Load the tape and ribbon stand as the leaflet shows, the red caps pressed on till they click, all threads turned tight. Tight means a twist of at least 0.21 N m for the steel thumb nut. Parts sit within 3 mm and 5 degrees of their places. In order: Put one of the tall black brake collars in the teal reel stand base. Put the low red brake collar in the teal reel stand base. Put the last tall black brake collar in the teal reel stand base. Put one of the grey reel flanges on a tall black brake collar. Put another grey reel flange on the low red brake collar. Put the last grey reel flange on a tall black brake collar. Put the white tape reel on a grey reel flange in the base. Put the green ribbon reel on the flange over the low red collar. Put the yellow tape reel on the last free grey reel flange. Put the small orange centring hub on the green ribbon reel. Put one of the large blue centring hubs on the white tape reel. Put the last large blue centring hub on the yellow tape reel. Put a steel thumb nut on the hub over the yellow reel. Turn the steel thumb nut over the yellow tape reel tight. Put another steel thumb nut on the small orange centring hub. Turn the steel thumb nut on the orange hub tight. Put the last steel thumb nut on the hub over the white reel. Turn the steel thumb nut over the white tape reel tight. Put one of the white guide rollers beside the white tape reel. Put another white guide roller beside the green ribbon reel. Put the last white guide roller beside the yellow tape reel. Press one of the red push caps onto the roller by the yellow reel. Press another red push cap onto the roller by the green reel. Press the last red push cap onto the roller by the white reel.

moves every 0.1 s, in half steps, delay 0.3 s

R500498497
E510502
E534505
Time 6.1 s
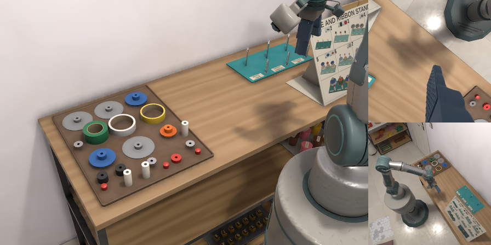C540 R588642499500600500443500418090e592528418

E568510
E599515
E619519
E622519
E607517
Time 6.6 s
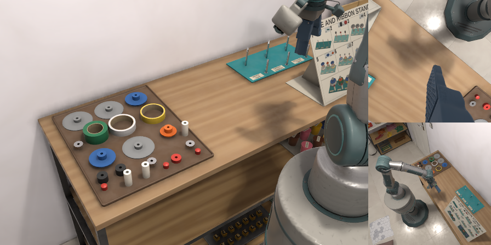C540 R588642499500600500443500418090e592528418

E576512
hold
hold
hold
hold
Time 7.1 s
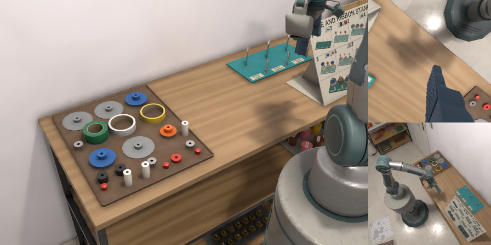C540 R588642499500600500443500418090e592528418

hold
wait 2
R475506486500500500460
R447518474500498500460
R422528462500484500460
R405536454500470500460
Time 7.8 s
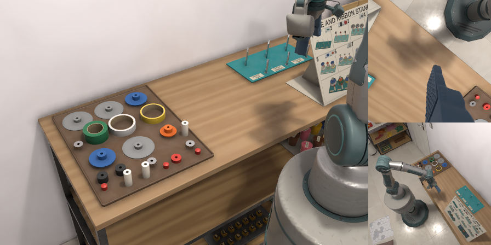C540 R588642499500600500443500418090e592528418

R398540451501460502477
R396540452501454502500
R397538452501452502500
R396540451499452503500
R397540450499452502500
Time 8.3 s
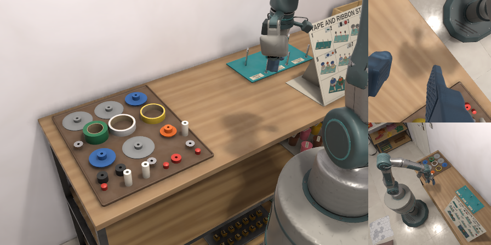C540 R567651490501600500460501408049e586528417

R395540450500452502500
R396540449500452502500
R395540450498452504500
R395540452498452504500
R395540452500452502500
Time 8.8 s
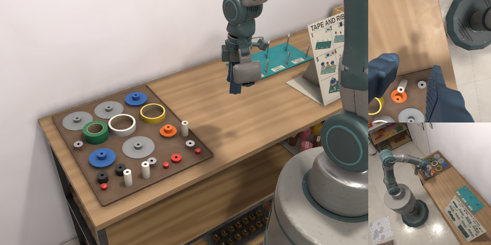C540 R537663476502600501508501400041e575530420

R395540452499452502500
R397540451499452504500
R397540451498452504500
R396540452501452503500
R395542454500452503500
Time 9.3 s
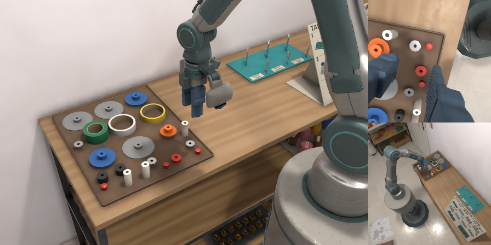C540 R509674463502600500550500413041e557537424

R395542452499452501500
R396540452499452501500
R396540454500452503500
R399540453499452503500
R399540454499452503500
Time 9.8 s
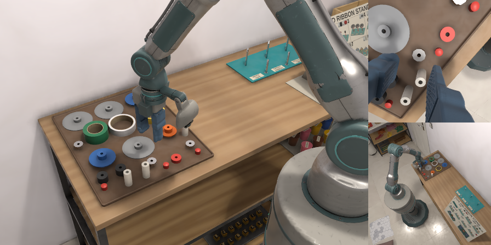C540 R484685452501600501579499439041e537547423

R404544457499456503500
R417548463499464503500
R443544476499478504500
R469536487
R489520495
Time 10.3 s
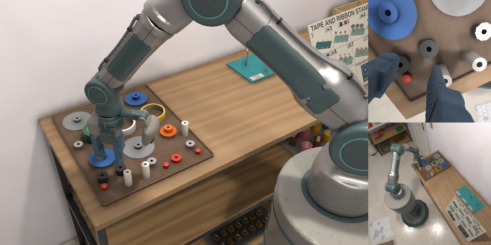C540 R456696440502600501598499478041e518563418

hold
hold
R502496502
hold
hold
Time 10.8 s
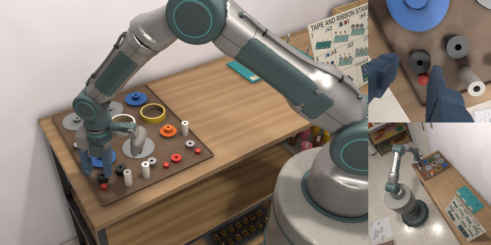C540 R448704436500600500599500488041e511571417

R504496501
R504494501
hold
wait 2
R503478504500482500500
R503462508500462500500
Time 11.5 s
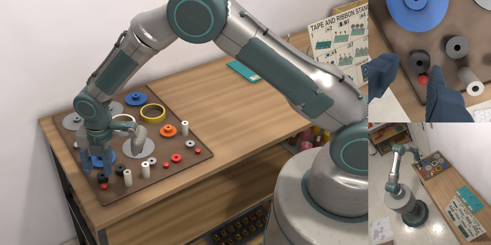C540 R448704436500600500599500488041e511571417

R503474516500448500500
R504504522500442500500
R502526518500450500500
R502528509500464500500
R504516501500482500500
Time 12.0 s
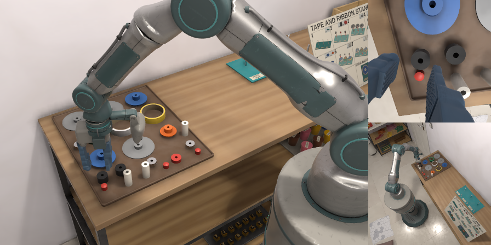C540 R448700438500600500598500517041e513568417

hold
hold
hold
R501510498
R501524498
R501530498
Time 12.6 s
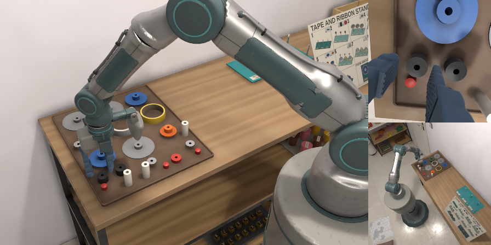C540 R448705440500600500592500539041e511572419

R500526500
R501514498
R503504499
hold
hold
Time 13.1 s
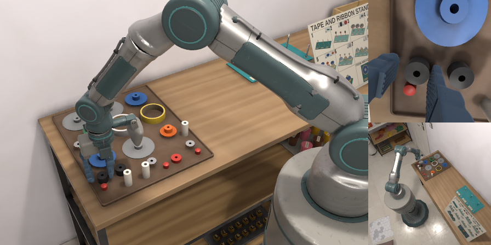C540 R447711440500600500592500539041e509576420

R502496501500498500460
hold
hold
hold
hold
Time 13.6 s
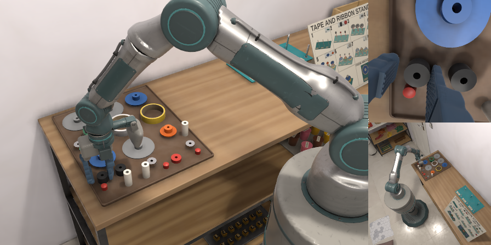C540 R447711440500600500592500539041e508577420

hold
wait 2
R506466507
R511434515499506502500
R526418541500534500500
R541424570500566500500
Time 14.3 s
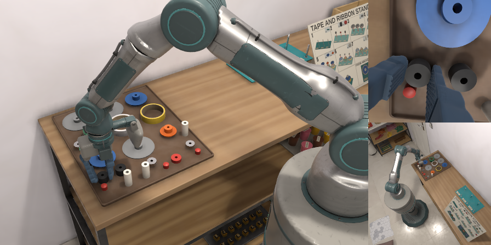C540 R447711440501600500592499539030e508577420

R552444593501584498500
R558464603500588498500
R561478609500588498500
R562482608500588498500
R561484607499588498500
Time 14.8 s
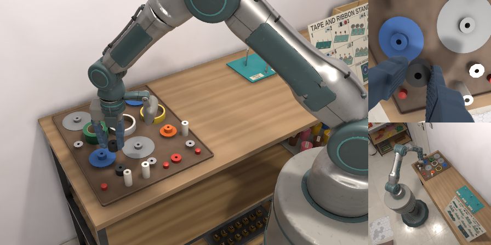C540 R456693456500600500600500490029e519565425

R560484608500588500500
R561484608502590499500
R561484606501590498500
R560484606501588498500
R559484607500588500500
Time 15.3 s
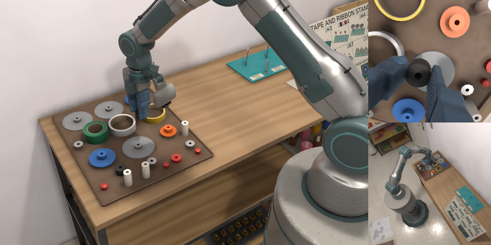C540 R472689486500600499559499420029e529564440

R561484607500590500500
R562484605500590500500
R558484605500588500500
R558484606500588500500
R557486601502584499500
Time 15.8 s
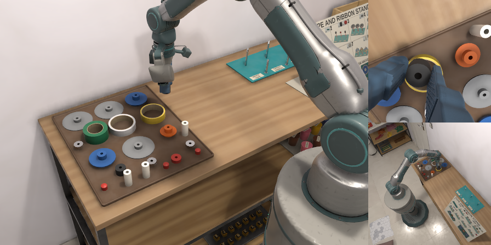C540 R487686512500600498488498401029e539567455

R553486590502574499500
R541488569503546500500
R526490548
R513494521503502499500
hold
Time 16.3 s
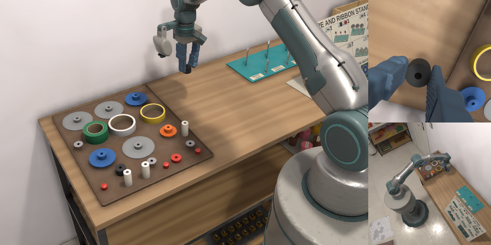C540 R503682542498600498418497443029e547576468

R501498496500500500500
hold
R501496498
R501496498
B499494500
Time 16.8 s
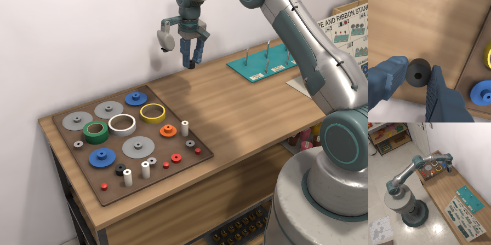C540 R505682546498600499416498445029e549579471

B497484500
B495473500
B493462500
B492453501
B491446501
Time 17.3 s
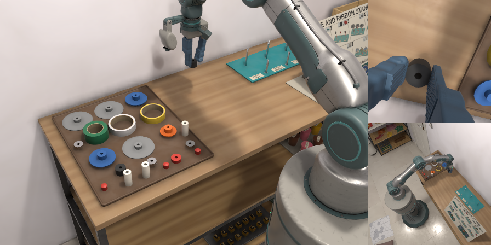C540 R508682549498600499416498445029e551579473

B489440500
B488436500
B488434500
B489434500
B489437500
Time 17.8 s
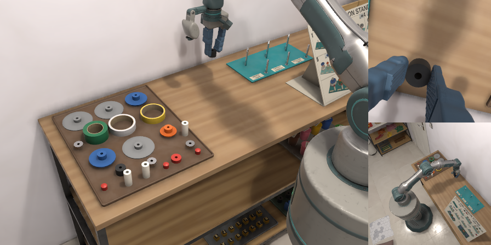C540 R525682567498600499416498445029e570579492

B490442500
B491449500
B492457500
B494467500
B496477500
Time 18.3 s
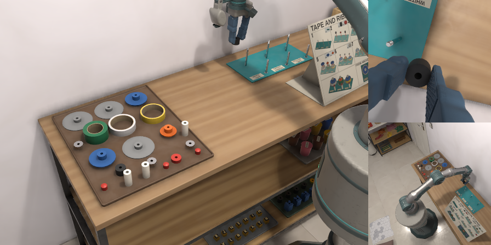C540 R552682594498600499416497445029e594579516

B498489500
hold
hold
R510506481 B500500500
R522514467
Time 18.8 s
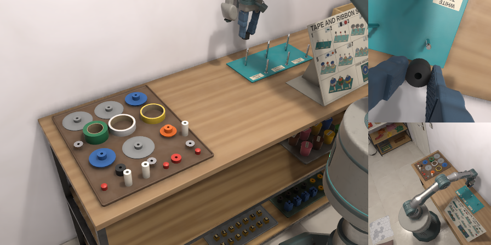C540 R561682603498600498416497445029e605579527

R521516468
R511514479
R503514488
R502512494
R501510498
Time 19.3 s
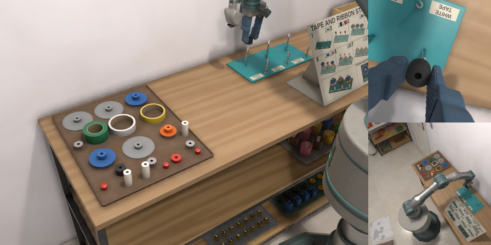C540 R564685597498600499416497445029e607575525

R501508498
R499510497
R501510496
hold
hold
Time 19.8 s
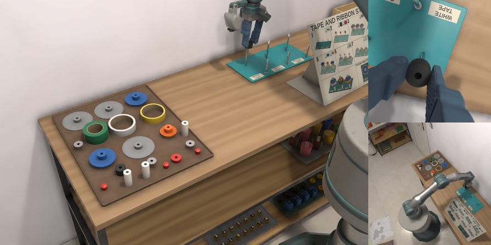C540 R565689597498600499417497445029e606576526

R502500497
R502496497
hold
R501498498
R501502498
R502504497
hold
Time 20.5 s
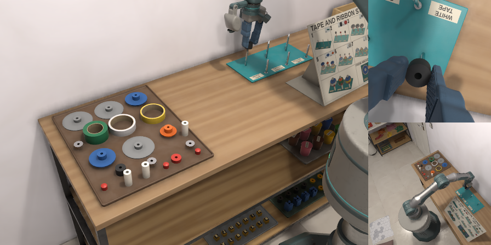C540 R565690597498600499417497445029e606577526

hold
R504500498
R503498499
R500498500
R497498498
R497498493
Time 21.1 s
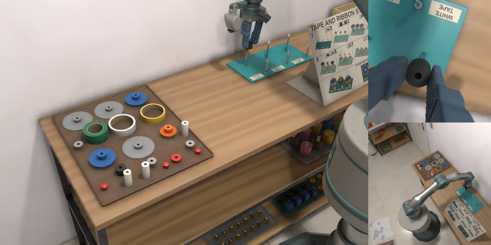C540 R565690597498600499417498445029e606577526

R498498492
R501498491
R505500492
R506500494
R506500499
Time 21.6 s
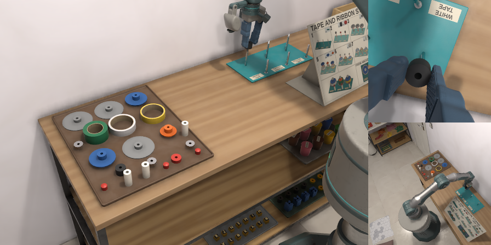C540 R564690597498600499417498445029e606577526

R503500502
R502500504
R499502502
R498504496
hold
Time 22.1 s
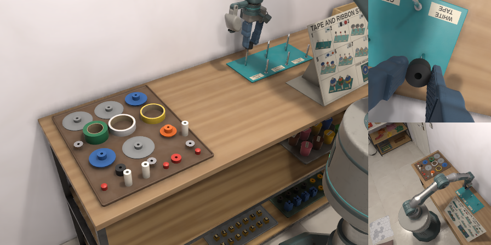C540 R565690597498600499417497445029e606576526

R499504494500500500500
hold
hold
R499490494
R496476495
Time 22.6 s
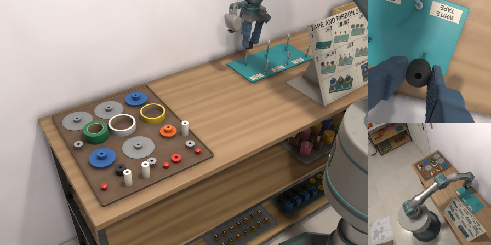C540 R565690597498600499416498445029e606577526

R489462510
R486462522
R489478517
hold
hold
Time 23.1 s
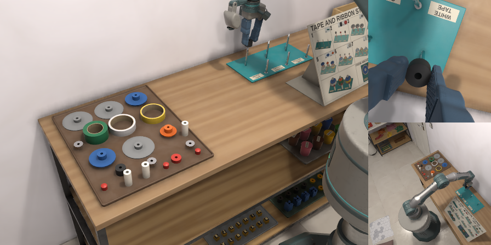C540 R564686598498600499416498445029e606576525

hold
hold
hold
R499496494
hold
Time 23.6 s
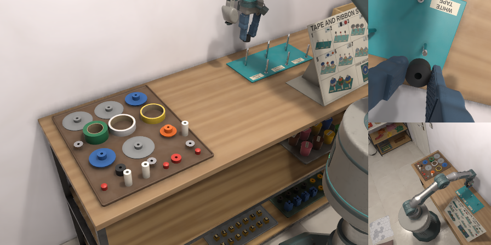C540 R562683600498600499416498445029e606577526

hold
hold
R507504490
R512510482
R511512479
R508510484
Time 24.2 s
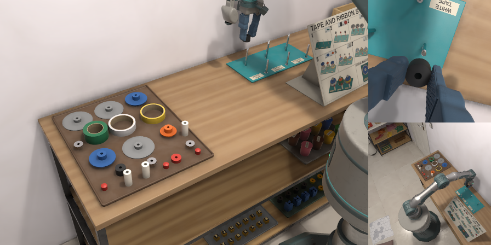C540 R562683600498600499416498445029e606577526

R504510491
R502510494
R501506496
hold
hold
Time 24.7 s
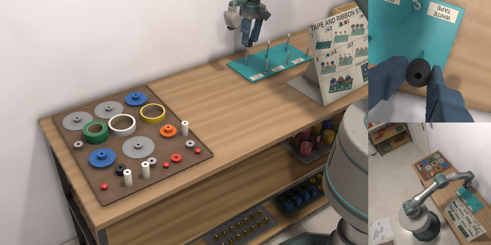C540 R564687596498600499416498445029e606575525

R499500497
R499504497
R499508497
R501510496
hold
R502500497
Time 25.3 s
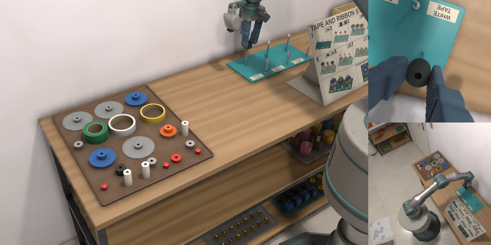C540 R564689596498600499416498445029e606576526

R501496498
hold
R499498497
R501504496
R499510497
R501516498
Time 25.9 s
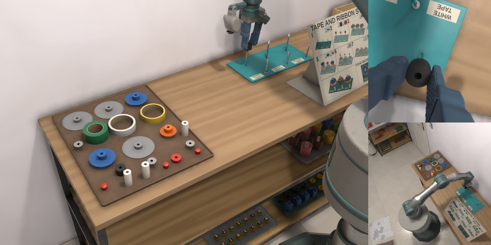C540 R564691596498600499416498445029e606577526

R501518498
hold
R501502496
hold
hold
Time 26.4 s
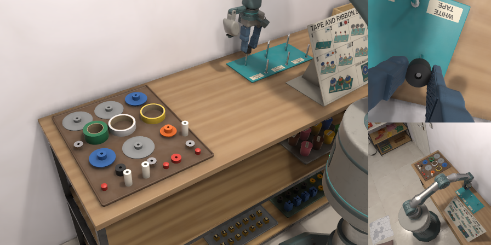C540 R564695596498600499416498445029e605579527

R501522498
R501550498
R501564498
R499558497
R501540496
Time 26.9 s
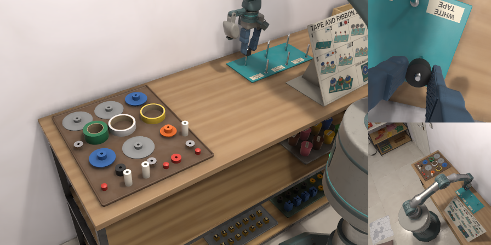C540 R564698596498600499416498445029e605580528

R502524497
R502508497
hold
hold
R499500497500500500511
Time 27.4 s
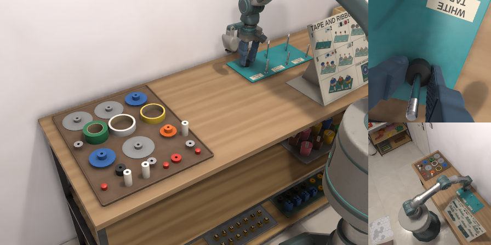C540 R564711596498600499416498445029e603588531

hold
hold
hold
R499478497
R498448496
R495416492
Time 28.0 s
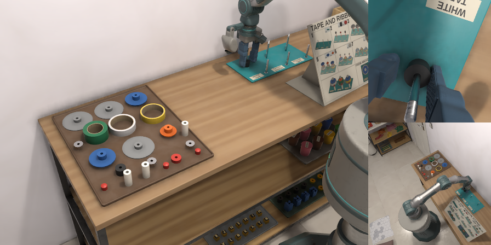C540 R564711596498600499417498445040e603589531

R496392488
R486394470500496500500
R472416436500486500500
R459452407498476499500
R452480392497468500500
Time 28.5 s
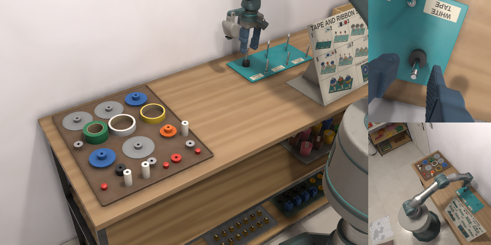C540 R563692595498600499417498445040e604579527

R449500388497464500500
R450508386499464501500
R450510387499464501500
R451510388496464501500
R450510386496464501500
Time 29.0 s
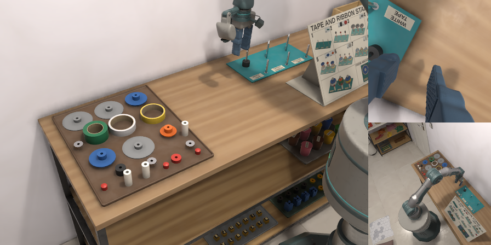C540 R551685569498600498434497425040e601564512

R450512385498464501500
R449510387498464501500
R449508387496464502500
R451510388496464501500
R451512387496462501500
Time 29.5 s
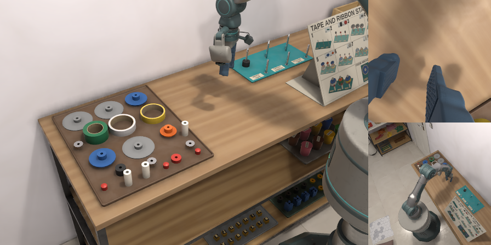C540 R537688539499600496463496407040e592559499

R451512388496462501500
R452510388496464501500
R453510389498464500500
R452510388498464500500
R452510388496464502500
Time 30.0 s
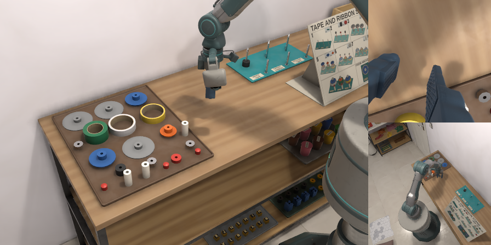C540 R525692512500600494493494400040e583558485

R451510390496464501500
R452510390496464501500
R453512389496464499500
R455520396498466499500
R460534408497470501500
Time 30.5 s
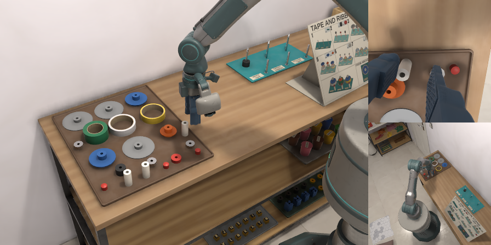C540 R510695479503600493530492405040e573562469

R473544432497478501500
R485544463
R496532488
R501514498
hold
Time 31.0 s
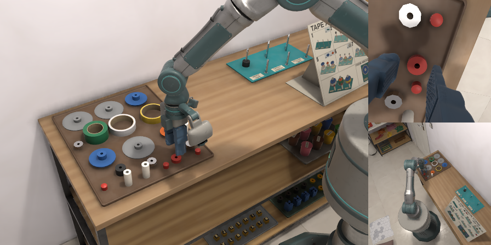C540 R500704455506600493554491416040e564572456

R502496501499500502500
hold
hold
R503508502
R504520505
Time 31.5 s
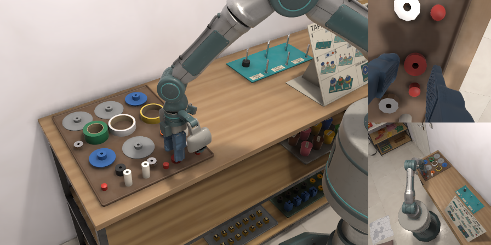C540 R499708455506600492554490416040e562575455

R503526507
R501522506
R503512502
hold
hold
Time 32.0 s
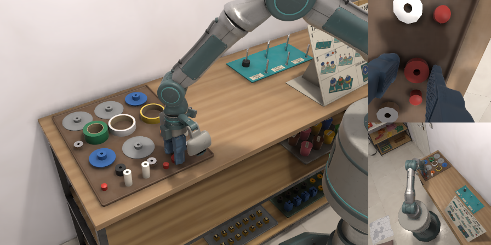C540 R499711455506600492554490416040e560577456

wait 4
R503496502
hold
hold
hold
R502498501500500500460
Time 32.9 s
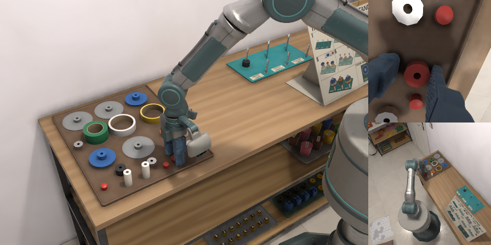C540 R500713456505600492554490416040e560579456

hold
hold
hold
hold
hold
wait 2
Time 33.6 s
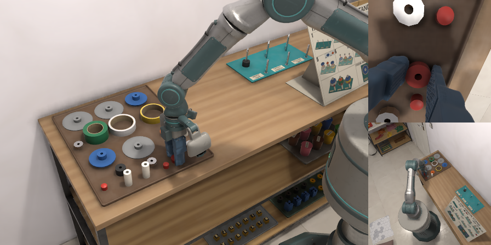C540 R499713456506600492554490416028e560579456

R507466504
R510436514
R524422540499506502500
R540428567500510500500
R550446589500516500500
R556466597501520498500
R558482601501520498500
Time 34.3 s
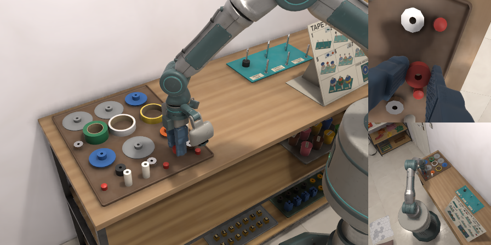C540 R501705458505600492554491416028e565571458

R560486602501520498500
R562488604501522498500
R561488603500522500500
R559488605500520500500
R558488605503520499500
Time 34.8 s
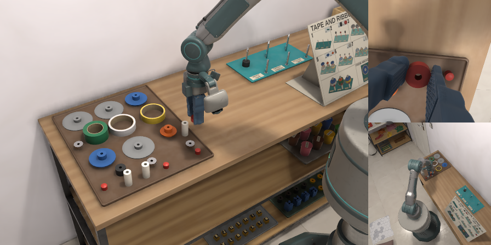C540 R514695483503600491539490409028e575561472

R560488604502520499500
R559488603502522499500
R561488602502522500500
R559488602502520500500
R558488603500520498500
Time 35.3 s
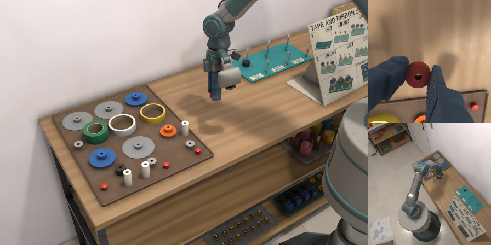C540 R531692513501599490519490402028e585557487

R560488603500520498500
R560488603502522500500
R560488600502522500500
R558490600502520498500
R558490602502520498500
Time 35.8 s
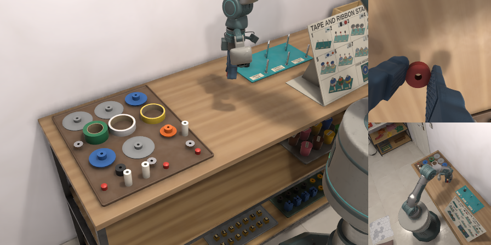C540 R547689541500599489499489401028e595558501

R558488602502520500500
R558488600502520500500
R558488601502522500500
R558488599502522500500
R557488600502520499500
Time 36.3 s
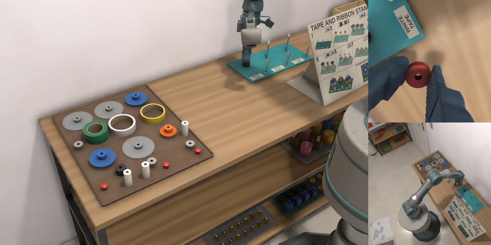C540 R561687566498599490482490402028e605563515

R557488599502520499500
R556492595502518499500
R550496585502514499500
R537504562502508499500
R524510537
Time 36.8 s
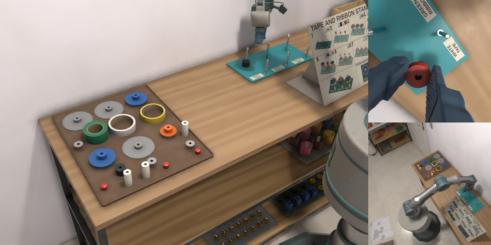C540 R578684597496599490461490408028e614573528

R512506514
R504500503
hold
hold
hold
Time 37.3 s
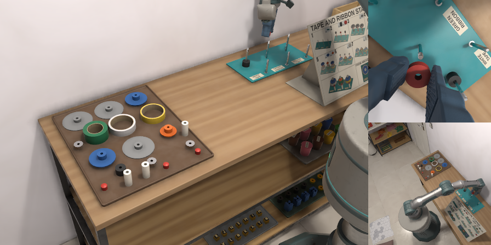C540 R587686612496599491455490411028e619584536

hold
R500496496
R499496494
hold
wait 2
R509502491
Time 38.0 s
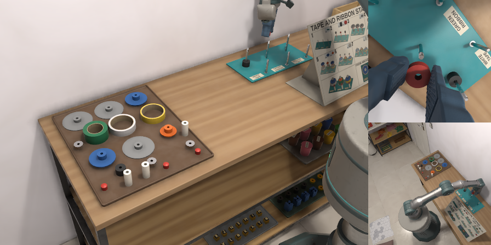C540 R586686612496600491455490411028e619584536

R516508488
R516510488
R513510491
R508510494
R504510496
R500510496
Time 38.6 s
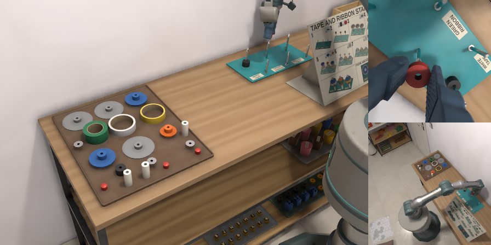C540 R589688611496600491455490411028e620582535

R500510496
R500510496
R501510497
hold
hold
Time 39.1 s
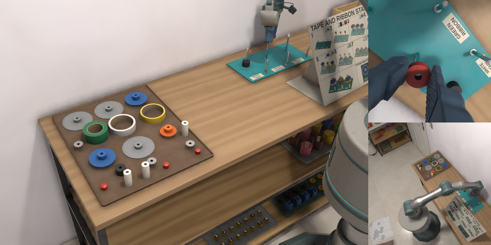C540 R590691610496600491455490411028e620583536

hold
hold
R501504497
R501512497
R501518497
R501518497
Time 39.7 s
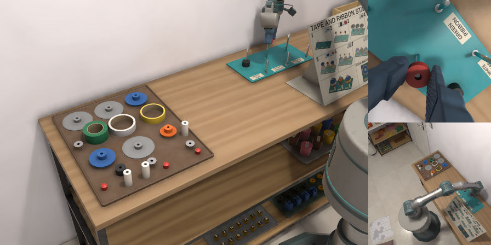C540 R590693610496600491455490411028e620584536

R501512497
hold
hold
hold
R501522497
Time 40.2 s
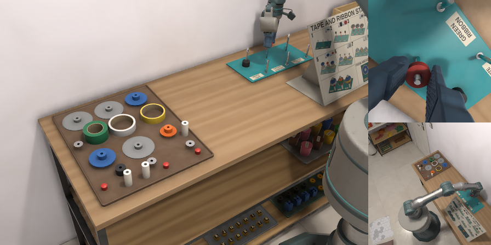C540 R590698610496600491455490411028e619587537

R499550498
R498564496
R501556497
R501540497
R501526497
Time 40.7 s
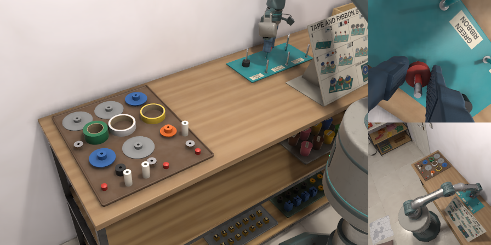C540 R590703610496600491455490411028e619590539

hold
R500502496
hold
hold
R501498497
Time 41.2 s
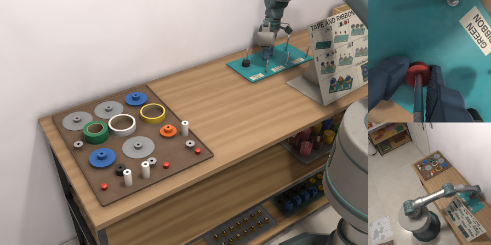C540 R590713611496600491455491411028e618596541

hold
hold
hold
R501496497
hold
hold
hold
R501496497500500500513
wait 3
R501490497
R499466494
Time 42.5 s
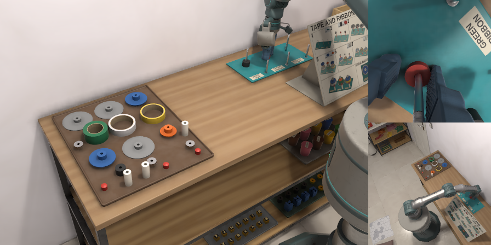C540 R590713611496600491455490411042e618597541

R498434492
R496402493
R493388486
R472396462500494500500
R450420435500486500500
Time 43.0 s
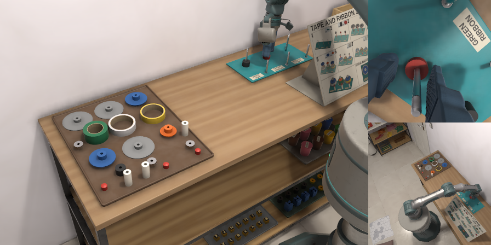C540 R589706610496600491455490411042e619591539

R436454415500474500500
R428482405502462499500
R425500402502458499500
R425506403500458500500
R425506403500458500500
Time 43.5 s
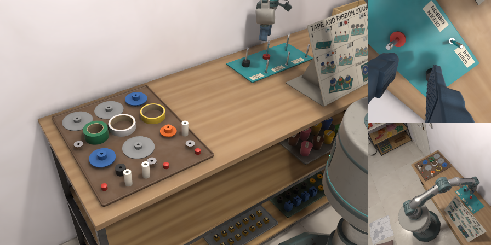C540 R580684598496600492465491407042e615572528

R426506402500458500500
R426506401500458500500
R426506403502460500500
R425506402502460500500
R425506402500458502500
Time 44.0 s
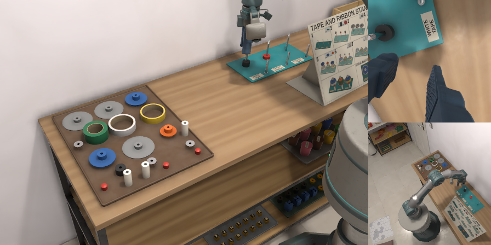C540 R560685572500600493503493400042e603564515

R426506401499458502500
R425506402501458503500
R424506401501458503500
R426506404499460502500
R426508402500460500500
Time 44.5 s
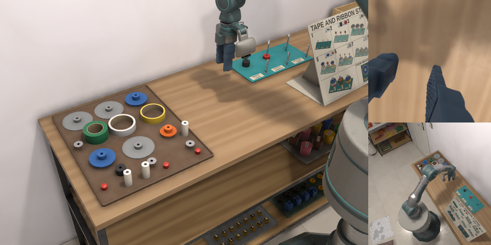C540 R540688547503600495541494409042e591562501

R425508404502458501500
R425508404500458503500
R427506404500458503500
R427506405500458503500
R427506402499460503500
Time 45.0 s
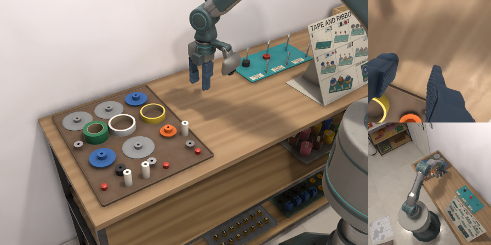C540 R519690521504600498573496432042e579564487

R426508404499460503500
R426508404500458504500
R428506405500458504500
R427506405499458504500
R425506405498458502500
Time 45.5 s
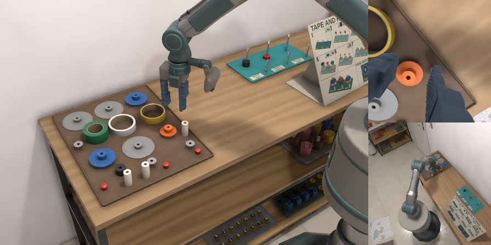C540 R498693495503600500594497465042e568570473

R428508406498458502500
R428506405498460504500
R429508407500462504500
R433518412500466504500
R441528424499474504500
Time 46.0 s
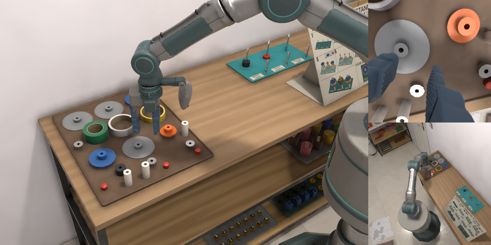C540 R480695472502600500600498500042e558583459

R463534450499486504500
R484532476
R495518494
hold
hold
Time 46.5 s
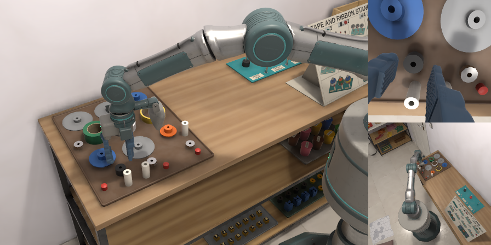C540 R461702448501600501595499531042e550603448

hold
hold
hold
R505496504
R507496504
hold
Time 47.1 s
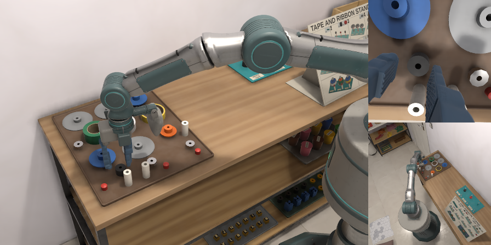C540 R460705447499600500595500531042e549606448

hold
hold
R502508501
R499520502
R499526502
R502524501
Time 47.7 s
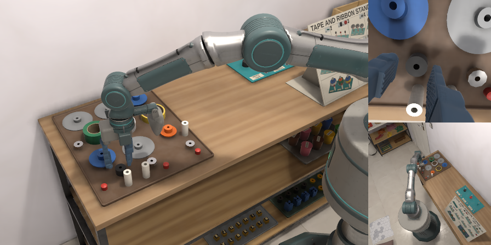C540 R460705447499600500595500531042e550605448

R503520499500500500500
R503518499
R502510501
hold
hold
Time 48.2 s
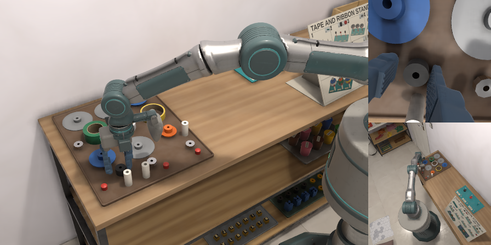C540 R460711447500600500595500531042e548611448

hold
hold
R504496499500500500460
hold
hold
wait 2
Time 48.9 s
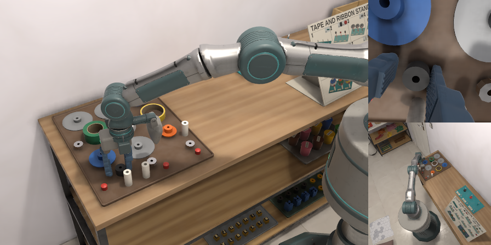C540 R459713447500600500595500531042e548613448

hold
hold
hold
R507466504
R515436513
R534418538500506500500
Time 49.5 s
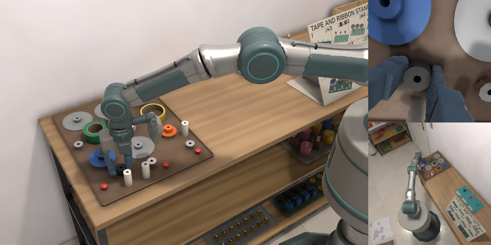C540 R459713447500600500595500531029e548613448

R556428563498514499500
R568446581498524499500
R576468590501532498500
R579482592500538498500
R580488594500538498500
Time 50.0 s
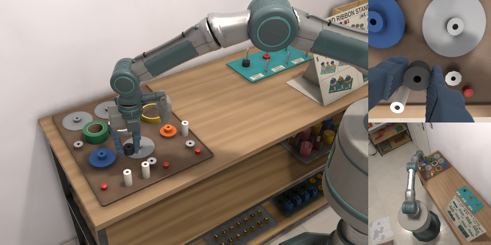C540 R466699455499600500597501526029e553594452

R581488593500538498500
R579488593500538498500
R580490594502538498500
R580490595502538498500
R579490595502538498500
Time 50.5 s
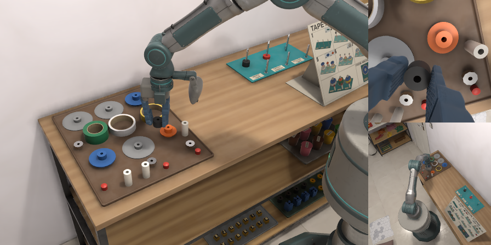C540 R488694482499600499599501489029e563575465

R579488593499538498500
R581490593499538498500
R581490592501538497500
R580490593502538499500
R579490594502538499500
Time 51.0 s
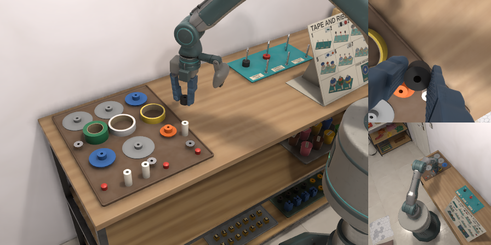C540 R507692504500600499591500458029e574565479

R579490593502538499500
R580490592500538497500
R579490593499538499500
R579490592500538500500
R579490592501538498500
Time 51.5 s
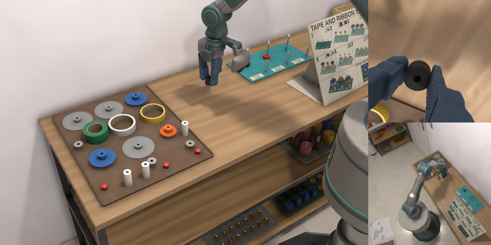C540 R530690532500600499567499426029e585560492

R578490591501538498500
R578490593501538498500
R578490593503538499500
R578490591503538499500
R577490589500538500500
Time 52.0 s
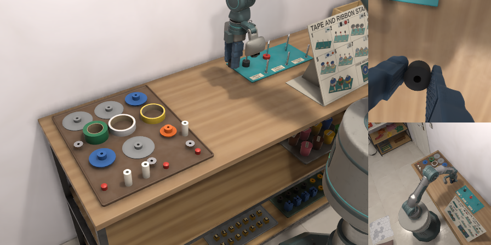C540 R551688557500600498537498407029e597560505

R578490591500538500500
R578490590502538498500
R578490590502538498500
R578488590502538500500
R579490589500538500500
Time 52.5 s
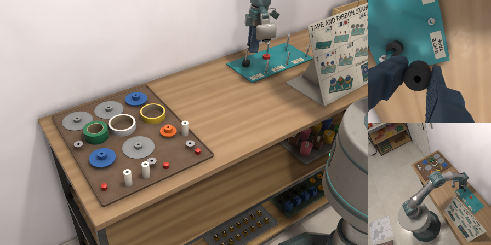C540 R572686583499600497502497400029e609563517

R578490588500538500500
R577490588502538500500
R577490589502536499500
R573494585502530499500
R566498577502522499500
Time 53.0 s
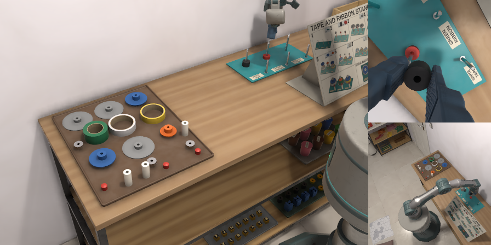C540 R593684608499600497466497406029e620572530

R550504557502512499500
R532510534
R516508514
hold
hold
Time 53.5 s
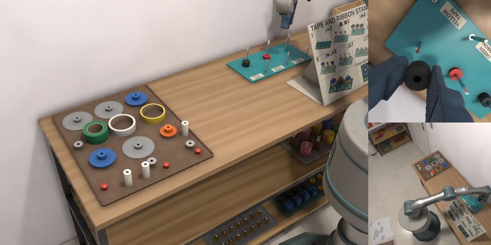C540 R609684628498600497447497415029e629588541

hold
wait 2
R500498496
R497496492
R497496492
hold
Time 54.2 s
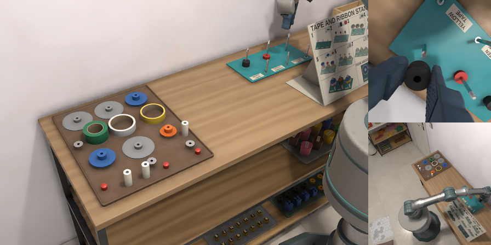C540 R610685629499600498448497415029e630591542

hold
R502498496
R509502492
R518506487
R519508486
R516508488
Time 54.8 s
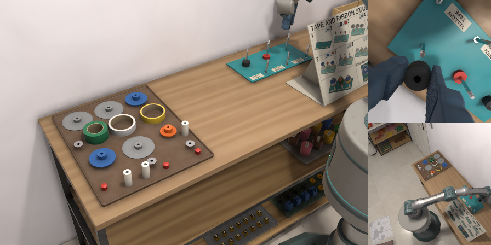C540 R610685629499600498448497415029e630591542

R509510492
R504510495
R501510497
R501508497
R501508497
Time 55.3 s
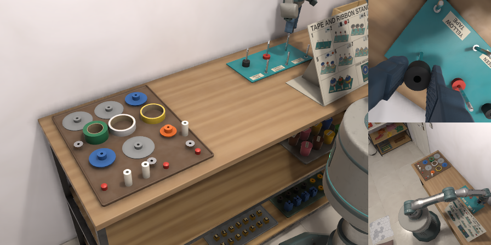C540 R614689627498600498448497415029e632588541

R501508497
R500504496
hold
hold
hold
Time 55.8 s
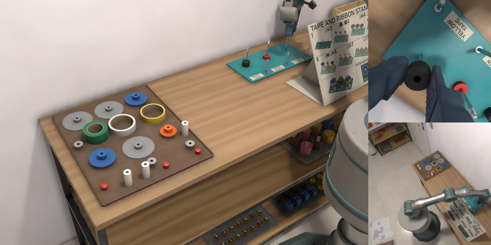C540 R614692627499600498448497415029e632590542

R501504497
R502512499
R502518499
R501518497
R501510497
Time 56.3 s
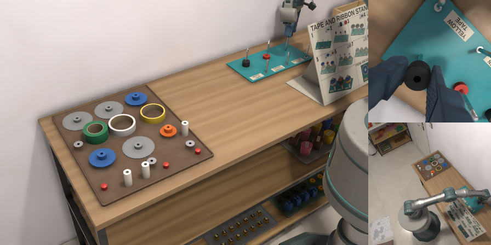C540 R614693627499600498448497415029e631590542

hold
hold
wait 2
R500522496
R500550496
R500564496
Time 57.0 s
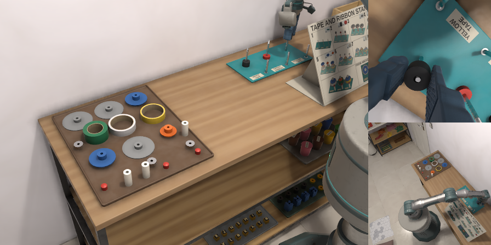C540 R614697627499600498448497415029e631593543

R501558497
R500540496
R501524497
hold
hold
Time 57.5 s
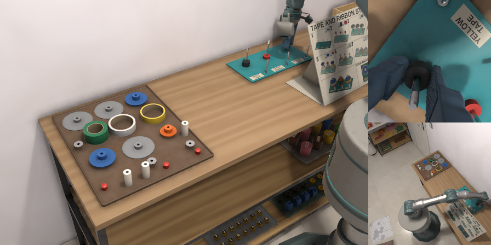C540 R614709627499600497448497415029e631600545

R500502496500500500510
R500502496500500500509
hold
hold
R502490496
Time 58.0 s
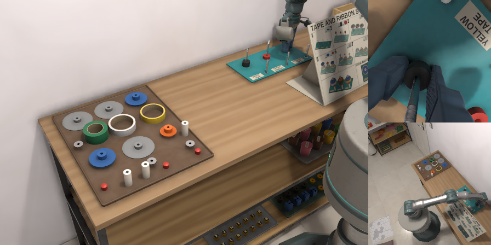C540 R614712627499600499448498415029e631602546

R501464494
R499434494
R496402493
R493388488
R474396469
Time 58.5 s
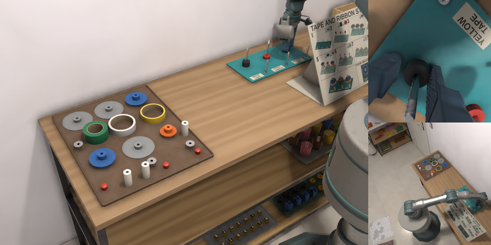C540 R613708627499600498448498415038e631600545

R449418445
R429450424
R421478415497500499500
R419498411
R416504411497500502500
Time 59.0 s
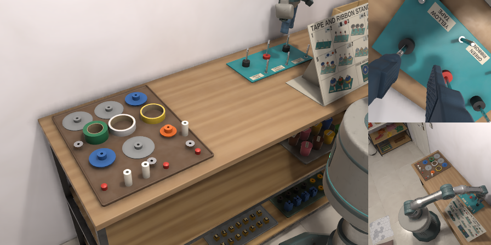C540 R606684618499600499448498415038e628581537

R415506409
R418506410
R418506410497500502500
R416504411
R416506411
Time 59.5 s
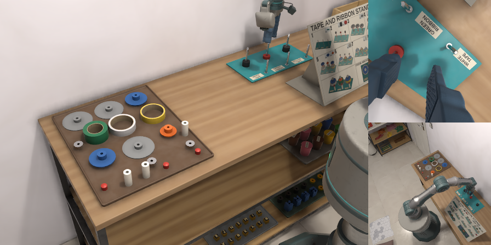C540 R583685595498600498448497415038e617568525

R416506411498500501500
R416506411497502502500
R418506410
R418506410
R418504410497498502500
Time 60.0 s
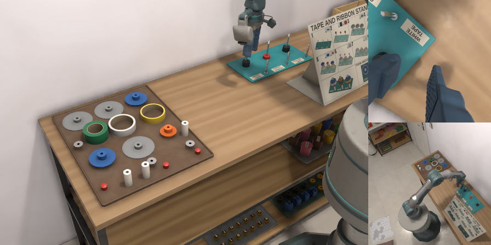C540 R561687571498600496447496415038e606563515

R417504410
R416506411
R417508410498500504500
R417506410
R418506412
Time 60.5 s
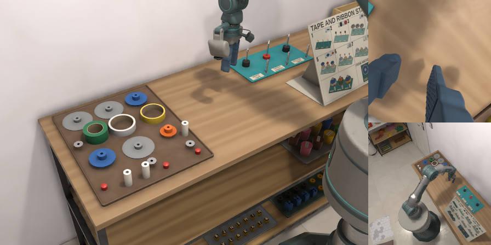C540 R539689548497600494447494415038e593562504

R418506412497500502500
R420506411
R420506411
R418506412
R418506412498500504500
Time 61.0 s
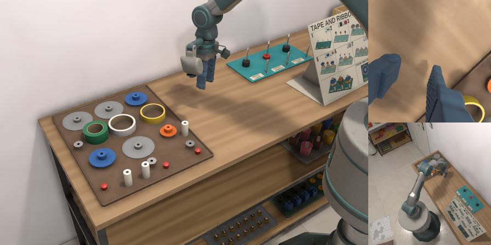C540 R516692524496600493447492415038e581565492

R418506412
R419506414497500502500
R421506413497500502500
R421506413
R421506413498500504500
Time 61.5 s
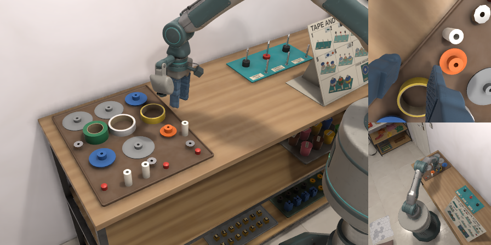C540 R493694500495600492447491416038e569572480

R420510415
R427524423
R439538434
R463544459
R484538482
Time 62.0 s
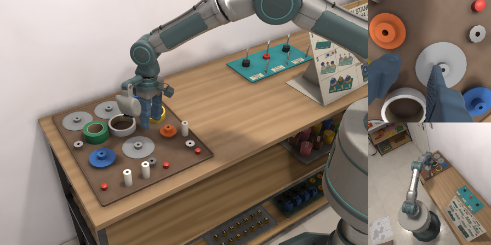C540 R471697477494599491447489416038e558586468

R498520497
hold
R504498500498500501500
hold
hold
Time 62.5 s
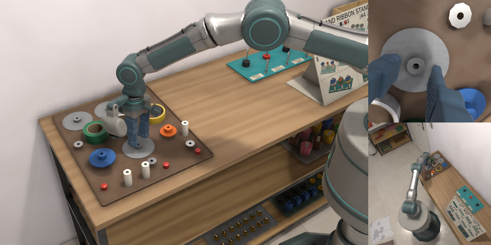C540 R463707469494599490447489416038e552600463

hold
hold
R505496504
R508496505
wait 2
R503498501500500500496
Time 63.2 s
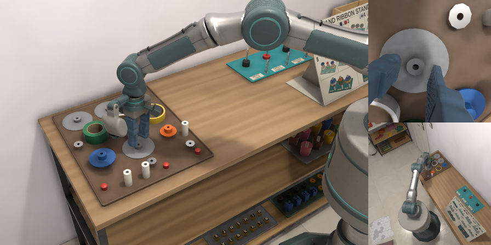C540 R464707469494599490447488416038e552600463

R505510501
R507522500
R508526502
R507520503
R504510502
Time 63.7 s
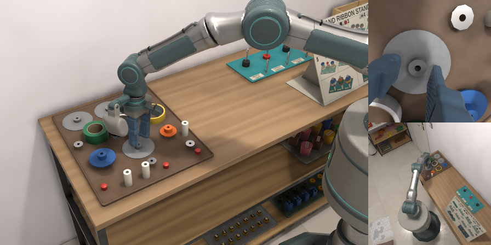C540 R464708470494599490447488416037e552600464

hold
hold
hold
R503496501501500502466
hold
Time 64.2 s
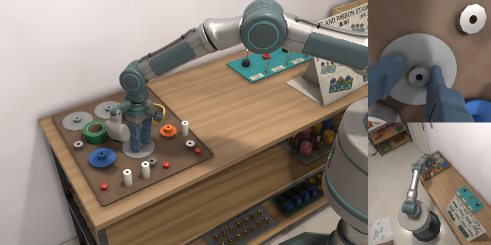C540 R465713470494599490447488416034e551603464

hold
hold
hold
hold
R504498500
hold
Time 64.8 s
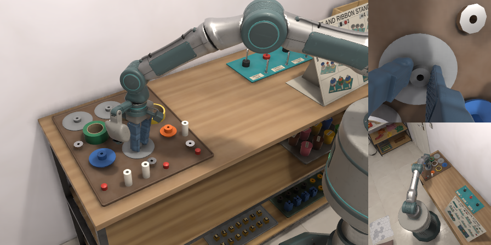C540 R465713470493599490447488416023e552602464

hold
R509468506
R518436515
R543420537
R570432558
R585450575
R593466579499500498500
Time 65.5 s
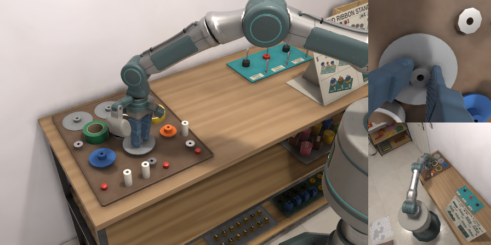C540 R466706471493599490447488416023e553596464

R595482583
R595488583
R596492585
R596490585
R596492585
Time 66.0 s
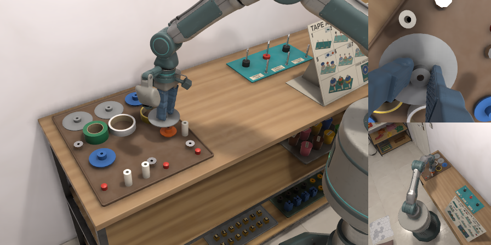C540 R485695488492599490447487416023e566574475

R595492583
R594492586500500500500
R592490587
R592492587
R591492585
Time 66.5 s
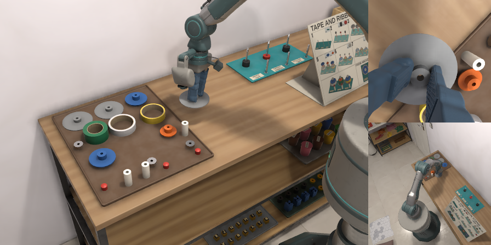C540 R513694513493599489447487416023e579564487

R591492585
R592490587
R590490588
R589490589
R586490588
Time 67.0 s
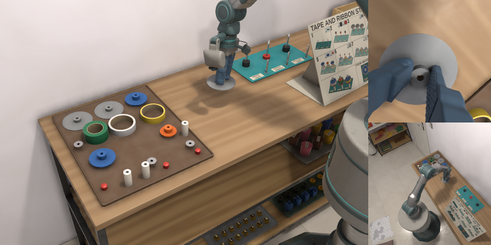C540 R535692534492599489448486416023e592560500

R586490588499500498500
R587490590
R585490591
R584490590
R582490591
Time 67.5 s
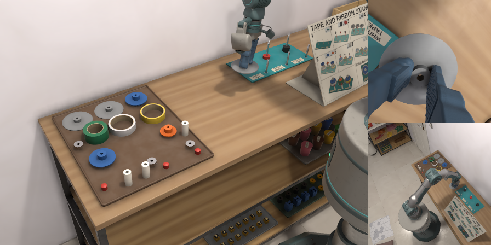C540 R561690560492599488448486416023e605560512

R581490592
R580490592
R579490593
R578490595503500501500
R576490596
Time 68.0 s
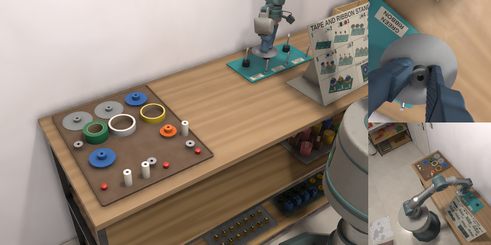C540 R583688586492599487448485416023e618566524

R575490595
R570492591500500500500
R565496585
R548504562502500499500
R530512538
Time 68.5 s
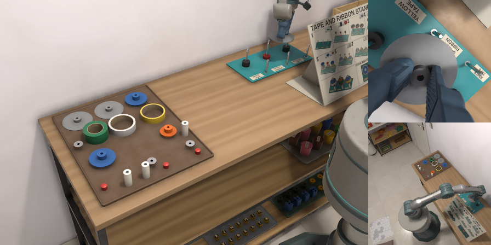C540 R604686612492599487448485416023e629580537

R511508514
hold
hold
hold
R501498497
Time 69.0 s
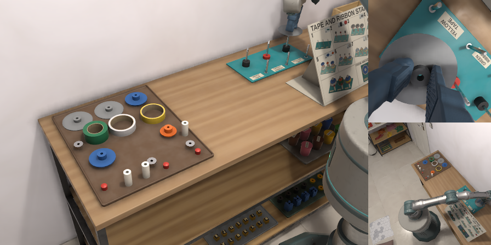C540 R615688627492599487448485416023e634598545

R501502497
R500508496
R500510496
hold
hold
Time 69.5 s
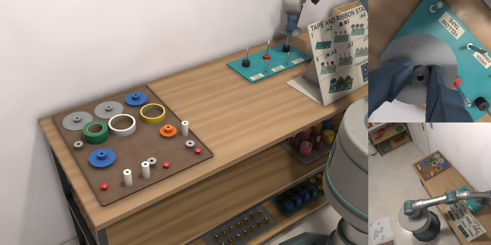C540 R615688627492599488448485416023e634598545

hold
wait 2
R500496496
R498496492
hold
R499496494
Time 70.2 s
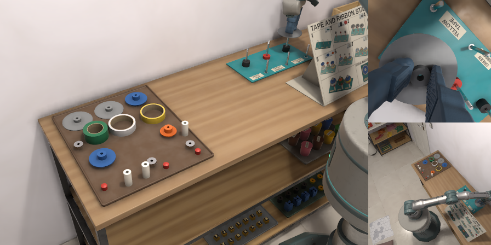C540 R615690627492599488448485416023e634598545

hold
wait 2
R502500496
R502502496
R502508496
R501510497
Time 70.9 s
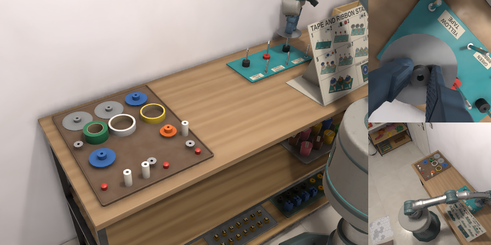C540 R614690627492599488448485416023e634598545

R501506497
hold
hold
R500502496
R500512496
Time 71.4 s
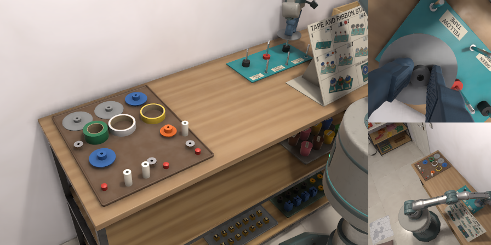C540 R614692627492599487448485416023e634599545

R500518496
R502518496
R502510496
hold
hold
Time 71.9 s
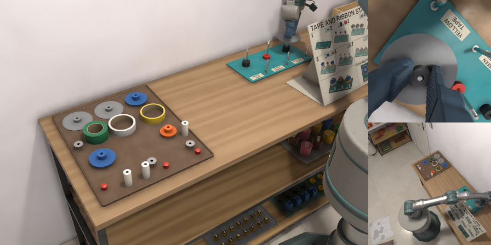C540 R614695627492599488448485416023e634600546

R501502495
R503496493
R504496495
R502498496
R502504496
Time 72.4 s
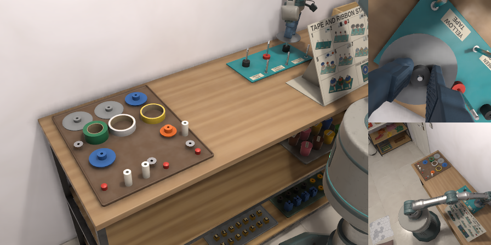C540 R614695627492599488448486416023e634601546

R502508496
hold
hold
R501502497
R499498498
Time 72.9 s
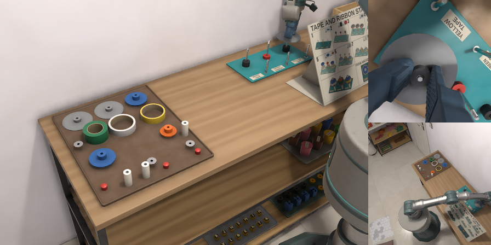C540 R614695627492599488448486416022e634601546

R500498496
R499496491
R501492490
R504494491
R505496492
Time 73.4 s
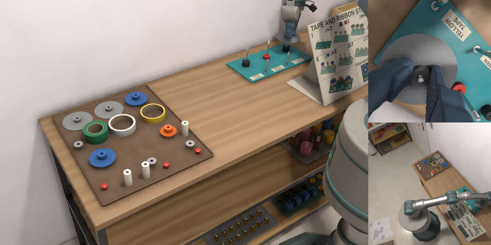C540 R614696627492599487448485416023e634602546

R509498495
R507498496
R503498498
R502498499
R499500498
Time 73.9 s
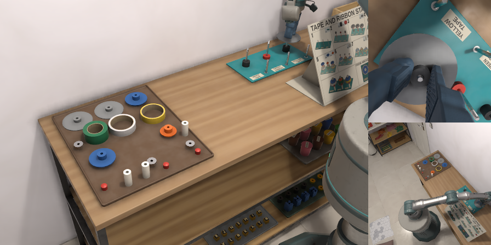C540 R614695627492599488448485416023e634600546

R500502496
R503504493
hold
hold
hold
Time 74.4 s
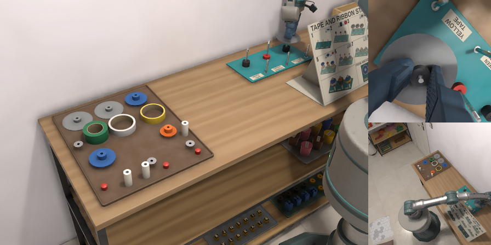C540 R614696627492599488448485416023e634602546

R501524495
R500550496
R500552496
R500532496
R501512495
hold
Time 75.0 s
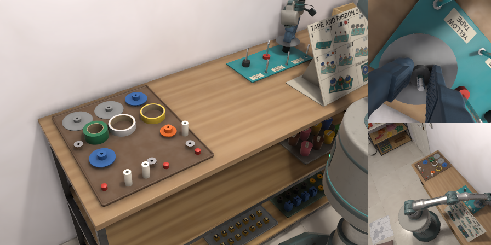C540 R614702627492599488448485416023e634605547

hold
R501498497500500500511
hold
hold
hold
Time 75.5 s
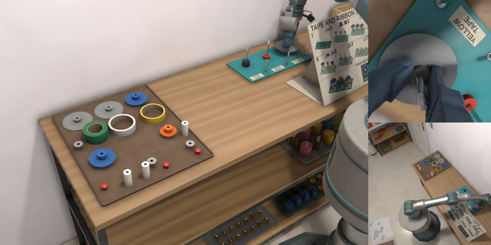C540 R614706627492599488448486416023e634607547

hold
hold
R501484495
R499454491
R494420490
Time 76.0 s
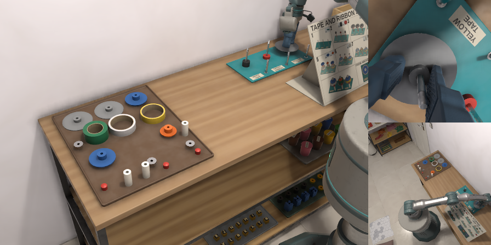C540 R614706627492599488448486416033e634608547

R487398487
R465406477
R433434458
R408466443500502500500
R399488437500504500500
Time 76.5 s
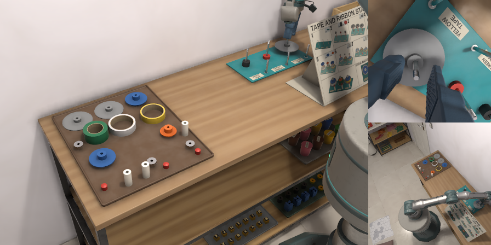C540 R613692626492599488448486416034e633597545

R399500437500506500500
R398506438500506500500
R397508440500504500500
R397510438498504501500
R397510439498506501500
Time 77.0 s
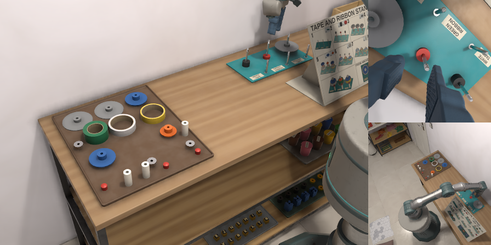C540 R590684612492599489445486417034e622583536

R398510439500506500500
R397510440501504502500
R398510440501504502500
R398512440500506500500
R397512441500506500500
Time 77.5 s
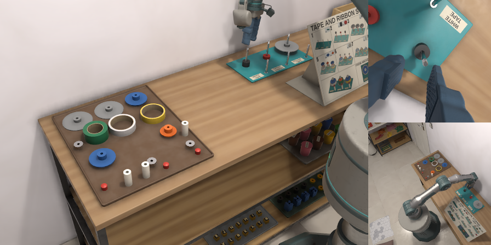C540 R562688597493599489441487420034e607580529

R397514440501504502500
R397514443501504502500
R397514443501506502500
R397516444500506500500
R399518446500504500500
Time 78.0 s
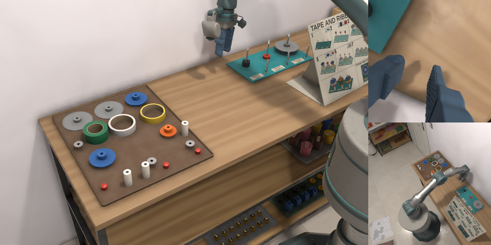C540 R537691583493599490438487423034e592584521

R406526451501504502500
R428530462
R459534477
R484526490
R496512495
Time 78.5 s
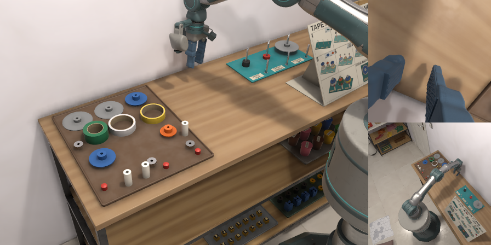C540 R507697567493599491434488426034e577597514

hold
hold
hold
hold
hold
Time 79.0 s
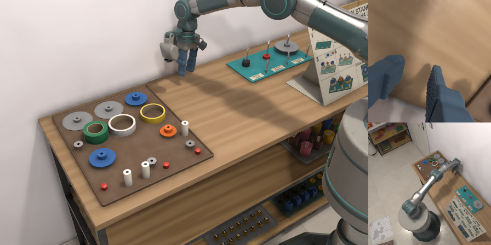C540 R500703564492599491434488426034e574604513

R504498499
R506498500
hold
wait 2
B501502500
B504509500
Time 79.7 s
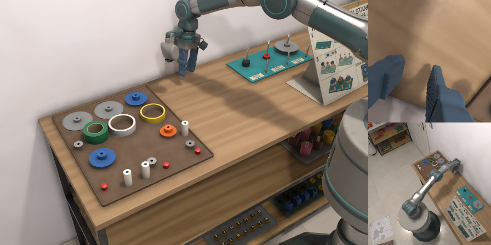C540 R501703565492599491434488426034e574604513

B508520500
R498498494 B511531500
B515540500
B518547500
B521554500
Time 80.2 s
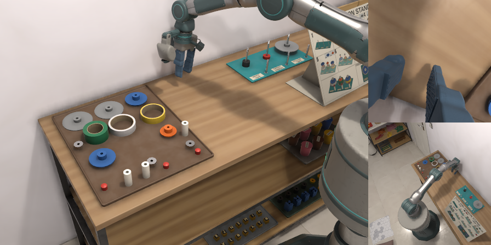C540 R496703562491599491434488426034e570604511

B523559500
B524562500
B524563500
B523562500
B523559501
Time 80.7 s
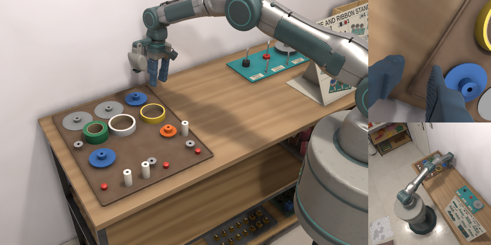C540 R471703545492599491434488426034e547604495

B521555501
B519549500
B516541500
B512532500
B508522500
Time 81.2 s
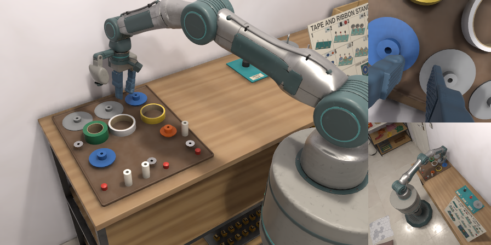C540 R443703526492599491434488426034e518604476

B504511500
hold
hold
hold
hold
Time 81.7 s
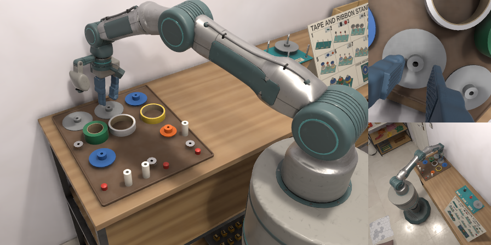C540 R432703518492599491434488426034e505604466

hold
hold
R503500497
R503514500
R503528500
R503532500
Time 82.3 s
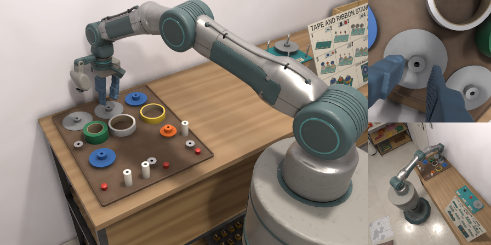C540 R432703518492599491434488426034e505604467

R502526499
R503520500
R504516499
R504510499
hold
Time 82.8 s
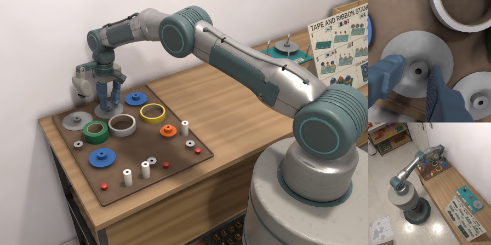C540 R432710519492599491434488426034e505609467

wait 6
R502498496500500500466
hold
hold
hold
hold
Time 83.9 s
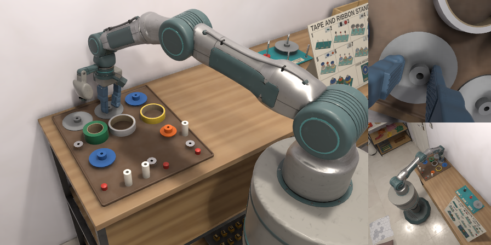C540 R432713519492599491434488426034e504611468

hold
hold
hold
R508468501
R519438507
R547420523500498500500
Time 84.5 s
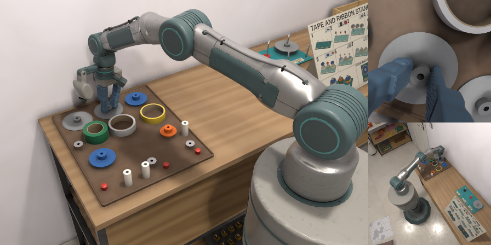C540 R432713519492599491434488426023e504611468

R576428535500494500500
R596444547498492501500
R605462551497490500500
R608476551499490498500
R609480550499492498500
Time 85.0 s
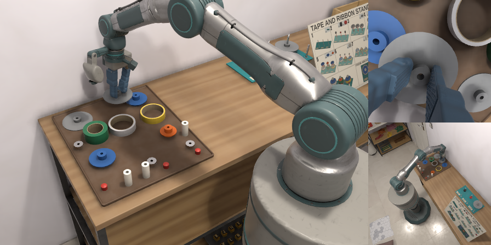C540 R444698525491599491436488424023e510596469

R610482548500492500500
R611482548500490500500
R611482547499490498500
R610482547501492497500
R612482545501492497500
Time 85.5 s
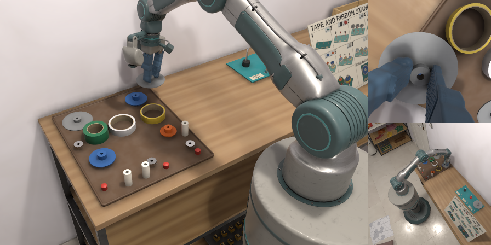C540 R473692539491599489443486419023e526584477

R612480544500492500500
R613480542500490500500
R613480539500490500500
R609480536499492498500
R600480531499494498500
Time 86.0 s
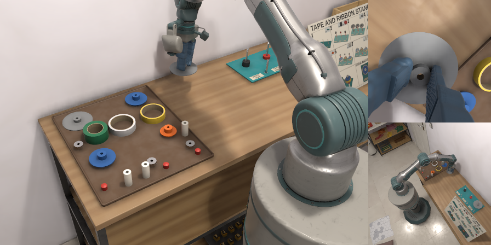C540 R503688552492599488450486415023e542579483

R578484521501496497500
R553488512
R527494505
hold
R499498498500500500500
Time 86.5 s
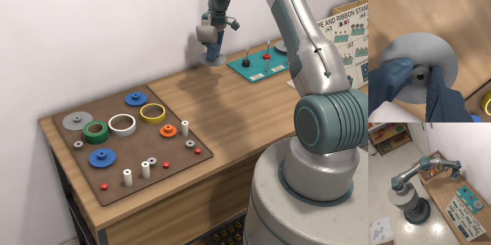C540 R528684561493599487455485412023e556577487

R498496496
hold
B498494500
B493483500
B488470500
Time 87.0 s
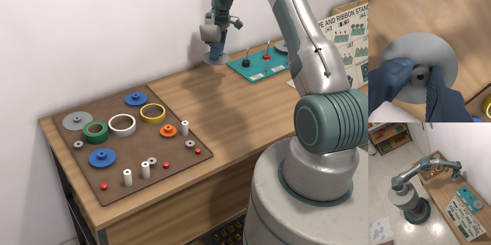C540 R530684561494599487455485412023e557577488

B484460500
B480451501
B478445501
B477442500
B476441500
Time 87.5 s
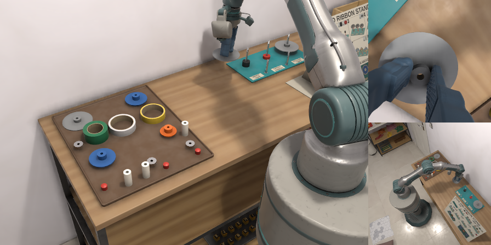C540 R543684570494599487455486412023e568577495

B477444500
B480449500
B483457500
B487467500
B491479500
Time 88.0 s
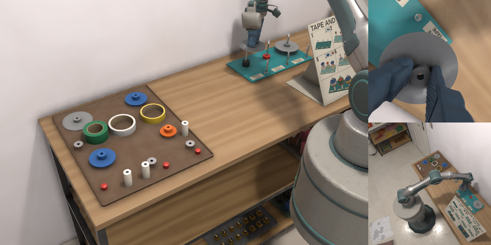C540 R570684588493599487455485412023e595577512

hold
hold
hold
hold
hold
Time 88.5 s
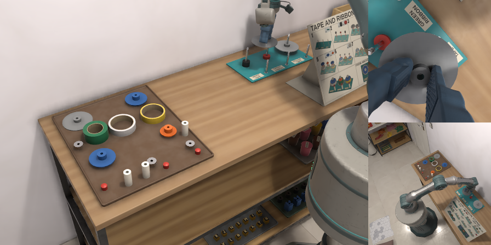C540 R581684595493599487455485412023e608577521

hold
hold
hold
R511496514
R520496532
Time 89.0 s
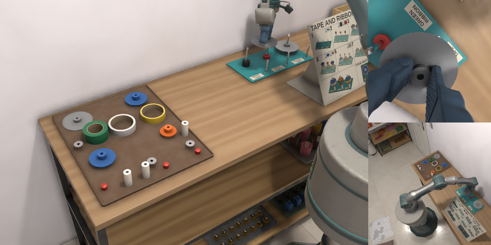C540 R581684595493599487455485412023e608577521

R524498541
R524498542
R524496540
R522498536
R517506525
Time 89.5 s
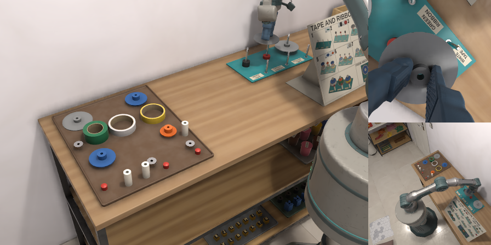C540 R585684602493599487455485412023e610582524

R509514514
R506516508
R506516508
R504512505
R503510501
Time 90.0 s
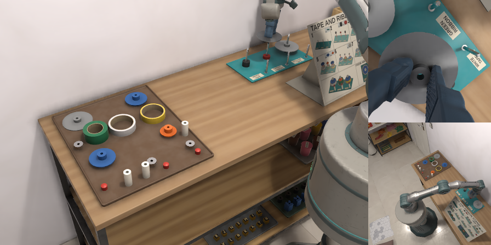C540 R589686610494599487455485412023e612593529

R501508497
R500510496
R500510496
R500510496
hold
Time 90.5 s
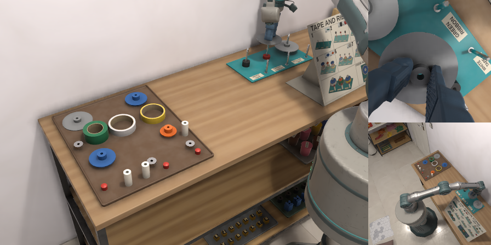C540 R590690611494599487455485412023e612597531

hold
hold
R501496497
R501498497
R503504496
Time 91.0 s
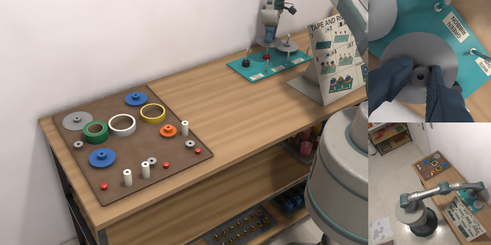C540 R590692611494599487455485412023e612598531

R503510496
R500516496
R500518496
R500510496
hold
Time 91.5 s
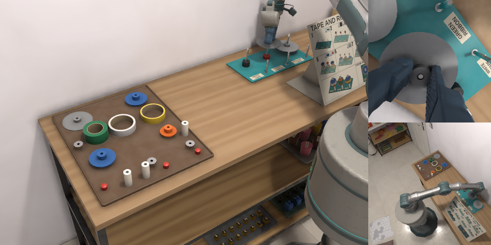C540 R590694611494599487455485412023e612599531

hold
hold
R501520497
R501542497
R501552497
R501544497
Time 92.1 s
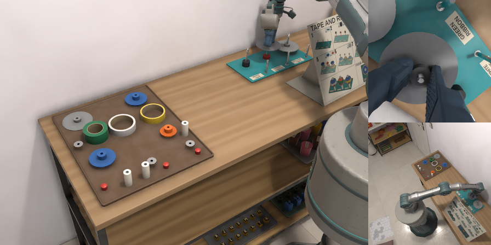C540 R590696611494599487455485412023e612600532

R500530496503500501500
R501518497
R501506497
hold
hold
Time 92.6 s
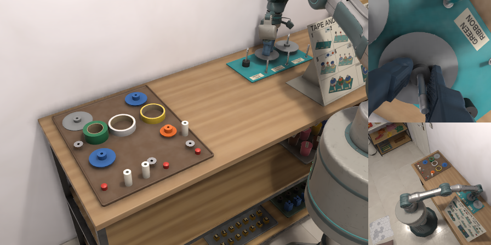C540 R590708611493599487455486412023e612607533

R501496497500500500500
hold
hold
hold
R501496497500500500511
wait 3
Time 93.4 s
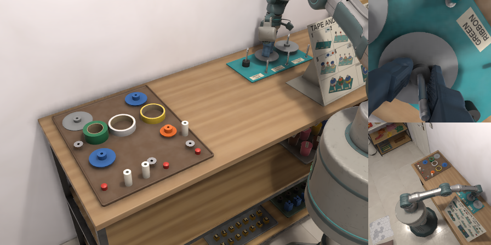C540 R590709611494599488455487412023e612607533

hold
R502478495498500501500
R500450491
R500414491
R498390492
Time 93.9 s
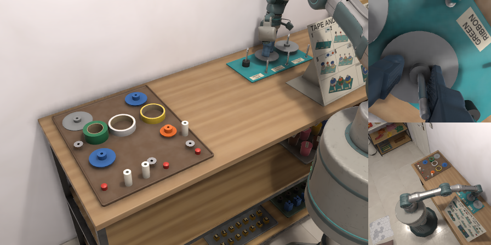C540 R590709611494599488455487412034e612607533

R479392484500502500500
R450410466500504500500
R422438449500508500500
R408466441500512500500
R402490439499514498500
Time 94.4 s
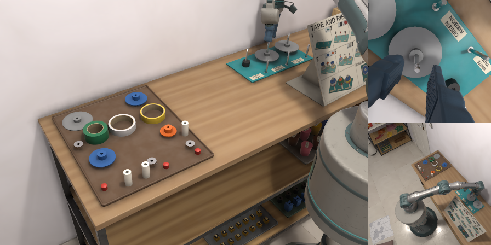C540 R588688610493599488455486412034e612593529

R399504439500516500500
R399510440500516500500
R399512439500514500500
R399516438498514501500
R399516440500514503500
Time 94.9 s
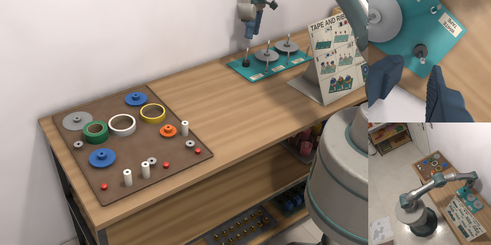C540 R567680597493599489446487417034e600580520

R399516441501514502500
R400516440500514500500
R398520440500514500500
R398520441501514501500
R398518443501514501500
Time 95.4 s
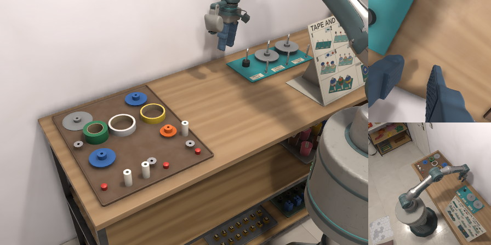C540 R536685580491599491434487426034e586579513

R398518444501514501500
R398522445500514500500
R399522445500514500500
R403526447500514503500
R412532453500512503500
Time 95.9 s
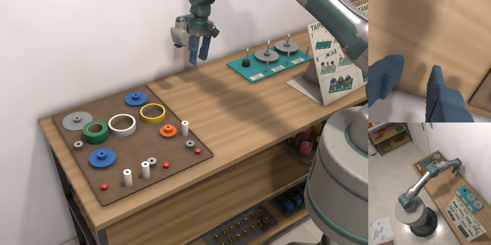C540 R509691565491599492425488435034e571585506

R438536466502508501500
R465536480
R489524492
hold
R501498498
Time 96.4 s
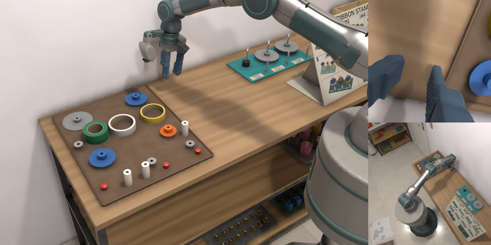C540 R485700553491599494418489444034e557599500

hold
hold
B501503500
B504511500
B509520500
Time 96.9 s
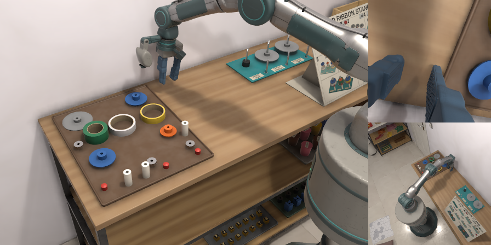C540 R483704552490599494418488444034e556602499

R497498493500500500500 B513530500
B516539500
R502496497 B519546499
B522552499
B524558500
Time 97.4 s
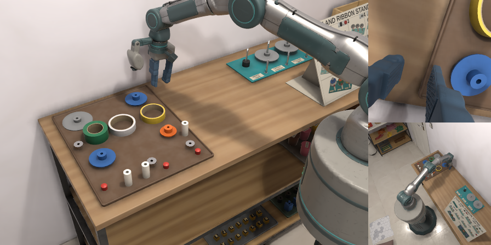C540 R473704546490599493418488444034e549602495

B525562500
B526563500
B526563500
B525562500
B524559500
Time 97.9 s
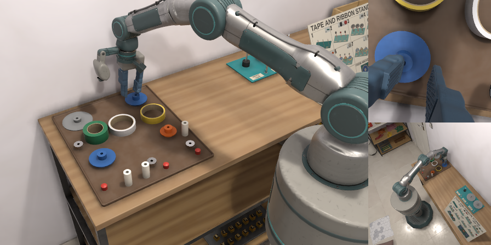C540 R446704529490599494418488445034e523602478

B523554500
B521549500
B517542500
B514533500
B510524500
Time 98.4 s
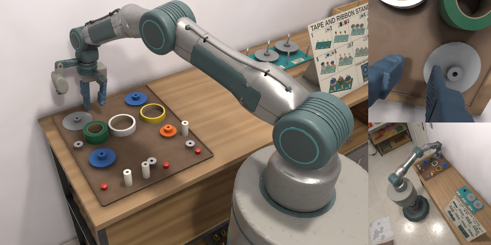C540 R418703511490599494418488445034e494602459

B506514499
hold
hold
hold
hold
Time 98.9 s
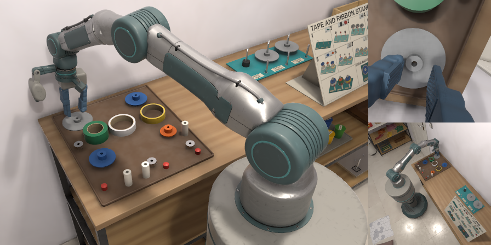C540 R405704503490599494418488445034e479602450

hold
hold
hold
hold
hold
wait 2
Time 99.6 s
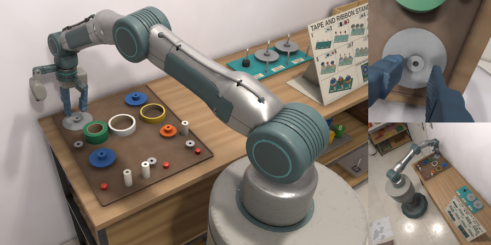C540 R406704503490599494418488445034e479602450

hold
R506514499
R507528500
R506532499
R504526498
R504522498
R506518499
hold
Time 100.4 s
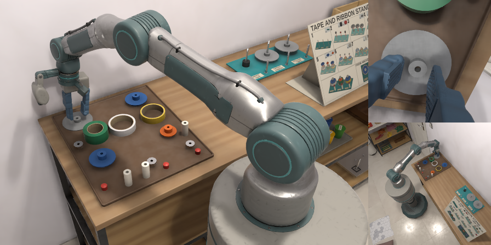C540 R407709503490599493418488445034e479605451

R503500499
hold
hold
R502498497500500500490
R502498497500500500490
R502498497500500500490
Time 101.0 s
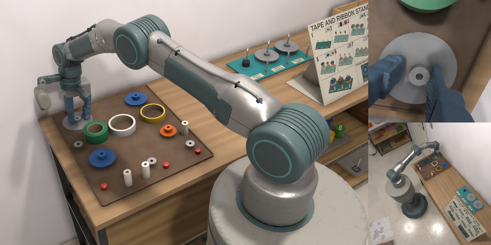C540 R407713504490599494418488445034e479607452

hold
R501498498500500500490
R501498498500500500490
R501498498500500500490
hold
hold
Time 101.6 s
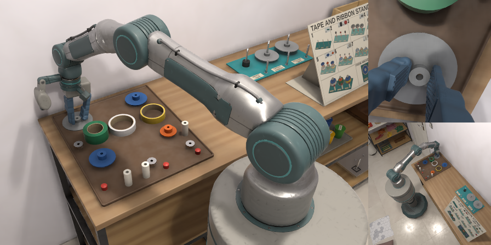C540 R407713504490599494418488445025e479608452

hold
R510470502500500500500
R522442510
R547428527
R575438542
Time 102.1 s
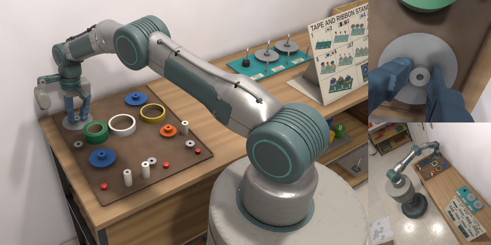C540 R407713504490599493418488445024e479608452

R591450555
R595462559
R598472558498500499500
R598478558
R600482560500500500500
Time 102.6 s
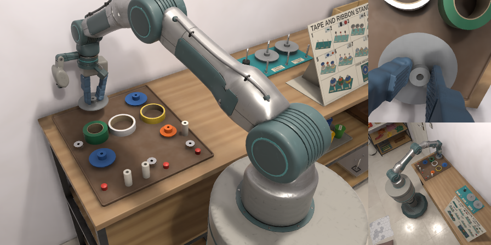C540 R424697514489599493418487445024e488593455

R601486558
R601484558500502500500
R600484555
R601484555
R601482555500500500500
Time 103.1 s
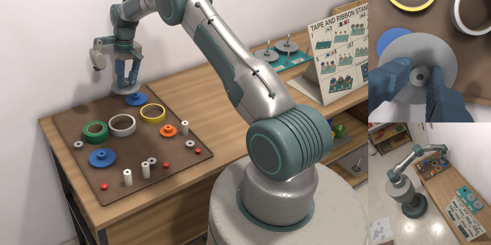C540 R450693531489599492418486445024e503586464

R603478551
R602476549
R601474540
R592474532
R571478520
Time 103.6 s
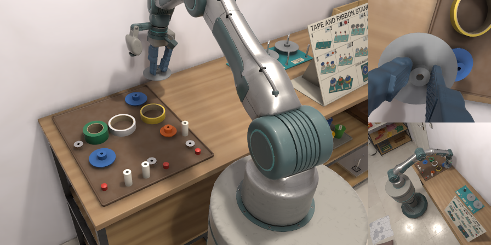C540 R478689546488599492417485445024e517585471

R549482510
R523488501
hold
hold
hold
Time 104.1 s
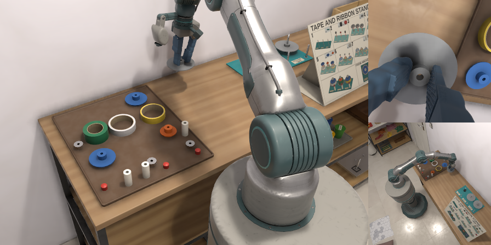C540 R496684553488599492417486445024e529583474

R502498497
B498494500
B493483500
B488471500
B484460500
B480451500
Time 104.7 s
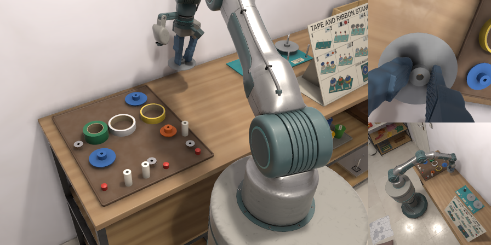C540 R497684554489599492417486445024e530583475

B478445499
B476442499
B476442499
B477444499
B479448499
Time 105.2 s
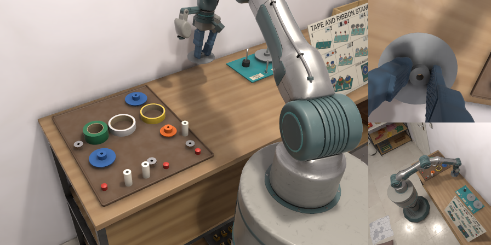C540 R518684567489599492417486446024e550583488

B482455500
B486465500
B491477500
B496489500
hold
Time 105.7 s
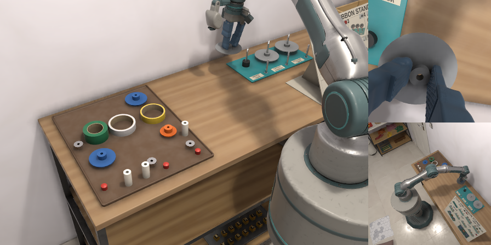C540 R545684584488599492417486446024e576583504

hold
hold
hold
R517496507
R530496516
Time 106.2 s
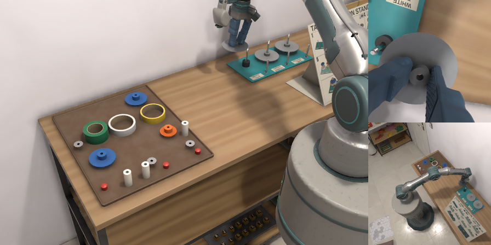C540 R549684587489599492417486446024e581582508

R538496519
R538496519
R538496519
R535500519
R525506513
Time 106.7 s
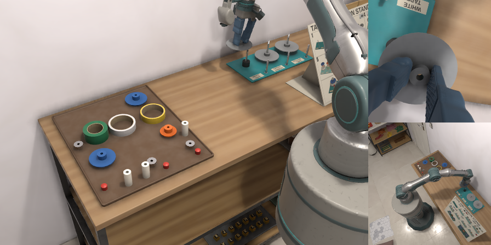C540 R554684590488599492417486446024e584585510

R515512506
R512516503
R512516503
R509514501502500501500
R503510499
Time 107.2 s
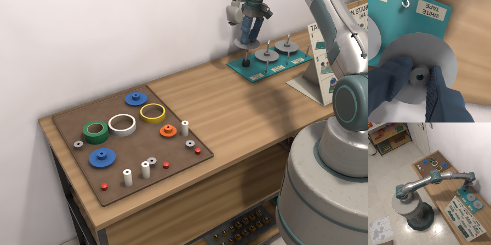C540 R563686595488599492417486446024e588589513

R501508498
R499508497
R501508496
R501508496
R501504496
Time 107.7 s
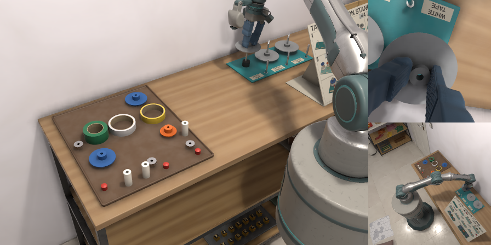C540 R564690596488599492417486446024e589592514

hold
hold
hold
hold
R499504497
R499512497
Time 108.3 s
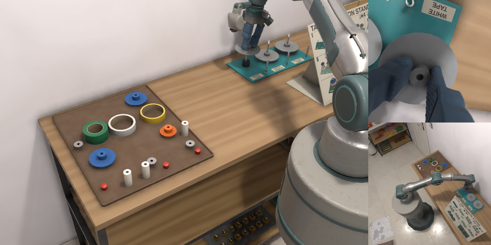C540 R564692596488599492417486446024e589593514

R499518497
R501518496
R501510496
hold
hold
R502502497
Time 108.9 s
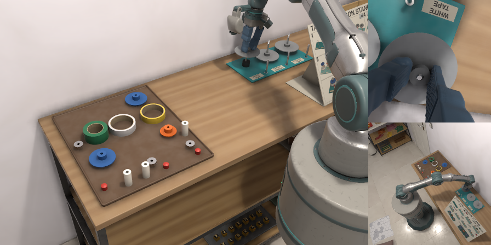C540 R564695596488599493417486446024e588595515

R502496497
R504498498
R502500497
R501502496
R501502496
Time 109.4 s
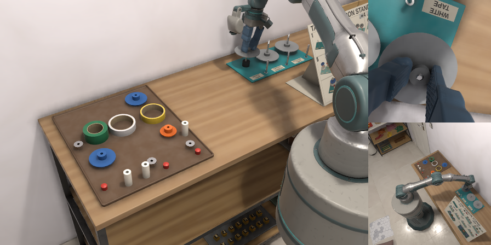C540 R564695596488599492417486446024e589595515

R501502496
hold
hold
hold
R501514498
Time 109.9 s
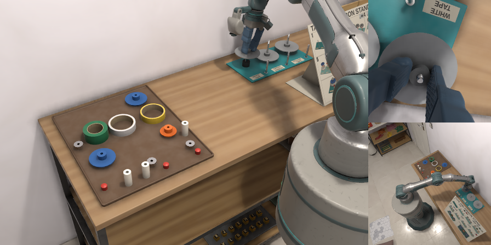C540 R564697596488599492417486446024e589595515

R501534498
R501542496
R501534496
R501522496
R501514496
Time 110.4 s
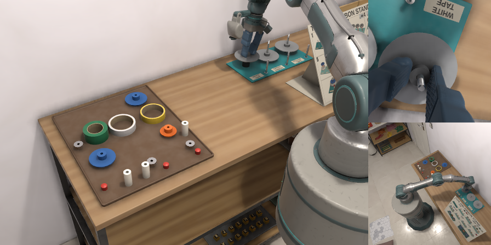C540 R564702596488599492417486446024e589598516

hold
R499500497
hold
hold
R501496496
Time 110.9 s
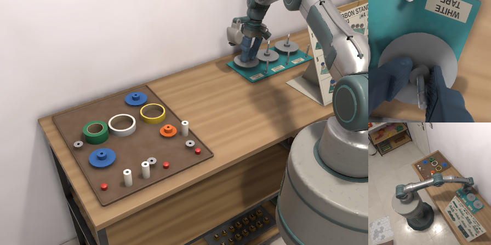C540 R564707596488599493417486446024e588601517

hold
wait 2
R501498498500500500510
R501498498500500500507
hold
hold
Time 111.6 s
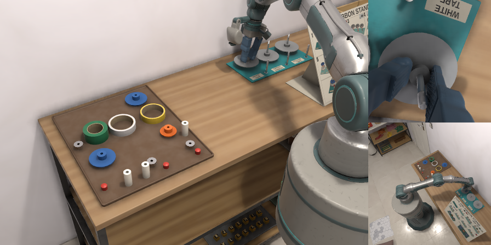C540 R564706596488599492417486446024e588601517

R501488496
R499460494
R496428492
R487404487
R471402475500498500500
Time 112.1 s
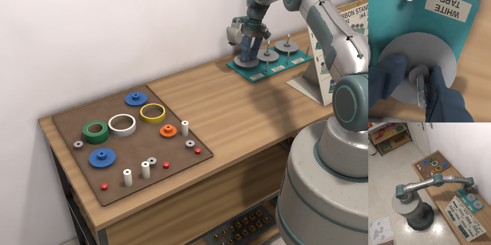C540 R564706596488599492417486446031e588601517

R441426455500494500500
R418458436499490497500
R407484427501486496500
R406498425502484497500
R407504424501484498500
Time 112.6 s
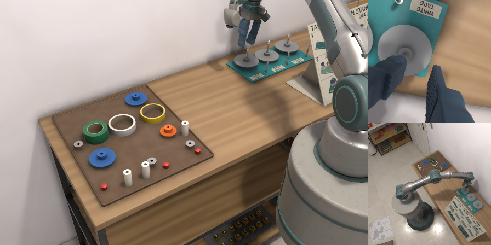C540 R557685591488599493418486444031e585585510

R406506425501486498500
R406508425501486498500
R405508423501484499500
R407508424503484497500
R407510423503484497500
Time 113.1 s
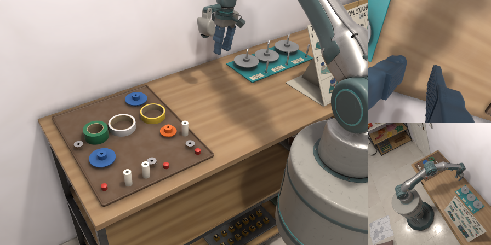C540 R532685572492599493426490433031e571575500

R407510422501484499500
R409510422502486499500
R408510422503486500500
R409512421503484500500
R409512420502484499500
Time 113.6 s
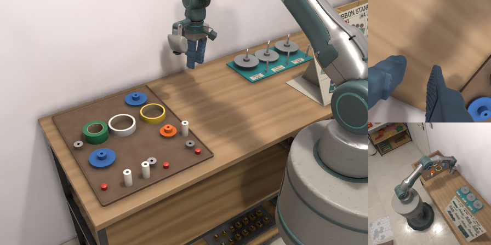C540 R509688554496600495436493424031e556573490

R411512420502486499500
R410512420503486498500
R413512420504484500500
R413514418503484501500
R416516420503486501500
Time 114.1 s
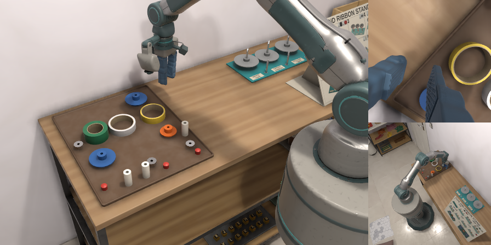C540 R482692531498600496448496415031e542576480

R422524425502486499500
R438532439502488499500
R463538462
R484532483
R498514494
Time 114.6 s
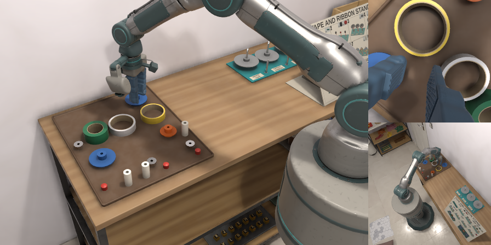C540 R459697510500600500460500408031e528583468

hold
hold
hold
hold
hold
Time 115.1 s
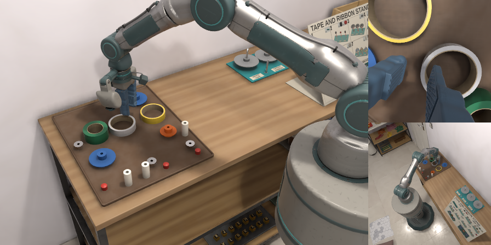C540 R453704505501600500462500407031e524589466

R503498503
hold
hold
hold
R504502498501500502489
R504506498
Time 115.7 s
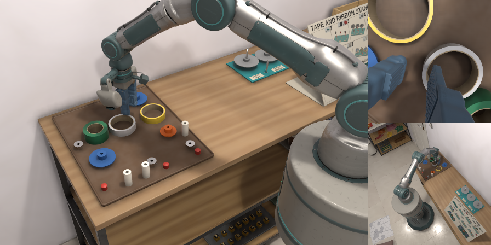C540 R453704506500600500462500407031e524589466

R504510498
R503512497
R502518499
R503524501
R503528503
R504524500
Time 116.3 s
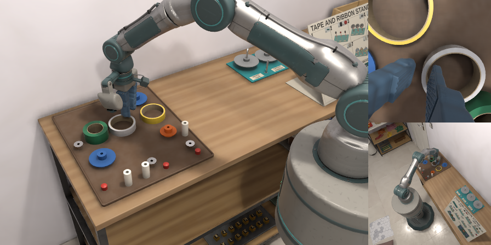C540 R454707505500600500462500407020e524590466

R504512500
R502502499
hold
hold
R502498499500500500480
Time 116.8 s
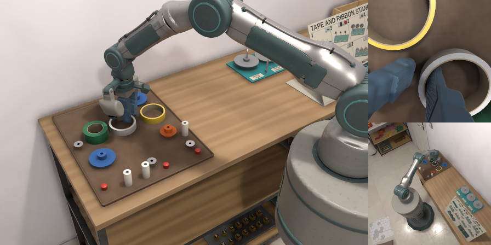C540 R454713506500600500462500407020e522594467

hold
hold
hold
hold
hold
R508468503
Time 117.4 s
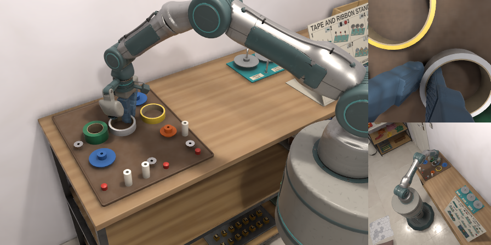C540 R454713506500600500462500407010e522595467

R517438510
R542424528500504500500
R569432547499510498500
R586448563497512499500
R592466568500512500500
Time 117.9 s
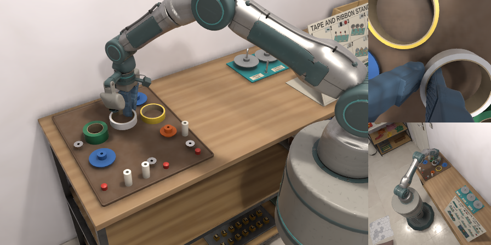C540 R456705508499600500462500407009e524589467

R596480569500514500500
R596484570499514498500
R598488572499514498500
R597490571502514499500
R597490570502514499500
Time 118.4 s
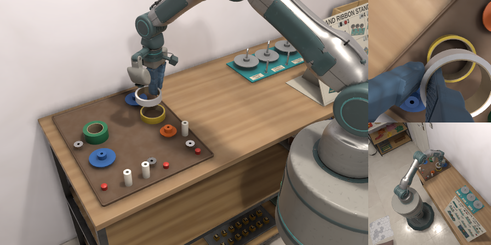C540 R479695525499600500452499413009e538575475

R595486569502514499500
R595488571501514497500
R595488572500514497500
R593488572502514499500
R594488571500514500500
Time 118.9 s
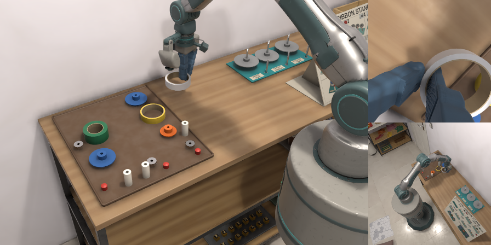C540 R502693542499600500442499419009e552571485

R594486570500516500500
R593486573501514499500
R592486573501514499500
R591486573501514499500
R590486574501514499500
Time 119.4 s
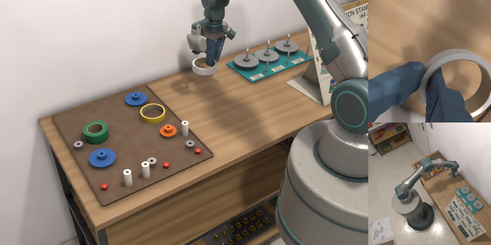C540 R530690564499600499430499428009e566571495

R591486573501514499500
R590486573501514498500
R589486574503514500500
R584488571503512500500
R577492565500510500500
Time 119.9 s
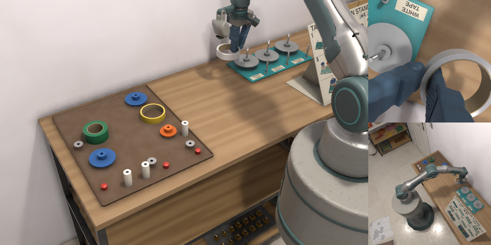C540 R554687585500600499421499438009e579577504

R556502548500506500500
R535510530
R515508510
hold
hold
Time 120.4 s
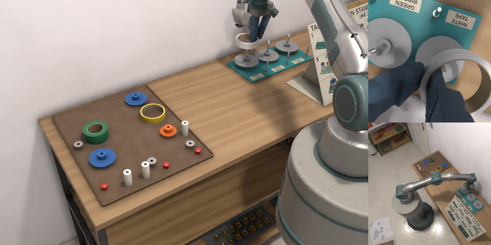C540 R572686602499600499416499445009e589591514

hold
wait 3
R499496494
hold
R499496494
hold
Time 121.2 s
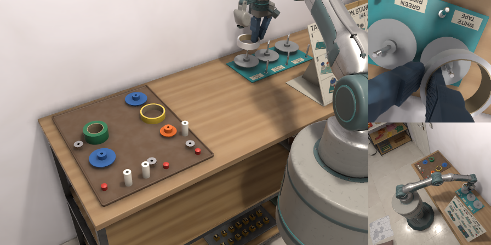C540 R574688603500600499416499445009e590593514

hold
R502524497
R502556497
R502574497
R501570498
R501552496503500499500
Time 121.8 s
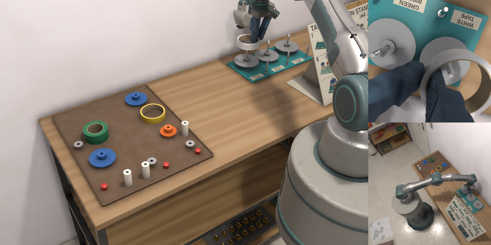C540 R574689603500600499416499445009e590594515

R501530496
R499508497
hold
hold
hold
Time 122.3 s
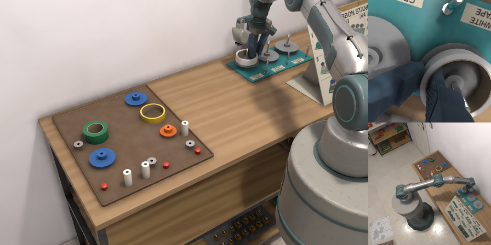C540 R574706603500600500416500445009e590602517

R500498496500500500510
hold
hold
R502496497
R500480496
R499450494
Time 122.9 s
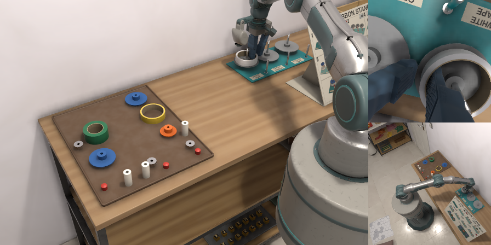C540 R574706603500600500416500445019e590603517

R494418494
R494394491
R478394479
R451414459500496500500
R425444439498492499500
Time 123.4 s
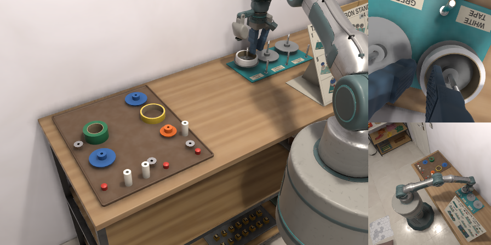C540 R574700603500600500416500445019e590597515

R411470429498488499500
R407490424500484500500
R408500423499484502500
R408504423499484502500
R407506424499484502500
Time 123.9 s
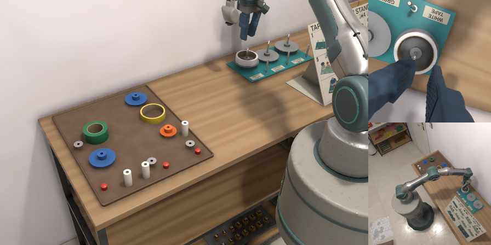C540 R559679591500600500420500441019e583578506

R407506421500482500500
R408506423500482500500
R408506422499484501500
R408506422499484501500
R409508421499484501500
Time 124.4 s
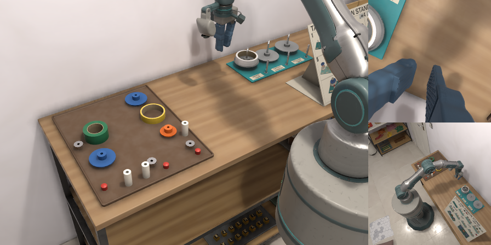C540 R534681571500600501430501429019e570570496

R409508422498484501500
R410508421500484500500
R411508419500484500500
R410508419498484501500
R410508420499484503500
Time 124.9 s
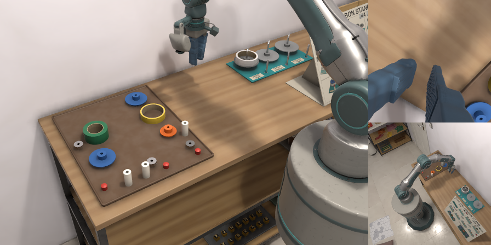C540 R511683553500600500440500420019e557568486

R412510420501484502500
R413510418500482500500
R412510418498482501500
R412510418499484503500
R415510417499484503500
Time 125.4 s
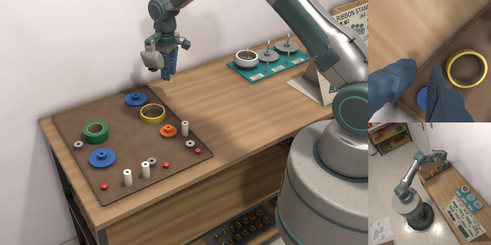C540 R485687530500600501454501411019e544570476

R417510417500484500500
R416510418500484500500
R417510416499484503500
R418512414499484502500
R419512414499482502500
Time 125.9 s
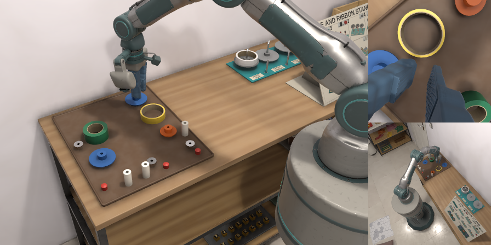C540 R463690510500600500468500405019e531576466

R423512418500484502500
R427514423500488502500
R442518435498492500500
R463524457
R483520480
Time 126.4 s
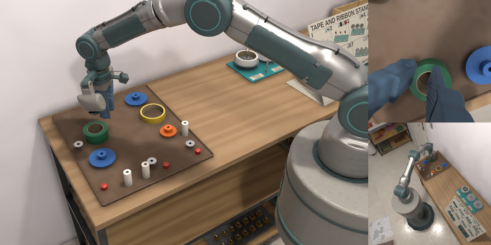C540 R438694485500600500484500401019e518588454

R497508494500500502500
hold
hold
hold
hold
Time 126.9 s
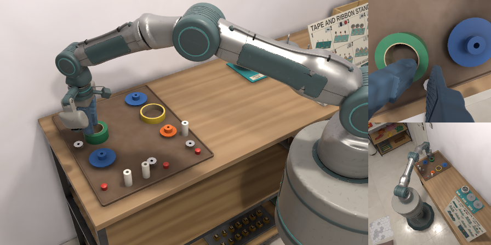C540 R428699475501600500487500401019e513599449

R506496503
hold
hold
hold
R504502501500500502540
R504506501500500502540
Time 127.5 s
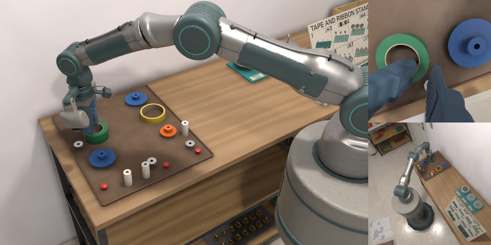C540 R429699475500600500487500401019e513598449

R502508502500500500540
R502508500500500500540
R504508499500500500531
R504508499
R504510501
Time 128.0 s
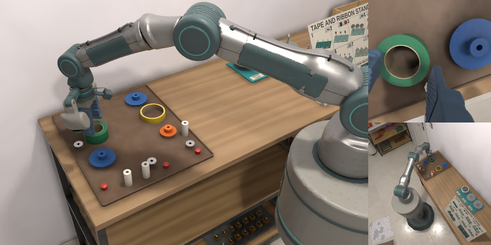C540 R429701476500600500487500401059e513599449

R504512501
R504518501
R504524501
R504528501
R502524502
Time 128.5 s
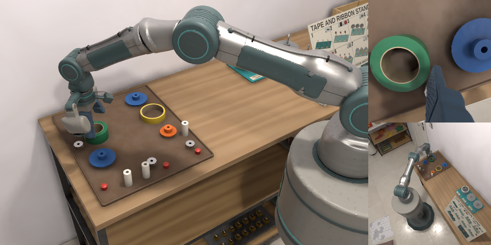C540 R429704476500600500487500401090e512601450

R502512502
hold
hold
hold
R504498499500500500460
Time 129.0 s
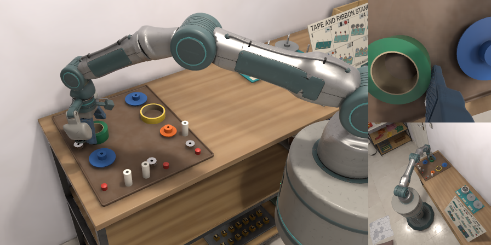C540 R429710476500600500487500401090e511606450

R504498499500500500460
R504498499500500500460
R504496499500500502460
R504496499500500502490
R502496500500500500490
R502498500500500500490
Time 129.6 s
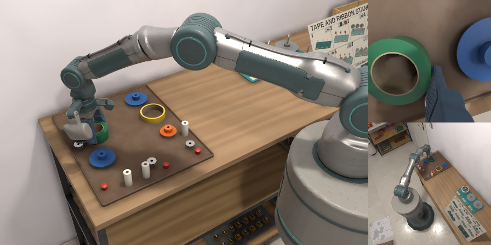C540 R429710476500600500487500401080e511606450

hold
hold
hold
hold
R509466505
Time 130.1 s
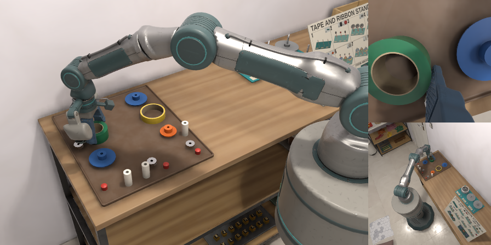C540 R429710476500600500487500401079e511605450

R520436513
R545420534500502500500
R574430555500506498500
R589448570498508500500
R596466574500508500500
R598480577500508498500
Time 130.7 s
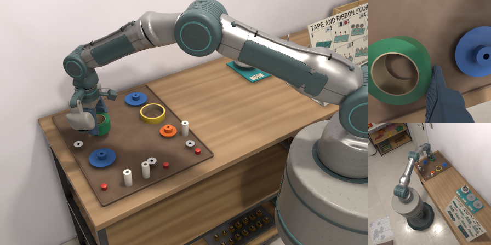C540 R433701479500600501487500401079e515594451

R600486577502508498500
R599488578502510498500
R598488577500510498500
R596488578500508498500
R596488579502508500500
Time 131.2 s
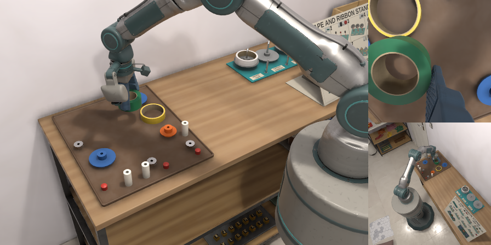C540 R458692499499600500480500402079e529576462

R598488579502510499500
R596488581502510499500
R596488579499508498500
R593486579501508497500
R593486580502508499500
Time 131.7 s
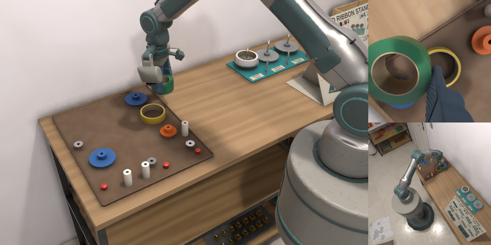C540 R484690520499600500471500404079e543567473

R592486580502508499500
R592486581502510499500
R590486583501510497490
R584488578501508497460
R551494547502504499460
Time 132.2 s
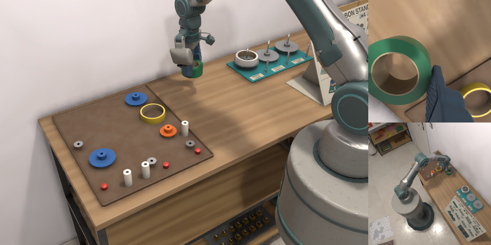C540 R509687542499600500464499407073e556565483

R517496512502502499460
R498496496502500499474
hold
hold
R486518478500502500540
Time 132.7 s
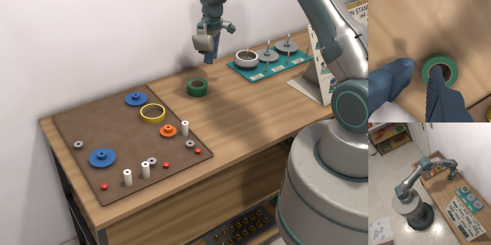C540 R525686558499600500459499409012e565567491

R467540458500502500540
R444556442500504500540
R434560440500506500540
R446556453500506500540
R468542471500504500540
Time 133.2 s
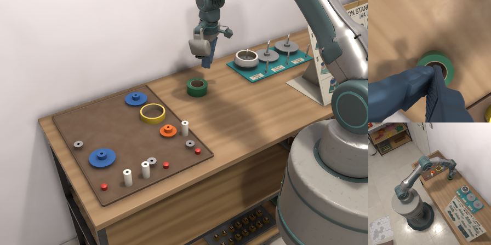C540 R523688555500600500458499409000e562568490

R489520488501502502536
R497504495
hold
hold
hold
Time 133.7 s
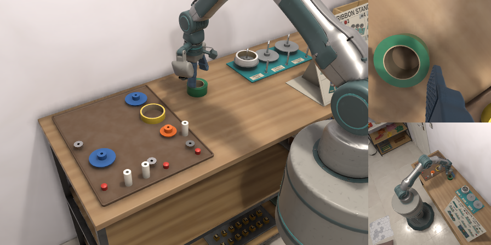C540 R510703544500600500454500411090e553574489

hold
R500498496
hold
hold
R500496496
hold
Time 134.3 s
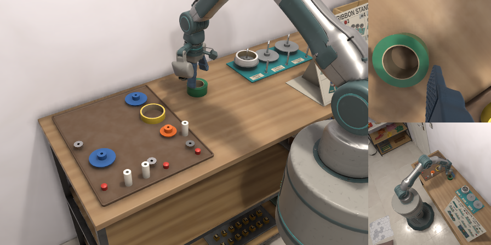C540 R510703544500600500454500411090e553574489

hold
R502510499
R502524499
R502530499499500498500
R500526500
R502524499
R503520501
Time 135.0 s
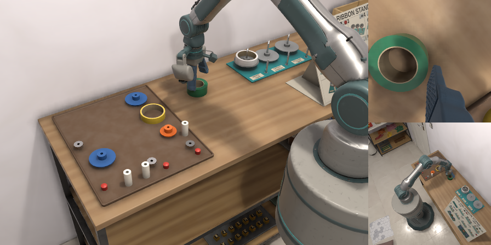C540 R510706544500600500454500411090e553576490

R502510499
R501502497
hold
hold
R501496497500500500460
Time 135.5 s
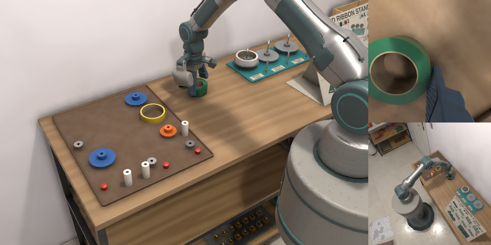C540 R510712545500600499454500411090e551580492

R501496497500500500460
R499496498503500501460
R501498497503500501460
R501498497500500500490
R501498497500500500490
R501498497500500500490
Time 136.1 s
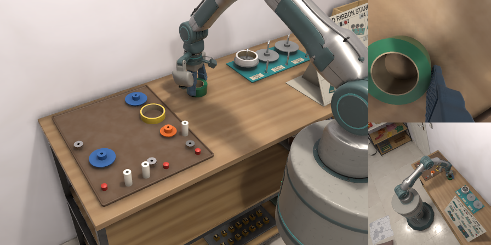C540 R510712545500600500454500411080e551580491

hold
hold
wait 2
R503472501
R510444506
R529422521
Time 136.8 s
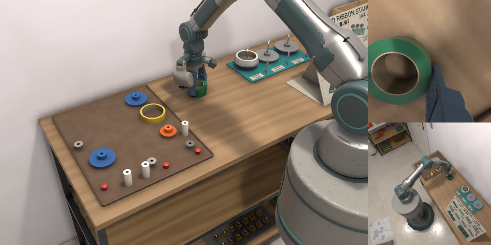C540 R510712545500600500454500411079e551580491

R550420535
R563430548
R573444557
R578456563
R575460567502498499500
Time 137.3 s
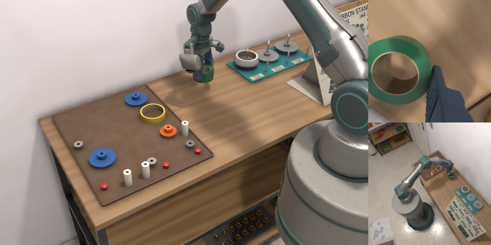C540 R518696550500600500454500411079e558571490

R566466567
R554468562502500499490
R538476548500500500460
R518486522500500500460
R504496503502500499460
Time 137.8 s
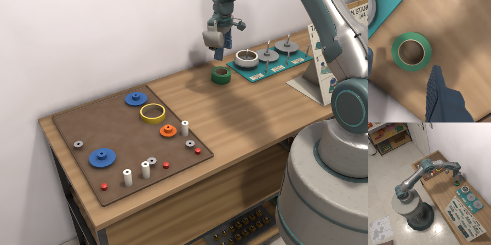C540 R537686568500600500455500411069e570569495

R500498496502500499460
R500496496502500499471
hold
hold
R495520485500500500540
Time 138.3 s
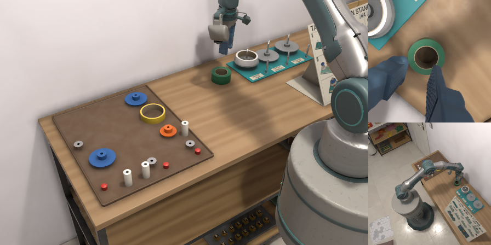C540 R540684573500600500455500410025e573571498

R488544472500500500540
R480564465500502500540
R474570466500502500540
R480560474500500500540
R490542485500500500535
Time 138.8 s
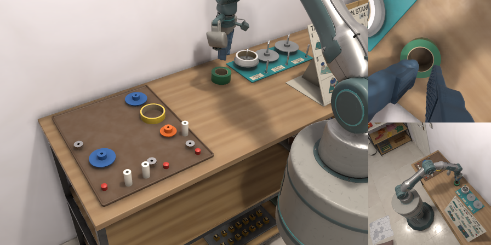C540 R539689571500600500455500411016e572572498

R498520492
hold
hold
hold
R499512498
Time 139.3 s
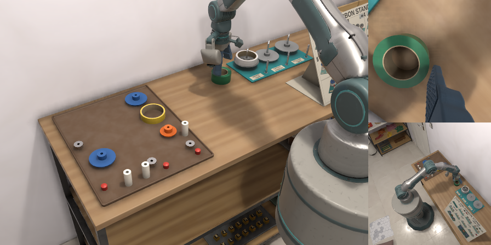C540 R535703566500600500455500411090e567578500

R499526498
R499534498
R500532500
R502528499
R502526499
R502514499
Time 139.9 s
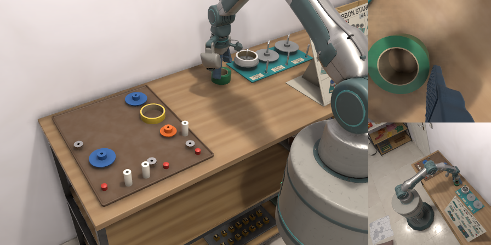C540 R535707566500600500455500411090e566581501

hold
hold
R501498497501500502492
R501498497
hold
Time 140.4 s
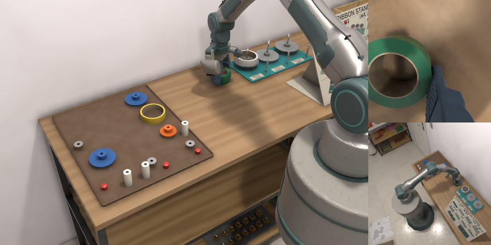C540 R535714566500600500455500411090e566585503

hold
R501496497502500499497
hold
R498496496500500500496
R499496498500500500509
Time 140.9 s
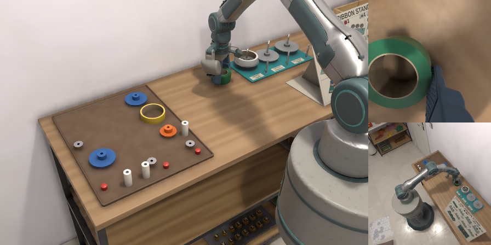C540 R535714566499600500454500411083e566585503

R501496497
hold
hold
hold
hold
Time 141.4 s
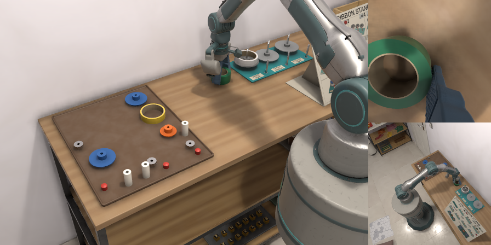C540 R535714566500600500455500411083e566585503

R501496497500500500505
hold
hold
hold
hold
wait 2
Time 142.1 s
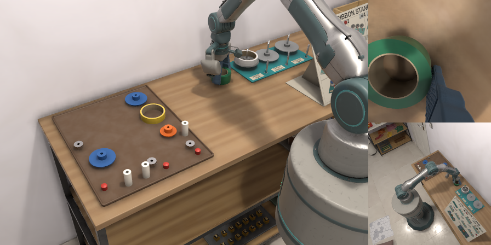C540 R535714566500600500455500411082e566585503

hold
R501480497
R501466497
R501470497
R501486497
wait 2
R503462501
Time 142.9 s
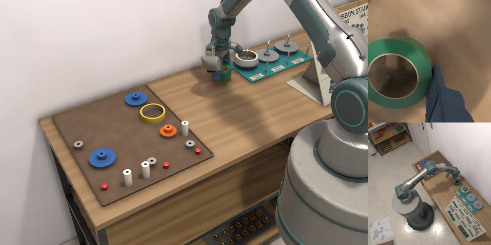C540 R535709566500600500455500411082e567582502

R509426504
R524402519
R535404533
R529422539
R518448531
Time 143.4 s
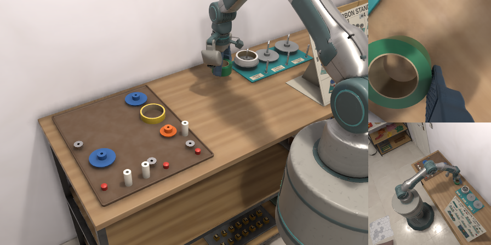C540 R536702567500600501454500411082e568577500

R507474517
R502488504
hold
hold
B500499500
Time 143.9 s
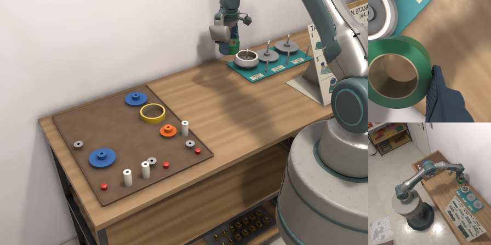C540 R541685575500600500454500411082e573572499

B497493500
B492482500
B487469500
B483458500
B480450501
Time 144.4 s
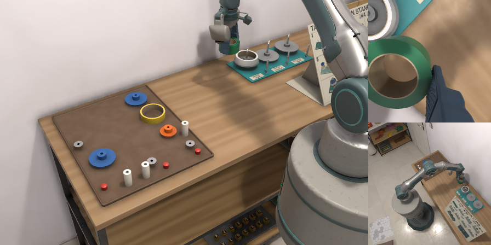C540 R542685575500600500454500411082e574572500

B478445501
B477443500
B478445500
B480450500
B483459500
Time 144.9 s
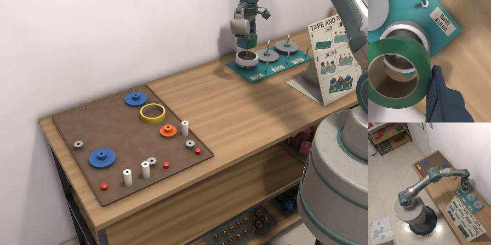C540 R563685589500600500455500411082e595572513

B487470500
B493483500
hold
hold
hold
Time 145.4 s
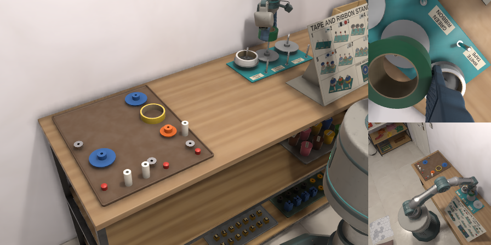C540 R585685603500600500455500411082e617572527

hold
hold
hold
hold
R503520501
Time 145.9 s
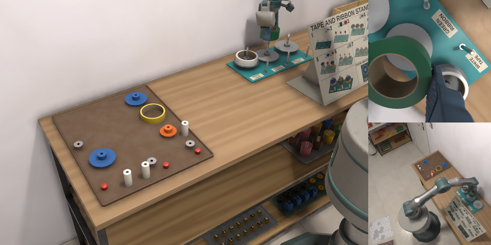C540 R586685604500600500455500411082e618572528

R507546505
R507566505
R504568503
R502564499
R501556497
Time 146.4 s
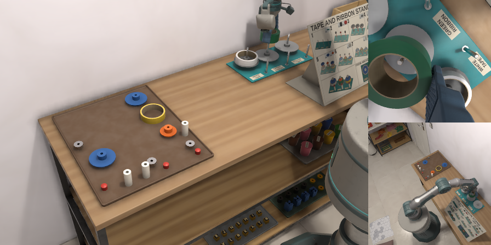C540 R587690604500600500455500411082e618576530

R501538497
R501522497
R501508497
hold
hold
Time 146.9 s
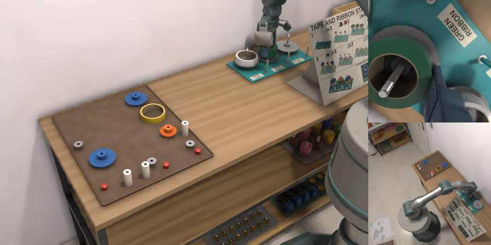C540 R587707605500600500455500411082e616585535

R501498497500500500510
hold
hold
hold
R500480496
R498450492
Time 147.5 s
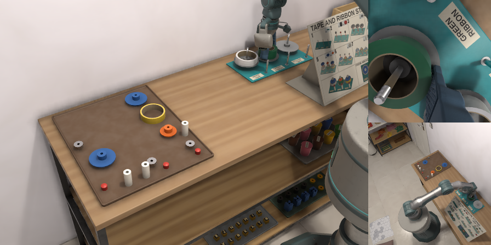C540 R587708605500600500455500411090e616586535

R488420486
R474402475500502500500
R452410460499506498500
R426436442499510498500
R409464429498512501500
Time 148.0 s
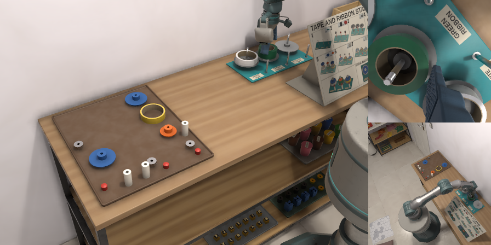C540 R586699604500600501455500411090e617580532

R403484424498512501500
R405496424500512500500
R404504424500514500500
R404508422498514501500
R405510423498512501500
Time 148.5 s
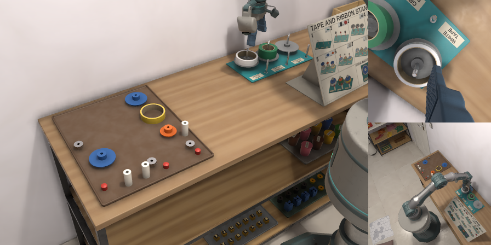C540 R566685589500600500447500415090e608569520

R406510423498512501500
R405510422501514502500
R405512420501514502500
R407512419499512501500
R408514419499512501500
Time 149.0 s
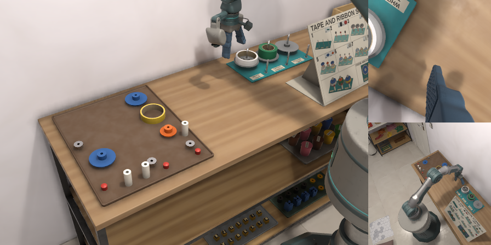C540 R541687569501600500437500423090e594570511

R408512420500514503500
R409514419499514501500
R410514420499512501500
R411516420499512502500
R413514417500514503500
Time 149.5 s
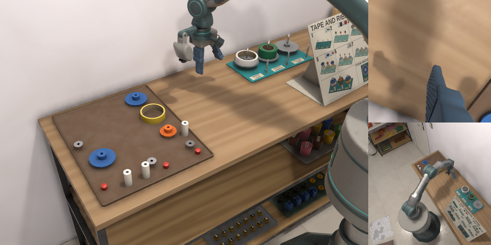C540 R515692548501600500427501432090e580576501

R417518418502512501500
R424526425500510500500
R440534442499508502500
R467538467
R490528486
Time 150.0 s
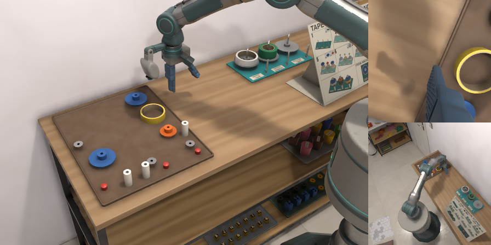C540 R491696526501600501419501441090e567588490

R501512496
hold
hold
hold
hold
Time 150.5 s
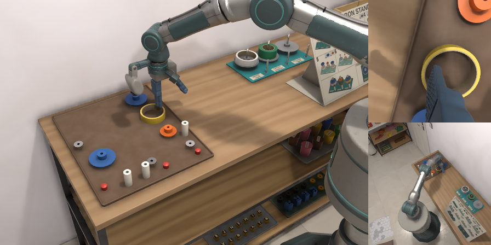C540 R482704518501600500417501444090e561598486

hold
R505496503
R507496504
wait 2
R503498499
R503498499500500500460
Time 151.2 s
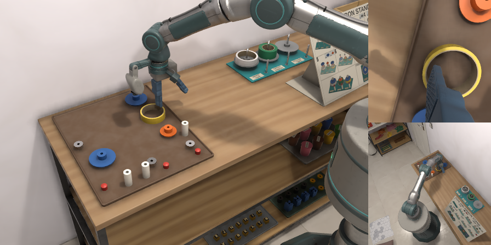C540 R482704518500600500417500444090e561597486

R503500499500500500460
R502500497500502500460
R502502497500502500460
R504502498500500500470
R504502498
R503502499
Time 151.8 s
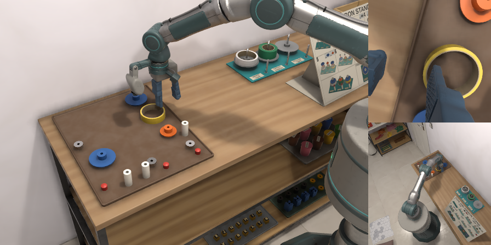C540 R482705518500600500417500444048e561598486

R503502499
R503502499
R503508499
R504516501
R506522502
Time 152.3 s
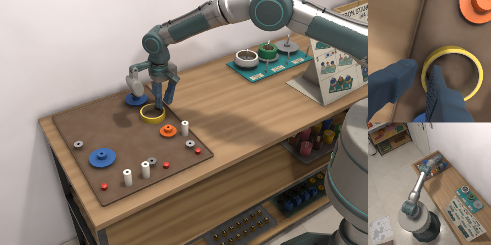C540 R482706518501600500417501444018e561599486

R506524502
R504514501
hold
R503496499
hold
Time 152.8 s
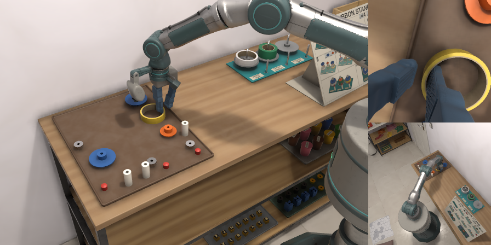C540 R482712518501600500417501444018e560602486

R503498499499500502482
hold
hold
hold
hold
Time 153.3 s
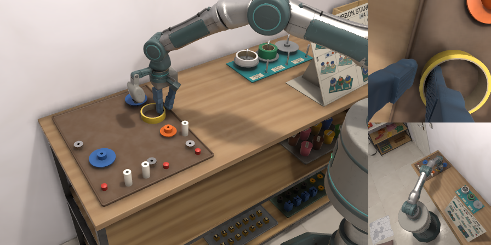C540 R482712518500600500417500444018e560602486

hold
hold
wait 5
R508468503
R518436509
R542418528502500501500
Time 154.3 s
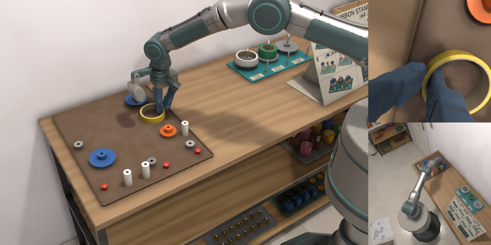C540 R482712518500600499417499444007e560602486

R567424544
R585438561
R593454566
R598468570
R601476569
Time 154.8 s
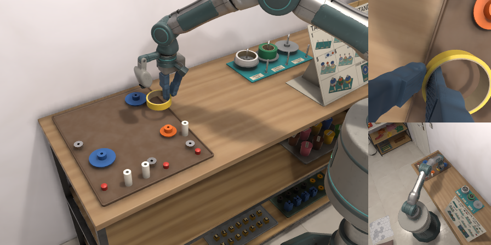C540 R490698523499600501417499444007e566586488

R602484570
R601488572
R598492572
R599494571
R600494571
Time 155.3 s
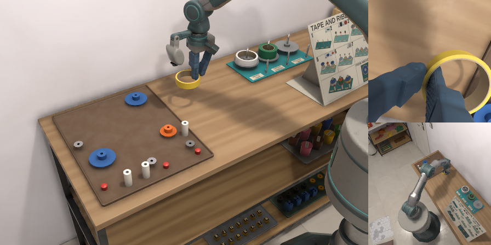C540 R516690542499600500417499444007e581571497

R600494571
R600494571501502498500
R598494572
R599494572
R596492572
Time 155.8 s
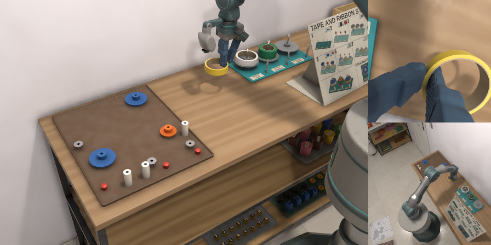C540 R542689561499600500417499444007e595566507

R596492572
R595492574
R595492574
R594492576
R591492576
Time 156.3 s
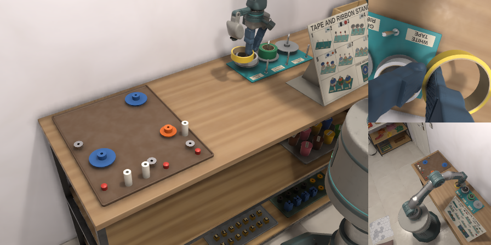C540 R569688581499600500417499445007e609565518

R591492576
R590492578
R588490581
R587490583
R584492583
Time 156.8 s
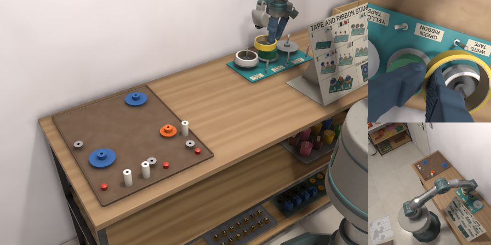C540 R593687603499600499417499445007e622570528

R578492582
R568496575
R549506556
R530514534
R513508513
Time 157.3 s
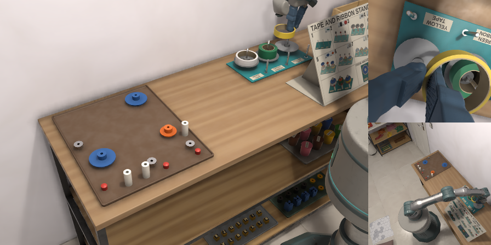C540 R616685626500600499417499445007e634585540

hold
hold
hold
hold
hold
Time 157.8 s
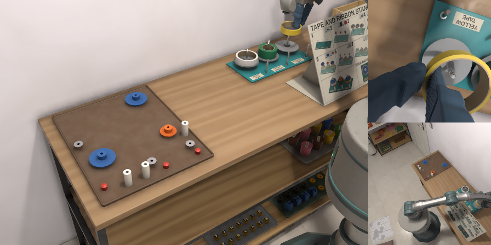C540 R624687635500600500416500445007e637596544

R499496494
hold
R499496494
hold
hold
hold
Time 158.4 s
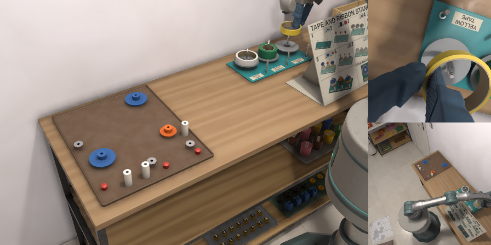C540 R623687635500600500416500445007e637595544

R500524496
R500554496
R499572497
R499568497
R500552496
R500530496
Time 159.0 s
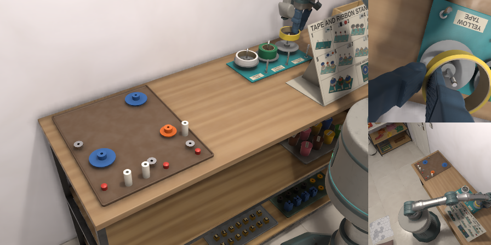C540 R623695635500600500416500445007e637598545

R500510496
R500500496
hold
hold
R499498497500500500530
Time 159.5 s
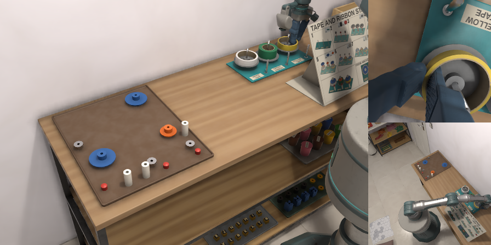C540 R623705634500600500416500445007e637605547

hold
hold
R502496497
hold
hold
R499480494
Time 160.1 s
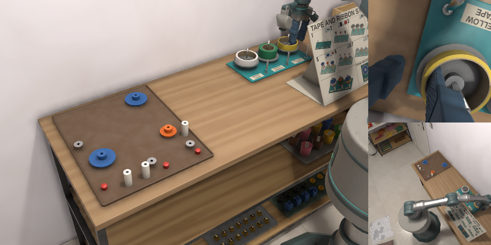C540 R623706635500600500416500445037e637606547

R497450493
R492418490
R488398482
R469408463
R443440437
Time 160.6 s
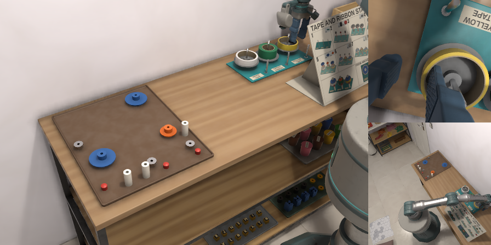C540 R623701634500600500416500445037e637602546

R423474417
R418494409
R419504407500498500500
R418506409499496502500
R416506409499496502500
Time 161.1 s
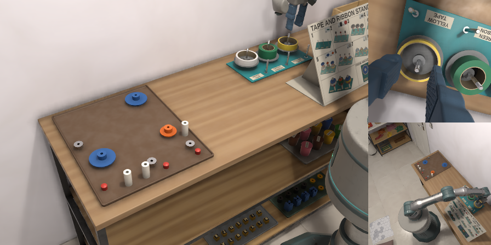C540 R611684622500600500416500445037e631581537

R417506408
R417506408498496499500
R419506409
R419506410499496502500
R418508408
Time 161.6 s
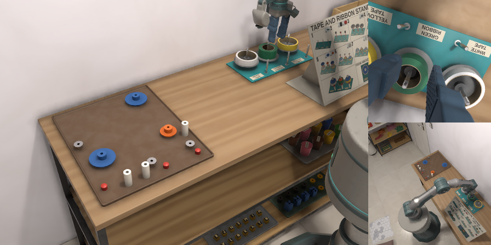C540 R589686598500600501418500443037e620567525

R417506409499496502500
R418508409
R418506408499496502500
R419506408499496502500
R418506409
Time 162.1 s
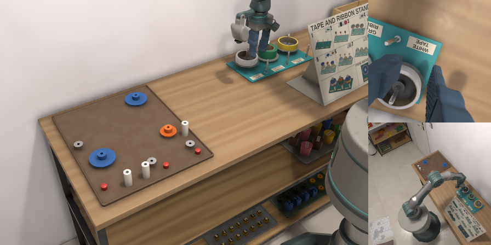C540 R569688576500600501419500441037e607562514

R419508408500496500500
R417508408
R416508409499496502500
R418506410
R419506409499496502500
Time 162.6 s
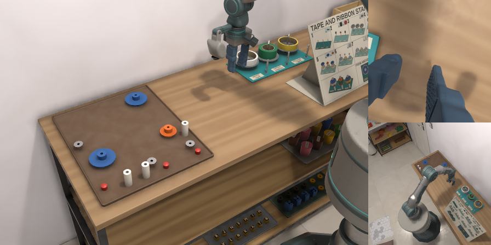C540 R545691550500600501422501438037e595561502

R419508409499496502500
R419508410499496502500
R419506409499496502500
R419506410
R421508411499496502500
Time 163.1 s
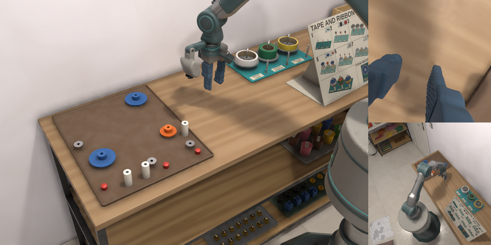C540 R522694526500600501424501435037e582564490

R421508411
R422510413499496502500
R427516419
R444524436
R465530461
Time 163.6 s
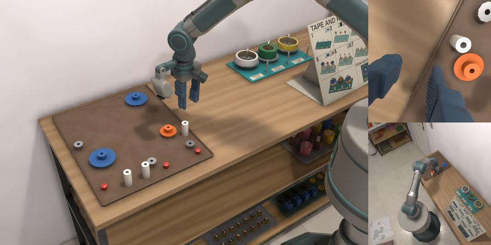C540 R500696502500600500426501433037e570572477

R485524481
R497510494
hold
hold
hold
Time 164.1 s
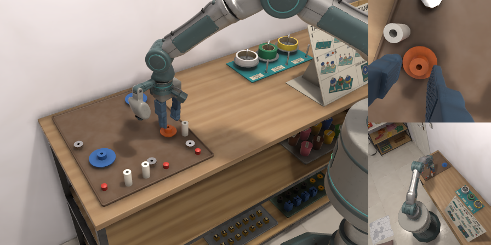C540 R486703487500600500426500432037e562583470

hold
hold
R504496504
hold
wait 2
R504512501
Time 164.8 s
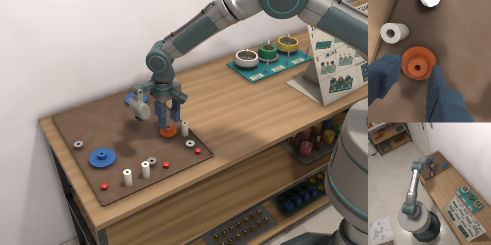C540 R487703488500600500427500432037e562583470

R504528501
R506532503
R506526503
R506514503
hold
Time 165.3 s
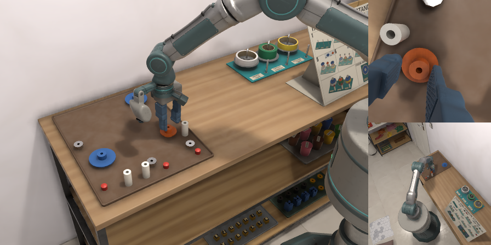C540 R487707488500600500427500432037e561585470

hold
hold
R503496500500500500463
hold
hold
hold
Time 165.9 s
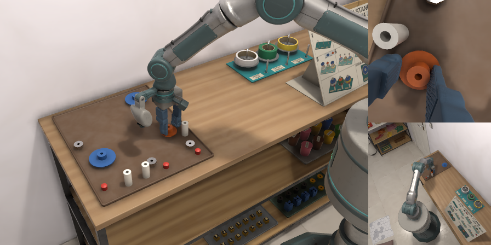C540 R487710488500600500427500432037e560587471

hold
R503498500
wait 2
R506466503
R510432509
R526408531500498500500
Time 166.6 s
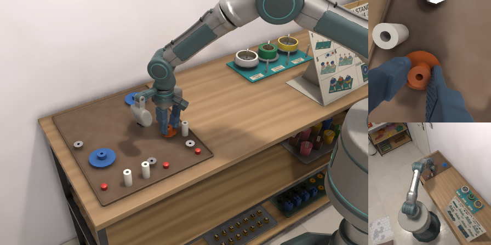C540 R487710488500600500427500432026e560587471

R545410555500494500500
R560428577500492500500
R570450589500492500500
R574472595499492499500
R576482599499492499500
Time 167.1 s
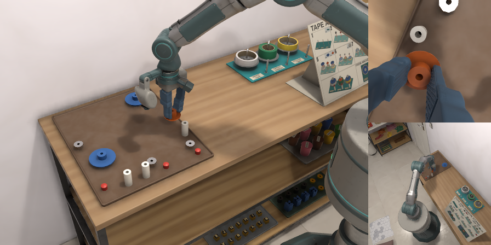C540 R491697493499600500427500431026e567574473

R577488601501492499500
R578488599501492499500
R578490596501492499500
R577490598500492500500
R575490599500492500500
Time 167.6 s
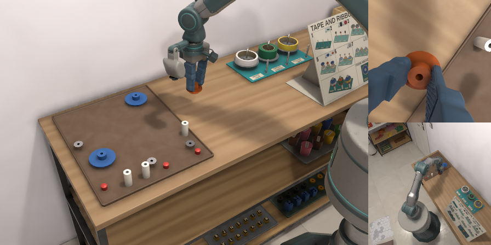C540 R509687517499600499433498426026e579565486

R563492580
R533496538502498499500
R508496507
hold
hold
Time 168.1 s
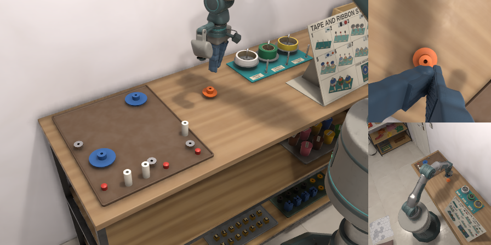C540 R531685545499600498439498421000e590562499

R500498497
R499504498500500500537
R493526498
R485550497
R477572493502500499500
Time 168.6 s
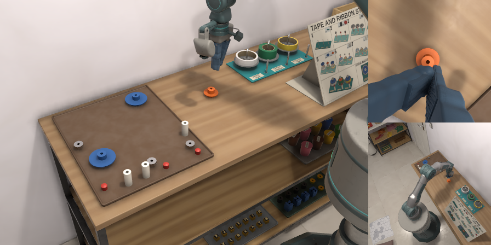C540 R531685546499600499439499421000e590562499

R477576490
R485560491
R496538495
R502516499
R502502499
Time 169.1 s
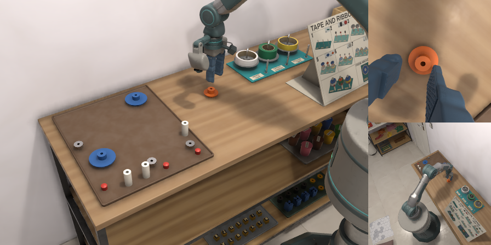C540 R527697546500600499439499421037e583572502

hold
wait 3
R500498497
R499498496
hold
hold
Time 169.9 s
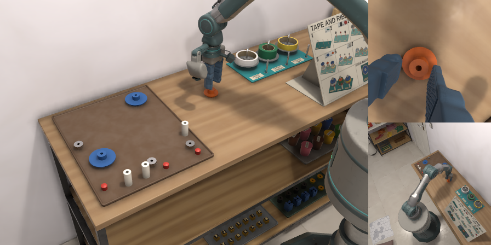C540 R526705545500600500439500421037e582576503

hold
R503512500502498499500
R504528502
R504534502
R504526502
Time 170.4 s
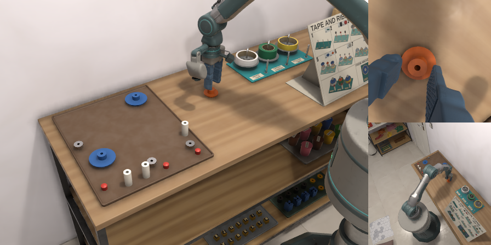C540 R526705545500600500439500420037e581576502

R503514500
hold
hold
hold
R502496499501500502463
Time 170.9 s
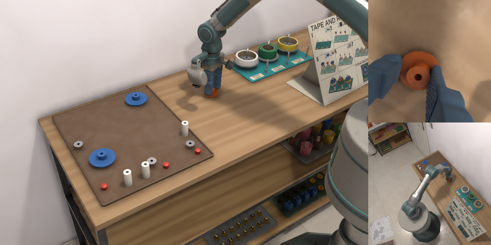C540 R526712545500600500440500420037e580580504

hold
R503498498500500500500
R502498499
hold
hold
hold
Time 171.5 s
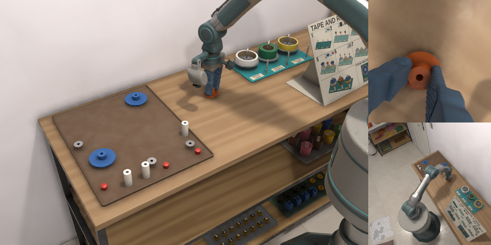C540 R526712545500600501440500420025e580580504

hold
R504466502
R512436509
R527416529500498500500
R547418552500496500500
R563432573498494501500
R572452584497494500500
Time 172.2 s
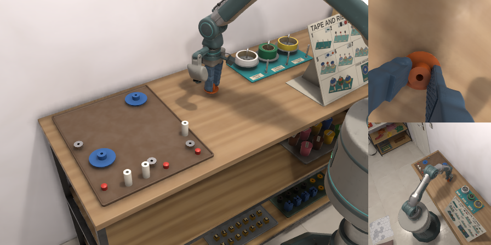C540 R527705546500600501440500420025e582576503

R574468589499494498500
R576474591500492500500
R578478590500492500500
R578478590502494499500
R576478589502494499500
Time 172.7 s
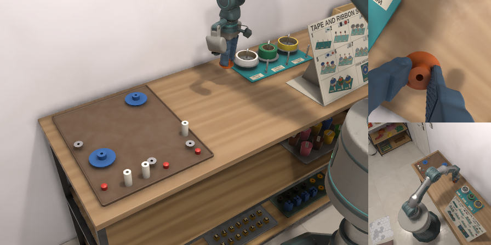C540 R541691563499600499444499417025e595568510

R576476589502492499500
R577478589500492500500
R576478588500494500500
R572480584500494500500
R566486576502494499500
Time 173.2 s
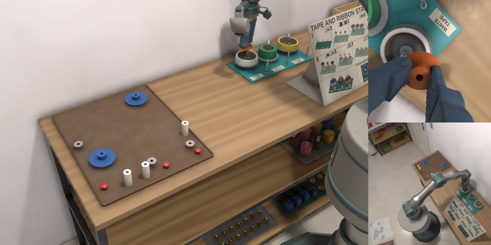C540 R563685591499600499450498413025e607572522

R550498557
R532506535
R514506515
hold
hold
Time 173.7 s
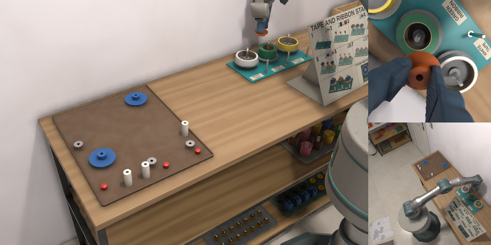C540 R581682612499600498455497411025e616581532

hold
hold
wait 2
R500496496
hold
hold
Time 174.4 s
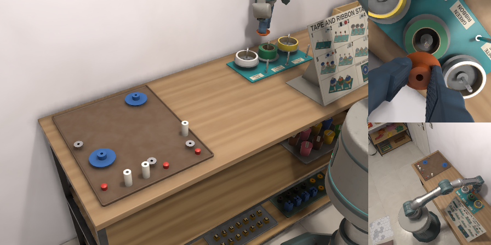C540 R583683615499600498455498411025e617583534

hold
R520502487
R538510478
R536510479501500502500
R522510486
R509510491
R501510497
R501508497
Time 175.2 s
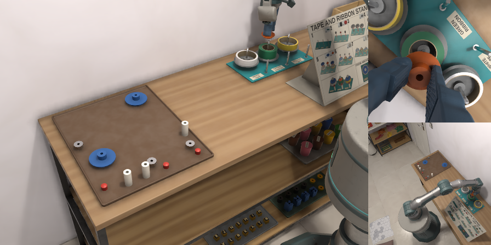C540 R589685612499600499455498411025e620578532

R501510497
R501510497
R501510497
hold
hold
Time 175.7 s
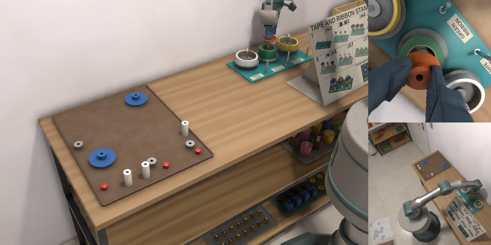C540 R590688611499600499455498411025e620579533

hold
hold
R501504497
R500512496
R500518496
R499516498
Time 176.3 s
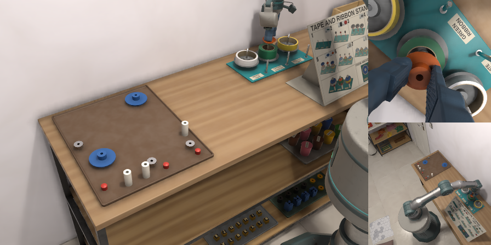C540 R590690611499600499455498411025e620580534

R501514497
hold
hold
R501504497
R503496496
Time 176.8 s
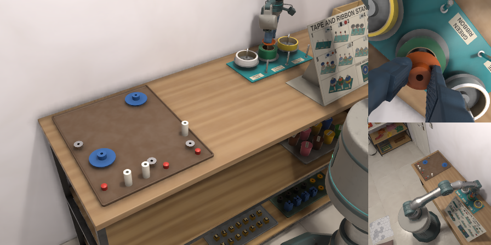C540 R590692611499600499455499411025e619582534

hold
R501500497
R501506497
R501512497
R501514497
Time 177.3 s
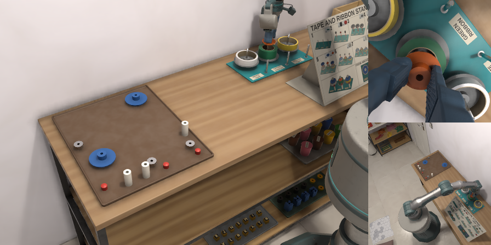C540 R590692611499600499455498411025e620582534

hold
hold
R500506496
R499498494
R501498493
R504498494
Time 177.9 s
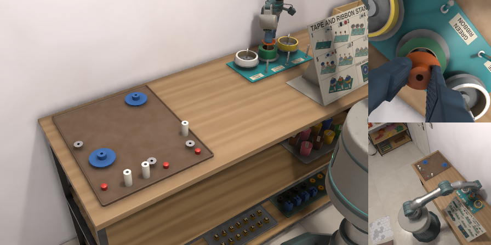C540 R590692611499600499455499411025e620582534

R504498495
R504496500
R503496501
R500496500
R497496499
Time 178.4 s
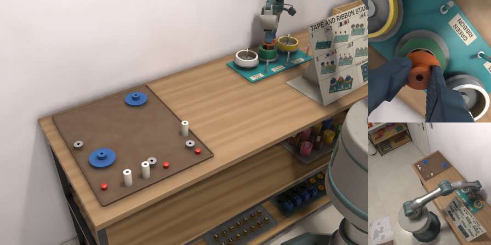C540 R590692611499600499455498411025e620581534

R496498497
hold
R499498494
R500504496
R503510496
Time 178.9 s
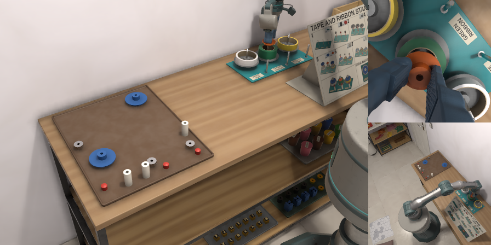C540 R590692611499600498455498411025e620582534

hold
R502500499
hold
hold
R501508497
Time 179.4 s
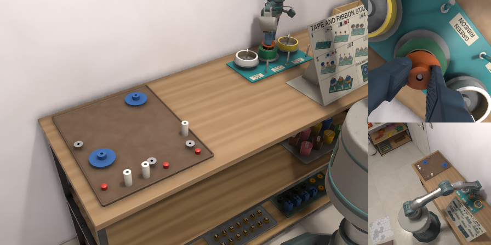C540 R590694611499600498455498411025e620583535

R501520497
R501524497
R501516497
R501506497
R501500497
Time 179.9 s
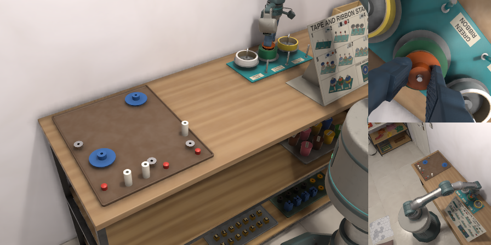C540 R590697611499600498455498411025e619584535

hold
hold
R501496497
hold
hold
hold
R501498497500500500512
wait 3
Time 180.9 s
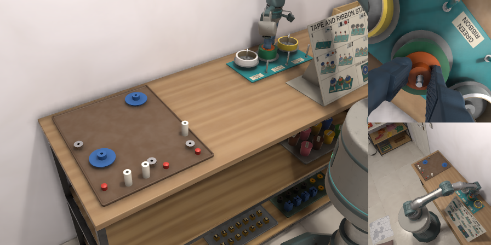C540 R590699611499600499455498411025e619585536

R501486497
R499462494
R487436488
R461424477500504500500
R434438464500506500500
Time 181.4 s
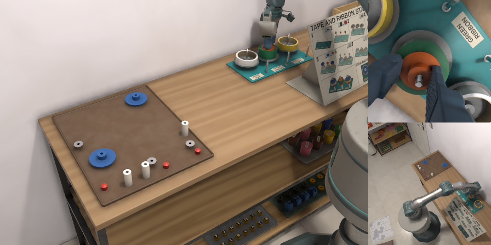C540 R590699611499600498455498411037e619585536

R410472453500510500500
R398504446499512498500
R394518443499512498500
R395518442500512500500
R396516441501512502500
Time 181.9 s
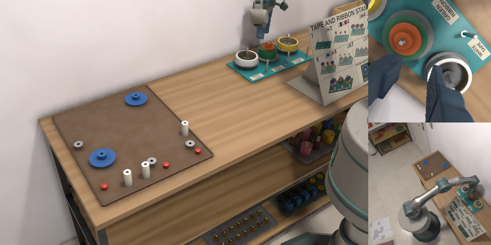C540 R580685606499600499452498412037e614576529

R397516439501512502500
R396518439501512502500
R396516440500512500500
R398514437500512500500
R397514437501512502500
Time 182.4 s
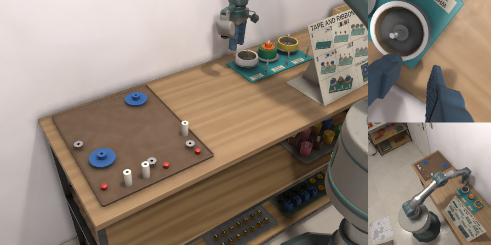C540 R548690590500600499441499419037e598581522

R398514437501512502500
R400514439501512501500
R406518441500512500500
R420522447500510500500
R446526464
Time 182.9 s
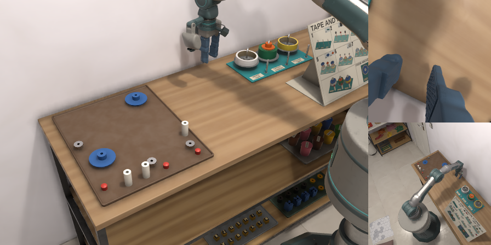C540 R520695574500600500432500427037e583590514

R471522481
R491510492500500503500
hold
hold
hold
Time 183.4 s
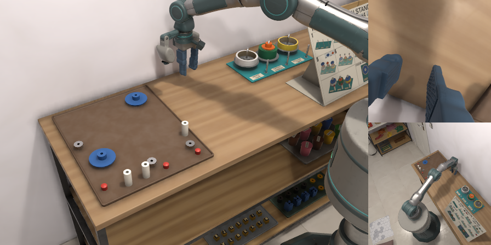C540 R502701563501600500427501432037e572603509

hold
hold
R503498500
hold
R504498498
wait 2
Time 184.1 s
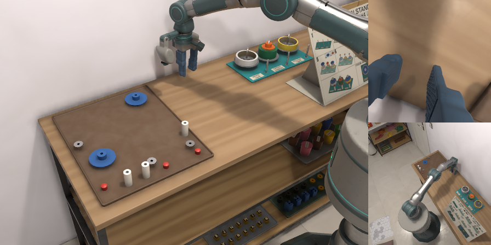C540 R501702563500600500427500432037e573603509

hold
B502505500
B506515500
B512528500
B517540500
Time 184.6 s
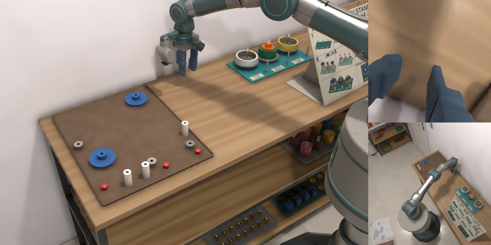C540 R502702563500600500427500432037e573603509

B520549500
B522554500
B524557501
B524556501
B522553500
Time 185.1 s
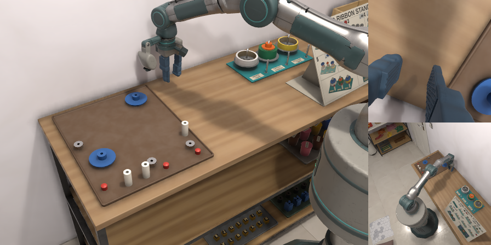C540 R484702551500600500427500432037e557603499

B519546500
B515536500
B510524501
B505512501
hold
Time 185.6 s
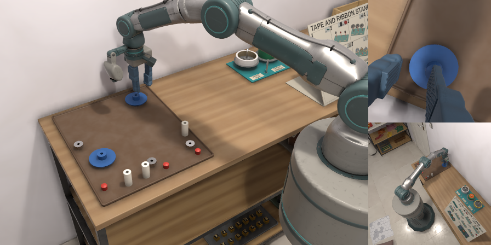C540 R458702535500600500427500432037e532603483

hold
hold
hold
hold
hold
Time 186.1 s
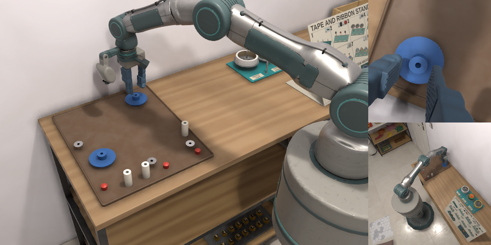C540 R454702533500600500427500432037e525603479

hold
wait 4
R506510500
R508524500
R508530500
R503524500
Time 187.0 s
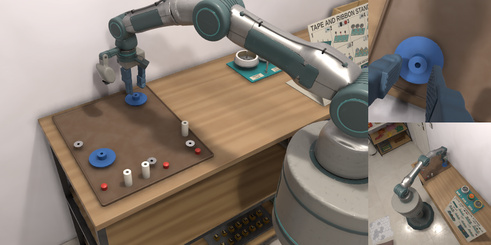C540 R454702533500600500427500432037e525603479

R503518500
R504518498
R504510498500502500500
hold
hold
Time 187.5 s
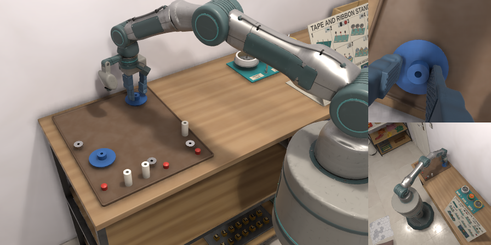C540 R455709533500600500427500432037e525607480

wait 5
R503496497500500500463
hold
hold
hold
hold
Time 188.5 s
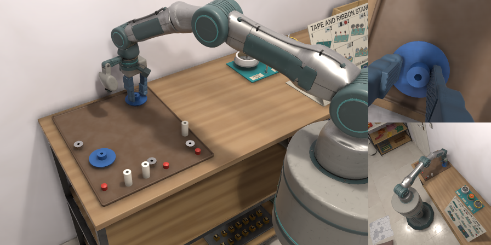C540 R455710533500600500427500432034e525608480

hold
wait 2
R509470502
R520442510
R549430529
R576438545
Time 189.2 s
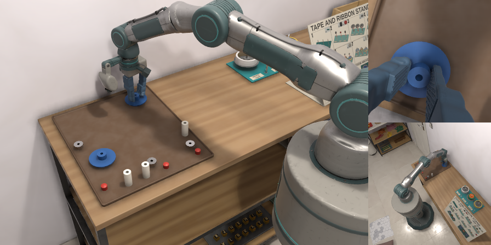C540 R455710533500600500427500432026e525608480

R592452557499502501500
R596464561500504500500
R599474560499504499500
R598480561499504499500
R600486562500506500500
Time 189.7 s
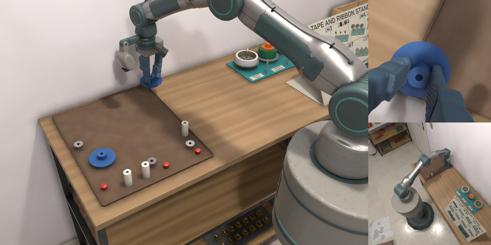C540 R472695544499600500426499433026e534591484

R599486562
R602488560501504498500
R599488559501504498500
R599488558500506500500
R600488561
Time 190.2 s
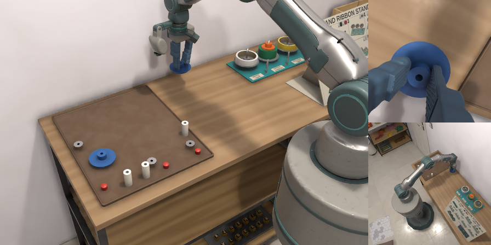C540 R499691561499600499423498436026e549584493

R601488559500504500500
R600486558501506498500
R600484557501506498500
R600484557500504500500
R602484557500504500500
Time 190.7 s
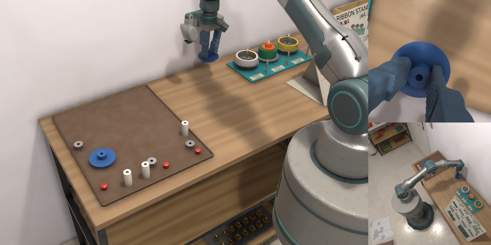C540 R526689578498600499421498439026e563583501

R602482557501504498500
R602478553501504498500
R602476550500504500500
R599476544500504500500
R591478538502504501500
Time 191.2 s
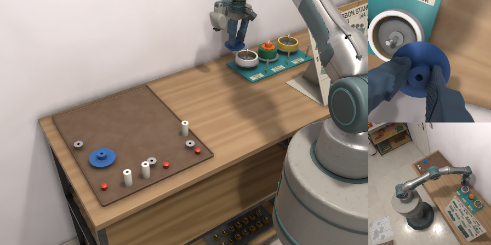C540 R550686593498600498418497442026e577587509

R565492525
R542504513
R519508503
R506500499501500498500
hold
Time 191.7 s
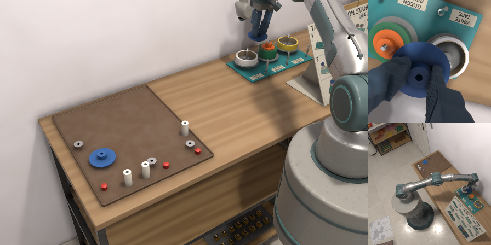C540 R575682605497600498417496445026e590594514

hold
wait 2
R499496494
hold
R499496494
hold
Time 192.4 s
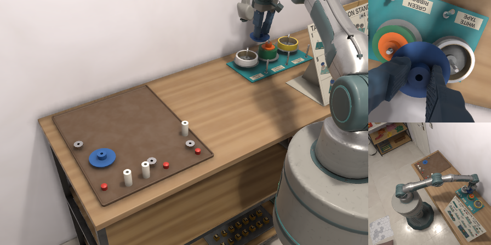C540 R577683606498600499417497445026e591596515

hold
R483496482
R464496467
R454494460
R459496464
R472502474
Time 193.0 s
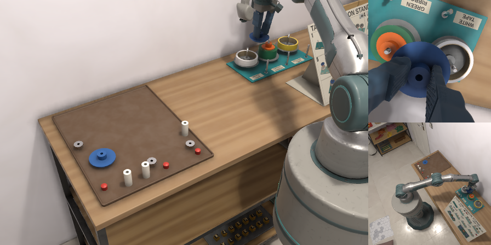C540 R575683605497600499417497445026e590594514

R485508486
R490508489
R489510488
R492508490
R498508496
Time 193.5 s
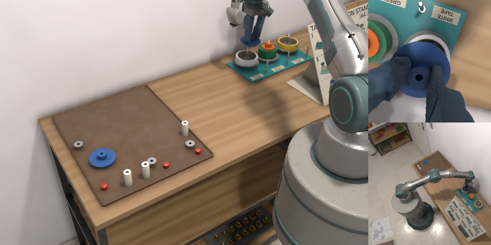C540 R566684597498600499417498445026e586587511

R502508497
R502508497
R501508496
R501510496
hold
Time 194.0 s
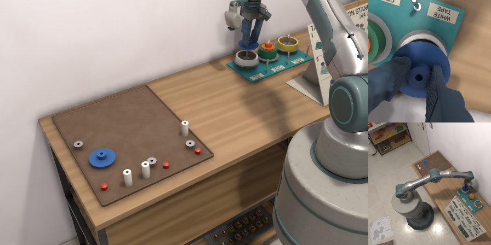C540 R564687596498600499417497445026e585587511

hold
hold
R499504497
R499512497
R498518499
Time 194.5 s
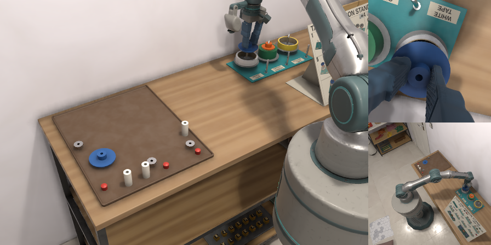C540 R564690596498600499417497445026e585588511

R501516498
R501508498
hold
R501496496
hold
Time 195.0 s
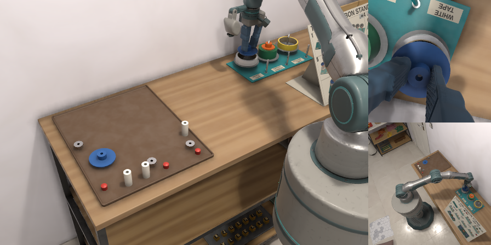C540 R564694596498600499417497445026e584591512

R501498496
R499510497
R499522497
R499524497
R501516498
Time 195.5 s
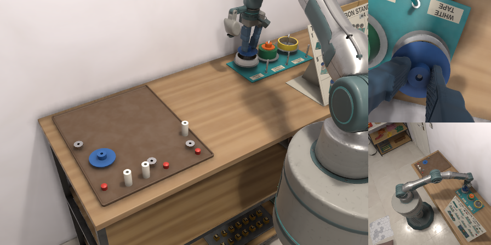C540 R564694596498600499417497445026e584591512

R502508497
hold
hold
R501500496500500500511
hold
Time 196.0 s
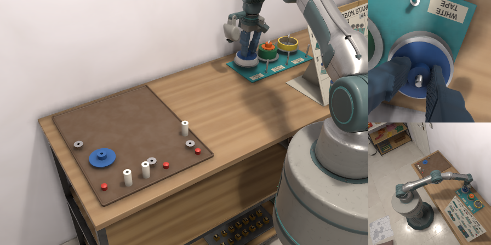C540 R564699597498600499417498445026e584594513

hold
hold
R501484496
R497464493
R482440481
R464424460
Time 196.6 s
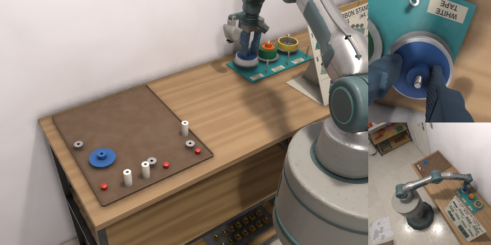C540 R564700596498600499417498445037e584594513

R445430438
R432454422498500499500
R423482414
R419498411
R420504410500498500500
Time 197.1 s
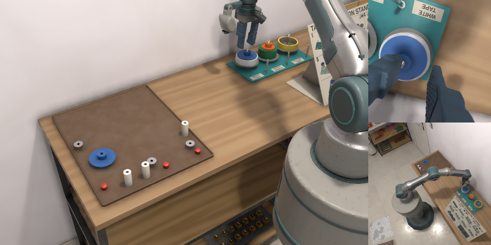C540 R559687591498600499417498445037e581580506

R420504410
R421506409500498500500
R421508409
R420506411500498500500
R420506411
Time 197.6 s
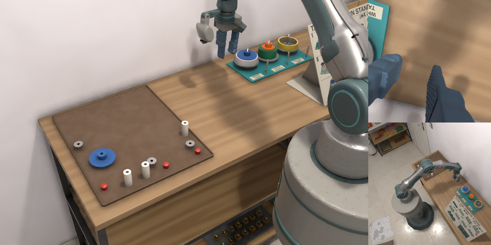C540 R536685566499600499417499444037e570567494

R420506408
R420508407497498501500
R421508410
R420506411500498500500
R420506411
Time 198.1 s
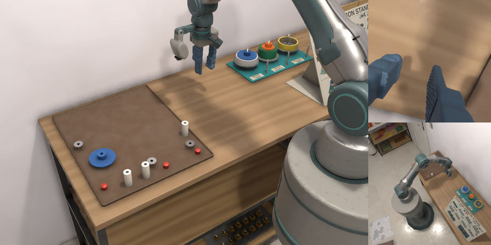C540 R514688542499600500418499443037e558562483

R420506408499498502500
R420508408499498502500
R421508411
R421508410500498500500
R422508410
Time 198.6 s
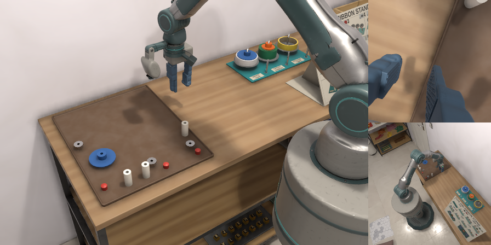C540 R495690520500600500418500442037e545562471

R422508410499498502500
R421506411499496502500
R421508411
R422508410
R424508411499498502500
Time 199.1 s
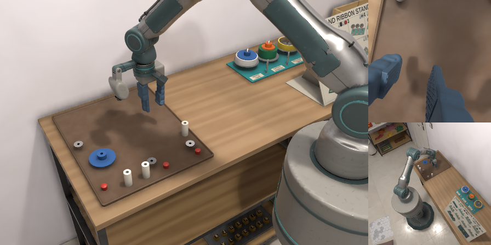C540 R473693497500600500419500441037e533566459

R423506413
R425510416
R430518420
R445524436499498502500
R467528460
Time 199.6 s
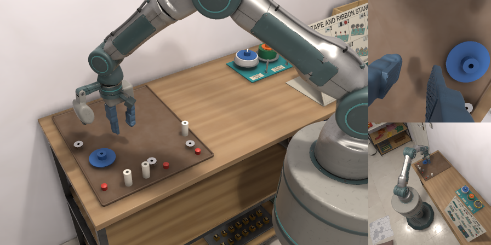C540 R449696470501600500421500439037e521574446

R485522483
R498510496
hold
hold
hold
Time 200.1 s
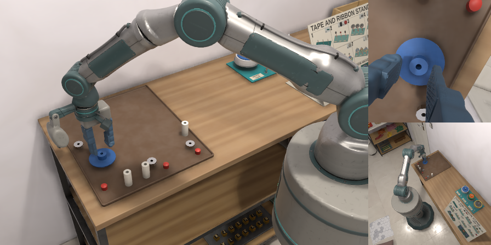C540 R437702456501600500421501438037e513585439

hold
hold
R505498504
hold
R505496504
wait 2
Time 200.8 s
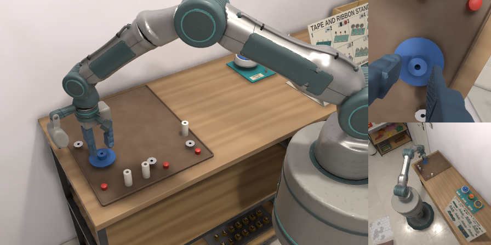C540 R436703456500600500421500438037e513585439

R503512500
R504528498
R504534501
R503526502
R506514502
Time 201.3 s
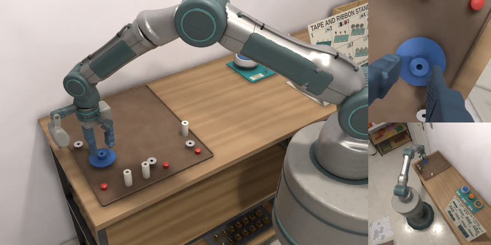C540 R437704457500600500421500438037e513585440

hold
hold
hold
R502496501500500500463
hold
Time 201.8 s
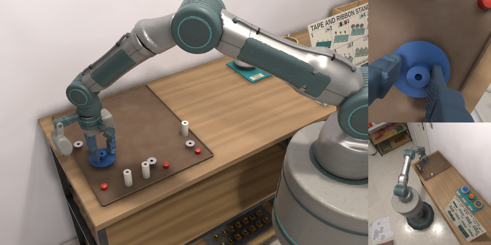C540 R437710457500600500421500438037e512589440

R503498500
hold
hold
hold
R506466505
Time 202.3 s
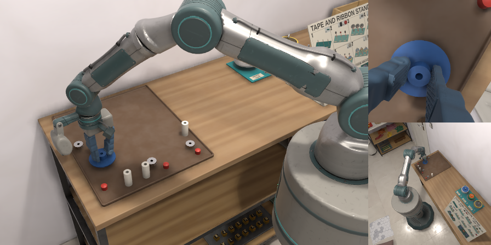C540 R437710457500600500421500438027e512589440

R515434514
R534418538
R556428565500496500500
R568446585500494500500
R576466594501494498500
R580482595501494498500
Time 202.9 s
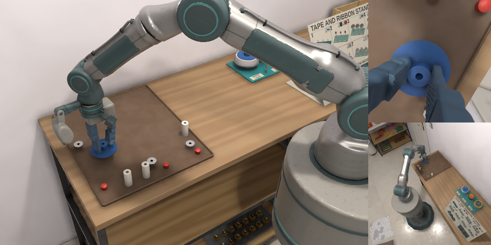C540 R439702459500600500421500438026e516580441

R580488598500494500500
R580490597500492500500
R580488597501492498500
R580488596501494499500
R581488598501494499500
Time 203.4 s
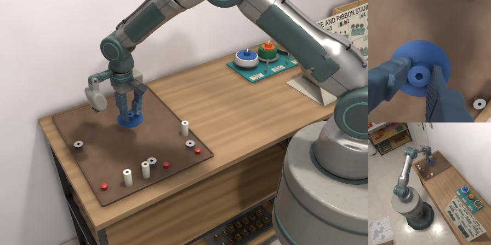C540 R458692482499600500425499434026e528568454

R582488597500492500500
R581488595500492500500
R580488595501494499500
R579490596501494499500
R579490596501494499500
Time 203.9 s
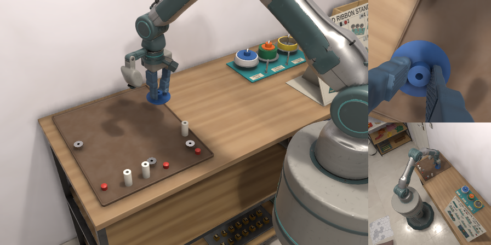C540 R481689511499600499430499429026e540564467

R579488595500494500500
R578488594500494500500
R579488593502492499500
R579490593502492499500
R577488594502494499500
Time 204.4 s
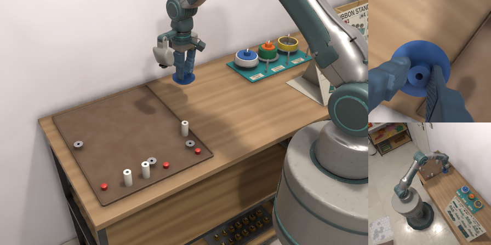C540 R502687537499600498435498424026e552565481

R579488593502494499500
R578488594502494499500
R579488594501494502500
R579488593501492502500
R579490593502492499500
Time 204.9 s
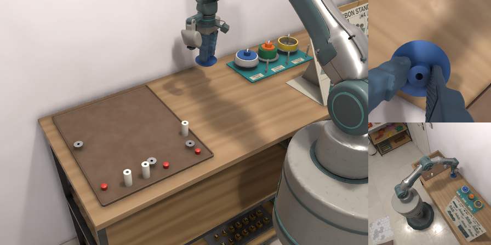C540 R521685561499600498439498421026e563571493

R578490592502494499500
R575490587502494499500
R570490581
R553492561502498499500
R536494539
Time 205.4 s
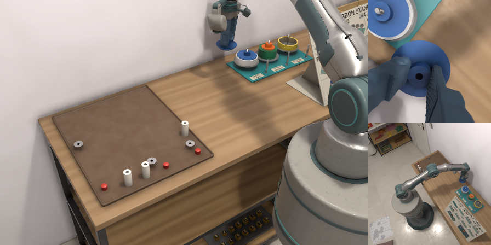C540 R544682590499600497445497416026e574585507

R518494517
hold
hold
hold
hold
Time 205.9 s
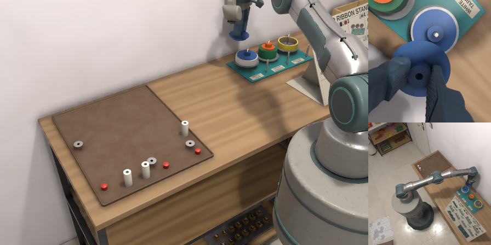C540 R556681605499600497447497415026e580603515

hold
R500496493
R498496489
hold
hold
hold
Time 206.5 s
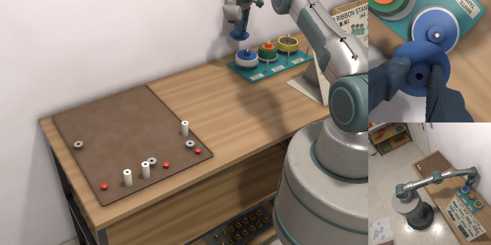C540 R556681605499600498447498415026e580603515

B499498500
B496490500
B492479500
B487467500
B483457500
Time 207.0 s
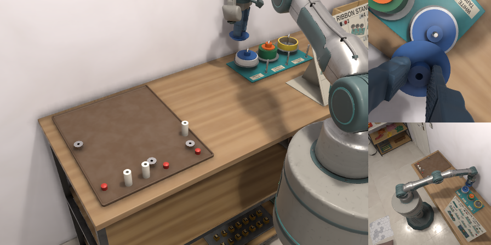C540 R556681605499600498447498415026e580602515

B480449501
R501496494 B477443501
B476440500
B476440500
B477443500
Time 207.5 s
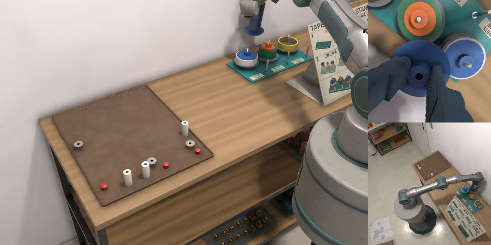C540 R573681616499600498447498415026e597602526

B479448500
B483455500
B486465500
B490476500
B495488500
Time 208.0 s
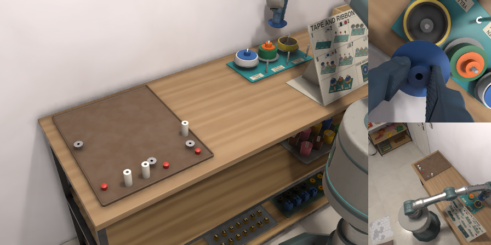C540 R603681635499600498447497415026e624602544

hold
hold
hold
hold
hold
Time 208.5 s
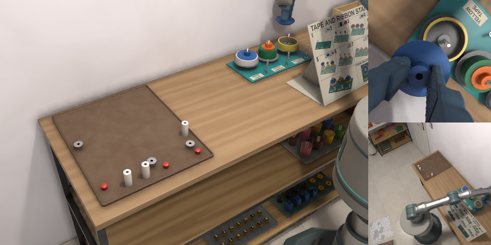C540 R610681640499600498447498415026e634601550

hold
hold
hold
hold
hold
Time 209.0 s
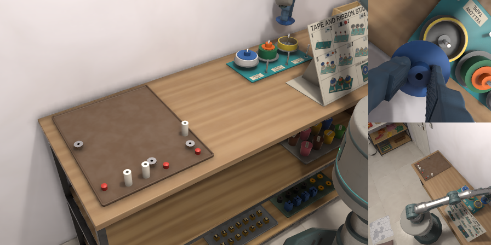C540 R610681640499600498447498415026e634602550

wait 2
R507496477
R512496459
R516494450501500502500
R514496451
R509504466
R505512478
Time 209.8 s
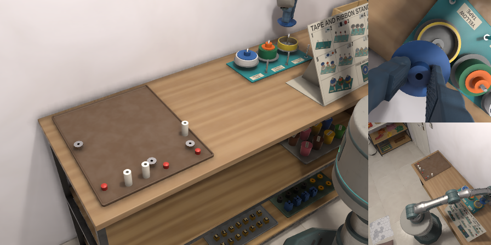C540 R612681635499600498447498415026e635593548

R504518483
R504516483
R504510488
R503508493
R501508497
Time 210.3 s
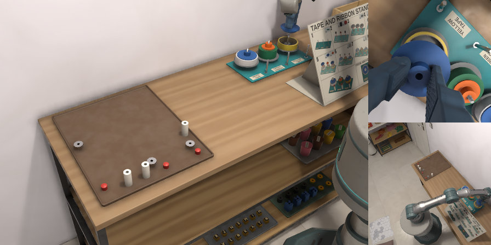C540 R614685628499600498447497415026e636584544

R501510497
R500510496
R500510496
hold
hold
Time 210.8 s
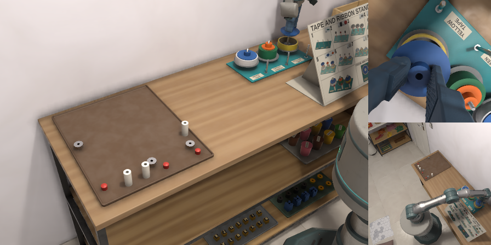C540 R614688627499600498447497415026e636584544

hold
hold
hold
R502496499
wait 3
R501504497
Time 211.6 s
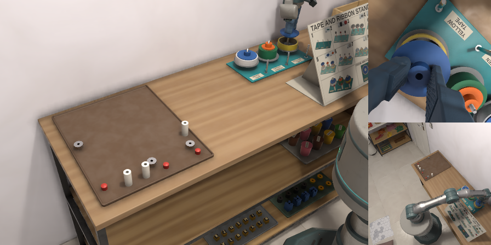C540 R614690627498600498447497415026e636585545

R501512497
R501518497
R501516497
R502508496
hold
hold
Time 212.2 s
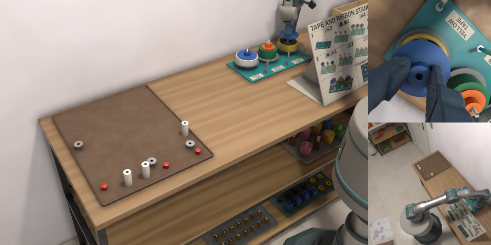C540 R614692627499600498447497415026e636587546

R501496497
R501498497
R501510497
R500524496
R500526496
R499518498
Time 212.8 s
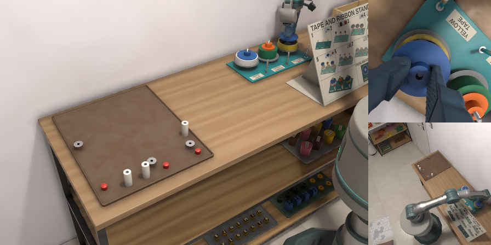C540 R614694627498600498447497415026e636587546

R501506497
hold
hold
hold
R501498497500500500510
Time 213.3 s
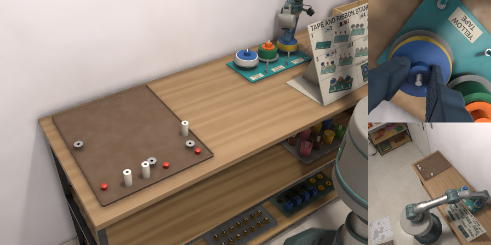C540 R614699627499600498447498415026e635590547

R501498497500500500507
hold
R501498497
R500486496
R499458494
R489432483
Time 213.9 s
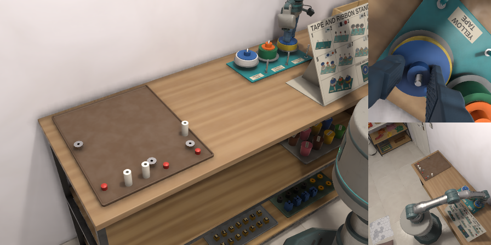C540 R614700627499600498447498415034e635590547

R474420458
R455430431
R441460412
R433490400
R433504396
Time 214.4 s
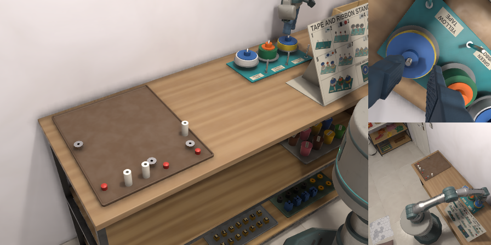C540 R610686621498600498447498415034e635580542

R433506396
R433508396
R430508395498492501500
R430508395500468500500
R431508397500446500500
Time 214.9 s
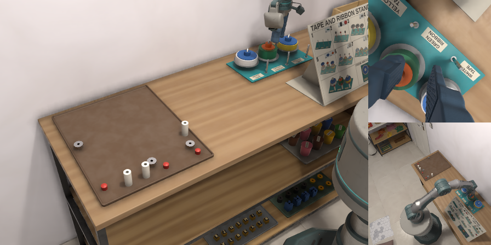C540 R594685598499600499447498415034e626564528

R433508395498434501500
R432508395498428501500
R432508396500426500500
R430506397500424500500
R431508395500424500500
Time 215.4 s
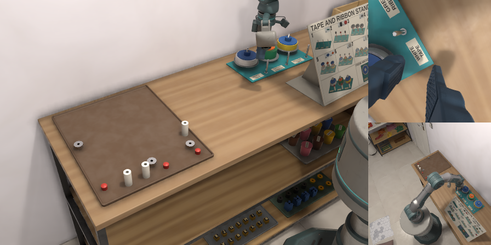C540 R573688567500600498486498401034e615557515

R432508396500426502500
R432508396499426502500
R430508397499426502500
R432510396499426502500
R434508396499428501500
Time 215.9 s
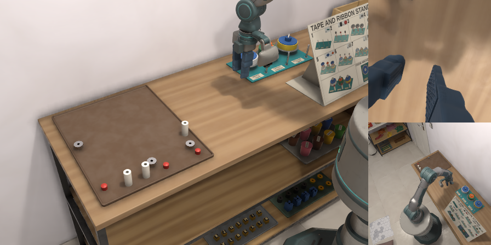C540 R555691540501600500554499416034e604555502

R433508397498428501500
R431508396498426501500
R433510398498426501500
R432508397499426502500
R433510398498426502500
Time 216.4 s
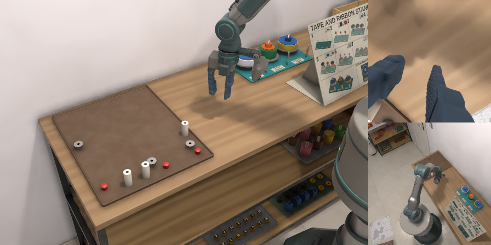C540 R536694512501600500595499470034e593557488

R434514401500428502500
R439526410500432502500
R452536428497446501500
R472540456496472503500
R490534482
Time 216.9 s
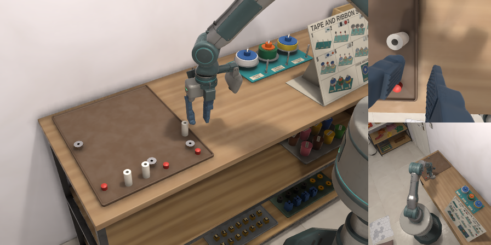C540 R518698485501600501593499538034e582563473

R499518497
hold
hold
hold
hold
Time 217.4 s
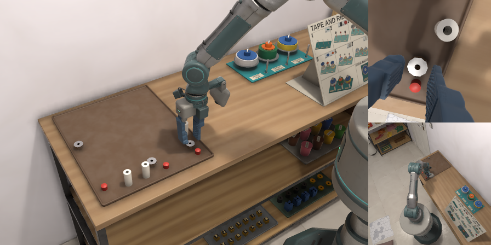C540 R512706477500600500584500555034e575571467

hold
R504496505
hold
R502498504
R502498501
hold
R503496499502502501505
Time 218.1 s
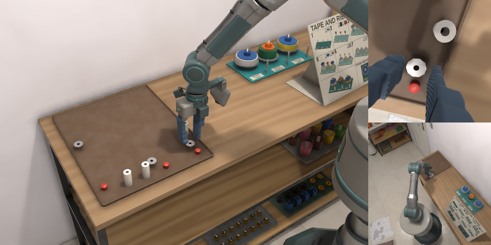C540 R512706477500600500584500554034e575570468

R503498495503512499500
R503504492501520498500
R501516494500514500500
R501526498
R500528500
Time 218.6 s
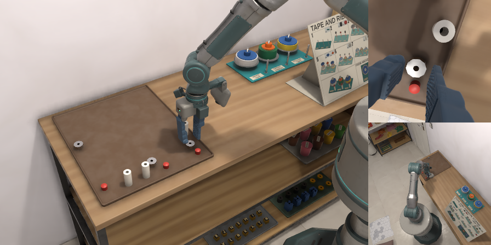C540 R512706477500600501586500551034e575570467

R498524499
R501514498
hold
hold
hold
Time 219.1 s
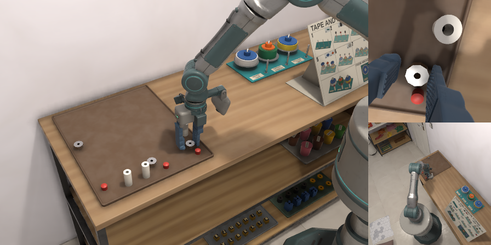C540 R511713476500600501589499546039e572575467

R502498501500500500461
hold
hold
R503496499
hold
hold
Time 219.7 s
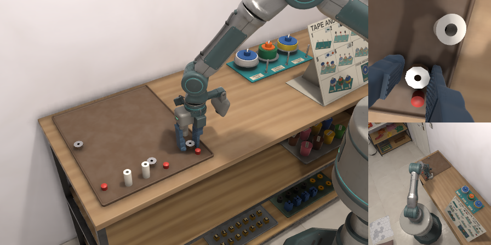C540 R511713476500600501589499546028e571576467

R504492502
R506466505
R510436516
R523422543500504500500
R540426572500506500500
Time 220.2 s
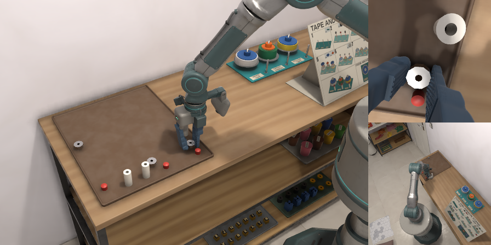C540 R511713476500600501589499546027e571575467

R553446593498508499500
R559466603500508500500
R562482605500510500500
R563486606500510500500
R565488605501510498500
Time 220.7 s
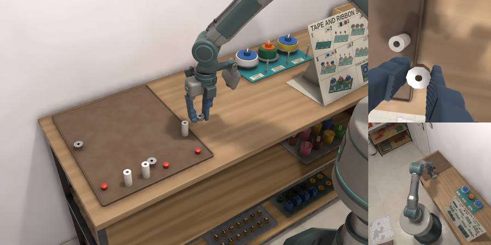C540 R519697490500600500591500542027e582563474

R566486605503510499500
R568488604503508499500
R569488605503508499500
R569488603500510500500
R570488602500510500500
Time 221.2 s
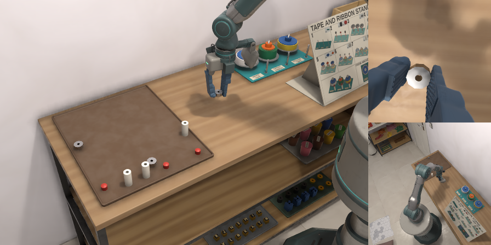C540 R537693521500600500594500533027e592558489

R570488602502510499500
R572486601502510499500
R572488599502510499500
R574488597502510500500
R574488596502508500500
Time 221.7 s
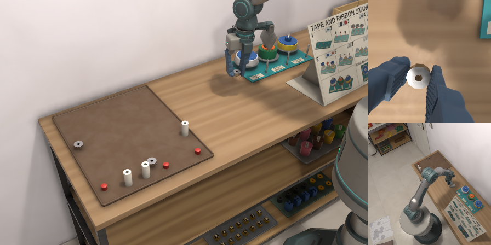C540 R555690549500600500597500525027e603557504

R575488596500508498500
R576488595500510498500
R578488594502510498500
R578486592502510500500
R577486590502510500500
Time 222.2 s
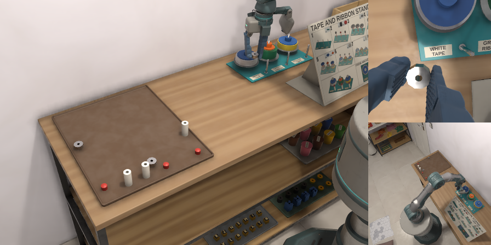C540 R573688573500600499598501517027e614559517

R579488591502508498500
R580488589502508498500
R582488588502510500500
R581488587502510500500
R579490583502508500500
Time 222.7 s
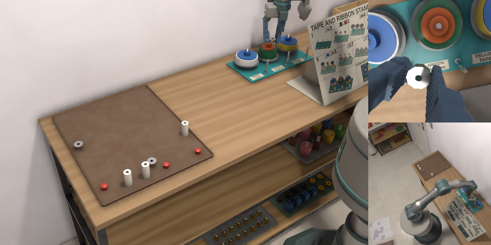C540 R596685601500600499600500508027e626565529

R572494576502506498500
R556504554
R536510532502502500500
R516506514
hold
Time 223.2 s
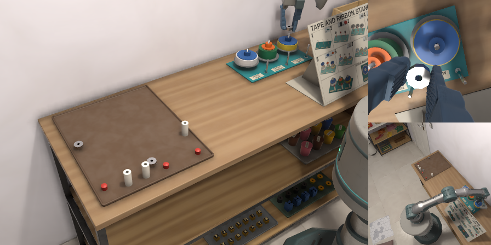C540 R617684624500600500600500500027e637576540

hold
hold
hold
hold
R500498494
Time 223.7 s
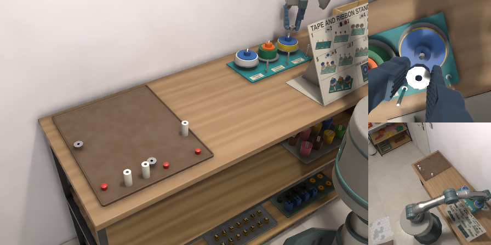C540 R620686627500600500600500500027e639580543

R498496494
R498496494
R500496496
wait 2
R500504506
R498510514
R498512516
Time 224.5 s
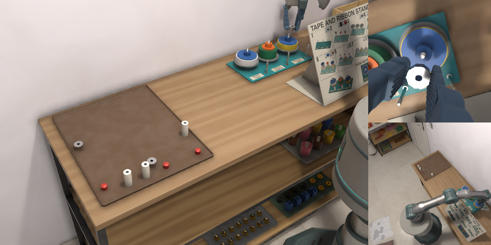C540 R619686626500600500600500500027e639579543

R500510512500500500500
R500508506
R500508500
R500508496
R500508496
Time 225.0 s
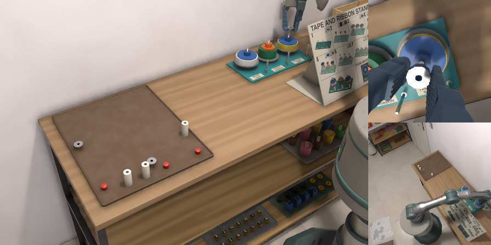C540 R619689630500600500600500500027e639585545

R500510498
R502510498
hold
hold
hold
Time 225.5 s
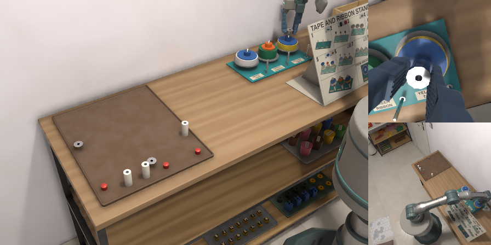C540 R619692630500600500600500500027e638587546

R500506496
R500512496
R500510496
R500500496
hold
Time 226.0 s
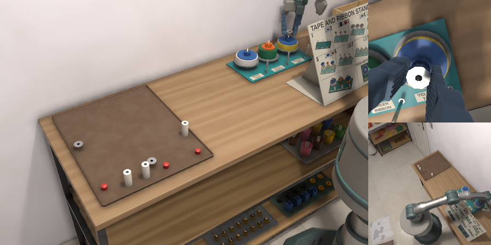C540 R619694630500600500600500500027e638588546

hold
R500498492500546500500
R500496486500590500500
R496496484500608500500
R495496485500608500500
R492496486500608500500
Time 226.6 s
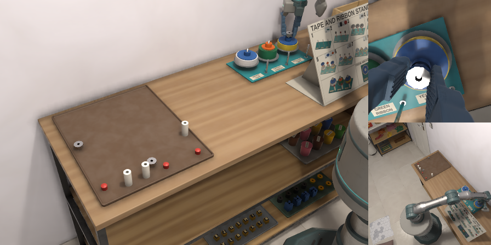C540 R619695630500600500599500487027e638588547

R489496488499608501500
R490496490499608502500
R488496492499608502500
R487496495498608502500
R486496498498608502500
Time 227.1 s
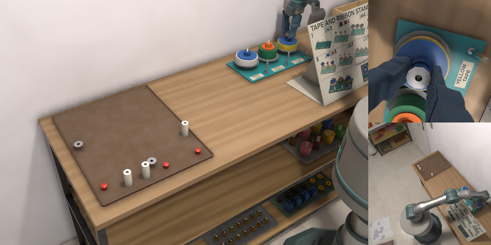C540 R617695627500600500542500409027e637585545

R488496500498608502500
R488496503498608501500
R489496505498608501500
R492496506500608503500
R495496508502608501500
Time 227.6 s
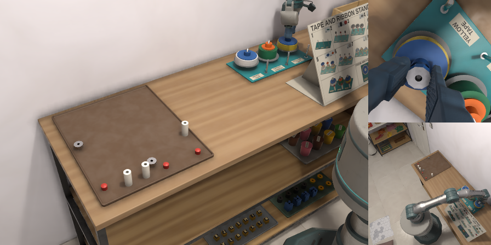C540 R614695627500600500445500416027e635586545

R497496507500602500500
R497496504500564502500
R498496498500524500500
hold
hold
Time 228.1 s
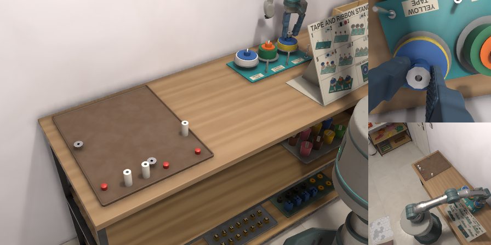C540 R612695630500600499400500501027e634590547

R500496496
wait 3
R500496496500492500511
R499496494502482500500
R499496490502448500500
R499496486500414500500
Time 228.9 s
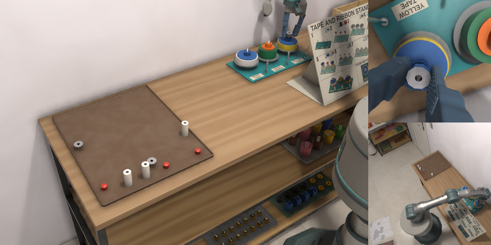C540 R612695630500600499401500512027e634590547

R503498484500398500500
R508498485500396500500
R511496485500396500500
R513496490500396500500
R513496491500394500500
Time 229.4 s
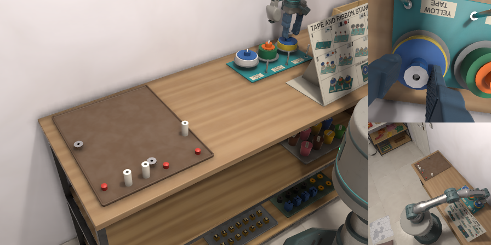C540 R612695628500600500415500448038e634588546

R515496493500394500500
R516496497500396500500
R516498498500396500500
R514498501500396500500
R514496503500396500500
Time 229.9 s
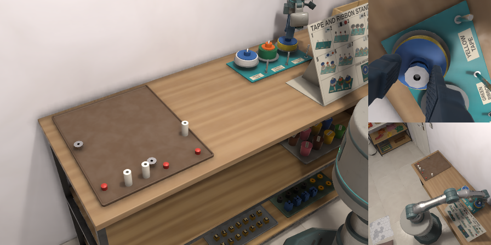C540 R616695626500600500496500400038e636585545

R512496508503396499500
R510498510503394500500
R505496509500394500500
R502496511500404500500
R500496506502440499500
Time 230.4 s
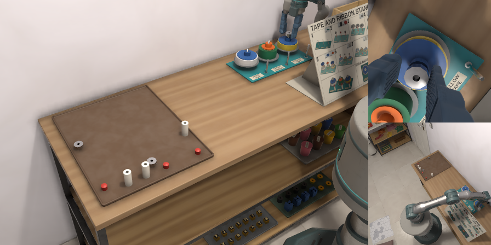C540 R619695628500600500581500441038e638586546

R500498500502478500500
hold
hold
R500496496500508500462
R500496494500518500500
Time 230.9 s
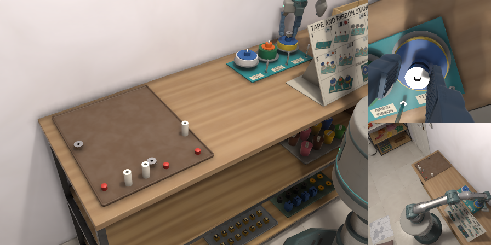C540 R619695630500600500600500494038e638588547

R497496490500552500500
R496496486500586500500
R494496485500602500500
R494496487500604500500
R492496489500604500500
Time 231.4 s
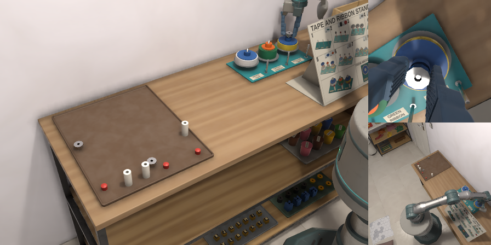C540 R619695629500600500594500467027e638587546

R490496491500604500500
R488496493502606501500
R489496496500606500500
R488496498500604500500
R488496501500604502500
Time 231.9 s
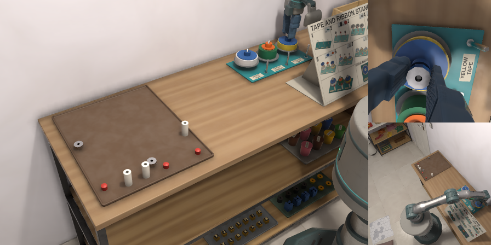C540 R617695627500600500525500403027e637586545

R488496503500604502500
R491496504500604500500
R492496506500604500500
R495496509500604500500
R497496510502606501500
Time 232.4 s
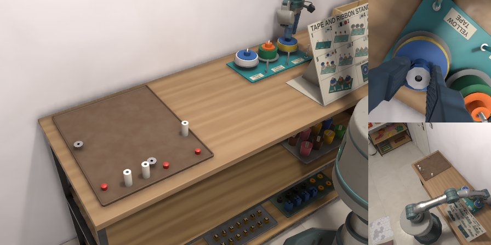C540 R613695627500600500434500425027e635587545

R499496508502598501500
R499496504500560500500
R500496500502522500500
hold
hold
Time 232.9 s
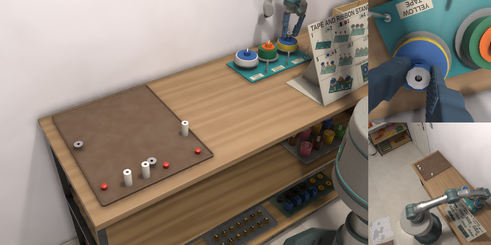C540 R612695630500600500400500508027e635590547

R499496496500494500511
R499496496500482500500
R499496490502448500500
R499498484502414500500
R503496482500398500500
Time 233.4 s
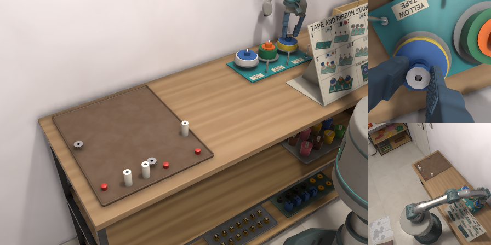C540 R612695630500600500400500509036e635590547

R508496485500394500500
R511498485500394500500
R512498487500396500500
R513496491500396500500
R515496493500396500500
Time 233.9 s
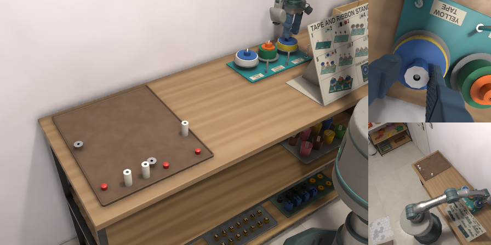C540 R613695627500600500427500432038e635587545

R516498496502396499500
R516496500502396500500
R514496501500394500500
R512496503500394498500
R510498507501396498500
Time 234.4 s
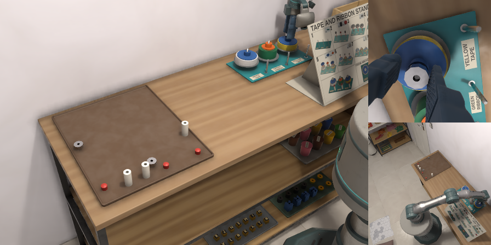C540 R616695626500600500515500401038e637585545

R508496509500396500500
R507498510500396500500
R503496510503402501500
R500496506503438501500
R500496500
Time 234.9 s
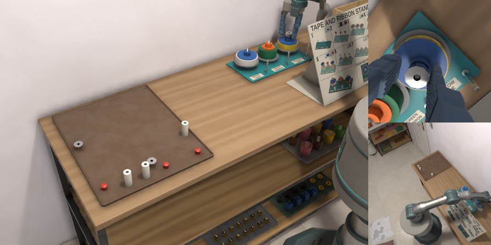C540 R619695628500600499586500449038e638587546

hold
hold
R500496496500506500462
R500496496500518500500
R497496492500552500500
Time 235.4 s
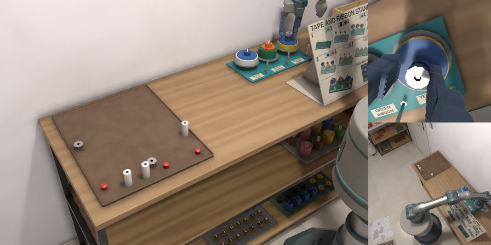C540 R619695630500600500600500494038e638588547

R496496486500586500500
R494496485500602500500
R493496486500604500500
R492496489500606500500
R490496491500606500500
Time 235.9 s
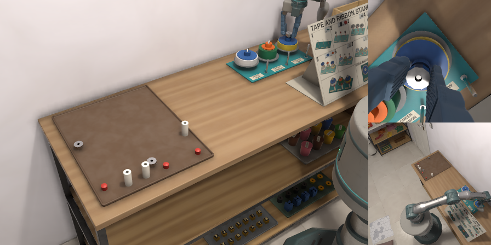C540 R619695628500600500586500450027e638587546

R488496493499604502500
R487496495499604502500
R488496498500604500500
R488496501500604500500
R488496503500604502500
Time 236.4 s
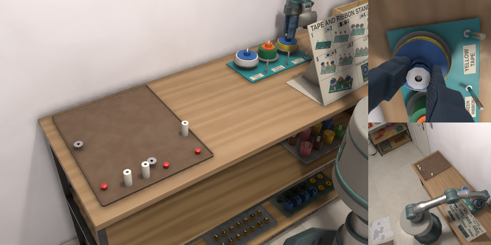C540 R616695627500600500506500400027e637585545

R489496505501604502500
R492496506500604500500
R493496507501606501500
R497496510502606501500
R499496510500598500500
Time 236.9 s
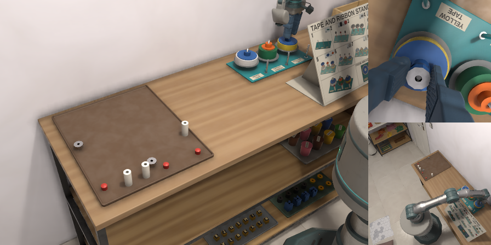C540 R613695628501600500420500439027e635587545

R499496506502560500500
R500496500502520500500
hold
hold
R500496498500494500511
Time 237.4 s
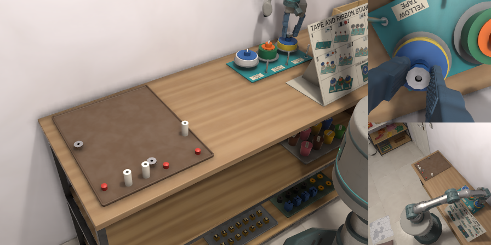C540 R612695630500600500401500511027e634590547

R500496496500482500500
R499496492502448500500
R499496486502414500500
R503498482500398500500
R506496483500396500500
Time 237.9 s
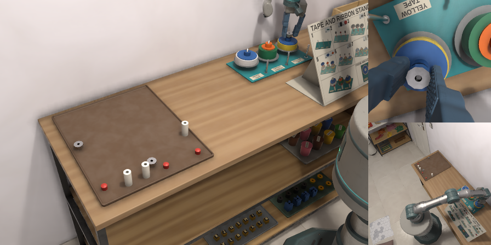C540 R612695630500600500400500501035e634590547

R509498485500396500500
R511496488500394500500
R515496492500394500500
R516496492500396500500
R517498494500396500500
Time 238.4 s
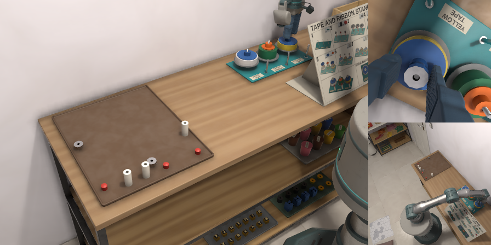C540 R613695627500600500433500426038e635586545

R516496498500396500500
R514496503500396500500
R511496505500396500500
R510498507501394498500
R510498507503394500500
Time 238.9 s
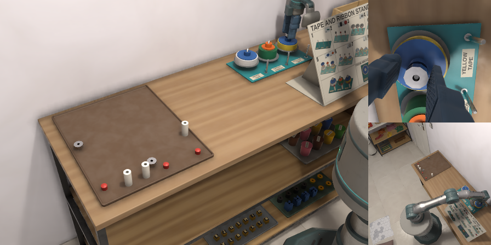C540 R617695626500600500534500406038e637585545

R507496510501396501500
R503494512500404500500
R500498506502440499500
R500498498502478500500
hold
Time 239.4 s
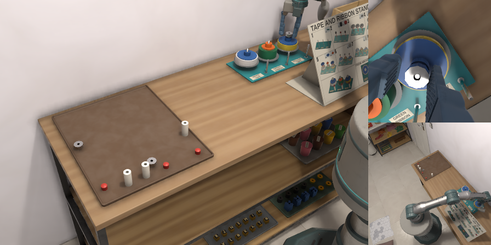C540 R619695629500600500597500476038e638587546

hold
R500498496500506500462
R498498496500518500500
R497496490500552500500
R496496486500586500500
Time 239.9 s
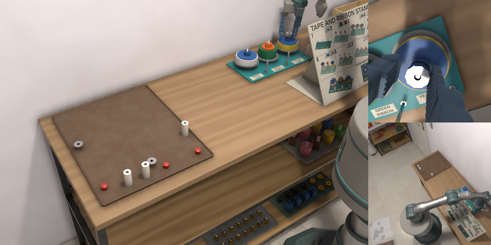C540 R619695630500600500600500493038e638588547

R494496485500602500500
R493496485500606500500
R492496489500606500500
R490496491501604501500
R488496493500604500500
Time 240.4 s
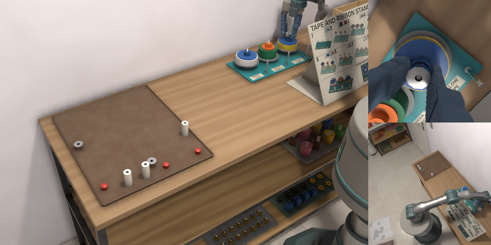C540 R618695628501600500575500434027e638586546

R489496496500604500500
R488496498500604500500
R488496501500606502500
R488496503500606502500
R491496504500604500500
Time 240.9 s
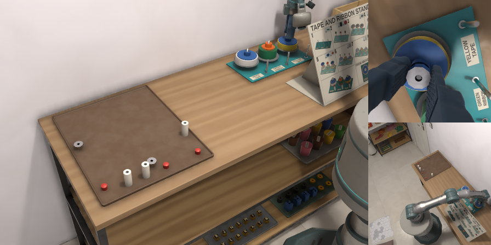C540 R616695627501600500496500400027e636586545

R492496506500604500500
R493496507501604501500
R498496508502604501500
R499496508500598500500
R499496504500562500500
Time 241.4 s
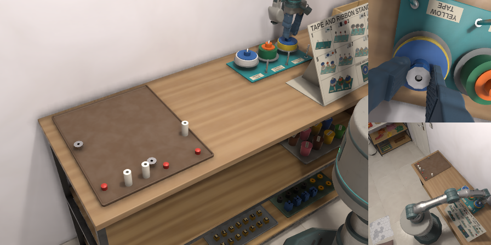C540 R613695628500600500410500457027e635588546

hold
hold
hold
hold
hold
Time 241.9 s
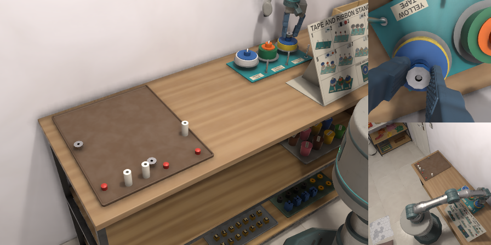C540 R612695630500600500401500511027e635591547

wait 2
R500496496502494500511
R499496494502482500500
R497496490500450500500
R497496484500416500500
R503496482500398500500
R508496483502394500500
R511496485500394500500
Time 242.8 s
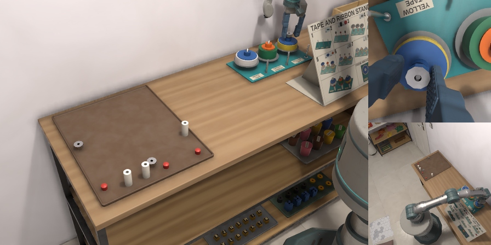C540 R612695630500600500400500493038e634590546

R511496488500396500500
R513496491500396500500
R516496492500396500500
R518498496500396500500
R516498498502396500500
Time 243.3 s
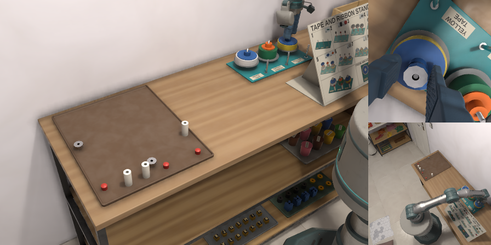C540 R613695626500600500449500414038e635586545

R514498501502394500500
R512496503500394498500
R512496508501396498500
R508496509500396500500
R507496510500396500500
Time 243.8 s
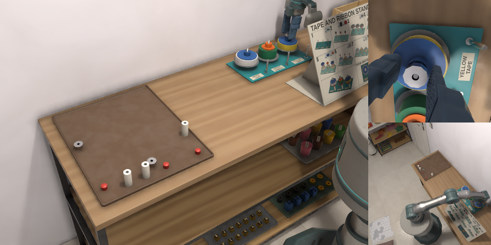C540 R617695626499600500543500410038e637584545

R502496511503402501500
R499496504502438499500
hold
R502498498500498500500
R502498498
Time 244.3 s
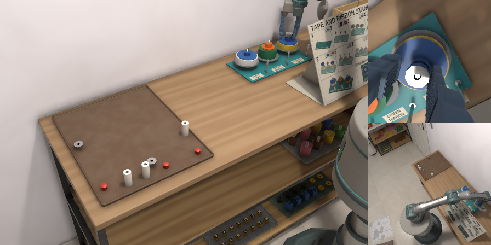C540 R619695629500600500599500484038e638587546

hold
R500496496500502500462
R500496496500506500500
R500496496502518500500
R497496492502552500500
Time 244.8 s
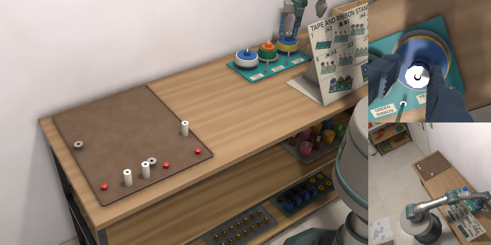C540 R619695630500600500600500494038e638588547

R498496488500586500500
R496496486501602502500
R494496487501604502500
R492496489498606501500
R490496491499606501500
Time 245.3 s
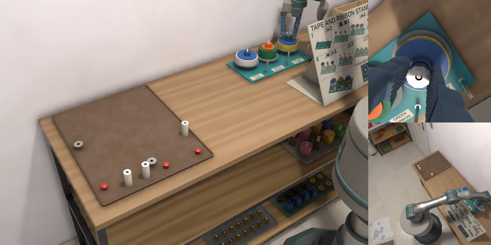C540 R619695628501600500591499458027e638587546

R491496492499604502500
R489496494499604502500
R488496496500604500500
R490496498500606500500
R490496500500606502500
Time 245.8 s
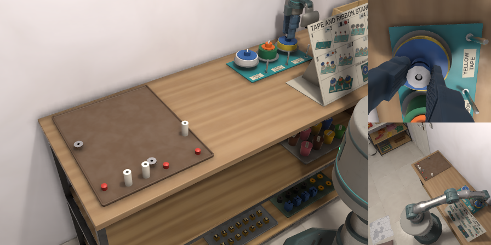C540 R616695627500600500516500401027e636585545

R492496502501604502500
R494496505500604500500
R495496506500606500500
R496496507500606500500
R498496506500598500500
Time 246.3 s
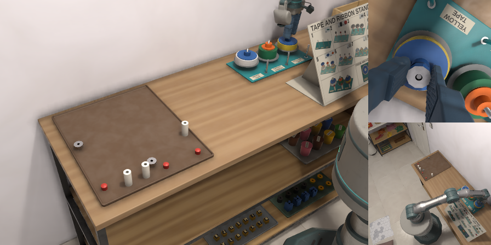C540 R613695627500600500434500425027e635587545

R500496502500560500500
R500496498500522500500
hold
hold
R499496494500494500511
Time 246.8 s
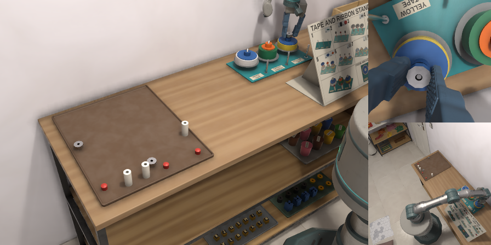C540 R612695630500600500401500510027e635590547

R499496492500482500500
R499496488500446500500
R499496484502412500500
R501498484502398500500
R506496485500396500500
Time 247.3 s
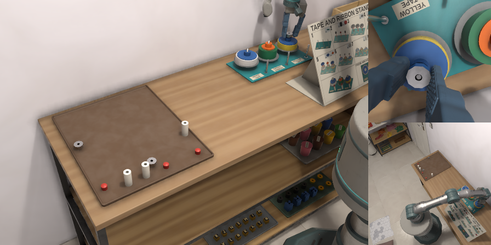C540 R612695630500600500400500507034e634590547

R511498485500394500500
R512496487500394500500
R513496491500396500500
R515496494500396500500
R516498496500396500500
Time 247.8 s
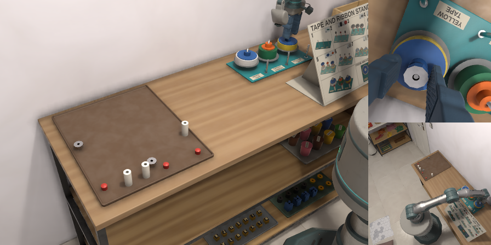C540 R613696627500600500433500425038e635586545

R516496498500396500500
R516496501500396498500
R513496505502394499500
R510498507502394501500
R510498507500396500500
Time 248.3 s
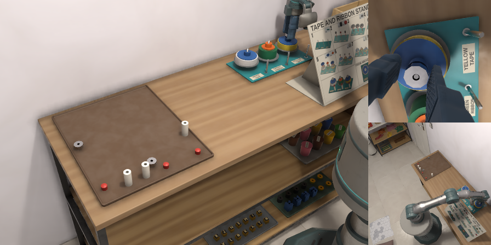C540 R617695626499600500525500403038e637585545

R507496510500396500500
R503496512502402499500
R502496506502440499500
R500498500502478500500
hold
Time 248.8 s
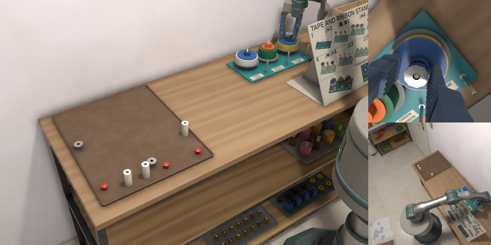C540 R619696628500600499591500458038e638587546

R500496496
R500496496500502500462
R500496496500508500500
R498496496500518500500
R499496492500552500500
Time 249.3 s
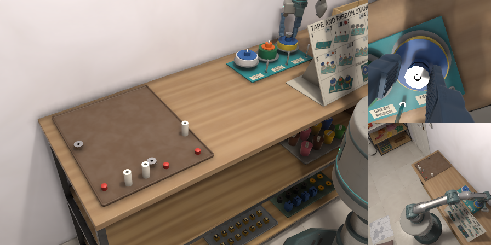C540 R619695630500600500600500494038e638588547

R498496488500586500500
R496496486501602502500
R494496487501606502500
R492496489500606500500
R490496491499604501500
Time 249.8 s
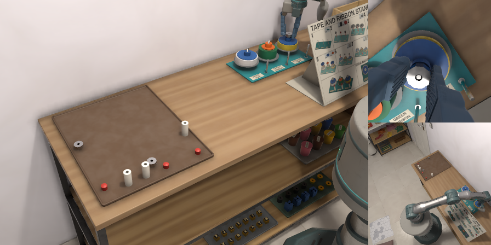C540 R619695629501600500591499458027e638587546

R491496492499604502500
R489496494499604502500
R488496496500604502500
R490496498500606500500
R490496500500606500500
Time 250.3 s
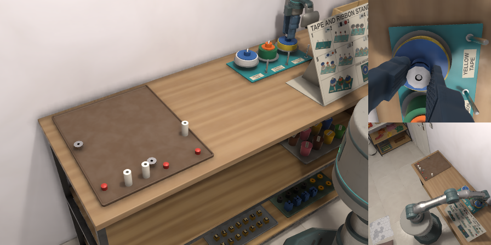C540 R616695627500600500516500401027e636586545

R490496502500604500500
R494496505501604502500
R495496506500604500500
R496496507500606500500
R497496508500598500500
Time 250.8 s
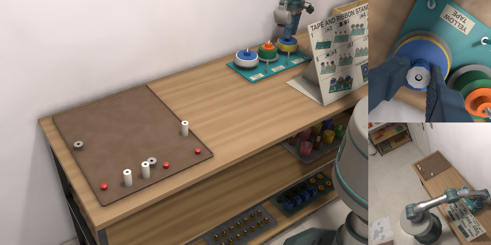C540 R613696628500600500427500432027e635587546

R500496502502562500500
R500496498
hold
R499496496500500500500
hold
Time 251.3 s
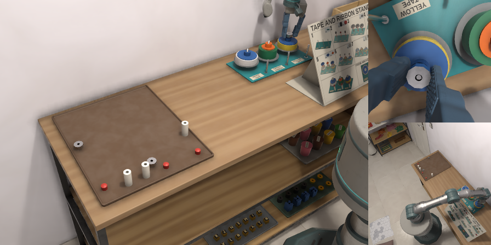C540 R612696630500600500401500510027e635590547

hold
R499496494500494500511
R499496492500482500500
R499496488500446500500
R499496486500412500500
R503498484500398500500
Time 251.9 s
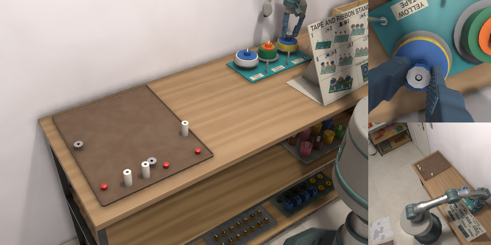C540 R612696630500600500401500511027e635590547

R506496485502396500500
R511496485500396500500
R514496488500396500500
R515498492500396500500
R515496493500394500500
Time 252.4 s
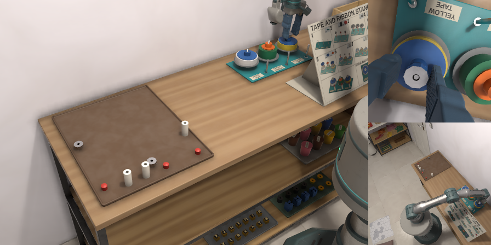C540 R612696627500600500420500440038e635587545

R516496496500394500500
R516496500500396500500
R514498501500396500500
R514498503502396500500
R512496508503396499500
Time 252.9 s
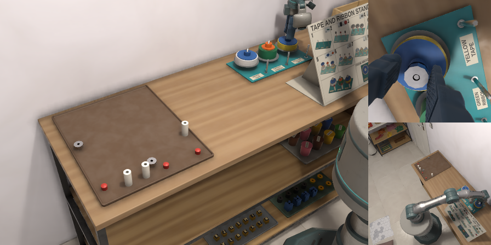C540 R616695626500600500496500400038e637585545

R508496509501396498500
R504498510500394500500
R502496511501402502500
R502496506502440499500
R502496500502478500500
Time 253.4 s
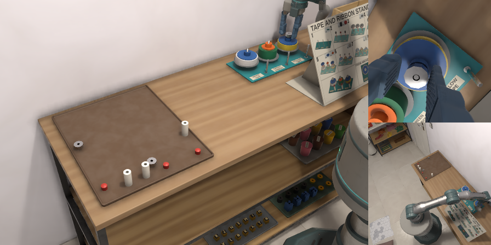C540 R619696628500600500586500449038e638587546

hold
hold
R498498496500508500462
R498498494500520500500
R497496490500552500500
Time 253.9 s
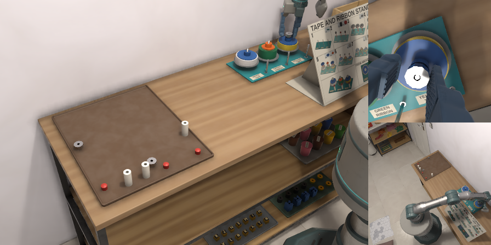C540 R619695630500600500600500494038e638588547

R498496486500586500500
R496496486500602500500
R494496487500604500500
R492496489500604500500
R490496491500604500500
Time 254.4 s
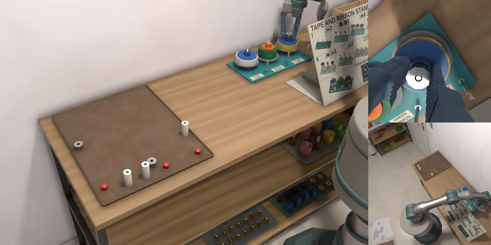C540 R619696629500600500591500458027e638587546

R488496493500606500500
R489496494500606500500
R488496496500604500500
R488496499500604500500
R490496500500604500500
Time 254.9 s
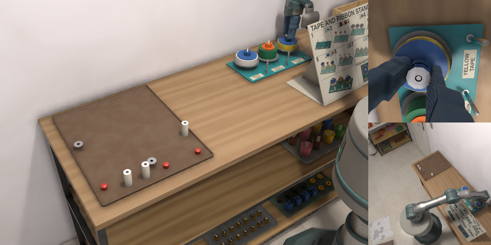C540 R617696627500600500525500403027e637586545

R491496504500604500500
R492496506500604500500
R493496507500606500500
R495496509500606500500
R497496508500598500500
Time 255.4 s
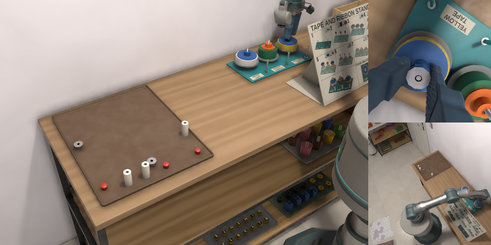C540 R613696627500600500427500432027e635587546

R499496504502560500500
hold
R500496498500502500500
hold
hold
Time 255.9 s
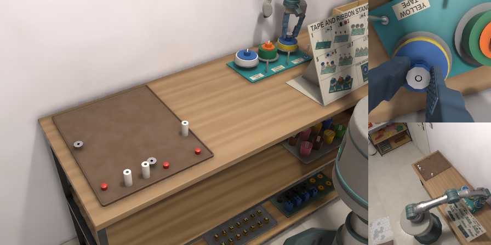C540 R612696630500600500401500510027e634591547

R500496496500494500511
R499496494500482500500
R499496490500448500500
R499496486500414502500
R503496482502398502500
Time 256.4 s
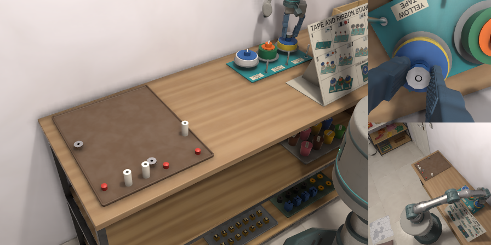C540 R612696630500600500401500510028e634591547

R508496484502396500500
R511496485501396498500
R511498488500396500500
R513496491500396500500
R515496493500396500500
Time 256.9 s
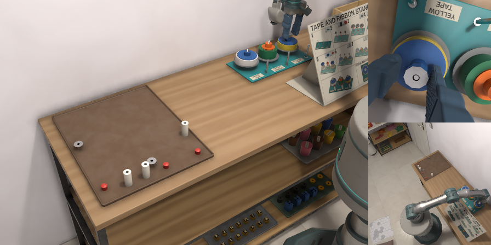C540 R612696628499600500415500448038e635587545

R516496496500394500500
R516498500500394500500
R514498501502396498500
R514498503502396499500
R511496505500396500500
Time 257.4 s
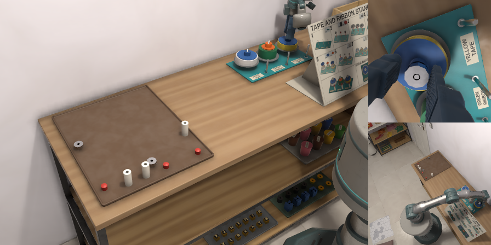C540 R616696626499600500505500400038e637585545

R508496509500396500500
R505496512501396499500
R502496511502402499500
R501498504500438500500
hold
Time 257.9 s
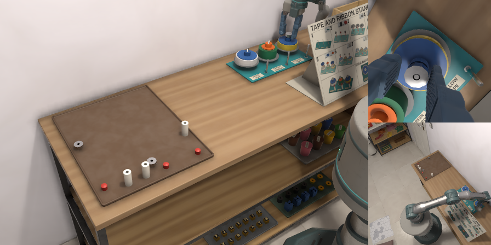C540 R619696628500600499586500449038e638587546

R500496498
hold
R500496498502500500462
R500496496502506500500
R500496494500518500500
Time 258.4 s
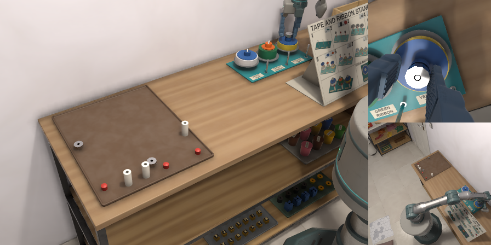C540 R619696630500600500600500493038e638589547

R499496490500552500500
R496496486500586502500
R494496485501602502500
R493496486499604503500
R490496487498604501500
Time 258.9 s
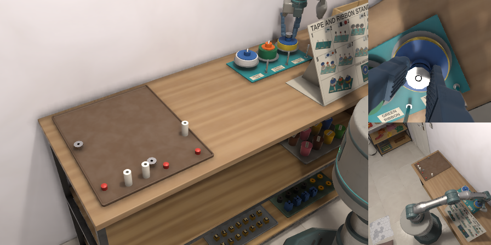C540 R619696629501600500597499475027e638588546

R490496491499604501500
R488496493499604502500
R487496493499604502500
R486496496500604502500
R488496499500604502500
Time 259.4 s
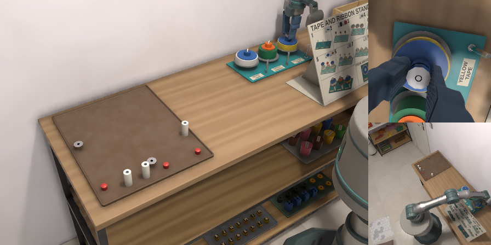C540 R617696627501600500543500410027e637586545

R488496503500606502500
R489496505501606502500
R492496506501604502500
R493496507501604501500
R495496509500604500500
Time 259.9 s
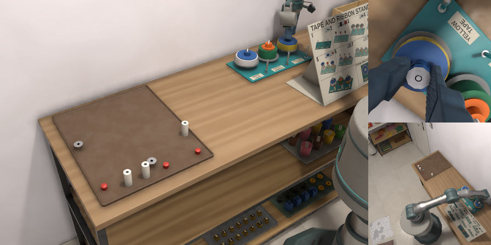C540 R614696627501600500441500419027e635587545

R497496508500598500500
R499496504502562500500
hold
hold
hold
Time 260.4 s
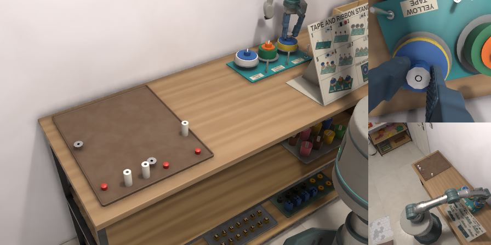C540 R612696629500600499400500494027e634591547

R500496496500496500511
R499496494500484500500
R499496490502448500500
R499498486502414500500
R503496484500398500500
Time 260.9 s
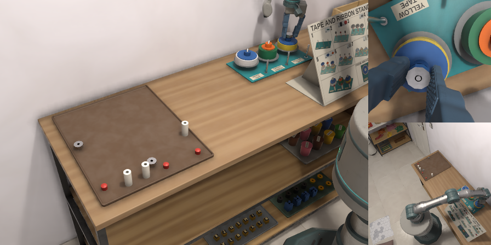C540 R612696630500600500400500509035e634591547

R506496485500394500500
R511498485500394500500
R512498487500396500500
R515496492500396500500
R514496496500402500500
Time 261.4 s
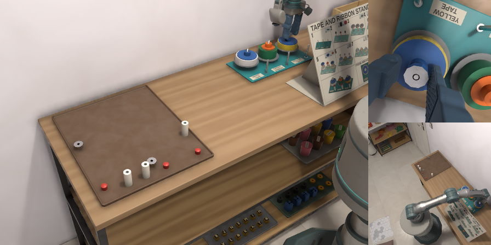C540 R613696627500600500426500432038e635587545

R510496498500438500500
hold
hold
hold
R500498498500506500462
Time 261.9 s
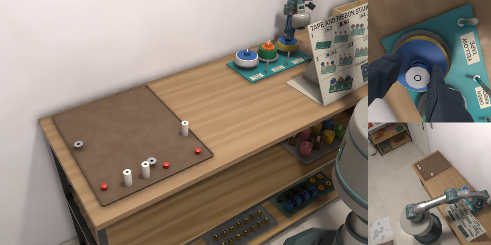C540 R616696626500600500494500400038e636586545

R500498498500514500500
R498496498500530500500
R496496498500544500500
R494496499500550500500
R494496500502550499500
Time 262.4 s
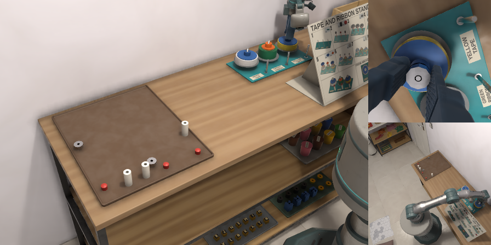C540 R615696626500600500486500401027e636586545

R495496498502538499500
R501496497500496500500
hold
hold
hold
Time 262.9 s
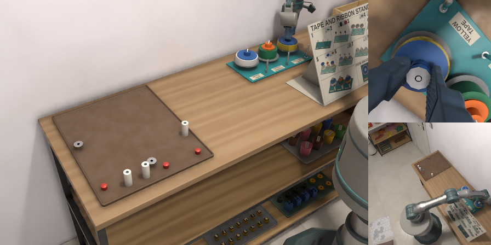C540 R614696627500600500452500412027e635587545

hold
R501496497500498500512
hold
hold
hold
hold
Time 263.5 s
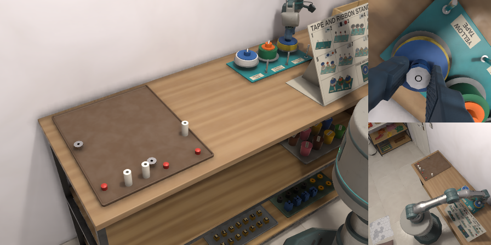C540 R614696627500600499457500410036e636587545

hold
R499470494
R494444487
R475430461
R456442435500496500500
R438466416500484500500
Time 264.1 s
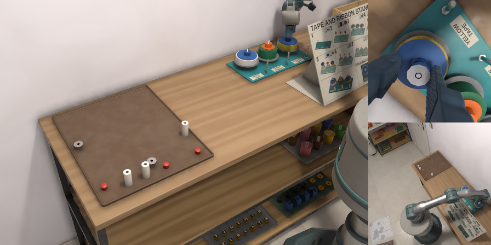C540 R614692627500600500458500409039e636586545

R431490406500474500500
R427504402500470500500
R427506401500470500500
R427506400498470501500
R428506402498470500500
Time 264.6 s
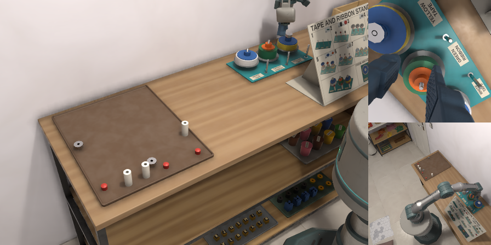C540 R600683607500600501470501404039e630569533

R427506403498470500500
R427506402498470500500
R426506400498470500500
R428506402500470500500
R428506402500470502500
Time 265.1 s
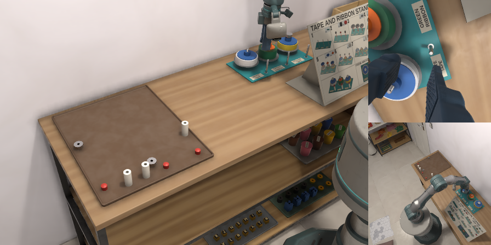C540 R582686584500600501495501400039e619560521

R427506401498470502500
R428506402498468500500
R429506401500468500500
R427506401499470502500
R428506401499470502500
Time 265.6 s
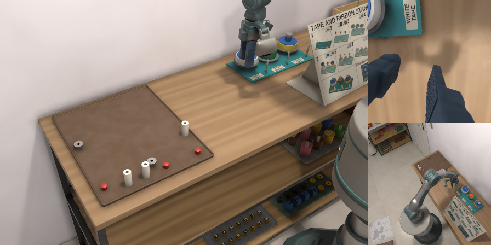C540 R560688555500600500527500404039e608556509

R428508404497470501500
R428508403497470501500
R428506404499470502500
R430506402499470502500
R430506403499470502500
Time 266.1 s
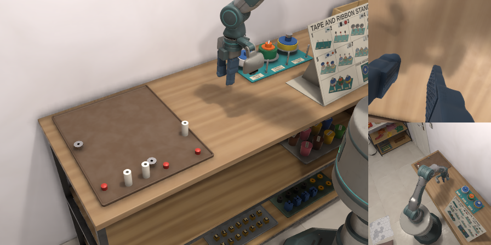C540 R543691532500600501551500414039e597557496

R430508403499470502500
R427506402499470501500
R428506402499468501500
R429506405498468501500
R430508405498470501500
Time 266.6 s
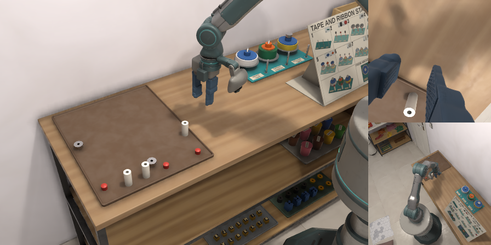C540 R521693503500600501575500433039e586561482

R430506405498470501500
R430506404499470503500
R431506405499470503500
R432510405498470501500
R435522413498476501500
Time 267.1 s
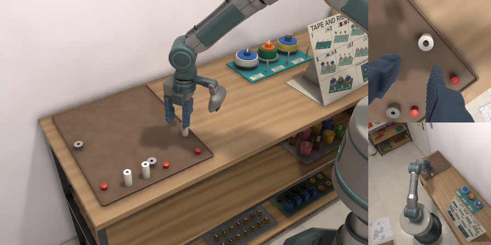C540 R501696477501600501591500458039e575570468

R445534425499482503500
R467540453499490502500
R485536479
R497522497
hold
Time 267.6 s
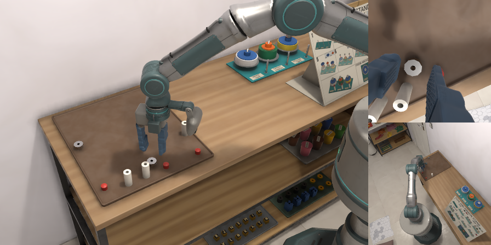C540 R484702454501600501598499479039e565586455

R504496499500500502500
R502496500
hold
R503498503500498500500
R501500506500486500500
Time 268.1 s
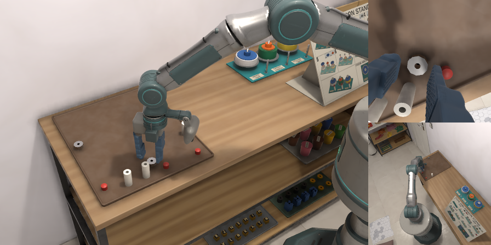C540 R483707453500600500598500479039e563591454

R500506508500474500500
R501516508500480500500
R502522504500490500500
R502522502
R500520500
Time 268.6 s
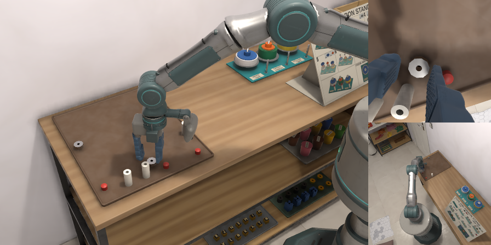C540 R482708454500600500600500491039e563592454

R500510500
hold
hold
hold
hold
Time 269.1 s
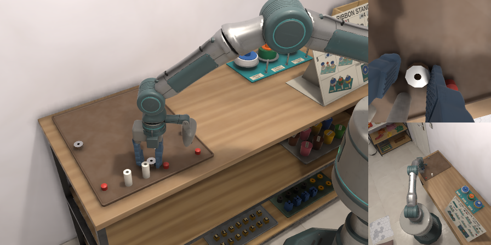C540 R482713454500600501600500494039e561596454

R504498502
R504498504
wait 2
R504496502
hold
R502496502500500500461
hold
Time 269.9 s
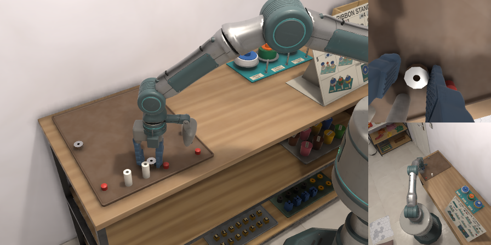C540 R482714455500600501600500494039e561596455

hold
R504498500
hold
hold
hold
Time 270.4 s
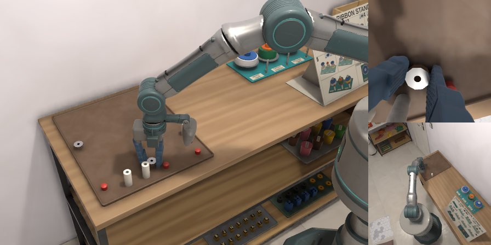C540 R482714455500600501600500494028e561596455

hold
R506468504
R513436513
R529418538
R549426563
R560446582498500500500
R569466591500498500500
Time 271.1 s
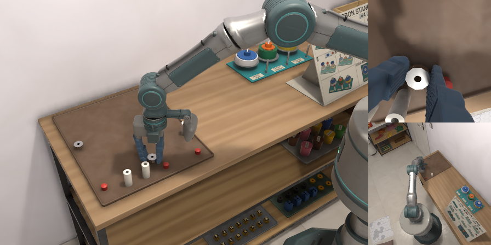C540 R483708456500600501600500494028e563591455

R571482597500496500500
R573486597500496498500
R572488596500496498500
R573488596502494498500
R572486597502494500500
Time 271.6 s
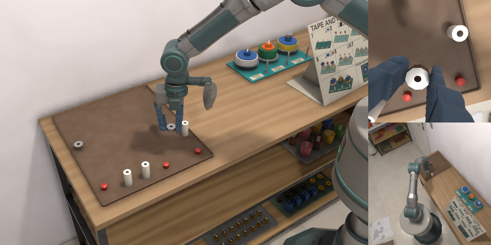C540 R497696474499600500600501495028e573572467

R573486596502496500500
R574488597502496500500
R573488597502496498500
R572488598500496498500
R572488598500496500500
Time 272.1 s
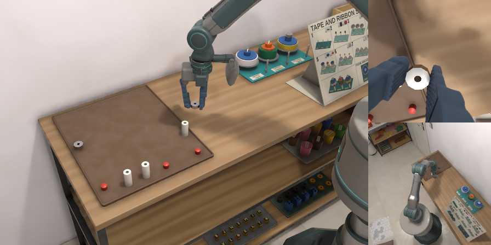C540 R517693503499600499600501500028e583563481

R573488597502496500500
R572488596502496498500
R571488596502496498500
R570490597502496500500
R572488597502496500500
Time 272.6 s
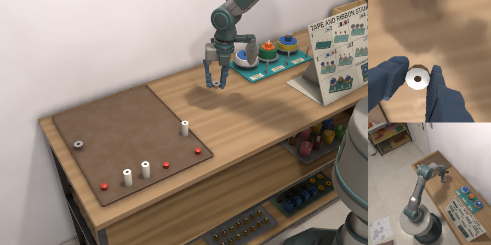C540 R536691529499600499600501504028e594559495

R573488596500496500500
R572488595500496500500
R572490595502496498500
R571488596502496498500
R570488594502494500500
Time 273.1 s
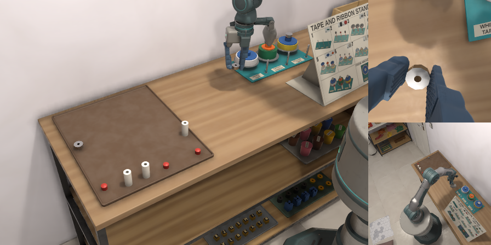C540 R555688555499600499600501508028e605558508

R572488593
R570488594502496498500
R570488594502496498500
R569490593502496500500
R567492588502496500500
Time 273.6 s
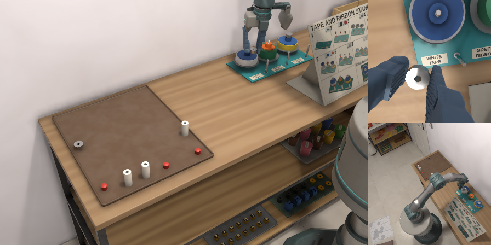C540 R574686582499600499599501512028e616562520

R562496579
R546502559
R529510537
R512508514
hold
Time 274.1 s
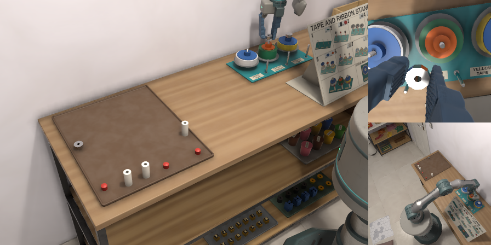C540 R592684606499600499599501516028e625570532

hold
hold
R500496498
R498498502
R495504507
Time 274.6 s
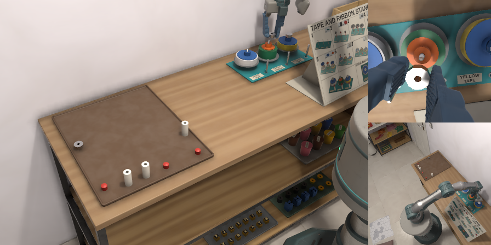C540 R596686612500600500599500516028e627573535

R495508509
R496510512
R499510508
R500512502
R500506500
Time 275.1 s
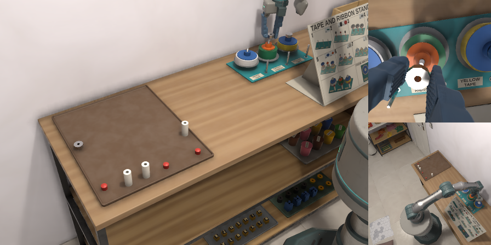C540 R595688613500600500599500516028e626576537

hold
hold
hold
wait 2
R499498494
hold
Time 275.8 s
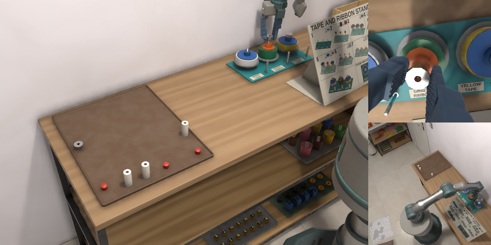C540 R595690615500600500599500516028e626579538

R499496494
hold
hold
R502498500
R504502501
R504508499
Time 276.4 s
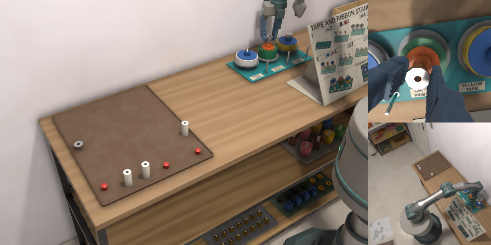C540 R594691614500600500599500516028e625578538

R502510498
R501506496
hold
hold
R500502498
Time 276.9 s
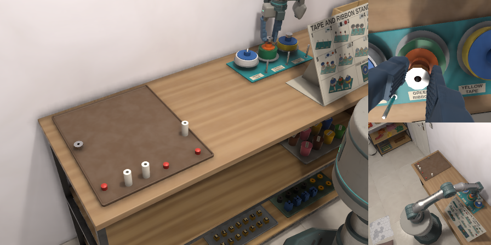C540 R595693615500600500599500516028e626580539

R500508498
R500506498
R500500498
hold
hold
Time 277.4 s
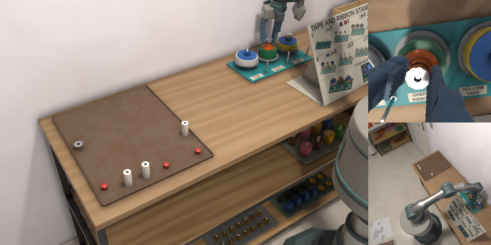C540 R595694615500600500599500516028e625581539

R499498492500544500500
R500498484500590500500
R497498482500608500500
R495498481498608500500
R493498481498608501500
R489498483498610501500
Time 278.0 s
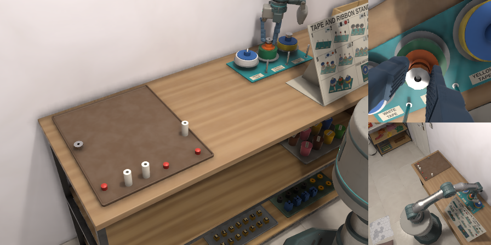C540 R595694614500600501596500474028e625580539

R489498486499610501500
R486498488499608502500
R487498490499608502500
R485498493498608502500
R488496494498608500500
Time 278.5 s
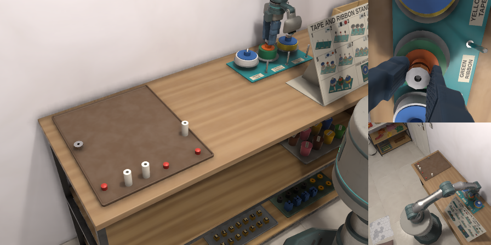C540 R593694611500600500528500404028e624578537

R487496497498608500500
R488496499498610501500
R488496501500610500500
R490496502499608501500
R492496502499600502500
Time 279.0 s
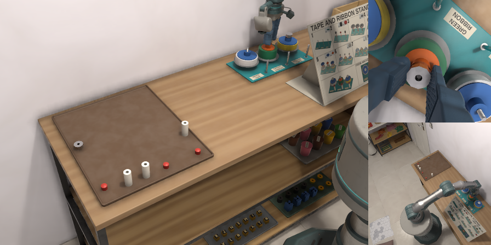C540 R589694611500600500433500426027e622579537

R494496500500564500500
R495496495500524502500
hold
hold
R500496496500500500500
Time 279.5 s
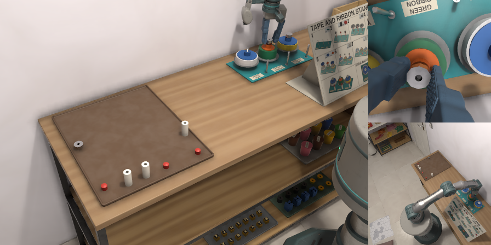C540 R588694614500600500400500495027e622582538

hold
hold
hold
R500496498
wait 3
R500496496500500500511
R498496494500494500500
R496498490500482500500
R499498486500448500500
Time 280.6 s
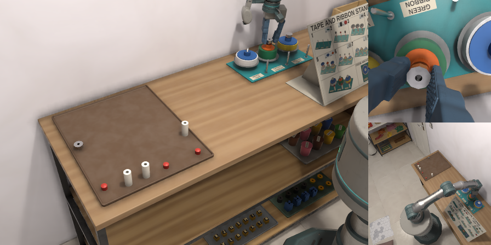C540 R588694614500600500400500496027e622582539

R501496484500414500500
R505496485502398500500
R511496485502396501500
R513496487500394500500
R514496492500394500500
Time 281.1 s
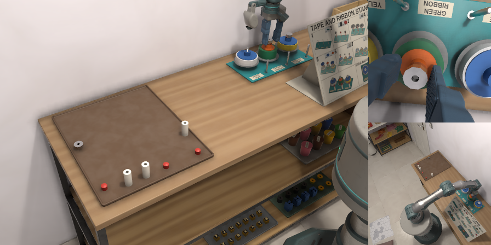C540 R588694611500600500413500451038e621581538

R516498495500396500500
R516496498500396500500
R516496499500396500500
R516496502500396500500
R513496505502394500500
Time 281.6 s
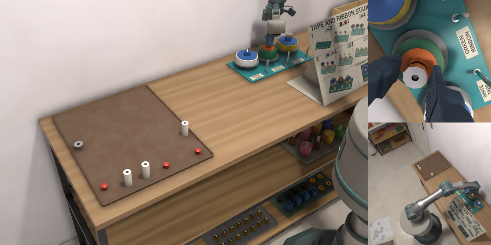C540 R591695610500600500492500400038e623578537

R512496507503394499500
R510496510501396498500
R507498510500396500500
R503498512500396500500
R498498512503402501500
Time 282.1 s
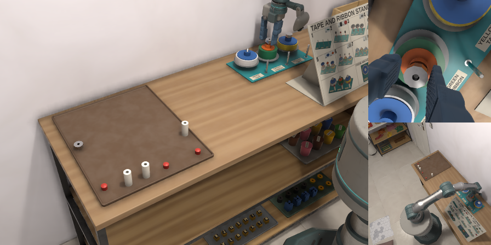C540 R595694612500600500579500438038e625578537

R497498507502438500500
R500496500
hold
hold
R500496496500506502462
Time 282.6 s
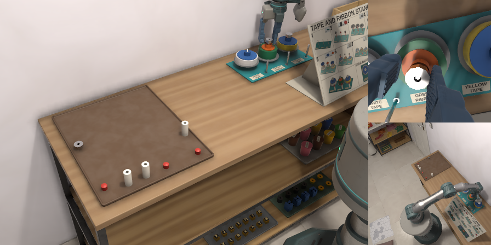C540 R595695615500600500599500510038e625581539

R499496494500518502500
R501496490500552500500
R500496486500586498500
R499496486500602500500
R496496487500606500500
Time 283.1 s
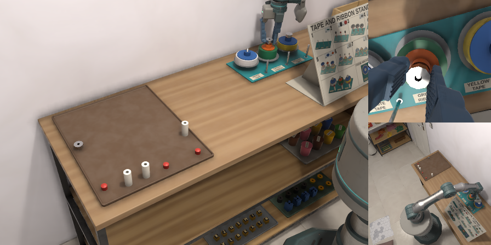C540 R595694614499600500600501499027e625580539

R495496487500606500500
R493496488498604501500
R491496489497604500500
R490496490498604499500
R490496493500604500500
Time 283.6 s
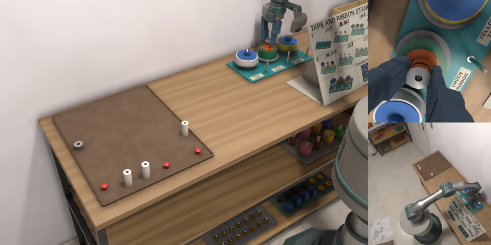C540 R593694611500600500557500418027e625578537

R489496495498606502500
R490496497498606502500
R489496499498604501500
R489496501498604501500
R492496503498606501500
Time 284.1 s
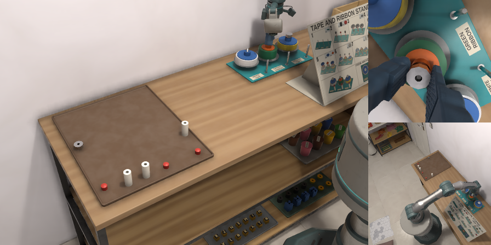C540 R591694611500600500473500404027e623578537

R493496505499606502500
R495496504499598502500
R497496501499560502500
R499496496500522502500
hold
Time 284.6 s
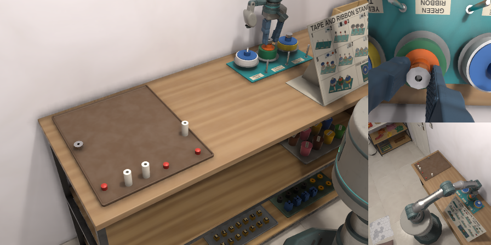C540 R588695613500600500402500478027e622581538

R498496494
R500496496500500500500
hold
hold
hold
R500496496500500500500
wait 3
R500496496500498500511
R498496494500494500500
R498496492500482502500
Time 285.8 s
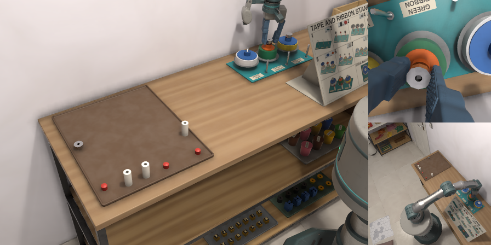C540 R588695614500600500400500496027e622582538

R499498488500448502500
R501498486500414500500
R505496485500398500500
R511496485502396501500
R515496489502396501500
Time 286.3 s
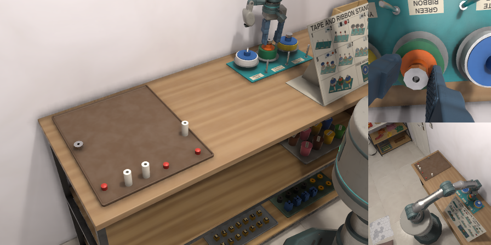C540 R588695612499600500405499469038e622581538

R516496490501394499500
R516496495502394499500
R516496496500396500500
R516496499500396500500
R516498502500396500500
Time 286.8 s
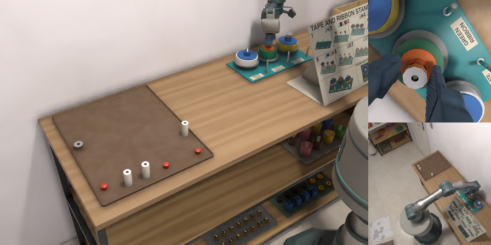C540 R590695610500600500473500404038e623578537

R513498505500396500500
R512498507503394499500
R509496511503394499500
R506496511501396499500
R503496512500396500500
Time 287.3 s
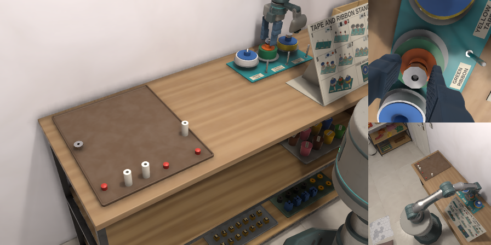C540 R594695611499600499565500424038e625578537

R500498511501402502500
R499498506502440502500
R500496500502478500500
hold
hold
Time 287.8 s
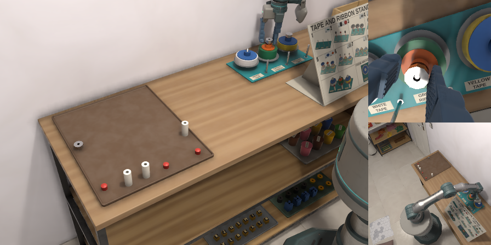C540 R595695615499600499600501506038e626580539

R498496496500508500462
R499496494500520500500
R499498490500552500500
R498498486500586500500
R496498484500602500500
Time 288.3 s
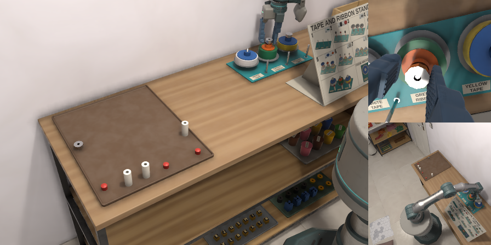C540 R595694614500600500600500506038e625580539

R496496485500604500500
R494496485500604500500
R493496488498606501500
R491496489499606502500
R490496490500604500500
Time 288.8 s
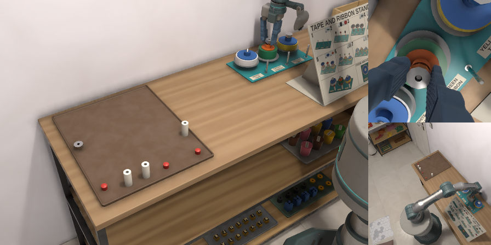C540 R594695612500600500572500431027e625578538

R488496492499604502500
R489496495500604502500
R488496497498604500500
R489496499498606501500
R489496501501606502500
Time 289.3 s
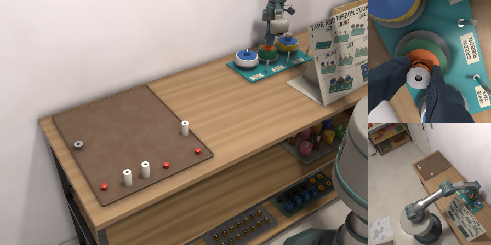C540 R591695611500600500483500402027e623578537

R491498502500604503500
R493496505499604502500
R495496504500598500500
R497496501499562502500
R498496498500522502500
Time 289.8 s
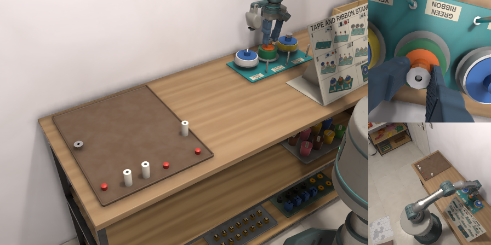C540 R588695612500600500409500459027e622580538

hold
hold
R500496496500500500500
hold
hold
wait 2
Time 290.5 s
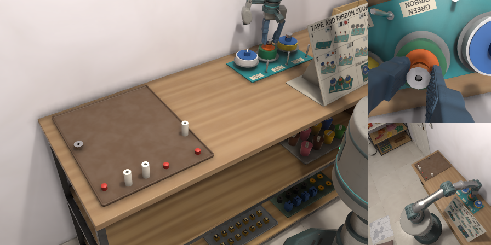C540 R588695614500600500400500496027e622582538

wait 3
R500496496500498500511
R500496494500494500500
R498496492500482500500
R499496488500448500500
R499496486500414502500
R505498485500398502500
R511498485502396501500
R512496489503396499500
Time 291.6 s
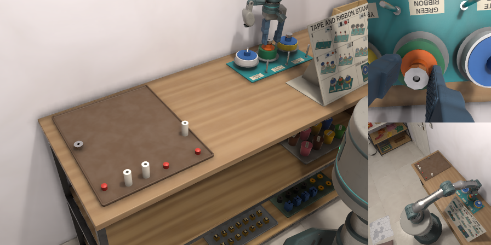C540 R588695612500600500405500469038e621581538

R514496489501394499500
R516496495500394500500
R516496498500396500500
R516496499500396500500
R516498500500396500500
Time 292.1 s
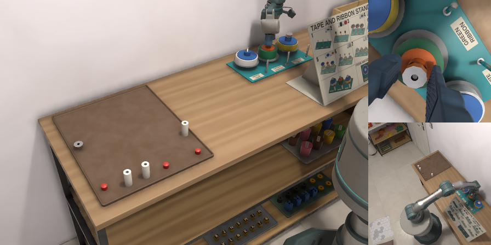C540 R590695610500600500464500407038e623578537

R513498505500396500500
R512496507503396499500
R510496510503396499500
R507496510501394499500
R503498512500394500500
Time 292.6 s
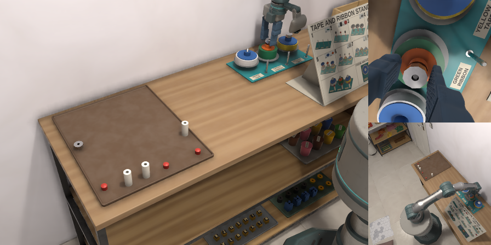C540 R594695611499600499565500424038e625578537

R498498512500402500500
R499496506502440500500
R500496500502480500500
hold
hold
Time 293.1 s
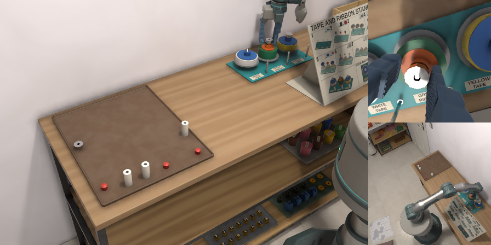C540 R595695614500600499600500506038e625580539

R498496496500506500462
R499496494500518500500
R499496492500552500500
R500496488500586500500
R499496486500602502500
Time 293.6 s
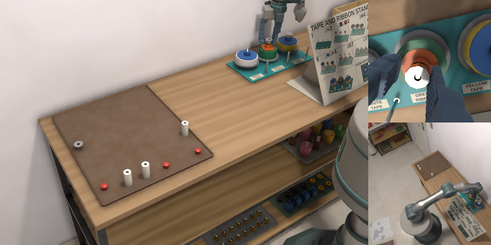C540 R595695614500600500600500506035e625580539

R496496487501604502500
R495496487500606500500
R493498488500606500500
R491498489500604500500
R491498491499604502500
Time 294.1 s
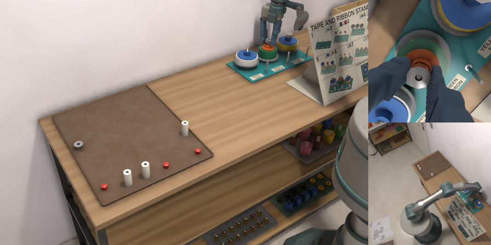C540 R594695612500600500572500431027e625579538

R490498493499604502500
R489498495500604500500
R490496497500606500500
R489496499500606500500
R492496502498604501500
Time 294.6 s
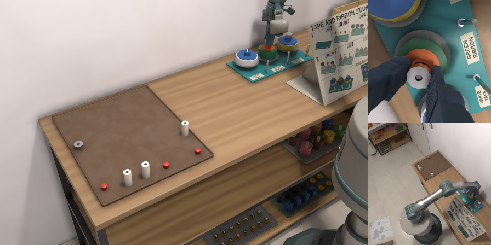C540 R591695611500600500483500401027e623578537

R493496503498604501500
R493496505500606500500
R495496504500598500500
R497496501500562500500
hold
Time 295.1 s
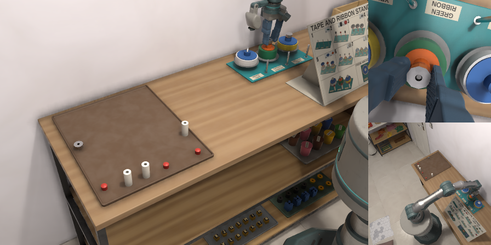C540 R588695613500600500409500460027e622581538

hold
hold
R500496496500500500500
hold
hold
hold
R500496496
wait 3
R498496494500494500511
R498496492500482500500
R497496486500448500500
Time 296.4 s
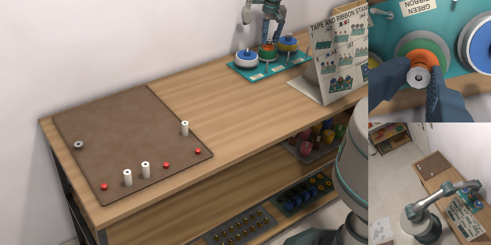C540 R588695614500600500400500496027e622582538

R499496484500414500500
R505498485500398500500
R511498485500394500500
R513496487502394501500
R516496490500396500500
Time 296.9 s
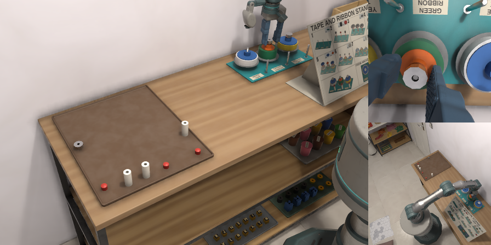C540 R587695612500600500408500460038e621581538

R516496495500396500500
R516498498500396500500
R516496499500396500500
R516496502502396500500
R513496505502394500500
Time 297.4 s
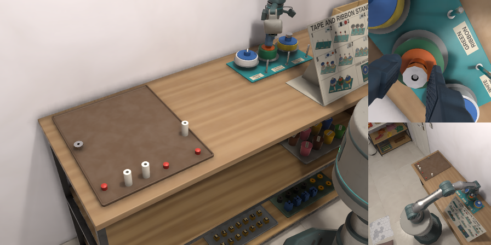C540 R591695610500600500482500402038e623578537

R512496507500394500500
R509498508501396498500
R507498510503396500500
R504496509502396499500
R500496511500402500500
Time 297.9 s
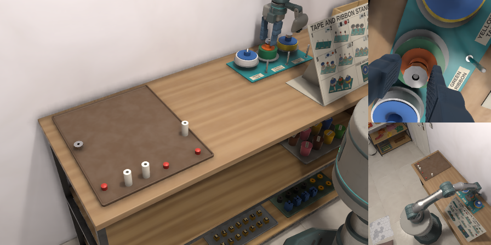C540 R595695611499600500572500431038e625578538

R497498507500438500500
hold
hold
hold
R500496498502506500462
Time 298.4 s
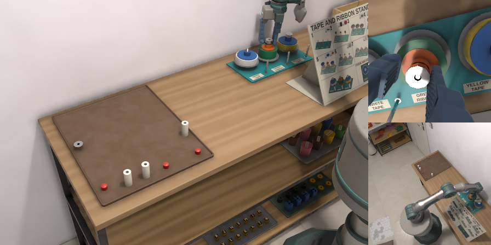C540 R595695614500600499600500509038e625581539

R500496496500518500500
R499496492500552500500
R500496486500586500500
R498496484500602500500
R496496485500606500500
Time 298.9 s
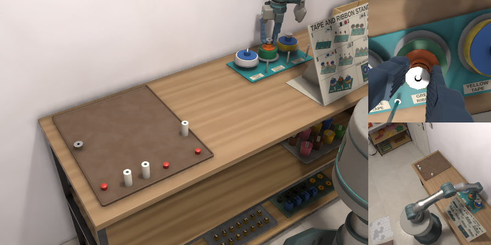C540 R595695614500600500600500504027e625581539

R493496486500606500500
R493496488500604500500
R491496489499604502500
R489496492499604502500
R489496494499604502500
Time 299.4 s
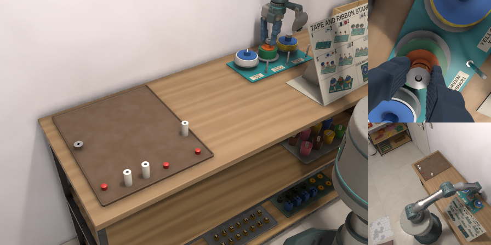C540 R594695612500600500565500424027e624579538

R489496495500604500500
R488496499500606500500
R490496501501606502500
R490496503501604502500
R491496505500604500500
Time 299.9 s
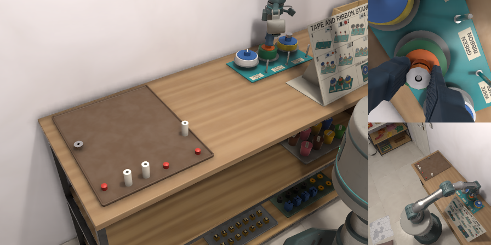C540 R591695611500600500473500404027e623579537

R493496505500604500500
R494496506500598500500
R497496503500562500500
R498496498
hold
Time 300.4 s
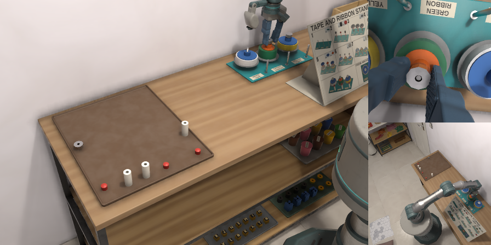C540 R588695613500600500405500469027e622581538

R498496496500500502500
hold
hold
R498496494500494500511
R498496492500480500500
R498496488500446502500
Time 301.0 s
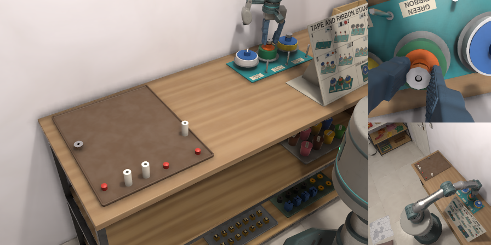C540 R588695614500600500400500496027e622582539

R501496486502414502500
R505496485502398500500
R509496484500394500500
R513496487500396500500
R516498490500396500500
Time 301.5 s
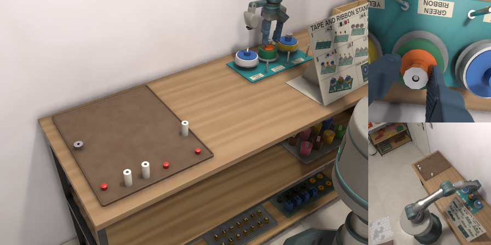C540 R588695612500600500413500452038e622581538

R516498495502396499500
R516498498502394499500
R516496501500394500500
R516496502500396500500
R513496505500396500500
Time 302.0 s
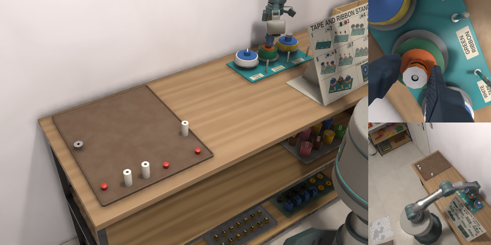C540 R591695610500600500492500400038e623578537

R510496507503396499500
R509496508503396499500
R507496510501396499500
R503498512500396500500
R500498511500402500500
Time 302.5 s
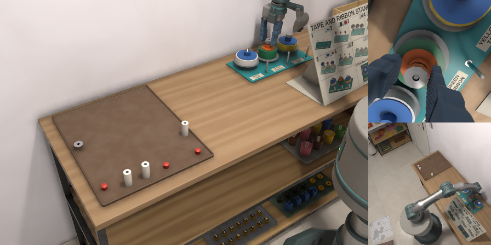C540 R595695612500600500578500438038e625578538

R499498506502438500500
R500496502502478500500
hold
hold
R500496496500506500462
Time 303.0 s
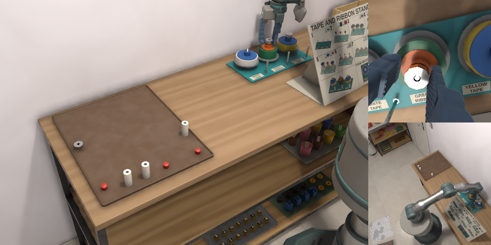C540 R595695615500600500600500510038e625581539

R499496494500518500500
R499496490500552500500
R498496486500586500500
R498496484500602500500
R496496485500606500500
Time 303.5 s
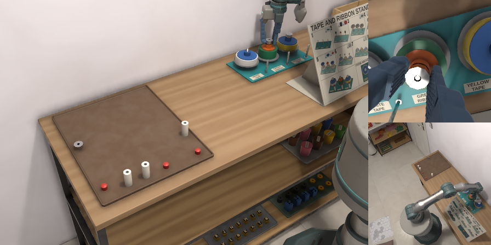C540 R595695614500600500600500499027e625581539

R494496485500606500500
R492496486500604500500
R491496489499604502500
R489496491499604502500
R487496494499604502500
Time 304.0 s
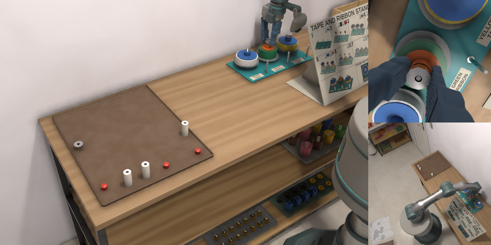C540 R594695612500600500565500424027e625579538

R487496494500606502500
R488496499500606500500
R488496501500604500500
R490496503501604502500
R491496505501604502500
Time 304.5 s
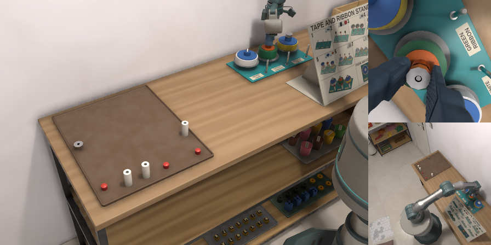C540 R591695611500600500473500404027e623579537

R492496506500604500500
R494496506500598500500
R497496503502562501500
hold
hold
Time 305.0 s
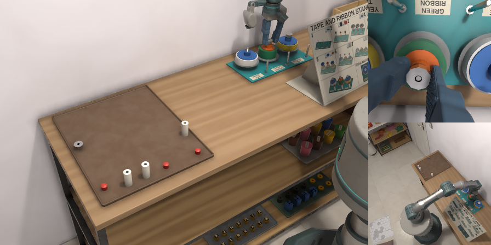C540 R588695613500600500405500469027e622581538

R498496496500500500500
hold
hold
R498496496500492500511
R498496494500480500500
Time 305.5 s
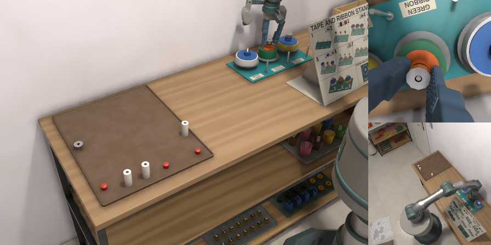C540 R588695614500600500400500497027e622582538

R499496488500448500500
R499496484500414500500
R505496485500396500500
R510498487502394501500
R512496489502396501500
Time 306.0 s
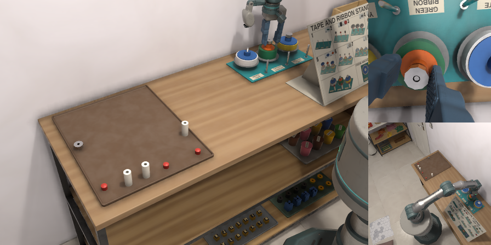C540 R588695613500600500402500478038e621582538

R516496490500396500500
R517498493500394500500
R517498495500394500500
R516496499500396500500
R514496502502396498500
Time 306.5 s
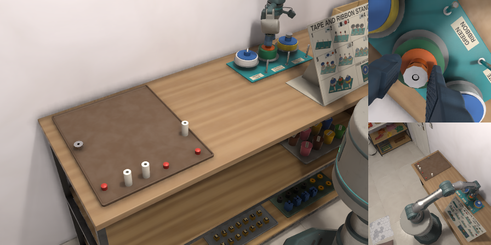C540 R590695610499600500472500404038e623578537

R513496505502396498500
R512496507500396500500
R510496510500396500500
R507498513503396500500
R502498511502394499500
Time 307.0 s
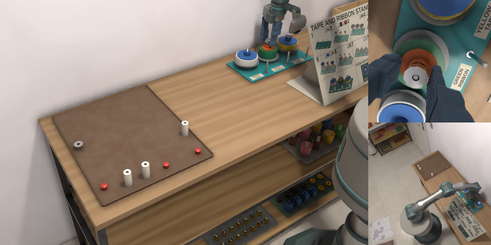C540 R594695611500600500565500424038e625578537

R500498511502402499500
R499496506500440500500
R500496500500478500500
hold
hold
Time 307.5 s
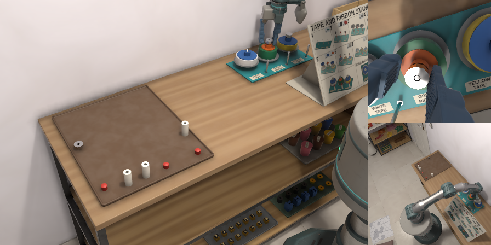C540 R595695614500600500600500500038e625581539

R500496498502508500462
R498496496502520500500
R499496490500552500500
R498496486500586500500
R498496484500602500500
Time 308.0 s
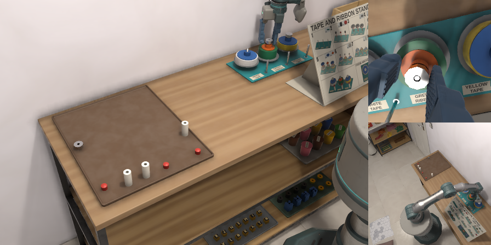C540 R595695615500600500600500506037e625581539

R496496485501604502500
R493496486499604503500
R492496486500606503500
R491496489499606502500
R489496492499604502500
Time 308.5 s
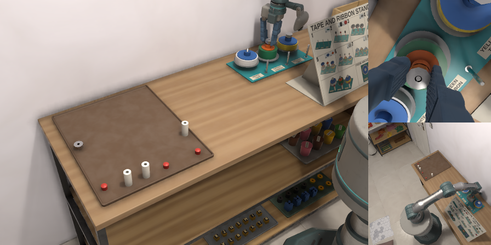C540 R594695612501600501572500431027e625579538

R487496494499604502500
R488496497500604502500
R488496499500604502500
R488496501501604502500
R490496503501606502500
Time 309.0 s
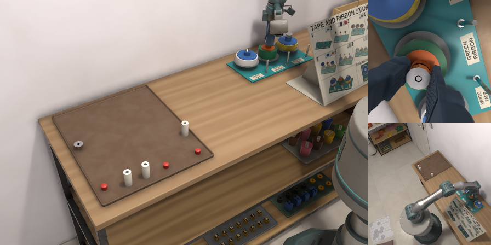C540 R591695611501600500482500402027e623579537

R491496505501606502500
R492496506502604501500
R494496506501596503500
R497496503499562502500
hold
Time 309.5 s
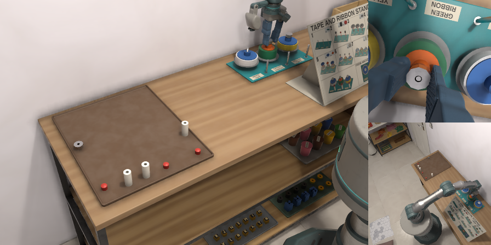C540 R588695612500600500408500460027e622581538

hold
hold
R498496496502494500511
R498496494502482502500
R499496488500448502500
R499496484500412500500
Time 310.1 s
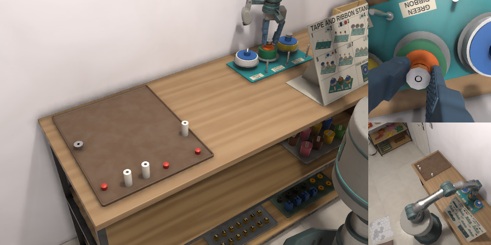C540 R588695614500600500400500496027e622582539

R505498485500396500500
R510496487500396500500
R514496490502396501500
R516496490500394500500
R516498492500396500500
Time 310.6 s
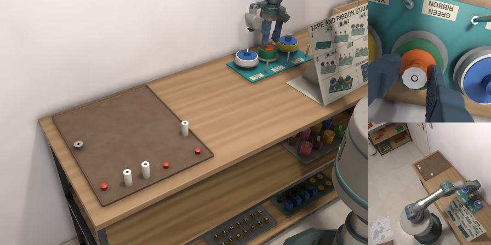C540 R588695611500600500418500443038e622580537

R516498496502396499500
R516496501502396500500
R516496502500396500500
R513496505500394500500
R512496507503394499500
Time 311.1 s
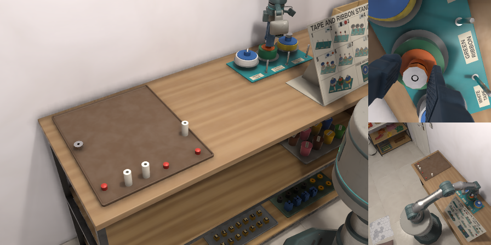C540 R592695610499600500501500400038e624578537

R510496510503396499500
R507498510501396499500
R503498512500396500500
R498498512500402500500
R499496506502438500500
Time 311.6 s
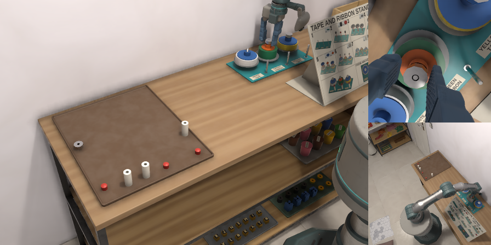C540 R595695612500600500578500438038e625578538

hold
hold
hold
R498498496500506500462
R499498494500518500500
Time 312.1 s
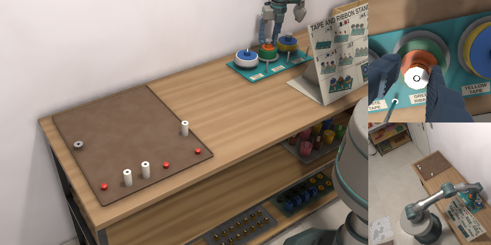C540 R595695615500600500600500510038e625581539

R499496490500552500500
R500496486500586500500
R499496486500602502500
R496496485501606502500
R494496488498606501500
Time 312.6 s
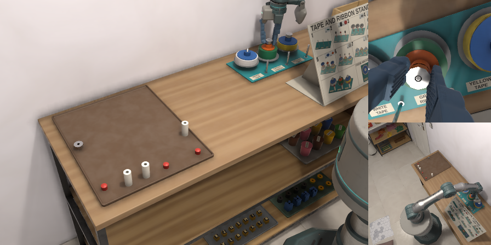C540 R595695614500600500600500491027e625580539

R493496488498604501500
R491496489499604502500
R489496492499604502500
R487496494499604502500
R489496495500606502500
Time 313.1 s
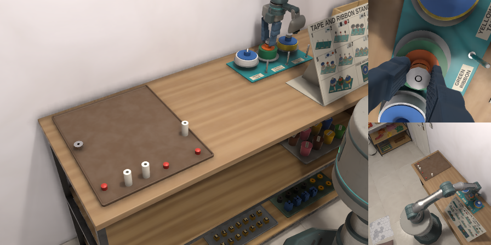C540 R593696611500600500549500413027e624579538

R488496499500606502500
R490496501499604502500
R490496503499604503500
R491496505498604501500
R493496505499606502500
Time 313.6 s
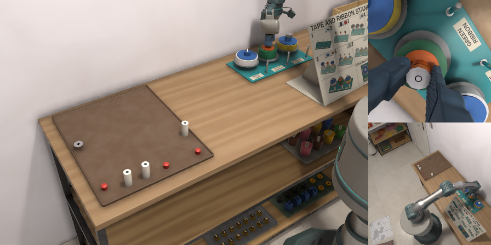C540 R590696611500600500454501411027e622579537

R494496506501598503500
R497496503502562501500
hold
hold
hold
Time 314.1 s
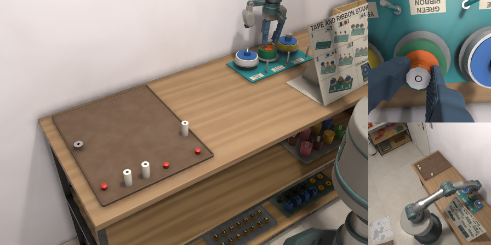C540 R588696613500600500401500486027e622582538

R498496494500494502511
R498496494500482502500
R499496488502448500500
R499496484502414500500
R503496484500396500500
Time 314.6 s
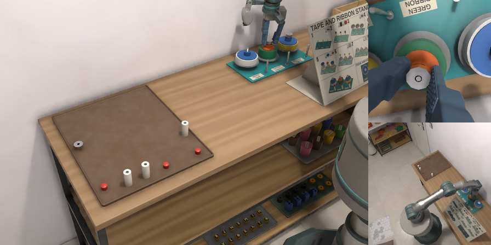C540 R588696614500600500400500493027e622583539

R510496487500394500500
R513496487500396500500
R516496490500396500500
R516498495500396500500
R514498498500402500500
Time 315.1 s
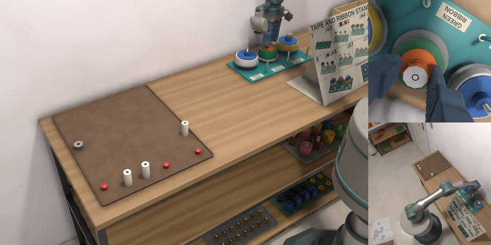C540 R589695610500600500438500422038e622580537

R510496500500438500500
hold
R500496498502498500500
hold
hold
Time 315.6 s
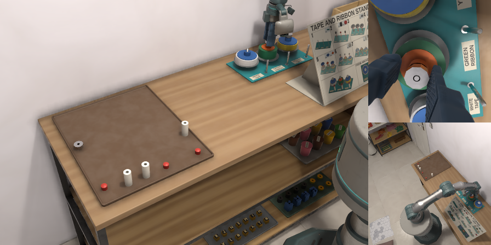C540 R592695610500600500508500400038e624578537

R500496498500506500462
R498498498500510500500
R498498498500510500500
R500496498500510500500
R498496496500524500500
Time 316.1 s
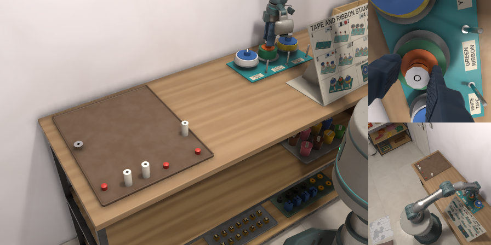C540 R592695610499600500507500400038e624578537

R496496496500542500500
R496496496500550500500
R496496497500552500500
R495496497500552500500
R495496497500550500500
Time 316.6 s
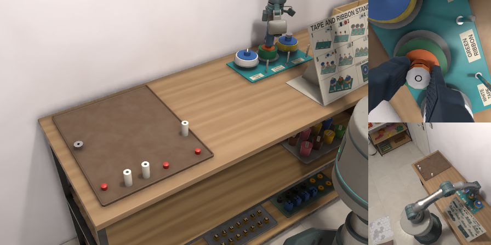C540 R591696611500600500483500402027e623579537

R497496497500540500500
R501496497500496500500
hold
hold
hold
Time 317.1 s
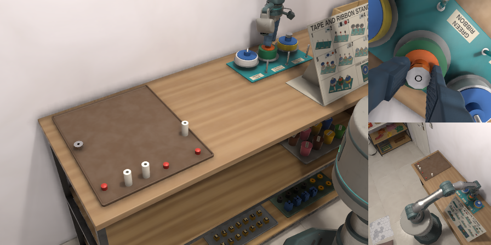C540 R590696611500600500448500415027e622579537

hold
R503496496500498500512
hold
hold
hold
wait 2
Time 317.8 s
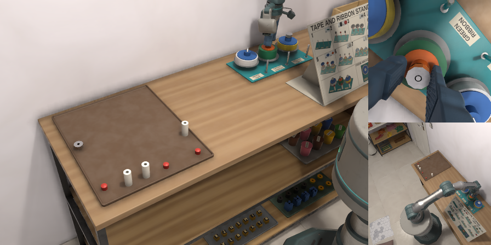C540 R590696611500600500454500411039e623579537

R497470495
R491442487
R467434463502496499500
R441448439500490500500
R420474422500482500500
R413498416500476500500
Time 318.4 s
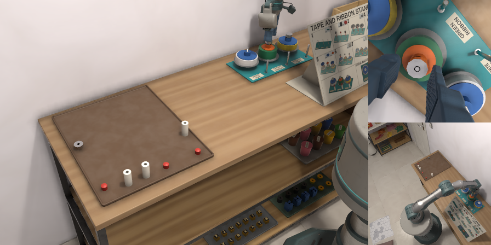C540 R589690610499600500454500411039e623576535

R410512413500474500500
R409512413500476500500
R410510411498476501500
R411510413498474501500
R410512412500474500500
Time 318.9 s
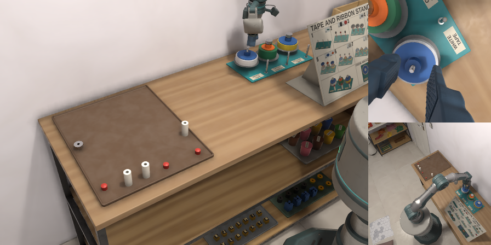C540 R566686588500600501472501404039e613568524

R409512412500474500500
R410510413498474500500
R411510413498476502500
R412512412500476502500
R411512413500474502500
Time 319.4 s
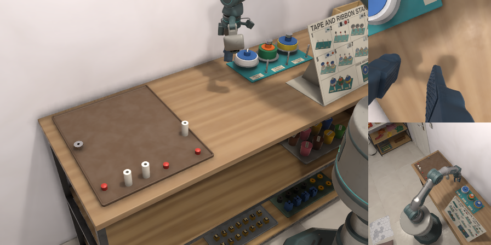C540 R542689565501600501496501400039e599568513

R411512412500474500500
R411512413500474500500
R411510415500474502500
R412510414498476502500
R413512413498476501500
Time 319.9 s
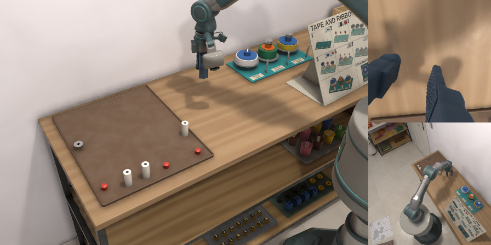C540 R517693542501600501519501402039e586574502

R414514414499474502500
R418522421499476502500
R429530431499480502500
R454538453499488502500
R476536476
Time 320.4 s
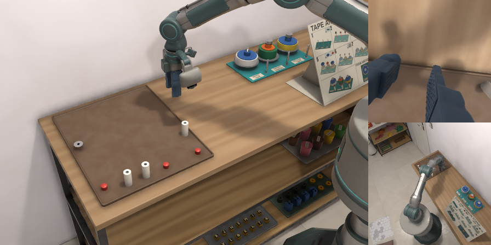C540 R493697519501600501542500409039e572585490

R495520493
R503504499
hold
hold
hold
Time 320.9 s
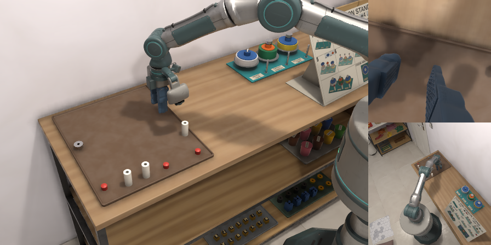C540 R484705511501600500549500413039e565599485

R502498501
B501503500
B504510500
B508521500
B513532500
B517541500
B520549500
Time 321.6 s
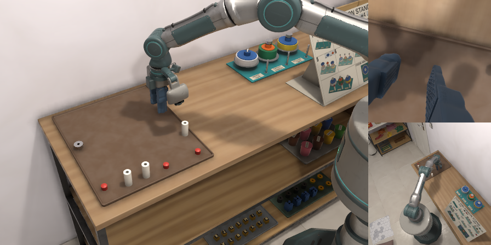C540 R483705510500600500548500413039e564599484

B522555500
B524560500
B525562501
B524561501
B523558500
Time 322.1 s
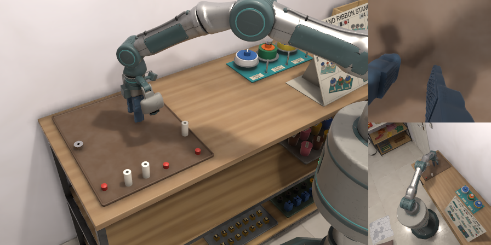C540 R462705496500600500548500412039e543599470

B522553500
B519547500
B515539500
B511529500
B507518500
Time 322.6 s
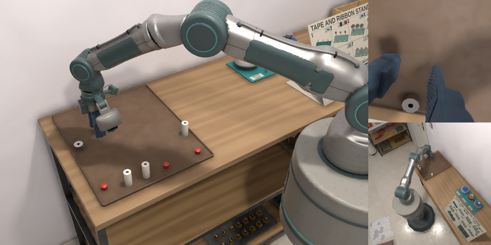C540 R433705477500600500549500413039e515599451

hold
hold
R504496500
hold
hold
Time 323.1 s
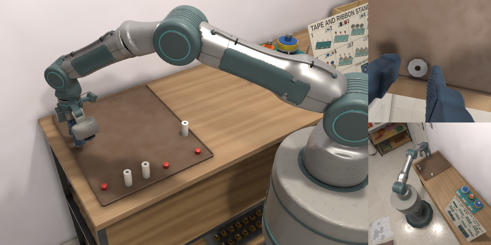C540 R421705469500600500548500413039e503598443

hold
hold
hold
hold
hold
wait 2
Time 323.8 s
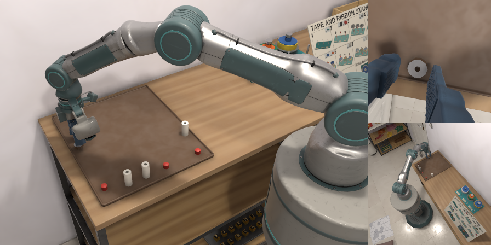C540 R421705469500600500548500413039e503599443

R502506501500512500500
R500516500500522500500
R502524501500516500500
R502526501
R504522502
R504518502
R504510502
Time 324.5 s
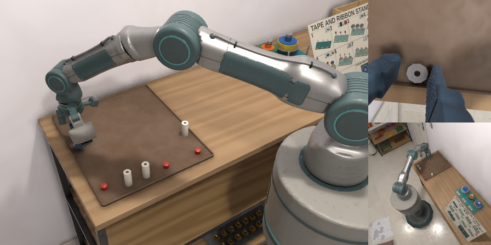C540 R421710469501600500539500408039e502602444

hold
hold
hold
hold
hold
R506498502
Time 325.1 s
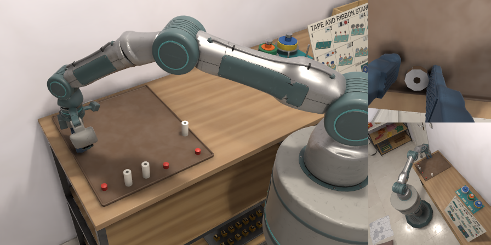C540 R421713470500600500539500408039e502605444

hold
hold
R502496501
hold
hold
hold
R504496500500500500461
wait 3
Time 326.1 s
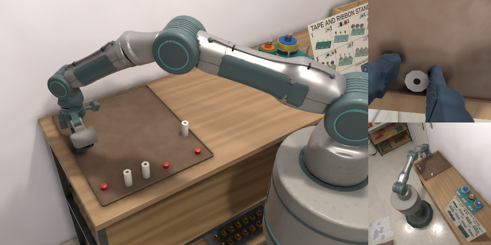C540 R421713470500600500539500408039e502605444

hold
hold
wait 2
R508466506
R518436514
R544420534499490502500
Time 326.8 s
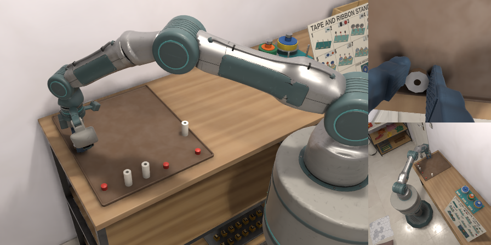C540 R421713470500600500539500408027e502605444

R571430553500478500500
R588446568500472500500
R594466575498468499500
R596480577498466499500
R597486578501466498500
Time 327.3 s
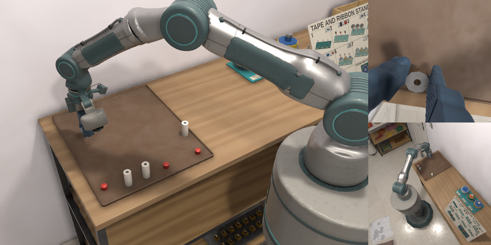C540 R430700477499600500546501411027e508588447

R598488579501468498500
R598488579501468498500
R598486580501466499500
R596486581501466499500
R595488580502468499500
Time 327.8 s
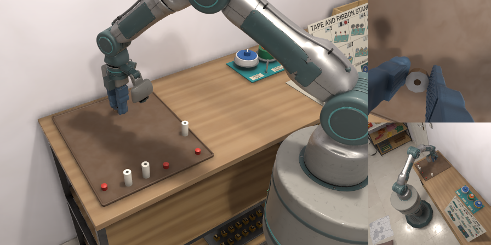C540 R455694497499600499571500430027e522574458

R596488580502468499500
R595486581502466499500
R594484582502466499500
R592486582502468499500
R591486582500468500500
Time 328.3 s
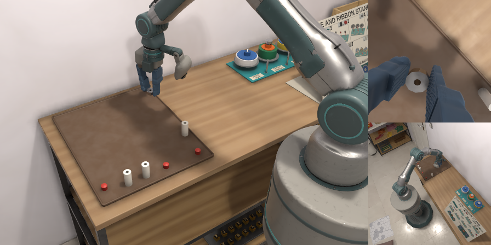C540 R480692519499600500589500455027e536567470

R589486584500466500500
R589484584502466500500
R588484583502466500500
R586484584502468500500
R582486584502470498500
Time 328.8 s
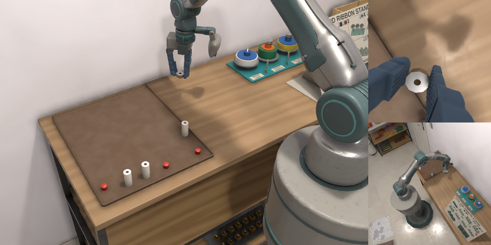C540 R505689542499600499599501485027e549566481

R574486576502474498500
R555488559502484500500
R539490540
R520492517
R506496503
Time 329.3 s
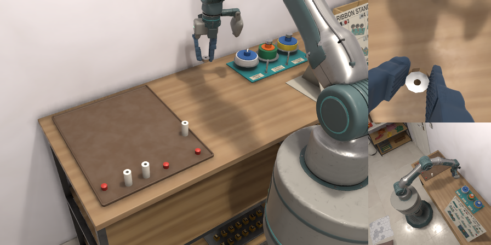C540 R527685565500600499599500514027e561571491

hold
hold
hold
hold
R499496496
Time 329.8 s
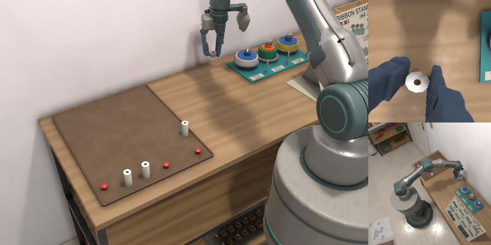C540 R532685571500600500599501517027e564573494

R499496494
R499496494
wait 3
B498494500
B493482500
B487468500
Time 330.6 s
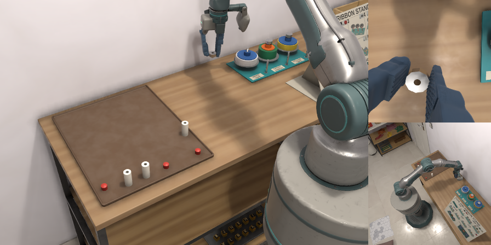C540 R532685570500600500599501516027e564573494

B482457500
B480450500
B478446500
B478445500
B480449501
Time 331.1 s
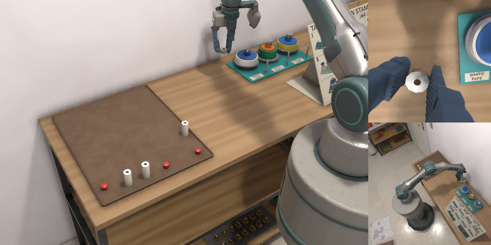C540 R543685577500600500599500516027e575573501

B483457500
B487468500
B493482500
hold
hold
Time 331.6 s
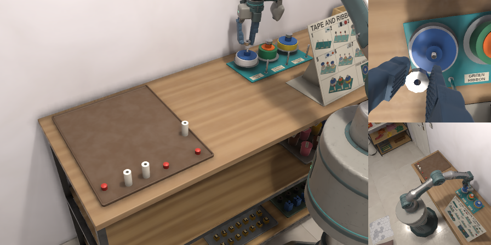C540 R569685595499600499599501516027e599573517

hold
hold
hold
hold
hold
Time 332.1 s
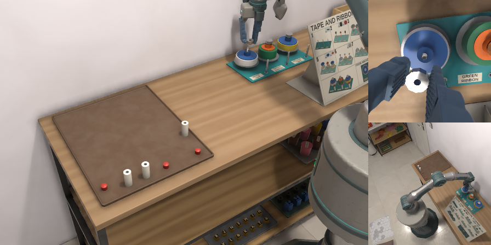C540 R571685596500600500599500517027e603573520

R499504508
R497512518
R497518518500500498500
R498516514
R497512506502500500500
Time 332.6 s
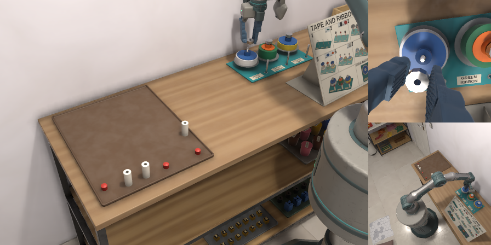C540 R571686598500600500599500517027e603574520

R500508500
R501508496
R501508496
R500510498
R500508498
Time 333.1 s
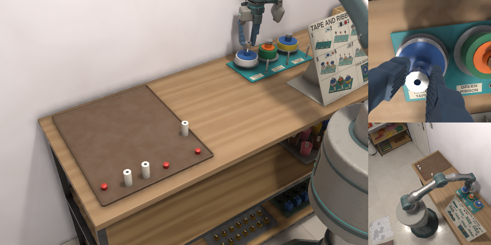C540 R570690601500600500599500517027e602580523

R500504498
hold
hold
hold
hold
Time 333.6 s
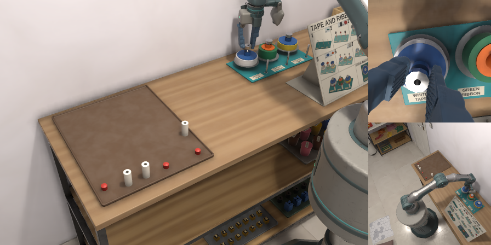C540 R570693601500600500599500517027e601581524

hold
R503496496
hold
hold
R500496498
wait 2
R500504498
R500510498
R500508498
hold
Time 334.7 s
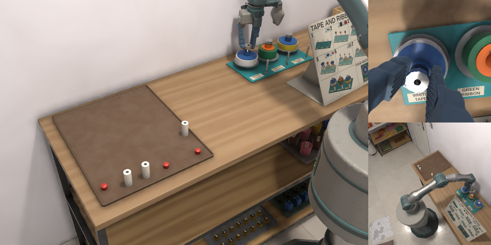C540 R570693601500600500599500517027e602581524

hold
R503498492500544500500
R506496487500590500500
R505496484500610500500
R501496484500610500500
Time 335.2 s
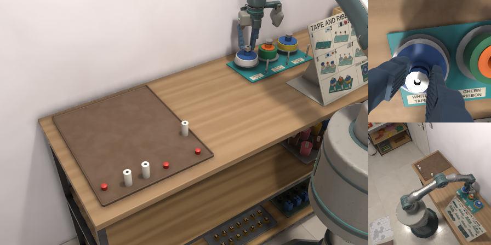C540 R570694600500600500599500513027e601582524

R498496484500608500500
R495496484500608500500
R492496486500608500500
R490496486500608500500
R487496488500608500500
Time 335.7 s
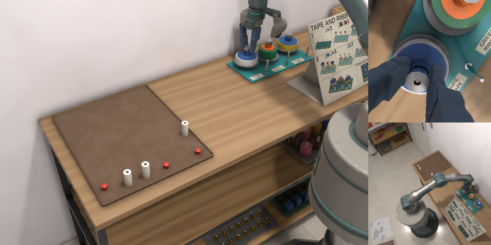C540 R571695597500600500572500431027e601579523

R485496491500610502500
R484496494500610502500
R485496497500608500500
R485496500501608502500
R485496503501608502500
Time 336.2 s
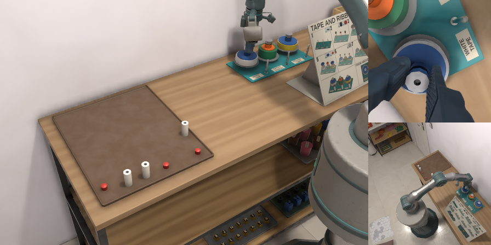C540 R568695594500600500468500405027e600578522

R486496506501608501500
R489496507502600501500
R492496504502562501500
R496496501502522500500
hold
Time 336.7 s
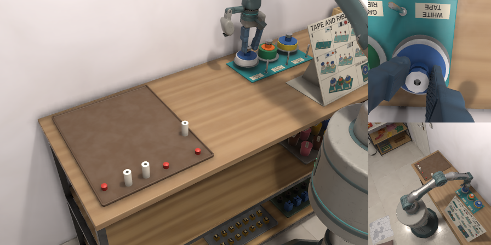C540 R564695596500600500403500476027e598580522

hold
R500496498502494500511
R500496496502482500500
R502496492500446500500
R505496486500412500500
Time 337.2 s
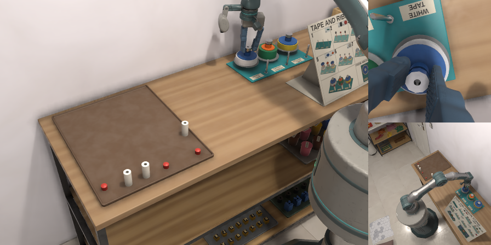C540 R564695596500600500400500495027e598581522

R511496486502396500500
R514496488502394501500
R516498491500396500500
R516498496500396500500
R516496499500396500500
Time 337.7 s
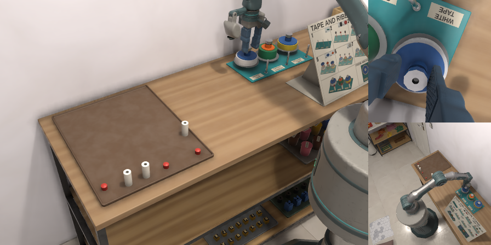C540 R565694594500600501425500434038e598579521

R518496502501394497500
R517496503502394498500
R514496506500396500500
R510496508500396500500
R508498512500396500500
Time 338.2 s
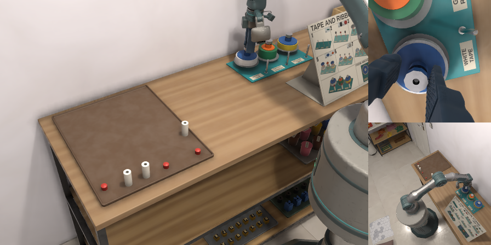C540 R569695594500600500503500400038e601577521

R505498513500396500500
R504498513501396499500
R499498513503396501500
R494496511503402501500
R495496505500438500500
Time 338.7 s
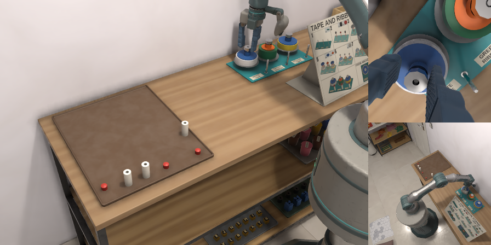C540 R571695598500600499589500455038e602580523

R498496498500478500500
hold
hold
R500498498500508500462
R500498496500518500500
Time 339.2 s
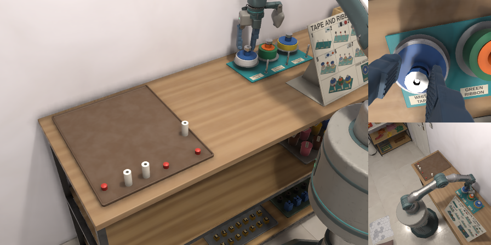C540 R570695600500600500599500511038e601582524

R501498490500552500500
R503496484500586500500
R500496482500602500500
R500496484500606500500
R496496484500606500500
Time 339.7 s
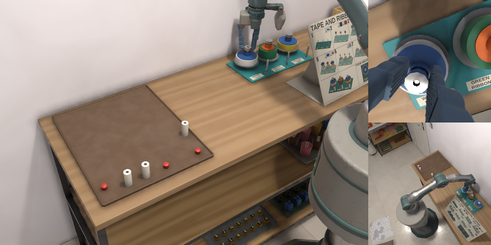C540 R571695600500600500599500483027e602581524

R493496485500604500500
R490496487500604500500
R488496489500606500500
R486496491500604500500
R485496494500604502500
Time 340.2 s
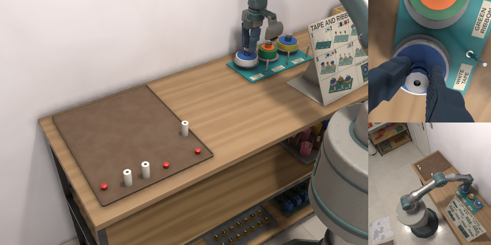C540 R570695596501600500541500409027e601579522

R484496497502604502500
R485496500501604502500
R486496503501604502500
R487496506501604502500
R488496508502604501500
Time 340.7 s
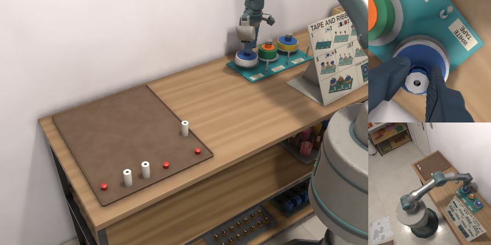C540 R567695594501600500447500415027e599578522

R491496509502598501500
R494496506502562501500
hold
hold
hold
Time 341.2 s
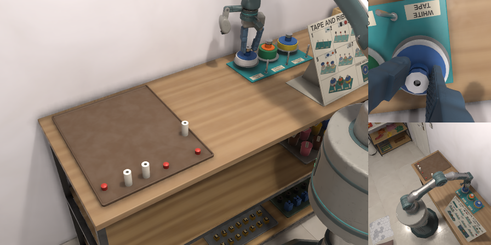C540 R564695596500600500400500492027e598581522

R500496500502494500511
R500496498502482500500
R502496494502446500500
R505496486500412500500
R509496486500396500500
R514496488500394500500
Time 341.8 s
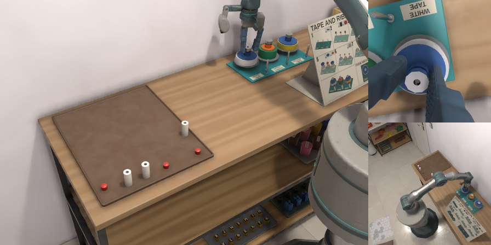C540 R564695596500600500400500490038e598581522

R517498493500396500500
R517498495500396500500
R516496499500396500500
R516496502502396499500
R515496505502396500500
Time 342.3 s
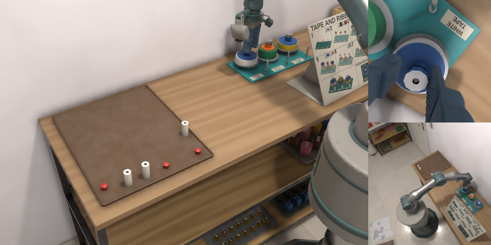C540 R566695594500600500447500415038e599578521

R512496506500394500500
R510496508500394500500
R509498510501396498500
R506498512501396498500
R503498511500396500500
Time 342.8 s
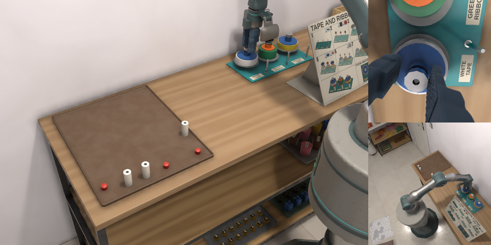C540 R570695595500600500541500409038e601578522

R499496513501396502500
R494496513503402501500
R495496507502438500500
hold
hold
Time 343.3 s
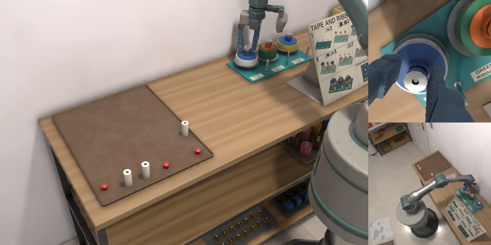C540 R571695599500600500599500483038e602581524

hold
R500496496500506500462
R501496494500518500500
R501498490500552500500
R502498486500586500500
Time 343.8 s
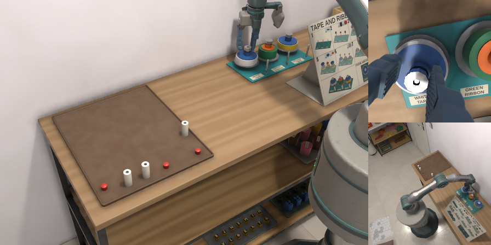C540 R570695601500600500599500510038e601582524

R501498484500602500500
R500498484501604502500
R496498484501606502500
R493498485500606500500
R490498487500604500500
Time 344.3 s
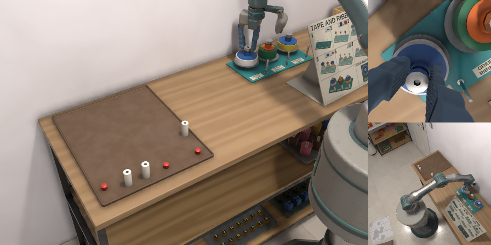C540 R571695598501600500590499456027e601580523

R488498489500604500500
R488498492499604502500
R487498494500604502500
R486498497500604500500
R485498500501604502500
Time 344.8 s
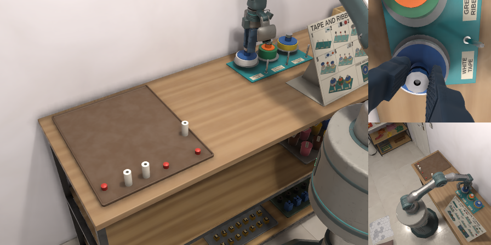C540 R569695595501600500512500401027e601578522

R486498503501604502500
R487498505501606502500
R488498508502606501500
R491498509502596501500
R494498504502560501500
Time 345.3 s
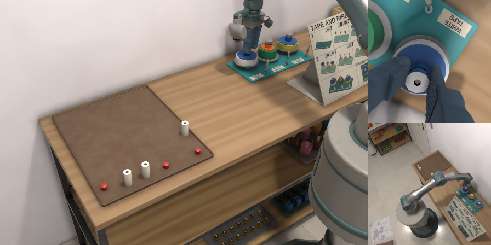C540 R566695595500600500425500434027e599579522

hold
R500498500
R500498500500500500500
hold
hold
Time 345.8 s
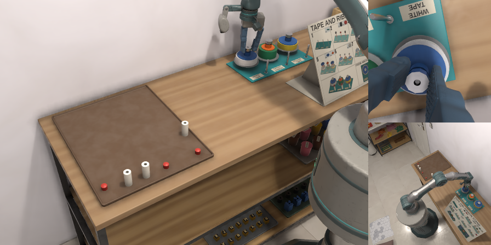C540 R564695596500600500400500495027e598581522

R500498498500500500500
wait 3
R500498498500492500511
R502498498502480500500
R502498494502446500500
R505498488500414500500
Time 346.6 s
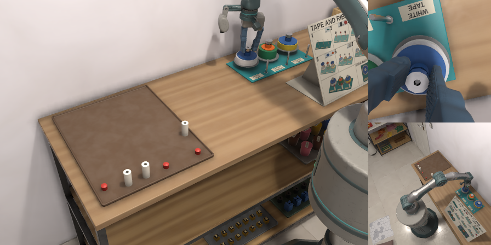C540 R564695596500600500400500496027e598581522

R509496486500398500500
R514494488500394500500
R517496492500394500500
R517498495500396500500
R516496499500396500500
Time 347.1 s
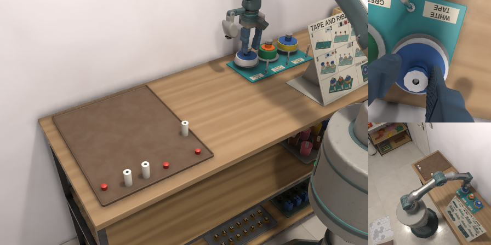C540 R565695595500600500418500443038e598579522

R516496502502396499500
R515496505502396500500
R514496506500394500500
R510496508500394498500
R509498510501396498500
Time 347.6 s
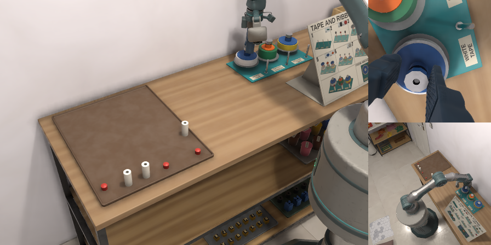C540 R569695595500600500502500400038e601578522

R505498511500396500500
R503498511500396500500
R499496513503396501500
R494496511503402501500
R495496507502438500500
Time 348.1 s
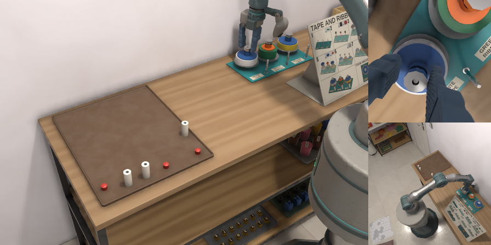C540 R571695598500600500585500447038e602580523

R498498500500478500500
hold
hold
R502496496500508500462
R501496494500518500500
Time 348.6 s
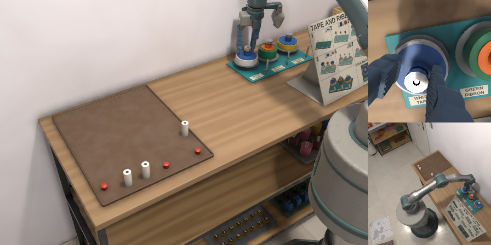C540 R570695601500600500599500511038e601582524

R501496490500552500500
R502498486500586500500
R501498484500602500500
R500498484500606500500
R496498484500606500500
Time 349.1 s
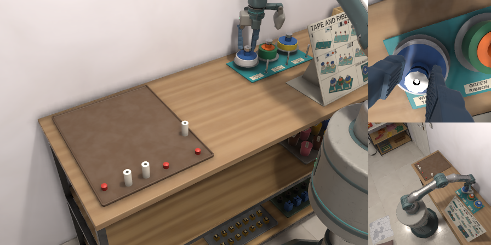C540 R571695600500600500600500500033e602581524

R493498485500604500500
R492498488500604500500
R490498490500604500500
R488498492500604500500
R487498494500604502500
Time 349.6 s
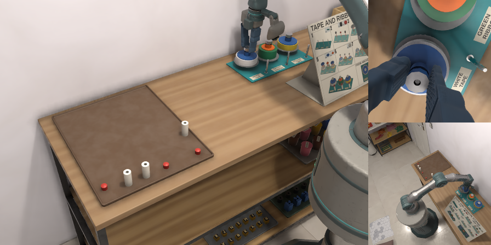C540 R570695596500600500549500413027e601579522

R486498497500606502500
R485498500501606502500
R487498502501604502500
R488498504501604502500
R489498507502604501500
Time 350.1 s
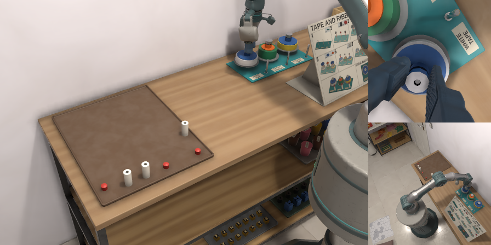C540 R568695594500600500464500407027e599579522

R491498509502598501500
R496498505500560500500
R500498502500522500500
hold
hold
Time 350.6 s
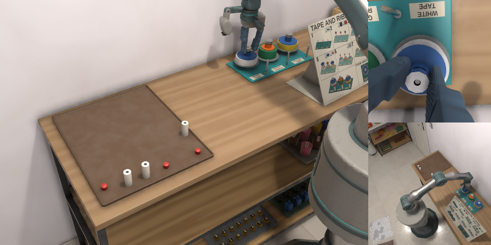C540 R564695596500600500401500486027e598581522

R500496498500500500500
hold
hold
hold
R500496496500500500500
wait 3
R500496496500498500511
R502496498500492500500
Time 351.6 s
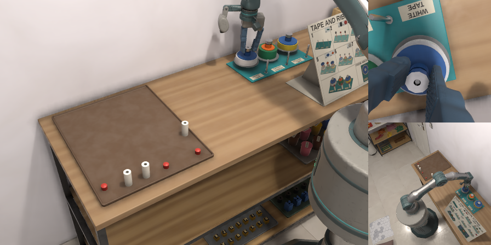C540 R564695596500600500400500497027e598581522

R502498496502480500500
R504498492502448500500
R505496488500414500500
R509496488500398500500
R514498488500396500500
R516498491500394500500
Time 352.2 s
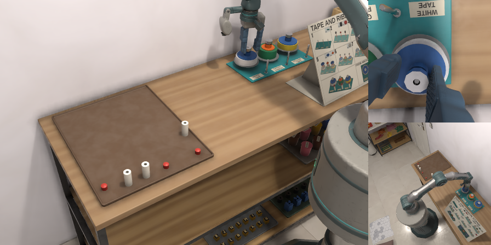C540 R564695596500600501405500469038e598580522

R517496495500394500500
R516496499500396500500
R516496502502396499500
R515498505502396500500
R514496506500396498500
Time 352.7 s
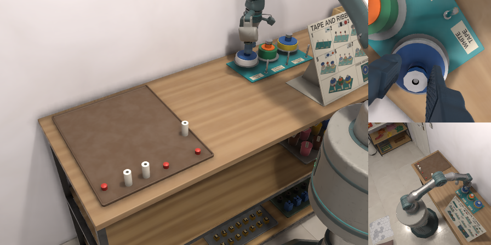C540 R568695594499600500473500404038e600578521

R510496508500394498500
R509496510500394500500
R506498512500396500500
R503498511503396500500
R498498511503396501500
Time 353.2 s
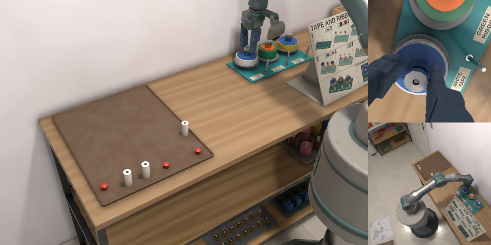C540 R571695596500600500558500418038e601578522

R495496510502402499500
R495496507500440500500
R498496502500478500500
hold
hold
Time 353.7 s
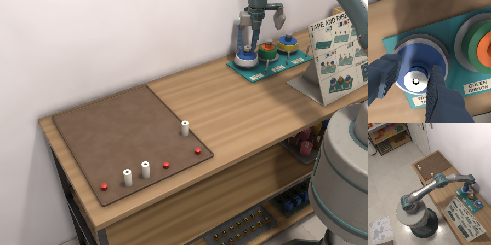C540 R571695600500600500600500507038e602581524

R500498496500508500462
R501498494500520500500
R501496490500552500500
R502496486502586500500
R501496484500602500500
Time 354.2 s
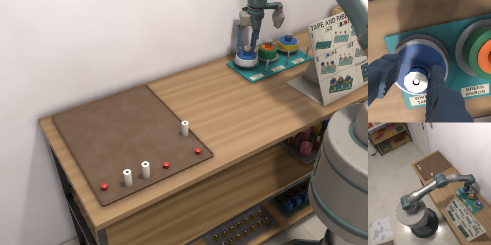C540 R571695600500600500600500507038e601582524

R499496484500604500500
R496496484500604500500
R495496484500606503500
R492496485500606503500
R491496488499604502500
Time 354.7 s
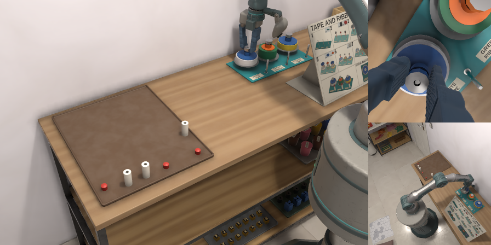C540 R571695597501600501573500431027e601580523

R488496492499604502500
R487496492500604502500
R486496497500604502500
R487496499501604502500
R487496502501604502500
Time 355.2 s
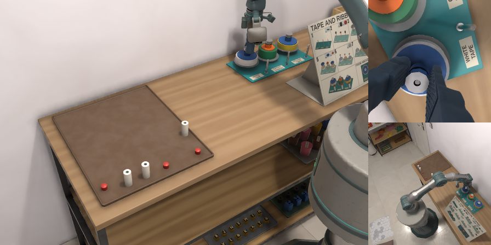C540 R568695595500600500483500401027e600578522

R488496504501604502500
R489496507502606501500
R491496509502598501500
R496496505500560500500
R500496502500522500500
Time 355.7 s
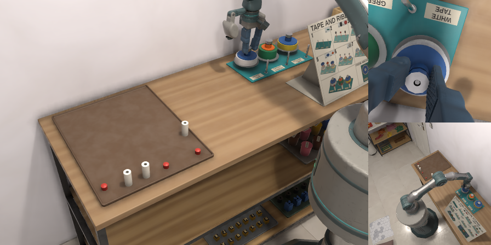C540 R565695595500600500409500459027e598580522

hold
hold
R500496498500500500500
hold
hold
hold
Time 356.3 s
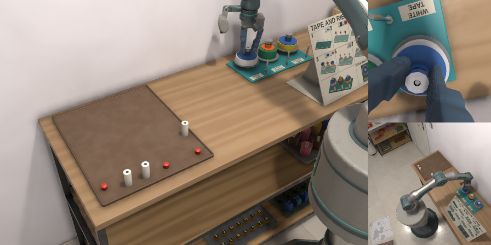C540 R564695596500600500400500496027e598581522

R502496498500492500511
R502496496502480500500
R504496492502446500500
R507496487500412500500
R511496486500396500500
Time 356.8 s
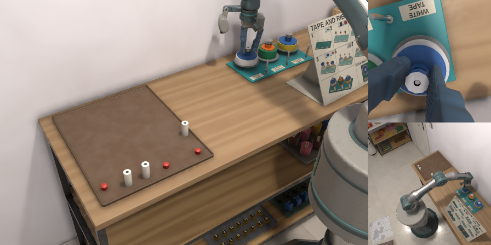C540 R564695596500600500400500493033e598581522

R514496488500394500500
R516496491500396500500
R517498495500396500500
R516498499502396499500
R516496502501396497500
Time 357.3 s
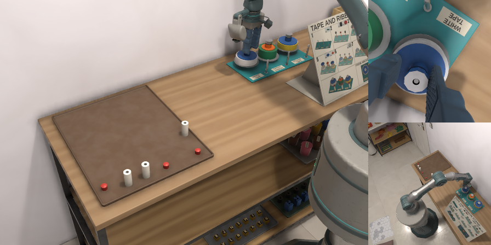C540 R566695594500600500438500421038e599578521

R515496503500396498500
R514496506500394500500
R511498508500394500500
R509496510500396500500
R505496513501396498500
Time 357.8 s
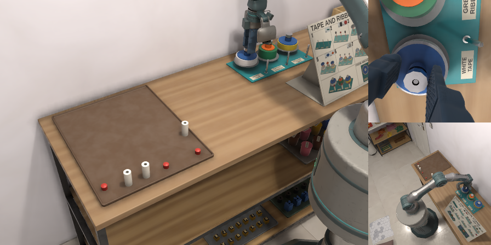C540 R570695595500600500531500405038e601578522

R503498514503396500500
R498498511501396502500
R496496510500402500500
R495496507502438500500
hold
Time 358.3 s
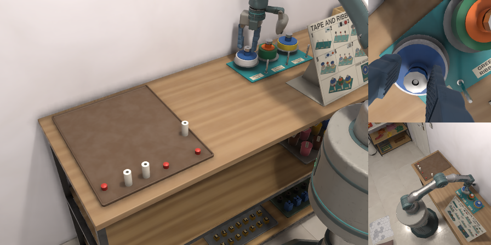C540 R571695599500600500596500473038e602580524

hold
hold
R500496496500506500462
R501496494500518500500
R501496490500552500500
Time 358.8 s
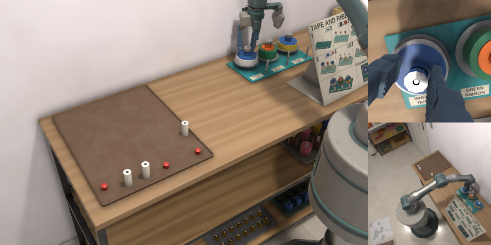C540 R571695600500600500600500510038e602582524

R502496486500586500500
R500496484500602500500
R499496484501604502500
R496496484501604502500
R493496485498606501500
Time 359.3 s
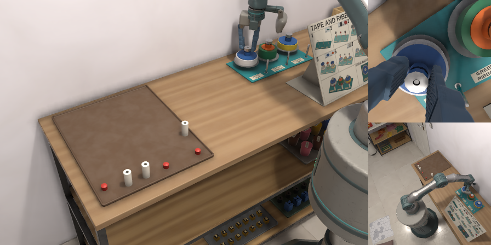C540 R571695599501600500593500464028e602581524

R490496487499606502500
R490496490499604502500
R488496492499604502500
R487496494500604502500
R486496497500604502500
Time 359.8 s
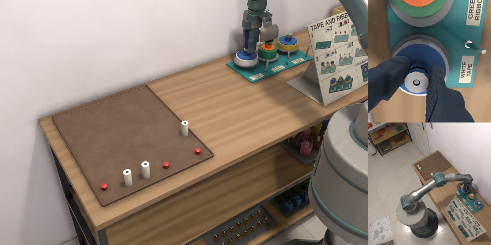C540 R570695595501600500522500402028e601578522

R485496500501604502500
R488496504501606502500
R489496506501606502500
R491496508502604501500
R492496510502596501500
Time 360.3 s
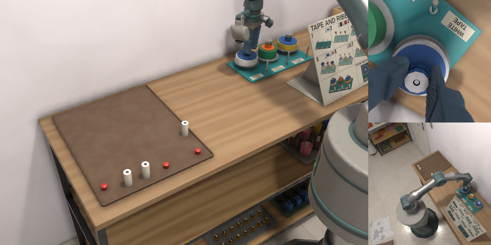C540 R566695594501600500431500427028e599579522

R498496506502562501500
hold
R502496500
hold
R500496496500500500500
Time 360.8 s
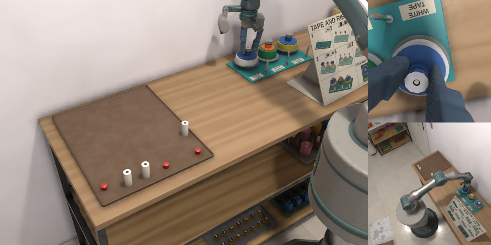C540 R564695596500600500400500496028e598581522

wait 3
R502496498500494500510
R504496498500482500500
R504496492500448500500
R507496489500412500500
R511496488500396500500
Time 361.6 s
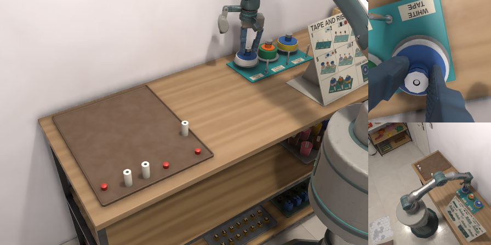C540 R564695596500600500400500494028e598581522

R514498488500396500500
R516498491500396500500
R517498495500396500500
R516496499500396500500
R516496502500394500500
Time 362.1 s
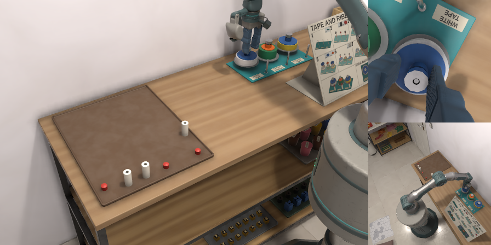C540 R566695594500600500431500428038e599579522

R515496503502394500500
R514496506502396500500
R510496508500396500500
R509498510500396500500
R505498513501396498500
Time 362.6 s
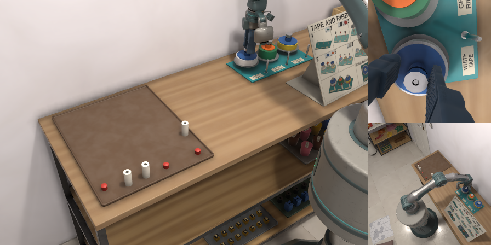C540 R570696595500600500522500402038e601578522

R504498513501396499500
R499496513502394499500
R496496510503402501500
R495496505500440502500
R498498500500478500500
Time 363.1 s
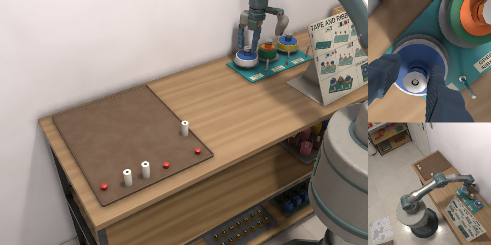C540 R571696599500600500593500464038e602580524

hold
hold
R500496496500508500462
R501496494500520500500
R503496490500552500500
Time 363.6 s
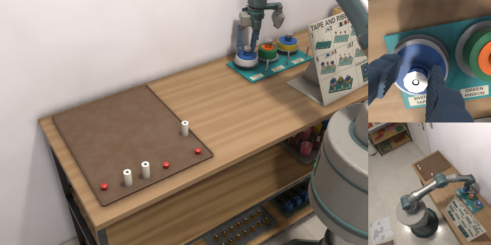C540 R571696601500600500599500511038e601582525

R502496486500586500500
R500496484500602500500
R499496484501604502500
R496496484501604502500
R493496485500604500500
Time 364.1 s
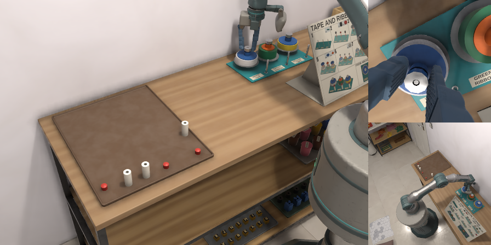C540 R571695599500600500596500473029e602581524

R490496487500604500500
R490496490499606502500
R488496492501606503500
R487496494500604502500
R486496499500604502500
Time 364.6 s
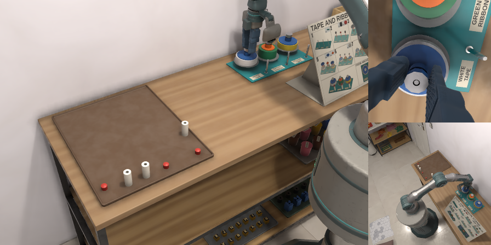C540 R570695595501600500532500405029e601579522

R486496502501604502500
R488496504501604502500
R489496506501604502500
R491496508502606501500
R492496509502598501500
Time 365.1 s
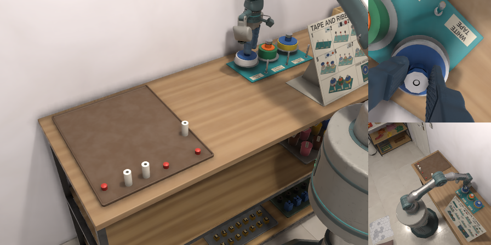C540 R566696594501600500439500421029e599579522

R498496506502560501500
R502496502502522500500
hold
hold
R500496498500500500500
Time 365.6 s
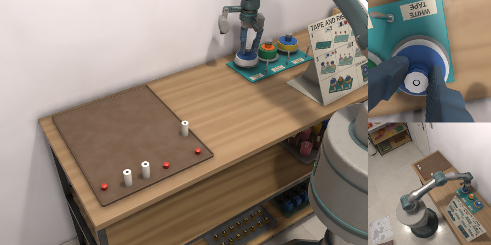C540 R564696596500600500400500494029e598581522

hold
hold
hold
R500496496500500500500
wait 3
R500496496500498500510
R502496498500492500500
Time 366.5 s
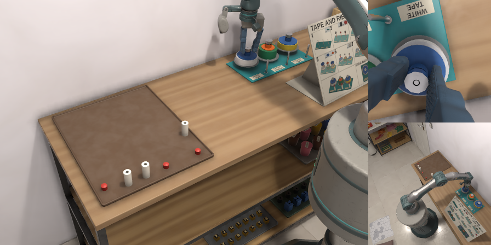C540 R563696596500600500400500497029e598581522

R504496498502480500500
R506498492502448500500
R507498487500414500500
R509496488500398500500
R513496490500396500500
R516496491500396500500
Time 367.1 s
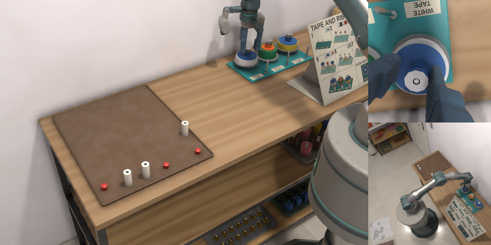C540 R564696596500600500403500477039e598581522

R517498495500394500500
R516498499500394500500
R516496502502396499500
R515496503502396500500
R514496506500396500500
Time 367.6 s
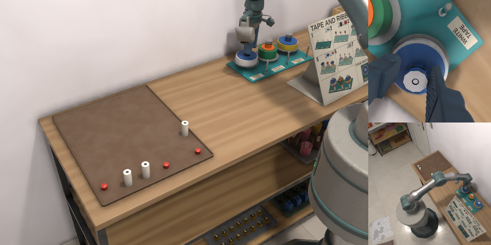C540 R567696594500600500455500411039e600578521

R512498509500396498500
R509498510501396498500
R505496511500394500500
R503496511501394501500
R499496513503396501500
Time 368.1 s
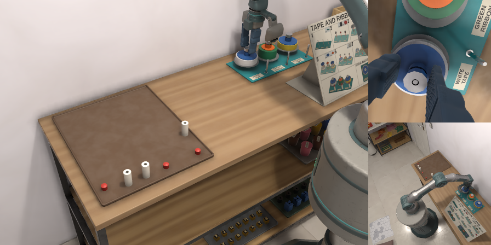C540 R571696596500600500557500418039e602579523

R494496511502404499500
R495496507502440500500
R498498500500478500500
R500498498
hold
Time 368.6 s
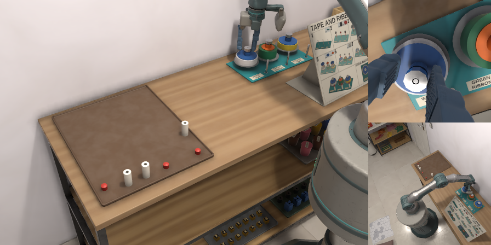C540 R571695600500600500600500500039e602582524

R500498496502502500461
R500496496502506500500
R499496494500518500500
R501496490500552500500
R500496486500586502500
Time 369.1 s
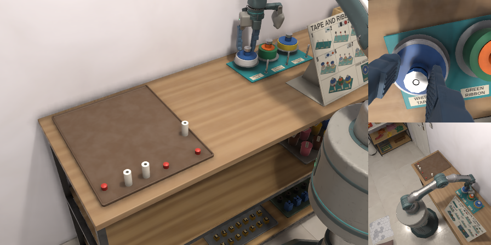C540 R571696600500600500600500510039e601582524

R501496484500602502500
R498496484501606502500
R495496485499606503500
R492496486500606503500
R491496489500606503500
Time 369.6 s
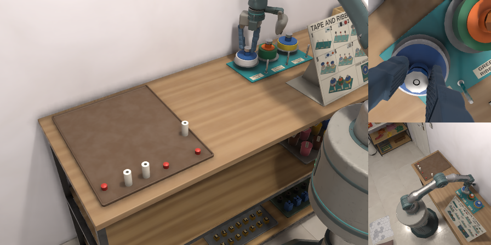C540 R571696599500600500594500465029e601580523

R490496490499604502500
R488496492499604502500
R487496494500606502500
R486496497500606502500
R487496499501604502500
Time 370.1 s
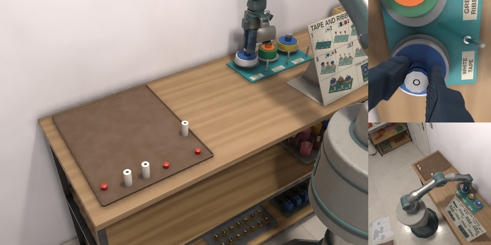C540 R570696595501600500522500402029e600579522

R488496504501604502500
R489496506501606502500
R491496508502606501500
R493496508502598501500
R496496505500562500500
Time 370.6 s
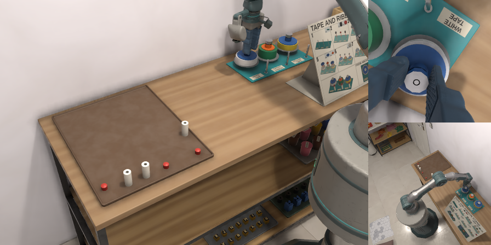C540 R566696594500600500432500427029e599579522

hold
hold
R502496498502500500500
hold
hold
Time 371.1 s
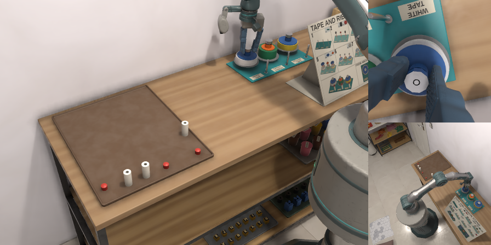C540 R563696596500600500400500495029e598582523

R502496498500494500510
R502496496500482500500
R504496492502448500500
R507496487502414500500
R511496486500396500500
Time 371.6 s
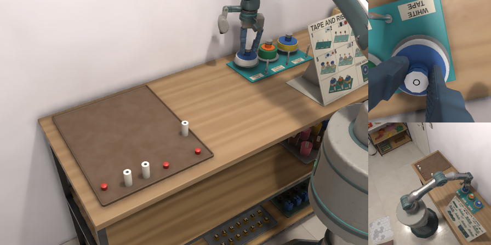C540 R564696596500600500400500494029e598581523

R514496488500394500500
R515498493500396500500
R517498495501396499500
R516496499502394499500
R515496500500394500500
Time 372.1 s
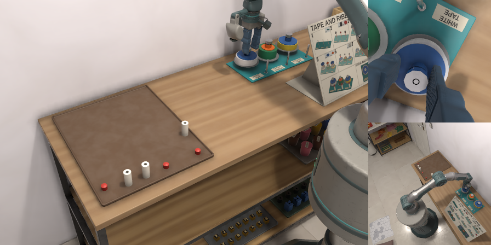C540 R566696594500600500431500428039e599579522

R515496503500396498500
R514498506500396498500
R510496510500396500500
R506496511500402500500
R503498507503438499500
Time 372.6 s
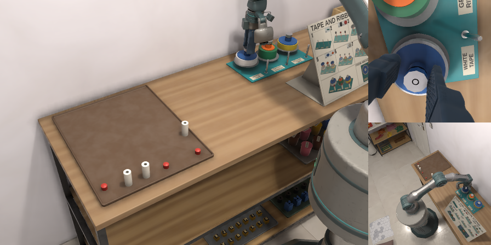C540 R570696595500600500522500402039e601578522

R501498501
hold
R499496498500502500500
hold
hold
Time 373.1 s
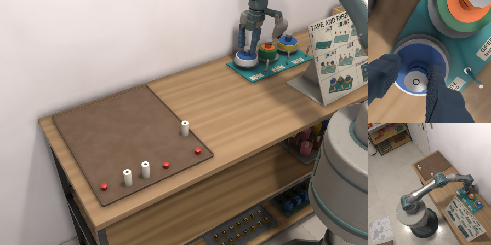C540 R571696597500600500578500437039e602579523

R499498498500506500461
R497498497500514500500
R496496495501532502500
R496496493501548501500
R494496492500554500500
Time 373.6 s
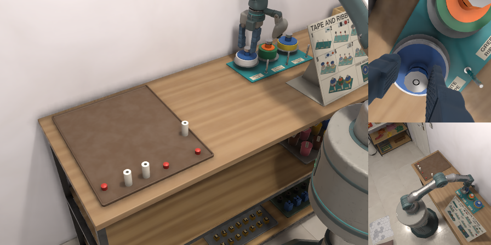C540 R571696597500600500576500435039e601580523

R493496492500554500500
R493496493502554501500
R493496492502554501500
R490496492499552502500
R491496494499552502500
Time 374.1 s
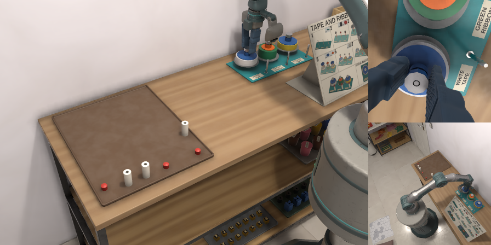C540 R570696596500600500545500411028e601579523

R491496494500552502500
R490496495500552502500
R488496496500558502500
R488496497502560502500
R489496498502546502500
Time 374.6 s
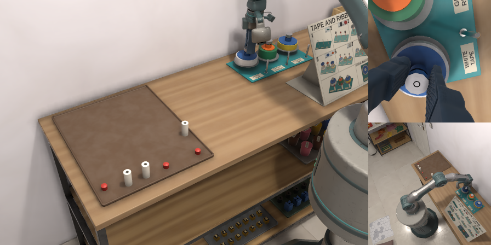C540 R569696595500600500499500400027e600579522

R491496499503532501500
R501498497500498500500
hold
hold
hold
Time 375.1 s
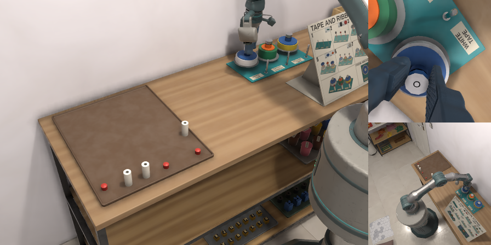C540 R568696594500600500459500409027e600579522

hold
R501496497500498500512
hold
R501496497502500499500
hold
hold
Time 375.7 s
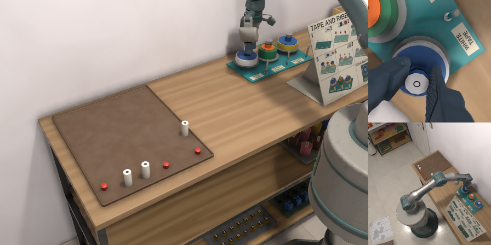C540 R568696594500600499464500407026e600579522

hold
R500470494
R495444487
R476432462
R459442435498504501500
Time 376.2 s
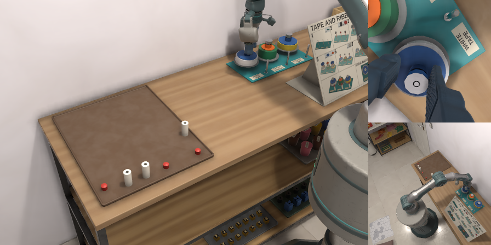C540 R568696594501600500464500407039e600578522

R442464414498508501500
R436488403500512500500
R432502399499514498500
R432504397498516501500
R433506397498516501500
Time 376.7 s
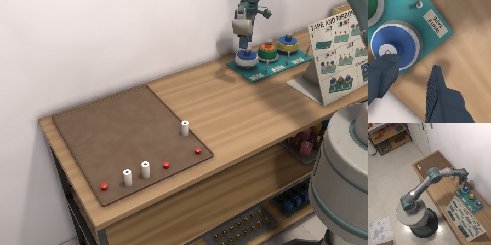C540 R558683580500600500460500408039e597566512

R433504397498516501500
R433506398498516501500
R434504397500514500500
R434504397500514500500
R433504398498516501500
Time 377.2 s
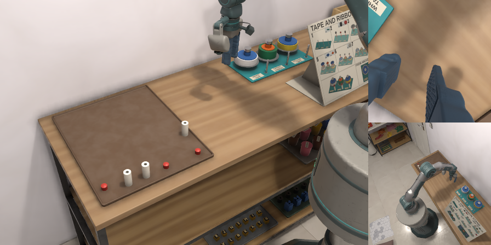C540 R540685553500600500447500415039e588559499

R433504400498516501500
R433504400498514501500
R434506398498514501500
R435506397499514501500
R433504398499514501500
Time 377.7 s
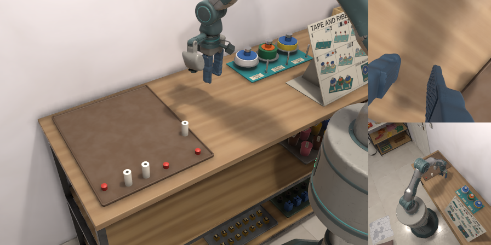C540 R522687526501600500435501424039e578557485

R433504400499516501500
R434506401499516501500
R433506401499514501500
R435504399499514502500
R434504400499516502500
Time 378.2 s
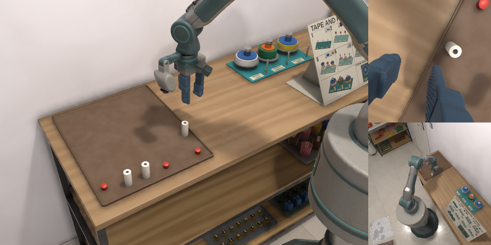C540 R504689499501600500425501434039e567558472

R435504399499516502500
R435504401499514502500
R436504401499514502500
R436506402499514502500
R437506401499514502500
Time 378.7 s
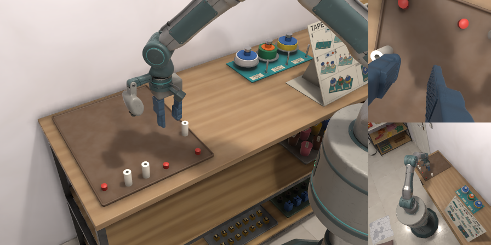C540 R485691472501600500416501446039e557564458

R437506402499514502500
R440506407499514502500
R444510416499510502500
R461516439
R479520463
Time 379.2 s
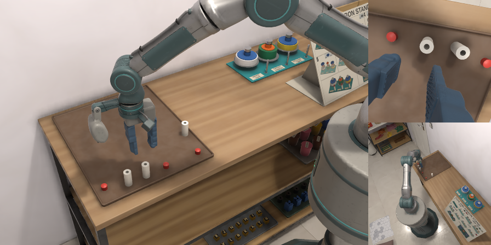C540 R467693445501600501409501458039e548575444

R491512485
R499502497
hold
R504496502499502502500
hold
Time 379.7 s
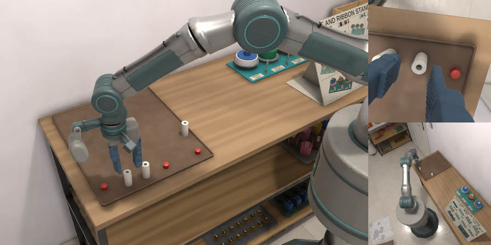C540 R459697433501600501408501461039e542586436

hold
hold
hold
R504496502
R505496504
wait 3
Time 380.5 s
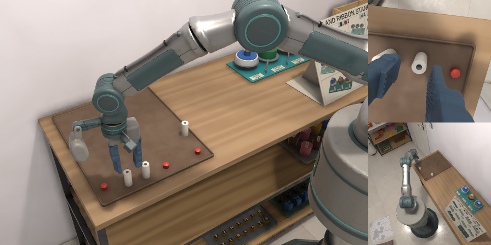C540 R459697433500600500408500461039e542586436

R504516500500498500492
R504534500
R506540500
R506534500
R506530500
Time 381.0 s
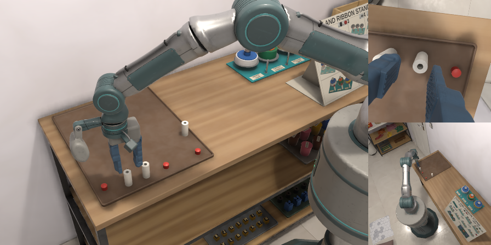C540 R459698434500600500408500461039e542586437

R506526502
R506514502
R504502502
R503496499
hold
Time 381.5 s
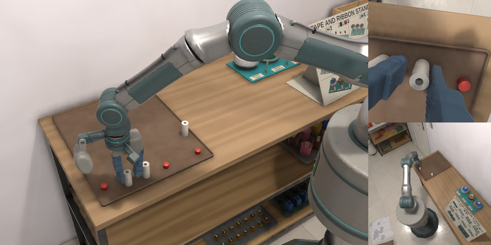C540 R460708434500600500408500461031e540592437

hold
hold
R504496502500500500469
hold
R502496501
hold
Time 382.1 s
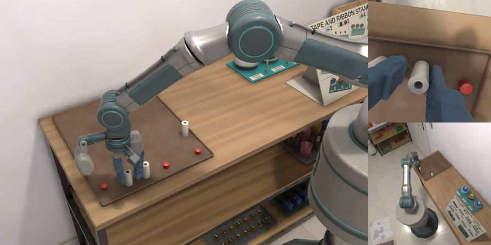C540 R460709434500600500408500461031e540592437

hold
hold
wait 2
R505464504
R511432511
R528412531
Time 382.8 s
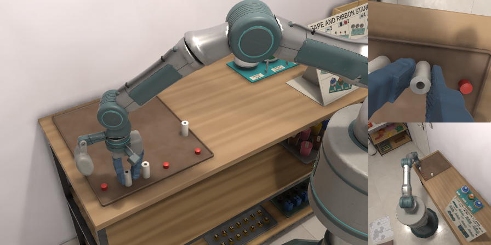C540 R460709434500600500408500461020e540592437

R547414554
R561430576498504499500
R571454589
R576476594501504498500
R578486596501506498500
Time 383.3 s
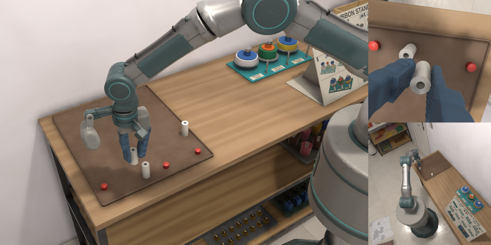C540 R467691442499600500408499461020e546578440

R579492598501506498500
R580494599501506498500
R581496598
R580496597503504499500
R578496597503506499500
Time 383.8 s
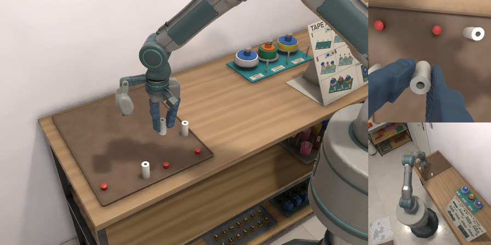C540 R487687468499600499406499465020e558562453

R579496597501506498500
R580496597501506498500
R580496599502506501500
R579494597502506501500
R578496596
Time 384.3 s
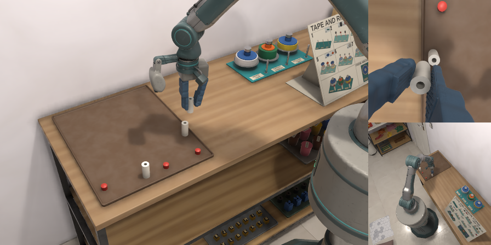C540 R505686491500600499405499469020e568555467

R577496596501504498500
R579496597501506498500
R580496596502506499500
R579496596502506499500
R577496597
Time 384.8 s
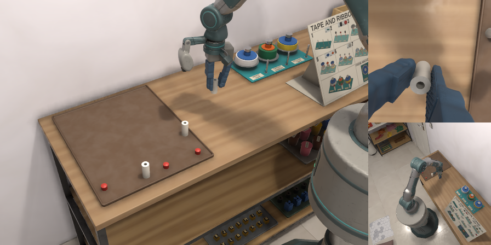C540 R528686520499600499403499474020e579552480

R576496596500504498500
R577496595502506498500
R578494595502506498500
R579496596502506500500
R578496594502506500500
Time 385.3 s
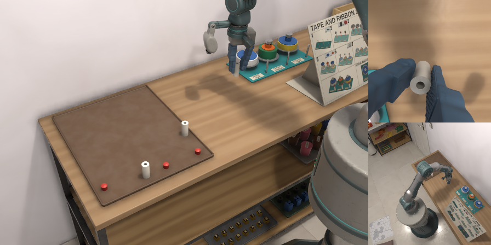C540 R549685546500600499402499479020e590553493

R577496593
R576496592502504498500
R572498589500504498500
R568502582500504498500
R552510560502502498500
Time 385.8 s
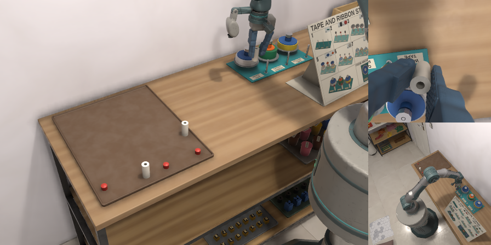C540 R570685572499600499401499483020e601558506

R531514537
R514508514
R504500503
hold
hold
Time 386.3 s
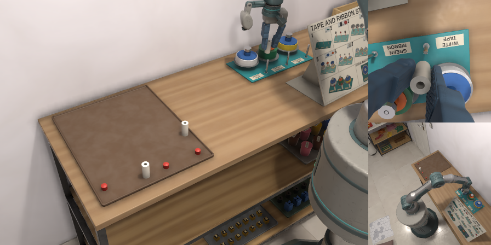C540 R583688589500600499401500485020e608566517

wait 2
R499498496
R497498494
hold
R501496496
hold
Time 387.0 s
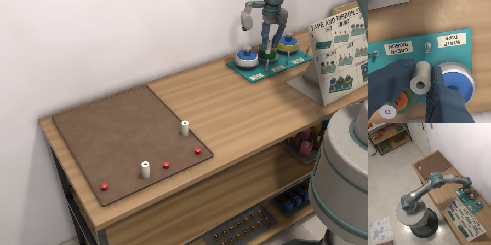C540 R583688589500600500401500485020e609567517

hold
R504500486
R505506477
R506508475
R505508478
R504508488
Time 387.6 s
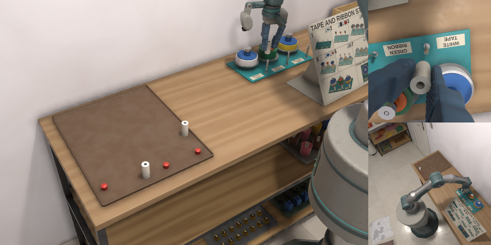C540 R583688588500600500401500485020e609566517

R501508494
R501510496
R501510496
R500510498
R500510498
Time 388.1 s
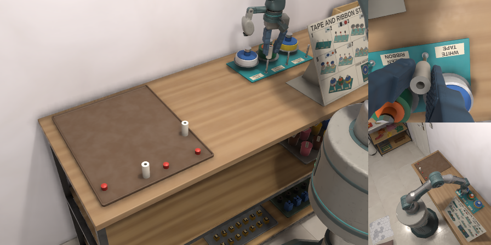C540 R584691584500600500401500485020e609565516

hold
hold
hold
hold
R503504496
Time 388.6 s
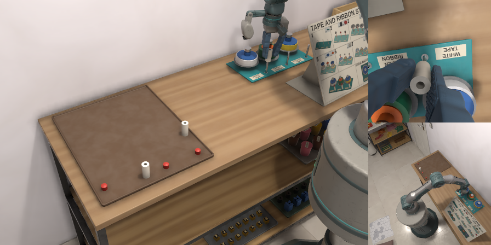C540 R584694584500600500401500485020e608567517

R503512496
R500518498
R500518498
R500512498
hold
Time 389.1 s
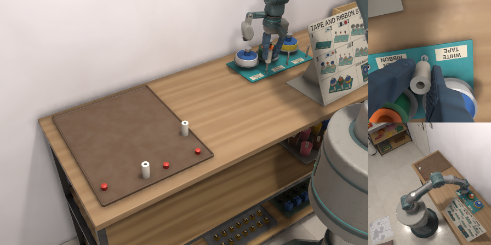C540 R584696584500600500401500485020e608568518

hold
hold
R501522496
R501548496
R500548498
R502530498
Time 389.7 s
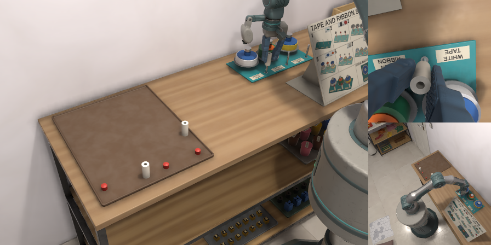C540 R584699584500600500401500485020e608569519

R503512496
hold
hold
R500496498
hold
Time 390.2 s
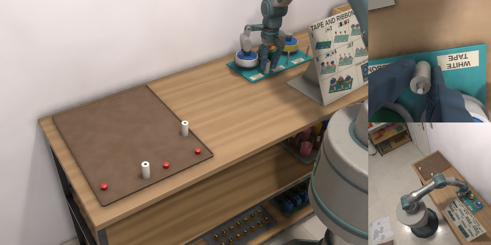C540 R584708584500600500401500485020e606575522

hold
hold
R500498498500500500511
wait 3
R501486496
R499458496
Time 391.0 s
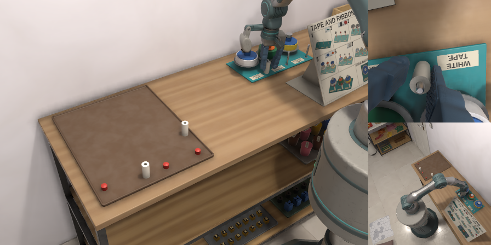C540 R584708584500600499401500485028e606575522

R493428491
R483410477
R468414457500504500500
R445444432500510500500
R429478410500516500500
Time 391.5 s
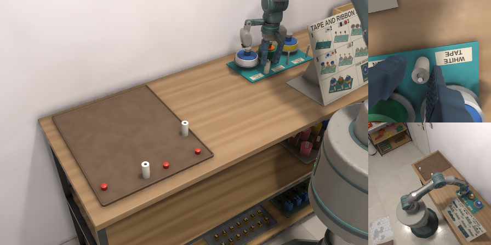C540 R584703584500600500401500485031e607570519

R424496404500518500500
R425500403498520500500
R425502401498520500500
R425502402500520502500
R426502401498520502500
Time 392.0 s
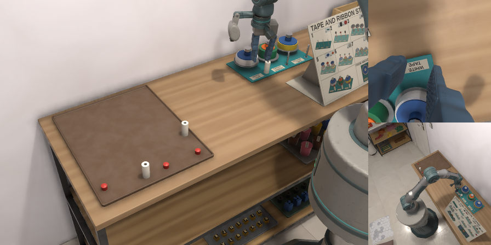C540 R568689565500600501400500496031e600557505

R424502402498520502500
R424502402498520500500
R424502403500520500500
R424502403500520500500
R423502401499520502500
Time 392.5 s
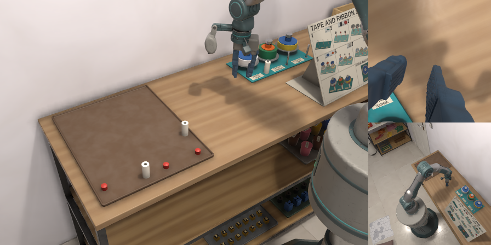C540 R548690540500600500401500515031e589553493

R425502403499520502500
R424502403498520501500
R424502402498520501500
R424502404498520501500
R425502404499520503500
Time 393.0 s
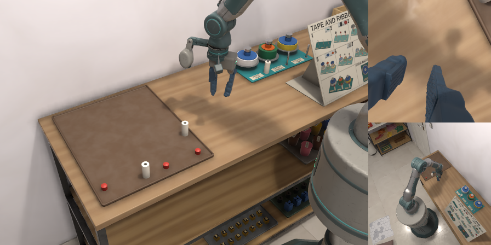C540 R528691514500600501406500533031e577553479

R425502404499520503500
R426502404498520501500
R426502405498520501500
R426502405498520501500
R427502405498520501500
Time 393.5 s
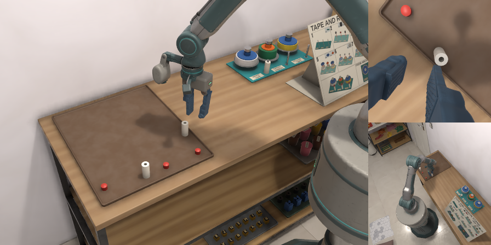C540 R509692491500600501413500549031e566557466

R426502405498520501500
R427502407500520503500
R431506412500516503500
R443510424499512501500
R461516448
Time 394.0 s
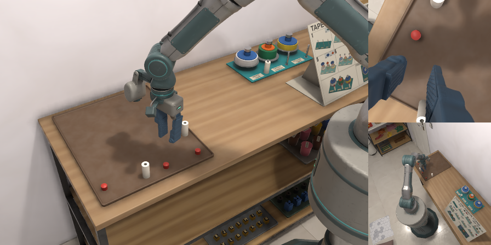C540 R486693462501600500425500567031e556565452

R478516471499502501500
R492508488
hold
hold
hold
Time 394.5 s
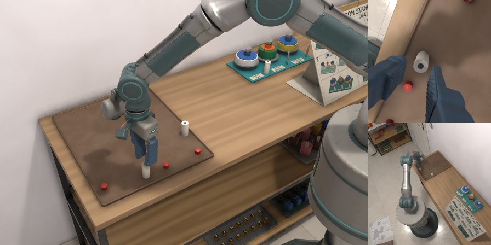C540 R473697445501600500432500573031e548575443

hold
hold
R504496504
R506496505
hold
hold
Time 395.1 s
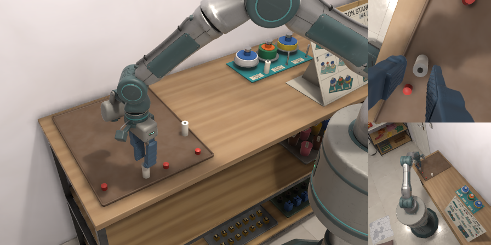C540 R472698445500600500432500573031e548575442

R503500500
R503514500
R504528501
R504536501
R506534500
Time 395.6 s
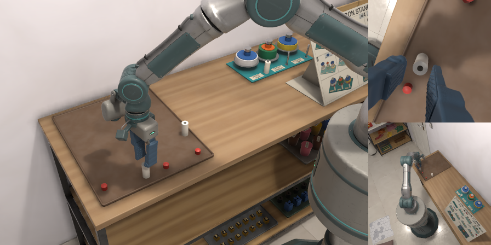C540 R473698445500600500432500573031e548575443

R506530497
R506526497
R504516498
hold
hold
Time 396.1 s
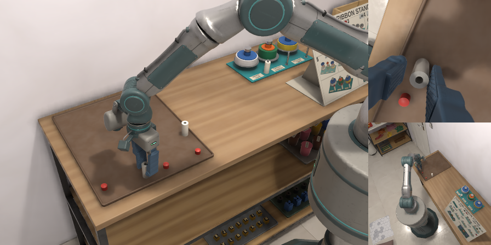C540 R473708445500600500432500573031e545580443

R501496501500500500469
hold
hold
hold
hold
hold
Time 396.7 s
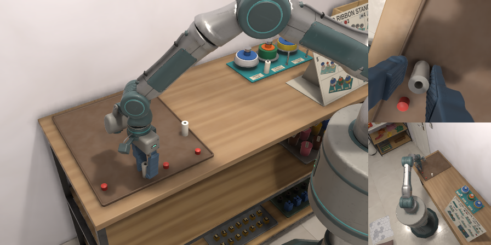C540 R473709445500600500432500573023e544581443

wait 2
R507466504
R513436515
R532420542
R550430570
R562450589
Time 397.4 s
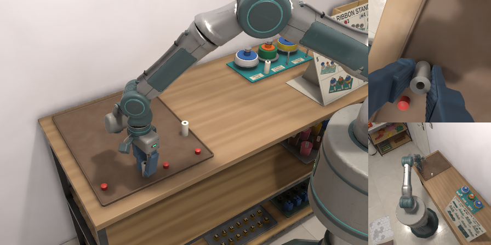C540 R473707445500600500432500573020e545580443

R569472596
R573486599500502500500
R574490600
R576492601501502499500
R576492601
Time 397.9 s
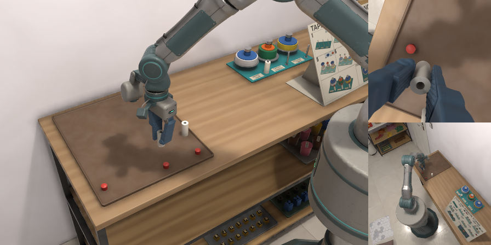C540 R486692463500600499432500573020e556564453

R577492600
R578492599501502499500
R579492597
R580494597
R579494595
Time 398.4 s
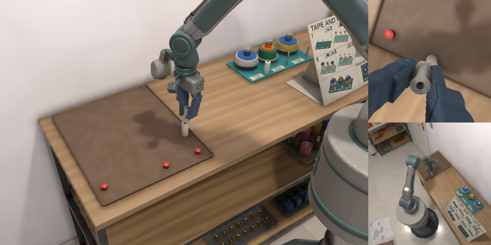C540 R506691490499600499433500574020e567557467

R580492594501502498500
R580492594
R582492595501502498500
R584492593
R583492591503502500500
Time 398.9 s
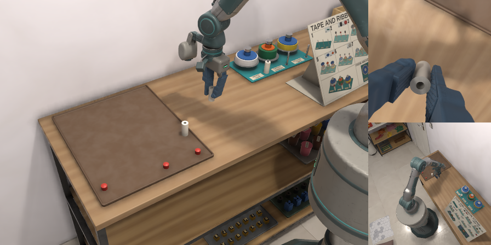C540 R527689516500600499434500575020e578553480

R583492591
R583492591501502498500
R583494591
R585494589501502498500
R586492587
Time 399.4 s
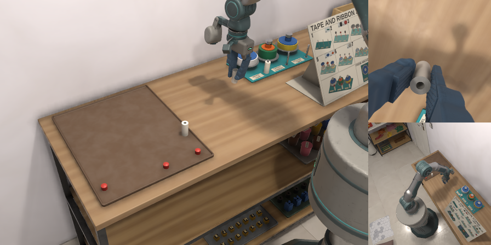C540 R548688541499600500435500576020e590553493

R585492585503502500500
R585492585
R586492585501502498500
R587492583
R587492583
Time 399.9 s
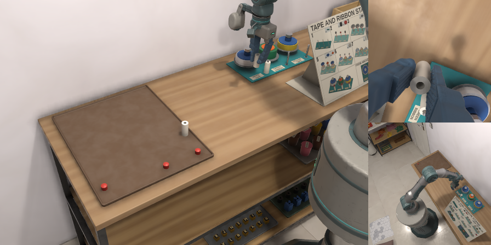C540 R571687565499600499436500577020e603556505

R589492584503502500500
R589494581
R586496575
R578498569
R559506551
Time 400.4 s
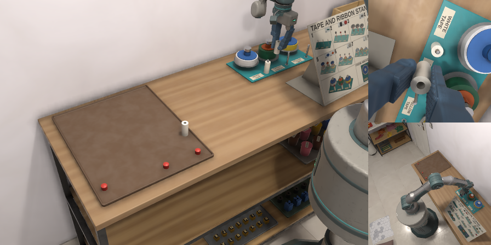C540 R595685589500600499437500578019e615563516

R537512531
R517508514
hold
hold
hold
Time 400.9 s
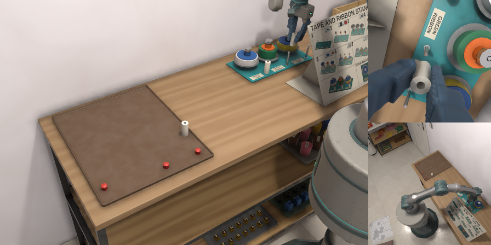C540 R612687605500600499438500578019e624573525

hold
hold
R499498494
R498498493
hold
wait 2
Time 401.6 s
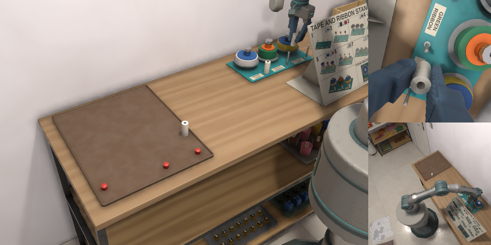C540 R613687606500600500438500578019e624573525

R493502489
R484506482
R482510481
R487510485
R495510491
R499508494
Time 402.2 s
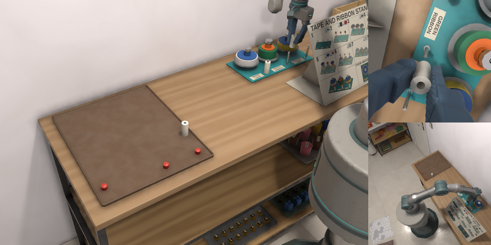C540 R611689604500600500438500578019e623572525

R501508496
R500510497
R500510497
R500510497
hold
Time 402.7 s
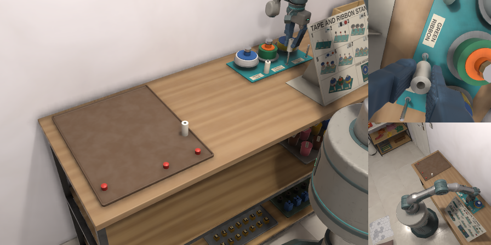C540 R609692602500600500438500578019e622573525

hold
hold
hold
R501504498
R501512498
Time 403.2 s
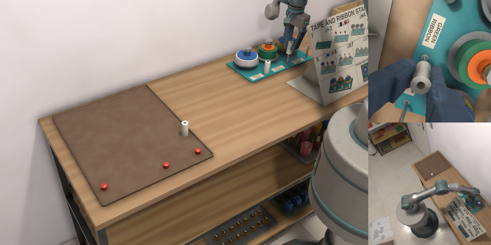C540 R609694602500600500438500578019e622574526

R501518498
R501516498
R502510497
hold
hold
R500496497
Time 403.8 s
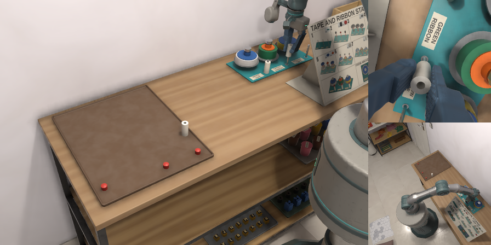C540 R609698602500600500438500578019e622577527

R500502497
R500524497
R498546499
R498544499
R500528497
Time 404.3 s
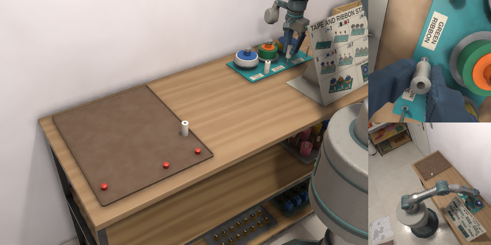C540 R609700602500600500438500578019e622577527

R501510498
hold
hold
R500498497
hold
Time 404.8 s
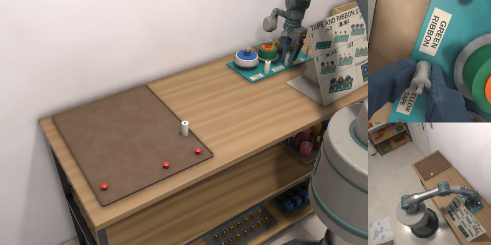C540 R609708602500600500438500578019e621583530

hold
hold
R501498498500500500512
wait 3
R500484497
R498456499
R492428494
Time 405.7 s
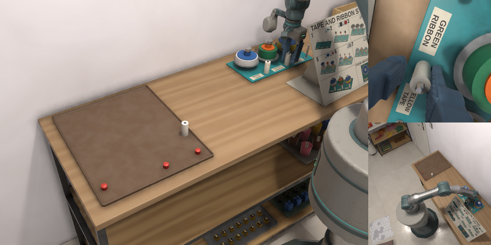C540 R609708603500600500438500578031e621583530

R479408481
R462414460
R439446435
R420480417
R412498411
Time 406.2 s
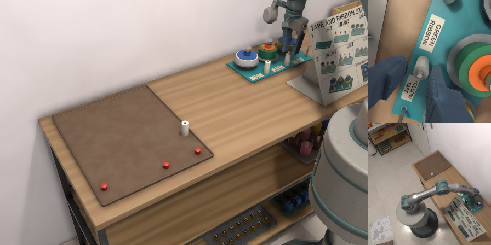C540 R607695601500600500438500578031e621574526

R414502409499502502500
R416502409
R416500409
R414502408
R414502409
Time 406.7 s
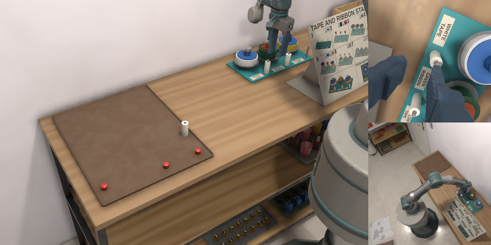C540 R587689581500600500438500579031e610561513

R414502409
R414502409
R414502409
R414502409
R415502410
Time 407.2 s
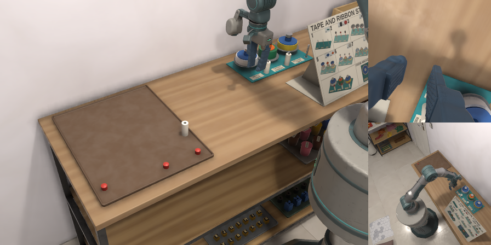C540 R566690559500600500438500579031e597556502

R414502411
R413502410
R414502409
R414502409
R415502410
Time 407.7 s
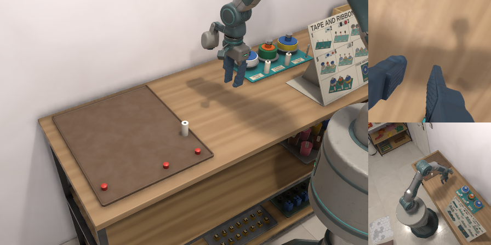C540 R541692533500600500438500579031e584554490

R415504410
R417504411
R419506415
R432512428
R452518451
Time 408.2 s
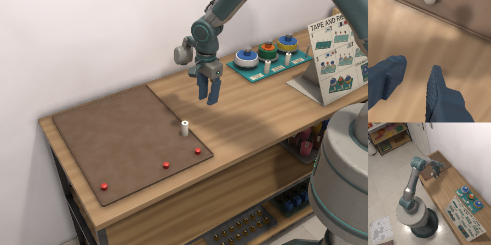C540 R518693509500600500438500579031e571557477

R474518472
hold
R501500498
hold
hold
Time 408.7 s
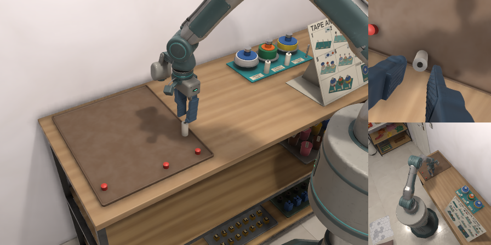C540 R502697493500600500438500579031e562563469

hold
hold
R503498502
R505498504
hold
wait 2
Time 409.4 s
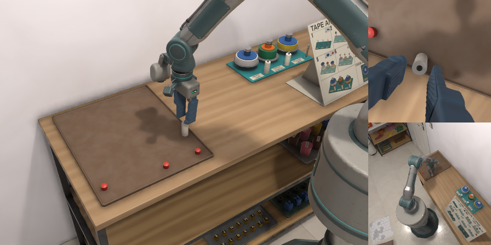C540 R501698492499600500438500579031e562563469

R502514497
R502530497
R504536495
R504532498500502500500
R505532496
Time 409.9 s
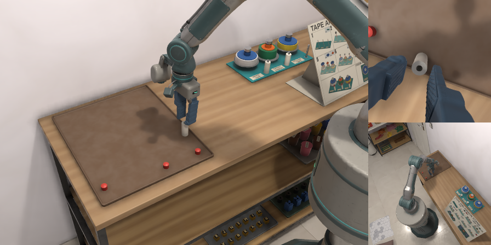C540 R502700492499600500438500579031e561564469

R504528498500500500500
R504516498
hold
hold
hold
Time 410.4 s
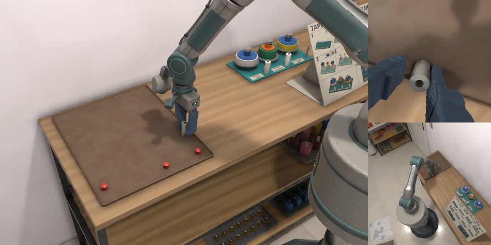C540 R502709492500600500439500579031e557569470

R502498501500500500469
hold
hold
R503496500
hold
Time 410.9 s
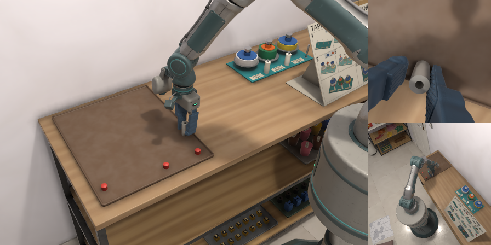C540 R502709492500600500439500579022e557570470

hold
hold
R510470510
R522448524
R546448552
R566468578
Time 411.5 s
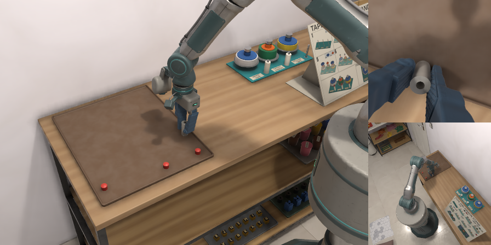C540 R502709492500600500439500579020e557570470

R578480592
R581484592
R582482590
R583484589
R583484589
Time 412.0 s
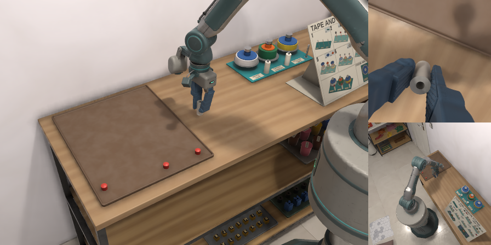C540 R517699510500600499439500579020e568561478

R585486587
R586486585
R586486585
R587484584
R587484581
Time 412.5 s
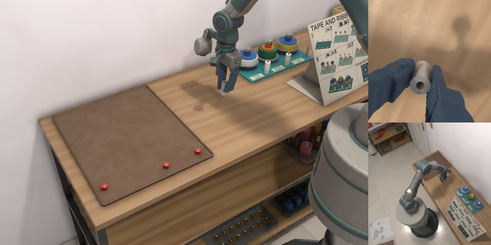C540 R537696531499600499439500579020e581558491

R587484581
R588486582
R589488581
R588486579
R590486576
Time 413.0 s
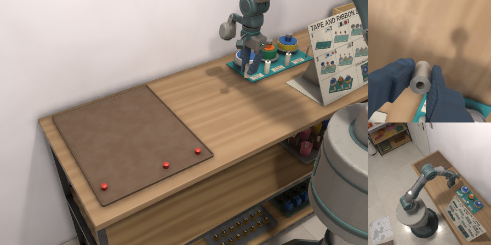C540 R560692554499600499439500579020e595557502

R590486576501498498500
R590488576
R590488577
R591488575
R591486575
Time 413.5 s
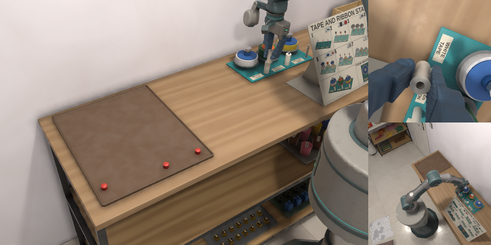C540 R584690576500600499438500579020e609560512

R592488574
R592488574
R592488574
R592490574503500500500
R587494570
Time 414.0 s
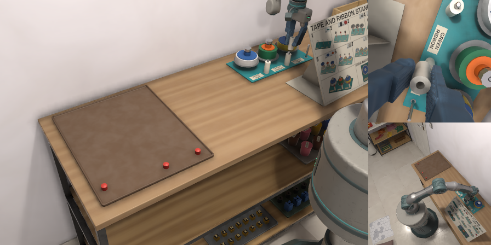C540 R608687597500600499438501579020e622568521

R581498562
R561504545
R539508528
R519506512
hold
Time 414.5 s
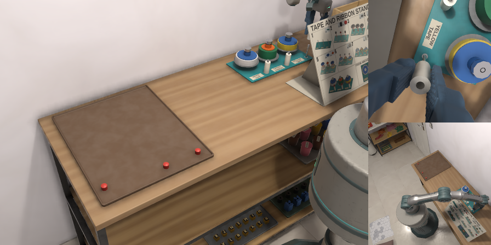C540 R634686619500600499438500579020e634582531

hold
hold
hold
hold
R498496496
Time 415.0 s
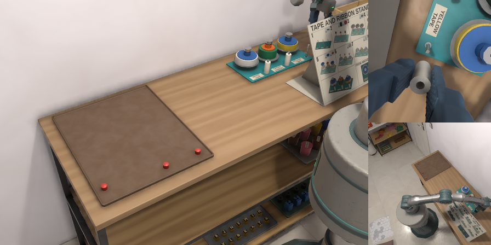C540 R637688621500600500438500579020e637587533

R498496493
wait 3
R500496497
R496498495
R489504489
R484508485
R484510485
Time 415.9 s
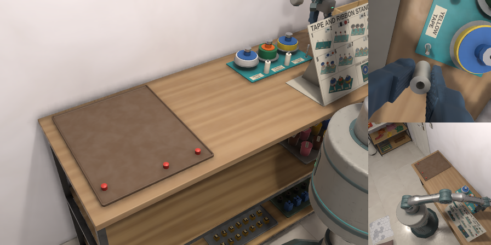C540 R637687621500600500438500579020e637586533

R490510490
R495510494
R498510496
R500510497
R502508497
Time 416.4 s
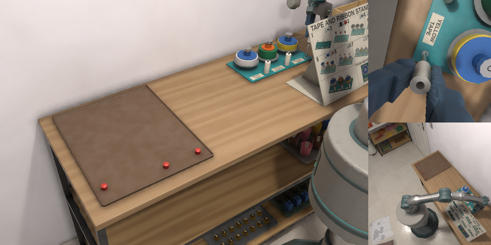C540 R634690619500600500438500579020e635585532

R502508497
R500508497
hold
hold
hold
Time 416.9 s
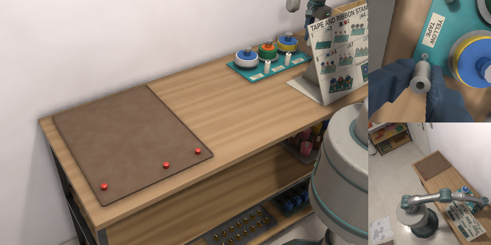C540 R633694618500600500438500579020e635587533

R501502496
R501512496
R502518497
R502518497
hold
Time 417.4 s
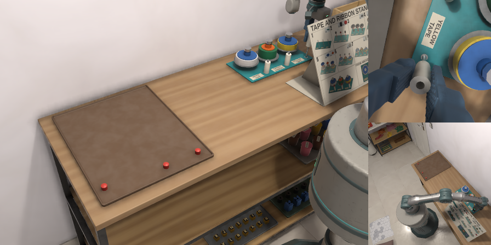C540 R633695618500600500438500579020e635587533

R500500497
hold
hold
R500524497
R501548496
R501548496
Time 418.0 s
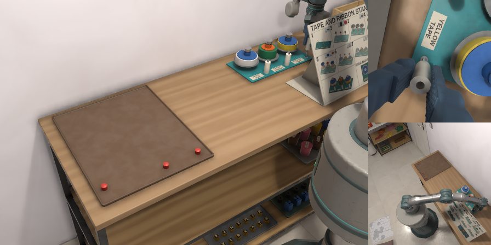C540 R633699618500600500438500579020e635590534

R501528498
R500512497
hold
hold
R501498496500500500510
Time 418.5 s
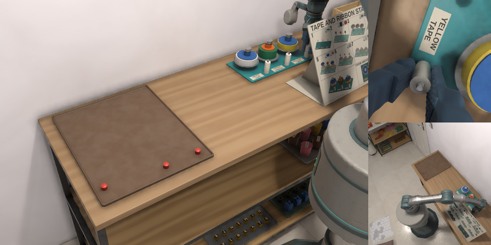C540 R633708619500600500438500579020e635595536

R501498496500500500508
hold
hold
R500480497
R497448500
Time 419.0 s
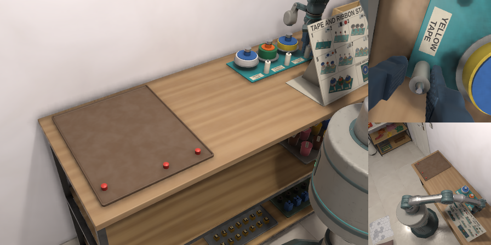C540 R633709618500600500438500579031e635595536

R489420494
R473406482
R448422462
R420456443
R406488429
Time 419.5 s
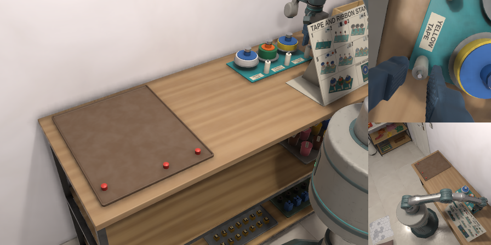C540 R632697618500600500438500579029e634590534

R402502424499502502500
R404506421
R405506420
R406504416500502500500
R407506414
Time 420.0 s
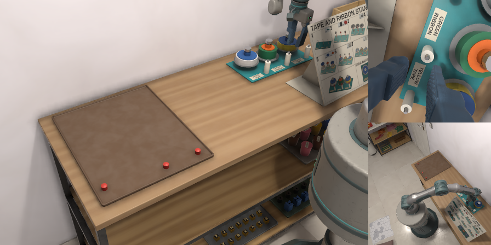C540 R609690602500600500439500579029e623573525

R410506413499502502500
R411506411497502500500
R412506410
R414506407499502502500
R418506405
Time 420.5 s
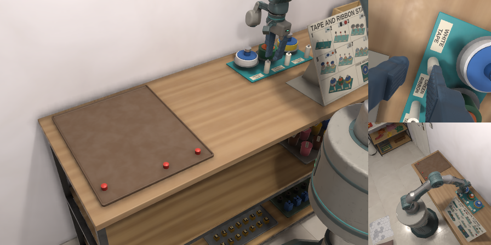C540 R584693579500600501440500580029e610564515

R420506405499502502500
R421506404
R423506401499502502500
R425508398
R426506397500502500500
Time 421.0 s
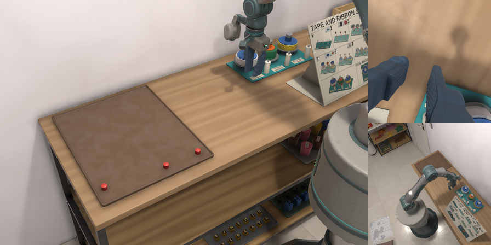C540 R562695555500600500441500581029e596558504

R430506395
R432506395499502502500
R435508393
R436508391497502501500
R438506391497502501500
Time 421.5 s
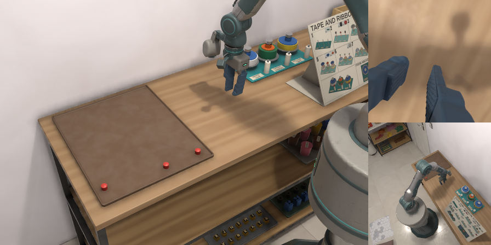C540 R542698528501600501443500582029e583556491

R442506389499502502500
R444508389499502502500
R445508387
R448510390497502501500
R454512394
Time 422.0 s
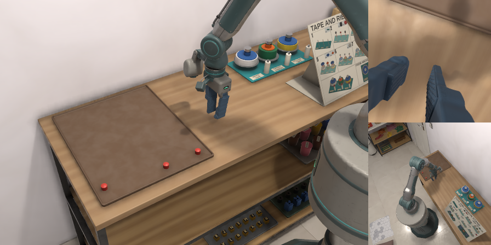C540 R525700498500600501445499583029e572556476

R465516414
R476520440499500502500
R489518469
R498506489
hold
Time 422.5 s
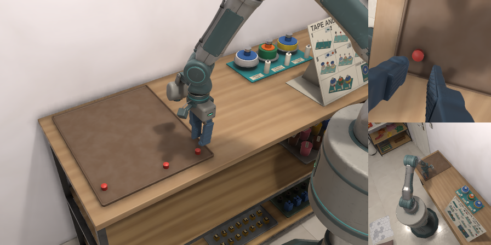C540 R513704472500600500446500584029e563559460

hold
R502498501
hold
hold
R503498502
R505498503
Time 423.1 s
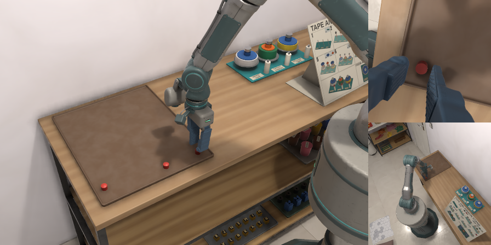C540 R512706469500600500446500584029e560560458

hold
R502498501
hold
R502500501500500500495
R504512500
R506526499
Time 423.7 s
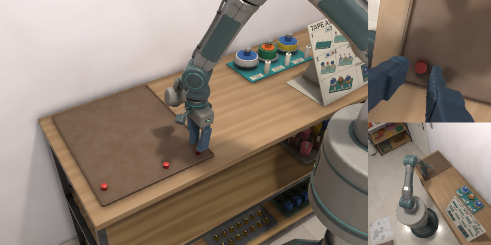C540 R512706470500600500446500584029e560560458

R505530496
R503526495
R504516498
hold
hold
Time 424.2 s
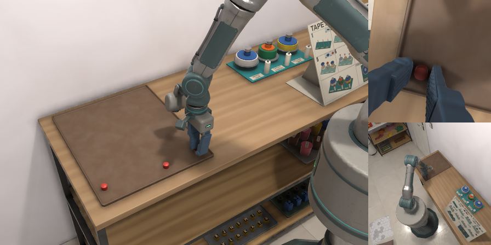C540 R512712469500600500446500584024e558564459

hold
R503498499
hold
R504498498
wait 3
R502496501500500500476
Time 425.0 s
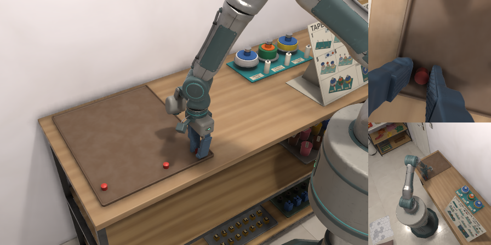C540 R513713469500600500446500584024e557565459

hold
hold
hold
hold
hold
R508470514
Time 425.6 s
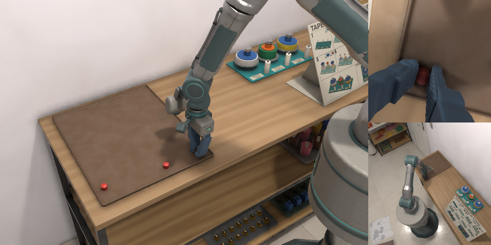C540 R513713469500600500446500584016e557565459

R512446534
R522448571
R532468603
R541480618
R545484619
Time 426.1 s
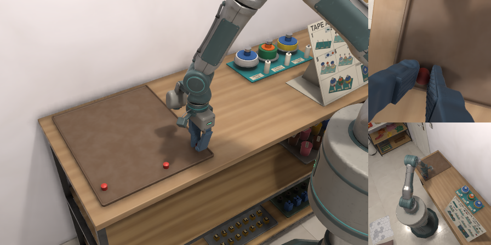C540 R514708472500600500446500584015e560561460

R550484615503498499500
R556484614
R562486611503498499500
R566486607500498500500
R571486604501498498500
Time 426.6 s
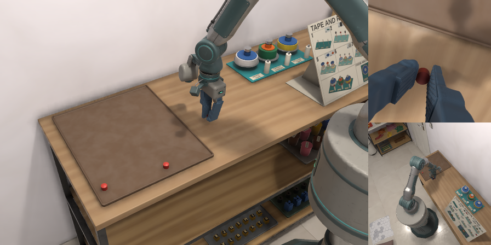C540 R522703499500600499445501584016e570558477

R574486602503498499500
R578488600503498499500
R580488597
R584488593501498498500
R586488590
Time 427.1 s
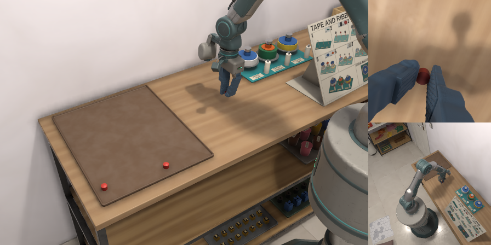C540 R541699530500600499444500583015e582558492

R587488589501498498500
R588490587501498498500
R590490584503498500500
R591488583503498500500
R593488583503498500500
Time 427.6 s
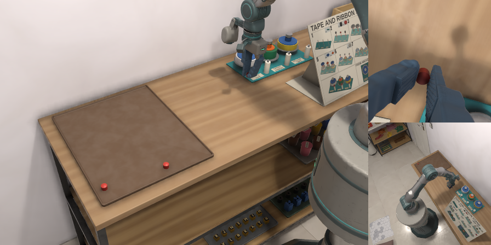C540 R561696553500600499442500582015e596559504

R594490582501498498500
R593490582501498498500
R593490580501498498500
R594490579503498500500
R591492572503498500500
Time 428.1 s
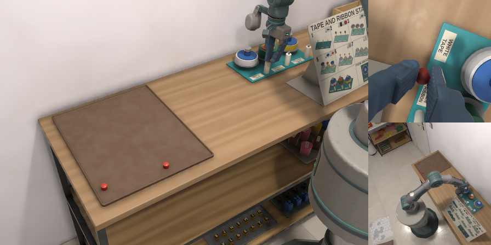C540 R588694579499600499440500580015e610563515

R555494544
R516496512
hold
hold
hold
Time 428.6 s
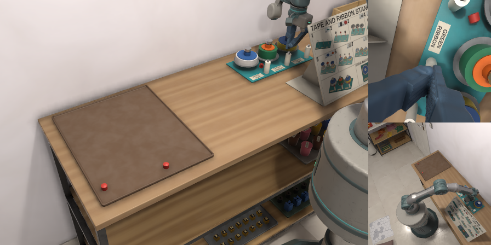C540 R610693599499600499439500579000e623571524

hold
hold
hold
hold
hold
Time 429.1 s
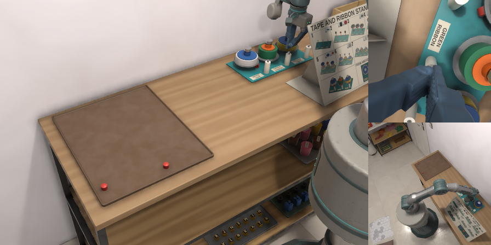C540 R610692599500600500439500579000e622571523

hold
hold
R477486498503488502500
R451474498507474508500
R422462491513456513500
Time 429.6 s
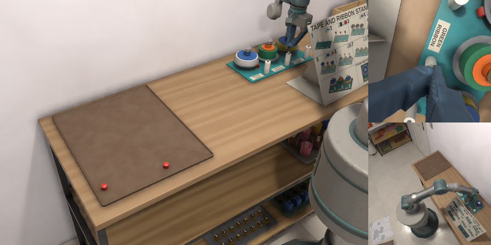C540 R610692599500600500439500579000e622571523

R407464483516440518500
R409494476514434522500
R424532476510438522500
R455566486506458517500
R483582493503480509500
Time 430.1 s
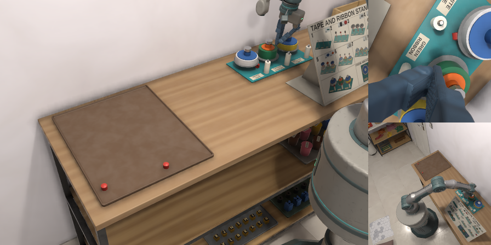C540 R598687598492600506422491562000e618565519

R497570497
R501546496
R501520496
hold
hold
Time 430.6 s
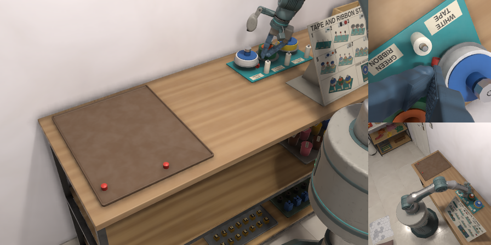C540 R584702594477597506407476527000e615573524

hold
hold
hold
R499496496
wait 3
R500498498
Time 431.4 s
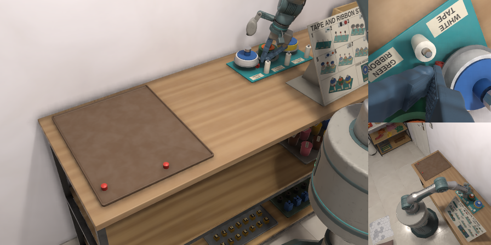C540 R584705594477597507407476527000e615575525

R499504496
R499508496
R499508496
R500508498
R500508498
R500506498
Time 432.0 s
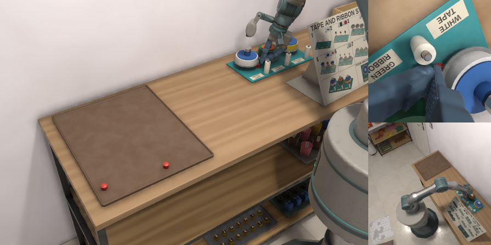C540 R584707594477597507407476527000e615576525

R500502498
hold
R500498498
hold
hold
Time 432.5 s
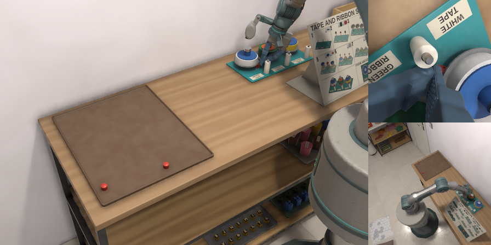C540 R583709594477597507407476527000e615577526

R500496498
hold
hold
R497496497
hold
R501496498
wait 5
R499500496
R499502496
R499502496
R500500498
hold
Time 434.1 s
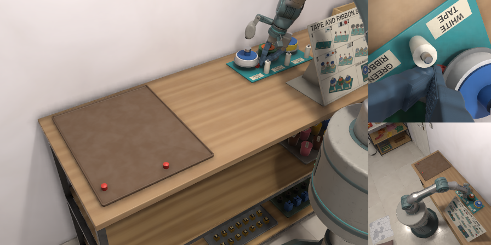C540 R583709594477597507407476527000e614577526

hold
R501500498
hold
hold
hold
hold
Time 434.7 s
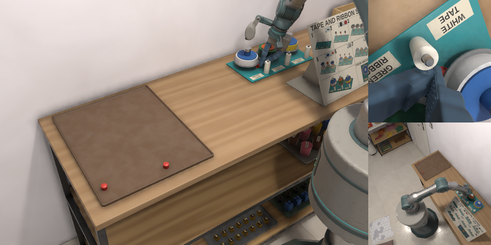C540 R583710594477597507407476527000e614578526

hold
hold
R501498498
hold
hold
R499498496
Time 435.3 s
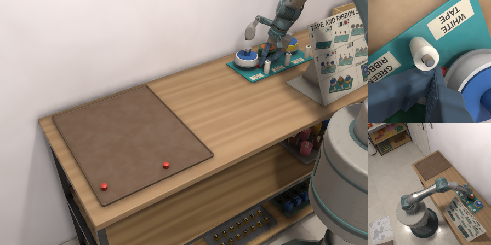C540 R583710594477597507407476527000e614578526

hold
hold
hold
R501500498
R503500497
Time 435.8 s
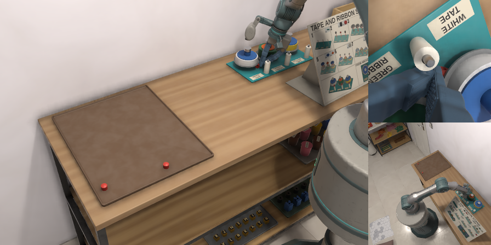C540 R583710594477597507407476527000e614578526

R503500497
R503500495
R505500495
R507500494
R507498496
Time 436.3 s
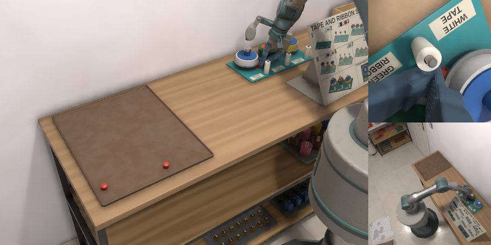C540 R584710594477597507407476527000e615578527

hold
R505494497
R505492497
R505490497
R503490497
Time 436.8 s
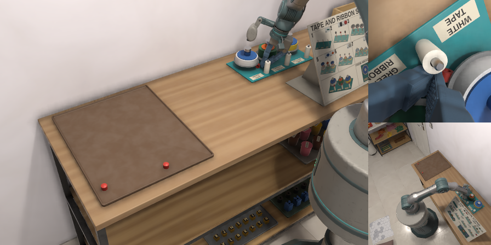C540 R585711593477597507407476527000e615578527

R501492498
hold
hold
hold
R494496500
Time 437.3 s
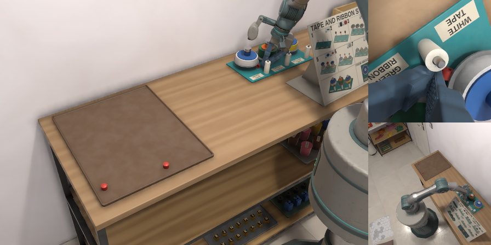C540 R586709593477597507407476527000e616577526

R488496503
R488496503
R492498500
R495500497
R498502499
R500500498
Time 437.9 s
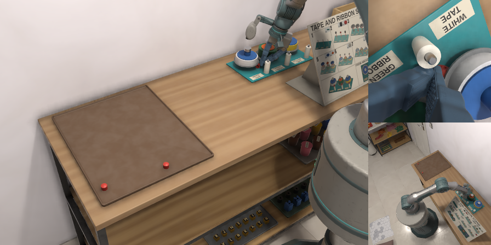C540 R584709594477597507407476527000e615578526

hold
hold
hold
hold
R501500498
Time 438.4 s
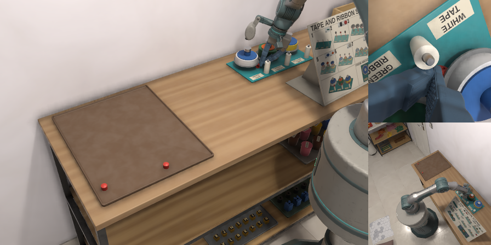C540 R583710594477597507407476527000e614578526

R503500497
R505500495
R505500495
R505500495
R505500497
R507500496
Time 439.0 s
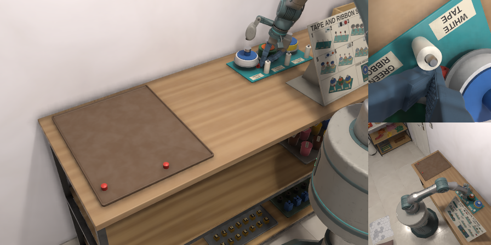C540 R584710594477597507407476527000e615578527

R507500496
R505496497
R505492497
R505488497
R503490497
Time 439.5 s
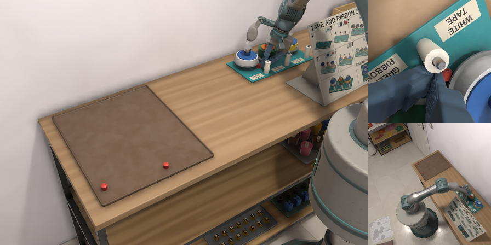C540 R586711594477597507407476527000e616578527

hold
hold
R496496499
R489494499
R487494499
R490494500
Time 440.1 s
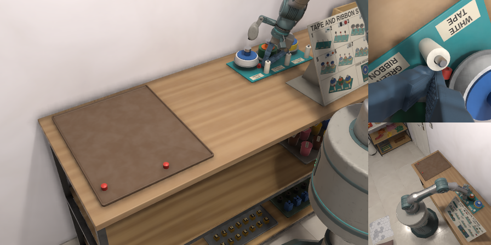C540 R586710593477597507407476527000e616577526

R494496500
R496500499
hold
hold
hold
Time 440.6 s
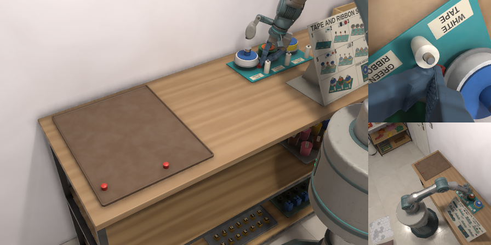C540 R584709594477597507407476527000e615577526

R505498495
R507500494
R509500496
R509500496
R509500494
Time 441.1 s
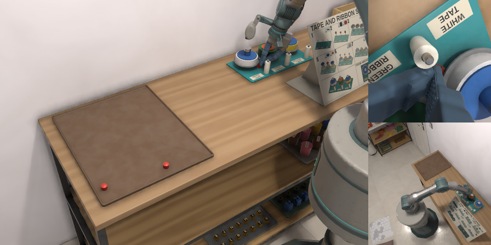C540 R584709594477597507407476527000e615578526

R509500494
R509500496
R509502496
R509500496
R509500496
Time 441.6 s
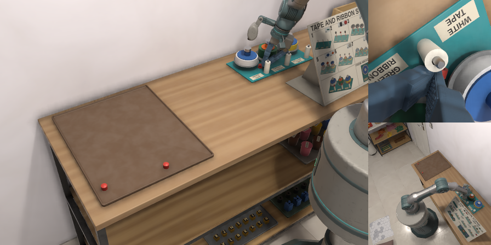C540 R586710593477597507407476527000e616577526

R507498496
R505496495
R503490497
R501486498
R501490498
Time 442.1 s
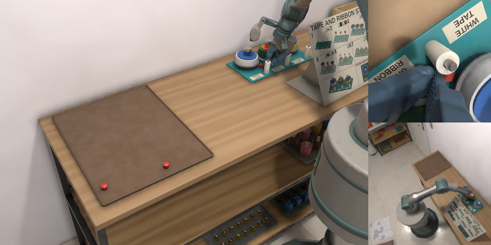C540 R588711593477597507407476527000e617577527

hold
hold
hold
R491494498
R481492499
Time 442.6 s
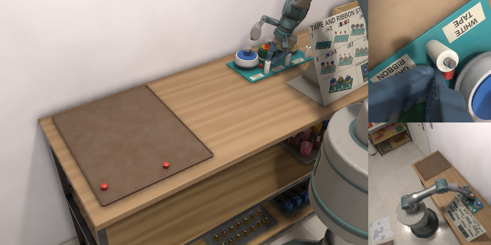C540 R589709593477597507407476527000e617576526

R476492502
R480496503
R488498501
R494500500
hold
hold
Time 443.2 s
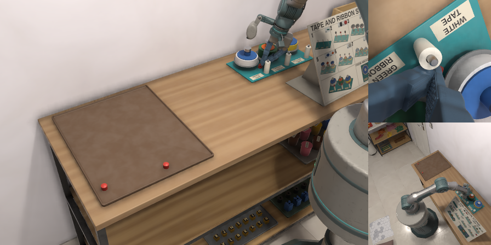C540 R584709594477597507407476527000e615577526

hold
R503500495
R507500494
R509500494
R509500496
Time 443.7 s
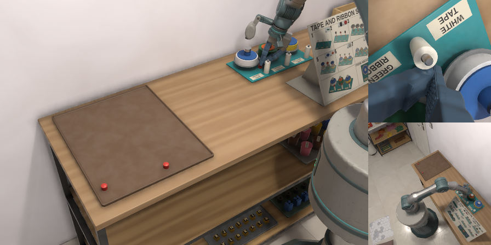C540 R583709594477597507407476527000e615577526

R509500496
R509500494
R509500494
R507500494
R507500496
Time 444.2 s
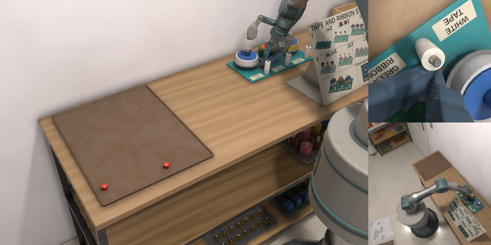C540 R585709593477597507407476527000e616577526

R509500496
R509500496
R507500494
R505496495
R503492497
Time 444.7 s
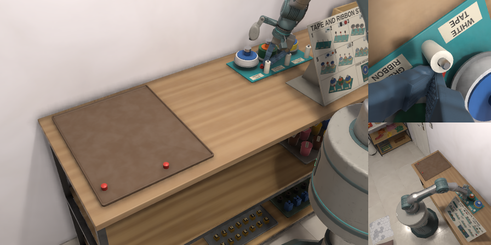C540 R587710593477597507407476527000e617576526

R501488498
R501486498
R501488498
hold
hold
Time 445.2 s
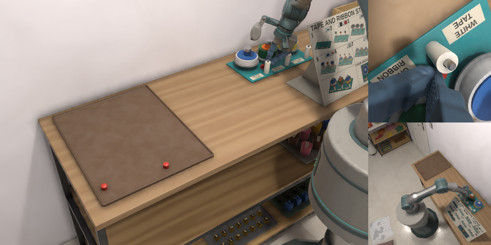C540 R589709592477597507407476527000e617576526

hold
R494498500499498494500
R490498502497498486500
R486498503496500483500
R488498503496502484500
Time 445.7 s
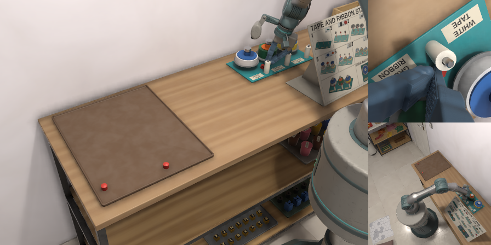C540 R589708592477597506407476527000e618575525

R492500502497500490500
R498502501
hold
R499498496
hold
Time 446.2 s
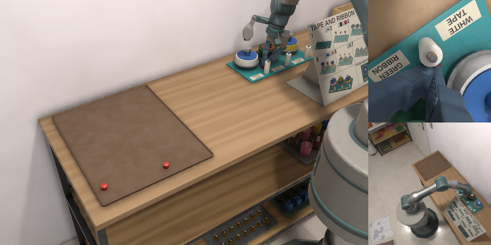C540 R586708594489599503404488527000e612578526

hold
hold
R505500497
R507500496
R509500495
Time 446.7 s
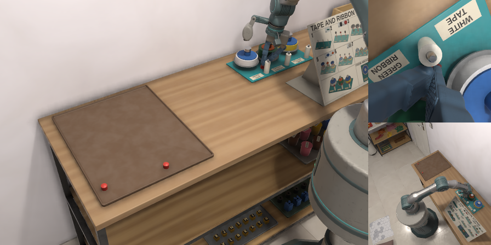C540 R586709594488599503404488527000e612578526

R509500495
R511500495
R511500495
R511500493
R509500494
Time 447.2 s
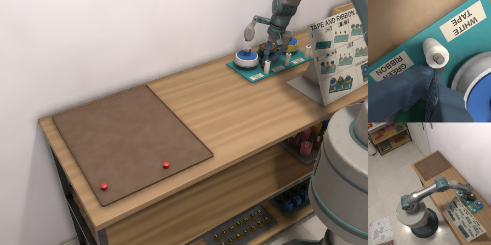C540 R587709593488599503404488527000e613578526

R507496494
R503492497
R496488501
R490486503
R483488505
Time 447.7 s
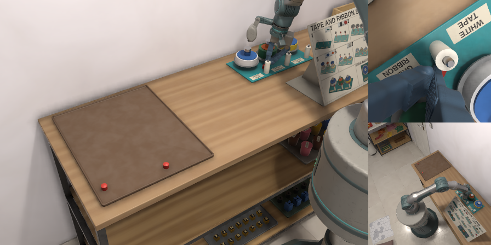C540 R589709593488599503404488527000e614577526

R479490508
R483494507
R490496503
hold
R499496498
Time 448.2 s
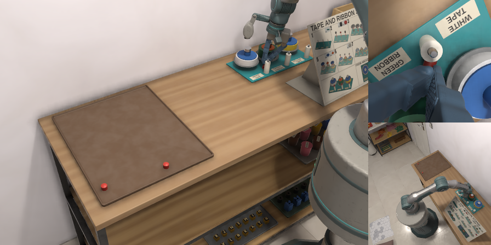C540 R586707595489599503404488527000e612577526

hold
hold
R499496498502500499527
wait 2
R501498498
hold
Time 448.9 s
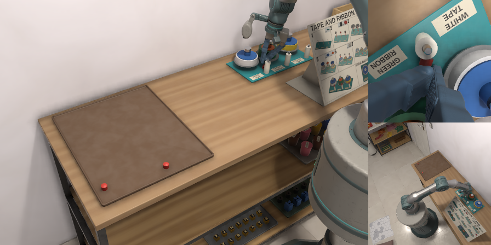C540 R585707595489599503404488527000e611578526

hold
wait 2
R499500498502506506500
R498504501503510512500
R498510501503508510500
R498514499
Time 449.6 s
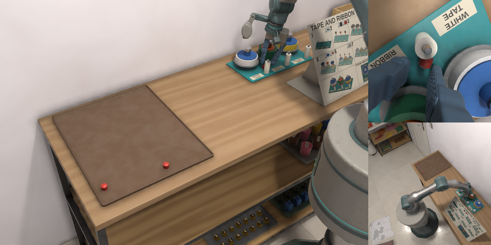C540 R585707595488599504405488527027e611578526

R499514498
R501512497
R501510497
R501508497
hold
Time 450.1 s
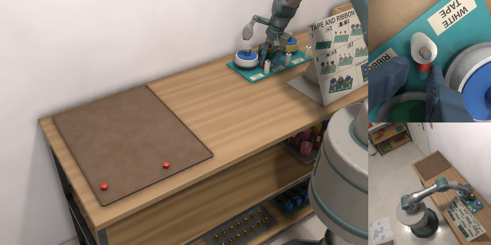C540 R584711596483598506407482532027e613579527

hold
hold
hold
hold
R501496497500500500486
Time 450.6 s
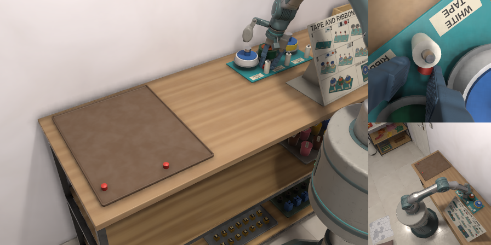C540 R584712596483598506407482532027e612581527

hold
hold
hold
hold
R501498497500500500496
hold
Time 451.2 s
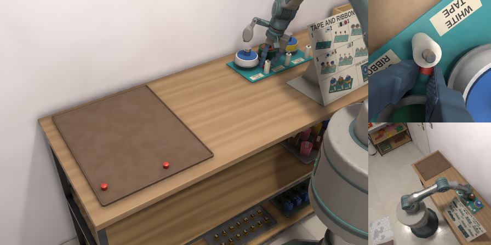C540 R584712596483598506407483532016e613581527

hold
R499476496
R499452496
R499432496502502499500
R496426495503504497500
R489428491506514494500
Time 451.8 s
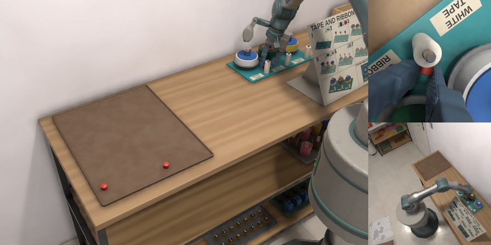C540 R584711596483598505407483532016e613580527

R482436485512524492500
R472454476518528485500
R461468471525528478500
R455484469528528475500
R456494467527526475500
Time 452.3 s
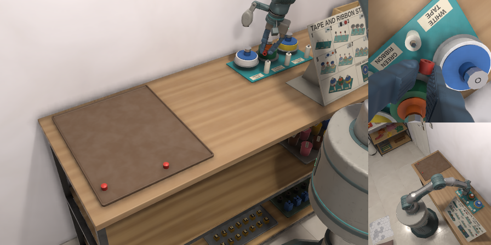C540 R583695595487599511409484538016e611567518

R459502469524526475500
R461506469523524474500
R462512471523518474500
R463516471524512475500
R461522468523508475500
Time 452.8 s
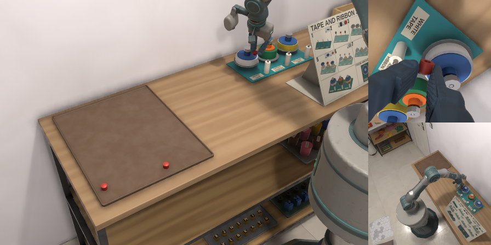C540 R572690587511594533418490557016e596562507

R459526464524506473500
R462532467524504473500
R467536471522504474500
R474536475519504477500
R479534478517502481500
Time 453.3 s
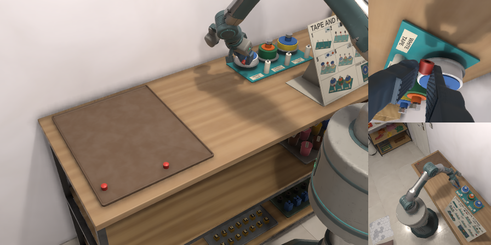C540 R560696579539578549425496566016e577572502

R488530484512502486500
R495524491507500493500
R499518496504500496500
R500514497
R499508499
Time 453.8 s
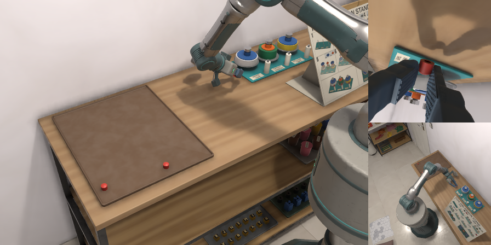C540 R553705573554560559426500568016e562590499

R500502497500500500500
hold
hold
R503502500
R501508501500502500500
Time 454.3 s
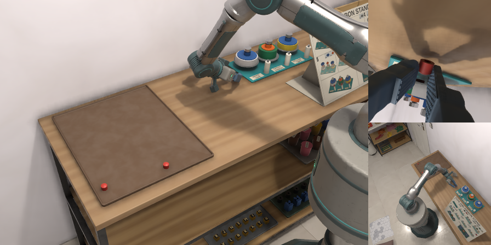C540 R553709573556557560426500568016e560595500

hold
R501500499
hold
hold
R500500500
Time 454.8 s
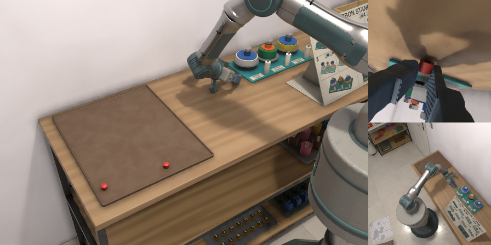C540 R553711573556557560427500569016e560596500

R500502500
hold
hold
R501500499500500500511
hold
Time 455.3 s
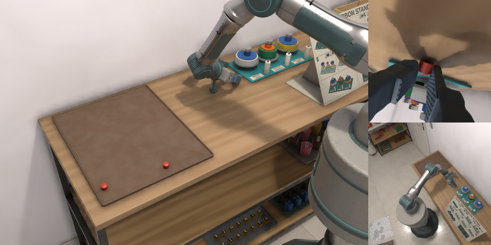C540 R553711573556557560427500569016e559597500

hold
R503498497
hold
hold
hold
R497482500497500506500
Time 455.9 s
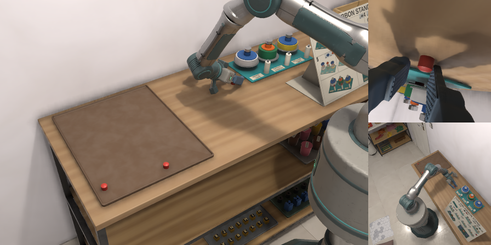C540 R553711573556557560427500569027e559597500

R496468501490498513500
R496468499473498532500
R496480493455500549500
R494482491451500559500
R490484490453500560500
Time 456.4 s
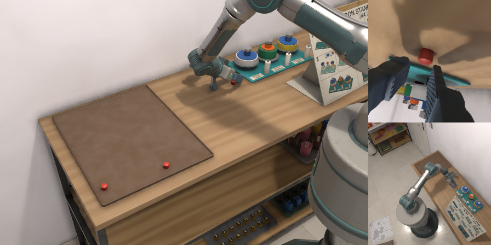C540 R552708573553561558427499568027e561592500

R489494489457502556500
R489508489461502551500
R490514493469502543500
R491510497478502531500
R496504496488502519500
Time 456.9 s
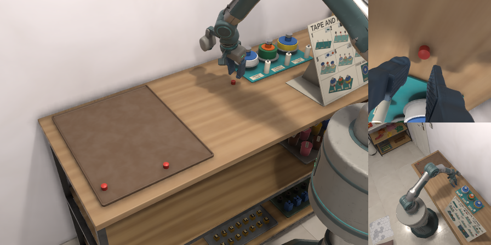C540 R550705570515595526429492570027e581572506

R498500496
hold
hold
R501514496499500501500
R503528494
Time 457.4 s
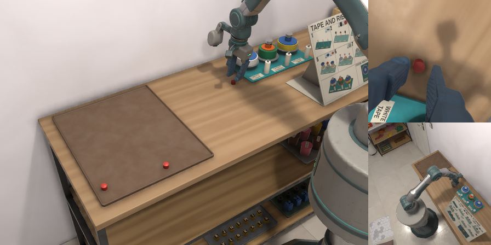C540 R549708570492599509433488573027e588572511

R506534494
R506526494
R503514494
hold
hold
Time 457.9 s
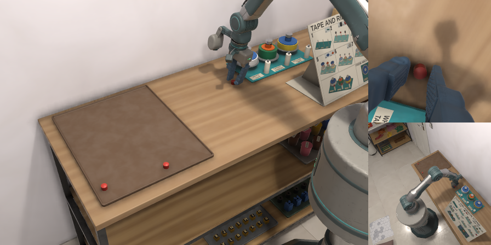C540 R549713569492599509433488573027e588575513

hold
R501498499500500500473
hold
hold
R500496497
hold
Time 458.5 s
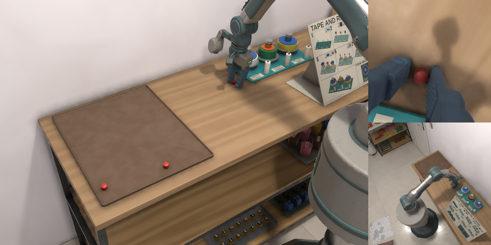C540 R549715569492599509433488573027e587576514

hold
hold
hold
R504468498
R510438504
R530416518
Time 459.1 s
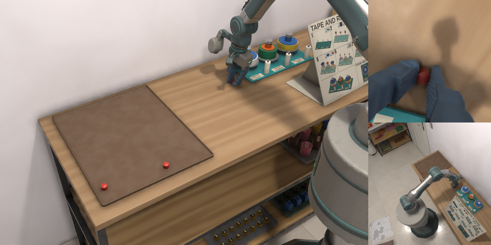C540 R549715569492599509433488573016e587576514

R555414530
R575426543500502500500
R586444552
R592460557499504499500
R597470558
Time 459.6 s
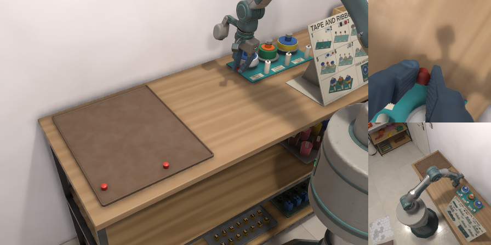C540 R556700573491599509433487573016e594567511

R599480558501502499500
R599486558501504499500
R599490557501504499500
R601496558
R601500557501502498500
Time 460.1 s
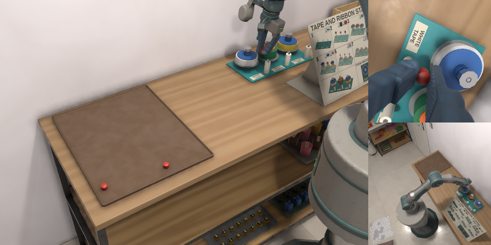C540 R580690588491599508434488574016e610563515

R601502557501504498500
R600500555503504500500
R600502552503504500500
R599504547
R590508542501502498500
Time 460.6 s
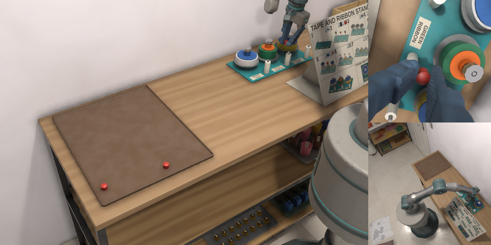C540 R607690605492599509436488576016e624570523

R564514530
R539518516
R516510506
hold
R500496497500500500500
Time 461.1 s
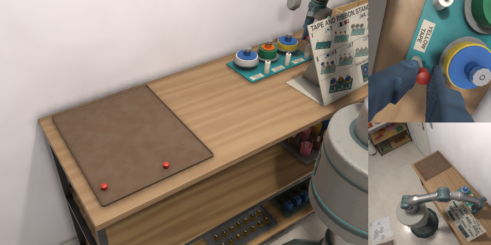C540 R631692617492599509438488578016e636579530

hold
hold
R501502496
R499508494
R499512494
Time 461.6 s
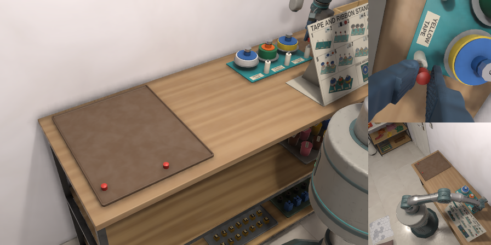C540 R633694619492599509438488578016e637581531

R501512496
R500512497
R500512497
R500506497
hold
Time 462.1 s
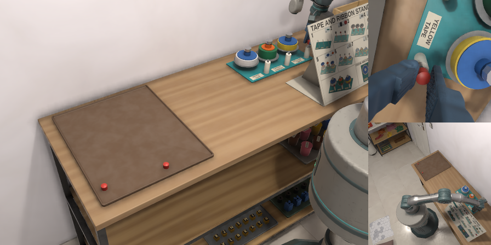C540 R633697618492599509438488578016e637582531

hold
R503502497
R501508498
R500510497
R500508497
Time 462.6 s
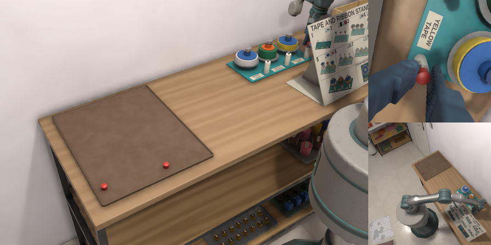C540 R633699618492599509438488578016e637584532

hold
hold
R500502497
R501498496
R501496496
hold
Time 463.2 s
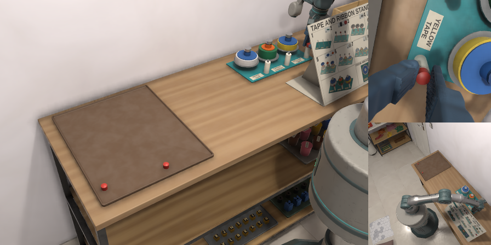C540 R633700618492599509438488578016e637585532

hold
hold
R500496497500500500511
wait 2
R501498496
R500494497
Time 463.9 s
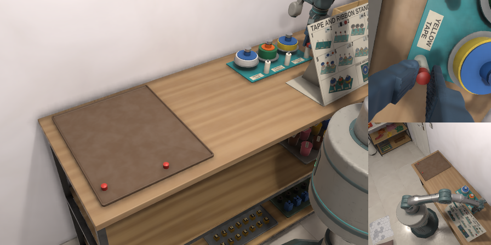C540 R633700618492599510438488578016e637584532

R495476496
R484454495
R451444481500498500500
R417450463500494500500
R396470450500486500500
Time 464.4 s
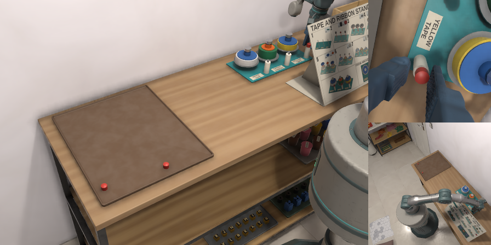C540 R633699618492599509438488578027e637583531

R390492444500480500500
R390504440500478500500
R389504439500476500500
R392504434499476501500
R393504433498476501500
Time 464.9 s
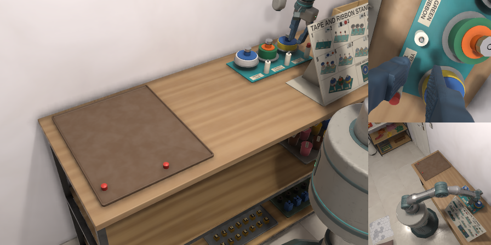C540 R611689609492599509431488572027e626572525

R396504429498478501500
R396504426500478500500
R399504422500476500500
R401506419499476503500
R404506417499476503500
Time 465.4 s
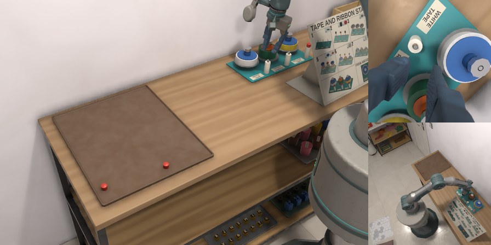C540 R582692592490599507417488555027e611566518

R405504417498476501500
R407504413498478501500
R411506409501478502500
R415506406501476502500
R417504405498476501500
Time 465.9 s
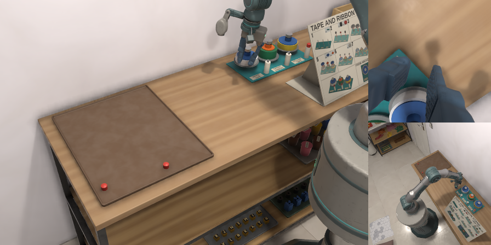C540 R555694570489599505407488535027e596563509

R420504401498478500500
R423506398498478502500
R425506398500476502500
R429506394500476500500
R432504393498476500500
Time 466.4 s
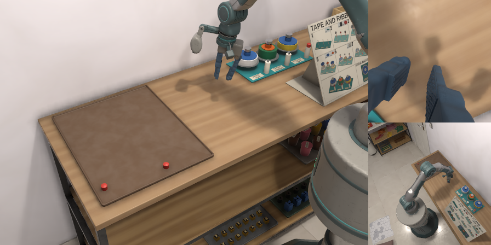C540 R532696546489599502402488515027e583561497

R435506390498476502500
R440506390498476502500
R443506387498478502500
R444506386500478502500
R447506385500476500500
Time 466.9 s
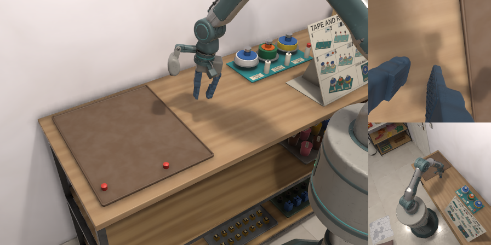C540 R515698521489599500401489495027e571561484

R451504383498476500500
R454504383498476501500
R459504383497478501500
R462506382499478502500
R466508387499480502500
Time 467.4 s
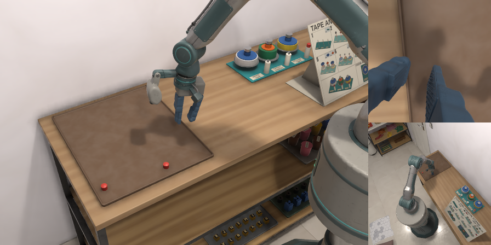C540 R498700487489599497405489472027e562562468

R471512395497484501500
R480516423
R489520453
R497512480
hold
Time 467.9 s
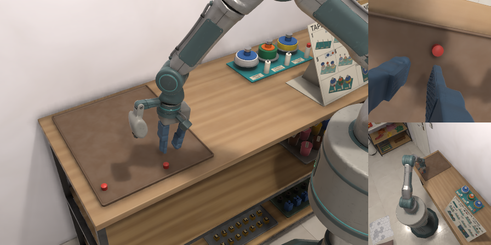C540 R489703459489599496411488455027e555566451

hold
hold
hold
hold
R504498502
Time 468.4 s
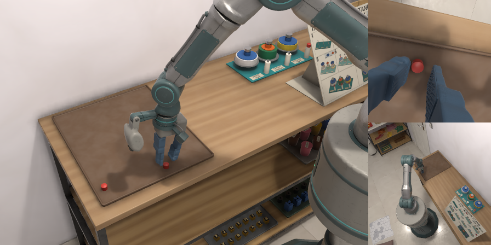C540 R486706450489599494412488454027e553568448

hold
R504498502
R504496502
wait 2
R506512501
R508528502
R508532502
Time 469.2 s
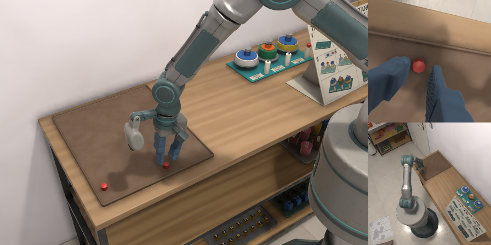C540 R486706450489599494412488454027e553568448

R506526501
R506514501
hold
hold
hold
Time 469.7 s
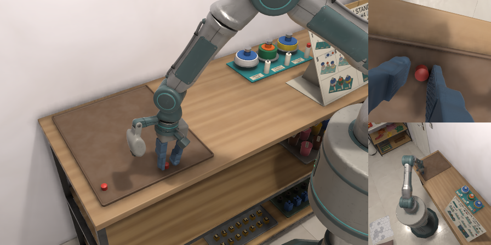C540 R487713451489599494412488454027e550572449

hold
R500476500
R500456500
R503452499
R504464500
R502480501
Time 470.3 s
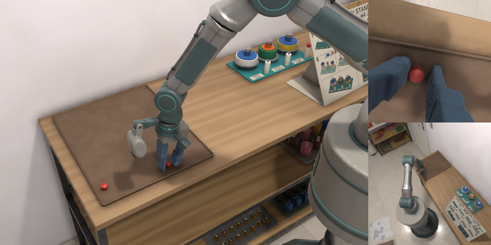C540 R488713451489599494412488454027e551571449

hold
hold
hold
R508498502
R513500505
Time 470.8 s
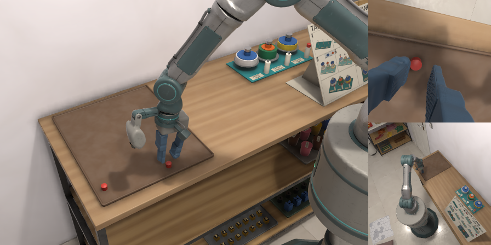C540 R487704451489599494412488454027e554567448

R511512504
R506522501
R504526502
R504524502
R506522501
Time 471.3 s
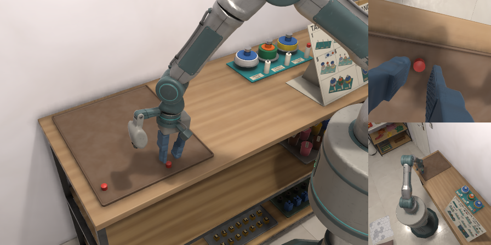C540 R489706451489599494412488454027e554567449

R504516500
R504508502
hold
hold
hold
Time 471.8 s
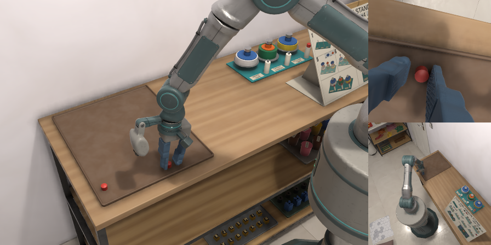C540 R489713451489599494412488454027e551571449

R503498499500500500473
hold
hold
hold
hold
hold
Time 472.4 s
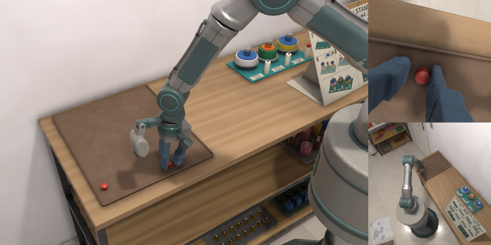C540 R489713451489599494412488454022e551571449

hold
hold
R508470515
R516446534
R531448569500508500500
R545468597500516500500
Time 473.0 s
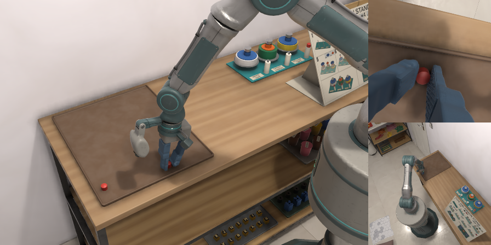C540 R489713452490599494412488454016e551571449

R552482613500522500500
R554486614501526498500
R558490614503528499500
R559488613503528499500
R563488611502528499500
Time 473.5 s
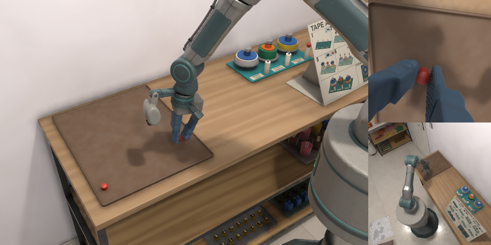C540 R498704471488599495408487463016e559563460

R566488609502528499500
R567488609502528500500
R568488606500528500500
R571490605500528498500
R573490604502526498500
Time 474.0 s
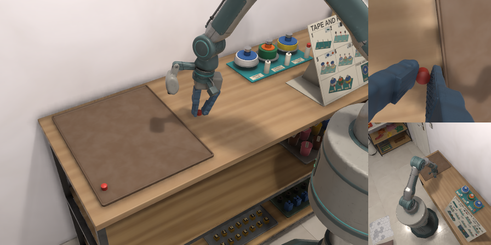C540 R515701504488599499401488490016e569559476

R574488603502526500500
R577488599502528500500
R580488598502528498500
R581488596502528498500
R583488594502528500500
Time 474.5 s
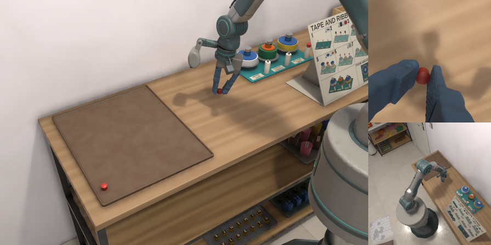C540 R534698532487599501402487515016e581558491

R585490590502528499500
R587488589502528499500
R589488588501528497500
R590488586501528497500
R591488583502528499500
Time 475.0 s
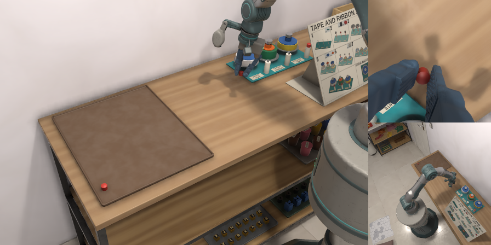C540 R556696557488599504409487540016e594558503

R594488579502528499500
R595488578502528499500
R597488577502528499500
R598488574502526499500
R596490569501524499500
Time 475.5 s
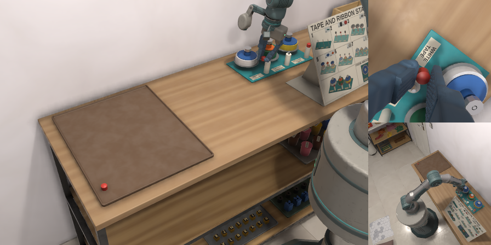C540 R580693580490599507423488563016e608561512

R588496561501520499500
R568504545
R542510527
R520506511
hold
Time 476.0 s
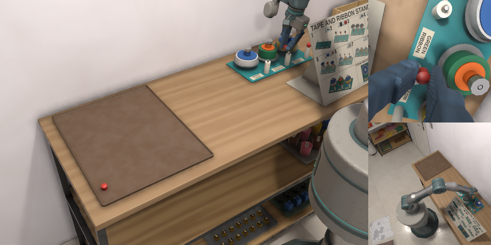C540 R605692600492599509438488578016e622567521

hold
hold
R501498498
R501498498500502500500
R500500497
R498504496
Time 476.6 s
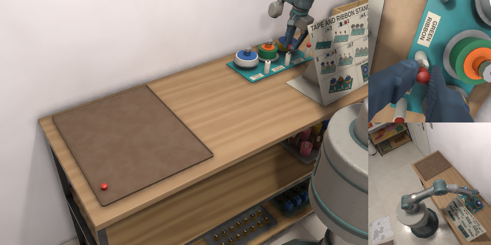C540 R609694602492599509438488577016e624569523

R500510497
R500512497
R500512497
R500512497
R501510498
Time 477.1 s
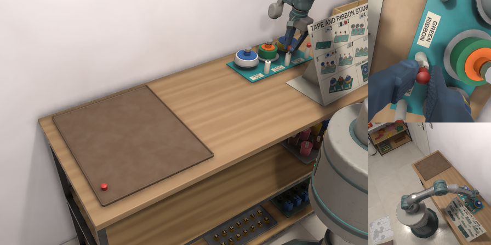C540 R609695602493599509439488578016e624571524

R501504498
hold
hold
R501502496
R501506496
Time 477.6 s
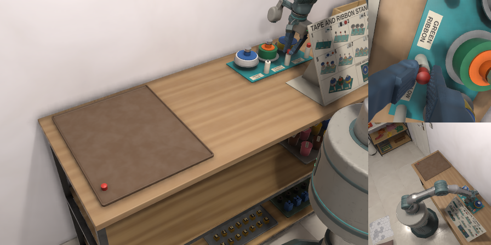C540 R609699602492599509439488578016e624573525

R501510496
R501510496
hold
hold
R501502496
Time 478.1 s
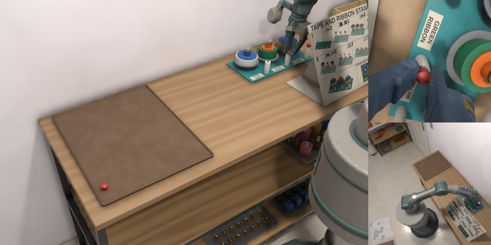C540 R609700602492599510439488578016e624573525

R501498496
hold
R501496496
hold
hold
R501496496500500500511
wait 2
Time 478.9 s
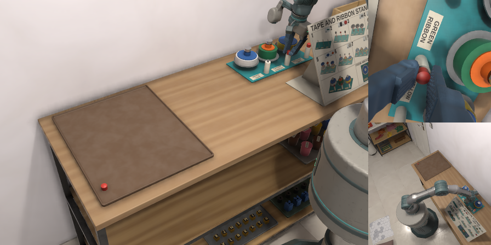C540 R609700602492599510439488578016e624573525

hold
R500484497
R497460497
R478444482
R447446454
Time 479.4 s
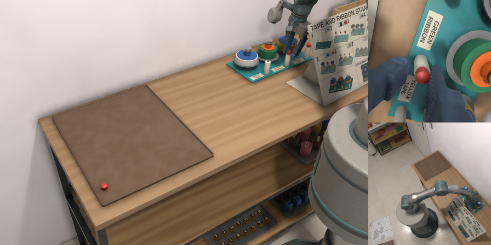C540 R609699602492599510439488578027e624573525

R422464434
R412484424
R411500420
R409502419
R407502417500502500500
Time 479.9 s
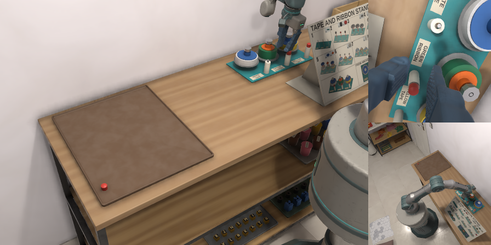C540 R597689592492599510439487578027e619563517

R409502416
R411504416
R412504418499502502500
R411504416
R408504416
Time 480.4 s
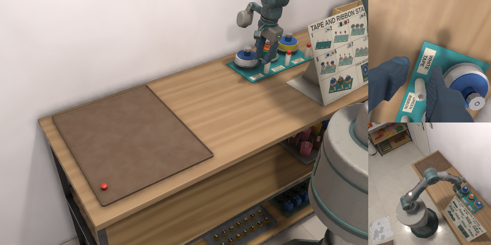C540 R574690573493599511439487579027e606556507

R411504416
R412504414499502502500
R412504414
R412504415
R412504414500502500500
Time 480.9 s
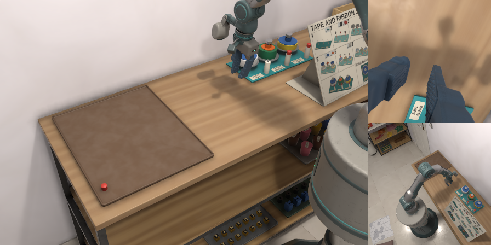C540 R548692549493599510440487579027e592555496

R412504414
R415504414
R415506413
R417506411499502502500
R417506411
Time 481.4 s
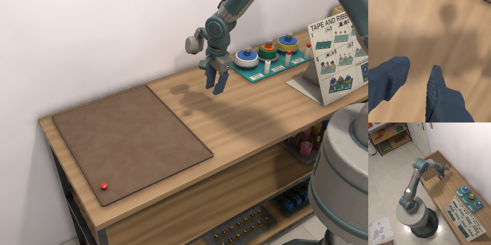C540 R524694526493599511442487580027e578556485

R419504411
R418506411499500502500
R420506410499502502500
R421506411
R422506410
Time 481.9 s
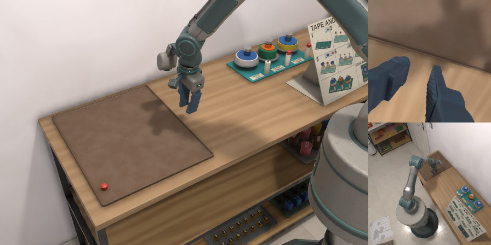C540 R501696502493599511443487581027e565561472

R423506409499502502500
R424506407
R426506407
R426506407
R427506406499502502500
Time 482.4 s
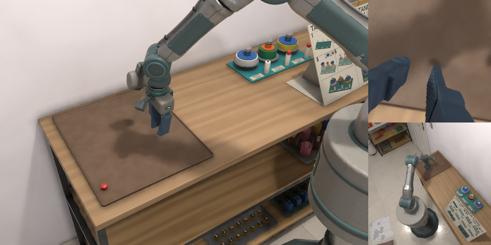C540 R479698478494599511444487582027e553569458

R428506407
R429506406
R433506406499500502500
R438510410
R450516428
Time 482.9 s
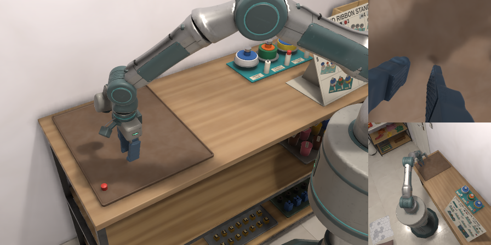C540 R459701453494599511446488583027e544583444

R469520453
R485516476
R496506492
hold
hold
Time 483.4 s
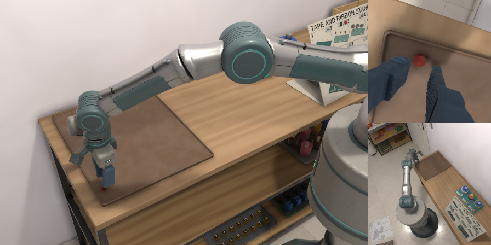C540 R445705434494599511446488583027e537603433

hold
R504512501
R506528502
R506532502
R506526499
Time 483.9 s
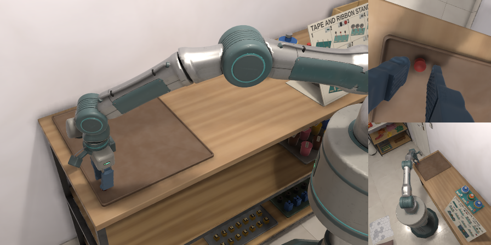C540 R444706433494599511446488583027e536605433

R506512499
hold
hold
hold
R503498499500502500473
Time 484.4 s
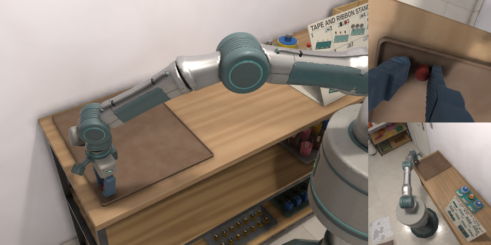C540 R445713433494599511446488583027e535609432

hold
hold
hold
hold
hold
hold
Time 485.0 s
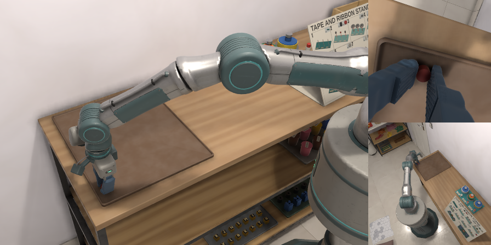C540 R445713433494599511446488583017e535609432

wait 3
R504496501
hold
R504494501
hold
hold
R514470512
R527448528499498502500
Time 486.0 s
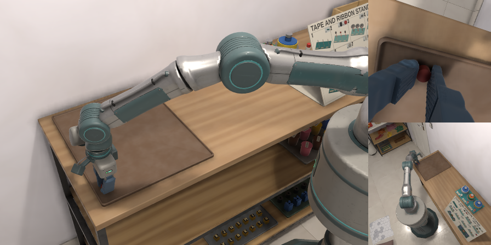C540 R445713433494599511446488583016e535609432

R550446555499494502500
R573468578500490500500
R584480590499486497500
R586486592500482497500
R586488592501480498500
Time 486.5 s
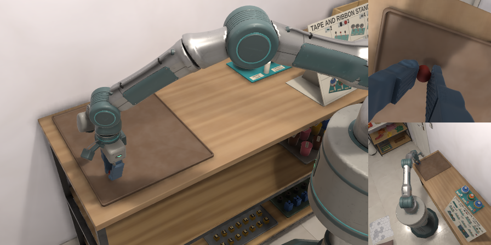C540 R450706439492599510445487582016e539595436

R585488592501480498500
R585488590501482499500
R585488591500482500500
R585488591500480500500
R586488593500480497500
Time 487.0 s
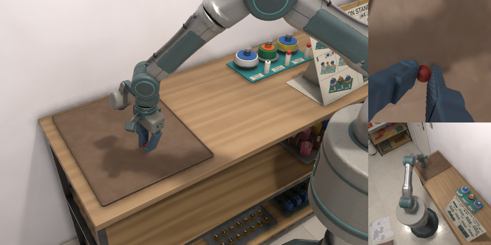C540 R475702466491599509430487571016e549574450

R586488592500482497500
R585488591502482499500
R585488592500480500500
R587488591500480500500
R586490593502480499500
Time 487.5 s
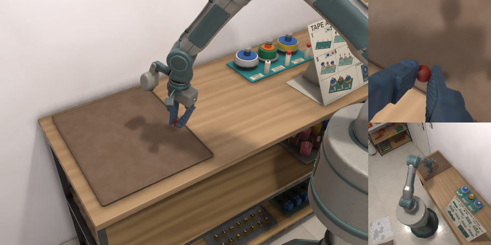C540 R497700490490599507419488557016e560563464

R584488590502482499500
R585490589501482497500
R586488590502480499500
R586488592500480500500
R586488592500480500500
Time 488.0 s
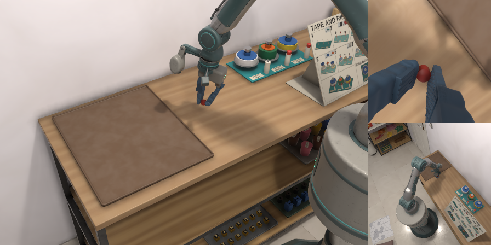C540 R520697515488599505410487542016e573557479

R585490590501480497500
R584490588501480498500
R584488588502480500500
R585488590502482500500
R584488589502482500500
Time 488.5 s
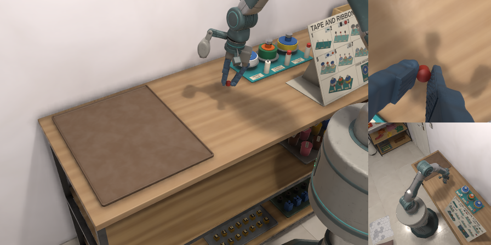C540 R543695540488599502404488524016e587555493

R585490587500480498500
R583490588502480498500
R582490587502482500500
R580492582502484500500
R575494577502486498500
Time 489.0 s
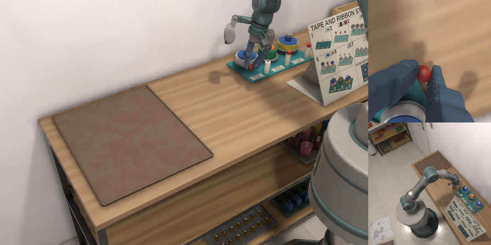C540 R565693564487599500401487506016e601558506

R556504556
R534510534
R515508515
hold
R500498498500500500500
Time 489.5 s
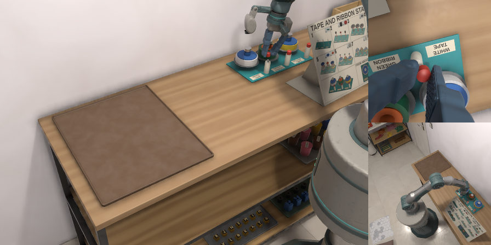C540 R583693584488599499401488494016e612564516

R500496496
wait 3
R498498496
R496498494
hold
hold
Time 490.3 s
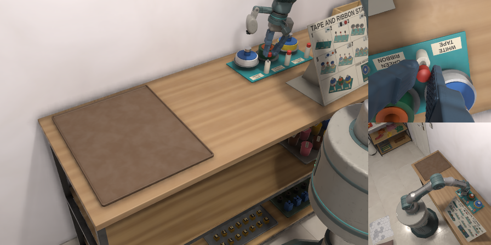C540 R584694585488599499401488494016e613566518

hold
R502502498
R502508496
R500512496
R500512498
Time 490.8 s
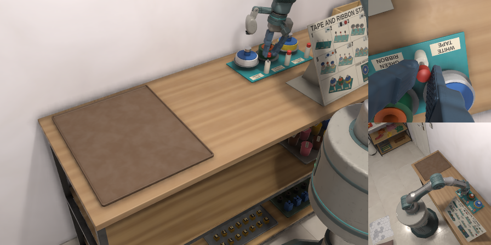C540 R584694585488599499401488494016e612566518

R500512498
R500512498
R500508496
hold
hold
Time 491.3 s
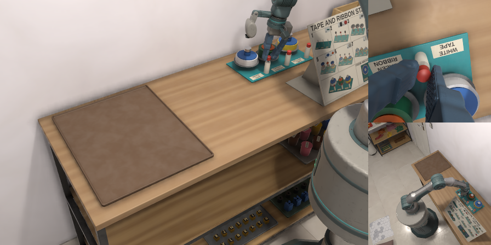C540 R584698585488599499401488494016e612568519

hold
R500502498
R500506500
R502510498
R502508498
hold
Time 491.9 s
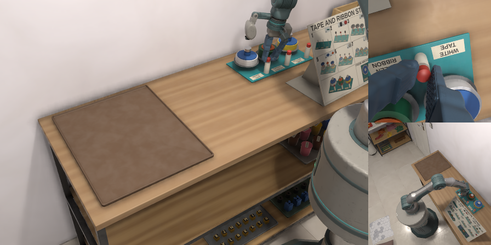C540 R584699585488599499401488494016e612569520

hold
R500502498
R500496498
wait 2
R502496498500500500520
hold
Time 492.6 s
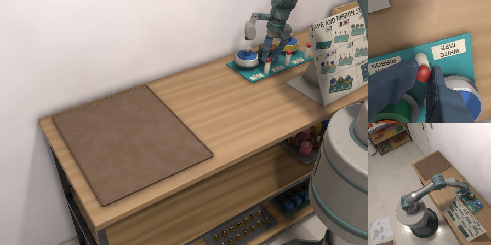C540 R584700585488599499401488494016e612570520

hold
hold
hold
hold
R500482498
R498458498
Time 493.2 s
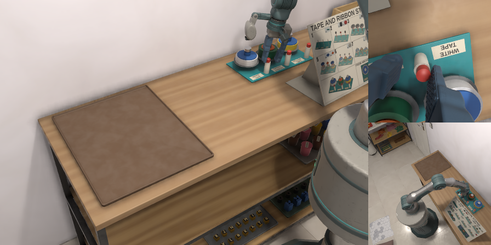C540 R584700585488599499401488494036e612569520

R498432496502500498500
R501418492502500496500
R505412484501500492500
R510412475499500490500
R514418465499500488500
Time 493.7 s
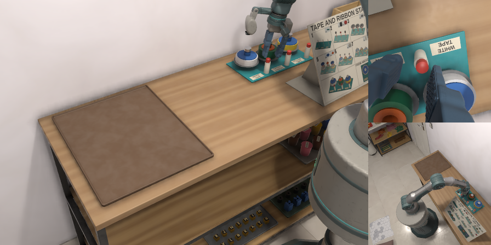C540 R584694585488599499401488495036e612565517

R519426457501500488500
R520438457500500492500
R516454463498500494500
R509474476
R502488490
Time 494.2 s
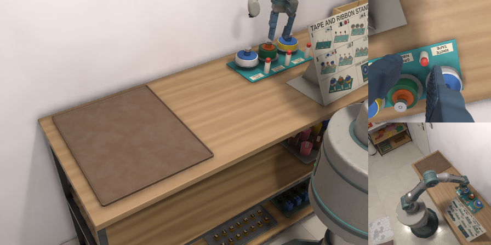C540 R587671578497600501400497495036e614551504

R502496496
hold
hold
hold
hold
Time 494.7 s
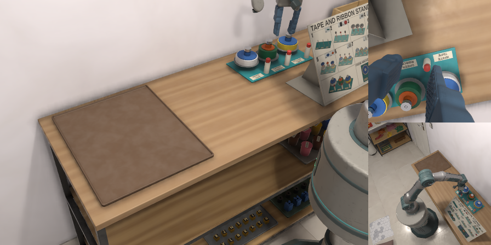C540 R589664573500600500400500495036e615547499

hold
hold
hold
hold
hold
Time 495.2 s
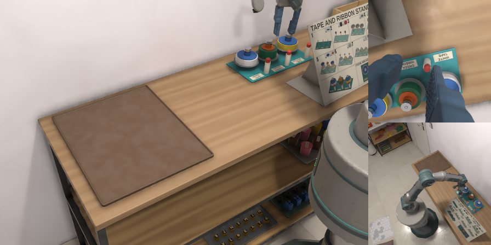C540 R589664573500600500400500495036e615547499

hold
hold
hold
hold
hold
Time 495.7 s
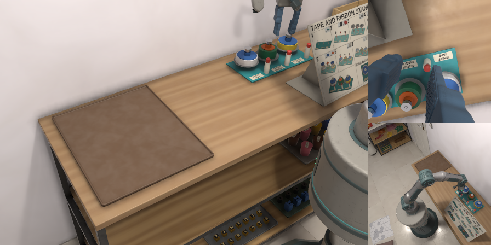C540 R589664573500600500400500495036e615547499

done
